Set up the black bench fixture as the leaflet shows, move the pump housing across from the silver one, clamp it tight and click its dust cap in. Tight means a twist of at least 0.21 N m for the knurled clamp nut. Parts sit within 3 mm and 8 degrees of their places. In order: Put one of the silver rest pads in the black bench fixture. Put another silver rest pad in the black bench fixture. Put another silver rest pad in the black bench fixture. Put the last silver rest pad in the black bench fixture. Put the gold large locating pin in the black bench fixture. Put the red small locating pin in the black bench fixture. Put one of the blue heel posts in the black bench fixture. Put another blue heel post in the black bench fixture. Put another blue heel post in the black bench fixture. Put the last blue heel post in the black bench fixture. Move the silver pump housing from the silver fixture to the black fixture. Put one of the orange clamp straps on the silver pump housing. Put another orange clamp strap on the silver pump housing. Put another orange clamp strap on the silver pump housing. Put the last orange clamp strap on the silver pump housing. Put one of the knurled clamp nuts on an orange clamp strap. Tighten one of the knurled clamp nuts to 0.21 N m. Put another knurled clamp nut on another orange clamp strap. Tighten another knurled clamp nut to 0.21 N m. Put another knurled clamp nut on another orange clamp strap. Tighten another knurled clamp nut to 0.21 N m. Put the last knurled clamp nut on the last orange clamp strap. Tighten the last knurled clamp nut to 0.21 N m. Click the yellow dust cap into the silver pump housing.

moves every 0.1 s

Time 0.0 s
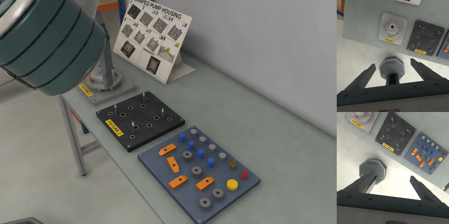C538 R447595411500600500586500449128e463530328 L404597484500600500586500449128e326541515

R498499499 L498499500
B501499495
B503497482
L499499499 B505495465
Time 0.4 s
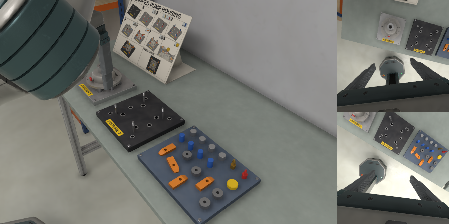C538 R448595407500600500585500447128e463530325 L408597482500600500585500447128e329541515

B507493449
B508491437
B509489431
B509489430
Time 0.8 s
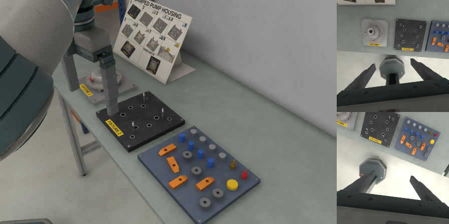C538 R456595384499600500574501432128e456531303 L430597465500600500574500432128e356541513

B509490435
B508492445
R497498502 B506494459
B503496476
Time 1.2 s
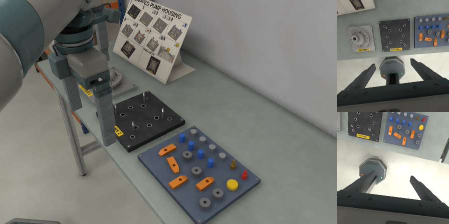C538 R459595366499600500563501422128e445530283 L444597449500600500563500423128e380541506

hold
hold
hold
hold
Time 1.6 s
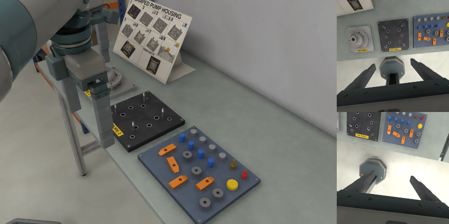C538 R458595365500600500563500422128e444530281 L444597448500600500563500422128e382541505

hold
hold
hold
R499498500
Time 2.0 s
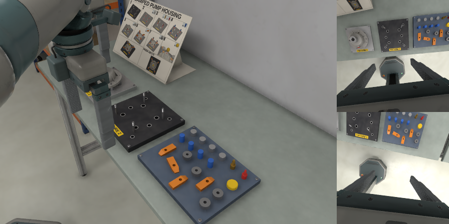C538 R459595365500600500563501422128e444530281 L445597448500600500563500422128e382541505

R500499499501501500500
R503499498502502500500
R505500496503504501500e499510492
R507501495504505501500e498511490
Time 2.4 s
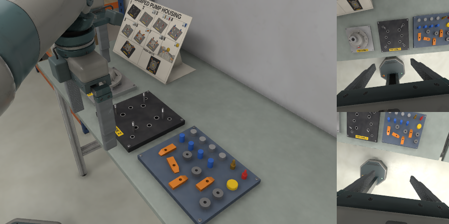C538 R460595364499600502561502421128e444532280 L444597448500600500563500422128e382541505

R509502494504505502500e498513489
R510502493505506502500e498516487
R512503492506506502500e499521486
R513504492506507502500e499523485
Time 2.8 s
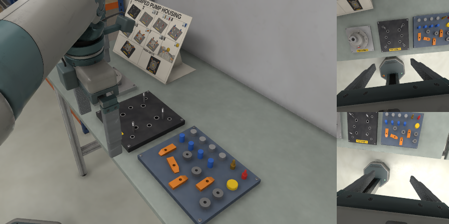C538 R464596362497600508556509417128e443537276 L444597448500600500563500422128e382541505

R515506492507507502500e500526485
R515508492507507503500e501529485
R517510493508508504500e502532486
R517512493508508504500e503535487
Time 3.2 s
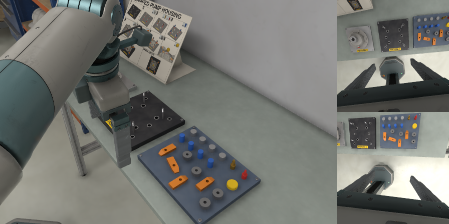C538 R469599360494598517548517414128e443546270 L444597448500600500563500422128e382541505

R518514495508507505500e505537488
R519516497508507505500e506538490
R519518499508506506500e509541493
R519521502508506506500e511544496
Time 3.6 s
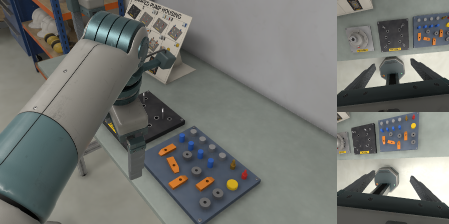C538 R475604358490596526541528413128e445558267 L444597448500600500563500422128e382541505

R518523505508505506500e513544500
R518525509508504506500e516546504
R518526514507503507500e519546508
R517526519507501507500e523545514
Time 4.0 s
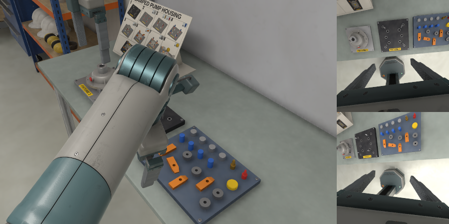C538 R482612361484592535534539414128e448571267 L444597448500600500563500422128e382541505

R517527523506500507500e524545519
R516527528505499506500e527542523 L498499501e502502499
R514526532504499505500e528538527 Le502501499
R513525537503498505500e530533531
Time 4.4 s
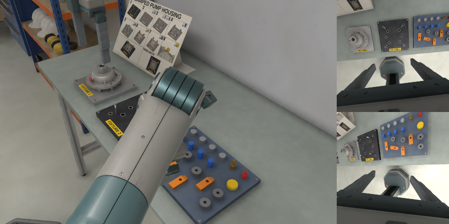C538 R487620369478589540532546417128e456583272 L444597448500600500563500422128e382541505

R513524542502496504500e533531538
R512521544501495503500e533523541
R510519545500494502500e532517543
R509516546498494501500e532511546
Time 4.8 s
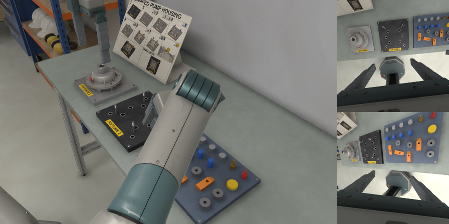C538 R491627382472587540534548419128e466591284 L444597448500600500563500422128e382541505

R508513546497494500500e530505546
R507510546496494499500e529500548
R507508544495494497500e527494548
R508505543494494496500e525490548
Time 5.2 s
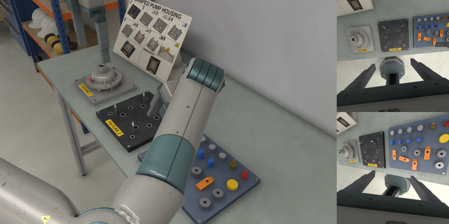C538 R494631396470589534540544420128e475592298 L444597448500600500563500422128e382540505

R508502541494493495500e523485548
R509499538493494494500e521481548
R509497535493494493500e519477547
R509495532492495492500e515475544 Le502503499
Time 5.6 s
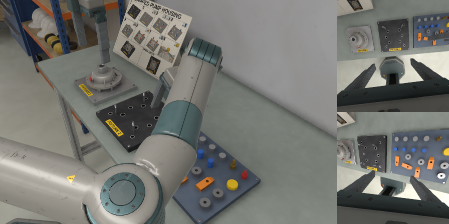C538 R497632408473593525548536420128e482587313 L444597448500600500563500422128e382541505

R510493529492495491500e513473542 Le503503499
R511491526492496491500e510470540
R512489522492496490500e508470538
R513488519492497490500e506471536
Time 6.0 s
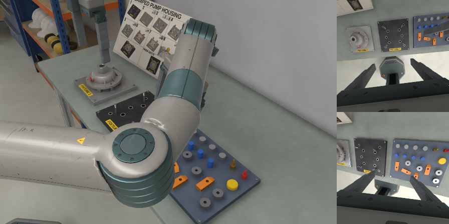C538 R501629416480597516554524420128e485578325 L444597448500600500563500422128e382541505

R513486516492498490500e504471533
R512486514493498491500e502471530
R512485512493499491500e500471526
R511485509494499491500e499473523
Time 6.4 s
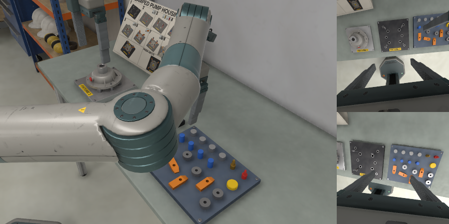C538 R505626420489599508558512419128e486569333 L444597448500600500563500422128e382541505

R510485508495499492500e499478521
R509486506495499493500e498480518
R509488505496500494500e498483516
R507489503496500494500e498485514
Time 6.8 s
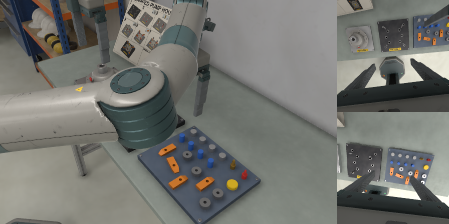C538 R509622422496600502559504419128e486562339 L444597448500600500563500422128e382541505

R505491502e499489512
R503493501498500497500e499492508
R501495501499500498500
R500497501
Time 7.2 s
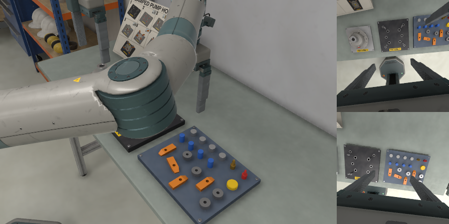C538 R510620422499600500559500419128e485559341 L444597448500600500563500422128e382541505

hold
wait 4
R497498500
hold
R497498499
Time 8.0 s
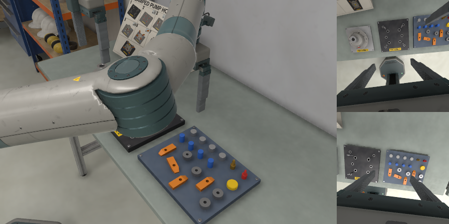C538 R510620422500600500559500419128e485558341 L444597448500600500563500422128e382541505

R497498499
hold
R498498500
hold
R498499501500500500460 L498499500500500500460
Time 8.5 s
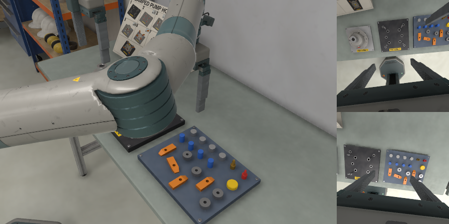C538 R510620422500600500559500419128e485558341 L444597448500600500563500422128e382541505

R500504502500500500460 L497501505500500500460
R501511505500500500460 L495504512500500500460
R505526510500500500460 L491509527500500499485
R509541516500500500460 L487515542
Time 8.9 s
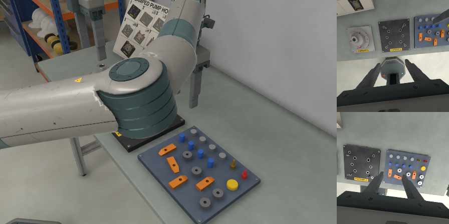C538 R511623423500600500559500419053e485560342 L444598451500600500563500422088e381542508

R512554520500501499477 L483519555500501500500e472518538
R514562523 L481522563e468519540
R515564524 L480523566500501500500e465520540
R515564523 L480524566500501500500e463522539
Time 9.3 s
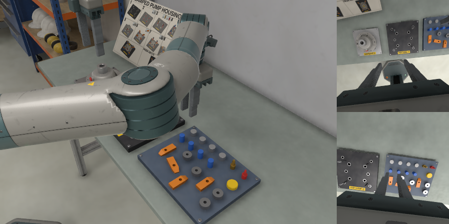C538 R515640430500600500558500419030e487568349 L439604469500600500562500422080e371547520

R514558520 L480524566500502500500
R512551517 L480524567
R509539512 L479524567
R506527508 L479524568501501500500
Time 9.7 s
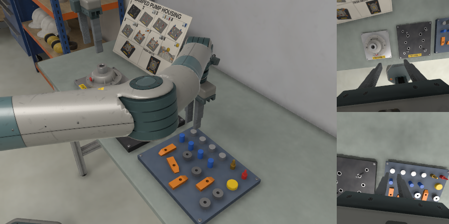C538 R519657435500600500558500419030e488577357 L434612489500600499561499421080e360554531

R503516505 L479524567501501500500
L479524567e465520522
R499502501500500500500 L480523566500501500500
R499500500 L480523565500501500500
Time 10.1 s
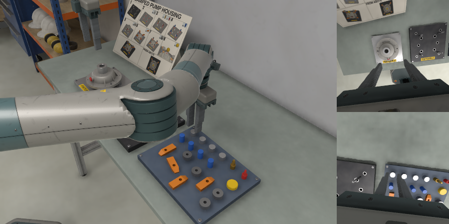C538 R520662437500600500558500419030e488580358 L428620510500600500560500420080e348561539

L482520559
L485518551501501500500
L488514538
L491509527
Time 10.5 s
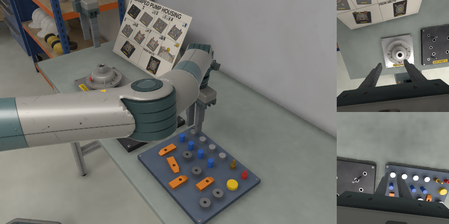C538 R520662437500600500558500419030e488580359 L424626527500600499559499419080e340566543

L494505516
hold
hold
hold
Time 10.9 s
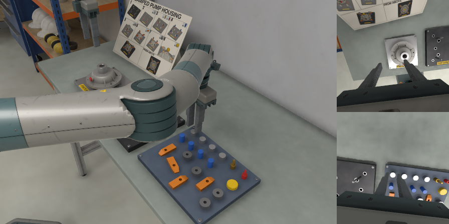C538 R520662437500600500558500419030e488580359 L422627531500600500559500419080e338567544

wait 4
R499499499 L499498498
hold
hold
hold
R499503499
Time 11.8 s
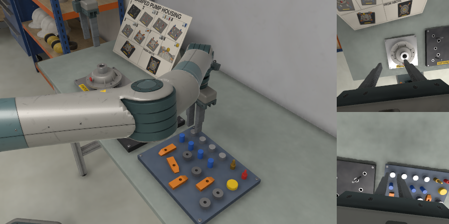C538 R521662437500600500558500419030e488580359 L422627531500600500559500419080e338567544

R498507499
R498513499
R498516499e500508507
R499515499e500508507
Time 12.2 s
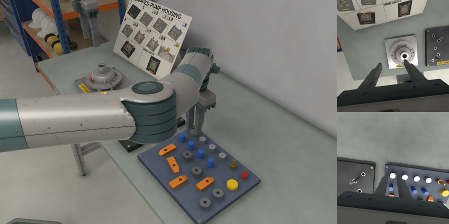C538 R520665437500600500558500419030e488581359 L422627531500600500559500419080e338566544

R499512499e500506506
hold
hold
hold
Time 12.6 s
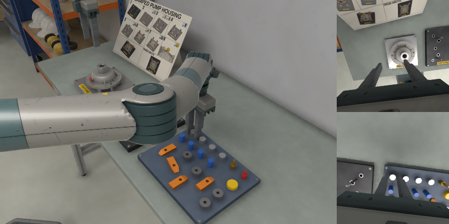C538 R520668437500600500558500419030e488582359 L422627531500600500559500419080e338566544

R499499500500500500470
hold
hold
hold
hold
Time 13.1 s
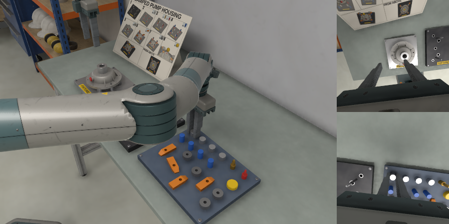C538 R520668437500600500558500419021e488582359 L422627531500600500559500419080e338566544

R499499499
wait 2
R499492499
R499484499
R499473500
R497466501
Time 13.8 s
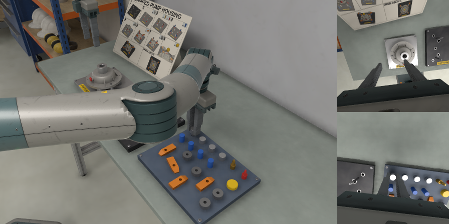C538 R520664437500600500558500419021e488581359 L422627531500600500559500419080e338566544

R490458508500499500500
R480454516500497500500
R467461528500495500500
R456471538500493500500e494483529
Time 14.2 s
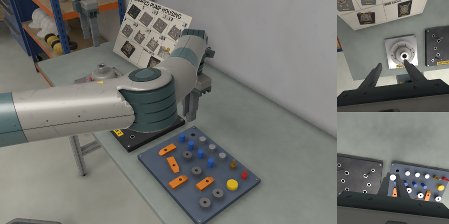C538 R515652442500600500561500420021e488575360 L422627531500600500559500419080e338566544

R448484545500492500500
R445491548500492500500
R443496548500492500500
R443498549500493500500
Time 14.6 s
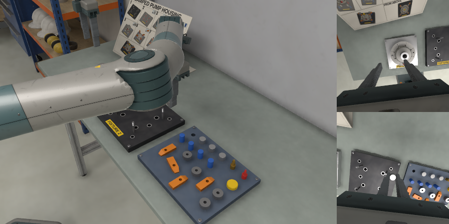C538 R498649457500600500567500426021e485571371 L422627531500600500559500419080e338567544

R443500549500493500500
R444503548500493500500
R447510546501493500500
R452520541501493500500e484511545
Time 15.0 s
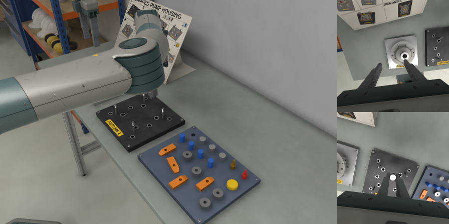C538 R482651472501600500572499431021e481572385 L422627531500600500559500419080e338567544

R465530529
R479535516
R491532507
R497524501
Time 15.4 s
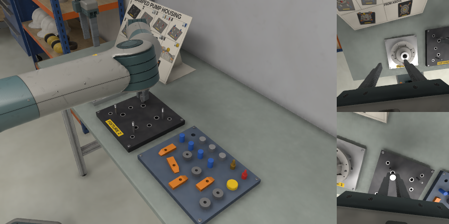C538 R475661478500600500575500433021e479577394 L422627531500600500559500419080e338566544

R499514499
hold
hold
hold
hold
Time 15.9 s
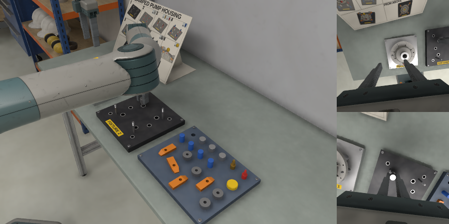C538 R475664478500600500575500433021e479579394 L422627531500600500559500419080e338566544

hold
hold
R500499499
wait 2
R500499498
R500501498
R500502498
R500505499
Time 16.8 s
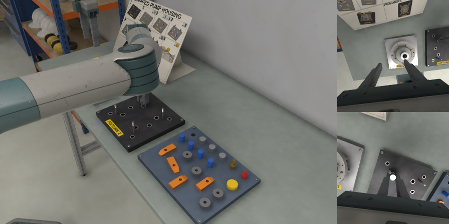C538 R475664478500600500575500433021e479579394 L422627531500600500559500419080e338566544

R500506499
R499507499
R500507499
R500508499
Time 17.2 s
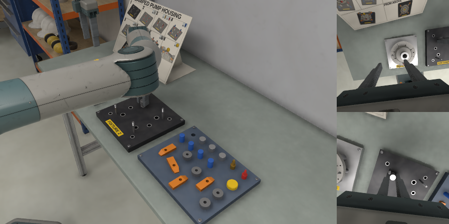C538 R475666478500600500575500433021e479581394 L422627531500600500559500419080e338566544

R500507499
R500505499
hold
hold
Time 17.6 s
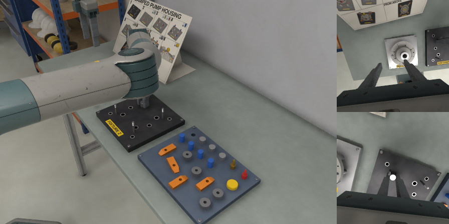C538 R475668478500600500575500433021e479582394 L422627531500600500559500419080e338566544

R500501499500500500515
R500501499500500500509
hold
hold
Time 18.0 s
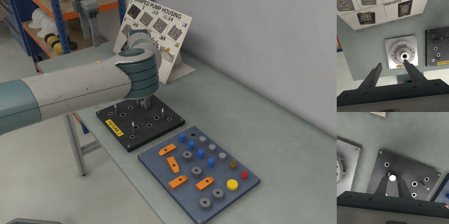C538 R475669478500600500575500433030e479582394 L422627531500600500559500419080e338566544

R499496498
R499490498
R500479498
R501463497
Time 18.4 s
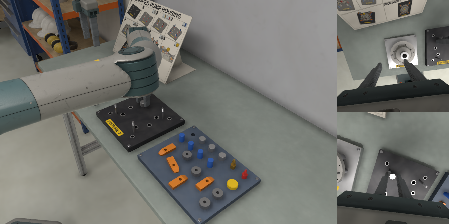C538 R475665478500600500575500433030e479581394 L422627531500600500559500419080e338566544

R506451493
R515447482500502500500
R526454469500503500500
R536467458500504500500
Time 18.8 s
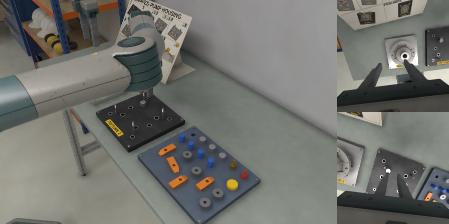C538 R480651473501600500573500432030e480573389 L422627531500600500559500419080e338566544

R543481450500505500500e514489456
R546491446499505501500
R548496445500505500500
R547498445500505500500
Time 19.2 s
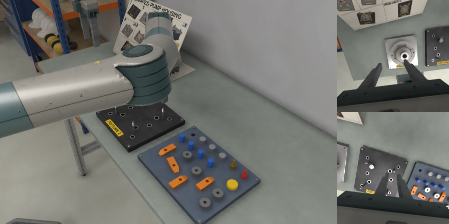C538 R494647457500600500570500429030e485570374 L422627531500600500559500419080e338567544

R547499445500505500500
R547499445499505500500
R548500445499506500500
R548501446500506500500e504504463
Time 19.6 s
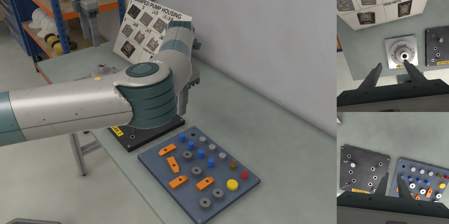C538 R509647440500600500566500425030e487571359 L422627531500600500559500419080e338567544

R548506449500505500500e503505469
R546515456500504500500
R542525466500503499500
R532532482
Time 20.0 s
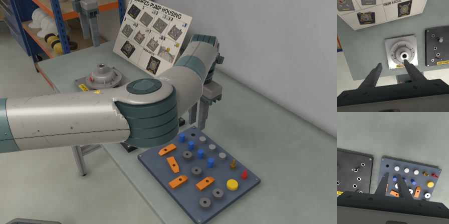C538 R523652427499600500562501422030e488574349 L422627531500600500559500419080e338566544

R521533494500502499500
R511528502
R505519504
R502510502
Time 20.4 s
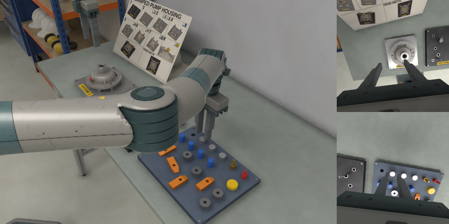C538 R527661427500600500561500421030e488579351 L422627531500600500559500419080e338566544

hold
hold
hold
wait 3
R498499501
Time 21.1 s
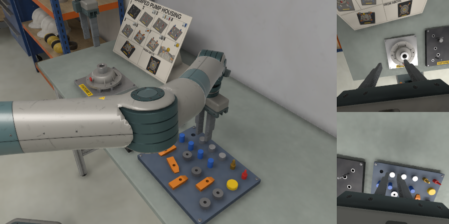C538 R527662427500600500561500421030e488580352 L422627531500600500559500419080e338566544

hold
hold
R498499500
hold
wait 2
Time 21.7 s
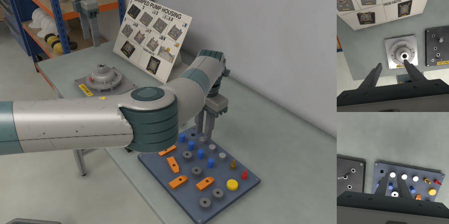C538 R527662427500600500561500421030e488580352 L422627531500600500559500419080e338566544

R499502500
R499507500
R499513500
R498516499
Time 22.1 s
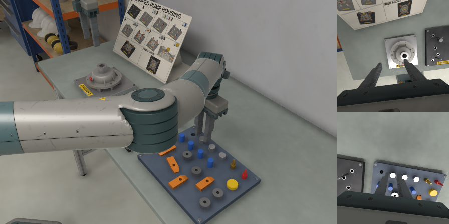C538 R527665427500600500561500421030e488581352 L422627531500600500559500419080e338566544

R498515499
R498511499
R499507500
R499503500
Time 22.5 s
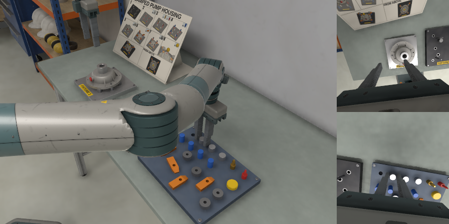C538 R527668427500600500561500421030e488583352 L422627531500600500559500419080e338566544

hold
R499499500500500500470
hold
hold
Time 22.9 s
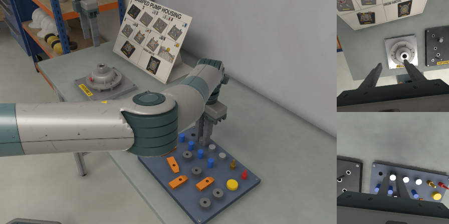C538 R527669427500600500561500421021e488583353 L422627531500600500559500419080e338566544

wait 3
R499492499
R499484499
R499474499
R498466500
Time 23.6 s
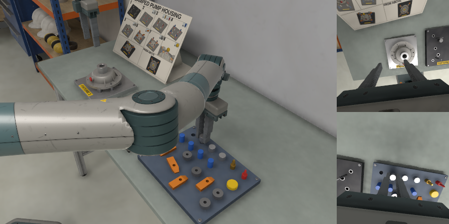C538 R527664427500600500561500421021e488581352 L422627531500600500559500419080e338566544

R494455503499501500500
R489447508499504500500
R477447517499506500500e497472512
R465453527500508500500e497474518
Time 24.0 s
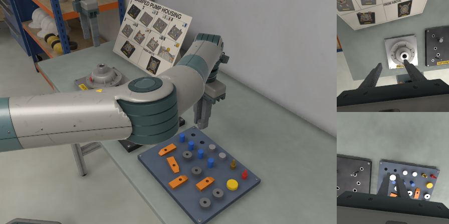C538 R524649430500600500558500419021e488575352 L422627531500600500559500419080e338566544

R454467536500508500500e496479524
R447480541500509500500
R444491544500509500500
R442497545500510500500
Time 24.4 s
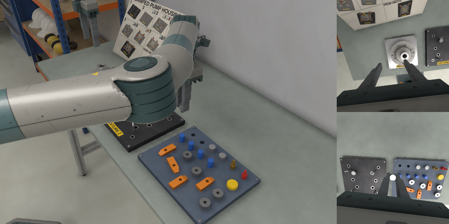C538 R508643443501600500550499414021e487569359 L422627531500600500559500419080e338567544

R442504545500510501500
R444512543500509501500
R453526537500508501500
R463539529501507500500e495517533
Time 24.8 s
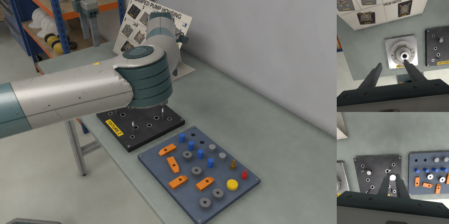C538 R492648456500600499542499409021e485569371 L422627531500600500559500419080e338567544

R477545518501505500500e497522523
R487544508
R495534502
R497525499
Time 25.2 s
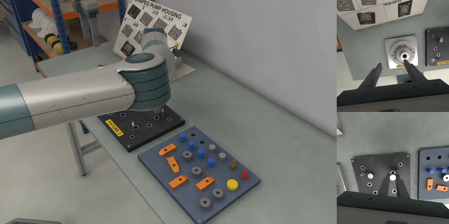C538 R488661460500600500538500408021e485575376 L422627531500600500559500419080e338566544

R499514499
hold
hold
hold
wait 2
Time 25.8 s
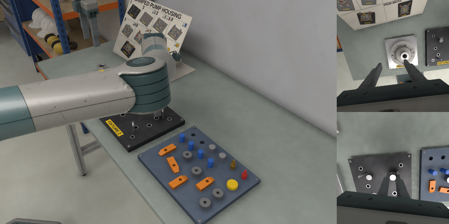C538 R488664460500600500538500408021e485578376 L422627531500600500559500419080e338566544

hold
hold
R500499498
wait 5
R499500500
R499502500
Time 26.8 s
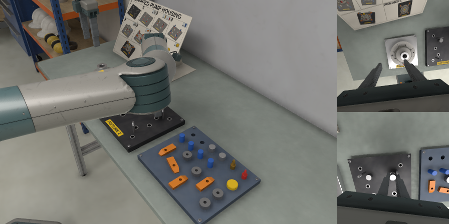C538 R488664459500600500538500408021e485578376 L422627531500600500559500419080e338566544

R499505500
R499506499
R499507499
R499507499
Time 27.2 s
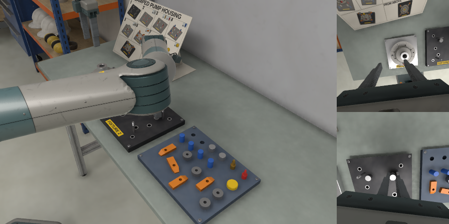C538 R488666460500600500538500408021e485579376 L422627531500600500559500419080e338566544

R499507499
R500507499
R500505499
hold
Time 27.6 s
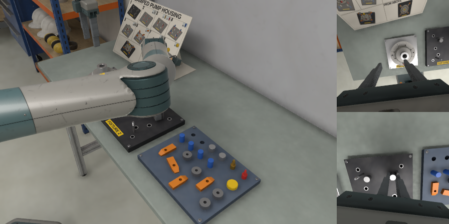C538 R488668460500600500539500408021e485580376 L422627531500600500559500419080e338566544

hold
R499501499500500500514
R499501499500500500509
hold
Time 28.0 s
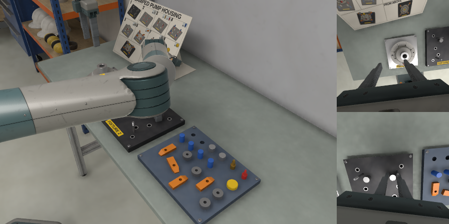C538 R488669460500600500539500408030e485581376 L422627531500600500559500419080e338567544

hold
R499496499
R499489499
R500478499
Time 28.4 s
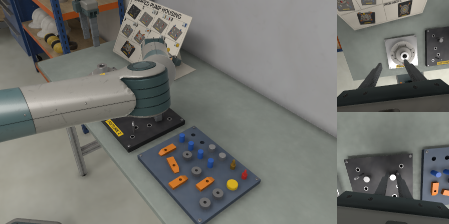C538 R488667460500600500539500408030e485580376 L422627531500600500559500419080e338567544

R501461497
R505447493500498500500
R514442482500497500500
R524446471500495500500e503473474
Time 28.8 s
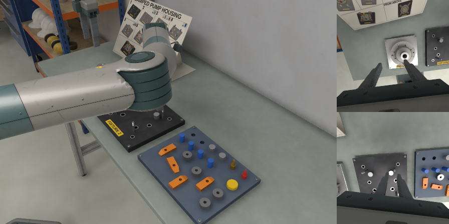C538 R491653457500600500540500408030e485573373 L422627531500600500559500419080e338566544

R535460459500494500500
R542475451499493500500
R547488446499493500500
R549494444499493500500
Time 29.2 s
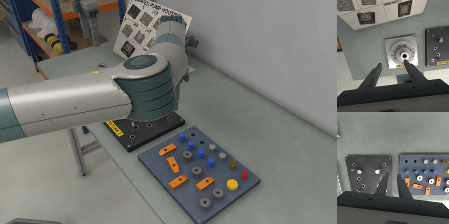C538 R503645443500600500547500412030e487569361 L422627531500600500559500419080e338567544

R549498444500493500500
R549500444500493500500e502505462
R549502444500493500500e501505465
R549508448500493500500
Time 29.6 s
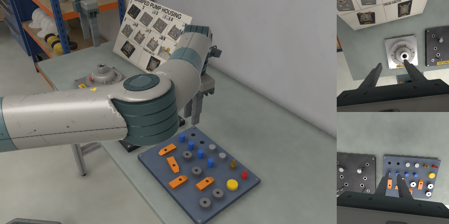C538 R519645426500600500553500415030e488570347 L422627531500600500559500419080e338567544

R547520458499494500500
R542532470499495499500
R532539485
R521539497500498499500
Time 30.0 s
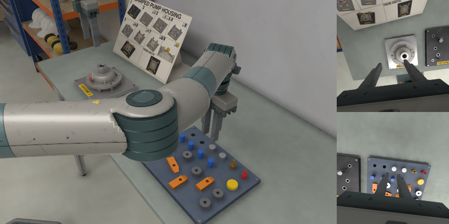C538 R531654417499600500557500418030e488575343 L423627531500600500559500419080e338566544

R512531504
R506521504
hold
R500504501
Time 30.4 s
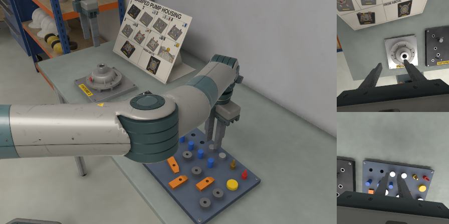C538 R534661418500600500558500419030e488580346 L422627531500600500559500419080e338566544

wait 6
R498499500
hold
hold
hold
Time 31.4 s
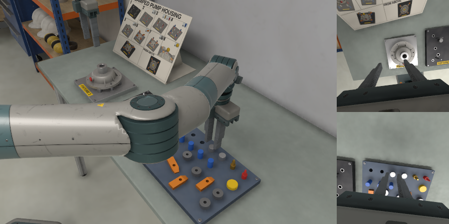C538 R534662418500600500558500419030e488580346 L422627531500600500559500419080e338566544

R499502500
R499507500
R499513500
R499516500
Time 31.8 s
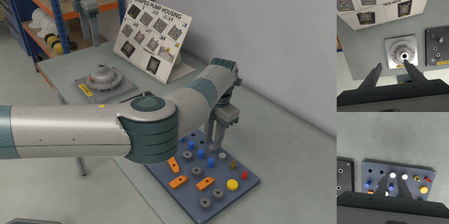C538 R534664418500600500558500419030e488581347 L422627531500600500559500419080e338566544

R499515500
R498511500
R498507500
hold
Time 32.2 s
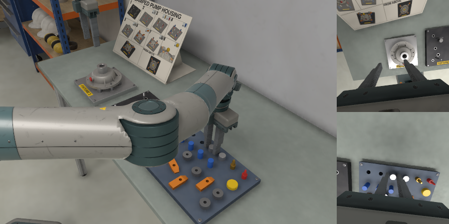C538 R534668418500600500558500419030e488583347 L422627531500600500559500419080e338566544

hold
R499499500500500500470
hold
hold
hold
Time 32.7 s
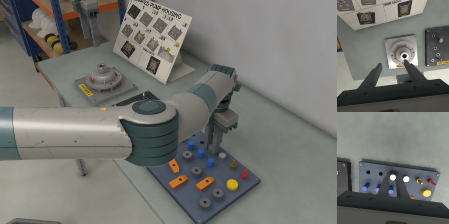C538 R534668418500600500558500419021e488583347 L422627531500600500559500419080e338566544

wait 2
R499491499
R499484500
R498473500
R495468501
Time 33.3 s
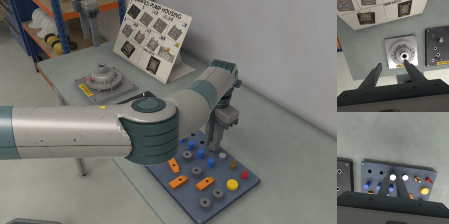C538 R534664418500600500558500419021e488582347 L422627531500600500559500419080e338566544

R482467509500501499500e499481501
R467470518500502500500
R452478527500504500500
R443486533500505500500
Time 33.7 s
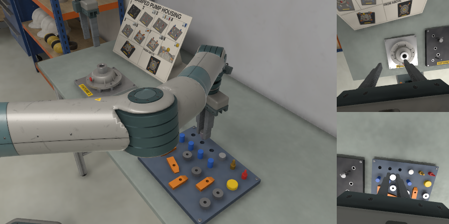C538 R524656424501600500556500417021e488576346 L422627531500600500559500419080e338566544

R437493536500506500500
R435497537500506500500
R435498537500507501500
R434498537500507501500e498494530
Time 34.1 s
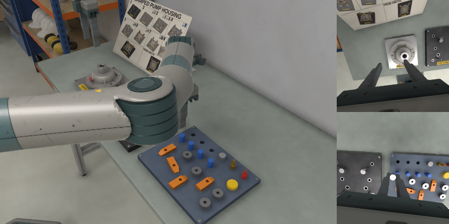C538 R505655435501600500550499413021e488574351 L422627531500600500559500419080e338566544

R435498537500507501500
R434498537500506501500
R435498537500506501500
R435498537500506501500
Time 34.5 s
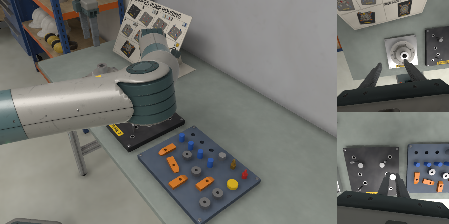C538 R486654447501600500544499410021e487572362 L422627531500600500559500419080e338566544

R435499537500507500500
R435499536500507500500e490498546
R436501536501506500500e488497547
R440504534501505500500
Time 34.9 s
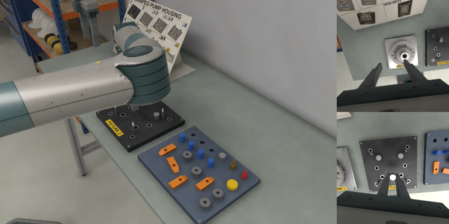C538 R466655459501600500537499407021e484571375 L422627531500600500559500419080e338566544

R453514526
R469523516
R484525507500501501500
R494521502
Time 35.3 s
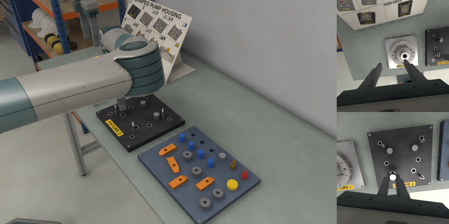C538 R456661465500600499535499406021e482574385 L422627531500600500559500419080e338566544

R498512500
R499506499
hold
hold
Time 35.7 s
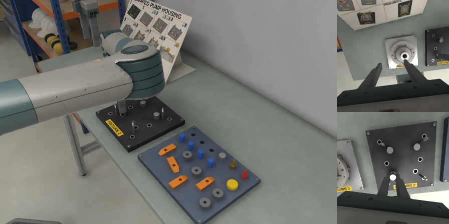C538 R456664465500600500535500406021e482576386 L422627531500600500559500419080e338566544

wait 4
R500499498
R501499498
hold
hold
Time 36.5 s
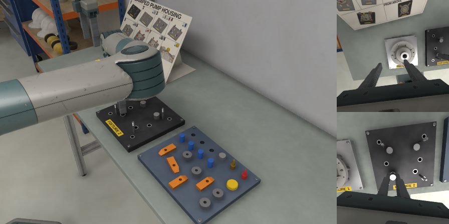C538 R457664465500600500535500406021e482576386 L422627531500600500559500419080e338566544

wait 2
R499500499
R499501499
R499503499
R499504499
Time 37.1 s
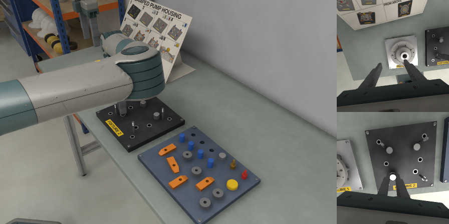C538 R457664465500600499535500406021e482576386 L422627531500600500559500419080e338566544

R499506499
R499506499
R499507499
R500507499
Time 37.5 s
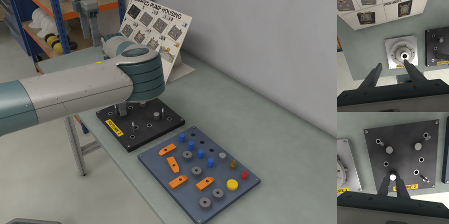C538 R456667465500600499535500406021e482578386 L422627531500600500559500419080e338566544

R500507499
R500505499
hold
hold
hold
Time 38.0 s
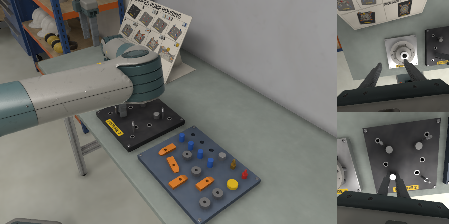C538 R457668465500600500535500406021e482579386 L422627531500600500559500419080e338566544

R500499499
hold
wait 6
R499499499500500500514
R499499499500500500509
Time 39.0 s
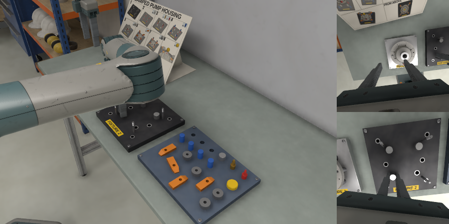C538 R457668465500600500535500406030e482579386 L422627531500600500559500419080e338566544

hold
hold
hold
R500494499
R500487499
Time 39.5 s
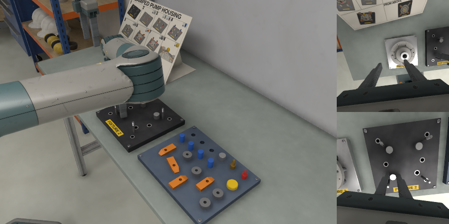C538 R457667465500600499535499406030e482579386 L422627531500600500559500419080e338566544

R502471498
R504455495
R516450487501499499500
R530454476500498499500
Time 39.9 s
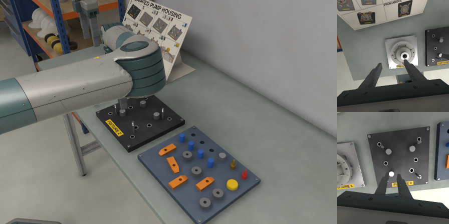C538 R459655463500600500536500407030e482573384 L422627531500600500559500419080e338566544

R544468466500497500500
R553481460500496500500e511493454
R557491457500496500500e511499450
R559496456500496500500e509502452
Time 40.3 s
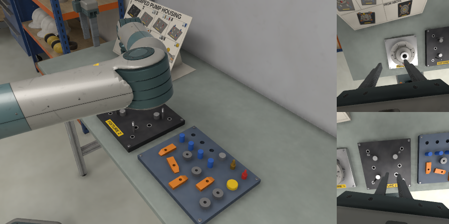C538 R475649451500600500539500408030e486569369 L422627531500600500559500419080e338566544

R559498455500496500500e507503454
R559499455500495500500
R559499455500495500500
R559498456500495500500
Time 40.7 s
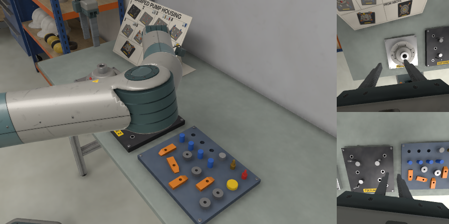C538 R493649438500600501544501410030e487570354 L422627531500600500559500419080e338567544

R559499456499496499500
R559499456499496499500
R559499455499496499500
R559499455500495499500e500504478
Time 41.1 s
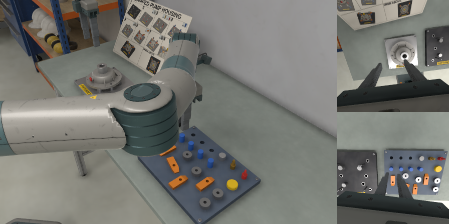C538 R511649424500600500548500412030e488572344 L422627531500600500559500419080e338567544

R559500456500495499500
R558501457500495499500
R557507460500496499500
R555514466
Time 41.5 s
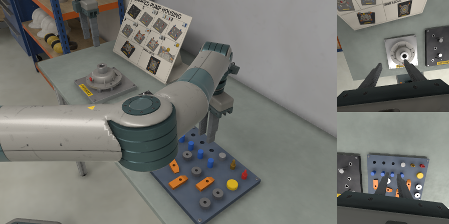C538 R529650411500600500553501415030e487574337 L422627531500600500559500419080e338566544

R545524477500498499500
R532530490
R519529499
R510523504
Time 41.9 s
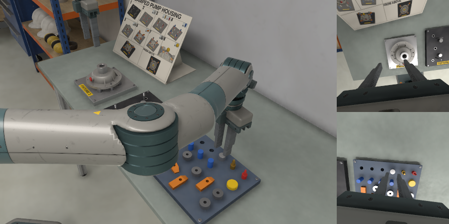C538 R540659407499600500554501416030e488579339 L423627531500600500559500419080e338566544

R504514504
hold
hold
hold
hold
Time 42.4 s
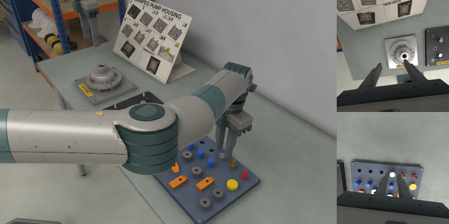C538 R541662408500600500554500416030e488581341 L422627531500600500559500419080e338566544

hold
hold
R498498501
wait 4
R498503500
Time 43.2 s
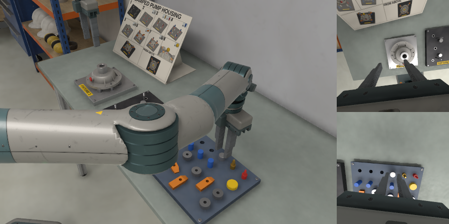C538 R541662409500600500554500416030e488581341 L422627531500600500559500419080e338566544

R498507500
R498513500
R499516500
R499516500
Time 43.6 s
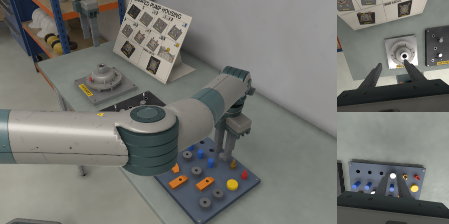C538 R540666409500600500554500416030e488582342 L422627531500600500559500419080e338566544

R499512500
hold
R498502500
hold
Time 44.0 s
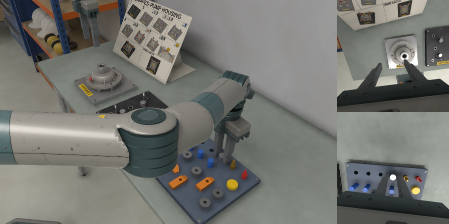C538 R540668409500600500554500416030e488584342 L422627531500600500559500419080e338566544

R498500500500500500470
hold
R499499500
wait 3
R499491500
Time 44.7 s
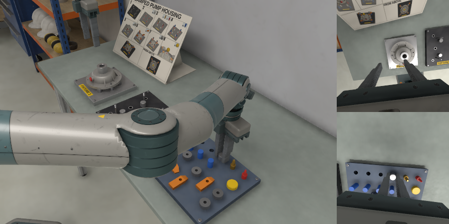C538 R540668409500600500554500416021e488584342 L422627531500600500559500419080e338566544

R499483500
R498472500e500485503
R494464502500499500500
R481461509500498500500
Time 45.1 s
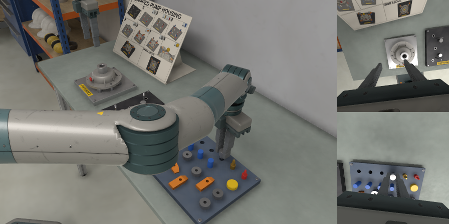C538 R540662409500600500554500416021e488581342 L423627531500600500559500419080e338567544

R466461517499496500500
R450470524499494500500
R440481530499492501500
R434490532500491501500
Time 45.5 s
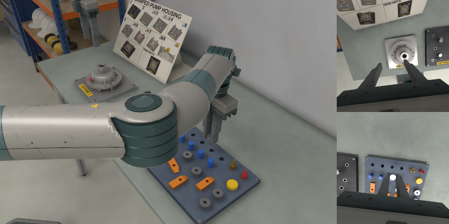C538 R528653415501600500558499419021e488575340 L422627531500600500559500419080e338567544

R432496534500491501500
R431498535500490501500e500495516
R431499535500490501500
R430499535500490501500
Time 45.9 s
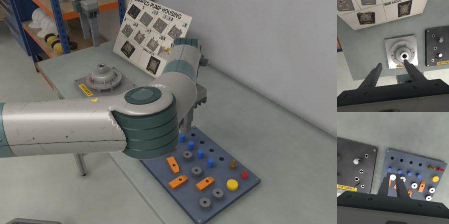C538 R508652426501600500566499425021e488573344 L422627531500600500559500419080e338567544

R430499534500491501500
R430499535500491501500
R431500534500491501500e498496538
R433504534500491501500
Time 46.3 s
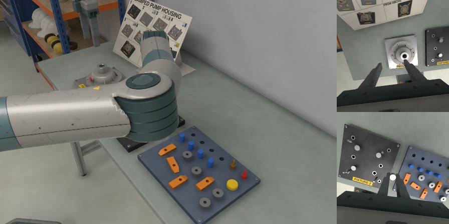C538 R487652437500600499573499432021e488572353 L422627531500600500559500419080e338567544

R438510531501492501500
R452520523
R468529514
R484529506500499500500
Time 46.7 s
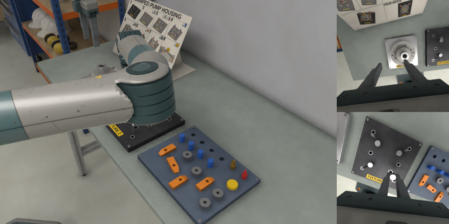C538 R471657446500600500578500437021e487574363 L422627531500600500559500419080e338567544

R493523502
R498513500
R499506500
hold
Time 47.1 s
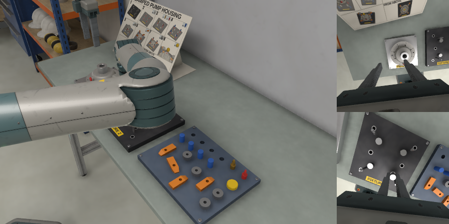C538 R470663446500600499578500437021e487577365 L422627531500600500559500419080e338567544

hold
hold
R499499499
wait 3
R500499498
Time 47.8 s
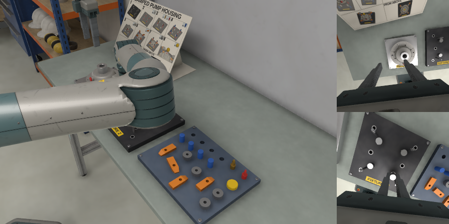C538 R470663447500600499578500437021e487578365 L422627531500600500559500419080e338567544

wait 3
R499499499
hold
hold
R499500499
R499501499
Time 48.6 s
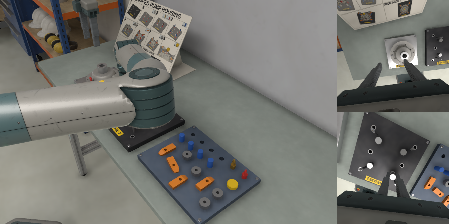C538 R470663446500600499578500437021e487578365 L422627531500600500559500419080e338567544

R499503499
R499505499
R499506500
R499507500
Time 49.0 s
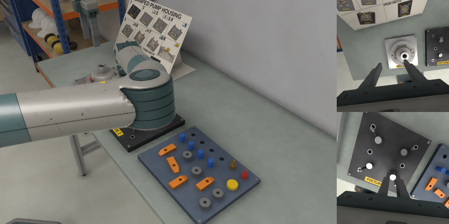C538 R470665446500600499578500437021e487579365 L422627531500600500559500419080e338567544

R500507500
R499507499
R499507499
hold
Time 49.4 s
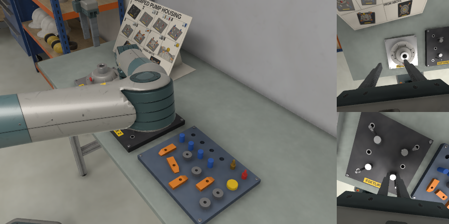C538 R470667446500600499578500437021e487580365 L422627531500600500559500419080e338567544

R499503499
hold
hold
R499499499
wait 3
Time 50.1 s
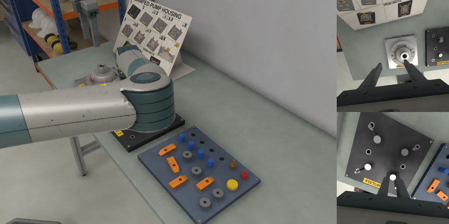C538 R470668446500600500578500437021e487580365 L422627531500600500559500419080e338567544

hold
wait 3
R499499499500500500515
R499499499500500500509
hold
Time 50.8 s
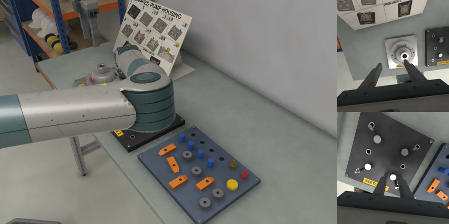C538 R470668446500600499578500437034e487580365 L422627531500600500559500419080e338567544

R500494499
R500487499
R502471498
R506456495501501500500
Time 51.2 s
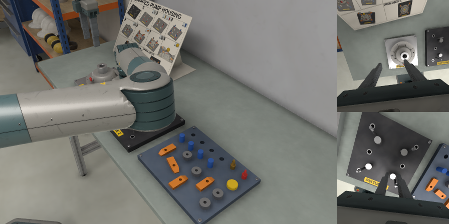C538 R470665446500600499578500437030e487579365 L422627531500600500559500419080e338567544

R518450488501503500500
R532454478500506500495
R545467470500508500500
R553479464500510500500e501491462
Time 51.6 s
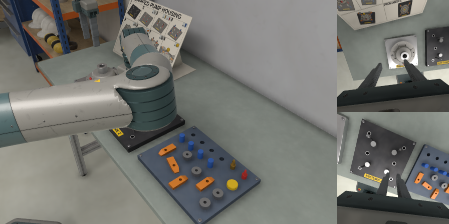C538 R478651441500600500575500434025e487572357 L422627531500600500559500419080e338567544

R558489461500510500500
R559495460500510500500
R560497460500510500500
R560498460500510500500
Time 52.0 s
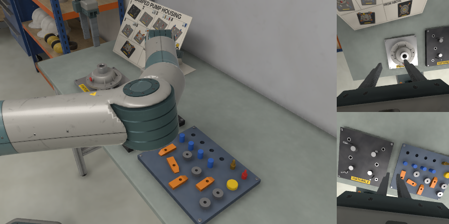C538 R496649429500600500567501426025e487572344 L422627531500600500559500419080e338567544

R560498459499510500500
R561498459499510499500e499503480
R561498459499510499500e499502484
R560498460500510499500e499502487
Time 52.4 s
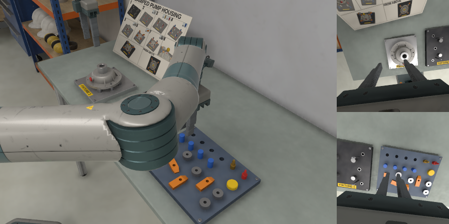C538 R514648417499600500559500419025e487573336 L422627531500600500559500419080e338567544

R560499460500510499500e499504490
R560499460500510499500e500504496
R559501462500510499500
R557504464500508499500
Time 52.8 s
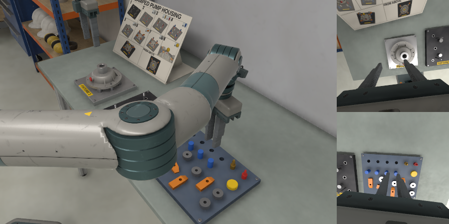C538 R533648405499600500550501414025e487574333 L422627531500600500559500419080e338567544

R547513475500506499500
R534522487
R521524497
R511521502
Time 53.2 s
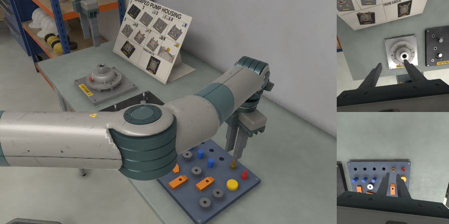C538 R546654398499600500546501411025e487578336 L423627531500600500559500419080e338567544

R505512503
R501506501
hold
hold
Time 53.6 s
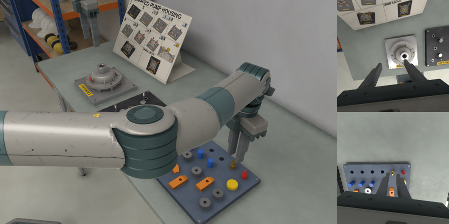C538 R547657399500600500546500411025e488580338 L422627531500600500559500419080e338567544

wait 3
R498498501
hold
hold
R498505501
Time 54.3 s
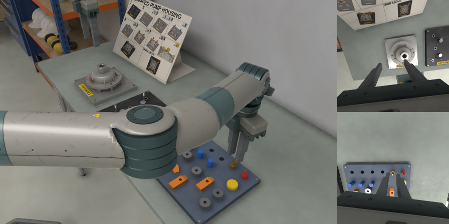C538 R547657399500600500546500411025e488580338 L422627531500600500559500419080e338567544

R498513501
R498523501
R499527500
R499526500
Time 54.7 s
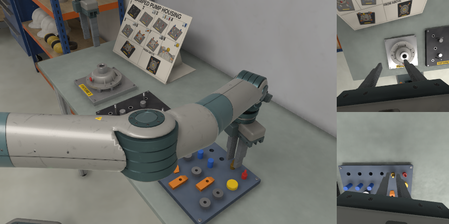C538 R547664400500600500546500411025e488582339 L422627531500600500559500419080e338567544

R499520500
R498512500
hold
R498501500
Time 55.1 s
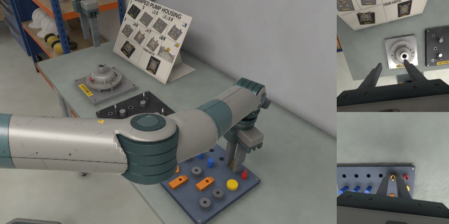C538 R547668400500600500546500411025e488585339 L422627531500600500559500419080e338567544

R498499500500500499475
hold
hold
R499499500
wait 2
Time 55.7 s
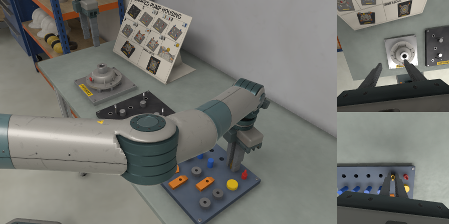C538 R547669400500600500546500411015e488585339 L422627531500600500559500419080e338567544

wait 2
R499492500
R498484500
R498474500
R495467502
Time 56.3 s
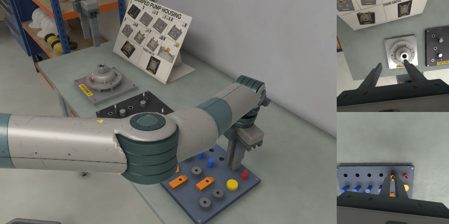C538 R547665400500600500546500411015e488583339 L423627531500600500559500419080e338567544

R485466512
R471469524499499501500e499482507
R458478536499498501500
R449487543499497501500
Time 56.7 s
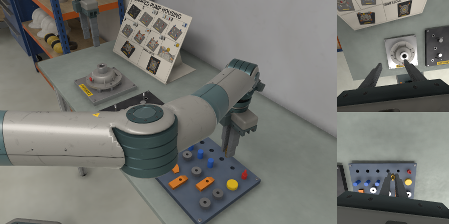C538 R541656405500600500546500411015e488578339 L422627531500600500559500419080e338567544

R445494547500497501500
R444497548
R443498548501497500500
R443498548
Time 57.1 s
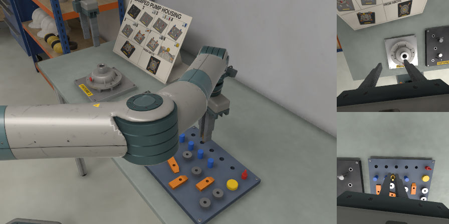C538 R525655420500600500549499413015e488577343 L422627531500600500559500419080e338567544

R442498549500497500500e500496534
R443499548500497501500e499495536
R443499549500497501500
R443499548500497501500
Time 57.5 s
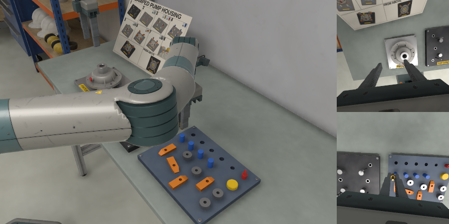C538 R508655435500600499551499414015e488575353 L422627531500600500559500419080e338567544

R443499549500497500500
R442499548500497500500
R443499548501497500500
R443499548501497501500e490499551
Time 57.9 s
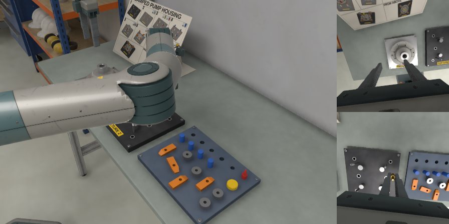C538 R491655450500600499554499416015e487575366 L422627531500600500559500419080e338567544

R443499548501497501500
R443499548500497500500
R444501547500497500500
R448504544
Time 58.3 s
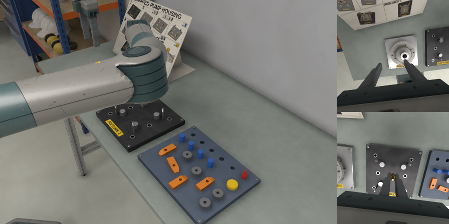C538 R474655466500600499557499418015e483574382 L422627531500600500559500419080e338567544

R459512535
R471520524501499500500
R484522512
R492520504
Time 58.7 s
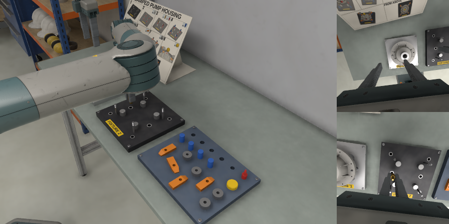C538 R463660475500600499558499418015e479577393 L422627531500600500559500419080e338567544

R497512501
R499506499
hold
hold
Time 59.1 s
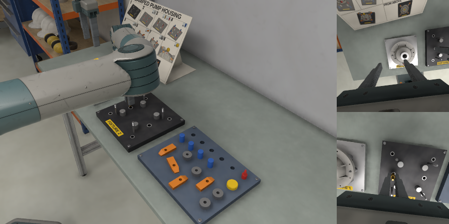C538 R463663476500600500558500418015e479579393 L422627531500600500559500419080e338567544

hold
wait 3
R501499498
hold
hold
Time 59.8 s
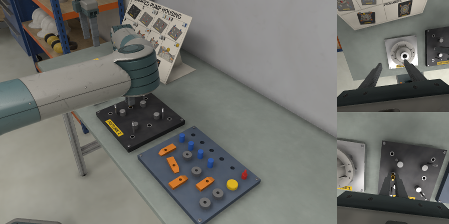C538 R463664475500600500558500418015e479579393 L422627531500600500559500419080e338567544

R500499498
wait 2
R500500499
R500501499
R499503498
R499505498
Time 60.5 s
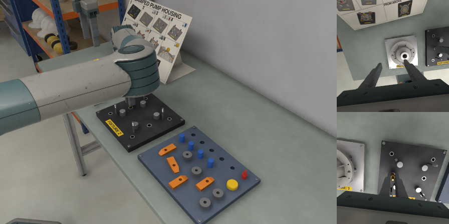C538 R463664475500600500558500418015e479580393 L422627531500600500559500419080e338567544

R499506498
R500506499
R500507499
R500507499
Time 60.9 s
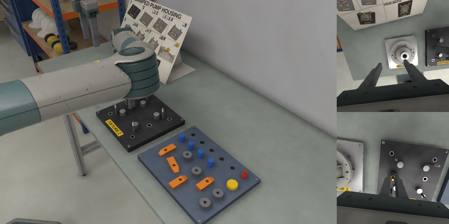C538 R463666475500600500558500418015e479581393 L422627531500600500559500419080e338567544

R500507499
R500505499
hold
hold
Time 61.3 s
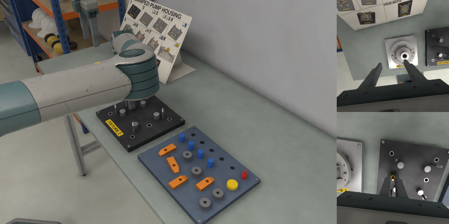C538 R463668475500600500558500418015e479582393 L422627531500600500559500419080e338567544

R500502499500500500514
R500502499500500500510
hold
R499499499
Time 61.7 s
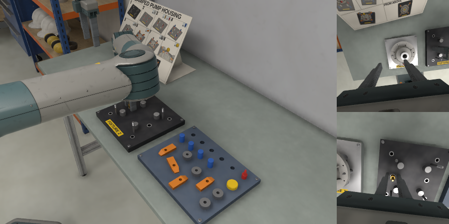C538 R463669475500600500558500418029e479582393 L422627531500600500559500419080e338567544

hold
hold
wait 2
R500498499
R500490499
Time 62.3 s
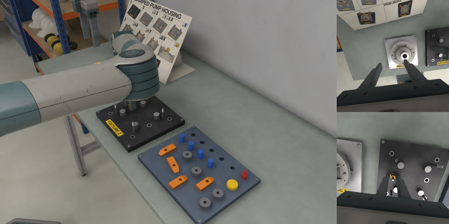C538 R463669475500600500558500418025e479582393 L422627531500600500559500419080e338567544

R500478498e500487499
R500459498e500476497
R502444496e500467494
R509437488500501500500
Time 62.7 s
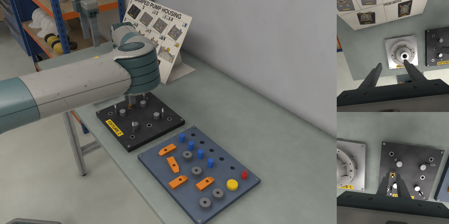C538 R463659475500600500558500418025e479576392 L422627531500600500559500419080e338567544

R520439478
R533452465500503500500
R544468455500504500500
R550484447500504500500
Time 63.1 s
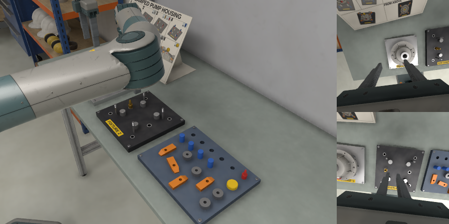C538 R471643467500600500556500417025e482568382 L422627531500600500559500419080e338567544

R553492445500504500500
R554497443499504500500e512503447
R554498444499504500500e509502449
R554499444499505500500e507503451
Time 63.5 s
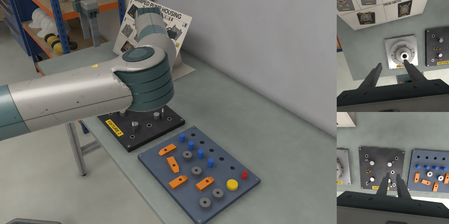C538 R488642450500600500552500415025e486568364 L422627531500600500559500419080e338567544

R554499444500505500500e505503452
R554499443500505500500
R554499443500505500500
R554499443500504500500
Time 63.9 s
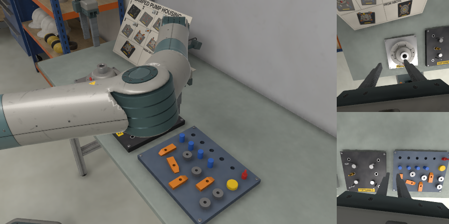C538 R505642433500600500548501412025e487569349 L422627531500600500559500419080e338567544

R554499444499504500500
R554499444499504499500
R554499444499505499500
R554499444500505499500e498505475
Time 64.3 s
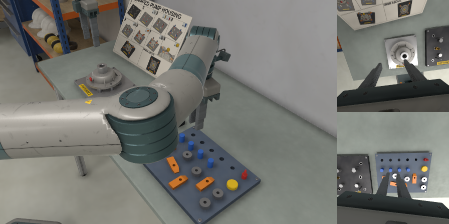C538 R521642416499600500544500410025e487571337 L422627531500600500559500419080e338567544

R554500444500505499500e498503480
R554501444500504499500
R554504446500504499500
R553513452499504499500
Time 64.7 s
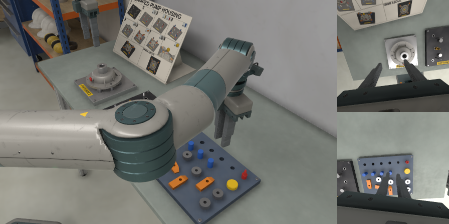C538 R538642399500600501540501408025e486572330 L422627531500600500559500419080e338567544

R549524461
R539534477499502499500
R528537491
R517533500
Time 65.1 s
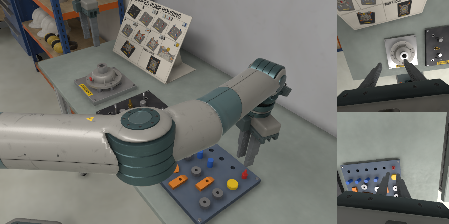C538 R552651389499600500537500407025e487577333 L423627531500600500559500419080e338567544

R509524503
R504513503
hold
R499501501
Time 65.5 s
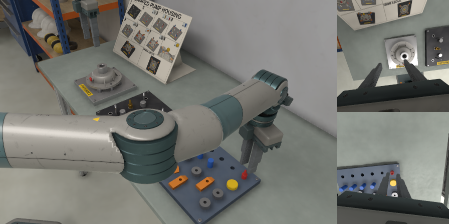C538 R555657390500600500537500407025e488581337 L423627531500600500559500419080e338567544

hold
hold
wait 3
R497498501
hold
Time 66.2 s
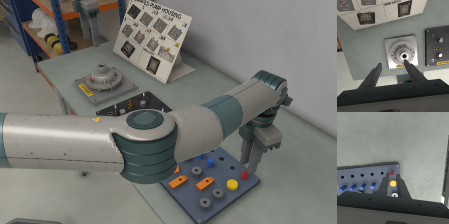C538 R555657390500600500537500407025e488581337 L422627531500600500559500419080e338567544

hold
R498498501
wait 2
R498505500
R498513500
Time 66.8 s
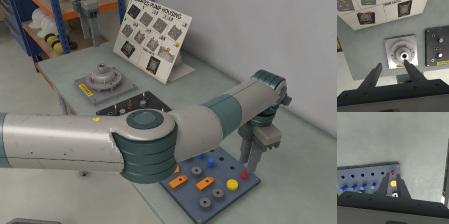C538 R554657390500600500537500407025e488581337 L422627531500600500559500419080e338567544

R498523500
R498528500
R498525500
R498520500
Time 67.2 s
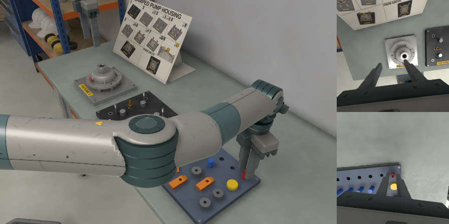C538 R554665390500600500537500407025e488584337 L423627531500600500559500419080e338567544

R498511500
hold
hold
R499500500500500500476
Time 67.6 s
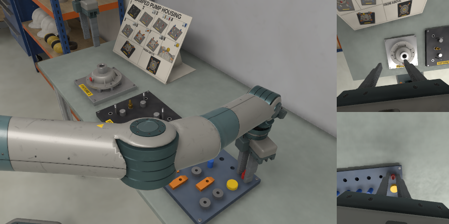C538 R554668390500600500537500407025e488586338 L422627531500600500559500419080e338567544

hold
hold
hold
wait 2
R499491500
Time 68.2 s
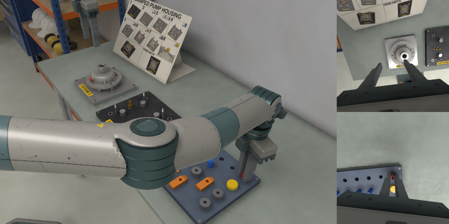C538 R554669390500600500537500407015e488586338 L422627531500600500559500419080e338567544

R498483500
R498473500
R495466502
R483466512e499482498
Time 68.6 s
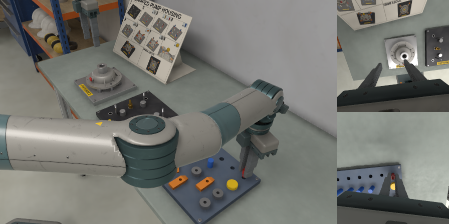C538 R554663390500600500537500407015e488583337 L423627531500600500559500419080e338567544

R468469524500498500500e499482497
R454479536500497500500e499483499
R445487542500495501500e500490503
R441494546500495501500e500494507
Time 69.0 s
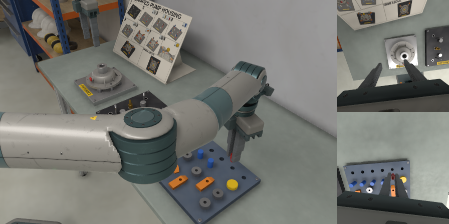C538 R543655399501600500539499408015e487578335 L422627531500600500559500419080e338567544

R439496547500495501500e501496512
R439497547501495501500e502496517
R438497547501494501500
R438498547501494501500
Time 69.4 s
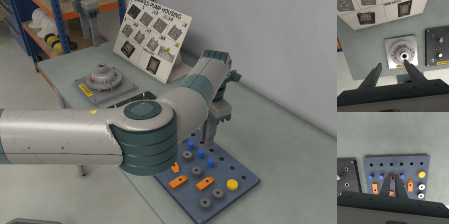C538 R525655414501600500544500410015e487576338 L422627531500600500559500419080e338567544

R438498547500494501500
R439498548500494501500
R439498548500494500500
R439499547500494500500e500497542
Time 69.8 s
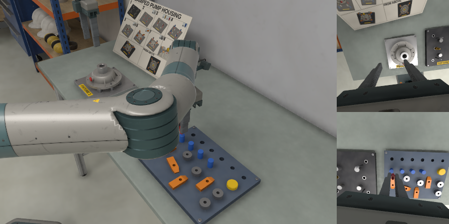C538 R507654429500600500550500413015e488575346 L422627531500600500559500419080e338567544

R439499547500495500500e498495543
R441500546500495501500
R444504543500496501500
R456513534
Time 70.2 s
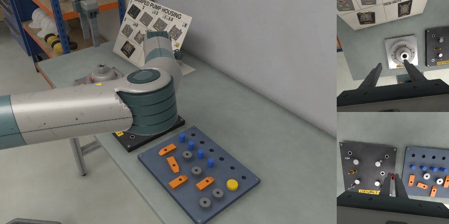C538 R489655443500600499555499416015e487574359 L422627531500600500559500419080e338567544

R469522523501498500500
R483525511
R492521504
R497513501
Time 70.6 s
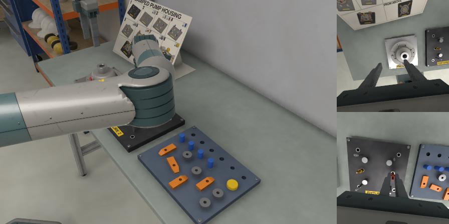C538 R482661449500600500556500417015e487578365 L422627531500600500559500419080e338567544

hold
hold
hold
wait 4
R500499498
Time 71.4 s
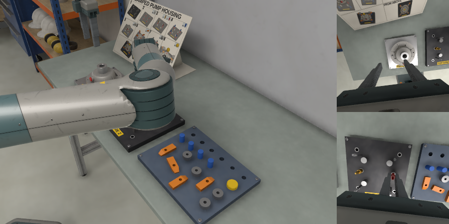C538 R482663450500600500556500417015e487579366 L422627531500600500559500419080e338567544

hold
hold
R500499499
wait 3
R499501499
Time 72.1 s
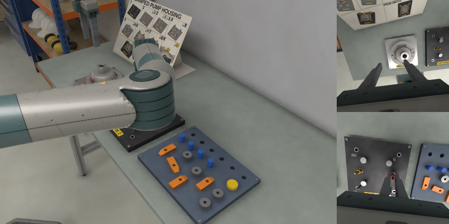C538 R482663449500600500556500417015e487579365 L422627531500600500559500419080e338567544

R499503499
R499505499
R499506499
R499507500
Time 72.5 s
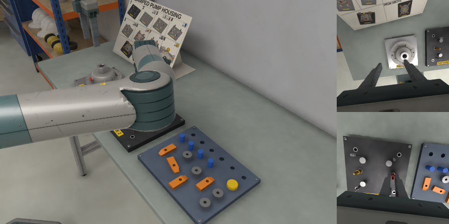C538 R482665449500600500556500417015e487580365 L422627531500600500559500419080e338567544

R499507499
R500508500
R500508499
hold
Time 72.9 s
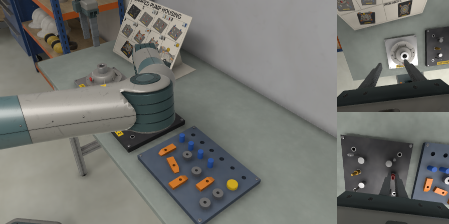C538 R482667449500600500556500417015e487581366 L422627531500600500559500419080e338567544

R500503499
hold
hold
R500501500500500500514
R500501500500500500510
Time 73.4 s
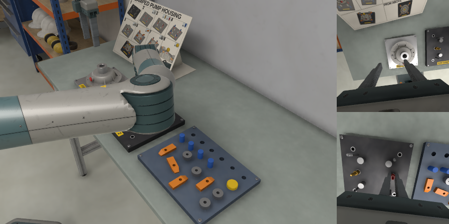C538 R482668449500600500556500417020e487582366 L422627531500600500559500419080e338567544

hold
R499499499
R499496499
R499490499
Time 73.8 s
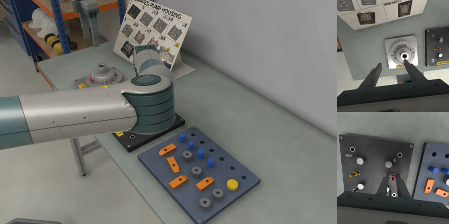C538 R482668449500600500556500417025e487582366 L422627531500600500559500419080e338567544

R499480499
R499464499e499480501
R501450497
R509443490
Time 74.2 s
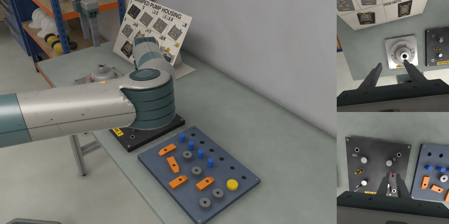C538 R482660449500600500556500417025e487577365 L422627531500600500559500419080e338567544

R519446480
R531458468
R540473460
R547488454
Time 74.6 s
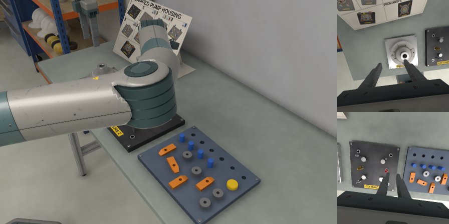C538 R490646442500600501556500417025e487570356 L422627531500600500559500419080e338567544

R549501455e502505465
R547515461e501508473
R542526472e501513484
R531533486
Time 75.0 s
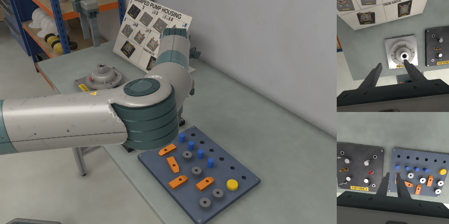C538 R504649429499600501556501417025e488572346 L422627531500600500559500419080e338567544

R520533497
R511527502499499499500
R506519504
hold
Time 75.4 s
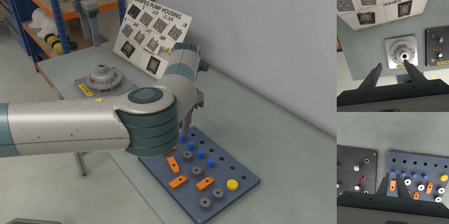C538 R510658429499600500557500418025e488577347 L422627531500600500559500419080e338567544

hold
hold
hold
R499504499
R499510500
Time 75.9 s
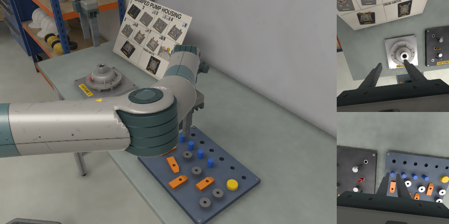C538 R510659429500600500557500418025e488578348 L422627531500600500559500419080e338567544

R499516500
R499520500
R499519500
R499514499
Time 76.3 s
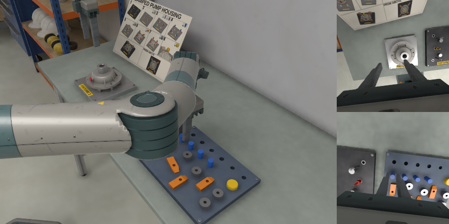C538 R510665429500600500557500418025e488580348 L422627531500600500559500419080e338567544

R498508499
hold
hold
R499499500501500500476
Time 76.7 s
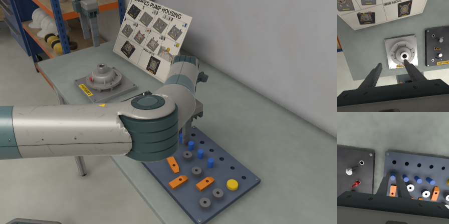C538 R510667429500600500557500418025e488582348 L422627531500600500559500419080e338567544

hold
hold
hold
R499499499
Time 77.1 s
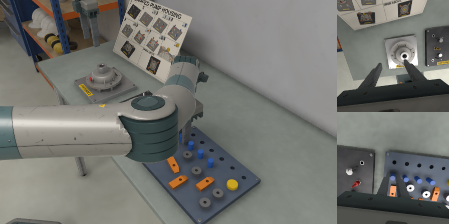C538 R510667429500600500557500418017e488582348 L422627531500600500559500419080e338567544

hold
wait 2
R499492500
R499484500
R499473500
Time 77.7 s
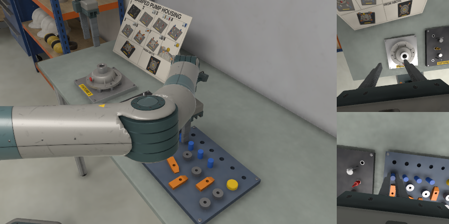C538 R510666429500600500557500418017e488581348 L422627531500600500559500419080e338567544

R498464501
R495453506499498500500
R490446515499496500500
R482450530499494500500e497475530
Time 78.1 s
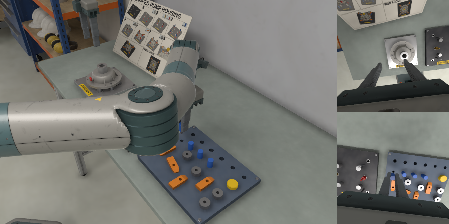C538 R510654431500600500558500419017e488576348 L422627531500600500559500419080e338567544

R473459545500492500500e496479544
R467474557500491500500e494485555
R463486563500490500500
R462494565500490500500
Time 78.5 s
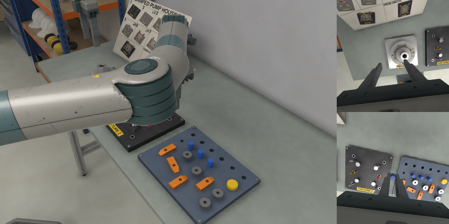C538 R501644446500600500565500424017e487570362 L422627531500600500559500419080e338567544

R461497566500490499500
R461498566501490499500
R461499566501490500500
R461502565501490500500
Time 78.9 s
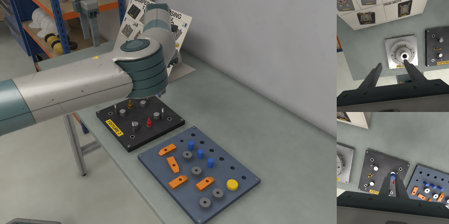C538 R490643467500600499573500431017e482570382 L422627531500600500559500419080e338567544

R462507564501490500500
R466520557501491499500e473513561
R472533548501492499500
R481542532
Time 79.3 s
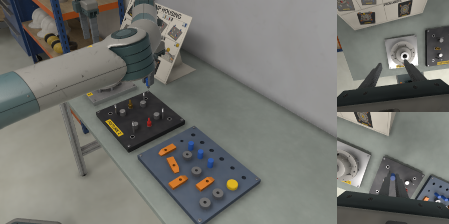C538 R480648485500600499579500439017e475573400 L422627531500600500559500419080e338567544

R489544518501496500500
R495536506
R498527501
hold
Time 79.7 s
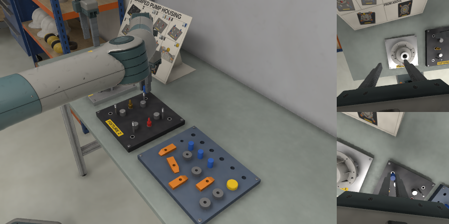C538 R477660490500600500581500442017e473580405 L422627531500600500559500419080e338567544

hold
hold
R500500498
hold
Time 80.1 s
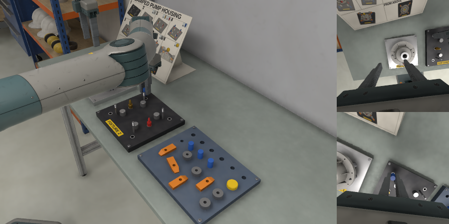C538 R477662490500600500581500442017e473581406 L422627531500600500559500419080e338567544

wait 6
R500499498
R499501498
R499502498
R499505498
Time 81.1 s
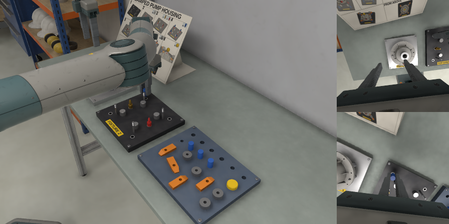C538 R477663490500600500581500442017e473582405 L422627531500600500559500419080e338567544

R500506498
R500507498
R500507499
R500507499
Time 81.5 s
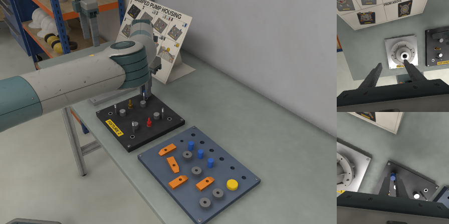C538 R477665490500600500581500442017e473583405 L422627531500600500559500419080e338567544

R500507499
R500505499
hold
hold
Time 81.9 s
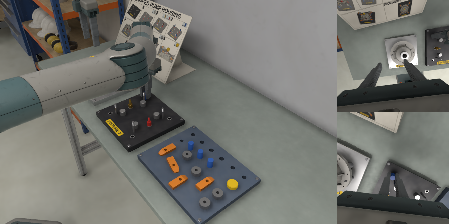C538 R477667490500600500581500442017e473584406 L422627531500600500559500419080e338567544

R500501499500501500514
R500501499500501500509
hold
hold
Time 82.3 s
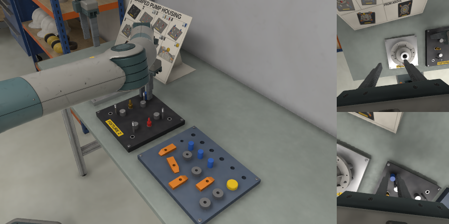C538 R477667490500600500581500441026e472584406 L422627531500600500559500419080e338567544

R499496498
R499488498
R500476497
R501458495
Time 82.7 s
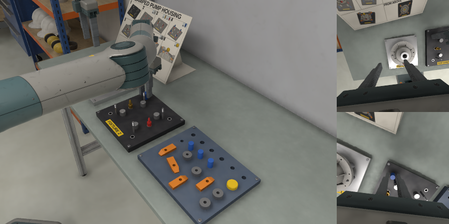C538 R477664490500600500581500441026e473583405 L422627531500600500559500419080e338567544

R505446487500502500500
R512444473500504500500
R520451457500506500500
R527467443500507500500
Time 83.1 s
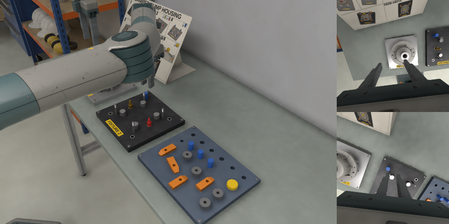C538 R481648482500600500578500438026e476574398 L422627531500600500559500419080e338567544

R531481435500508500500e524486442
R533492431499508500500
R534496429499508501500
R533498429499508501500
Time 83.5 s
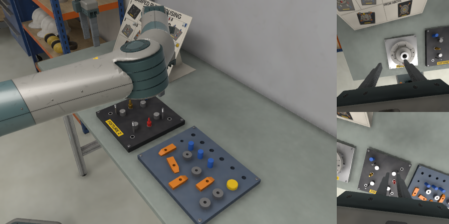C538 R491645461501600500573500431026e483570379 L422627531500600500559500419080e338567544

R534499428500508501500
R533499429500508500500
R534499429500508500500
R534500429499508500500e504502440
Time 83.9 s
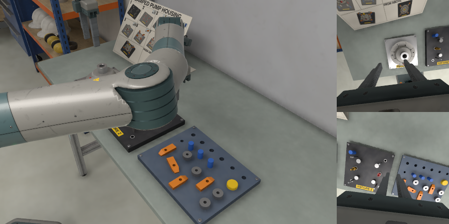C538 R502645440500600501567500425026e487571357 L422627531500600500559500419080e338567544

R534503431499508500500e502504445
R535512436499508500500e500508451
R533522447500507500500e500514463
R528532467e500516481
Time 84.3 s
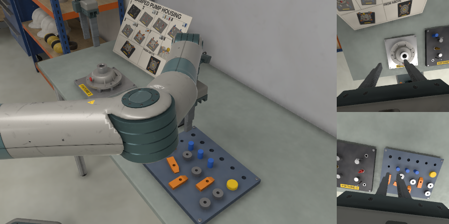C538 R512649421500600500560500420026e487573340 L422627531500600500559500419080e338567544

R521536486e502518500
R513531499
R507522503
R502512503
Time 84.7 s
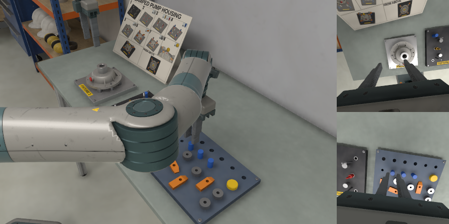C538 R517658420500600500559500420026e488577339 L423627531500600500559500419080e338567544

R500505501
hold
hold
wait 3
R498499501
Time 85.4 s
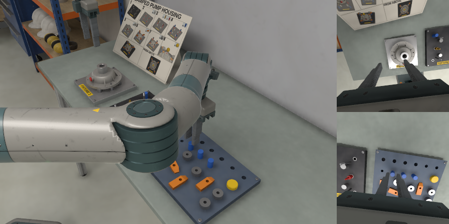C538 R517659420500600500559500420026e488578340 L422627531500600500559500419080e338567544

hold
hold
hold
hold
R499503500
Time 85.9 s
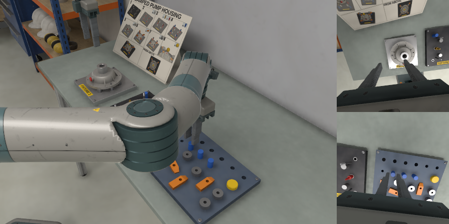C538 R517659420500600500559500420026e488578340 L422627531500600500559500419080e338567544

R499509500
R499516500
R499520500
R499518500
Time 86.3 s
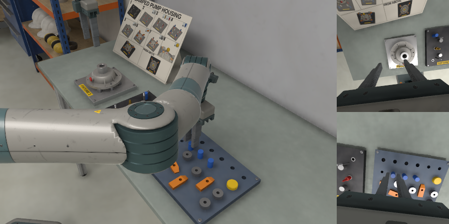C538 R517663420500600500559500420026e488580341 L422627531500600500559500419080e338567544

R499514499
hold
R499503500500500500500
R499500500
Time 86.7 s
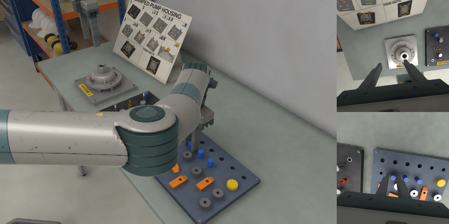C538 R517667420500600500559500420026e488582341 L422627531500600500559500419080e338567544

R499499500500500500474
hold
hold
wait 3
R499492500
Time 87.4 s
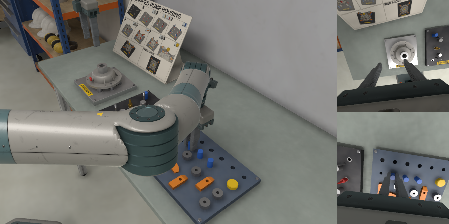C538 R517667420500600500559500420017e488582341 L422627531500600500559500419080e338567544

R499484500
R498475500
R497469503500501500500
R491469515500504500500
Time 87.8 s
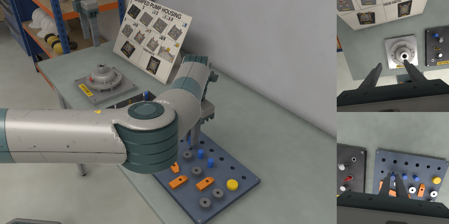C538 R517660421500600500559500419017e488579341 L422627531500600500559500419080e338567544

R484472531500508500500
R477479547499512500500e500489546
R473485558499514500500e498491554
R471490563500516500500e496492560
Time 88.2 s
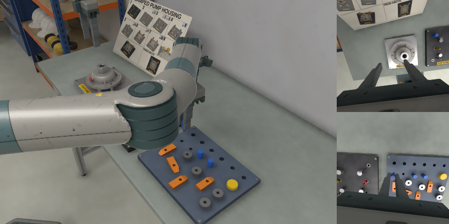C538 R511654434500600500549500413017e488576350 L422627531500600500559500419080e338567544

R469492564500516500500e494497561
R470497562501516500500e492498560
R472502557501514500500e491504558
R479514542501510499500
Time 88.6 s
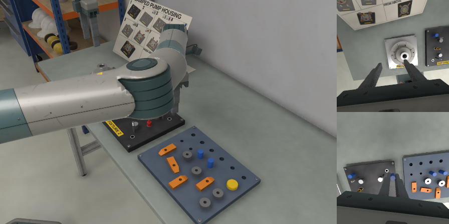C538 R502654453500600500534500406017e486574368 L422627531500600500559500419080e338567544

R487524525500506499500
R494525511
R497521503
R499512500
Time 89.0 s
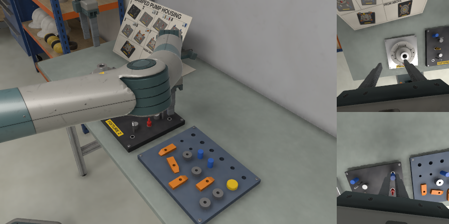C538 R500661458500600499530499405017e485578375 L422627531500600500559500419080e338567544

R499505500501500500500
hold
hold
R499499499
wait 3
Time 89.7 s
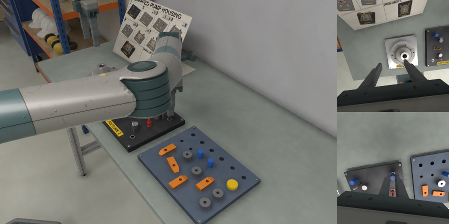C538 R500662458500600500530500405017e485579375 L422627531500600500559500419080e338567544

R499499498
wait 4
R500500499
R500502499
R500504499
R499506499
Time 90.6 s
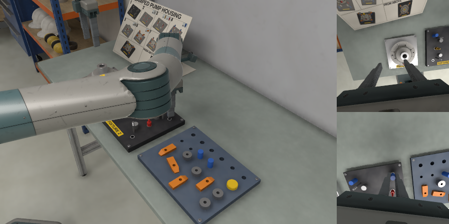C538 R500663458500600500530500405017e485580375 L422627531500600500559500419080e338567544

R499506499
R499507499
R499507499
R499507499
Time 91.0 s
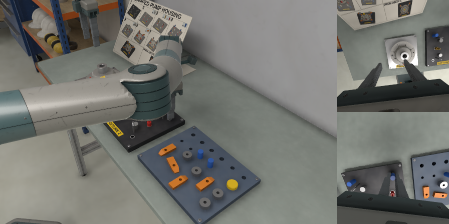C538 R500665458500600500530500405017e485581375 L422627531500600500559500419080e338567544

R499506499
hold
hold
R499501499500500500514
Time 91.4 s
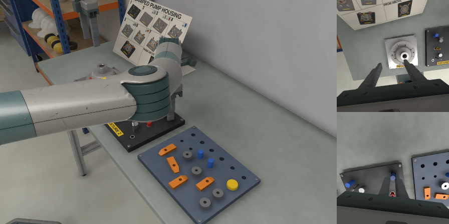C538 R500667458500600500530500405017e485582375 L422627531500600500559500419080e338567544

R499501499500500500509
hold
R500493499
R499484499
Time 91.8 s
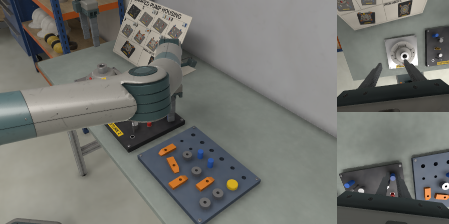C538 R500667458500600500530500405026e485582375 L422627531500600500559500419080e338567544

R500466498
R500450497
R505441486500497500500
R510442471500494500500
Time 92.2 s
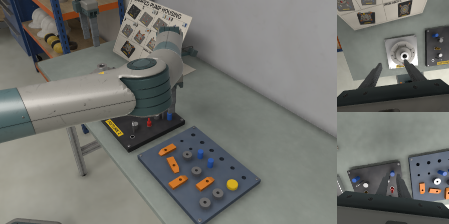C538 R500655457500600500531500405026e485576373 L422627531500600500559500419080e338567544

R517455453500491500500e505476459
R521470440499489501500
R525484431499488501500
R526493428499488501500
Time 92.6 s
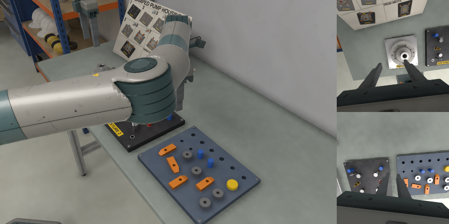C538 R506644441500600500541500409026e487570358 L422627531500600500559500419080e338567544

R527498427500488500500
R527501427500488500500
R528510432500489500500
R529521441499489500500
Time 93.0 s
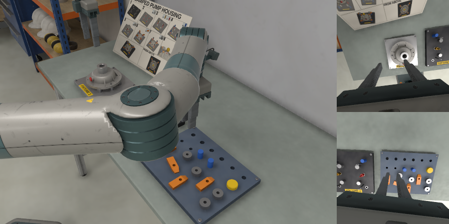C538 R515644419500600501552500415026e487572338 L422627531500600500559500419080e338567544

R526533459499492500500e499517478
R521539480e501516497
R515536495
R508528503
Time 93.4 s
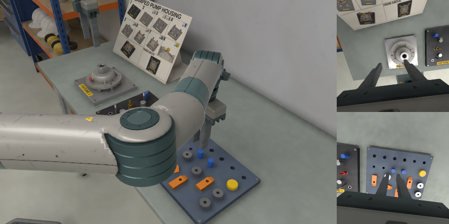C538 R522655409500600500558500418026e487577332 L423627531500600500559500419080e338567544

R504516503500499499500
R501508502
hold
hold
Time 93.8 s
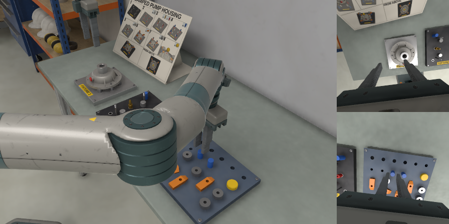C538 R524659410500600500558500419026e487578334 L422627531500600500559500419080e338567544

R499499500500500500500
hold
hold
R499502500
R499507500
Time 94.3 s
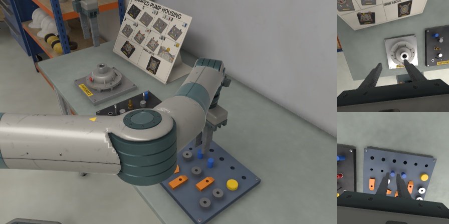C538 R524659410500600500558500419026e487578334 L422627531500600500559500419080e338567544

R499514500
R499519500
R499519499
R499515500
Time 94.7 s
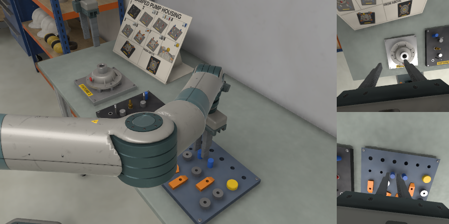C538 R524665411500600500558500419026e487581335 L422627531500600500559500419080e338567544

R498509500
R498505500
hold
R499500500500500500474
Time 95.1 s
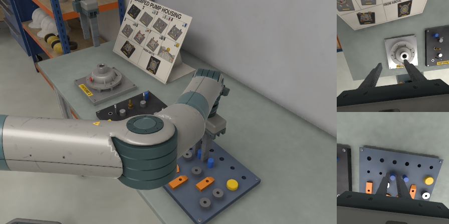C538 R524667411500600500558500419026e487582335 L422627531500600500559500419080e338567544

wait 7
R498498500
hold
hold
hold
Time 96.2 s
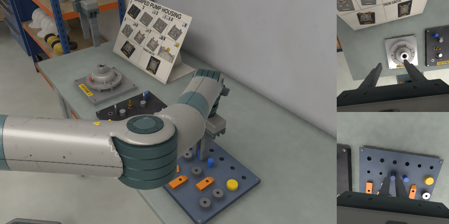C538 R524667411500600500558500419017e487582335 L422627531500600500559500419080e338567544

R499491500
R499484500
R499474500
R497466500
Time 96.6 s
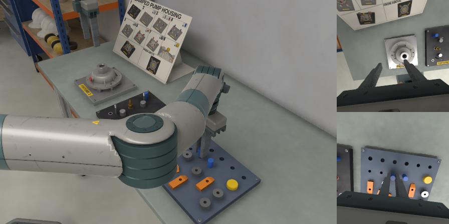C538 R524664411500600500558500419017e487581335 L422627531500600500559500419080e338567544

R494455503500501500500
R488446507
R476447516500503500500e499475509
R463453525500503500500e499475513
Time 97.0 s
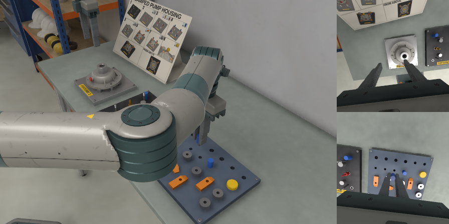C538 R521650412500600500558500418017e487575334 L422627531500600500559500419080e338567544

R451467533500504500500
R444481538500504500500
R439491540500505501500
R438496541500505501500
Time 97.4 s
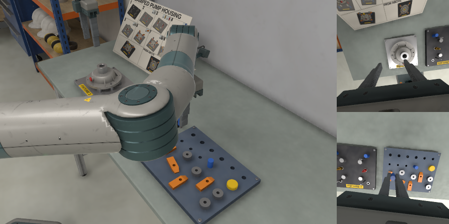C538 R506642423501600500554500416017e487570340 L422627531500600500559500419080e338567544

R438498542500505501500e500493539
R438499542500505500500
R438499542500505500500
R438498542500505500500
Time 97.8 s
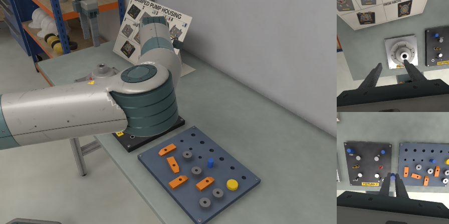C538 R487642437501600500549499413017e487567352 L422627531500600500559500419080e338567544

R437499542500504501500
R438499541500504501500
R438499541501504501500e491495552
R438500541501505500500e488495555
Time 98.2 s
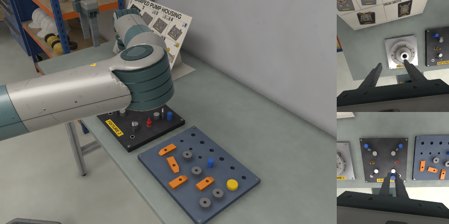C538 R469642450500600499545499411017e485566367 L422627531500600500559500419080e338567544

R438504541501505500500e486498556
R441512539500505500500e484503557
R449526534e485513552
R460539526500503500500e488523543
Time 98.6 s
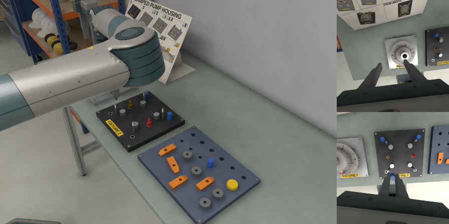C538 R451645463500600499540499409017e481565384 L422627531500600500559500419080e338567544

R475546516e493529529
R486545508e497529517
R494535502e500521506
R497525499
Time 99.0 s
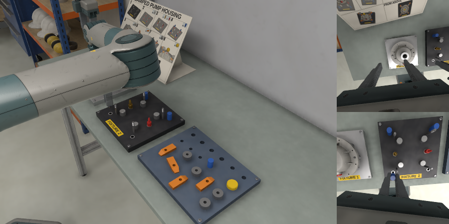C538 R445658467500600499539499408017e479573392 L422627531500600500559500419080e338567544

R499514498
hold
hold
hold
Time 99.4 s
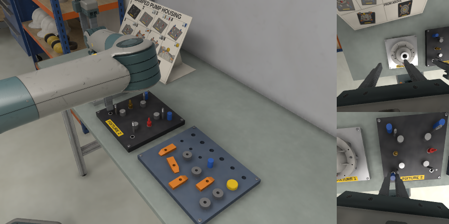C538 R444662467500600499539499408017e479575392 L422627531500600500559500419080e338567544

R500499499
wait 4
R500499498
hold
hold
R500500498
R500501498
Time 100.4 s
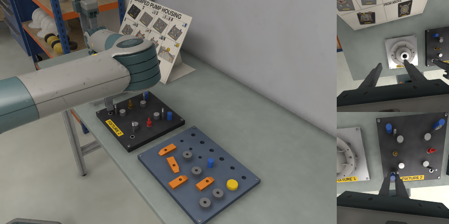C538 R445662467500600499539499408017e479575392 L422627531500600500559500419080e338567544

R500503498501500500500
R500505499
R500507499
R500507499
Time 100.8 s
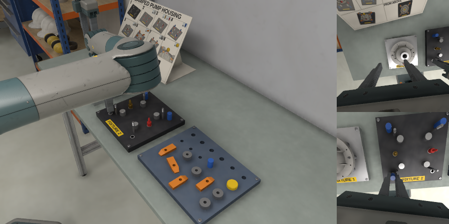C538 R445664467500600500539500408017e480576391 L422627531500600500559500419080e338567544

R500507499
R500508499500500500500
R500508499
hold
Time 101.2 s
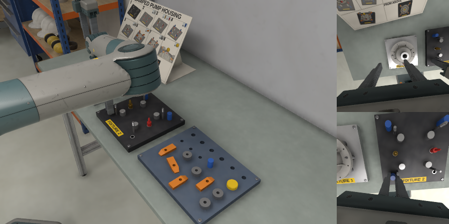C538 R445667467500600500539500408017e480578392 L422627531500600500559500419080e338567544

hold
R500501499
hold
hold
R500499499
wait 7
R500499499500500500514
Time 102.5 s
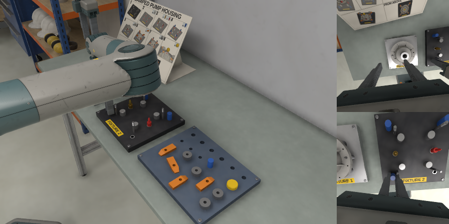C538 R445667467500600500539500408017e480578392 L422627531500600500559500419080e338567544

R500499499500500500509
hold
hold
hold
R499494499
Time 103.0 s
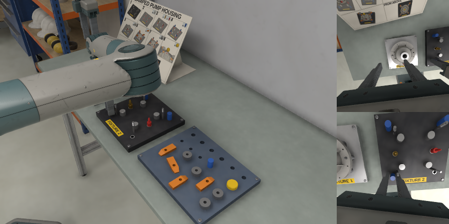C538 R445667467500600500539500408026e480578392 L422627531500600500559500419080e338567544

R500486499
R501469498
R503453496
R511444489500499500500
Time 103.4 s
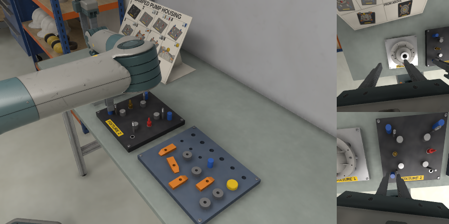C538 R445660466500600500539500408026e480574391 L422627531500600500559500419080e338567544

R522443480500498500500
R535455468500497500500
R545469460500497500500e514487449
R551484454500496500500e514494445
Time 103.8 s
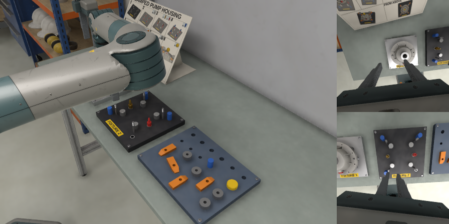C538 R454645459500600500541500409026e483567379 L422627531500600500559500419080e338567544

R555492452500496500500
R556497451500496500500
R556498451499496500500
R556499451499496500500
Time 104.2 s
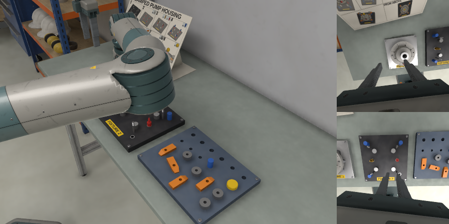C538 R471643445500600501545501411026e486567361 L422627531500600500559500419080e338567544

R556499451499496500500e504507448
R556500451500496499500e502506451
R556500450500496499500e500506454
R556499451500496499500e498505456
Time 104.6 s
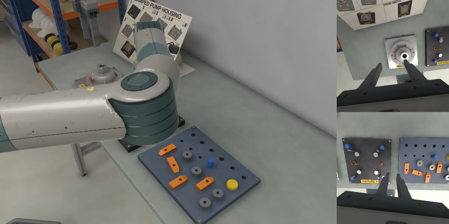C538 R488643430500600500549500413026e487569344 L422627531500600500559500419080e338567544

R556499451500496500500
R556499452500496500500
R556499451499496499500
R556501452499496499500
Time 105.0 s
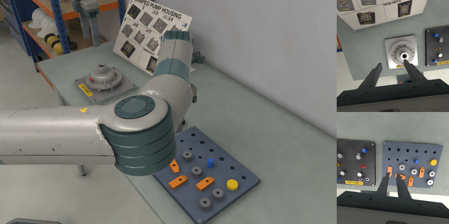C538 R506643415499600501553501415026e486571331 L422627531500600500559500419080e338567544

R556504453499496499500
R554514460500496499500e498509485
R551524469500497499500
R540533482
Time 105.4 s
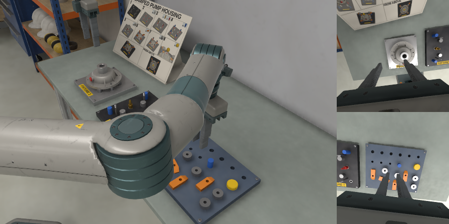C538 R523647402499600501556501417026e485574325 L422627531500600500559500419080e338567544

R528538494
R517533502
R509525505
R504514504
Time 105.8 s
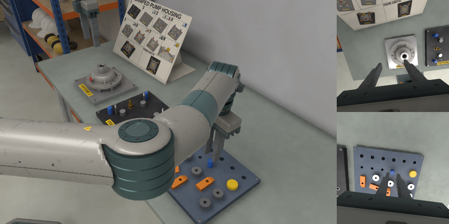C538 R530657400499600500557500418026e486578328 L423627531500600500559500419080e338567544

hold
hold
hold
hold
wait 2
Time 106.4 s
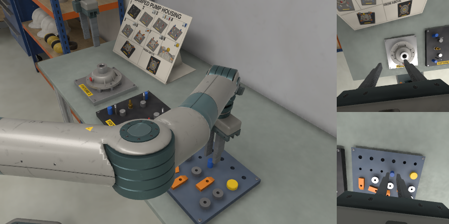C538 R531659401500600500557500418026e486579329 L422627531500600500559500419080e338567544

R498499501
hold
hold
R498498501
R498498500
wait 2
R499504500
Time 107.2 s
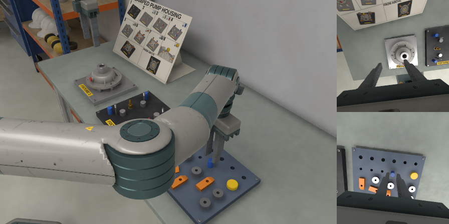C538 R531659401500600500557500418026e486579329 L422627531500600500559500419080e338567544

R498509500
R498516500
R498520500
R499518500
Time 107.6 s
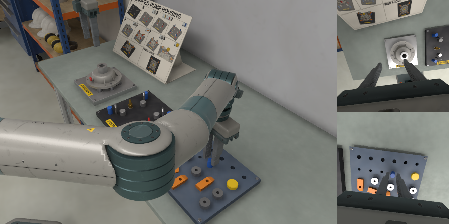C538 R530663401500600500557500418026e486581329 L422627531500600500559500419080e338567544

R499514500
hold
hold
hold
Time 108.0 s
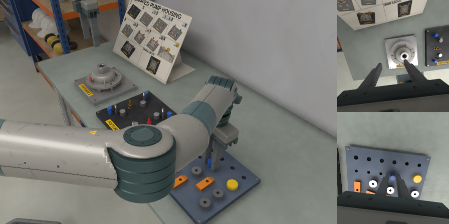C538 R530667401500600500557500418026e486583329 L422627531500600500559500419080e338567544

R499499500500499500474
hold
hold
R499499500500500500500
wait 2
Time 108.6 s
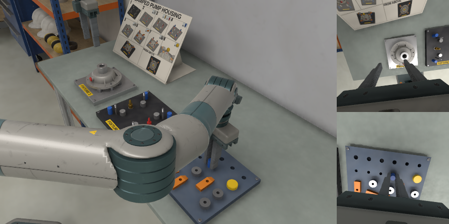C538 R531667401500600500557500418017e486583330 L422627531500600500559500419080e338567544

R498491500
R498483500
R497472501
R493467502
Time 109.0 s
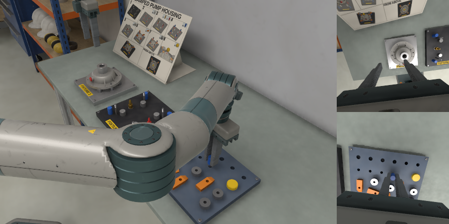C538 R530663402500600500557500418017e486582329 L423627531500600500559500419080e338567544

R478468511500498500500e499484501
R461474520500496500500e500484505
R445482528500494500500
R436487532500493500500
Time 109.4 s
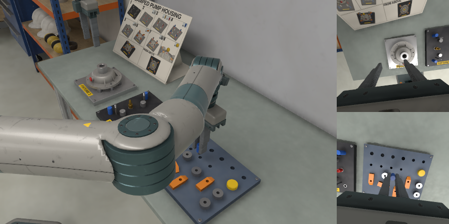C538 R519655408501600500560500420017e486577329 L422627531500600500559500419080e338567544

R431491534500493501500
R430493535500493501500
R430494535500492501500
R430494535500492501500e503493531
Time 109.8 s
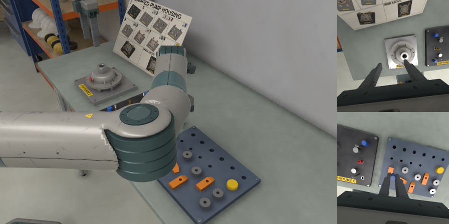C538 R499653419501600500567500425017e487575333 L422627531500600500559500419080e338567544

R429494535500492501500
R430495535500492501500
R431497534500493501500
R436503532500493501500
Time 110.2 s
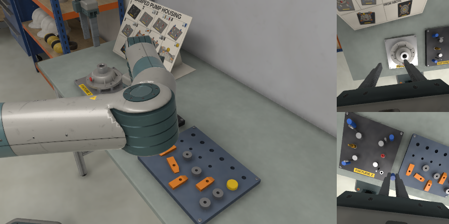C538 R478652430500600500572500431017e488573344 L422627531500600500559500419080e338567544

R451516524
R469527514
R485529506e501515514
R494524501
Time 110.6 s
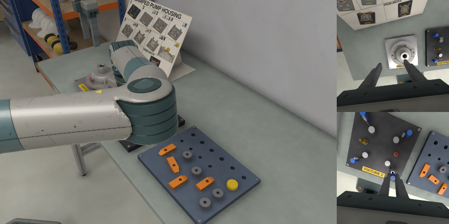C538 R468659435500600499574500433017e488576353 L422627531500600500559500419080e338567544

R498514499
hold
hold
R499500500
hold
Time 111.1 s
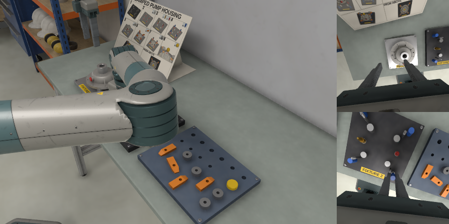C538 R468662435499600500575500433017e488577353 L422627531500600500559500419080e338567544

hold
hold
hold
R500499498
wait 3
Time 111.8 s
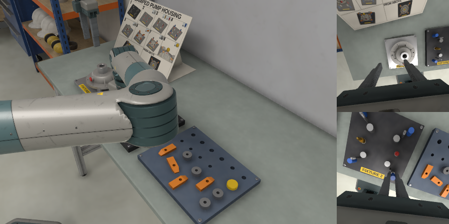C538 R468662434499600500574500433017e488578353 L422627531500600500559500419080e338567544

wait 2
R499500500
R499502500
R499504500500500499500
R499506499
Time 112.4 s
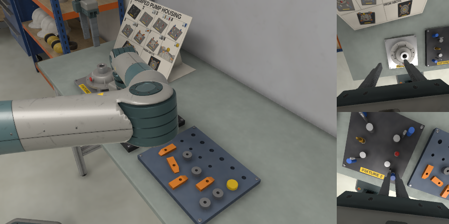C538 R468663435500600500575500433017e488578354 L422627531500600500559500419080e338567544

R499507499
R499507499
R499507499
R499507499
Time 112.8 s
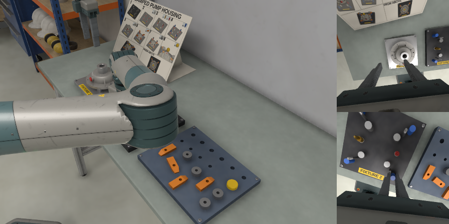C538 R468666434500600500575500433017e488579354 L422627531500600500559500419080e338567544

R499506499
R499504500
hold
hold
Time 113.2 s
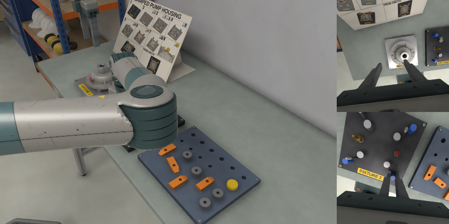C538 R468667434500600500575500433017e488580354 L422627531500600500559500419080e338567544

hold
R499499500
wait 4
R499499499
hold
hold
R499499499500500500514
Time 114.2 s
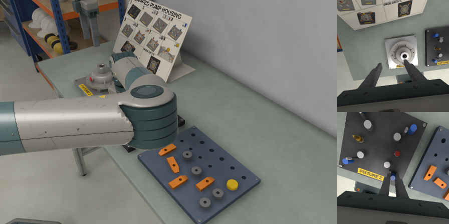C538 R468667435500600500575500433017e488580354 L422627531500600500559500419080e338567544

R499499499500500500509
hold
hold
R500499499500500500504 L499500499500500500478
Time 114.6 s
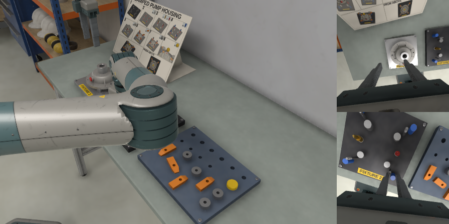C538 R468667434500600500575500433026e488580354 L422627531500600500559500419079e338567544

R500494500 L502503495
R500486499 L507508489
R500469499 L513515481
R502453496 L517521475
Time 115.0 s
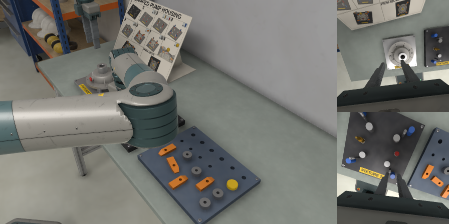C538 R468662434500600500574500433030e488579353 L425630528500600500559500419058e340568543

R512447486500501500500 L519527472
R524451474500502500500 L518531472
R536465461500504500500e497485454 L514536477
R545478453500505500500e496493447 L510539484
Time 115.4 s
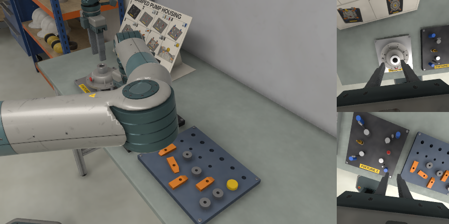C538 R476648427500600500573500431030e487572345 L430640520500600500559500419058e347573541

R550489448500505500500e495501445 L505538491
R551495447500505500500e493504446 L502534496
R552498446500506500500 L500526499
R551499446499506500500 L499519499
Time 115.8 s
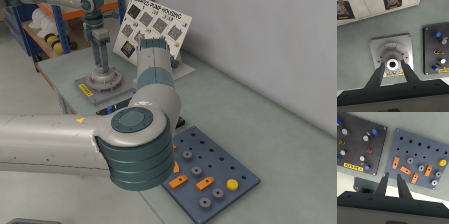C538 R492646411500600501569501427030e485572327 L431650518500600500559500419058e349578541

R552499446499506500500
R552499446499505500500
R552501446500505499500 L499501500
R552503448500505499500e491507472 L499500500500500500460
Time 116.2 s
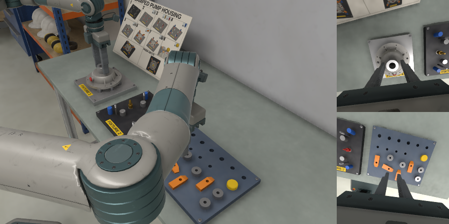C538 R508647394499600500565501424030e482575314 L431652518500600500559500419058e349580541

R550513455500505499500e494506482 L499500500500500500460
R548525464499505499500 L499499500500500500460
R538535479 L499499500500500500490
R527539492 L499499500500500500490
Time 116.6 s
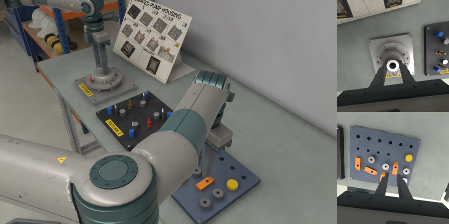C538 R522654383499600500561501421030e480577309 L431652518500600500559500419042e349580541

R516534501 L499499500500500500490
R509525505
R504515504
hold
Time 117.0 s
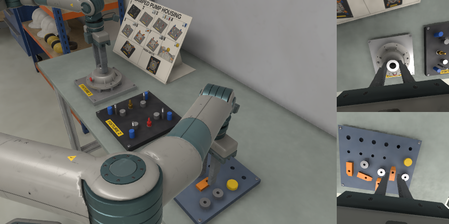C538 R525662384500600500561500420030e481581312 L431652518500600500559500419042e349580541

hold
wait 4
R498498501
hold
hold
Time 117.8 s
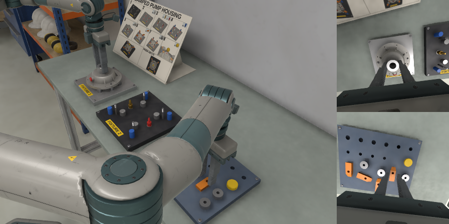C538 R525663385500600500561500421030e482581312 L431652518500600500559500419042e349580541

hold
L499492500
L499485500
L499476500
L500467499500500499500
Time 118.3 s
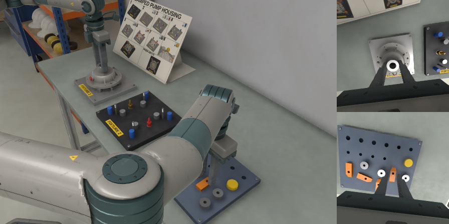C538 R525663385500600500561500421030e482581312 L431651519499600500559500419042e349579541

L501463495
L505463490
L514466478e520483489
L524474466e534485482
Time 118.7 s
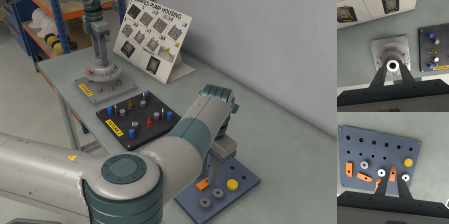C538 R525663385500600500561500420030e482581312 L433641516500600500559500419042e351574540

L532483455e542489477
L535490450e547494473
L536494448e547498471
L536494448e547497468
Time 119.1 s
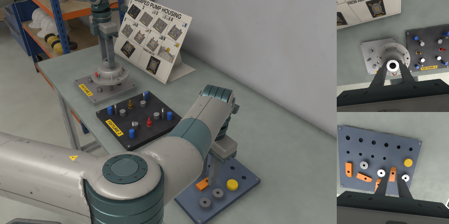C538 R525663385500600500561500421030e482581312 L443638502500600500559500419042e363571533

L536494448e548498465
L536495448e546497463
L536495448e545499461
L536495448e545499458
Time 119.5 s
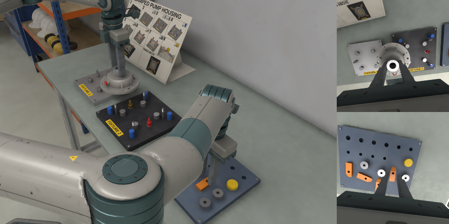C538 R525663385500600500561500421030e482581312 L455637486500600500559500419042e377571522

L536495448e543501456
L535495448e543501453
L533499451e540503453
L530503455e534504456
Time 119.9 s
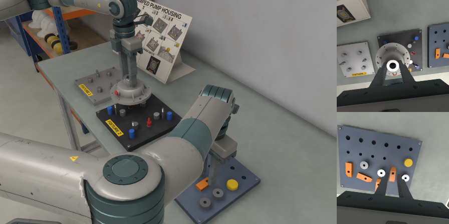C538 R525663385500600500561500421030e482581312 L466637470500600500559500419042e390571509

L522511467
L512517480
L504517492
L500513498
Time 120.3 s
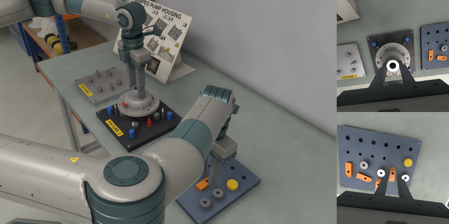C538 R525663385500600500561500421030e482581312 L472643462500600500559500419042e396574501

hold
L498501499
hold
hold
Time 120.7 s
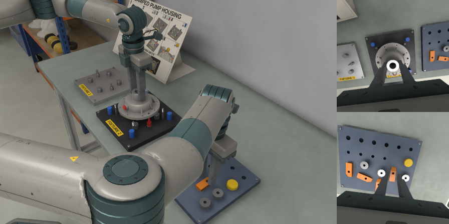C538 R525663385500600500561500421030e482581312 L473646462500600500559500419042e396575501

hold
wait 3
L497495501
hold
hold
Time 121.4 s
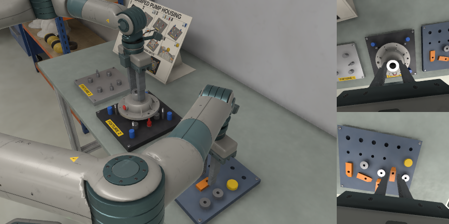C538 R525663385500600500561500421030e482581312 L472646462500600500559500419042e396576501

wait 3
L497497500
L497500501
L497502501
L498503501
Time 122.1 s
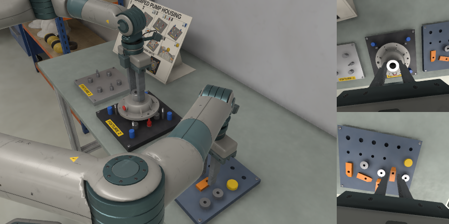C538 R525663385500600500561500421030e482581312 L472647462500600500559500419042e396576501

L498503500
L498503500
L498503499
L498503500
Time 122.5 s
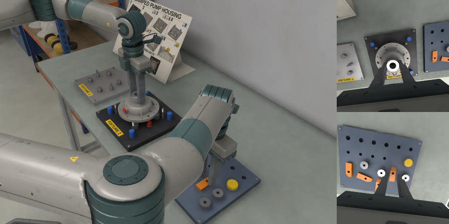C538 R525663385500600500561500421030e482581312 L472649462500600500559500419042e396577502

L498503500
L498504500
L498504500
L498503500
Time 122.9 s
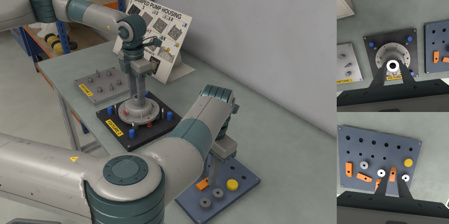C538 R525663385500600500561500421030e482581312 L472652462500600500559500419042e396579502

hold
hold
L498495500
hold
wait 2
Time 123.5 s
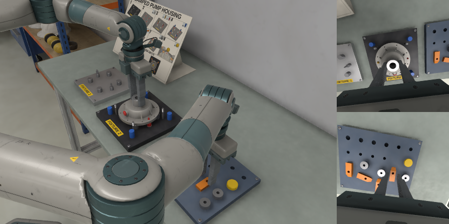C538 R525663385500600500561500421030e482581312 L472652462500600500559500419042e396579501

hold
L498499500500500500514
hold
hold
hold
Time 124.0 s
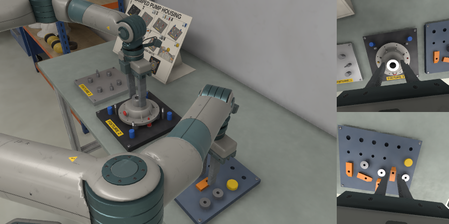C538 R525663385500600500561500421030e482581312 L472652462500600500559500419056e396579501

R499503500 L499498500500500500524
R499509500 L498491500
R498514500 L497479501
R498516500 L496462502
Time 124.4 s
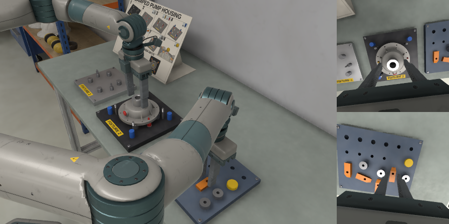C538 R525665385500600500561500421030e482582312 L472650462500600500559500419080e396578501

R498514500 L490455511
L479459526
L468469541
L461479551
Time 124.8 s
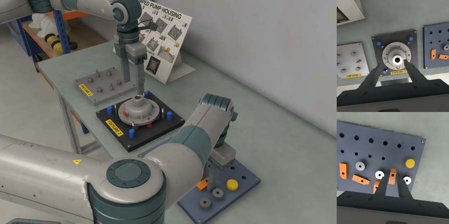C538 R525669384500600500561500421030e482583313 L468638468500600500559500419080e391571507

L457485556
L456489557
R499499500501500500470 L456490557
L456490557
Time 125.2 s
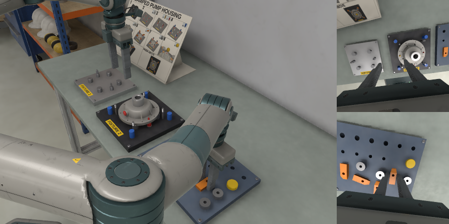C538 R525669385500600500561500421022e482583313 L455634485501600500559500419080e377570522

L456489557
L456489558
L456490558e452496530
L456490557
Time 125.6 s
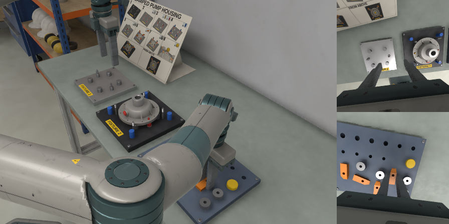C538 R525669385500600500561500421022e482583313 L442631503501600500559500419080e362569533

L456490557
L457490555
L460491551
L465492545
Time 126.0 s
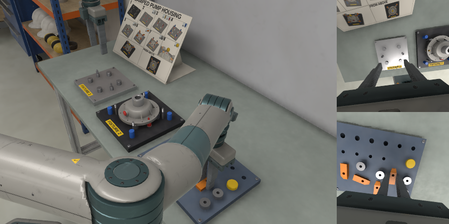C538 R525669385500600500561500421022e482583313 L430629520500600500559500419080e347568541

L472494536
L480495526
L486497517
hold
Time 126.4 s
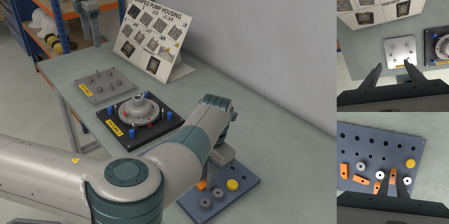C538 R525669385500600500561500421022e482583313 L423627530500600500559500419080e339569544

hold
hold
hold
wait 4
L500500500
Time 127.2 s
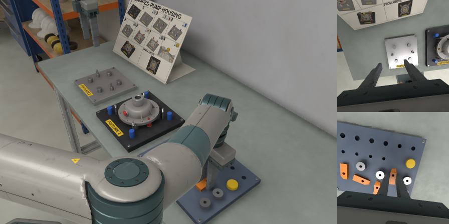C538 R525669385500600500561500421022e482583313 L422627531500600500559500419080e338569544

hold
hold
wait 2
R499492500
R498484500
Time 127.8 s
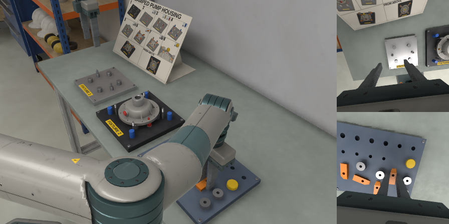C538 R525669385500600500561500421022e482583313 L423627531500600500559500419080e339569544

R496471503500499500500
R490461508499497500500
R479458519499492500500
R467461530499487500500 L498499500
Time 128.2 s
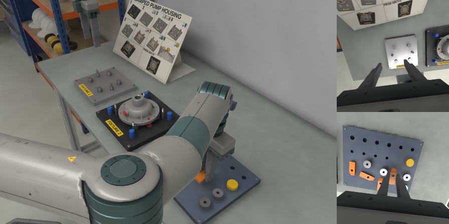C538 R523659386500600500563500422022e482580312 L423627531500600500559500419080e338569544

R457470540500483500500e506486521 L498499500
R451479545500480500500e507486526
R448485547500479500500
R446489549500479500500
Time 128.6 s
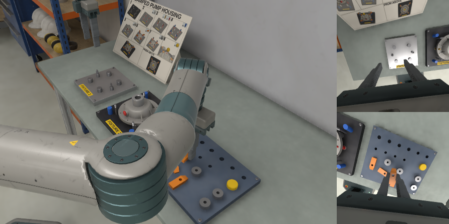C538 R510652400501600500577500436022e483576318 L422627531500600500559500419080e338569544

R446490549500479501500
R446491550500479501500
R446491549500479501500
R446491549500479500500e506491549
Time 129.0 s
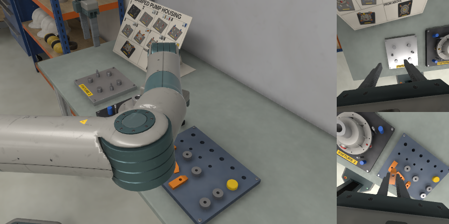C538 R494649415500600500589500454022e486574330 L422627531500600500559500419080e338569544

R446490549500479500500 Le503498499
R446491549500479500500
R447494548500481501500
R451500545501484501500
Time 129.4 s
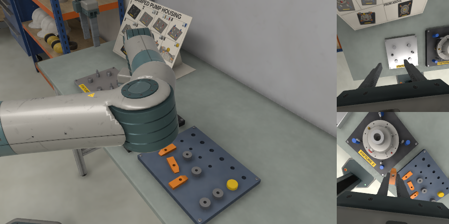C538 R478647430501600499597499475022e487571346 L422627531500600500559500419080e338568544

R463512534
R476522521501494500500
R488525509
R495521503
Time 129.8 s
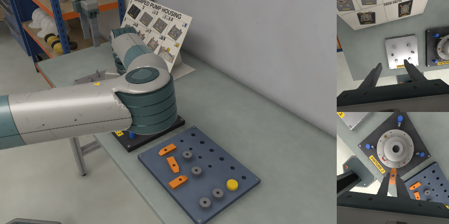C538 R469652439500600500599500484022e487573357 L422627531500600500559500419080e338568544

hold
R499505499
hold
R499500499
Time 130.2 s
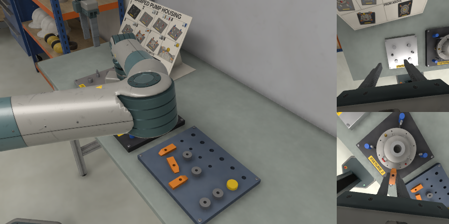C538 R469655439500600500599500484022e488575357 L422627531500600500559500419080e338568544

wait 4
R500499499
hold
hold
R499500499
R499501499
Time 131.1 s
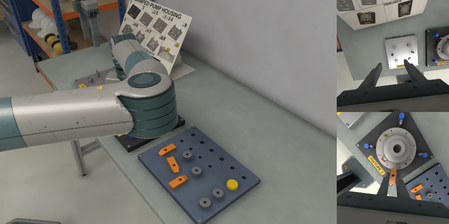C538 R469655439500600500599500484022e488575357 L422627531500600500559500419080e338568544

R499503499
R499505499
R499506499
R499507499
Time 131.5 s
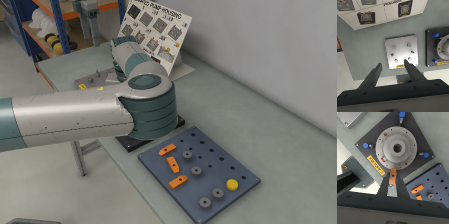C538 R469657439500600500599500484022e488576357 L422627531500600500559500419080e338568544

R499507499
R499507499
R499506499
R499506499
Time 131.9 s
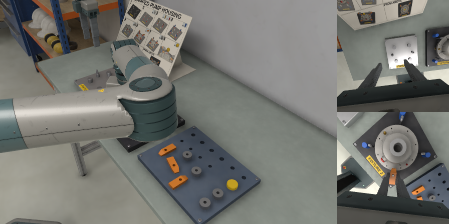C538 R469660439500600500599500484022e488578357 L422627531500600500559500419080e338568544

R499507499
R499506499
hold
hold
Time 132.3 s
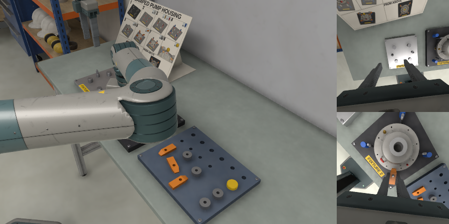C538 R469661439500600500599500484022e488579357 L422627531500600500559500419080e338568544

R500501500500500500514
R500501500500500500508
hold
hold
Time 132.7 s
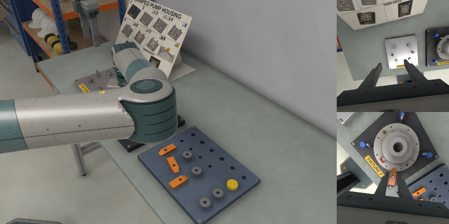C538 R469662439500600500599500484030e488579357 L422627531500600500559500419080e338568544

hold
R499492499
R499483498e499488501
R505471489500504500500
R512462477500508500500
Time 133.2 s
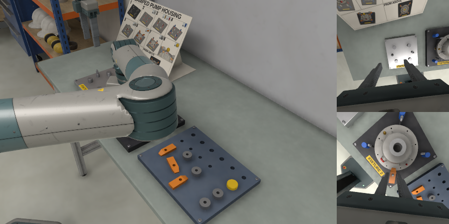C538 R469658439500600500599500484030e488576357 L422627531500600500559500419080e338568544

R522465460500515500500
R530474447500520500500
R535485438500524500500
R538493433500526500500e493502432
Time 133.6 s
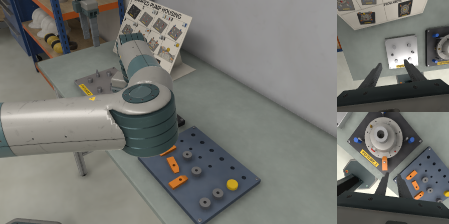C538 R477649425500600500594500466030e487573341 L422627531500600500559500419080e338568544

R539497432500526500500e490504434
R539499432499526500500e487504434
R539500432499526500500e485508439
R539501433499527500500e483508442
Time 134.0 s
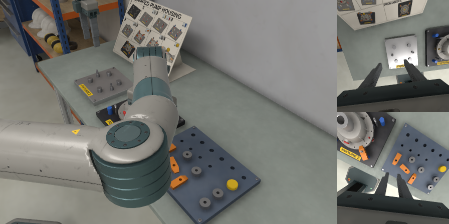C538 R489649404500600500581500442030e483574319 L422627531500600500559500419080e338568544

R539509437500526500500e483510450
R539519444500524500500
R534530462500518500500
R526537481499512500500
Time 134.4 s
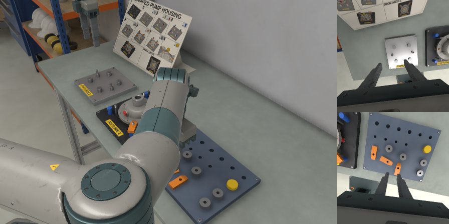C538 R501653387499600501563501423030e478578304 L422627531500600500559500419080e338568544

R516534496
R509527503
R504516503500501499500
R501507502
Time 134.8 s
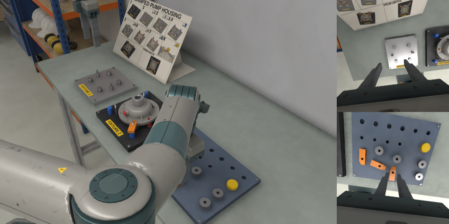C538 R506663386499600500559500419030e479581306 L423627531500600500559500419080e338568544

hold
hold
hold
hold
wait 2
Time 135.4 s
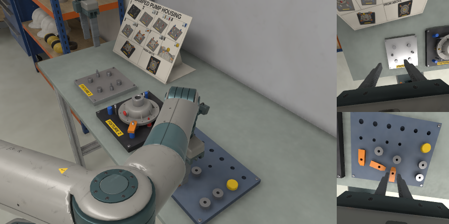C538 R506664386500600500559500419030e479581306 L422627531500600500559500419080e338568544

R498498501
hold
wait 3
R499505500
R499511500
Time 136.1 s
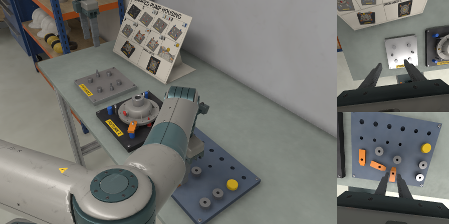C538 R506664386500600500559500419030e479581306 L422627531500600500559500419080e338568544

R499514500
R499513500
R499509500
hold
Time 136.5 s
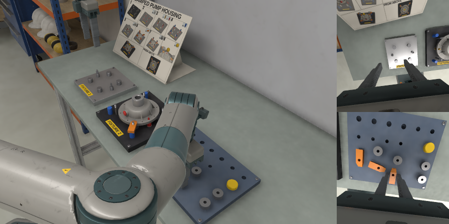C538 R506668386500600500559500419030e479583307 L423627531500600500559500419080e338568544

hold
R499499500500500500471
hold
hold
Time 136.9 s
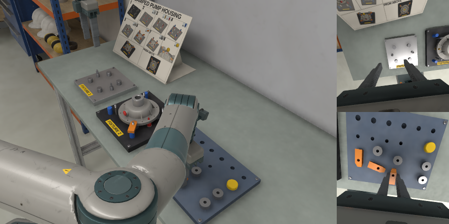C538 R506669386500600500559500419022e480583307 L422627531500600500559500419080e338568544

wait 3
R498492500500500499500
R497484502
R490476512500502499500
R480472525500504500500e507488519
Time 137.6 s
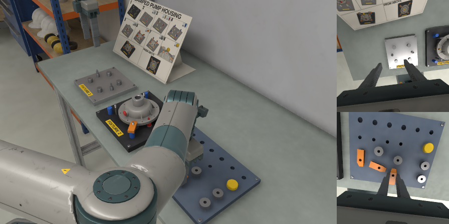C538 R505666387500600500559500419022e479582307 L423627531500600500559500419080e338568544

R470475540500509500500e511487531
R463479550500513500500e514487542
R458483556500516500500e515489550
R456485558500518500500e514489554
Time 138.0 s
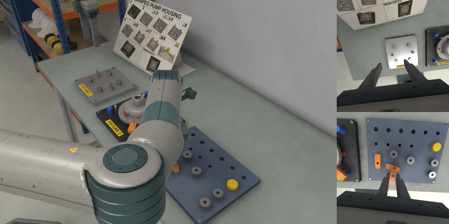C538 R496659400501600500549500413022e483578317 L423627531500600500559500419080e338568544

R455486559500518500500
R456487558500519501500
R456486559500519501500
R456486558501519500500
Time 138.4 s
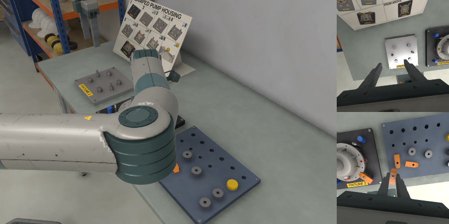C538 R483655419500600499531499405022e487575335 L422627531500600500559500419080e338568544

R456487558501519500500e503491564
R455487558501518500500e500490565
R455487559501518500500e496488569
R456487559500518500500
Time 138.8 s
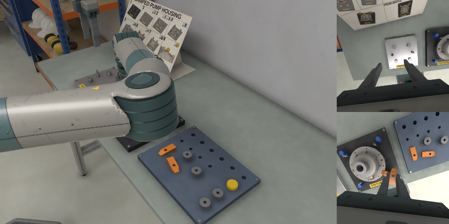C538 R470652437500600500512499401022e487572355 L422627531500600500559500419080e338568544

R456486559501519500500
R456486558501519500500
R457489557501517500500
R460495553501513500500
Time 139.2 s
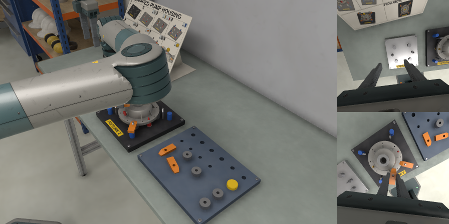C538 R457648455500600499492500400022e484569375 L422627531500600500559500419080e338568544

R469508540501509500500e485504548
R480520525
R490524511
R496521503
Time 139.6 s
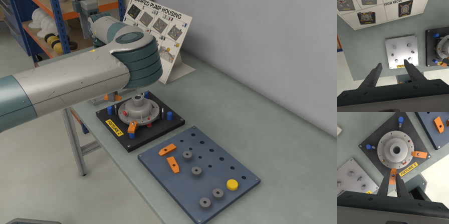C538 R449652466500600500484500401022e480570388 L422627531500600500559500419080e338568544

R499513500
hold
hold
hold
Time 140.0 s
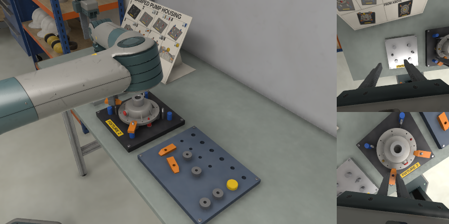C538 R449655466500600500484500401022e480573388 L422627531500600500559500419080e338568544

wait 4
R500499497
hold
hold
hold
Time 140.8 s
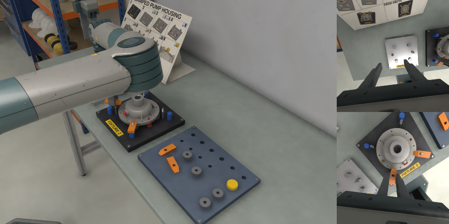C538 R449655466500600500484500401022e481573388 L422627531500600500559500419080e338568544

R500499499
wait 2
R500500499
R499501499
R499503499
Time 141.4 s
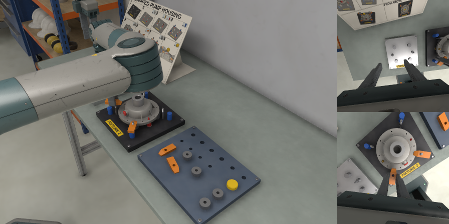C538 R450656466500600500484500401022e481573388 L422627531500600500559500419080e338568544

R499505499
R500506499
R500507498
R500507498
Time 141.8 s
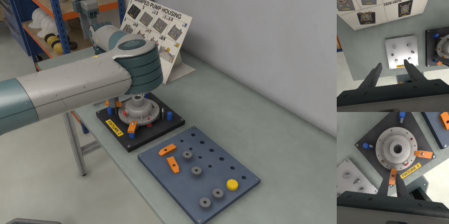C538 R450658466500600500484500401022e481574388 L422627531500600500559500419080e338568544

R499507498
R499507499
R499507499
R500507499
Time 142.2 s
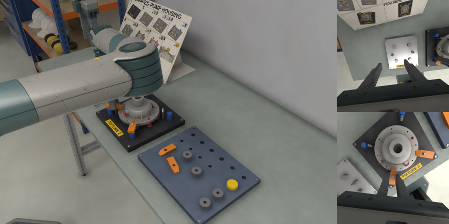C538 R449661466500600500484500401022e481576388 L422627531500600500559500419080e338568544

R500506499
hold
hold
R500499499
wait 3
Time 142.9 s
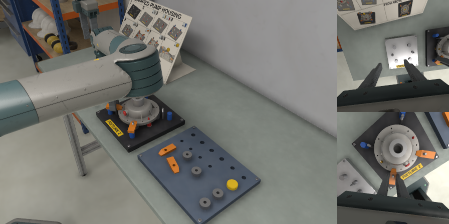C538 R450661466500600500484500401022e481576388 L422627531500600500559500419080e338568544

R499499499500500500514
R499499499500500500508
hold
hold
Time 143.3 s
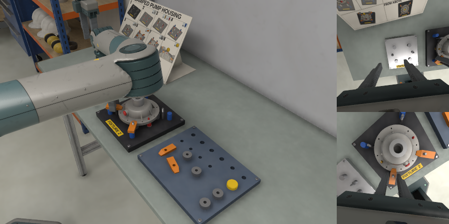C538 R449661466500600500484500401030e481576388 L422627531500600500559500419080e338568544

hold
R500495499
R500488499
R503473495500498500500
R507457489500495500500
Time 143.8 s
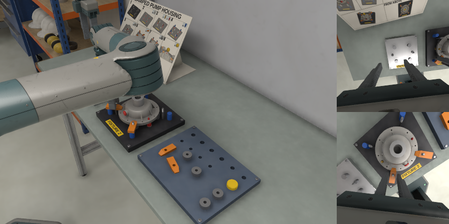C538 R450657466500600500485500401030e481575388 L422627531500600500559500419080e338568544

R517452477500490500500
R528458463500485500500
R538472451500480500500
R544485443500478500500e514496438
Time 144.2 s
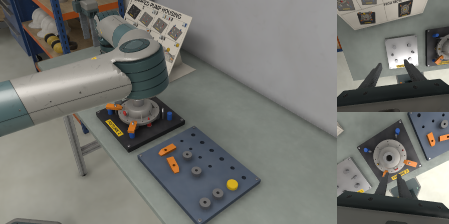C538 R458645455500600501501501400030e484569376 L422627531500600500559500419080e338568544

R547493440499477500500
R548497439499477500500
R548498439499477500500
R548499439499477500500
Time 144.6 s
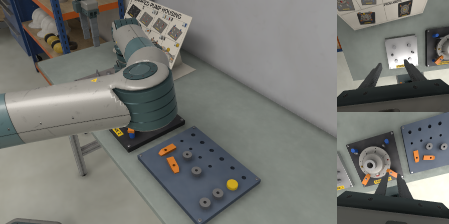C538 R473644437500600500525500403030e487569355 L422627531500600500559500419080e338568544

R548502440499477500500e501509436
R549506442499477500500e498509441
R547517450500477500500
R545531462500479500500
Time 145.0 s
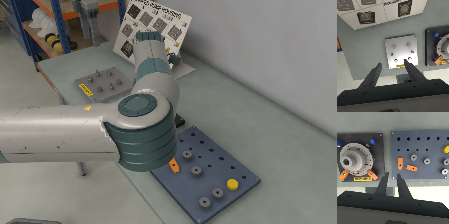C538 R488647420500600501548501412030e487572336 L422627531500600500559500419080e338568544

R537541478500483499500
R527545493499489499500
R517540501
R509530505
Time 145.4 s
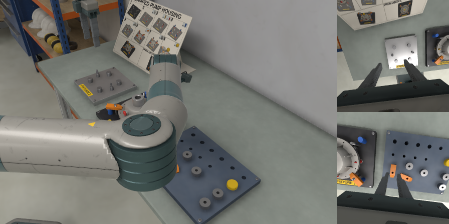C538 R497660416499600500558500419030e487579332 L423627531500600500559500419080e338568544

R505518504
hold
hold
hold
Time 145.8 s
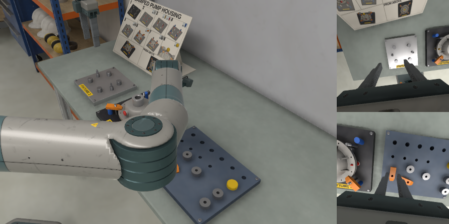C538 R498664417500600500558500419030e487582334 L422627531500600500559500419080e338568544

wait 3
R498499500
R498499501
hold
hold
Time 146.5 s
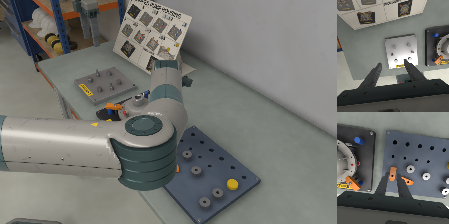C538 R498664418500600500558500419030e487582334 L422627531500600500559500419080e338568544

hold
R499500499
R498505499
R498510500
R498514500
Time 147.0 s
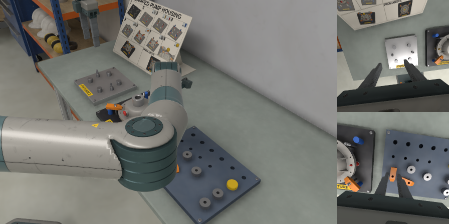C538 R497666418500600500558500419030e487582334 L422627531500600500559500419080e338568544

R499513500
R500509500
hold
hold
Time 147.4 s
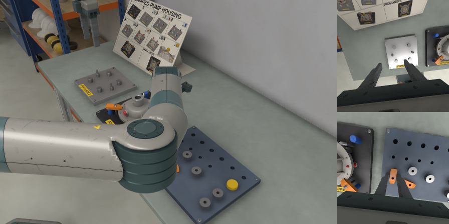C538 R498669418500600500558500419030e487584335 L422627531500600500559500419080e338568544

R499500499500500500471
hold
hold
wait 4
R498491500e500493502
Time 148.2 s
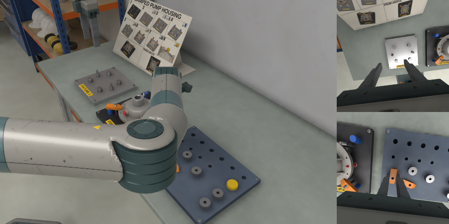C538 R498669418500600500558500419022e487584335 L422627531500600500559500419080e338568544

R498482504500502500500
R498472518501510500500
R497466534500519500500
R496466549500528500500
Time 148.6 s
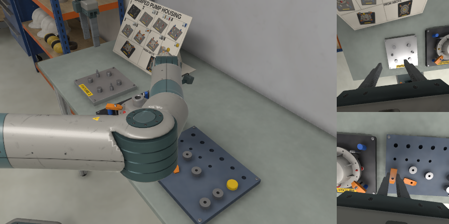C538 R497661423500600500549500413022e488581338 L422627531500600500559500419080e338568544

R495467558500533500500
R495469562500535499500
R495471563501536499500
R495473563501536499500
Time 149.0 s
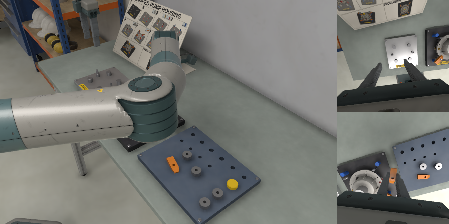C538 R497652442500600500514500401022e488576355 L422627531500600500559500419080e338568544

R495477562501535499500e490487564
R495493550501527500500
R497510536500517500500
R498519519
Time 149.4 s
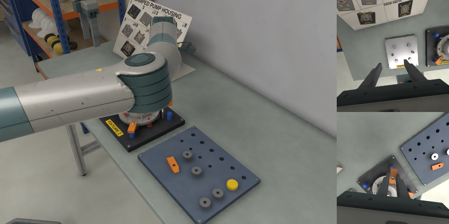C538 R495651457500600499486499401022e485574372 L422627531500600500559500419080e338568544

R499520508
R499513502501501499500
hold
hold
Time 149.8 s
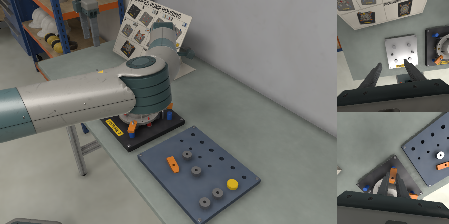C538 R495655459500600500484500401022e485577374 L422627531500600500559500419080e338568544

hold
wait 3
R500499498
hold
hold
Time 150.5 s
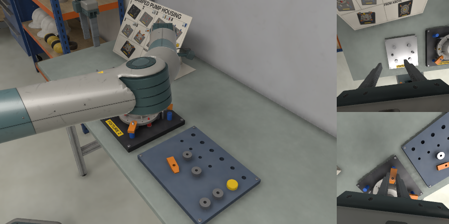C538 R496655459500600500484500401022e485577374 L422627531500600500559500419080e338568544

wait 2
R499499499
R499501499
R499503499
R499505499
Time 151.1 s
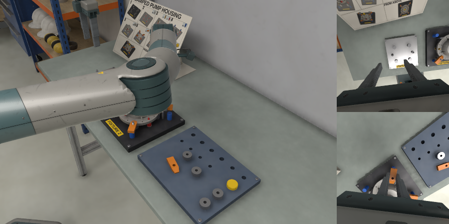C538 R496656458500600500484500401022e485577374 L422627531500600500559500419080e338568544

R499506499
R499506499
R499506499
R499506499
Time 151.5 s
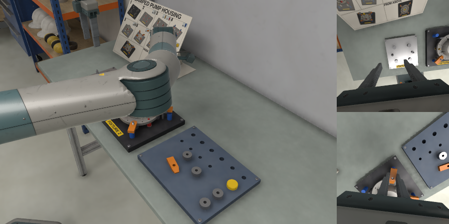C538 R496658458500600500484500401022e485578374 L422627531500600500559500419080e338568544

R499507499
R499507499
R499507499
R500506499
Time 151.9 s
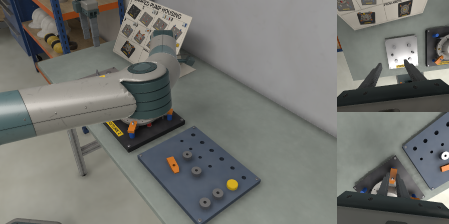C538 R496661458500600500484500401022e485580374 L422627531500600500559500419080e338568544

hold
hold
R499501499500500500515
R499501499500500500508
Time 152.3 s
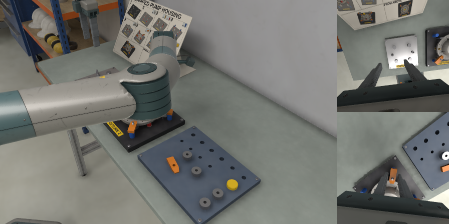C538 R496662458500600500484500401037e485580374 L422627531500600500559500419080e338568544

hold
R500493500
R499484499
R500468496500502500500
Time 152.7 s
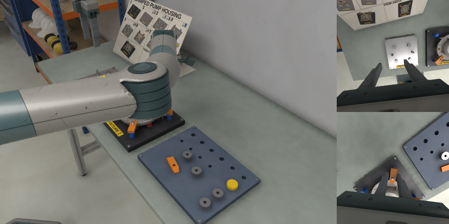C538 R496660458500600500484500401030e485580374 L422627531500600500559500419080e338568544

R500454490500505500500
R501452474500513500500
R502459455500523500500
R503474439500531500500e506482442
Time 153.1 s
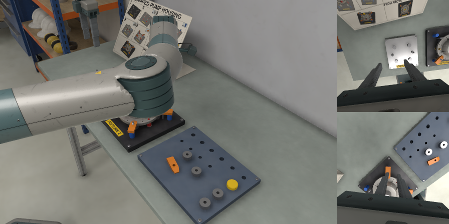C538 R496647450500600500470500405030e486573367 L422627531500600500559500419080e338568544

R504486430500536500500e505488434
R504494426500538501500
R504498425500539501500
R504504426499539501500
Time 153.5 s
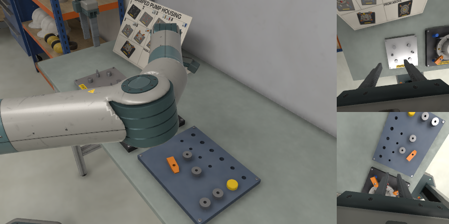C538 R498644428501600501435501424030e487570346 L422627531500600500559500419080e338568544

R505511427499538501500
R507523434499537501500
R508535442500535501500
R509542457500527500500
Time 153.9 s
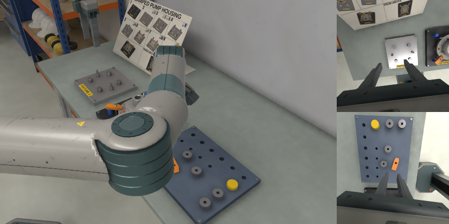C538 R500652408500600501411500455030e485574326 L422627531500600500559500419080e338568544

R508542470500517500500
R506535481
R504525489e500509498
R502515493
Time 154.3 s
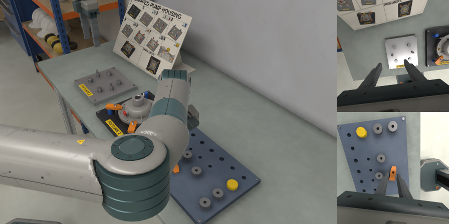C538 R502663402500600500407500464030e484579320 L423627531500600500559500419080e338568544

R500507497
hold
hold
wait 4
R498498501
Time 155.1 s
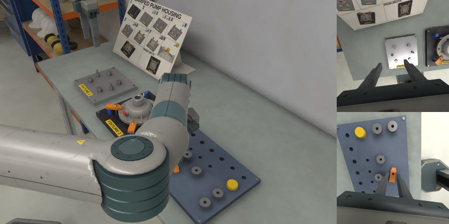C538 R502664402500600500407500464030e484579320 L422627531500600500559500419080e338568544

hold
hold
hold
hold
R499505500500501500500
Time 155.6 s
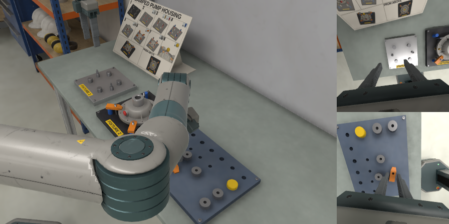C538 R502664402500600500407500464030e484579320 L422627531500600500559500419080e338568544

R499511500
R499514500
R499513500
R499508500
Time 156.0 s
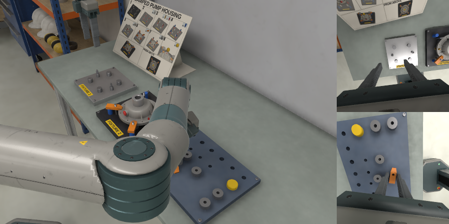C538 R502668402500600500406500465030e484581320 L422627531500600500559500419080e338568544

hold
hold
R499500500500500500471
hold
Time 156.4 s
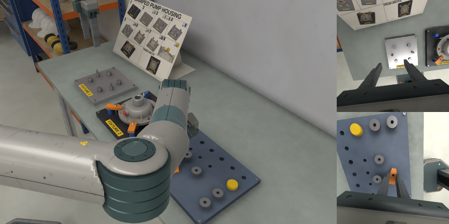C538 R502669402500600500406500465022e484581321 L422627531500600500559500419080e338568544

hold
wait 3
R499492500
R499483500
R498465502500501499500
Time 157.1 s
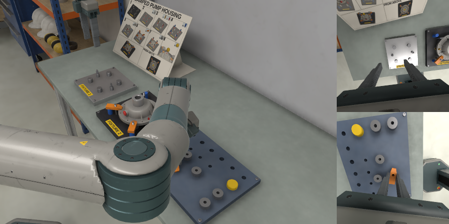C538 R502666402500600500406500465022e484581320 L423627531500600500559500419080e338568544

R496450505500503499500
R493439514500506500500e501474512
R490437525499509500500e503471523
R486447541499510500500e506473540
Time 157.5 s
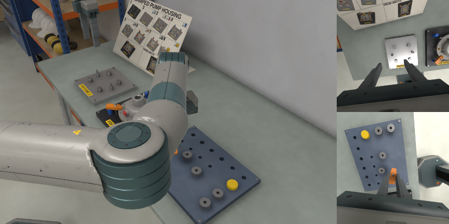C538 R501649407500600500404500471022e484574322 L422627531500600500559500419080e338568544

R481461554499511500500e508479555
R478477564499512500500e508485565
R476488569500512500500e506490570
R475495571501512500500e503493571
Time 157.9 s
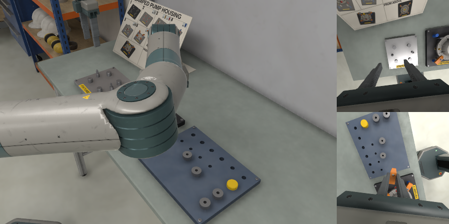C538 R495642426500600499401500483022e487568339 L422627531500600500559500419080e338568544

R475498572501512500500e499494572
R475498572501512499500
R475499572501512499500
R475499572501512499500
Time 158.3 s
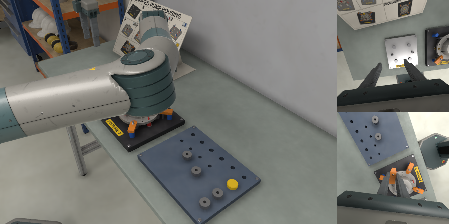C538 R488642448500600499400500496022e486566361 L422627531500600500559500419080e338568544

R475499572501512500500
R475500572501512500500
R475501571501512500500
R476507569501511499500
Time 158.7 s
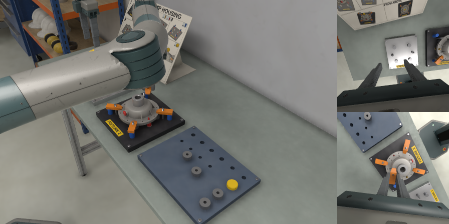C538 R481642471499600499400499509022e481567383 L422627531500600500559500419080e338568544

R478515563501509499500
R484526546
R490533528501503499500
R496531512
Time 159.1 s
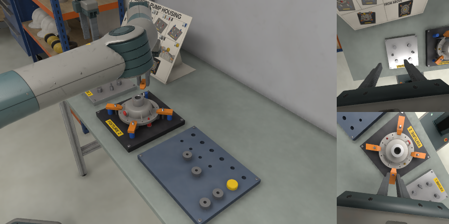C538 R476650485500600499401500515022e475571400 L422627531500600500559500419080e338568544

R499524503
R500514499
hold
hold
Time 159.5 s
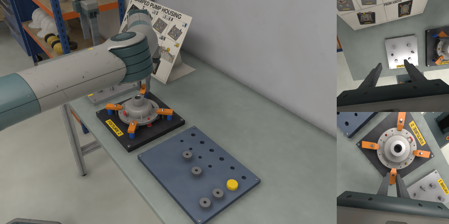C538 R476655486500600500401500516022e475575401 L422627531500600500559500419080e338568544

hold
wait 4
R500499498
R500499497
hold
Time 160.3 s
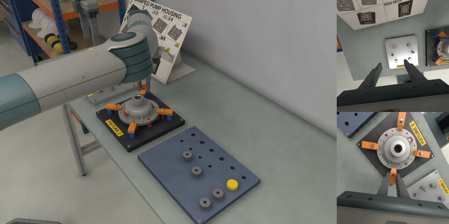C538 R476655485500600500401500516022e475575401 L422627531500600500559500419080e338568544

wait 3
R500499499
R500500499
R500502499
R499504499e498502504
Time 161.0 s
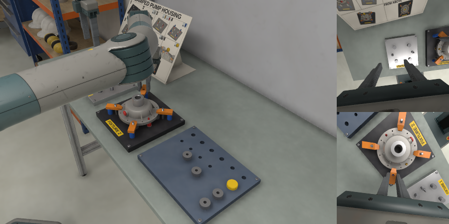C538 R476656485500600500401500516022e475576400 L422627531500600500559500419080e338568544

R499506499
R499507498
R499507498
R499507499
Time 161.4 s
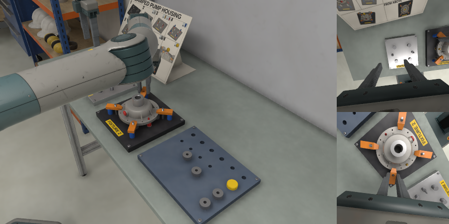C538 R476658485500600500401500516022e475576401 L422627531500600500559500419080e338568544

R500507499
R500507499
R500507499
R499506498
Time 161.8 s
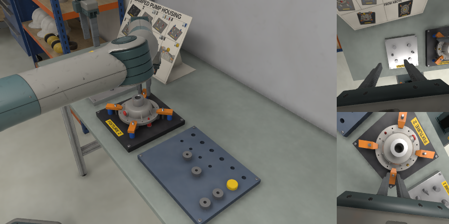C538 R476661485500600500401500516022e475578401 L422627531500600500559500419080e338568544

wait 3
R500501499
hold
hold
R500499499
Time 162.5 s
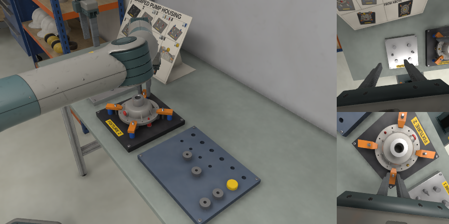C538 R476661485500600500401500516022e475578401 L422627531500600500559500419080e338568544

hold
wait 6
R499499499500500500515
R499499499500500500508
hold
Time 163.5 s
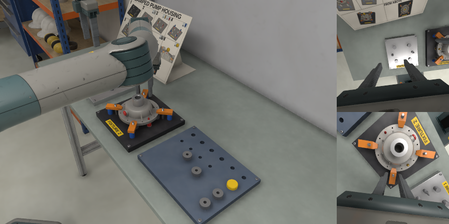C538 R476661485500600500401500516031e475578401 L422627531500600500559500419080e338568544

hold
R500498498500500500509
R500493498
R500484498
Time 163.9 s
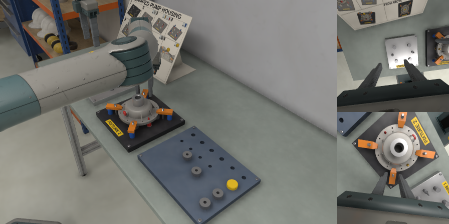C538 R476661485500600500401500516039e475578401 L422627531500600500559500419080e338568544

R502468493500495500500
R505453485500489500500
R511449470500480500500
R518455453500471500500
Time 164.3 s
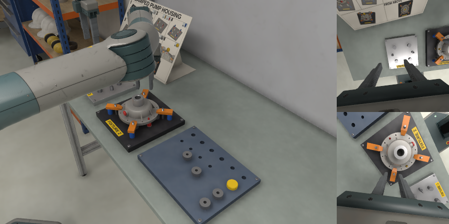C538 R477650482500600500400500507039e476572397 L422627531500600500559500419080e338568544

R523470439500465501500
R527483431500462501500
R529493427499461501500
R529497426499461500500
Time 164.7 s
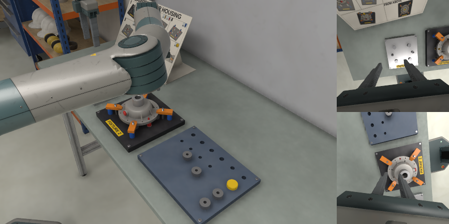C538 R485642463500600501405500469039e483568377 L422627531500600500559500419080e338568544

R528499426499461500500e514504432
R528499426499461500500e510503432
R528499426499461500500
R528500426499461501500
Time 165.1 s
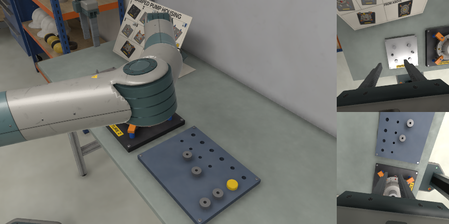C538 R494642441501600500426501433039e487569355 L422627531500600500559500419080e338568544

R529503427499461501500
R531507429499461501500
R532520437499463500500
R532533447500466500500e497519461
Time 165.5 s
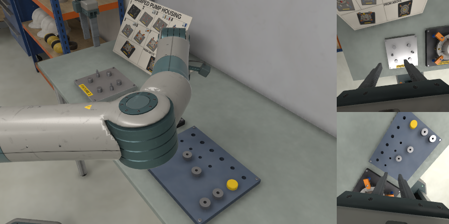C538 R503644419500600500459500409039e487573335 L422627531500600500559500419080e338568544

R529542464500474500500
R524544479500483500500
R518538490
R511528496
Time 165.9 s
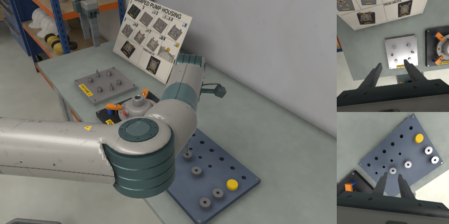C538 R512657410499600500481500402039e486579329 L422627531500600500559500419080e338568544

R506516499
hold
R500502500
hold
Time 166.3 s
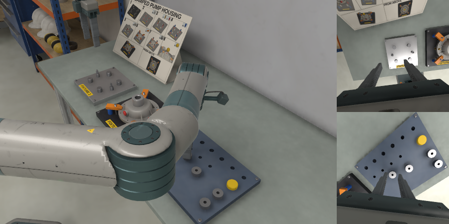C538 R513662410500600500482500402039e486581329 L422627531500600500559500419080e338568544

hold
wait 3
R498498501
hold
hold
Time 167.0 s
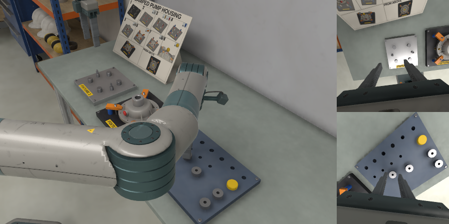C538 R513662410500600500481500402039e486581329 L422627531500600500559500419080e338568544

hold
hold
R499506500
R499513500
R498518500
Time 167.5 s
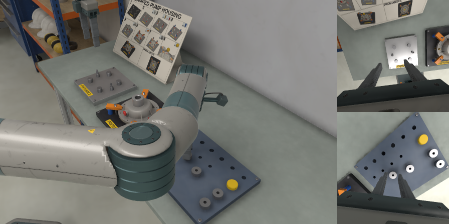C538 R513664410500600500481500402039e486582330 L422627531500600500559500419080e338568544

R498517500
R498511500
R499505500
hold
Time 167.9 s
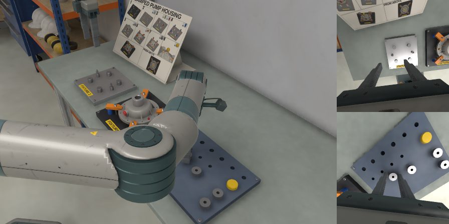C538 R513668410500600500481500402039e487584330 L422627531500600500559500419080e338568544

R499500499500500499462
hold
hold
hold
hold
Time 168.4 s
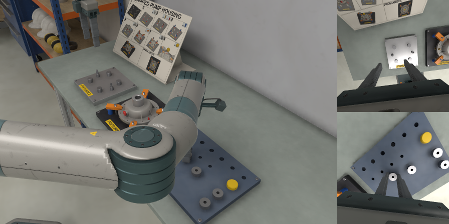C538 R513668410500600500481500402028e487584330 L422627531500600500559500419080e338568544

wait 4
R499500499
hold
hold
R499492499
R499482500499499500500
R498464503500495500500
R495449508500488500500
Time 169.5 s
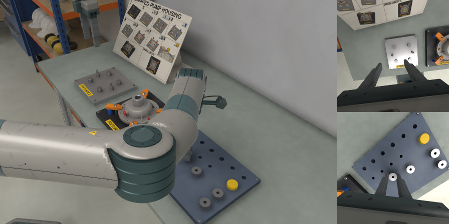C538 R513664410500600500482500402028e486582330 L423627531500600500559500419080e338568544

R489441520500479500500e501474516
R481443533499470500500e502473529
R474456547499464500500e503477543
R469471558499461500500
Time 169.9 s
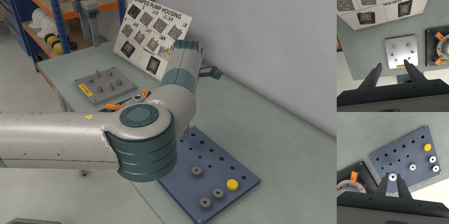C538 R509648418500600500509500400028e487575335 L422627531500600500559500419080e338568544

R465485565500460501500
R464493568500460500500
R463497569500460500500
R462498568501460500500
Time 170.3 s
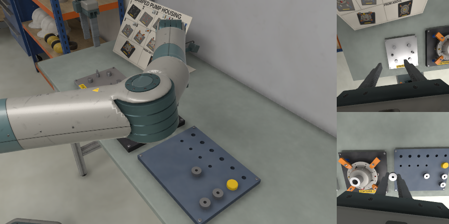C538 R499644438500600499549499413028e488573354 L422627531500600500559500419080e338568544

R462499569501460500500e491500569
R462499569501460500500
R463499569501460500500
R463499568500460500500
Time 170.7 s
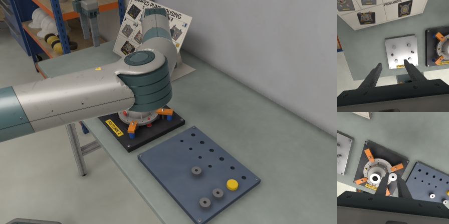C538 R488644460500600499581500442028e485573375 L422627531500600500559500419080e338568544

R464502567501463500500
R465507563501468500500
R473518549501478499500
R482527532501487499500
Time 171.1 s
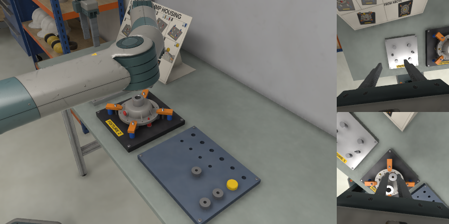C538 R478646480499600499597500474028e478575394 L422627531500600500559500419080e338568544

R491528515
R496524505
hold
R499507499
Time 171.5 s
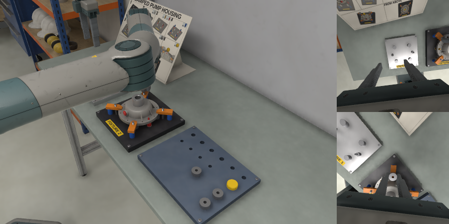C538 R476654484500600500598500479028e476580398 L422627531500600500559500419080e338568544

hold
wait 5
R500498498
hold
hold
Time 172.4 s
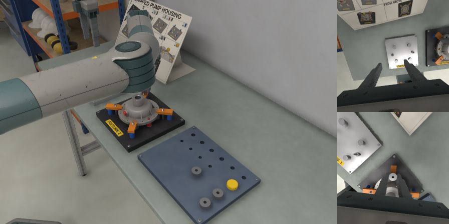C538 R476655484500600500598500479028e476580398 L422627531500600500559500419080e338568544

hold
hold
R499501498
R499503498
R500505498
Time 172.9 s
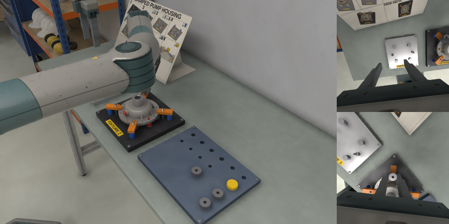C538 R476655484500600500598500479028e477580398 L422627531500600500559500419080e338568544

R500506499
R500505499
hold
R500499499
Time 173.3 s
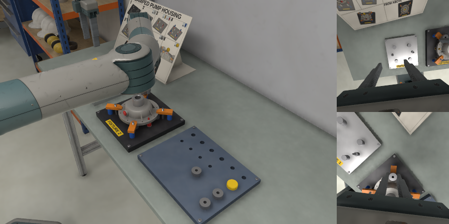C538 R476657484500600500598500479028e477581398 L422627531500600500559500419080e338568544

hold
hold
hold
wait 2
R500499499500524500500
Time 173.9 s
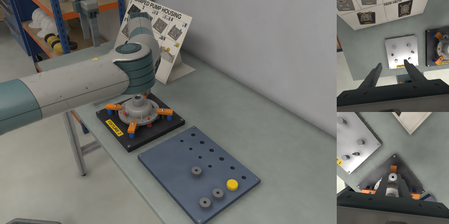C538 R476657484500600500598500479028e477581398 L422627531500600500559500419080e338568544

R500499499500547500500
R499499499500568500500
R499499499500576500500
R500499499500579500500
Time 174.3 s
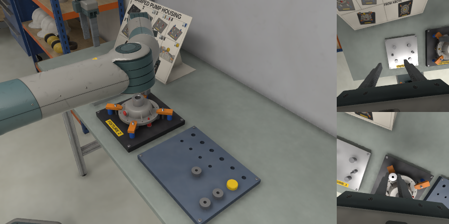C538 R476657484500600500571500429028e476581398 L422627531500600500559500419080e338568544

R500499499500580500500
R500499499500580500500
R500499499500581500500e498497504
R500499499500581499500
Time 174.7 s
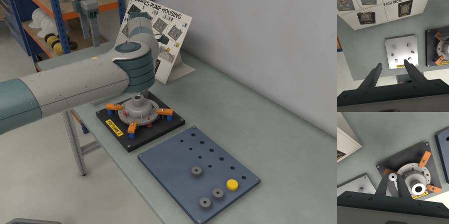C538 R476657484500600500494500400028e476580399 L422627531500600500559500419080e338568544

R500499499500581499500
R500499499500581500500
R500499499500580500500
R500499498500580500500e498496503
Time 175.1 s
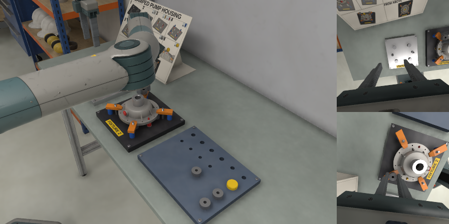C538 R476657484500600500421500439028e476579399 L422627531500600500559500419080e338568544

R500499498500580500500
R500499498500581500500
R500499498500581500500
R500499498500581500500
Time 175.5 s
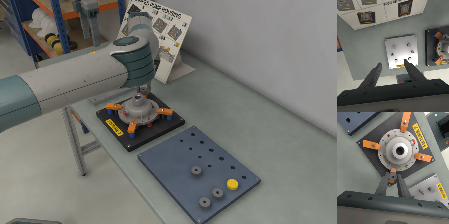C538 R476657484500600500402500519028e476577399 L422627531500600500559500419080e338568544

R500499498500581500500
R500499498500581500500
R500499498500581500500e497493505
R500499498500580500500
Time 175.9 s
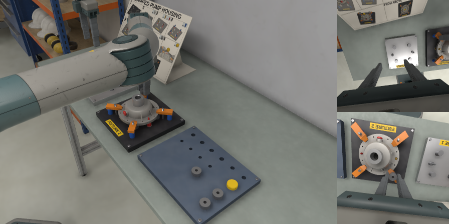C538 R476657484500600500450500587028e476576399 L422627531500600500559500419080e338568544

R500499498500580500500
R500499498500580500500
R500499498500581500500
R499499498500581500500
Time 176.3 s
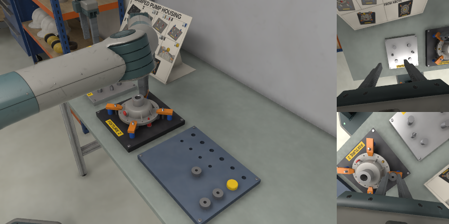C538 R476657484500600500532500595028e475573399 L422627531500600500559500419080e338568544

R499499498500578500500
R499499498500572500500
R499499498500537500500
R499499499500492500515
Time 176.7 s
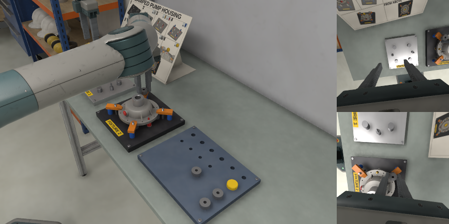C538 R476657484500600500588500547028e475571400 L422627531500600500559500419080e338568544

R499499499500453500510
R499499499500432500500
R500499499500424500500
R500499499500421500500
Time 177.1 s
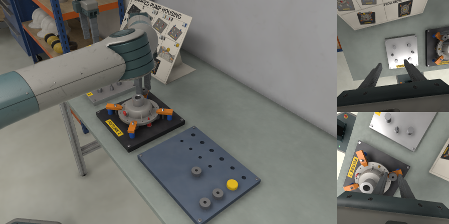C538 R476657484500600500549500587038e475573399 L422627531500600500559500419080e338568544

R500500499500420500500e499507504
R500499499500420500500
R500499499500420500500
R499499499500420500500
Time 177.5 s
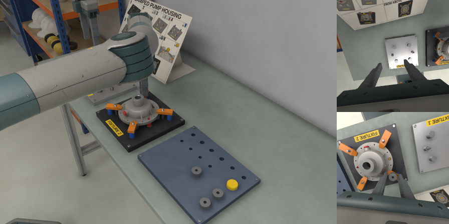C538 R476657484500600500468500595038e475575400 L422627531500600500559500419080e338568544

R499499498500420500500
R499499498500420500500
R500499498500420500500
R500500498500420501500
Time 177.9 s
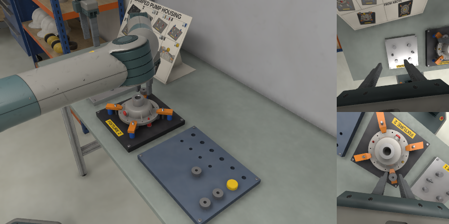C538 R476657484500600500408501538038e476577399 L422627531500600500559500419080e338568544

R500499499500420501500
R499499499500420501500
R499499499500420500500
R499499499500420500500e499504501
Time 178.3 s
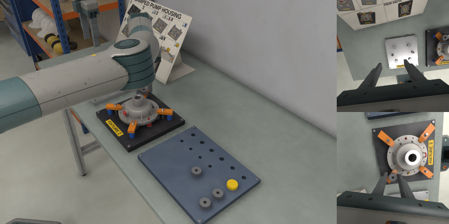C538 R476657484500600500410500456038e476579399 L422627531500600500559500419080e338568544

R500499499500420500500
R500499499500419500500
R500499499500419500500
R499499499500420501500
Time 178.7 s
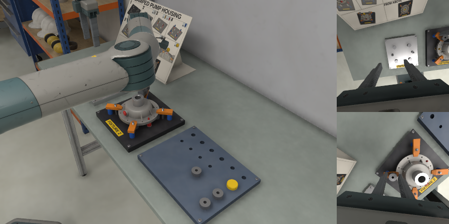C538 R476657484500600500474500403038e476580399 L422627531500600500559500419080e338568544

R499499499500420501500
R499499499500420500500
R500499498500420500500
R500499498500420500500
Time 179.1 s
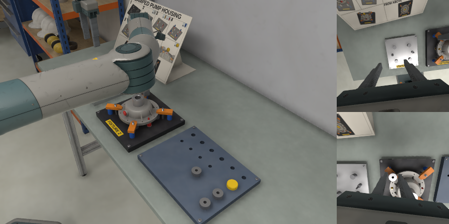C538 R476657484500600500555500417038e476581399 L422627531500600500559500419080e338568544

R499499498500420500500
R499499499500432500500
R499499499500455500500
hold
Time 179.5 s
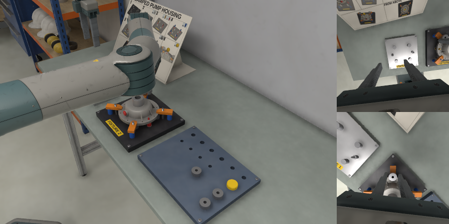C538 R476657484500600500597500476038e477582398 L422627531500600500559500419080e338568544

hold
hold
hold
hold
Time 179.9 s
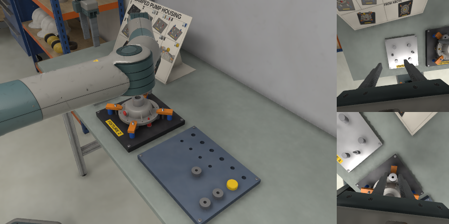C538 R476657484500600500599500483038e477582399 L422627531500600500559500419080e338568544

R500499499500523500462e498497503
R500499499500547500500
R500499499500568499500
R500499499500576499500
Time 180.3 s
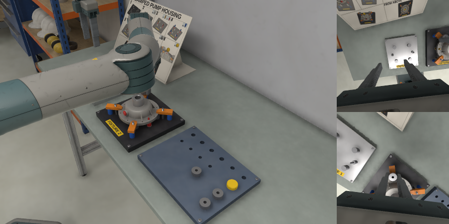C538 R476657484500600500586500450029e476581399 L422627531500600500559500419080e338568544

R500499499500579499500
R500499499500580499500
R500499498500581499500
R500499498500581499500
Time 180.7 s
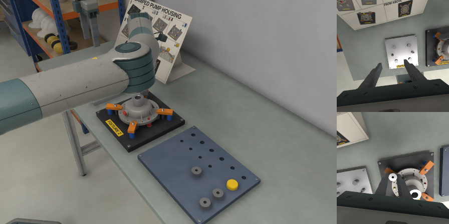C538 R476657484500600500520500402029e476581399 L422627531500600500559500419080e338568544

R500499498500581500500e498495504
R500499498500580500500
R500499498500580500500
R500499498500580500500
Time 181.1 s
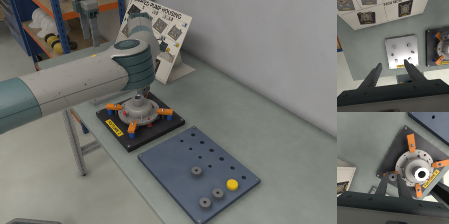C538 R476657484500600500440500420029e476579399 L422627531500600500559500419080e338568544

R500499498500581500500
R500499498500581500500
R500499498500581500500
R500499498500581500500
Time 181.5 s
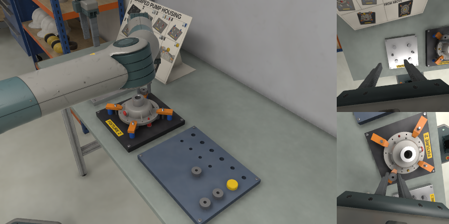C538 R476657484500600500400500493029e476578399 L422627531500600500559500419080e338568544

R500499498500581500500
R500499498500581500500
R500499498500580500500
R500499498500580500500
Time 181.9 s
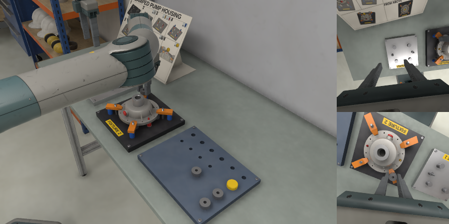C538 R476657484500600500429500571029e476577399 L422627531500600500559500419080e338568544

R500499498499580500500
R500499498499581500500e496492506
R500499498500581500500
R500499498500581500500
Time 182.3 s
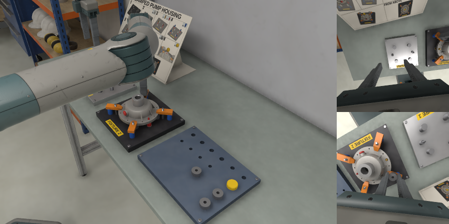C538 R476657484500600500507500600029e476574399 L422627531500600500559500419080e338568544

R500499498500581500500
R500499498499580500500
R500499498499577500500
R500499498499542500500
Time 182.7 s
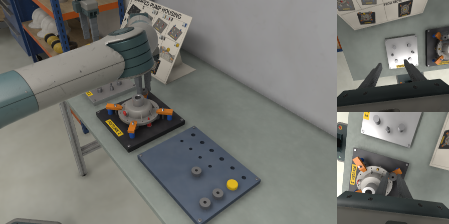C538 R476657484500600500579500561029e475572400 L422627531500600500559500419080e338568544

R500499498500496500514
R500499498500455500509
R499499498500432500500
R499499499500424500500
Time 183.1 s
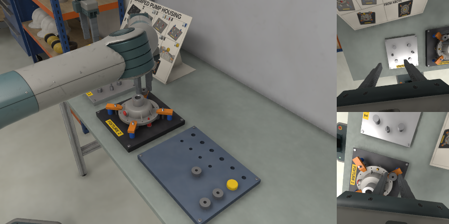C538 R476657484500600500566500575038e475573399 L422627531500600500559500419080e338568544

R499499499500421500500
R499499499500420500500
R499500499500420500500
R500499499500420500500
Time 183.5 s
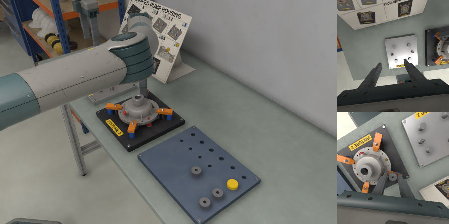C538 R476657484500600500488500599038e476575399 L422627531500600500559500419080e338568544

R500499499500420500500
R500499499500420500500e499505502
R500499498500420500500
R499499499500420500500
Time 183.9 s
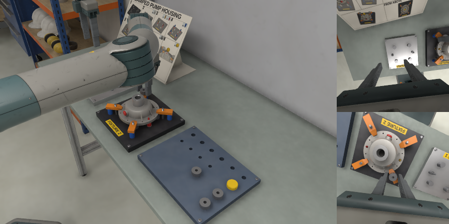C538 R476657484500600500418500557038e476577399 L422627531500600500559500419080e338568544

R499499499500420500500
R499499499500420501500
R499499499500420501500
R500499498500420501500
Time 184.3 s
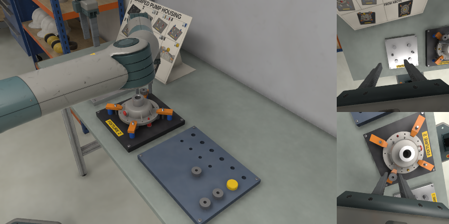C538 R476657484500600499403500476038e476578399 L422627531500600500559500419080e338568544

R500499498500420500500
R500499498500419500500
R499499499500419500500
R499499499500420500500e499504502
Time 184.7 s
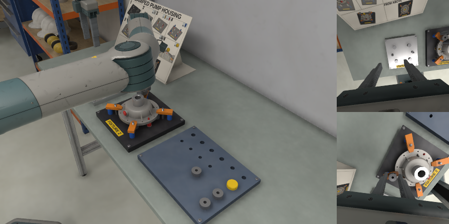C538 R476657484500600500454500411038e476580399 L422627531500600500559500419080e338568544

R499499499500420500500
R500499499500420500500
R500499499500420501500
R500499499500420501500
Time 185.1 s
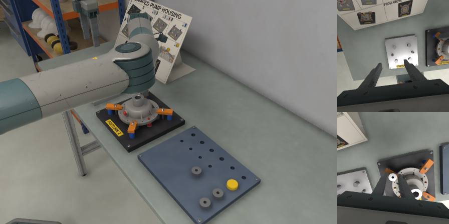C538 R476657484500600500537500407038e476581399 L422627531500600500559500419080e338568544

R499499499500420500500
R499499498500420500500
R499499498500432500500
R499499498500455500500
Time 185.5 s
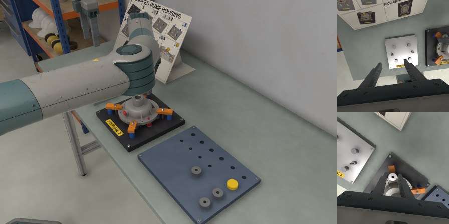C538 R476657484500600500593500464038e477582398 L422627531500600500559500419080e338568544

hold
hold
hold
R500499499500499500500
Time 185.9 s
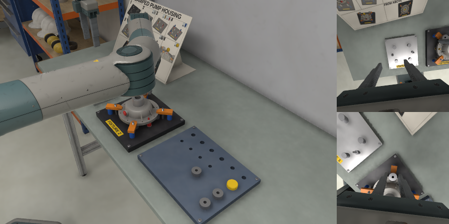C538 R476657484500600500599500483038e477582398 L422627531500600500559500419080e338568544

hold
hold
hold
R499499499500524500462
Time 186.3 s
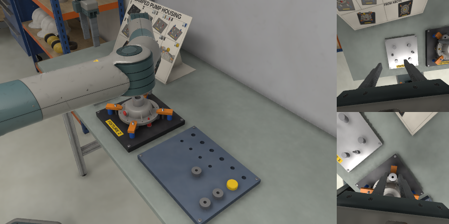C538 R476657484500600500599500484038e477582398 L422627531500600500559500419080e338568544

R499499499500547499500e498498503
R499499499500568499500
R500499499500576499500
R500499499500579500500
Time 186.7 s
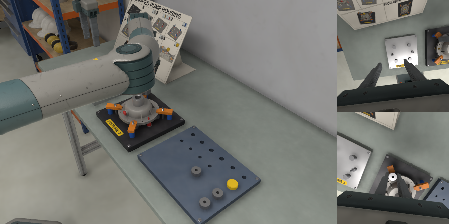C538 R476657484500600500575500433029e476582399 L422627531500600500559500419080e338568544

R500499499500580500500e498497504
R500499499500581499500
R500499499500581499500
R500499499500581499500
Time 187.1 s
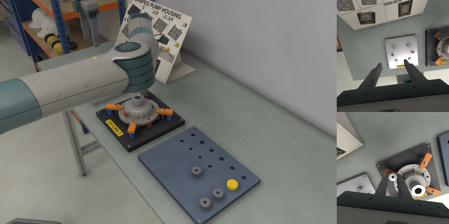C538 R476657484500600500499500400029e476580399 L422627531500600500559500419080e338568544

R500499499500580499500
R500499498500580500500
R500499498500580500500
R500499498500581500500e498496503
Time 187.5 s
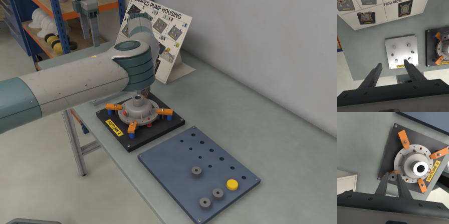C538 R476657484500600500424500435029e476580399 L422627531500600500559500419080e338568544

R500499498500581500500
R500499498500581500500
R500499498500581500500
R500499498500581500500
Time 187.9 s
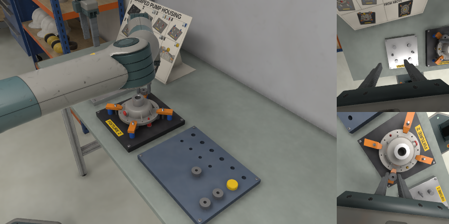C538 R476657484500600500401500514029e476578399 L422627531500600500559500419080e338568544

R499499498500581500500
R499499498500580500500
R499499498500580500500
R499499498500580500500e497494506
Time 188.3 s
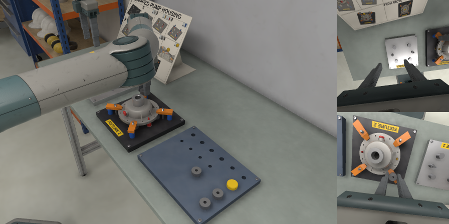C538 R476657484500600500446500584029e476577399 L422627531500600500559500419080e338568544

R499499498500581500500
R499499498500581500500
R499499498500581500500
R499499498500580500500
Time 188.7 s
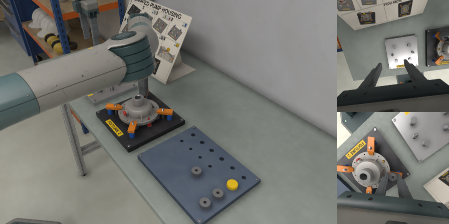C538 R476657484500600500528500596029e476574399 L422627531500600500559500419080e338568544

R499499499500581500500
R499499499500578500500
R499499499500543500500
R499499499500496500515
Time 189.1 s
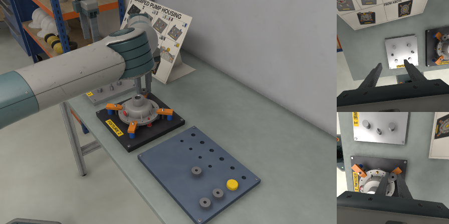C538 R476657484500600500588500548029e475572400 L422627531500600500559500419080e338568544

R499499499500455500509
R500499499500432500500
R500499498500424500500
R500500498500421500500e500508503
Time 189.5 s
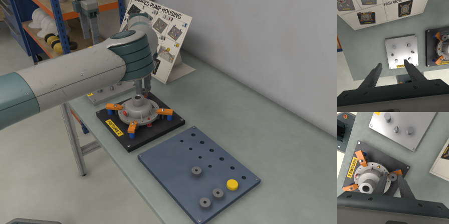C538 R476657484500600500550500587038e475574400 L422627531500600500559500419080e338568544

R500500498500420500500
R500499499500420500500
R500499499500420500500
R499499499500420500500
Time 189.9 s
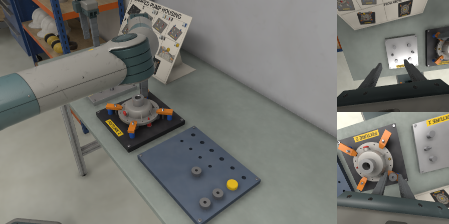C538 R476658484500600500468500595038e476576399 L422627531500600500559500419080e338568544

R499499499500420500500
R500499498500420500500
R500499499500420500500
R500499499500420501500
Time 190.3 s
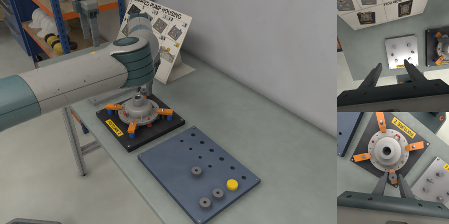C538 R476657484500600499408500539038e476578399 L422627531500600500559500419080e338568544

R499499499500420501500
R499499498500420501500
R499499498500420500500
R500499498500420500500e499502501
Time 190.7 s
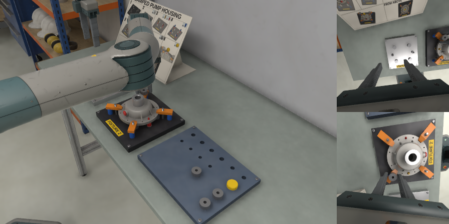C538 R476658484500600499410500456038e476580399 L422627531500600500559500419080e338568544

R500499499500419500500
R500499499500419500500
R499499499500419501500
R499499499500420501500
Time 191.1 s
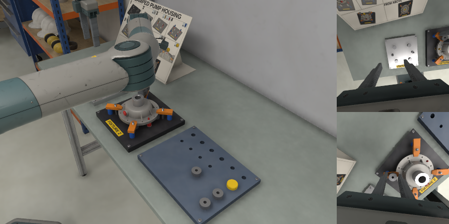C538 R476658484500600500474500403038e476580399 L422627531500600500559500419080e338568544

R499499499500420501500
R500499499500420500500
R500499499500420500500
R500499498500420500500
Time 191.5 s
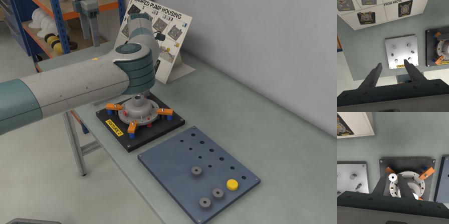C538 R476658484500600500555500417038e476582399 L422627531500600500559500419080e338568544

R499499498500420500500
R499499499500433500500
R499499499500455500500
hold
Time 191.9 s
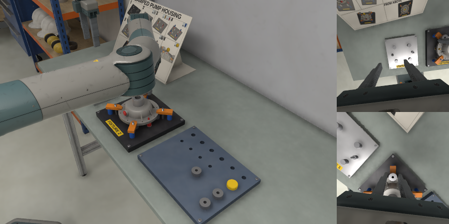C538 R476657484500600500597500476038e476583399 L422627531500600500559500419080e338568544

hold
hold
hold
hold
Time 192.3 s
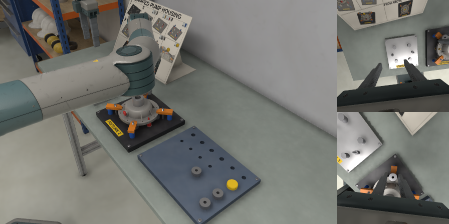C538 R476657484500600500599500483038e476583399 L422627531500600500559500419080e338568544

R500499499500523500462
R500499499500547500500e498497503
R500499499500568500500
R500499499500576500500
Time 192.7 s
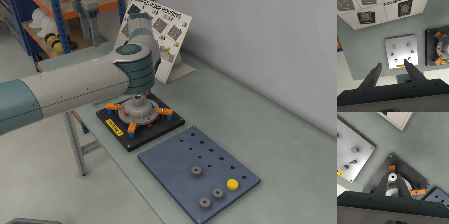C538 R476658484500600500586500450028e476582399 L422627531500600500559500419080e338568544

R500499499500579499500
R500499499500580499500
R500499499500581499500
R500499499500581499500
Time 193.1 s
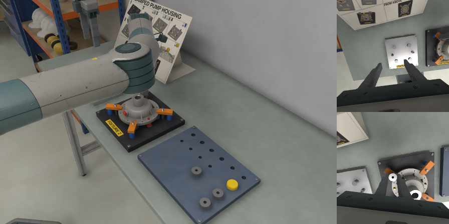C538 R476658484499600500520500402028e476581399 L422627531500600500559500419080e338568544

R500499498500581499500
R500499498500581499500
R500499498500580500500e498495504
R500499499500580500500
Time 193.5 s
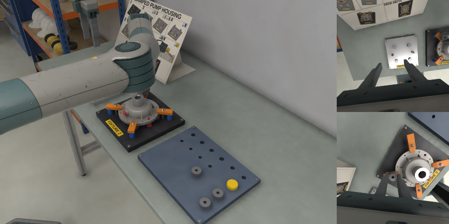C538 R476658484500600500439500421028e476580399 L422627531500600500559500419080e338568544

R500499499500580500500
R500499499500581500500
R500499499500581500500
R500499498500581500500
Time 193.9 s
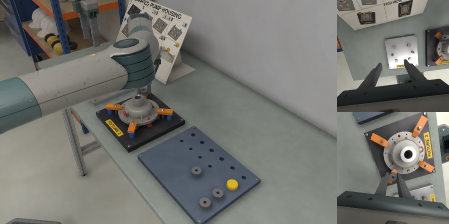C538 R476658484500600500400500493028e476578399 L422627531500600500559500419080e338568544

R500499498500581500500
R500499498500581500500
R500499498500581500500
R500499498500580500500
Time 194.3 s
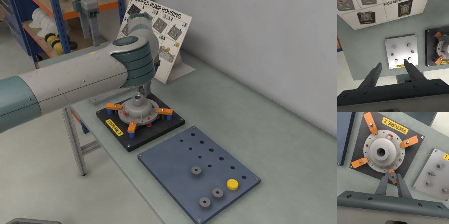C538 R476658484500600500430500571028e476577399 L422627531500600500559500419080e338568544

R499499499500580500500
R499499499500580500500
R499499499500581500500e497494505
R499499499500581500500
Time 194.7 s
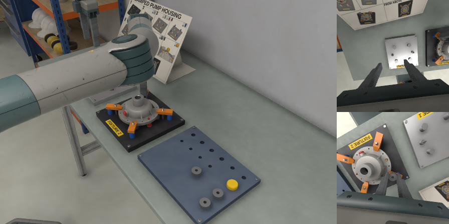C538 R476658484500600500507500600028e476576399 L422627531500600500559500419080e338568544

R500499498500581500500
R500499498500580500500
R500499498500577500500
R500499498500542500500
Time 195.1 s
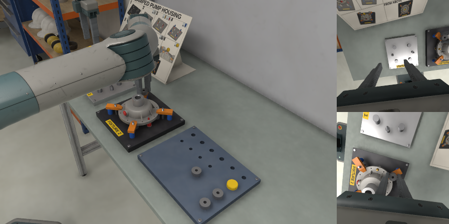C538 R476658484500600500579500561028e475573400 L422627531500600500559500419080e338568544

R500499499500496500515
R500499499500455500510
R499499499500432500500
R499499498500423500500
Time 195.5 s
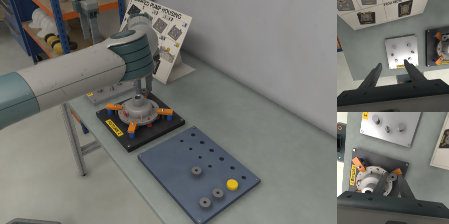C538 R476658484500600500566500575038e475574400 L422627531500600500559500419080e338568544

R499499498500420500500e500507502
R500499498500419500500
R500499499500419500500
R499499499500419500500
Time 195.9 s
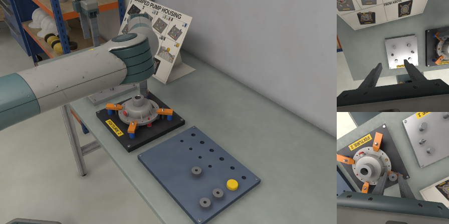C538 R476658484500600500487500599038e476576399 L422627531500600500559500419080e338568544

R499499499500420500500
R499499499500420500500
R500500498500419500500
R500499499500419500500
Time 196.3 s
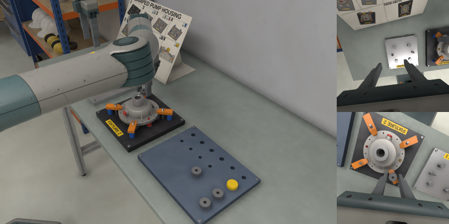C538 R476658484500600499417500556038e476578399 L422627531500600500559500419080e338568544

R500499499500419500500
R500499499500419500500
R499499499500419501500
R499499498500419501500
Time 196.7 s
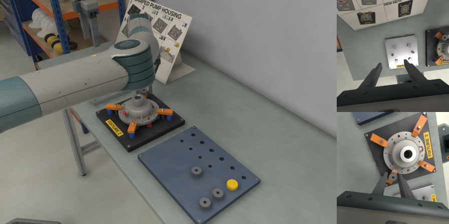C538 R476658484500600500404500473038e476579399 L422627531500600500559500419080e338568544

R499499498500420501500e499505503
R500499499500420500500
R499499499500420500500
R499499499500419500500
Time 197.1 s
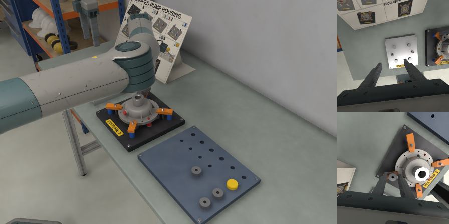C538 R476658484500600500456500410038e476580399 L422627531500600500559500419080e338568544

R499499499500419500500
R500499499500419500500
R500499499500421500500
R500499498500438500500
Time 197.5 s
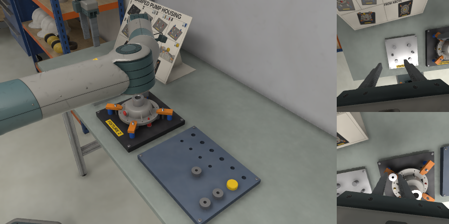C538 R476658484500600500539500408038e476582399 L422627531500600500559500419080e338568544

hold
R499499498500482500500
R499499499
hold
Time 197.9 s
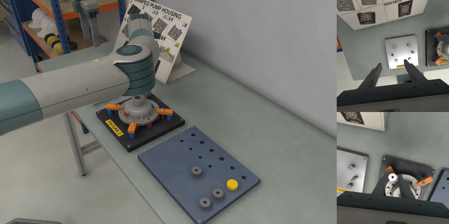C538 R476658484500600500567500426038e477582398 L422627531500600500559500419080e338568544

hold
hold
R499499499500524500462e498498503
R499499499500548500500
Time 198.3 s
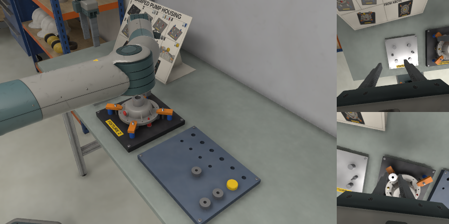C538 R476658484500600500565500424030e476582399 L422627531500600500559500419080e338568544

R499499499500568500500
R500499499500576500500
R500499499500579500500
R500499499500580500500
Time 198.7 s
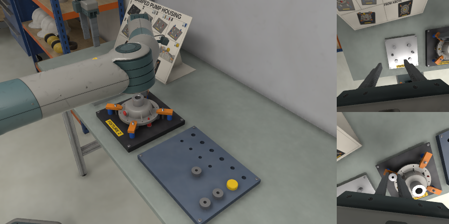C538 R476658484500600500496500400029e476581399 L422627531500600500559500419080e338568544

R500499499500581500500
R500499499500581500500e498496503
R500499499500581500500
R500499499500581500500
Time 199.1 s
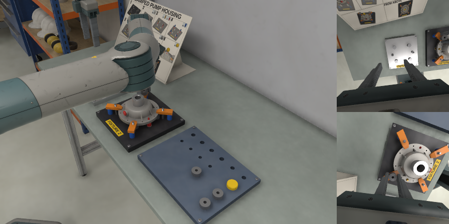C538 R476658484500600500422500437029e476580399 L422627531500600500559500419080e338568544

R500499499500581499500
R500499499500580499500
R500499499500580500500
R499499499500580500500
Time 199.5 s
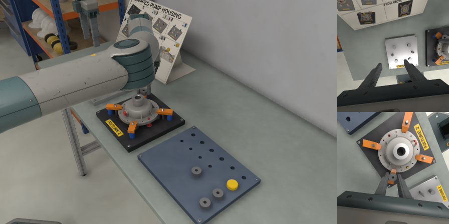C538 R476658484500600500401500517029e476579399 L422627531500600500559500419080e338568544

R500499499500576499500
R500499499500563499500
R500499499500548500500e498496503
R500499499500533500500
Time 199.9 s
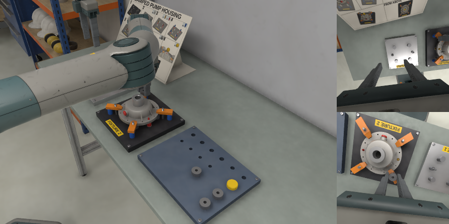C538 R476658484500600500436500577029e476578399 L422627531500600500559500419080e338568544

R499499499500500500500
hold
hold
hold
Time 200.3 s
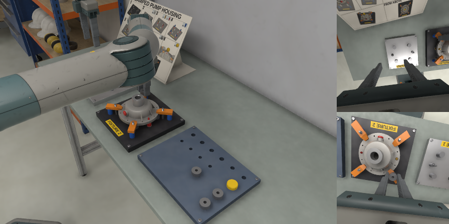C538 R476658484500600500438500579029e476577399 L422627531500600500559500419080e338567544

hold
R499499498500501500500
R499499498500511500500
R499499498500522500500
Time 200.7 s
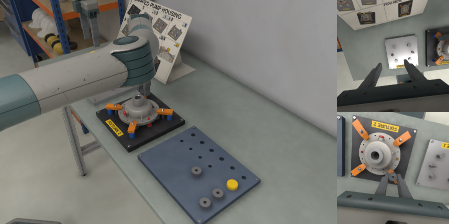C538 R476658484500600500438500579029e476577399 L422627531500600500559500419080e338567544

R499499499500522500500
hold
R500499499
hold
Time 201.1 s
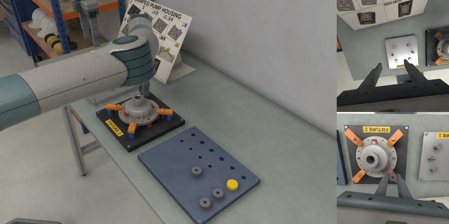C538 R476658484500600500453500588028e476577399 L422627531500600500559500419080e338567544

hold
hold
R500499499500501500515
R500499499500501500510
hold
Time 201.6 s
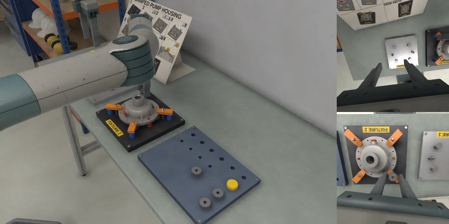C538 R476658484500600500454500589038e476577399 L422627531500600500559500419080e338567544

hold
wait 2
R499491498
R499481498
R501464495501498500500
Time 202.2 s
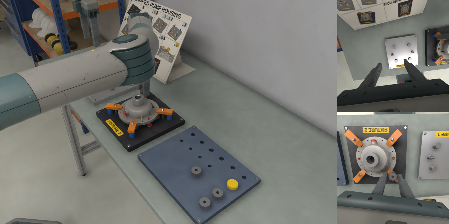C538 R476656484500600500455500589038e476576399 L422627531500600500559500419080e338567544

R504452488500494500500
R510451473500484500500
R517459456500474500500
R523474442500465500500
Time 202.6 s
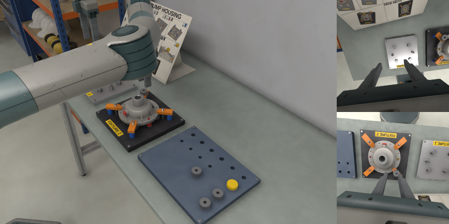C538 R478643478500600500444500583038e478568392 L422627531500600500559500419080e338567544

R527485434500460500500
R528493431500457500500
R528497430500456500500
R528499429499455501500
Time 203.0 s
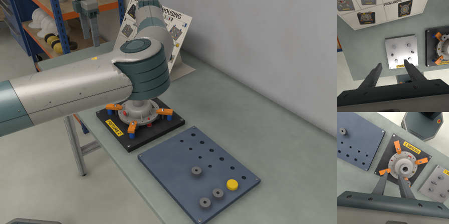C538 R487639458500600501414500551038e485568372 L422627531500600500559500419080e338567544

R528499430499455501500
R528499430499455500500
R528499430500455500500
R527500430500455500500
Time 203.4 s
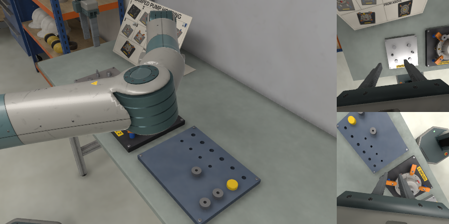C538 R495639437500600501400500506038e487570351 L422627531500600500559500419080e338567544

R527500430500455500500
R528501430499455500500e495507442
R528502431499455500500e493508445
R529510434499455500500e491509448
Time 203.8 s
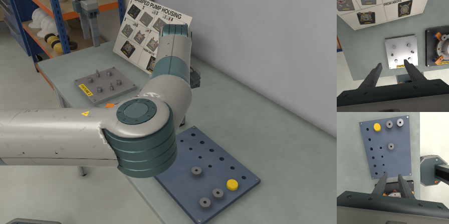C538 R504640415500600501409500459038e486573331 L422627531500600500559500419080e338568544

R530520439499455500500
R530534448500459500500
R528544459500466500500
R523547473500476500500
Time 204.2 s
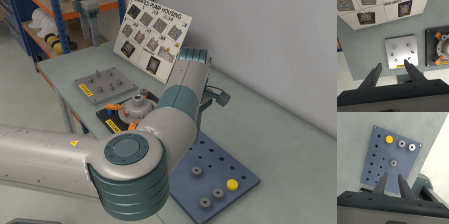C538 R513648398499600501435500424038e483578318 L422627531500600500559500419080e338568544

R518544483
R512534491499493499500
R508523495
R504513497
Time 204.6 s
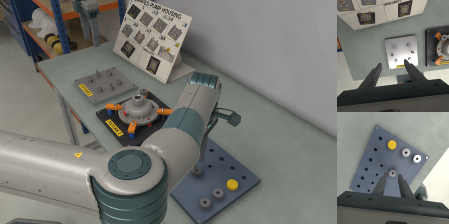C538 R519660394499600500445500416038e483583316 L423627531500600500559500419080e338568544

hold
hold
hold
hold
hold
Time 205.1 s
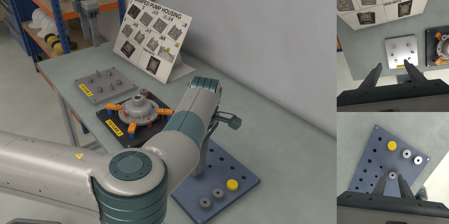C538 R519662393500600500445500416038e483584317 L422627531500600500559500419080e338568544

hold
R498498501
hold
R498498502
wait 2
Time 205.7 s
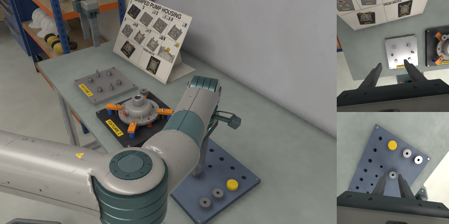C538 R519662394500600500445500416038e483584317 L422627531500600500559500419080e338568544

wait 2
R498506500
R498513500
R498517500
R499516499
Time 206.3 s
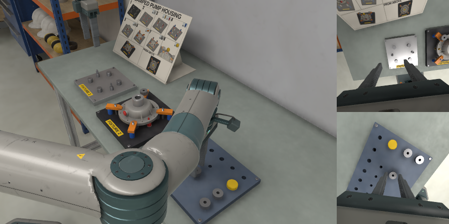C538 R519665394500600500445500416038e483585317 L422627531500600500559500419080e338568544

R499511500
hold
hold
R499499500500500500462
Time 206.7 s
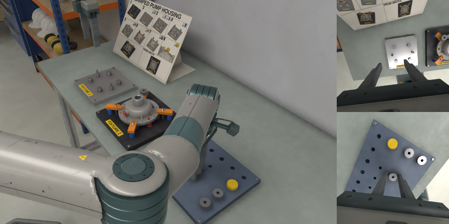C538 R519668394500600500445500416038e483586317 L422627531500600500559500419080e338568544

hold
hold
hold
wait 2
R498492499
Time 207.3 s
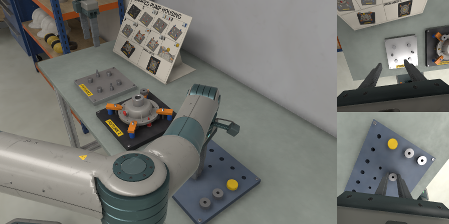C538 R519668394500600500445500416029e483586318 L422627531500600500559500419080e338568544

R497485501501499500500
R489476508501492500500e501489505
R478471518500482500500
R466472530500466499500
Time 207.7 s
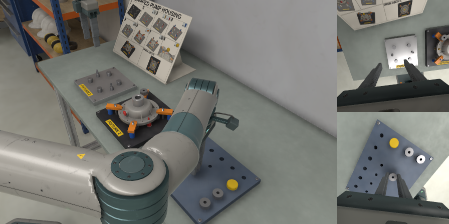C538 R517663396500600501451500413029e483584317 L423627531500600500559500419080e338568544

R457476538500452499500
R453479542500442500500
R451481544500437500500e507491533
R450482544500436500500e507490537
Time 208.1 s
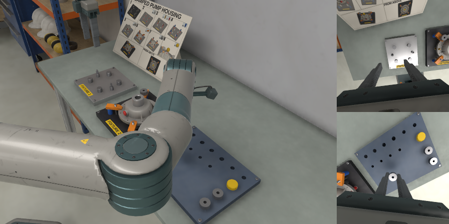C538 R504656408500600500503500400029e485581324 L422627531500600500559500419080e338568544

R449483544500436500500
R449482544500436500500
R449483544500435500500
R450483544500435500500
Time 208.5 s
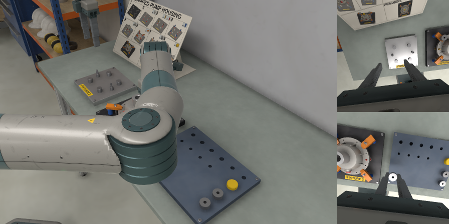C538 R489651422500600501566500425029e487578336 L422627531500600500559500419080e338568544

R449484544500436500500e502490552
R450487544500442500500e501493552
R452493541500450500500e499494552
R464506531500466500500
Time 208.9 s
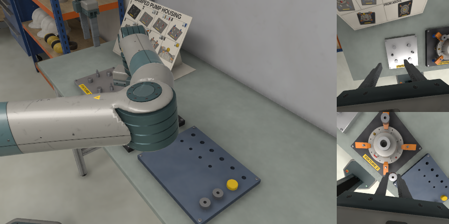C538 R474647435500600500598500479029e488575351 L422627531500600500559500419080e338568544

R477519518
R489523508500492501500
R496520502
R499512500
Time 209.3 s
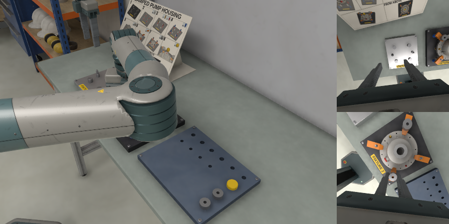C538 R469653440500600500600500496029e488578358 L422627531500600500559500419080e338568544

hold
hold
hold
hold
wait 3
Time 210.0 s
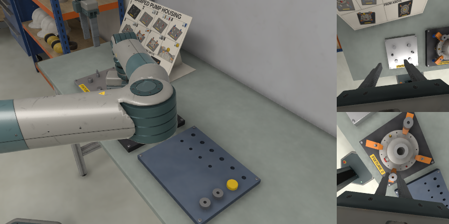C538 R469655440499600500600501496029e488579358 L422627531500600500559500419080e338568544

R499499498
hold
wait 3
R500500500
R500501500
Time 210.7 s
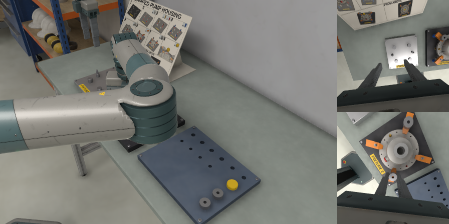C538 R469655440499600500600501496029e488579357 L422627531500600500559500419080e338568544

R500502500
R499504499
R499505499500500499500
R499507499
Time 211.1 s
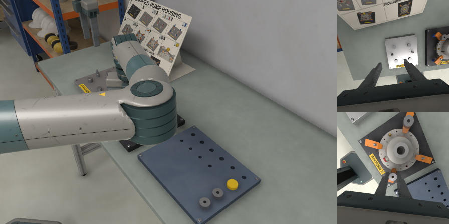C538 R469656440500600500600500496029e488580357 L422627531500600500559500419080e338568544

R499506499
hold
R499499499
hold
hold
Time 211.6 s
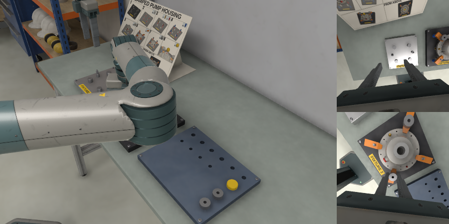C538 R469657440500600500600500496028e488581358 L422627531500600500559500419080e338568544

hold
hold
hold
R499499499500523500500
R499499499500547500500
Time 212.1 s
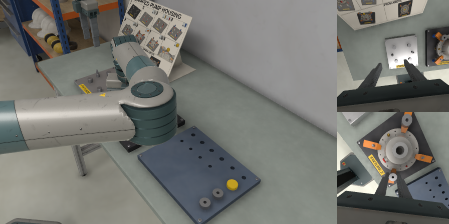C538 R469657440500600500599500486028e488581358 L422627531500600500559500419080e338568544

R499499499500568500500
R499499499501576500500e500501501
R499499500501579500500
R499499500501580500500
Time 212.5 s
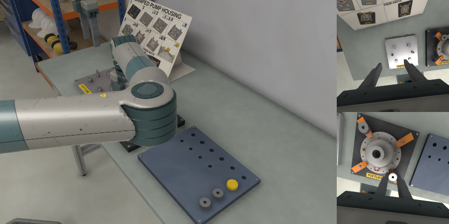C538 R469657440500600500560500420028e488581357 L422627531500600500559500419080e338567544

R499499500500581500500e500500502
R499499500500581500500
R499499500500581501500
R499499499501580500500e500500500
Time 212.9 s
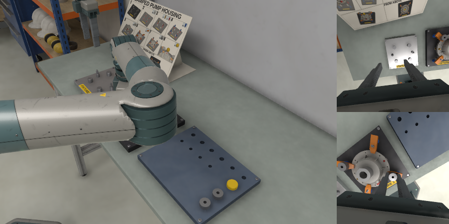C538 R469657440500600500479500402028e488581358 L422627531500600500559500419080e338567544

R500499499501580500500
R500499499501580500500
R500499499500581500500e500500501
R500499499500581500500
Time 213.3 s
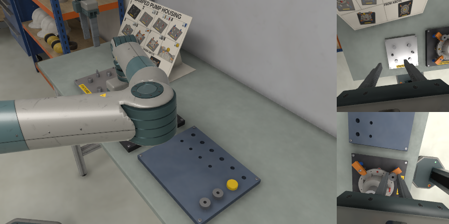C538 R469657441500600500413500451028e488581358 L422627531500600500559500419080e338568544

R500499499500581500500
R500499499500580500500e500500501
R500499499500580500500
R499499499500581500500e500499501
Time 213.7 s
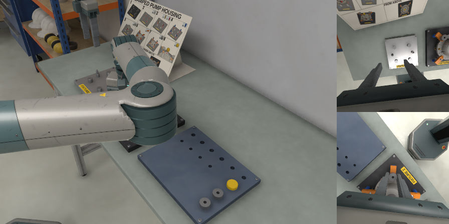C538 R469657441500600500406500533028e488581358 L422627531500600500559500419080e338568544

R499499499500581500500
R499499499500581500500
R499499498500580500500e500498500
R499499498500580500500
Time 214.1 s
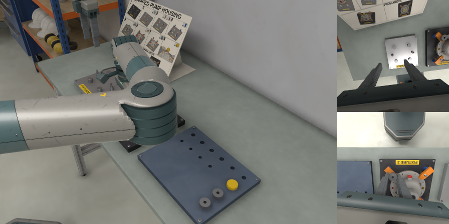C538 R469657441500600500463500593028e488581358 L422627531500600500559500419080e338568544

R499499498500581500500
R499500499500581500500
R499500499500580500500e500501502
R499499499500576500500
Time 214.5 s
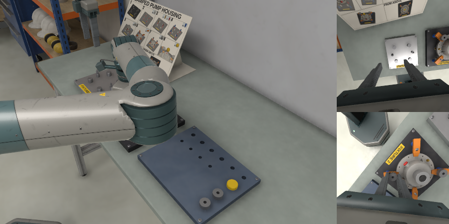C538 R469657440500600500546500589028e488580358 L422627531500600500559500419080e338568544

R499499499500568500500
R499499499500532500500
R499500499500489500514e500501501
R499500499500451500510
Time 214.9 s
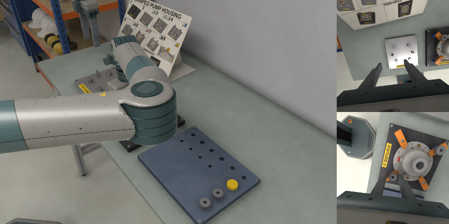C538 R469657440500600500570500572042e488580358 L422627531500600500559500419080e338568544

R499499500500431500500
R499499500500423500500e500501502
R499499500500421500500
R499499499500420500500
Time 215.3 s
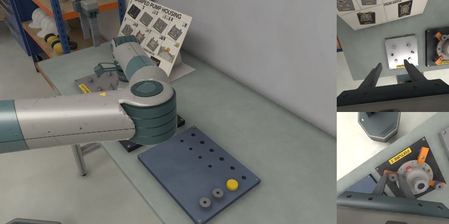C538 R469657440500600500498500600038e488580358 L422627531500600500559500419080e338568544

R499499499500420500500e500500501
R499499499501420500500
R499499499501420500500
R499499499500420500500
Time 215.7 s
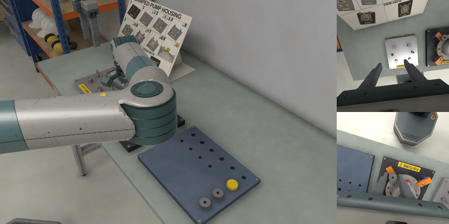C538 R469657440500600500423500564038e488580358 L422627531500600500559500419080e338568544

R499499499500420500500e500499501
R499499500500420500500
R500499500500420500500
R499499500500420500500
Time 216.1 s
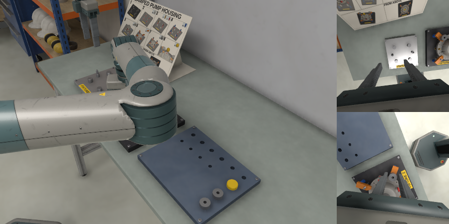C538 R469657440500600500401500485038e488580358 L422627531500600500559500419080e338568544

R499499499500420500500
R499499499500420500500e500500501
R499499499500420500500
R500499499500420500500
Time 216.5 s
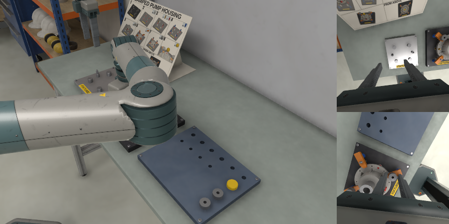C538 R469657440500600500446500416038e488581358 L422627531500600500559500419080e338568544

R499499499500419500500
R499499499500419500500e500500501
R499499499500420500500
R499499500500420500500
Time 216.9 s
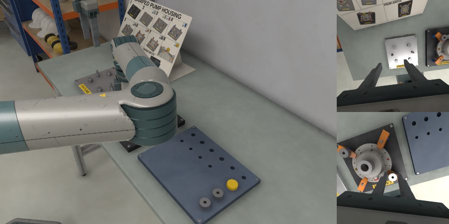C538 R469657440500600500528500404038e488581358 L422627531500600500559500419080e338568544

R499499500500420500500
R500499500500420500500e500502502
R500499499500420500500
R500499499500420499500
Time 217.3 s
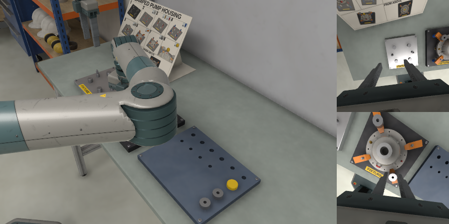C538 R469657440500600500590500457038e488581358 L422627531500600500559500419080e338568544

R499499499500432499500
R499499499500455500500
R499499499500477500500
hold
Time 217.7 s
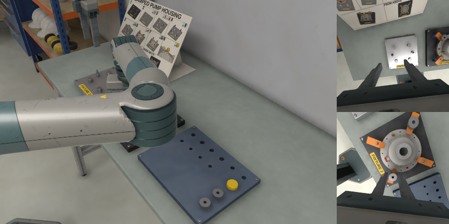C538 R469657440500600500600500505038e488582358 L422627531500600500559500419080e338568544

hold
hold
hold
R499499500500524500462e500497501
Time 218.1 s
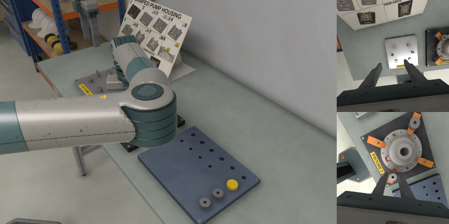C538 R469657440500600500600500506036e488582357 L422627531500600500559500419080e338568544

R499499500500547500500
R499499500500568500500
R499499500500576500500
R499499500500579500500e500501502
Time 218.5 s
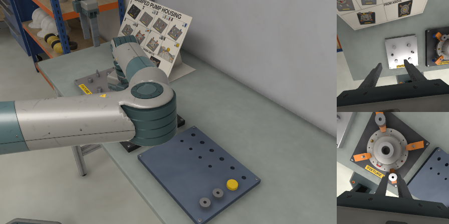C538 R469657440500600500582500443029e488581358 L422627531500600500559500419080e338568544

R499499500500580500500
R500499500501580500500
R500499500501581500500e500500500
R500499499500581500500
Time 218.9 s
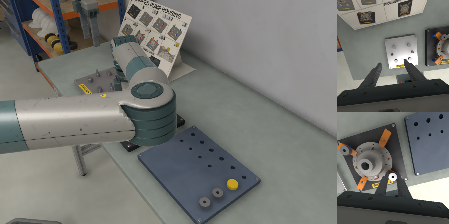C538 R469657440500600500511500401029e488581358 L422627531500600500559500419080e338568544

R500499499500581500500
R500499499500581500500e500500501
R500499499500581500500
R500499499500581500500
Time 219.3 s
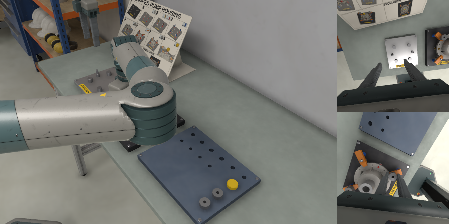C538 R469657441500600500432500427029e488581358 L422627531500600500559500419080e338568544

R500499499500580500500e500500501
R499499499500580500500
R499499499500580500500
R499499499500581500500e500500501
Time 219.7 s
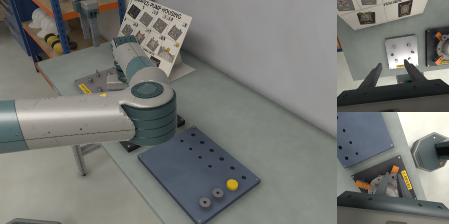C538 R469657441500600500400500503029e488581358 L422627531500600500559500419080e338568544

R499499499500581500500
R499499499500581500500
R499499499500581500500e500499501
R499499499500580500500
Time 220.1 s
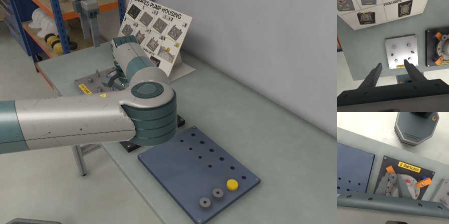C538 R469657441500600500437500577029e488581358 L422627531500600500559500419080e338568544

R499499499500580500500
R499499499500580500500e500499501
R498499499500581500500
R498499499500581500500
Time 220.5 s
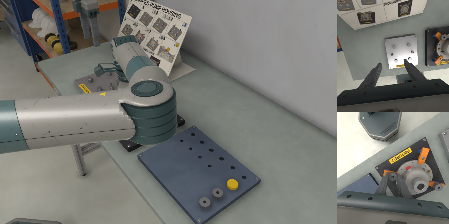C538 R469657440500600500516500599029e488580358 L422627531500600500559500419080e338568544

R498499499500581500500
R498499499500577500500e500499501
R499499499500542500500
R499499500500496500514
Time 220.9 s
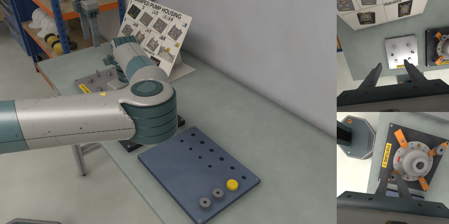C538 R469658440500600500575500566031e488580358 L422627531500600500559500419080e338568544

R499499500500455500510
R499499500500433500500
R499500499500424500500e500500501
R499500499500421500500
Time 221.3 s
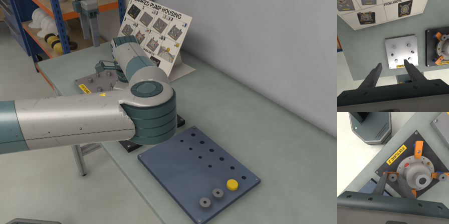C538 R469658440500600500519500598039e488581358 L422627531500600500559500419080e338568544

R499499499500420500500
R499499499500420500500
R499499499501420500500
R500499499500420500500e500500501
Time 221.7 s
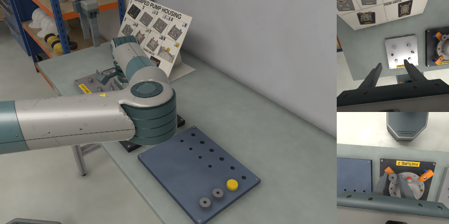C538 R469658440500600500439500579039e488581358 L422627531500600500559500419080e338568544

R500499499500420500500
R500499500500420500500
R499499500500420500500
R499499499500420500500e500501501
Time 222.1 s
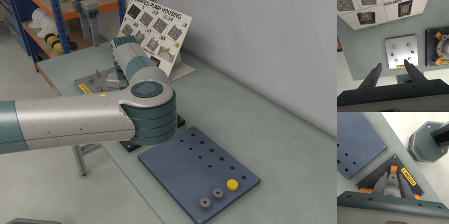C538 R469658441500600500400500507039e488581358 L422627531500600500559500419080e338568544

R499499499500420500500
R499499499500420500500
R499499499500420500500
R499499499500420500500e500500501
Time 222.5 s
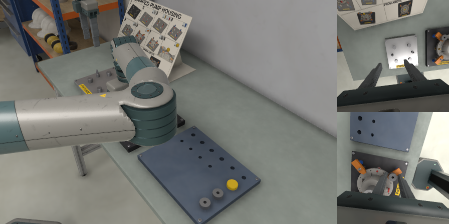C538 R469658440500600500429500430039e488581358 L422627531500600500559500419080e338568544

R499499499500419500500
R499499500500419500500
R499499500500420500500
R500499500500420500500e500500501
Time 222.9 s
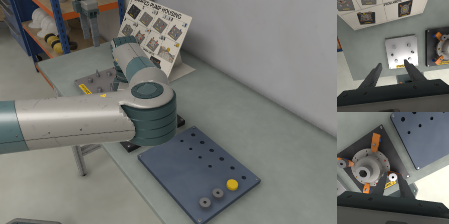C538 R469658440500600500506500400039e488581358 L422627531500600500559500419080e338568544

R500499499500420500500
R500499499500420500500
R499499499500420500500
R499499499500420499500e500502502
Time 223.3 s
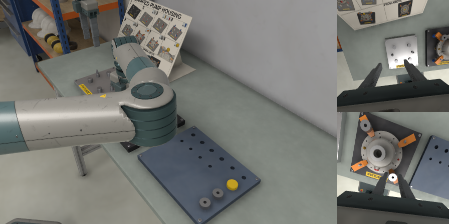C538 R469658440500600500579501439039e488581357 L422627531500600500559500419080e338568544

R499499499500420499500
R499499499500432499500
R499499499500455500500
R499499500500477500500
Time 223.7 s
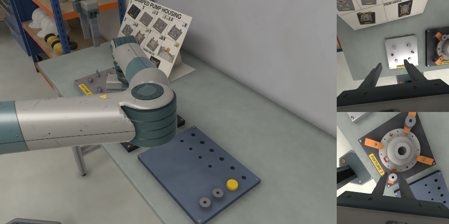C538 R469657440500600500600500501039e488582357 L422627531500600500559500419080e338568544

hold
hold
hold
hold
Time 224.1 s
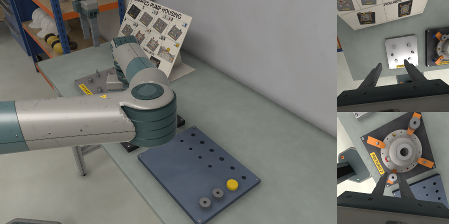C538 R469657441500600500600500506039e488582358 L422627531500600500559500419080e338568544

R499500499500524500462e500499501
R499500499500547500500
R499499499500568500500
R499499499500576500500e500499501
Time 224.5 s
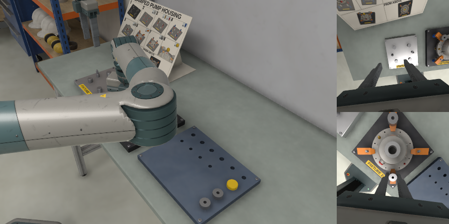C538 R469658441500600500592500460029e488581358 L422627531500600500559500419080e338568544

R499499499500579500500
R499499499500580500500
R499499499500580500500
R499499499500581500500e500499501
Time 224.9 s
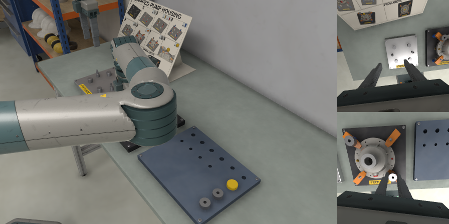C538 R469658440500600500532500405029e488581358 L422627531500600500559500419080e338568544

R499499499500581500500
R499499499500581500500
R499499499500580500500
R499499499501580500500e500501500
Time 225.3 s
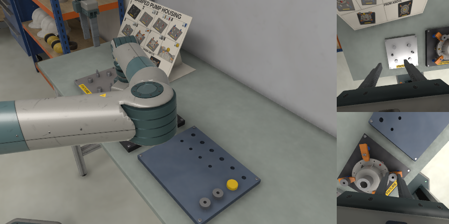C538 R469658440500600500449500414029e488581358 L422627531500600500559500419080e338568544

R499499499501581500500
R499499499501581500500
R499499499500581500500e500501502
R499499499500580500500
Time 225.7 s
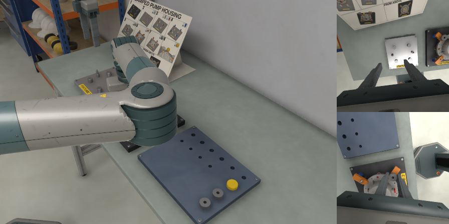C538 R469658440500600500402500482029e488581358 L422627531500600500559500419080e338568544

R499499499500580500500
R499499499500581500500e500500501
R499499499500581500500
R499499499500581500500
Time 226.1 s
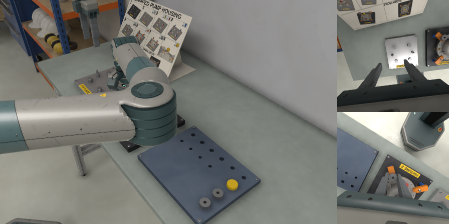C538 R469658440500600500422500562029e488581358 L422627531500600500559500419080e338568544

R499499499500581500500e500500501
R499499499500581500500
R499499499500580500500
R499499499500580500500e500500501
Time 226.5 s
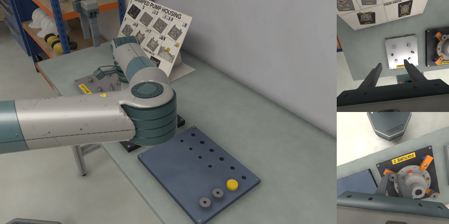C538 R469658440500600500495500600029e488581358 L422627531500600500559500419080e338568544

R499499499500580500500
R499499499500581500500
R499499499500577500500e500500501
R499499499500542500500
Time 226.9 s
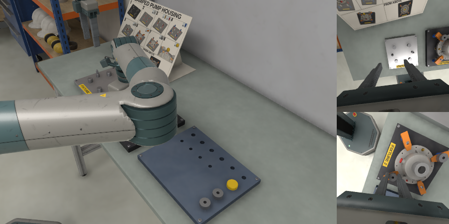C538 R469658440500600500571500571029e488581358 L422627531500600500559500419080e338568544

R499499499500496500515
R499499499500455500509
R499499499500433500500e500499501
R500500499500424500500
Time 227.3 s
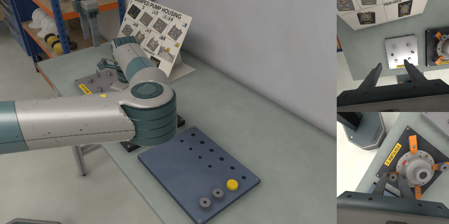C538 R469658440500600500539500592038e488581358 L422627531500600500559500419080e338568544

R500499500500421499500
R499499500500420499500
R499499500500420500500
R499499499500420500500e500500501
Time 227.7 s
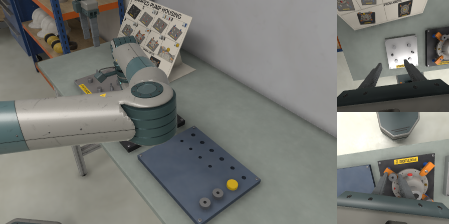C538 R469658440500600500457500590038e488581358 L422627531500600500559500419080e338568544

R499499499500420500500
R499499499500420500500
R499499499500420500500
R499499499500420500500e500501501
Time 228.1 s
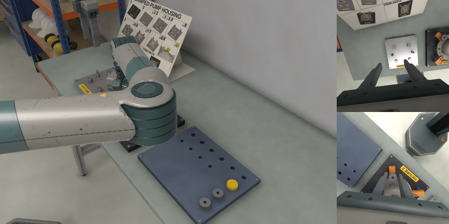C538 R469658440500600500404500527038e488581358 L422627531500600500559500419080e338568544

R500499499500420500500
R500499499500420500500
R499499499500419500500
R499499500500419500500e500500501
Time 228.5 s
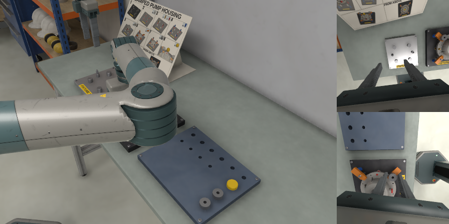C538 R469658440500600500416500446038e488581358 L422627531500600500559500419080e338568544

R499499500500420500500
R499499500500420500500
R499499499500420500500
R499499499500420500500e500501501
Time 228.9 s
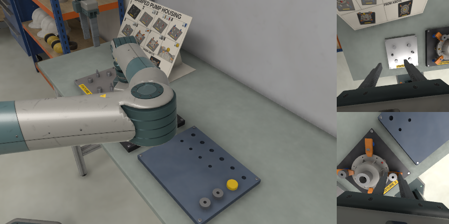C538 R469658440500600500485500401038e488581358 L422627531500600500559500419080e338568544

R500499499500420500500
R499499499500420500500
R499499499500420500500e500501502
R499500499500420499500
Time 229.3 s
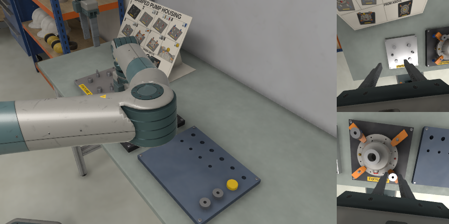C538 R469658440500600500564501424038e488581357 L422627531500600500559500419080e338568544

R499499500500420499500
R499500499500419499500e499500503
R499499500500432500500
R500499499500455500500
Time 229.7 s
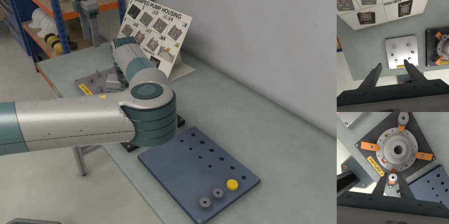C538 R469658440500600500600500493038e488581357 L422628531500600500559500419080e338568544

R500498500500477500500
hold
hold
hold
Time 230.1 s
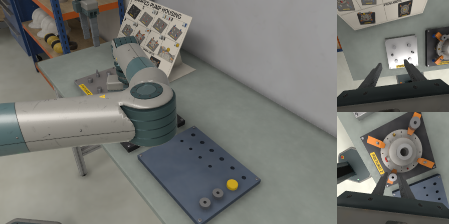C538 R469658440500600500600500506038e488581358 L422627531500600500559500419080e338569544

hold
R499499499500524500462
R499499499500548500500
R499499499500568500500
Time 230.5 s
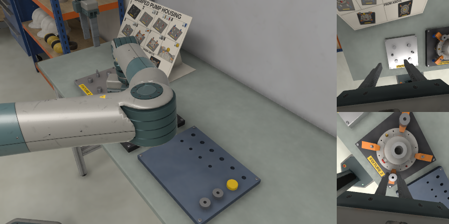C538 R469658440500600500598500479029e488581358 L422627531500600500559500419080e338569544

R499499499500576500500e500499501
R499499499500579500500
R499499499500580500500
R499499499500580500500
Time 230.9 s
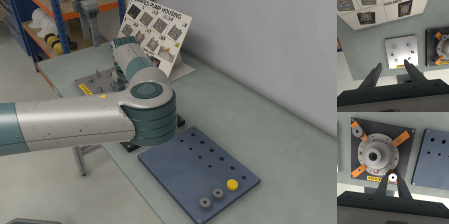C538 R469658440500600500551500414029e488581358 L422627531500600500559500419080e338569544

R499499499500581500500e500498501
R499499499500581500500
R499499499500581500500
R499499499500580500500
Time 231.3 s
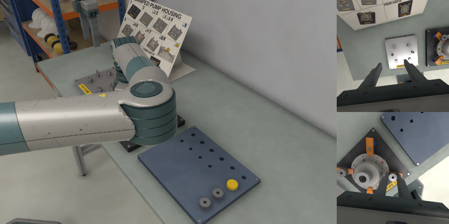C538 R469658440500600500468500405029e488581358 L422627531500600500559500419080e338569544

R499499499500580500500e500499501
R499499499500581500500
R499499499500581500500
R499499499501581500500
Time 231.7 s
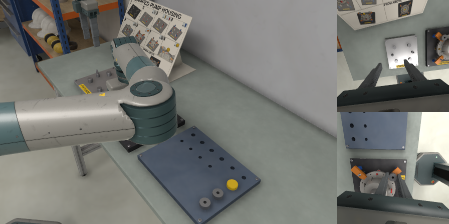C538 R469658440500600500408500461029e488580358 L422627531500600500559500419080e338569544

R499499499501581500500e500498500
R499499499501581500500
R499499499500580500500
R499499499500580500500
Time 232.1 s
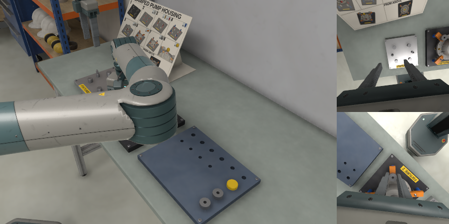C538 R469658440500600500410500544029e488580358 L422627531500600500559500419080e338569544

R499499499500580500500
R499499499500581500500e500500502
R499499499500581500500
R499499499500581500500e500498502
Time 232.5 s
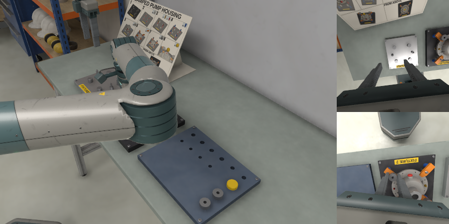C538 R469658440500600500474500597029e488580358 L422627531500600500559500419080e338568544

R499499499500581500500
R499499499500581500500e500499501
R499499499501581500500
R499499499501578500500e500499500
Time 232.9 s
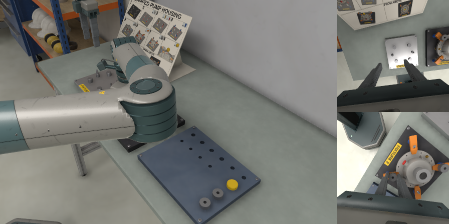C538 R469658440500600500556500583029e488579358 L422627531500600500559500419080e338568544

R499499499501542500500
R499499499500495500514
R499499499500454500510
R499499499500432500500e500502501
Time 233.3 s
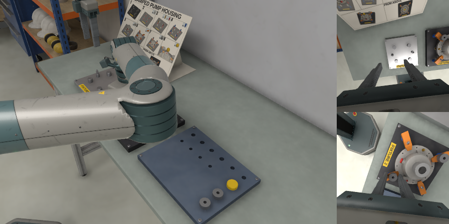C538 R469658440500600500556500583039e488579358 L422627531500600500559500419080e338568544

R500499500500423500500
R500499500500420500500
R499499499500419500500e500502501
R499499499500418500500
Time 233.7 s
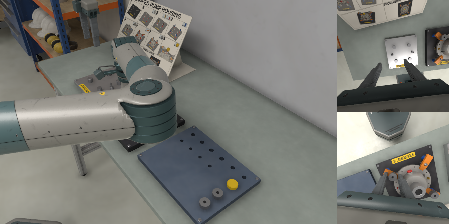C538 R469658440500600500476500597038e488580358 L422627531500600500559500419080e338568544

R499499499500418500500
R499499499500418500500e500501501
R499499500500419500500
R499499500501419500500
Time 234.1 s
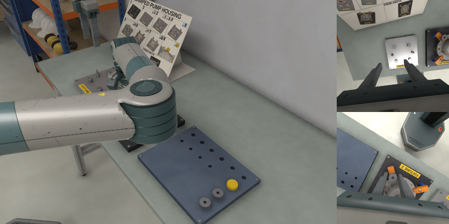C538 R469658440500600500410500544038e488580358 L422627531500600500559500419080e338569544

R499499500500419500500e500502502
R499499499500419500500
R500499499500418500500
R499499499500418500500e500501501
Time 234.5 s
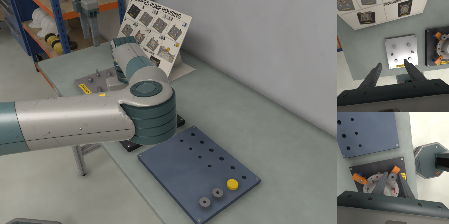C538 R469658440500600500408500461038e488581358 L422627531500600500559500419080e338569544

R500499499500418500500
R499499499500419500500
R499499500500419500500
R499499500500419500500e500501502
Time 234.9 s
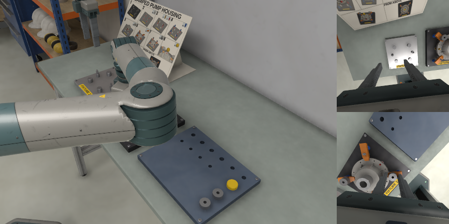C538 R469658440500600500470500405038e488581358 L422627531500600500559500419080e338569544

R499500499500419500500
R499500499500418500500
R499500499500418500500
R499499499500420500500e500500501
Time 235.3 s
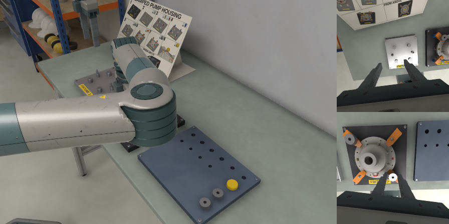C538 R469658440500600500553500415038e488582358 L422627531500600500559500419080e338568544

R500499499500438499500
R500499499500462499500
hold
R499499500500494500500
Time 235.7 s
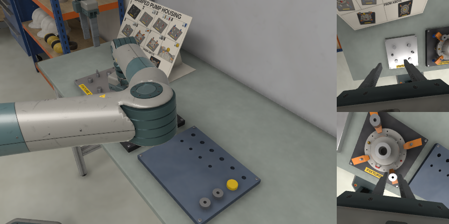C538 R469658440500600500584500445038e488581358 L422627531500600500559500419080e338569544

hold
hold
hold
R499499499500523500462
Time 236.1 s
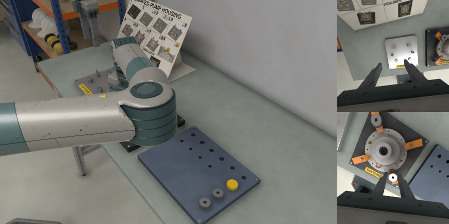C538 R469658440500600500584500446037e488581358 L422627531500600500559500419080e338569544

R499499499500547500500
R499499499500568500500
R499499499500576500500e500499501
R499499499500579500500
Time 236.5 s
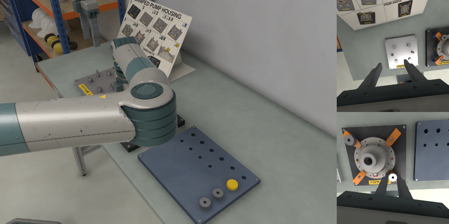C538 R469658440500600500533500405029e488581358 L422627531500600500559500419080e338569544

R499499499500580500500
R499499499500581500500
R499499499500581500500e500498501
R499499499500581500500
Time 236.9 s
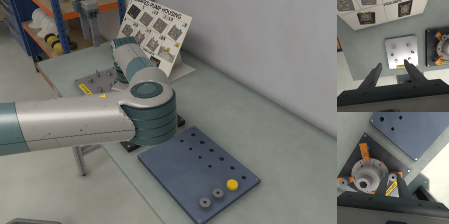C538 R469658440500600500450500413029e488581358 L422627531500600500559500419080e338569544

R499499499500581500500
R499499499500580500500
R499499499500580500500
R499499499500580500500e500499501
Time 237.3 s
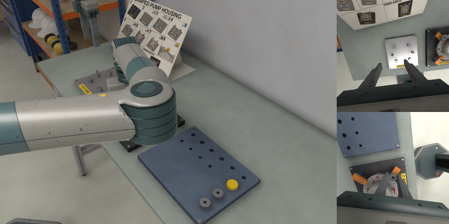C538 R469658440500600500402500480029e488581358 L422627531500600500559500419080e338569544

R499499499500581500500
R499499499500576500500
R499499499500563500500
R499499499500548500500
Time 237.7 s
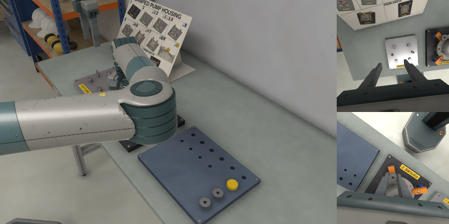C538 R469658440500600500416500553029e488580358 L422627531500600500559500419080e338569544

R499499499500533500500
R499499499500522500500
R499499499500498500500
hold
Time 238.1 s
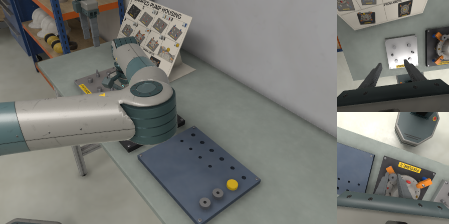C538 R469658440500600500427500568029e488581358 L422627531500600500559500419080e338569544

R499499499500490500500
hold
hold
R500499500500511500500
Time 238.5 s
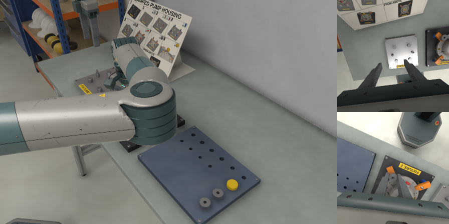C538 R469658440500600500423500564029e488581358 L422627531500600500559500419080e338569544

R499499500500522500500
R499499500500523500500
hold
hold
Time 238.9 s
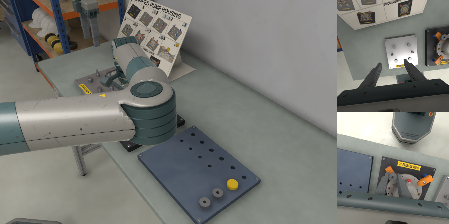C538 R469658440500600500436500577029e488581358 L422627531500600500559500419080e338569544

R499499499
hold
hold
R499499499500502500514
R499499499500502500509
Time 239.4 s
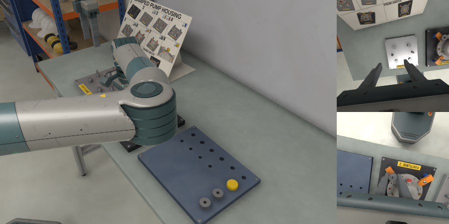C538 R469658440500600500437500578043e488581358 L422627531500600500559500419080e338569544

hold
hold
hold
hold
R499491499
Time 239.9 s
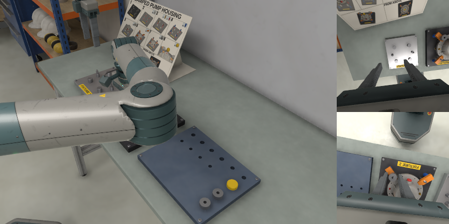C538 R469658440500600500438500579038e488581358 L422627531500600500559500419080e338569544

R500481499
R502464496500498500500
R507452490500495500500e499475488
R518453477500483500500e499476475
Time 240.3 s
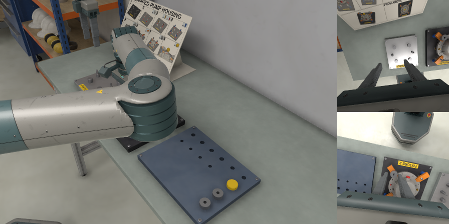C538 R470648439500600500436500577038e488577356 L422627531500600500559500419080e338569544

R530462462500471500500
R540477451500459500500
R546488444500452500500
R548495442500448500500
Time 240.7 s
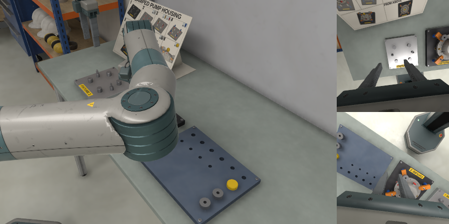C538 R482641425500600500410500545038e487573342 L422627531500600500559500419080e338569544

R548498441500446500500
R548499441500446500500e492509448
R548500441500445500500e490507450
R548500441499445499500e489505454
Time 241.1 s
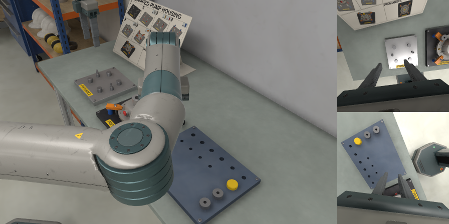C538 R497641407499600501401499489038e485576324 L422627531500600500559500419080e338569544

R548499441499445499500
R548499442500445499500
R548501442500446500500
R548507444500446500500
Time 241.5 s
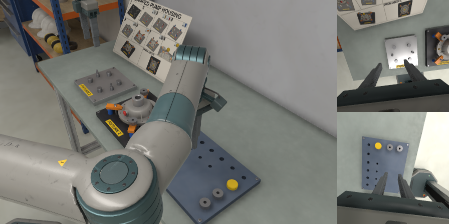C538 R512641389499600501423500436038e481578311 L422627531500600500559500419080e338569544

R548515447499446499500
R545528457499450499500
R541539467499456499500
R533545479500468499500e502512504
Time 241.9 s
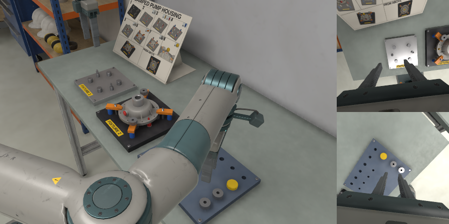C538 R526650376499600500464500407038e479582305 L422627531500600500559500419080e338569544

R525543488500481499500e504511508
R516534495500491499500
R509524498
R504513500
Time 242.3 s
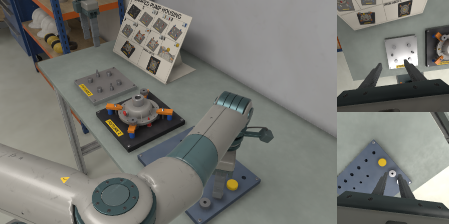C538 R532661373499600500476500403038e479585306 L423627531500600500559500419080e338569544

R501506500500499499500
hold
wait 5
R498498501
hold
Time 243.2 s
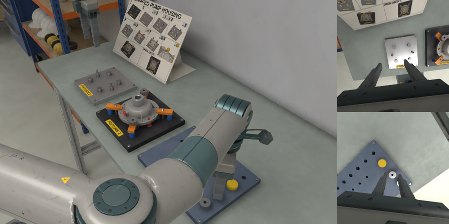C538 R532662374500600500476500403038e479586306 L423627531500600500559500419080e338569544

hold
hold
R499498501
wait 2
R498505500
R498512500
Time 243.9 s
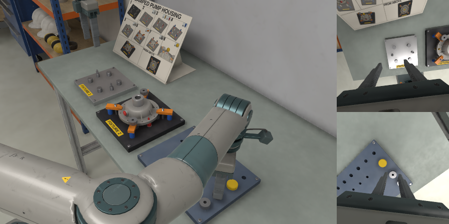C538 R532662374500600500476500403038e479586307 L423627531500600500559500419080e338569544

R498517500
R499516500
R499511500
hold
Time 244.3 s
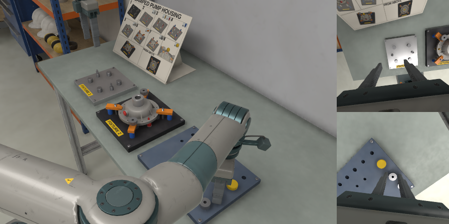C538 R532667374500600500476500403038e480588307 L423627531500600500559500419080e338569544

hold
R498499500500500500462
hold
hold
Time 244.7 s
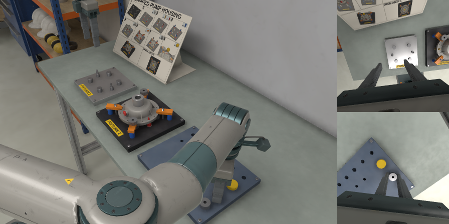C538 R532668374500600500476500403028e480588307 L423627531500600500559500419080e338569544

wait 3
R499491501
R497483505500499499500
R491476519500494499500
R482474536500488499500
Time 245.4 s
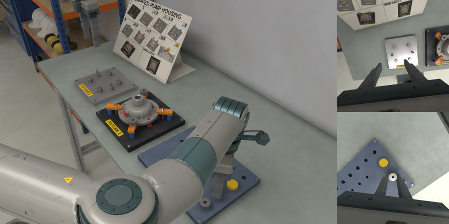C538 R531664376500600500479500402028e480587307 L423627531500600500559500419080e338569544

R475476552500478500500
R471480561500471500500
R469483566500465500500e514493545
R467484567500463500500e514493550
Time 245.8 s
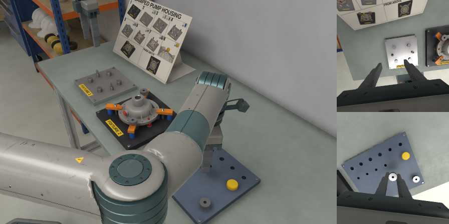C538 R523658395500600500509500400028e483585317 L423627531500600500559500419080e338569544

R467485568500463500500e513492554
R466485568500463500500e511492555
R467485569500462500500
R467485568500462500500
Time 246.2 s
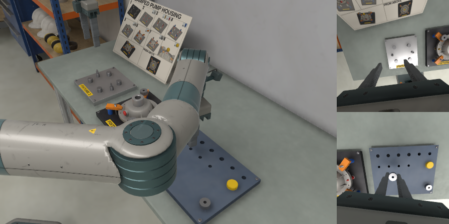C538 R513653416500600500547500412028e487582332 L422627531500600500559500419080e338569544

R467486568500462500500
R467486568500463500500
R467485568501463500500
R468485568501463500500
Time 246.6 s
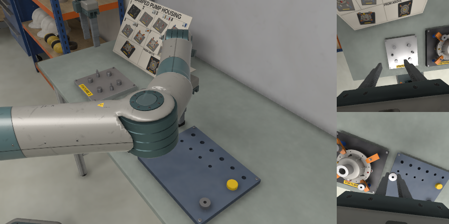C538 R504650437500600500578500437028e488581350 L422627531500600500559500419080e338569544

R468487567501465500500
R469492564500470500500
R475504550500479500500
R482516535500488500500e493508538
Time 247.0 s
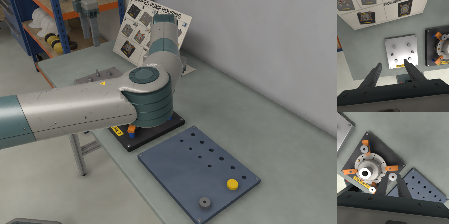C538 R496648456500600499593500463028e486580369 L422627531500600500559500419080e338568544

R490522518e495510521
R496520507
hold
R499505500
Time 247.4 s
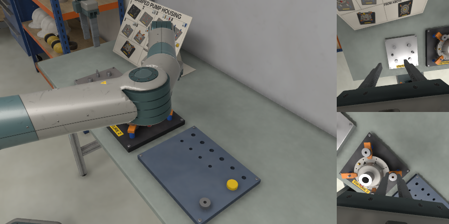C538 R494654459500600500594500466028e485582374 L422627531500600500559500419080e338569544

hold
R499500499
hold
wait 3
R500499498
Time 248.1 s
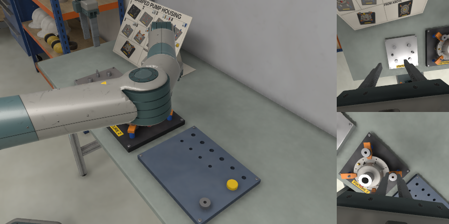C538 R494655459500600500594500466028e486583374 L422627531500600500559500419080e338569544

hold
R500499498
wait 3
R499500499500499500500
R499501499
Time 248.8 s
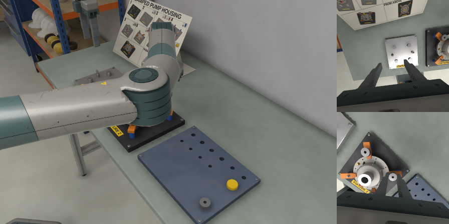C538 R494655459500600500594500466028e486583374 L422627531500600500559500419080e338569544

R499503499
R499505499
R499506499
R499506499
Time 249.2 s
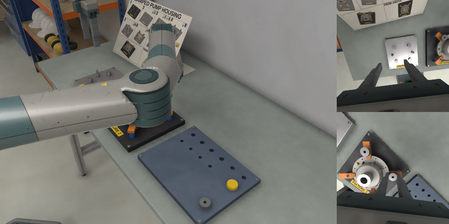C538 R494656459500600500594500467028e486584374 L422627531500600500559500419080e338569544

hold
R499499499
R500499499
hold
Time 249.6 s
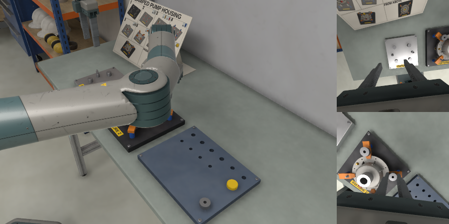C538 R494657459500600500594500467028e486584374 L422627531500600500559500419080e338569544

hold
hold
hold
R500499499500524499500
R500499499500548499500
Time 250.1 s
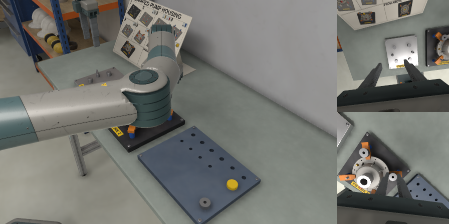C538 R494657459500600500591500458028e486584374 L422627531500600500559500419080e338569544

R500499499500568499500
R500499499500576499500
R500499499500579499500
R500499499500580499500e499498503
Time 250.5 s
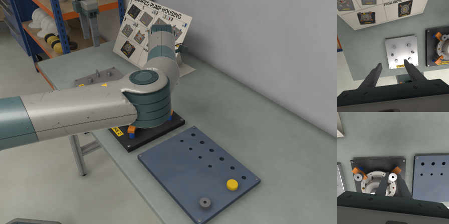C538 R494657459500600500534500406028e486584374 L422627531500600500559500419080e338569544

R500499499500581499500
R500499499500581499500
R500499499500581499500
R500499499500581499500
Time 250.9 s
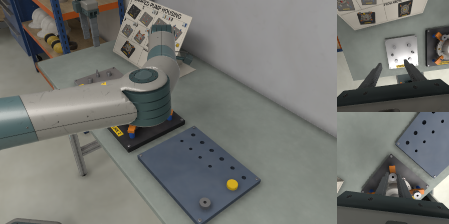C538 R494657459500600500452500413028e486583374 L422627531500600500559500419080e338569544

R500499499500581499500
R500499499500581499500e499498503
R500499499500580499500
R500499499500580500500
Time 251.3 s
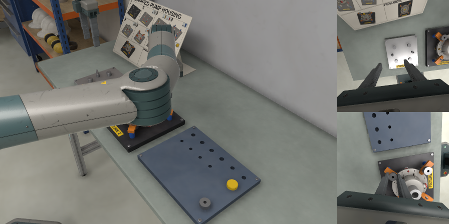C538 R494657459500600500402500479028e486583374 L422627531500600500559500419080e338569544

R500499499500580500500
R500499499500581500500e499498504
R500499499500581499500
R500499499500581499500
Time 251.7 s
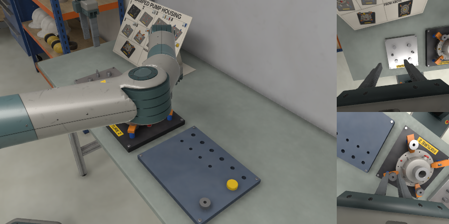C538 R494657459500600500420500560028e486582374 L422627531500600500559500419080e338569544

R500499499500581499500
R500499499500581500500e499498504
R500499499500580500500
R500499498500580500500
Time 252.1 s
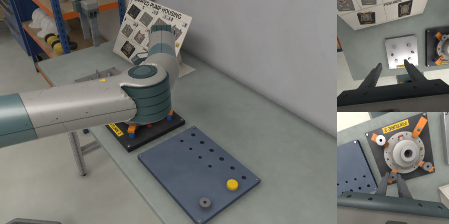C538 R494657459500600500492500600028e485581374 L422627531500600500559500419080e338569544

R500499498500580500500
R500499499500581500500e499497504
R500499499500581500500
R500499499500578500500
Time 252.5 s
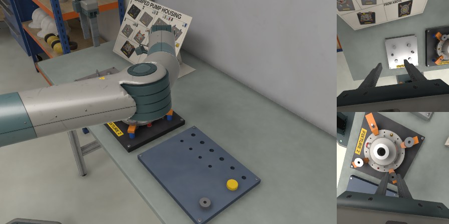C538 R494657459500600500570500571028e485580374 L422627531500600500559500419080e338568544

R499499499500571500500
R499499499500536500500
R499499499500491500514
R500499499500453500510
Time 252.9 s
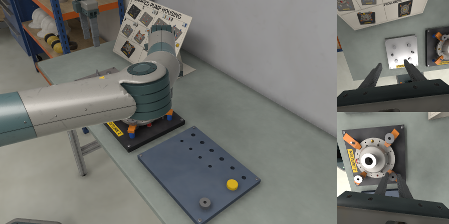C538 R494657459500600500589500545042e485580374 L422627531500600500559500419080e338568544

R500499499500432500500
R499500499500424500500e499502504
R499500499500421500500
R499499500500420500500
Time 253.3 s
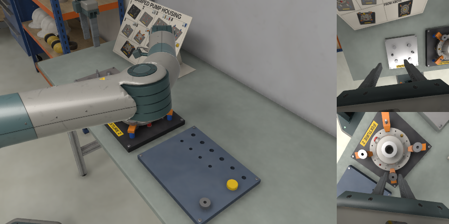C538 R494657459500600500531500595038e485580374 L422627531500600500559500419080e338569544

R499498500500419500500
R499498499500420500500
R499499499500420500500
R499499499500420500500
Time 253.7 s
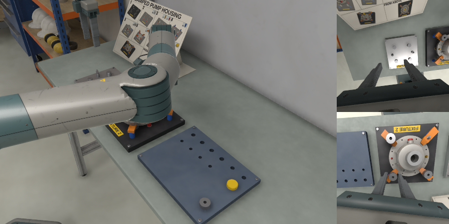C538 R494657459500600500449500586038e485581374 L422627531500600500559500419080e338569544

R499500499500420500500
R499500499500420500500
R499499499500420500500e499501502
R499499499500420500500 Le503501499
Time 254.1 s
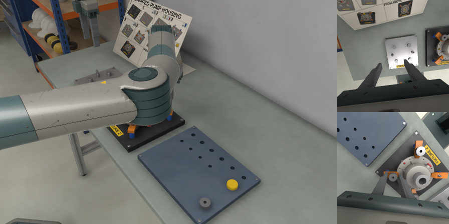C538 R494657459500600500402500519038e485583374 L422627531500600500559500419080e338569544

R499498499500419500500
R499499499500419500500
R499499499500420500500
R500500499500420500500
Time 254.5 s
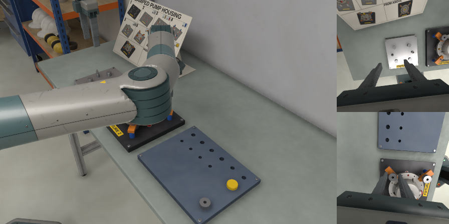C538 R494657459501600500421500439038e486582374 L422627531500600500559500419080e338569544

R500499500500420500500
R499499500499420500500
R499499499499420500500
R499499499499420500500
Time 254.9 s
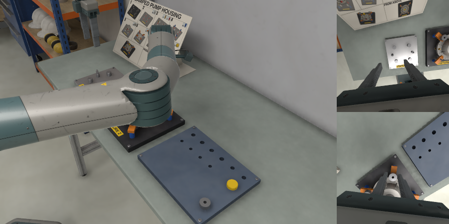C538 R494657459500600500494500400038e486583374 L422627531500600500559500419080e338569544

R499499499500420500500
R500499499500420500500
R499499499500420500500e500501503
R499499499499420500500 Le502502500
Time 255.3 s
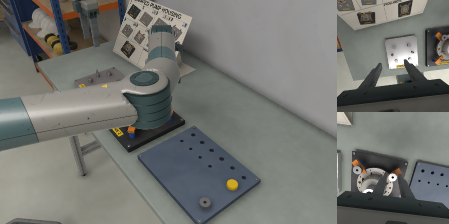C538 R494657459500600500571500429038e486585373 L422627531500600500559500419080e338569544

R499499499499432500500
R499500499500455500500
R500499499500477500500
R500498499
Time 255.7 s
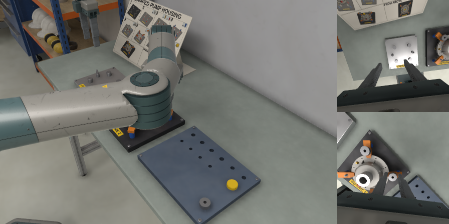C538 R494657459500600500596500471038e486585373 L422627531500600500559500419080e338569544

hold
hold
hold
R499499500500523500462e499499504
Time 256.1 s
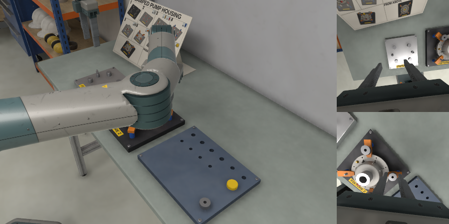C538 R494657459500600500596500472033e486585374 L422627531500600500559500419080e338569544

R499499500500547500500
R500499499500568500500
R500499499500576499500
R500499499500579499500e499498503 Le502501499
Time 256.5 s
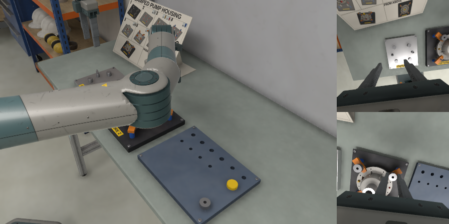C538 R494657459500600500558500419029e486584374 L422627531500600500559500419080e338568544

R500499499500580499500
R500499499500581499500
R500499499500581499500
R500499499500581499500
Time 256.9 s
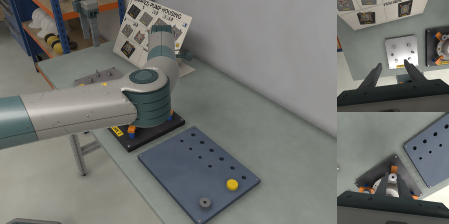C538 R494657459500600500477500403029e486584374 L422627531500600500559500419080e338568544

R500499499500581500500e499498503
R500499499500581500500
R500499499500581499500
R500499499500580499500
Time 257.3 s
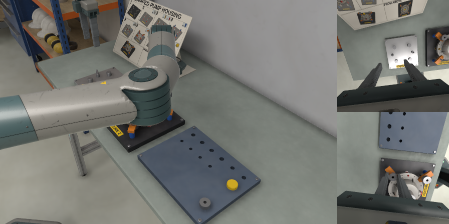C538 R494657459500600500411500453029e485583374 L422627531500600500559500419080e338569544

R500499499500580499500
R500499499500580499500
R500499499500581499500e499498503
R500499499500581499500
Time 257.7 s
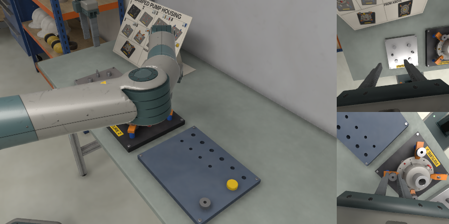C538 R494657459500600500407500536029e485583374 L422627531500600500559500419080e338569544

R499499499500581499500
R499499499500581499500
R499499499500580499500
R499499499500580499500e499497503
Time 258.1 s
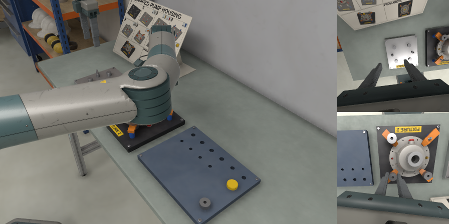C538 R494657459500600500466500594029e486582374 L422627531500600500559500419080e338568544

R499499499500580499500
R499499499500581500500
R499499499500581500500
R499499499500581500500e499497504
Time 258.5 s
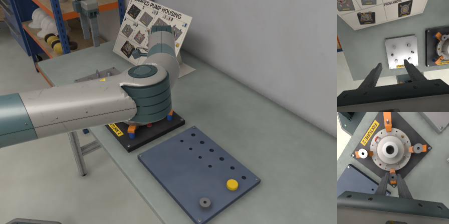C538 R494657459500600500548500588029e485581374 L422627531500600500559500419080e338568544

R499499499500580500500
R499499499500577500500
R499499499500542500500
R499499499500496500514
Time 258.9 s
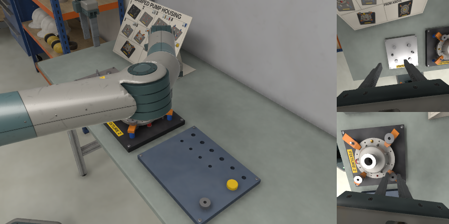C538 R494657459500600500593500537029e485580374 L422627531500600500559500419080e338568544

R499499499500455500509
R500499499500432500500
R500499499500423500500
R500499499500421500500
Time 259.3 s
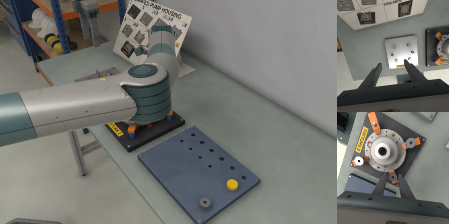C538 R494657459500600500550500587038e485581374 L422627531500600500559500419080e338568544

R499499499500420500500e499502504
R499499499500420500500
R499499499500420500500
R499499499500420500500
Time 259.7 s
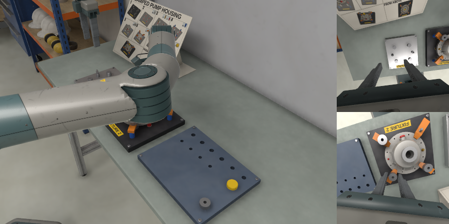C538 R494657459500600500468500595038e485581374 L422627531500600500559500419080e338569544

R499499499500420500500
R499499499500420500500
R499499499500420500500
R499499500500420500500e499501504
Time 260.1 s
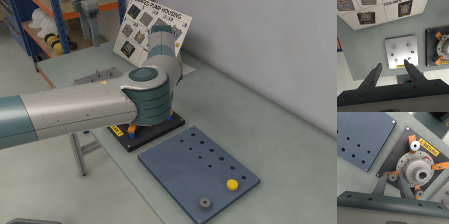C538 R494657459500600500408500539038e486583374 L422627531500600500559500419080e338569544

R499499500500420500500
R500499500500420500500
R499499499500420500500
R500499499500419500500
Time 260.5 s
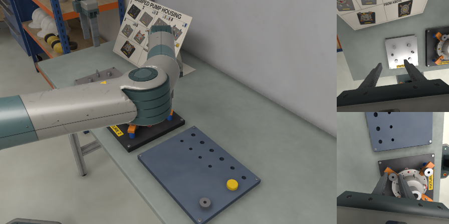C538 R494657459500600500410500456038e485583374 L422627531500600500559500419080e338569544

R499499499500419500500
R500499499500420500500
R499499499500420500500
R499499499499420500500e499502503
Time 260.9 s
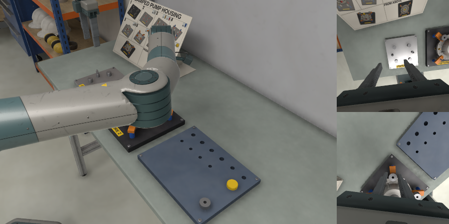C538 R494657459500600500474500404038e486584373 L422627531500600500559500419080e338569544

R499499499499420500500
R499499499499420500500
R499499499500420500500
R499499499500420500500
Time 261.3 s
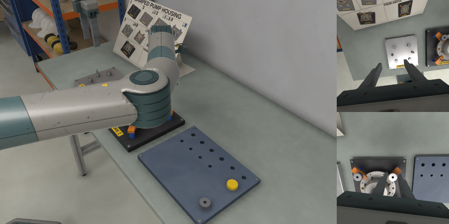C538 R494657459500600500555500416038e486584374 L422627531500600500559500419080e338568544

R499499499500420500500
R499499499500432500500
R499499499500455500500
R500499499500477500500
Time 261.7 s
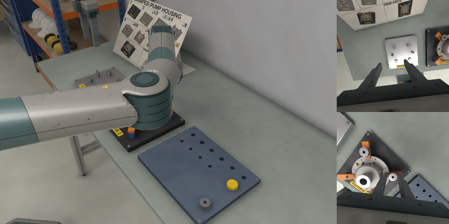C538 R494657459500600500595500469038e486585373 L422627531500600500559500419080e338568544

hold
hold
hold
hold
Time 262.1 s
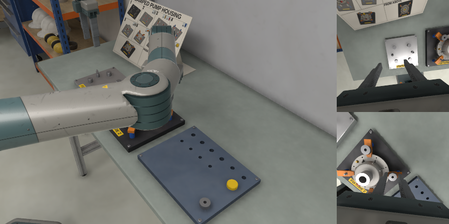C538 R494657459500600500596500473038e486585373 L422627531500600500559500419080e338568544

R499499500500524500462e499497504 Le503502499
R499499500500547500500
R499499500500568499500
R500499500500576500500
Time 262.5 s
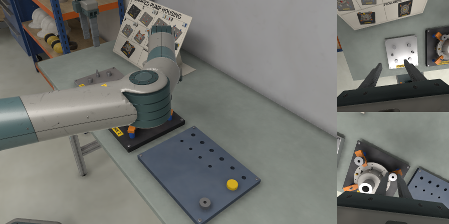C538 R494657459500600500574500433029e486584374 L422627531500600500559500419080e338568544

R500499500500580500500
R500499499500581500500
R500499499500581499500
R500499499500581499500
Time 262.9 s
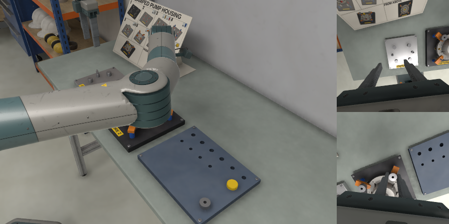C538 R494657459500600500499500400029e486584374 L422627531500600500559500419080e338568544

R500499499500581499500e499497503
R500499499500581500500
R500499499500581500500
R500499499500580500500
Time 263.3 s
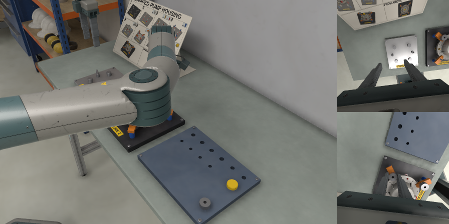C538 R494657459500600500424500435029e486583374 L422627531500600500559500419080e338568544

R500499499500580499500
R500499499500580499500
R499499499500581500500e499497504
R499499499500581500500
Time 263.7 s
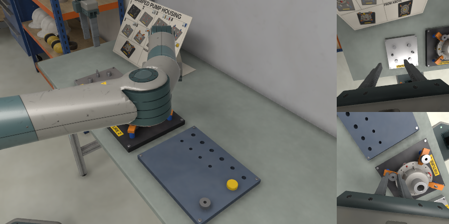C538 R494657459500600500401500514029e486583374 L422627531500600500559500419080e338568544

R499499499500581500500
R499499499500581500500
R499499499500581500500
R499499499500581500500
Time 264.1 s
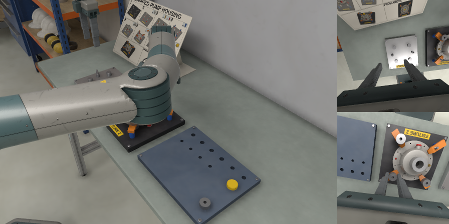C538 R494658459500600500446500584029e486582374 L422627531500600500559500419080e338568544

R499499499500580500500
R499499499500580500500
R499499499500580500500e499497504
R499499499500581500500
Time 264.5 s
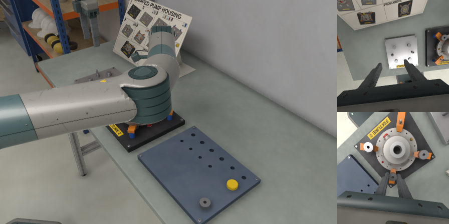C538 R494658459500600500528500596029e485582374 L422627531500600500559500419080e338568544

R499499499500581500500
R499499499500581500500
R499499499500577500500
R499499499500542500500
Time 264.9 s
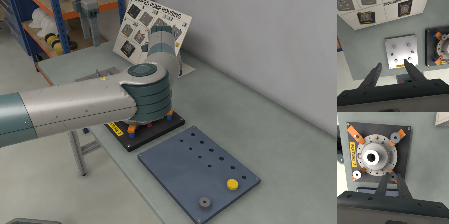C538 R494658459500600500590500544029e485580374 L422627531500600500559500419080e338568544

R499498500500496500515
R499498500500455500509e499502504
R499499499500433500500
R499499499500424500500
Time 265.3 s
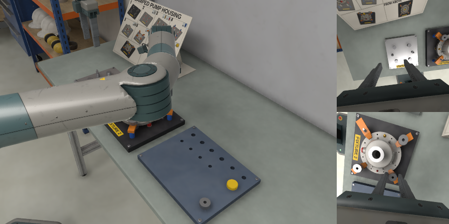C538 R494657459500600500567500574038e485581374 L422627531500600500559500419080e338568544

R500499499500421500500
R500499499500420500500
R500499499500420500500e499501503
R499499499500420500500
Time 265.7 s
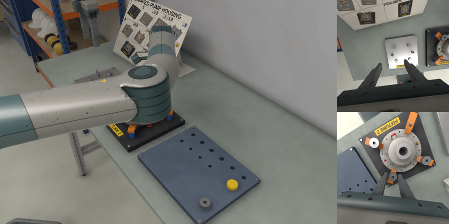C538 R494658459500600500489500599038e485582374 L422627531500600500559500419080e338568544

R499499499500420500500
R499499499500420500500
R499499499500420500500
R499499499500420500500
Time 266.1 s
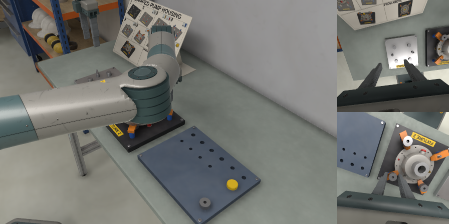C538 R494657459500600500418500557038e485582374 L422627531500600500559500419080e338569544

R499499499500420500500
R499499499500419500500
R499499499500419500500
R499499499500420500500e500502503
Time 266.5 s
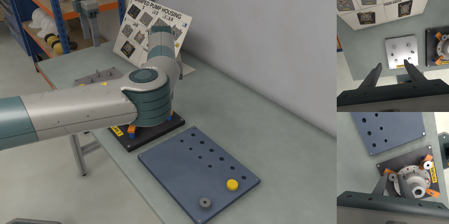C538 R494657459500600500403500476038e486583374 L422627531500600500559500419080e338569544

R500499499500420500500 Le502502500
R500499499500420500500e499500503
R499500499500420500500 Le503505499
R499499500500420500500
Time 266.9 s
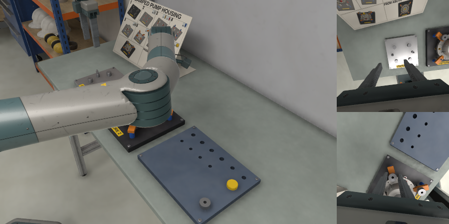C538 R494658459500600500454500411038e486584373 L422628531500600500559500419080e338570544

R499497500500420500500
R499499499499420500500
R499499499499420500500
R500499499499420500500
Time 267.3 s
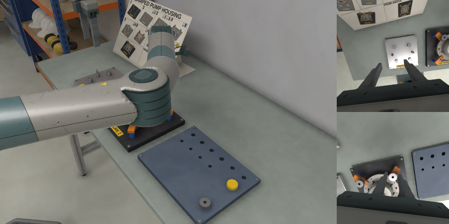C538 R494657459500600500536500407038e486583374 L422627531500600500559500419080e338569544

R499499499500420500500
R499499499500420500500
R499499499500432500500
R499499499500455500500
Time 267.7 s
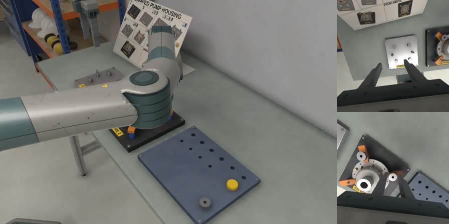C538 R494657459500600500592500461038e486584373 L422627531500600500559500419080e338569544

R499500499500477500500
hold
hold
hold
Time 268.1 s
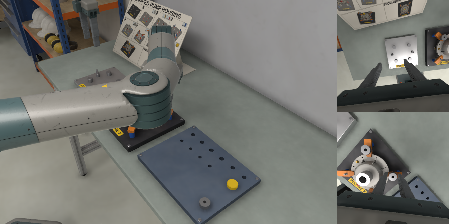C538 R494658459500600500596500473038e486585373 L422627531500600500559500419080e338569544

hold
R499499499500523500462
R499498499500547500500
R499498499500568500500
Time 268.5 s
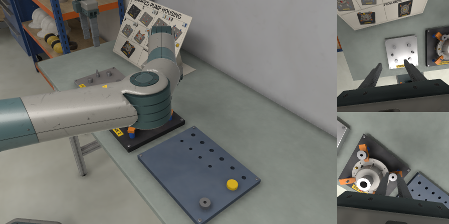C538 R494658459500600500586500449028e486585373 L422627531500600500559500419080e338569544

R499498499500576500500e499497505
R499498499500579500500
R499498499500580500500
R499498499500581500500
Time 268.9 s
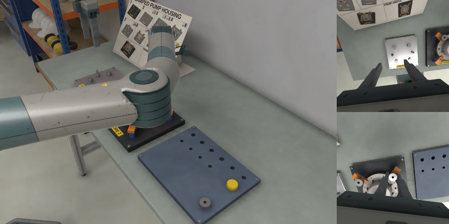C538 R494658459500600500520500402028e486584374 L422627531500600500559500419080e338569544

R500498499500581500500
R500498499500581500500
R500499499500581500500
R500499499500580499500
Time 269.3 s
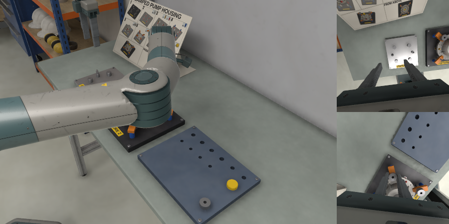C538 R494658459500600500439500421028e486584374 L422627531500600500559500419080e338569544

R499499499500580499500e499498503
R499499499500580499500
R499499499500581500500
R499499499500581500500
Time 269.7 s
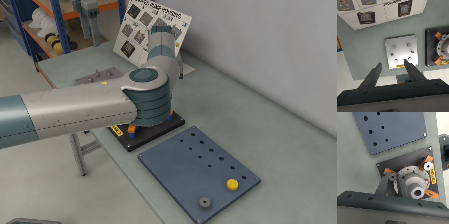C538 R494658459500600500400500493028e486583374 L422627531500600500559500419080e338568544

R499499499500581500500e499498503
R499499499500581499500
R499498499500581499500
R499498499500580499500
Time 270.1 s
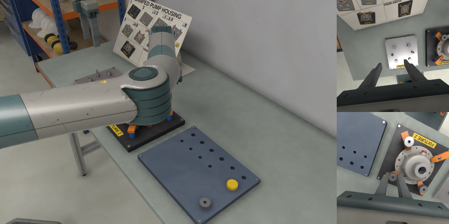C538 R494658459500600500430500571028e485582374 L422627531500600500559500419080e338568544

R499498499500580499500
R499498499500580499500
R499498499500581499500e499497504
R499498499500581499500
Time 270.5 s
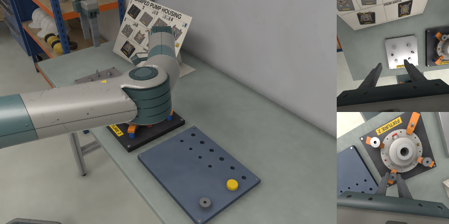C538 R494658459500600500507500600028e486582374 L422627531500600500559500419080e338568544

R499499499500581500500
R499499499500581500500
R499499499500580500500e498495504
R499499499500577500500
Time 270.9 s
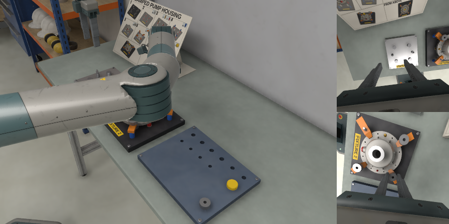C538 R494658459500600500580500560028e485581374 L422627531500600500559500419080e338568544

R499498499500541500500
R499498499500495500514
R499498499500454500510
R499499499500432500500
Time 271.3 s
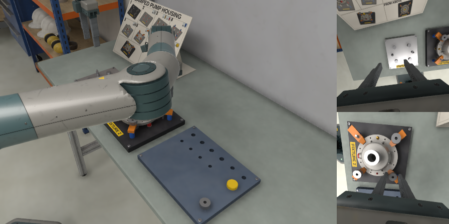C538 R494658459500600500580500561038e485580374 L422627531500600500559500419080e338569544

R499500499500423500500
R500500500500420500500
R500499499500419500500
R500499499500419500500
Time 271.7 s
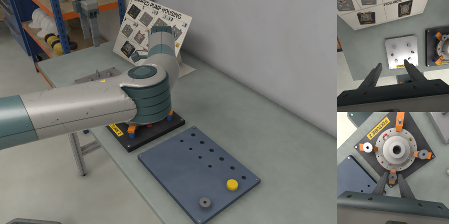C538 R494658459500600500508500600038e485582374 L422627531500600500559500419080e338569544

R499499499500419500500e500502503
R499499499500419500500
R499499499500419500500
R499500499500419500500
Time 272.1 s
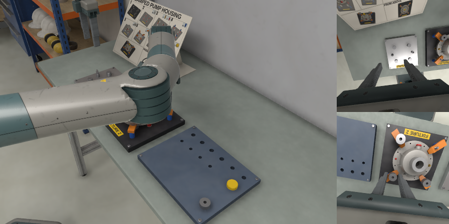C538 R494658459500600500430500571038e485582374 L422627531500600500559500419080e338568544

R500499499500419500500
R500499500500419500500
R499499499500419500500
R499499499500419500500
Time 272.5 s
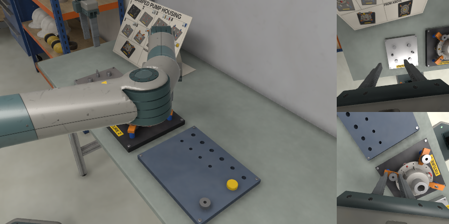C538 R494658459500600500400500493038e486583374 L422627531500600500559500419080e338568544

R499499499500419500500
R499499499500419500500
R499499499500419500500
R499499499499419500500
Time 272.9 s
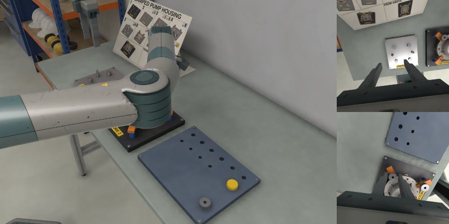C538 R494658459500600500440501420038e486584373 L422627531500600500559500419080e338568544

R499499499499419500500
R499499499499419500500
R499499499500419500500e498499504
R499499499500420500500
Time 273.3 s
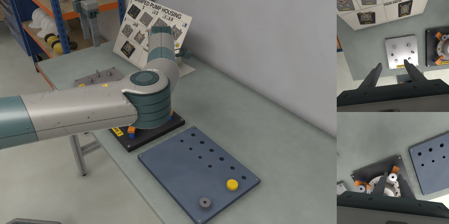C538 R494658459500600500521500402038e486585374 L422627531500600500559500419080e338568544

R500498499500438500500
R499498500500462500500
hold
R499499499500494500500
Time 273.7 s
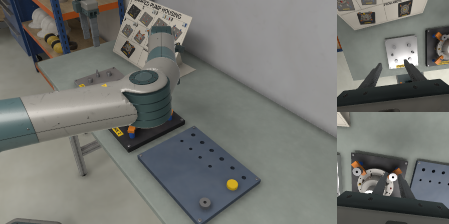C538 R494658459500600500560500420038e486584373 L422627531500600500559500419080e338569544

hold
hold
hold
R499499499500524500462
R499499499500547500500
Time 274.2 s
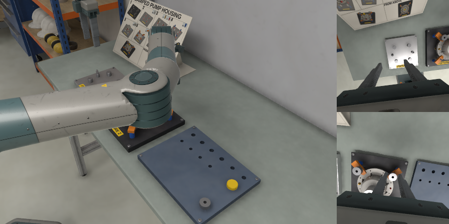C538 R494658459500600500558500419036e486584373 L422627531500600500559500419080e338569544

R499499500500568500500
R500499499500576500500
R500499499500579500500
R500499499500580500500e499499504
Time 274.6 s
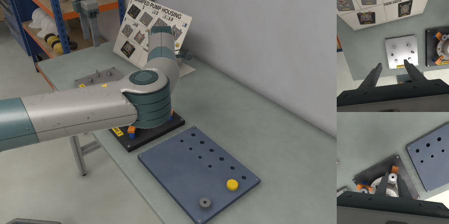C538 R494658459500600500488500401029e486584374 L422627531500600500559500419080e338569544

R500499499500580500500
R500499499500581500500
R499499499500581500500
R499499499500581500500e499498504
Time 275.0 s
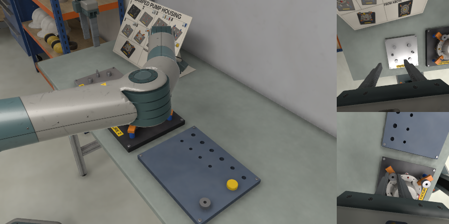C538 R494658459500600500417500444029e486584374 L422627531500600500559500419080e338569544

R499499499500580500500
R499499499500580500500
R499499499500581500500
R499499499500581500500
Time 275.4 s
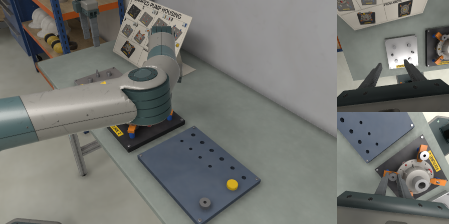C538 R494658459500600500403500525029e485583374 L422627531500600500559500419080e338569544

R499499499500576499500e499498504
R499499499500563499500
R499499499500550500500
R499499499500541500500
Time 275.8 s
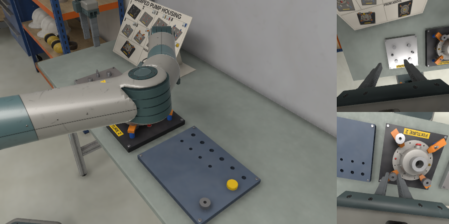C538 R494658459500600500444500583029e485582374 L422627531500600500559500419080e338569544

R499499499500534500500
R499499499500498500500
hold
hold
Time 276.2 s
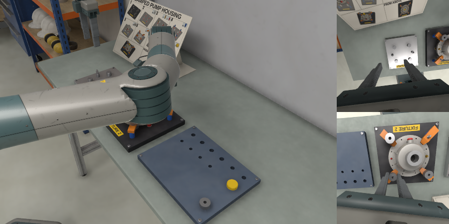C538 R494658459500600500457500590029e485582374 L422627531500600500559500419080e338569544

hold
hold
R499499499500511500500
R499499499500521500500
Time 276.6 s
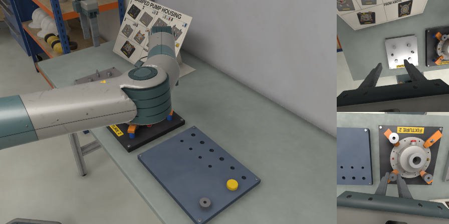C538 R494658459500600500453500588029e485582374 L422627531500600500559500419080e338569544

R499499499500522500500
R499499499500515500500
hold
hold
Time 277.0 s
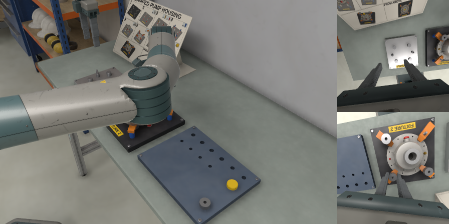C538 R494658459500600500469500595028e485582374 L422627531500600500559500419080e338569544

hold
hold
R500499500500501500514
R500499500500501500510
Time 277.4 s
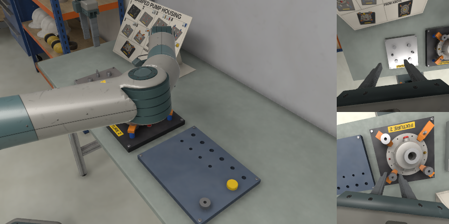C538 R494658459500600500470500595042e485582374 L422627531500600500559500419080e338569544

hold
R499499499
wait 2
R499499499500512499462
R499499499500525499500
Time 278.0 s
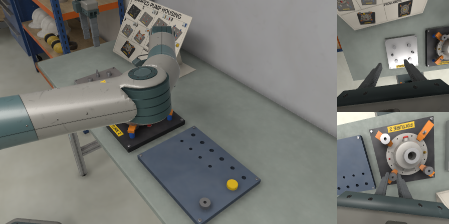C538 R494658459500600500472500596028e485582374 L422627531500600500559500419080e338569544

R499499499500535500500
R499499499500499500500
hold
hold
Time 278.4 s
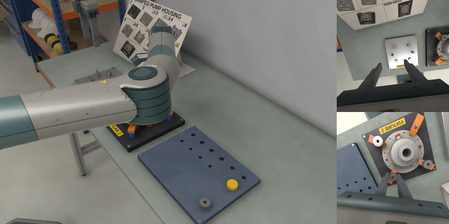C538 R494658459500600500485500599028e485582374 L422627531500600500559500419080e338569544

hold
hold
R499499499500510500500
R499499499500521500500
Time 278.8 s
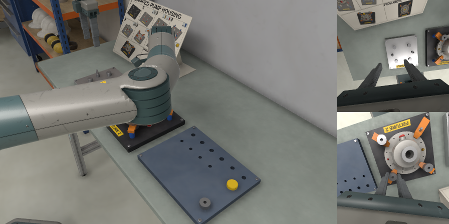C538 R494658459500600500480500598028e485582374 L422627531500600500559500419080e338569544

R499499499500523500500
hold
hold
hold
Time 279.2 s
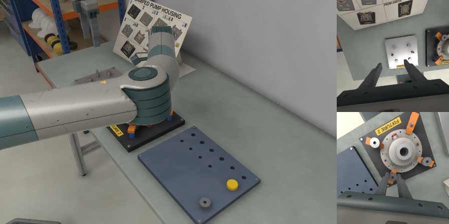C538 R494658459500600500498500600028e485582374 L422627531500600500559500419080e338569544

hold
hold
R500499499500502500515
R500499499500502500510
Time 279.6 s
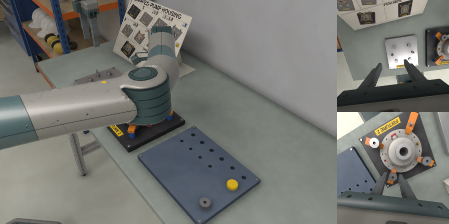C538 R494658459500600500499500600040e485582374 L422627531500600500559500419080e338569544

hold
hold
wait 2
R499491499
R499482499
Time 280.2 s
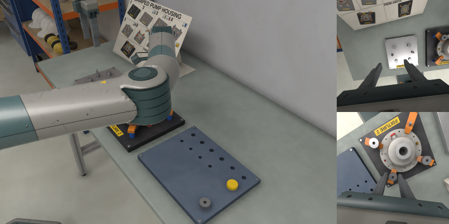C538 R494658459500600500500500600038e485582374 L422627531500600500559500419080e338569544

R499464498500499500500
R500452493500496500500
R505450477500487500500
R509459458500476500500
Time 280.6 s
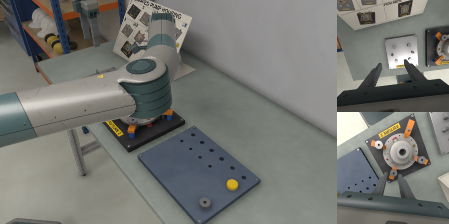C538 R494646457500600500496500600038e485576372 L422627531500600500559500419080e338569544

R514473442500463500500e507489447
R516485432500454500500e507497440
R517493429500449500500e505502437
R516497428499447500500e502505436
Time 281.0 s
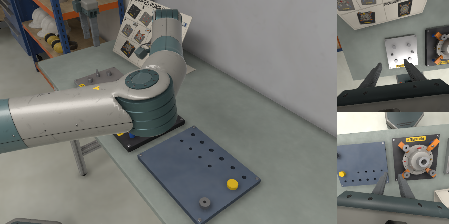C538 R499639439500600500455500589038e487574354 L422627531500600500559500419080e338569544

R516499428499446500500e499506437
R516499428499446500500
R516499428499446501500
R517499428499446501500
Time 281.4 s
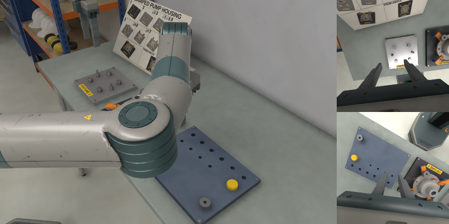C538 R504639417501600500414501551038e486576333 L422627531500600500559500419080e338569544

R517499428499446501500
R517499428500446500500
R516500428500445500500
R517503429500445500500
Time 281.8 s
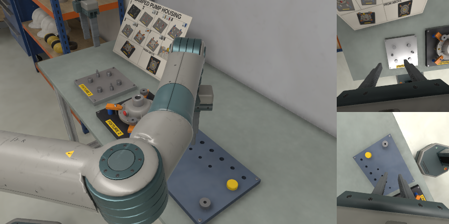C538 R510639395500600501400500496038e482579314 L422627531500600500559500419080e338569544

R518511432499445500500e481507453
R520521437499447500500
R521533448499452500500
R521543459499459500500
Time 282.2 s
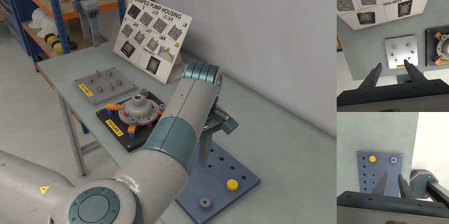C538 R516644375500600501418500443038e476582299 L422627531500600500559500419080e338569544

R519546471499471500500
R516543481
R511533489500492499500
R506523494
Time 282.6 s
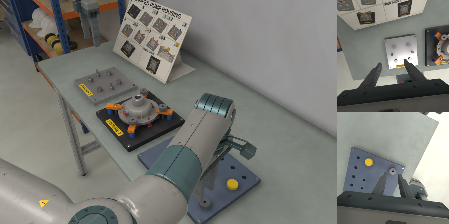C538 R521658367499600500434500424038e474586296 L423627531500600500559500419080e338569544

R503512496
hold
hold
hold
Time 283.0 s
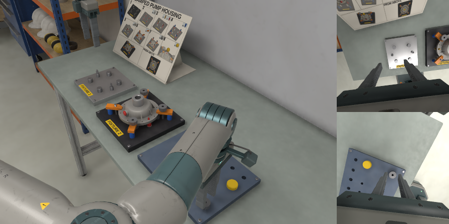C538 R523662366500600500435500424038e474587296 L422627531500600500559500419080e338569544

hold
hold
hold
R498498501
R498498502
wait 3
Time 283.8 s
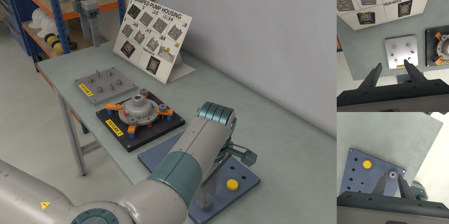C538 R522661367500600500435500424038e474587296 L423627531500600500559500419080e338569544

hold
R498506500
R498513501
R498518500
R499516500
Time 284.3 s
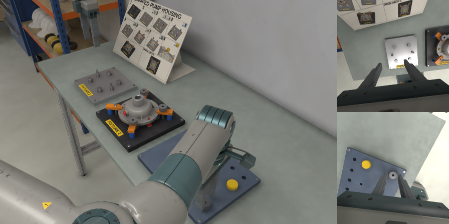C538 R522665367500600500435500424038e474588296 L422627531500600500559500419080e338569544

R499511500
R499505500500500500500
hold
R499499500500500500462
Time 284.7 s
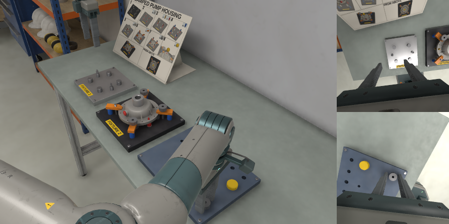C538 R522668367500600500435500424038e474589297 L423627531500600500559500419080e338569544

hold
hold
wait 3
R498491500
R497484502
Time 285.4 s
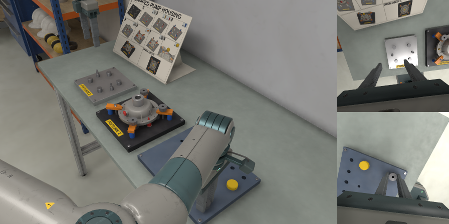C538 R522668367500600500435500424028e474589297 L423627531500600500559500419080e338569544

R489476513500496500500
R479474526500491500500
R469477541500480500500e510490521
R462481551500470500500
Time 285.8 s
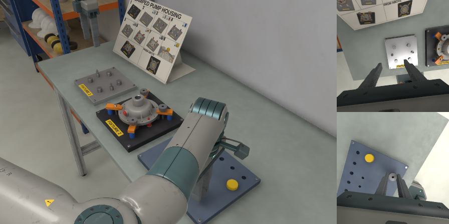C538 R518661373500600500441500419028e475587298 L422627531500600500559500419080e338569544

R457486556500462500500
R455488558499458501500
R455489558500456501500
R455489559500454501500
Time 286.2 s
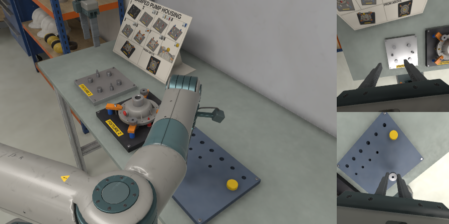C538 R506657390500600500479500402028e480585309 L423627531500600500559500419080e338569544

R455489559500454500500e516494549
R454489559500454500500e515492552
R454489559500454500500
R454490559500454500500
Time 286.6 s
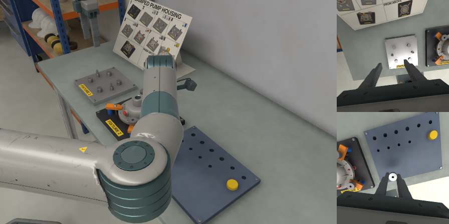C538 R492654408500600499528499404028e485583324 L422627531500600500559500419080e338569544

R455490559500454501500
R455489559500454501500
R455489559500455501500
R455489559501455500500e501494567
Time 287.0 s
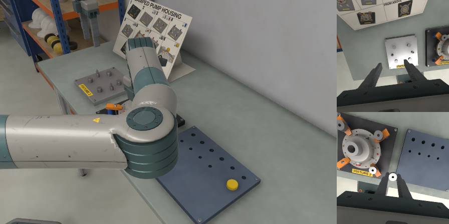C538 R479651427500600499570499429028e488582343 L422627531500600500559500419080e338569544

R455490558501455500500e498493566
R455489558501454500500
R455490558501454500500
R455490558500455500500
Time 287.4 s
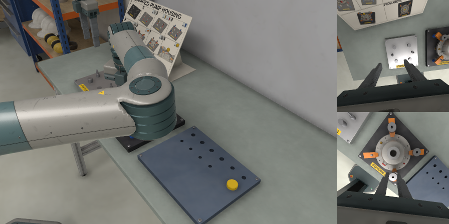C538 R466648445500600499595500470028e487579363 L422627531500600500559500419080e338569544

R455492557500461500500
R458496554500469500500
R467508542501479500500
R478519528
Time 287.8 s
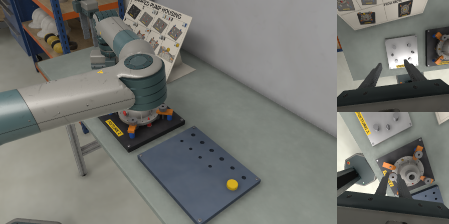C538 R453647462500600499600500507028e483579383 L422627531500600500559500419080e338569544

R488523514
R495520505e498511507
hold
R499505499
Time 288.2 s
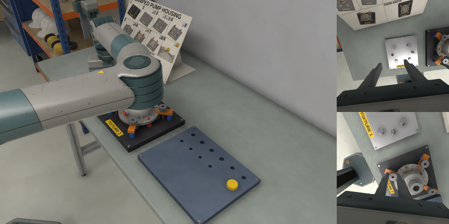C538 R450654466500600500599500511028e482583387 L422627531500600500559500419080e338569544

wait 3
R500499499
hold
R501499498
R501500498
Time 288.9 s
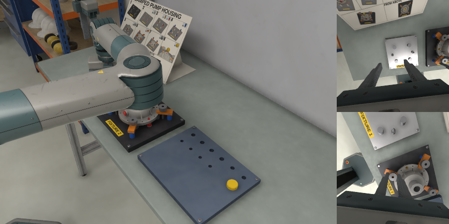C538 R450654466500600500599500511028e482583387 L422627531500600500559500419080e338569544

hold
hold
R500499498
hold
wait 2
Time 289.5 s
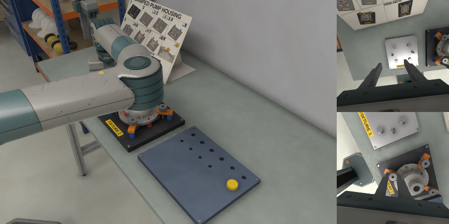C538 R451655466500600500599500511028e482583386 L422627531500600500559500419080e338569544

hold
R499500499
R499502499
R499504499
R499505499
R499506499
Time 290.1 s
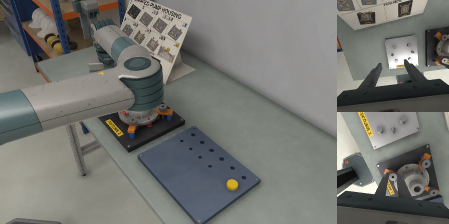C538 R451656466500600500599500511028e482584386 L422627531500600500559500419080e338569544

R500506499
hold
R500499499
hold
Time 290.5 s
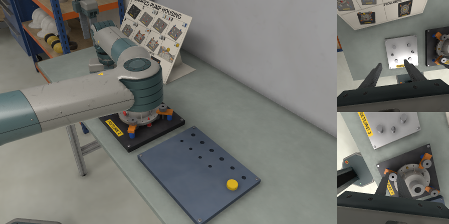C538 R451656465500600500599500511028e482584387 L422627531500600500559500419080e338569544

hold
hold
hold
hold
R500499499500523500500
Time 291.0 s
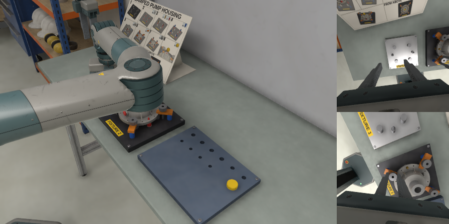C538 R451656465500600500599500511028e482584386 L422627531500600500559500419080e338569544

R500499499500547500500
R499499499500568500500
R499499499501576500500
R499499500501579500500
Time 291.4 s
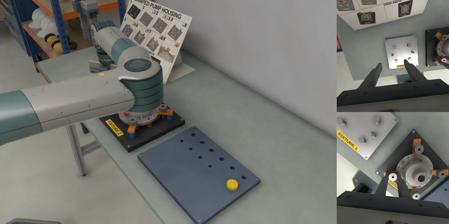C538 R451657465500600500590500456028e482585386 L422627531500600500559500419080e338569544

R499499500500580500500e499497502
R500499500500581500500
R500499500500581499500
R500499500500581499500
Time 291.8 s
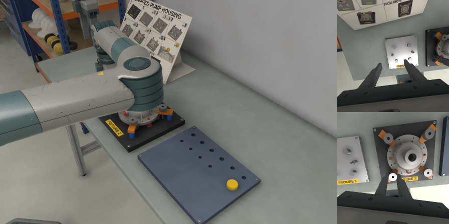C538 R450657466500600500526500403028e482584387 L422627531500600500559500419080e338569544

R500499500500580499500
R500499500500580499500
R500499500500580499500
R500499500500581500500
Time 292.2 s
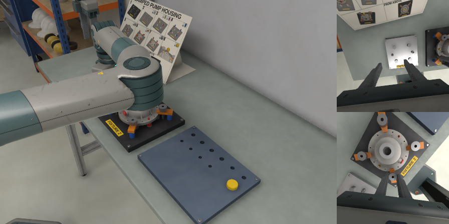C538 R451657466500600500445500417028e482584387 L422627531500600500559500419080e338569544

R500499499501581500500
R500499499501581499500e500497500
R500499499500581499500
R500499499500581499500
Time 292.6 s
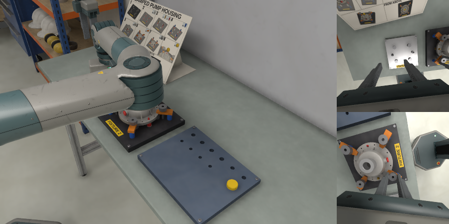C538 R451657466500600500401500487028e482583387 L422627531500600500559500419080e338569544

R500499499500581499500
R500499499500580499500
R500499499500580499500e499497502
R500499499500580499500
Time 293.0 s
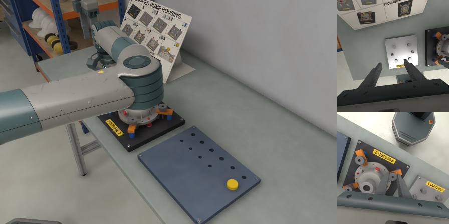C538 R451657466500600500425500566028e482583387 L422627531500600500559500419080e338569544

R500499499500581499500
R500499499500581499500
R500499499500581499500
R500499499500580500500
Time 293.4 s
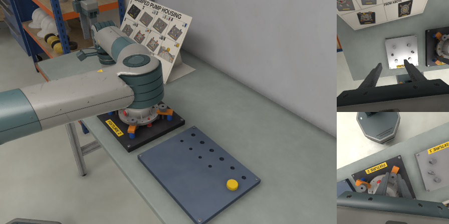C538 R451657466500600500501500600028e482582386 L422627531500600500559500419080e338569544

R500499499500576500500e499496502
R500499499500568500500
R500499499500532500500
R499499500500489500515
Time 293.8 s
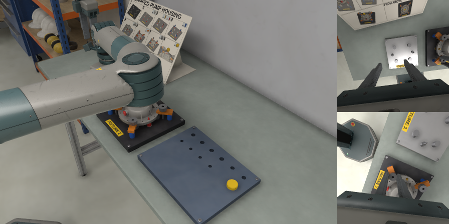C538 R451657466500600500566500575028e482581386 L422627531500600500559500419080e338569544

R499499500500451500510
R499500499500431500500
R499500499500423500500
R499500498500421500500
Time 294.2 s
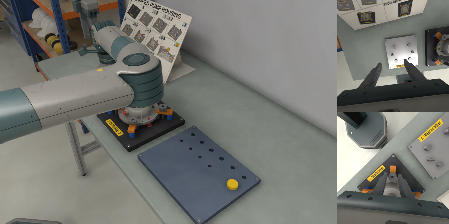C538 R451657466500600500514500599038e482582387 L422627531500600500559500419080e338569544

R499499499500420500500e499502503
R500499499500420500500
R500499499500420500500
R500499499500420500500
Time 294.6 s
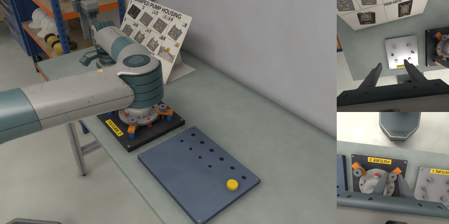C538 R451657466500600500435500576038e482582387 L422627531500600500559500419080e338569544

R499499499500420500500
R499499499500420500500
R499499499500420500500e500501500
R500499499500420500500
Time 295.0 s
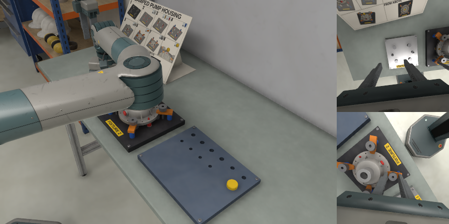C538 R451657466500600500400500502038e482583387 L422627531500600500559500419080e338569544

R500499499500420500500
R500499499500420500500
R500499498500420501500
R499499498500420501500
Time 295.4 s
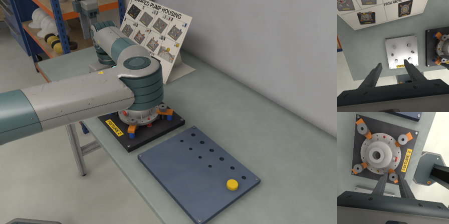C538 R451657466500600500432500426038e482584387 L422627531500600500559500419080e338569544

R499499499500420500500e500501500
R499499499500420500500
R499499499500420500500
R500499499500419500500
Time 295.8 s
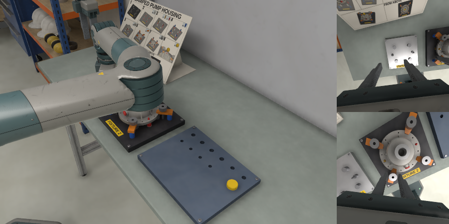C538 R451657466500600500511500401038e482584386 L422627531500600500559500419080e338569544

R500499499500419500500
R500500499500420500500
R499499499500420500500e499502503
R499499499500420500500
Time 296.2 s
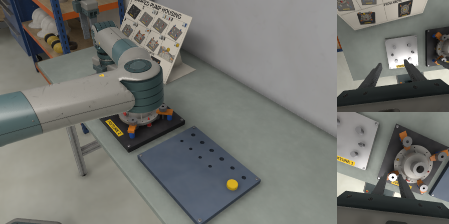C538 R451657466500600500582500442038e482585386 L422627531500600500559500419080e338569544

R499499499500420500500
R500500499500432500500
R500499499500455500500
R500499499
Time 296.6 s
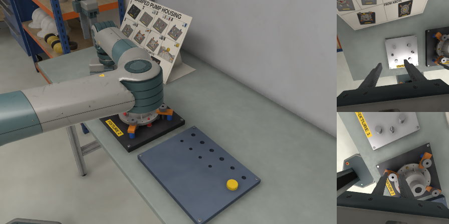C538 R451657466499600500599501513038e482585386 L422627531500600500559500419080e338569544

hold
hold
hold
hold
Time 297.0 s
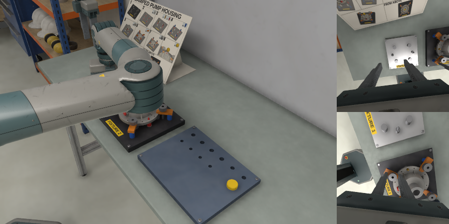C538 R451657466500600500598500521038e482585387 L422627531500600500559500419080e338569544

R499499499500524499462
R499499499500547499500e500497500
R500499499500568499500
R500499499500576500500
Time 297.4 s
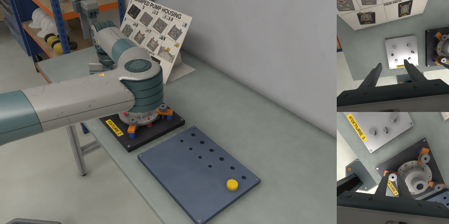C538 R451657466500600500599500485029e482585387 L422627531500600500559500419080e338569544

R500499499500579500500
R500499499500580499500
R499499499500580499500e500498500
R499499499500581499500
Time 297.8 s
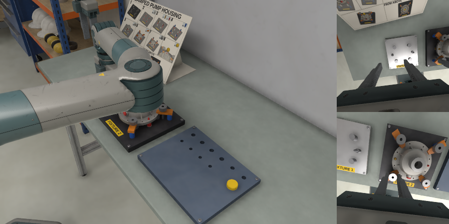C538 R451657466500600500555500416029e482585386 L422627531500600500559500419080e338569544

R499499499500581499500
R499499499500581500500
R499499499500580500500
R499499499500580500500e500499500
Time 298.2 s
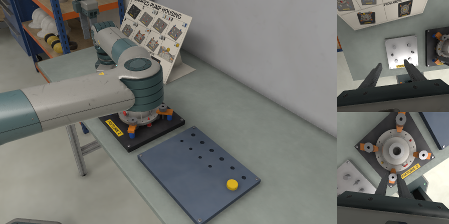C538 R451657466500600500472500404029e482584387 L422627531500600500559500419080e338569544

R499499499500580500500
R499499499500581500500
R499499499500581500500
R499499500500581500500
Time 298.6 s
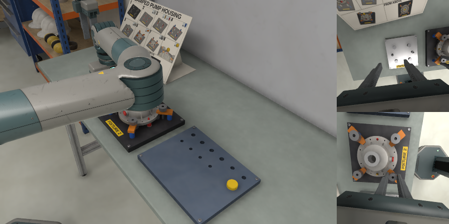C538 R451657466500600500410500457029e482584387 L422627531500600500559500419080e338569544

R499499500500581500500e499498502
R500499500500581499500
R500499500500581499500
R500499500500580499500
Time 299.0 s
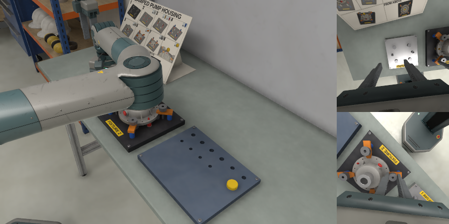C538 R451657466500600500409500540029e482583387 L422627531500600500559500419080e338569544

R500499500500580499500
R500499499500580499500e499497502
R500499499500581499500
R500499499500581499500
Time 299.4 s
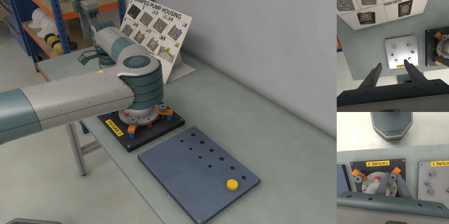C538 R451657466500600500470500595029e482582387 L422627531500600500559500419080e338569544

R500499499500581499500
R500499499500581500500
R500499499500578500500
R500499499500543500500e499497502
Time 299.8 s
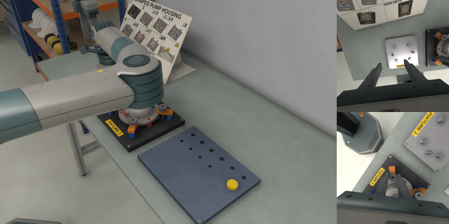C538 R451657466500600500552500585029e482582386 L422627531500600500559500419080e338569544

R500499499500496500514
R500499499500455500509
R499499499500433500500
R499499499500424500500
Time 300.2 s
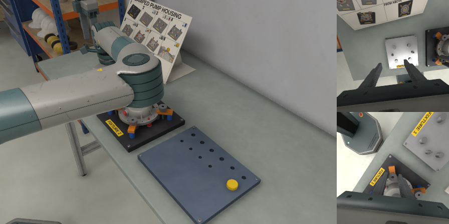C538 R451657466500600500535500594038e482582387 L422627531500600500559500419080e338569544

R499499499500421500500
R500499499500420500500
R500499499500420500500e500501500
R500499499500420500500
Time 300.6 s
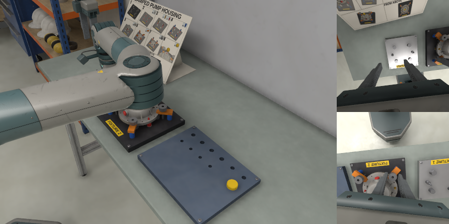C538 R451657466500600500454500589038e482583387 L422627531500600500559500419080e338569544

R499499499500420500500
R499499499500420500500
R499499499500420500500
R500499499500420500500
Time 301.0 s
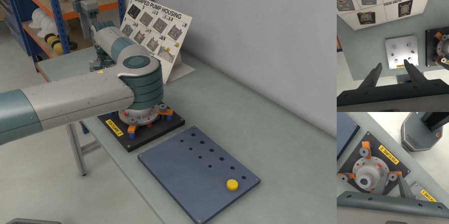C538 R451657466500600500403500524038e482583387 L422627531500600500559500419080e338569544

R500499499500420500500e500503501
R500499499500420500500
R499499498500420501500
R499500498500419501500
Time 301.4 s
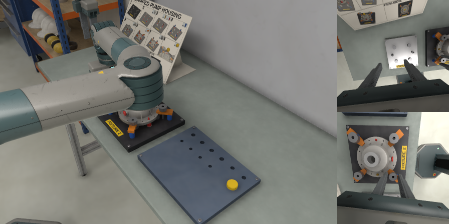C538 R451657466500600500418500443038e482584387 L422627531500600500559500419080e338568544

R500500499500419500500
R500500499500420500500e499501501 Le503502499
R500499499500420500500
R499499499500420500500
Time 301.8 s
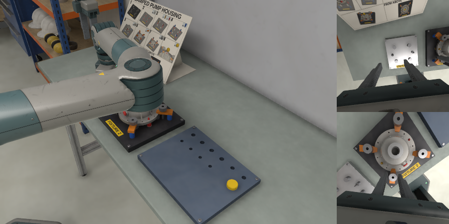C538 R451657466500600500489500401038e482584386 L422627531500600500559500419080e338569544

R499499499500420500500
R499499499500420500500
R500499499500420500500
R500499499500420500500e499501503
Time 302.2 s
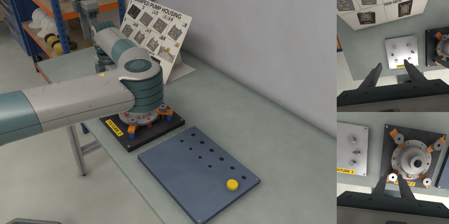C538 R451657466500600500567500426038e482585386 L422627531500600500559500419080e338569544

R500499499500420500500
R499499499500420500500
R499499499500432500500
R499499499500455500500
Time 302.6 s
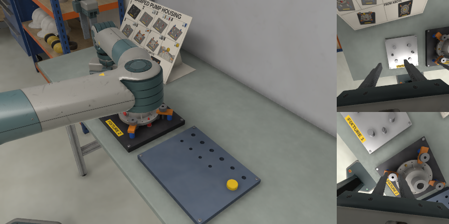C538 R451657466500600500600500500038e482585386 L422627531500600500559500419080e338568544

hold
R499499499500491500500
hold
hold
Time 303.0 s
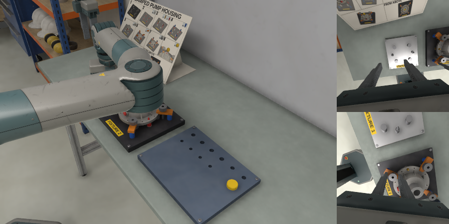C538 R451657466500600500598500520038e482585387 L422627531500600500559500419080e338568544

hold
R500499499
R500499499500513499462
R500499499500536499500
R500499498500557500500
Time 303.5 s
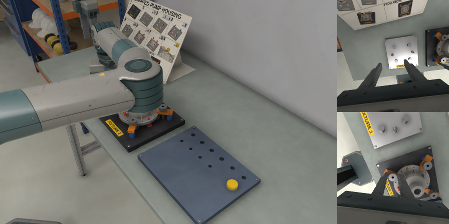C538 R451657466500600500600500509038e482585387 L422627531500600500559500419080e338568544

R500499498500571500500
R500499498500577500500
R499500499500580500500
R500500499500581500500e500500501
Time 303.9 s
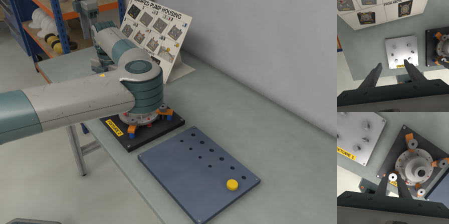C538 R451657466500600500578500437029e482586387 L422627531500600500559500419080e338568544

R500500499500581499500
R500500499500580499500
R500500499500580499500
R499500499500580500500
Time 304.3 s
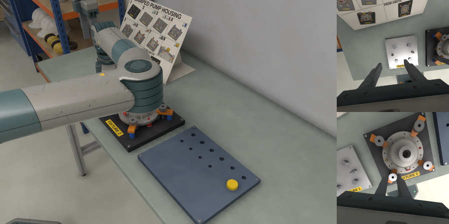C538 R451657466500600500504500400029e482585387 L422627531500600500559500419080e338568544

R499500499501581500500
R499500499501581500500e500500501
R499500499500581500500
R499500499500581500500
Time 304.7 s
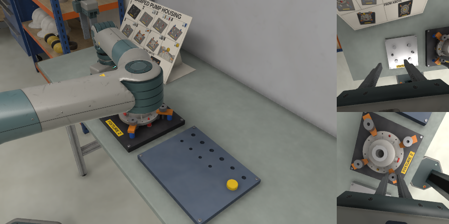C538 R451657466500600500427500432028e482585386 L422627531500600500559500419080e338568544

R500500499500581500500
R500500499500580499500
R500500499500580499500e500501502
R500500499500580499500
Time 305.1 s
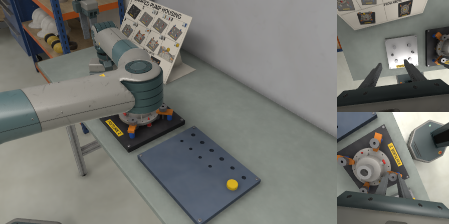C538 R451657466500600500400500510028e482586387 L422627531500600500559500419080e338568544

R500500499500581499500
R500500499500581499500
R500500499500581499500e500500502
R500500499500581499500
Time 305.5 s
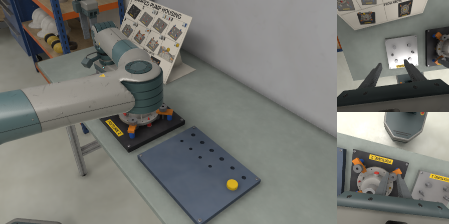C538 R451657466500600500442500582028e482586386 L422627531500600500559500419080e338568544

R500500499500581499500
R500500499500580499500
R500500499500580499500e500500502
R500500499500580500500
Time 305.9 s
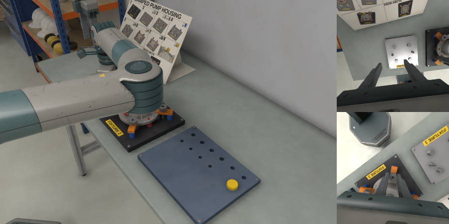C538 R451657466500600500523500597028e482586386 L422627531500600500559500419080e338568544

R500500499500563500500
R500500499500520500500
R500499499500475500515
R500499499500442500510
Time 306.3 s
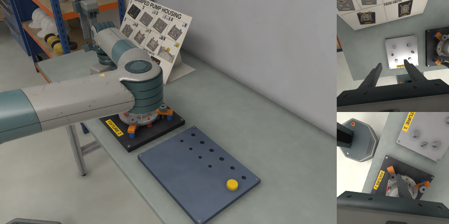C538 R451657466500600500559500581028e482586386 L422627531500600500559500419080e338568544

R500499499500427500500
R499499499500422500500e500499502
R499499499500420500500
R499499499500420500500
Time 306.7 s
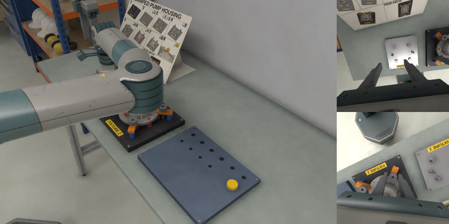C538 R451657466500600500484500599038e482585387 L422627531500600500559500419080e338568544

R499499499500420500500
R500499499500420500500
R500499499500420500500
R500499499500420500500
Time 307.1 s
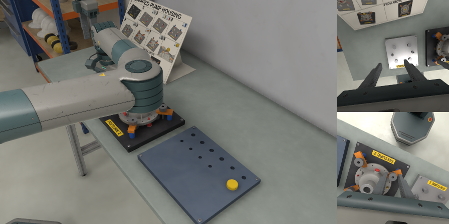C538 R451657466500600500415500553038e482585387 L422627531500600500559500419080e338568544

R499499499500420500500
R499499499500420501500
R499499499500420501500e500499501
R500499499500420501500
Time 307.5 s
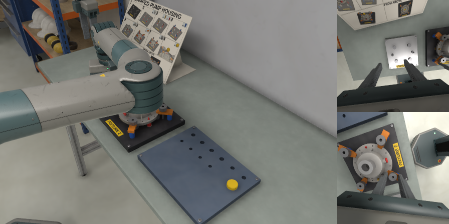C538 R451657466500600500404500472038e482586387 L422627531500600500559500419080e338568544

R500499499500419500500
R500499498500419500500
R499499499500420500500
R499499499500420500500
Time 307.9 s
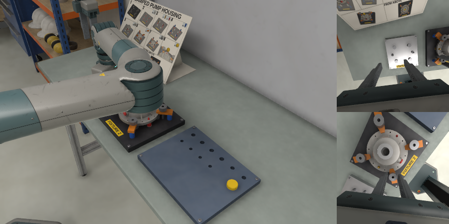C538 R451657466500600500458500409038e482585386 L422627531500600500559500419080e338568544

R499500499500420500500
R500500499500420500500
R500500499500420500500
R500499499500420500500e500499502
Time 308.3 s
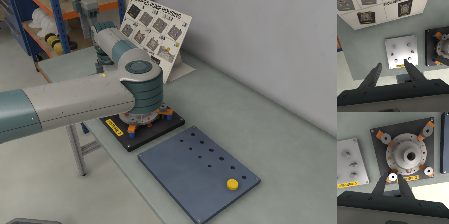C538 R451657466500600500541500409038e482586386 L422627531500600500559500419080e338568544

R500499499500420500500
R499499499500420500500
R499499499500420500500
R499499499500423500500
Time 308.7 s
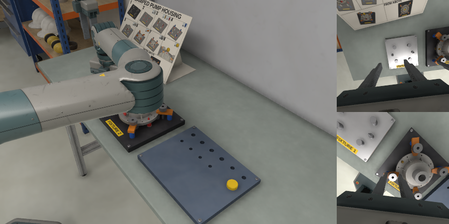C538 R451657466500600500595500470038e482586386 L422627531500600500559500419080e338568544

R499499499500443500500
R500499499500466500500
hold
hold
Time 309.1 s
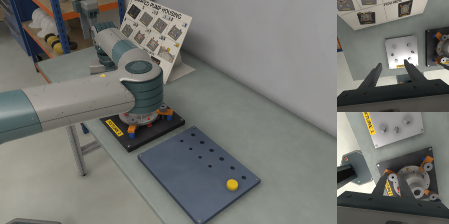C538 R451657466500600500598500519038e482586386 L422627531500600500559500419080e338568544

hold
hold
R499499498500524500462
R499499498500548500500e500499502
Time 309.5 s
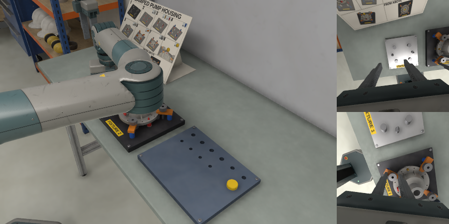C538 R451657466500600500599500517030e482586386 L422627531500600500559500419080e338568544

R499499498500568499500
R500499498500576499500
R499499498500579499500
R499499498500580500500
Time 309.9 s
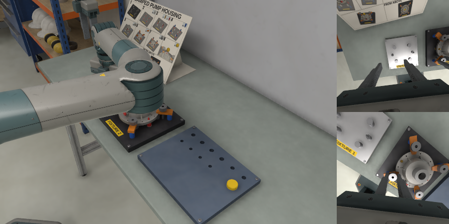C538 R451657466500600500584500445029e482585386 L422627531500600500559500419080e338568544

R499499499500580500500e500500502
R499499499500580500500
R499499499500581500500
R499499499500581500500
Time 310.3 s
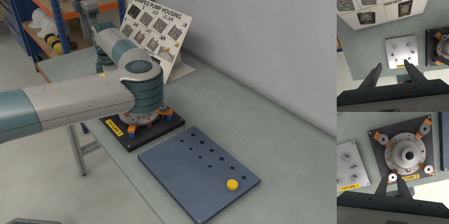C538 R451657466500600500514500401029e482585386 L422627531500600500559500419080e338568544

R499499499500581500500
R499499499500580500500e500500502
R499499499500580500500
R499499499500580500500
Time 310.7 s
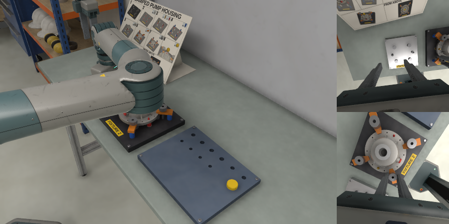C538 R451658466500600500435500424029e482585386 L422627531500600500559500419080e338568544

R499499499500581500500
R499499499500581500500
R499499499500581500500e500501502
R499499499500581500500
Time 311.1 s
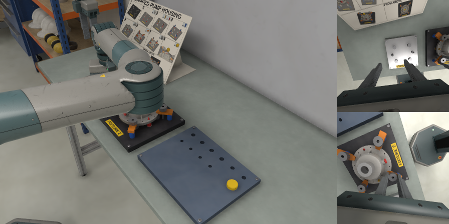C538 R451658466500600500400500499029e482586386 L422627531500600500559500419080e338568544

R500499499500581500500
R500499499500581500500
R500499499500580500500e500501502
R500499499500580500500
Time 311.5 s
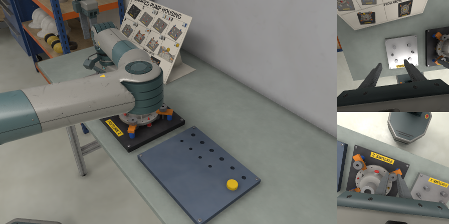C538 R451658466500600500434500575029e482586386 L422627531500600500559500419080e338568544

R500499499500580500500
R500499499500581500500
R500499499500581500500e500500502
R500499499500581500500
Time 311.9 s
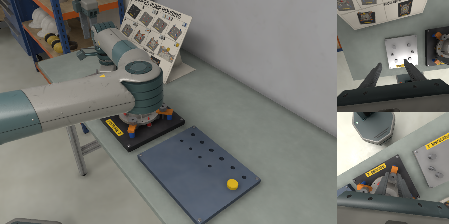C538 R451658466500600500513500599029e482586386 L422627531500600500559500419080e338568544

R500499499500577500500
R500499499500542500500
R500499499500495500514
R500499499500454500509
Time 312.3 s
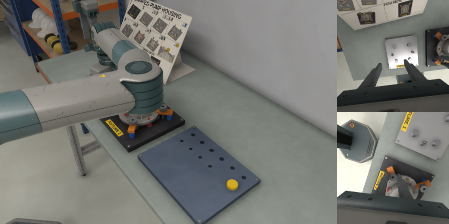C538 R451658466500600500563500578043e482586386 L422627531500600500559500419080e338568544

R499499498500431500500
R499499498500423500500e500500502
R499499499500420500500
R500499499500419500500
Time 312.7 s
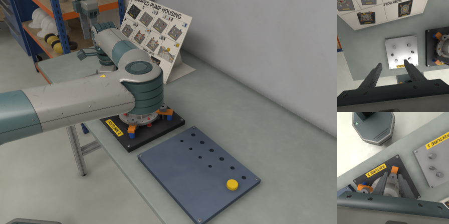C538 R451658466500600500493500600038e482586386 L422627531500600500559500419080e338568544

R499499499500419500500
R499499499500419500500
R499499499500419500500e500500501
R500499499500418500500
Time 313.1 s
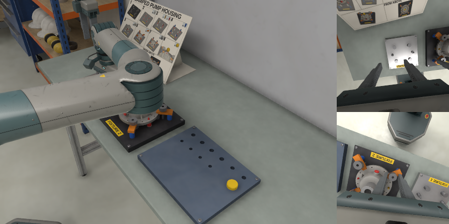C538 R451658466500600500420500560038e482586387 L422627531500600500559500419080e338568544

R500499499500418500500
R500499499500418500500
R499500499500419500500
R499500499500419501500e501500500
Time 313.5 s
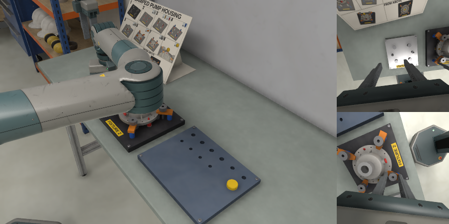C538 R451658466500600500403500477038e482586387 L422627531500600500559500419080e338568544

R499500499500419501500
R500499499500419500500
R500499499500419500500
R500499499500419500500
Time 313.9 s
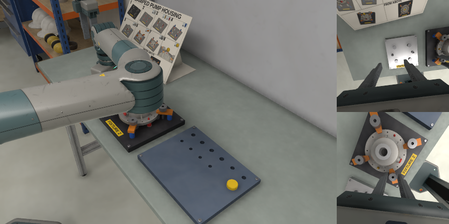C538 R451658466500600500453500412038e482586387 L422627531500600500559500419080e338568544

R499499499500418500500
R499499499500418500500
R499499498500418500500
R500499498500419500500e500499502
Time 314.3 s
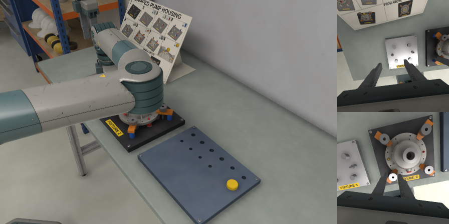C538 R451658466500600500537500407038e482586386 L422627531500600500559500419080e338568544

R500499499500420500500
R500499499500438500500
R499499499500461500500
R499499499
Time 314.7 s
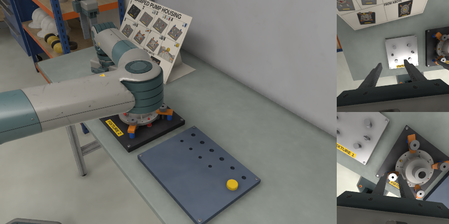C538 R451658466500600500589500454038e482586386 L422627531500600500559500419080e338568544

hold
hold
hold
R500499499500524500462
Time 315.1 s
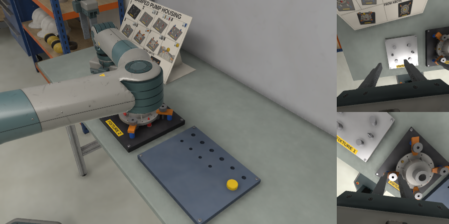C538 R451658466500600500591500459038e482585386 L422627531500600500559500419080e338568544

R500499499500548500500
R500499499500568500500
R500499499500576500500e500500502
R500499499500579500500
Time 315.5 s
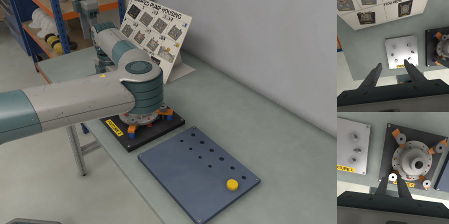C538 R451658466500600500555500416028e482586386 L422627531500600500559500419080e338568544

R500499499500580500500
R500499499500581500500
R500499499500581500500
R500499499500581500500e500500502
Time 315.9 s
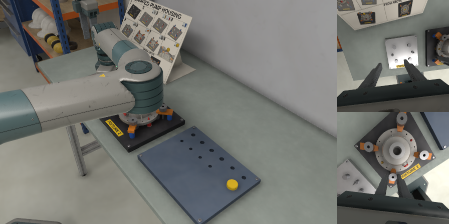C538 R451658466500600500473500404028e482586386 L422627531500600500559500419080e338568544

R500499499500581500500
R500499499500581500500
R500499499500580500500
R500499499500573500500
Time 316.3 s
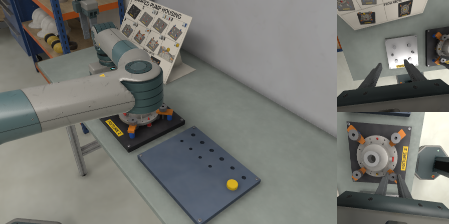C538 R451658466500600500410500457028e482586386 L422627531500600500559500419080e338568544

R500499499500558500500
R500499499500544500500
R500499499500533500500
R500499499500529500500e500498502
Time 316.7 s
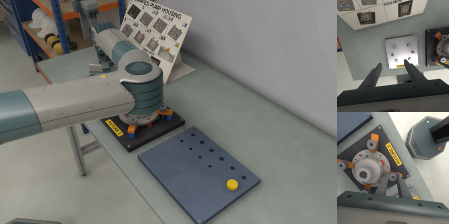C538 R451658466500600500401500511028e482586386 L422627531500600500559500419080e338568544

R500499499500527500500
R500499499500527500500
R500499499500528500500
R500499499500531500500
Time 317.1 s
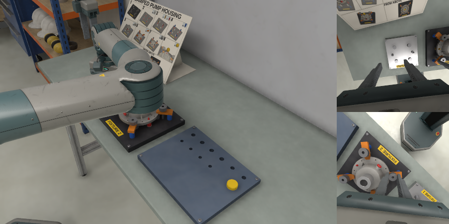C538 R451658466500600500408500539028e482586386 L422627531500600500559500419080e338568544

R499499499500532500500
R499499499500533500500
R499499499500533500500
R499499499500533500500
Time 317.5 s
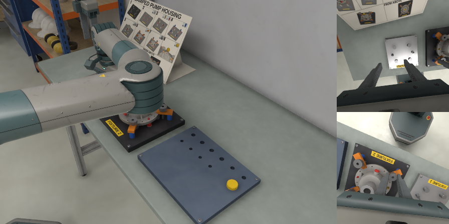C538 R451658466500600500427500568028e482586386 L422627531500600500559500419080e338568544

R499499499500527500500
R500499499500521500500
R500499499500516500500
R500499499500513500500
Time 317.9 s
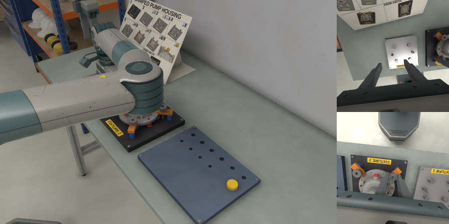C538 R451658466500600500446500584028e482586386 L422627531500600500559500419080e338568544

R500499499500512500500
R500499499500512500500
R499499499500512500500
R499499499500512500500
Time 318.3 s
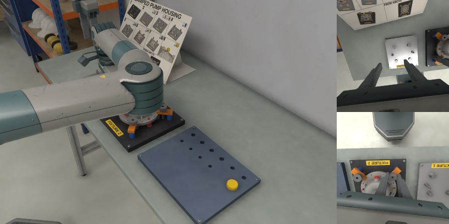C538 R451658466500600500457500590028e482586386 L422627531500600500559500419080e338568544

R499499499500511500500
R499499499500511500500
R499499499500512500500
R499499499500512500500
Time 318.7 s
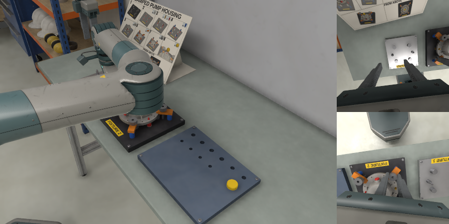C538 R451658466500600500468500595028e482586386 L422627531500600500559500419080e338568544

R499499499500500500500
R499499499500496500500
hold
hold
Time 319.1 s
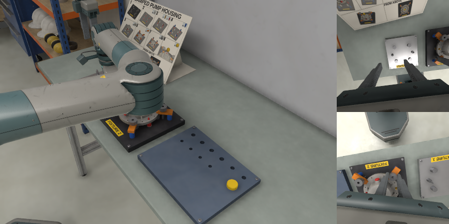C538 R451658466500600500469500595028e482587386 L422627531500600500559500419080e338568544

hold
R499499499500511500500
R499499499500521500500
R499499499500523500500
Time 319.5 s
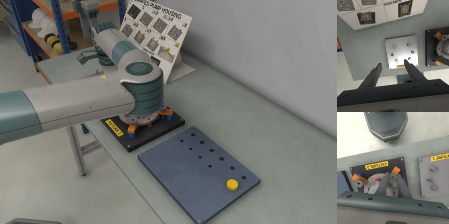C538 R451658466500600500475500597028e482587386 L422627531500600500559500419080e338568544

hold
hold
hold
hold
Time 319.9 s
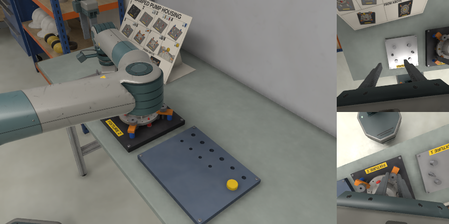C538 R451658466500600500488500599028e482587386 L422627531500600500559500419080e338568544

hold
R500499499500502500515
R500499499500501500510
hold
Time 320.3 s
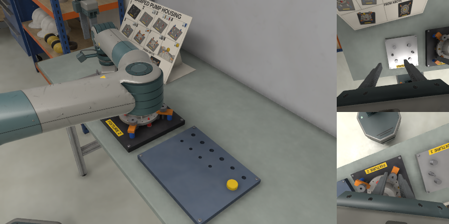C538 R451658466500600500488500599038e482587386 L422627531500600500559500419080e338568544

hold
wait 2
R499491499
R500481498
R502463496500499500500
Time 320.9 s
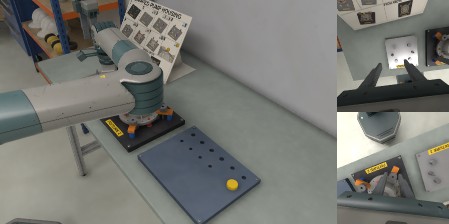C538 R451656466500600500489500599038e482586386 L422627531500600500559500419080e338568544

R507450491500496500500
R519451479500487500500
R532460466500477500500
R544475455500465500500
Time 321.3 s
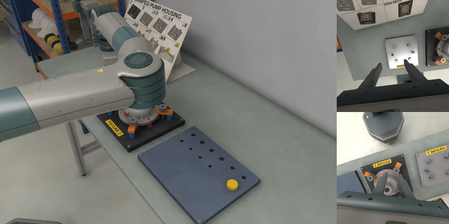C538 R455642461500600500479500598038e484578381 L422627531500600500559500419080e338568544

R550487448500457500500
R554494446500452500500
R554498445500449500500e509503440
R554499445500448500500
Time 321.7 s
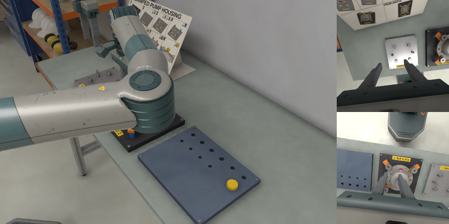C538 R471639445500600501436499577038e487579362 L422627531500600500559500419080e338568544

R553499445500448500500
R553499445500448500500
R553499446500448499500
R554500446499448499500
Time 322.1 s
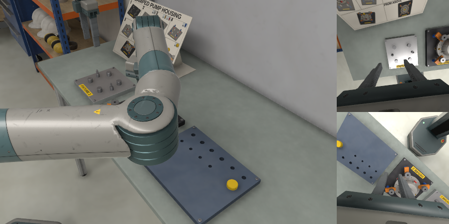C538 R487639429499600501405499532038e488580343 L422627531500600500559500419080e338568544

R554500446499448499500
R553499446499448499500
R553499446500447500500
R553499445500447500500e493502464
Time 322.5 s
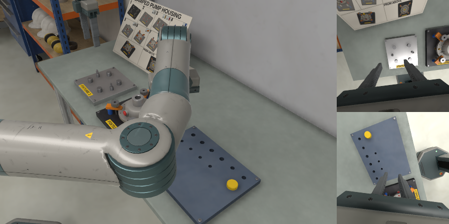C538 R504639412500600500402500478038e486582329 L422627531500600500559500419080e338568544

R554499445500447500500e493499469
R554500446500448499500
R554503447500448499500
R553511451500448499500
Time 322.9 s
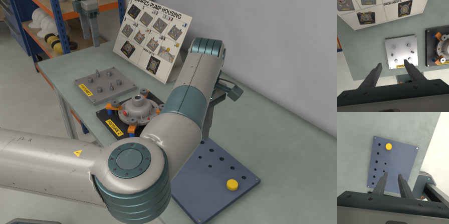C538 R521640396499600501429500430038e484582319 L422627531500600500559500419080e338568544

R552523456500449499500
R547536466500454499500
R541546476500462499500
R532550486499474498500
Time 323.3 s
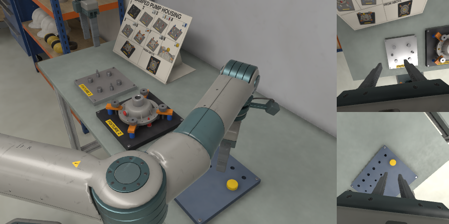C538 R536649384499600501471500404038e483586317 L423627531500600500559500419080e338568544

R524547493499485498500
R515536498
R509525500500497499500
R504514501
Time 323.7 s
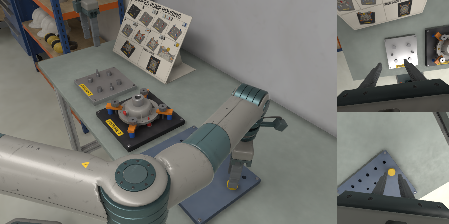C538 R543662382499600500484500401038e484591319 L423627531500600500559500419080e338568544

hold
hold
hold
hold
hold
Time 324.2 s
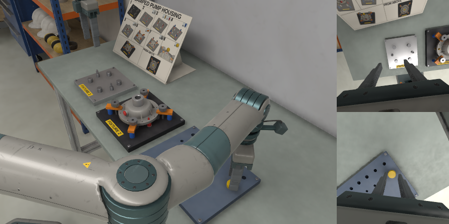C538 R544664382500600500484500401038e484591320 L423627531500600500559500419080e338568544

hold
R498498500
R497498501
hold
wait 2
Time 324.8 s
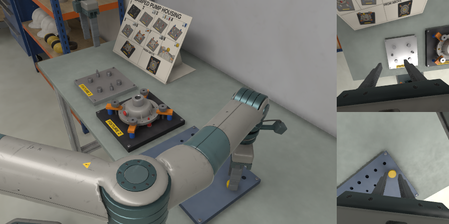C538 R543664382500600500484500401038e484591320 L423627531500600500559500419080e338568544

hold
R499504501
R499510502
R499514502
R499514502
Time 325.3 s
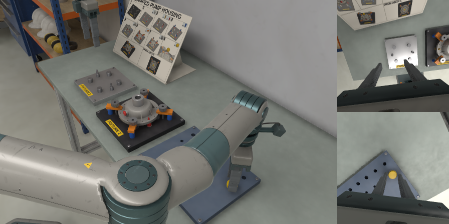C538 R543667383499600500484500401038e484592321 L423627531500600500559500419080e338568544

R499509501
hold
hold
R499499500500500499462
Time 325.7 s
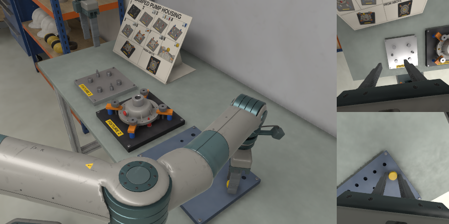C538 R543669383500600500484500401037e484593321 L423627531500600500559500419080e338568544

hold
hold
R499499500500500500500
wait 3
R499491500
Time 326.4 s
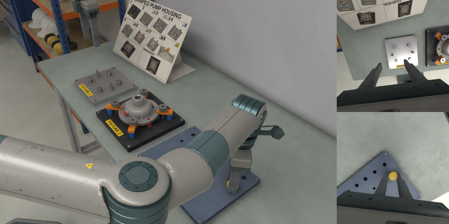C538 R543669383500600500484500401030e484594321 L422627531500600500559500419080e338568544

R498483500
R495473504
R489467510500499500500e501485503
R476467524500495500500
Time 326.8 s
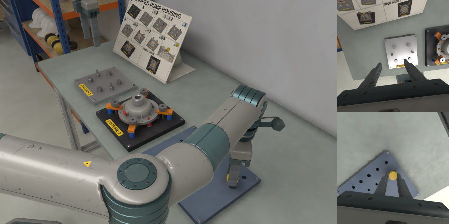C538 R542662384500600500485501401030e484591321 L423627531500600500559500419080e338568544

R464471537500491500500
R455475548500487500500
R451479552500485500500
R449480554500484501500
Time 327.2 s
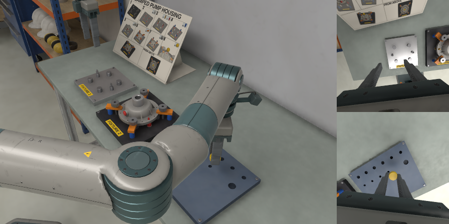C538 R530654398501600500498500400030e485588324 L422627531500600500559500419080e338568544

R448481554500483501500
R448482554500483501500
R448482554500483500500
R448482554500483500500e505491542
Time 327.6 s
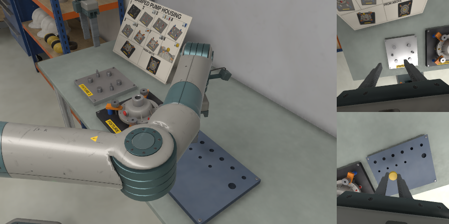C538 R514649415500600500516500401030e487586333 L422627531500600500559500419080e338568544

R448481554500483500500
R448481554500483500500
R448482554500483501500
R449482554500483500500
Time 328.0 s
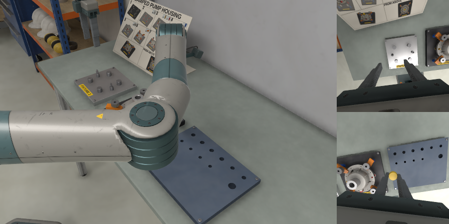C538 R499644432500600500533500406030e488583346 L422627531500600500559500419080e338568544

R449482554500483500500
R449482554500483500500
R448482554500483500500e493490557
R449484553500484501500e490489559
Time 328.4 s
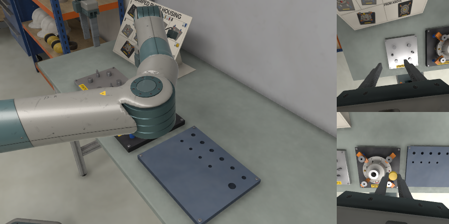C538 R484638449500600500550499413030e487580362 L422627531500600500559500419080e338568544

R451488550501487500500
R462501540501491500500
R473514527
R485520514
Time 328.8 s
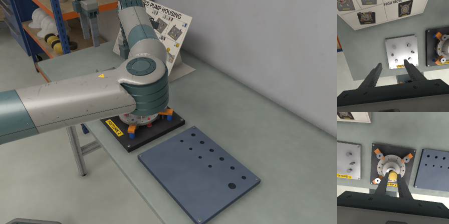C538 R473639462500600500558500419030e485579377 L422627531500600500559500419080e338568544

R493520506
R497512501
hold
R499502499
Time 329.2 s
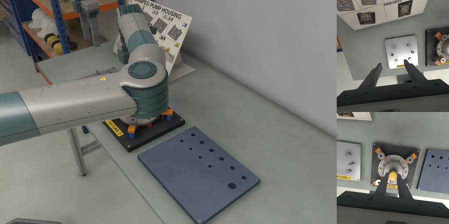C538 R471643463500600500558500419030e484582378 L422627531500600500559500419080e338568544

hold
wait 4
R500499498
hold
hold
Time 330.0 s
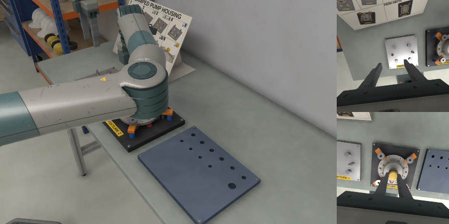C538 R472643462500600500558500419030e484582378 L422627531500600500559500419080e338568544

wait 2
R499500498
R499502498
R499504498
R500505499
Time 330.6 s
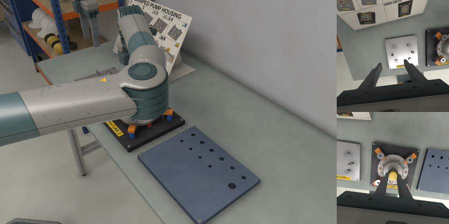C538 R472644462500600500558500419030e485582378 L422627531500600500559500419080e338568544

R500506499
R500507499
R499507499
R500507499
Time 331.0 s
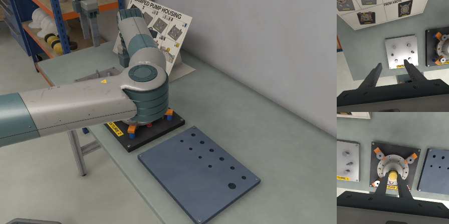C538 R472646462500600500558500419030e485584378 L422627531500600500559500419080e338568544

R500507499
R500508499
hold
R500508499
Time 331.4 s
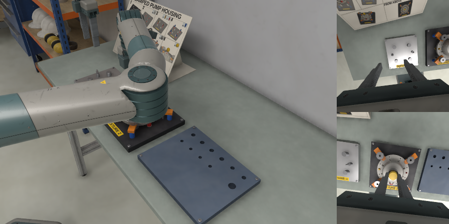C538 R472647462500600501558500419030e485584378 L422627531500600500559500419080e338568544

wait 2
R500503499
R500499499
R500498499
hold
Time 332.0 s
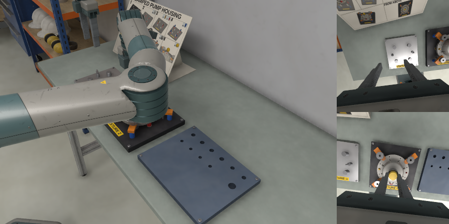C538 R472647462500600500558500419030e485584378 L422627531500600500559500419080e338568544

hold
hold
R500498499500499500514
R500498499500499500510
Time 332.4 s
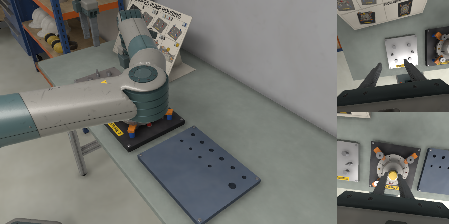C538 R472647462500600500558500419045e485584378 L422627531500600500559500419080e338568544

hold
hold
R499495499500500500540
R499489499
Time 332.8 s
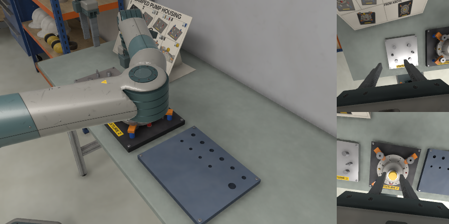C538 R472646462500600500559500419065e485584378 L422627531500600500559500419080e338568544

R504479493
R511469483
R520463472
R526461462
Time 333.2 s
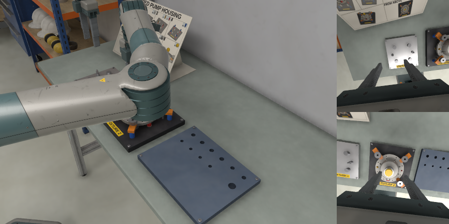C538 R475637457500600500559500419080e485580374 L422627531500600500559500419080e338568544

R530461457
R531463456
R528467459
R524472464
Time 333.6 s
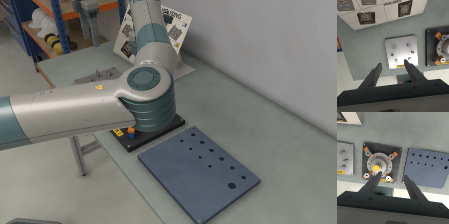C538 R485627444500600501559501419080e487575361 L422627531500600500559500419080e338568544

R518478472
R513483480
R508489487
hold
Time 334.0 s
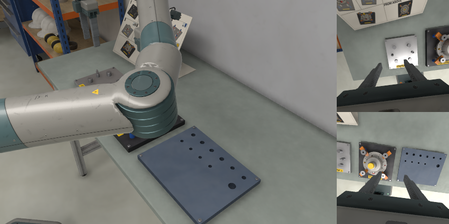C538 R489622438500600501559501419080e487573355 L422627531500600500559500419080e338568544

hold
hold
hold
hold
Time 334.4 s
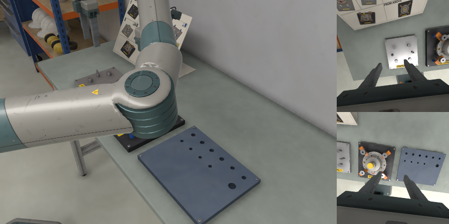C538 R489621438500600500559500419080e487572354 L422627531500600500559500419080e338568544

hold
hold
hold
hold
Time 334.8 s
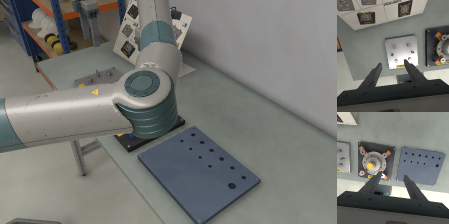C538 R489621438500600500559500419080e487572354 L422627531500600500559500419080e338568544

done
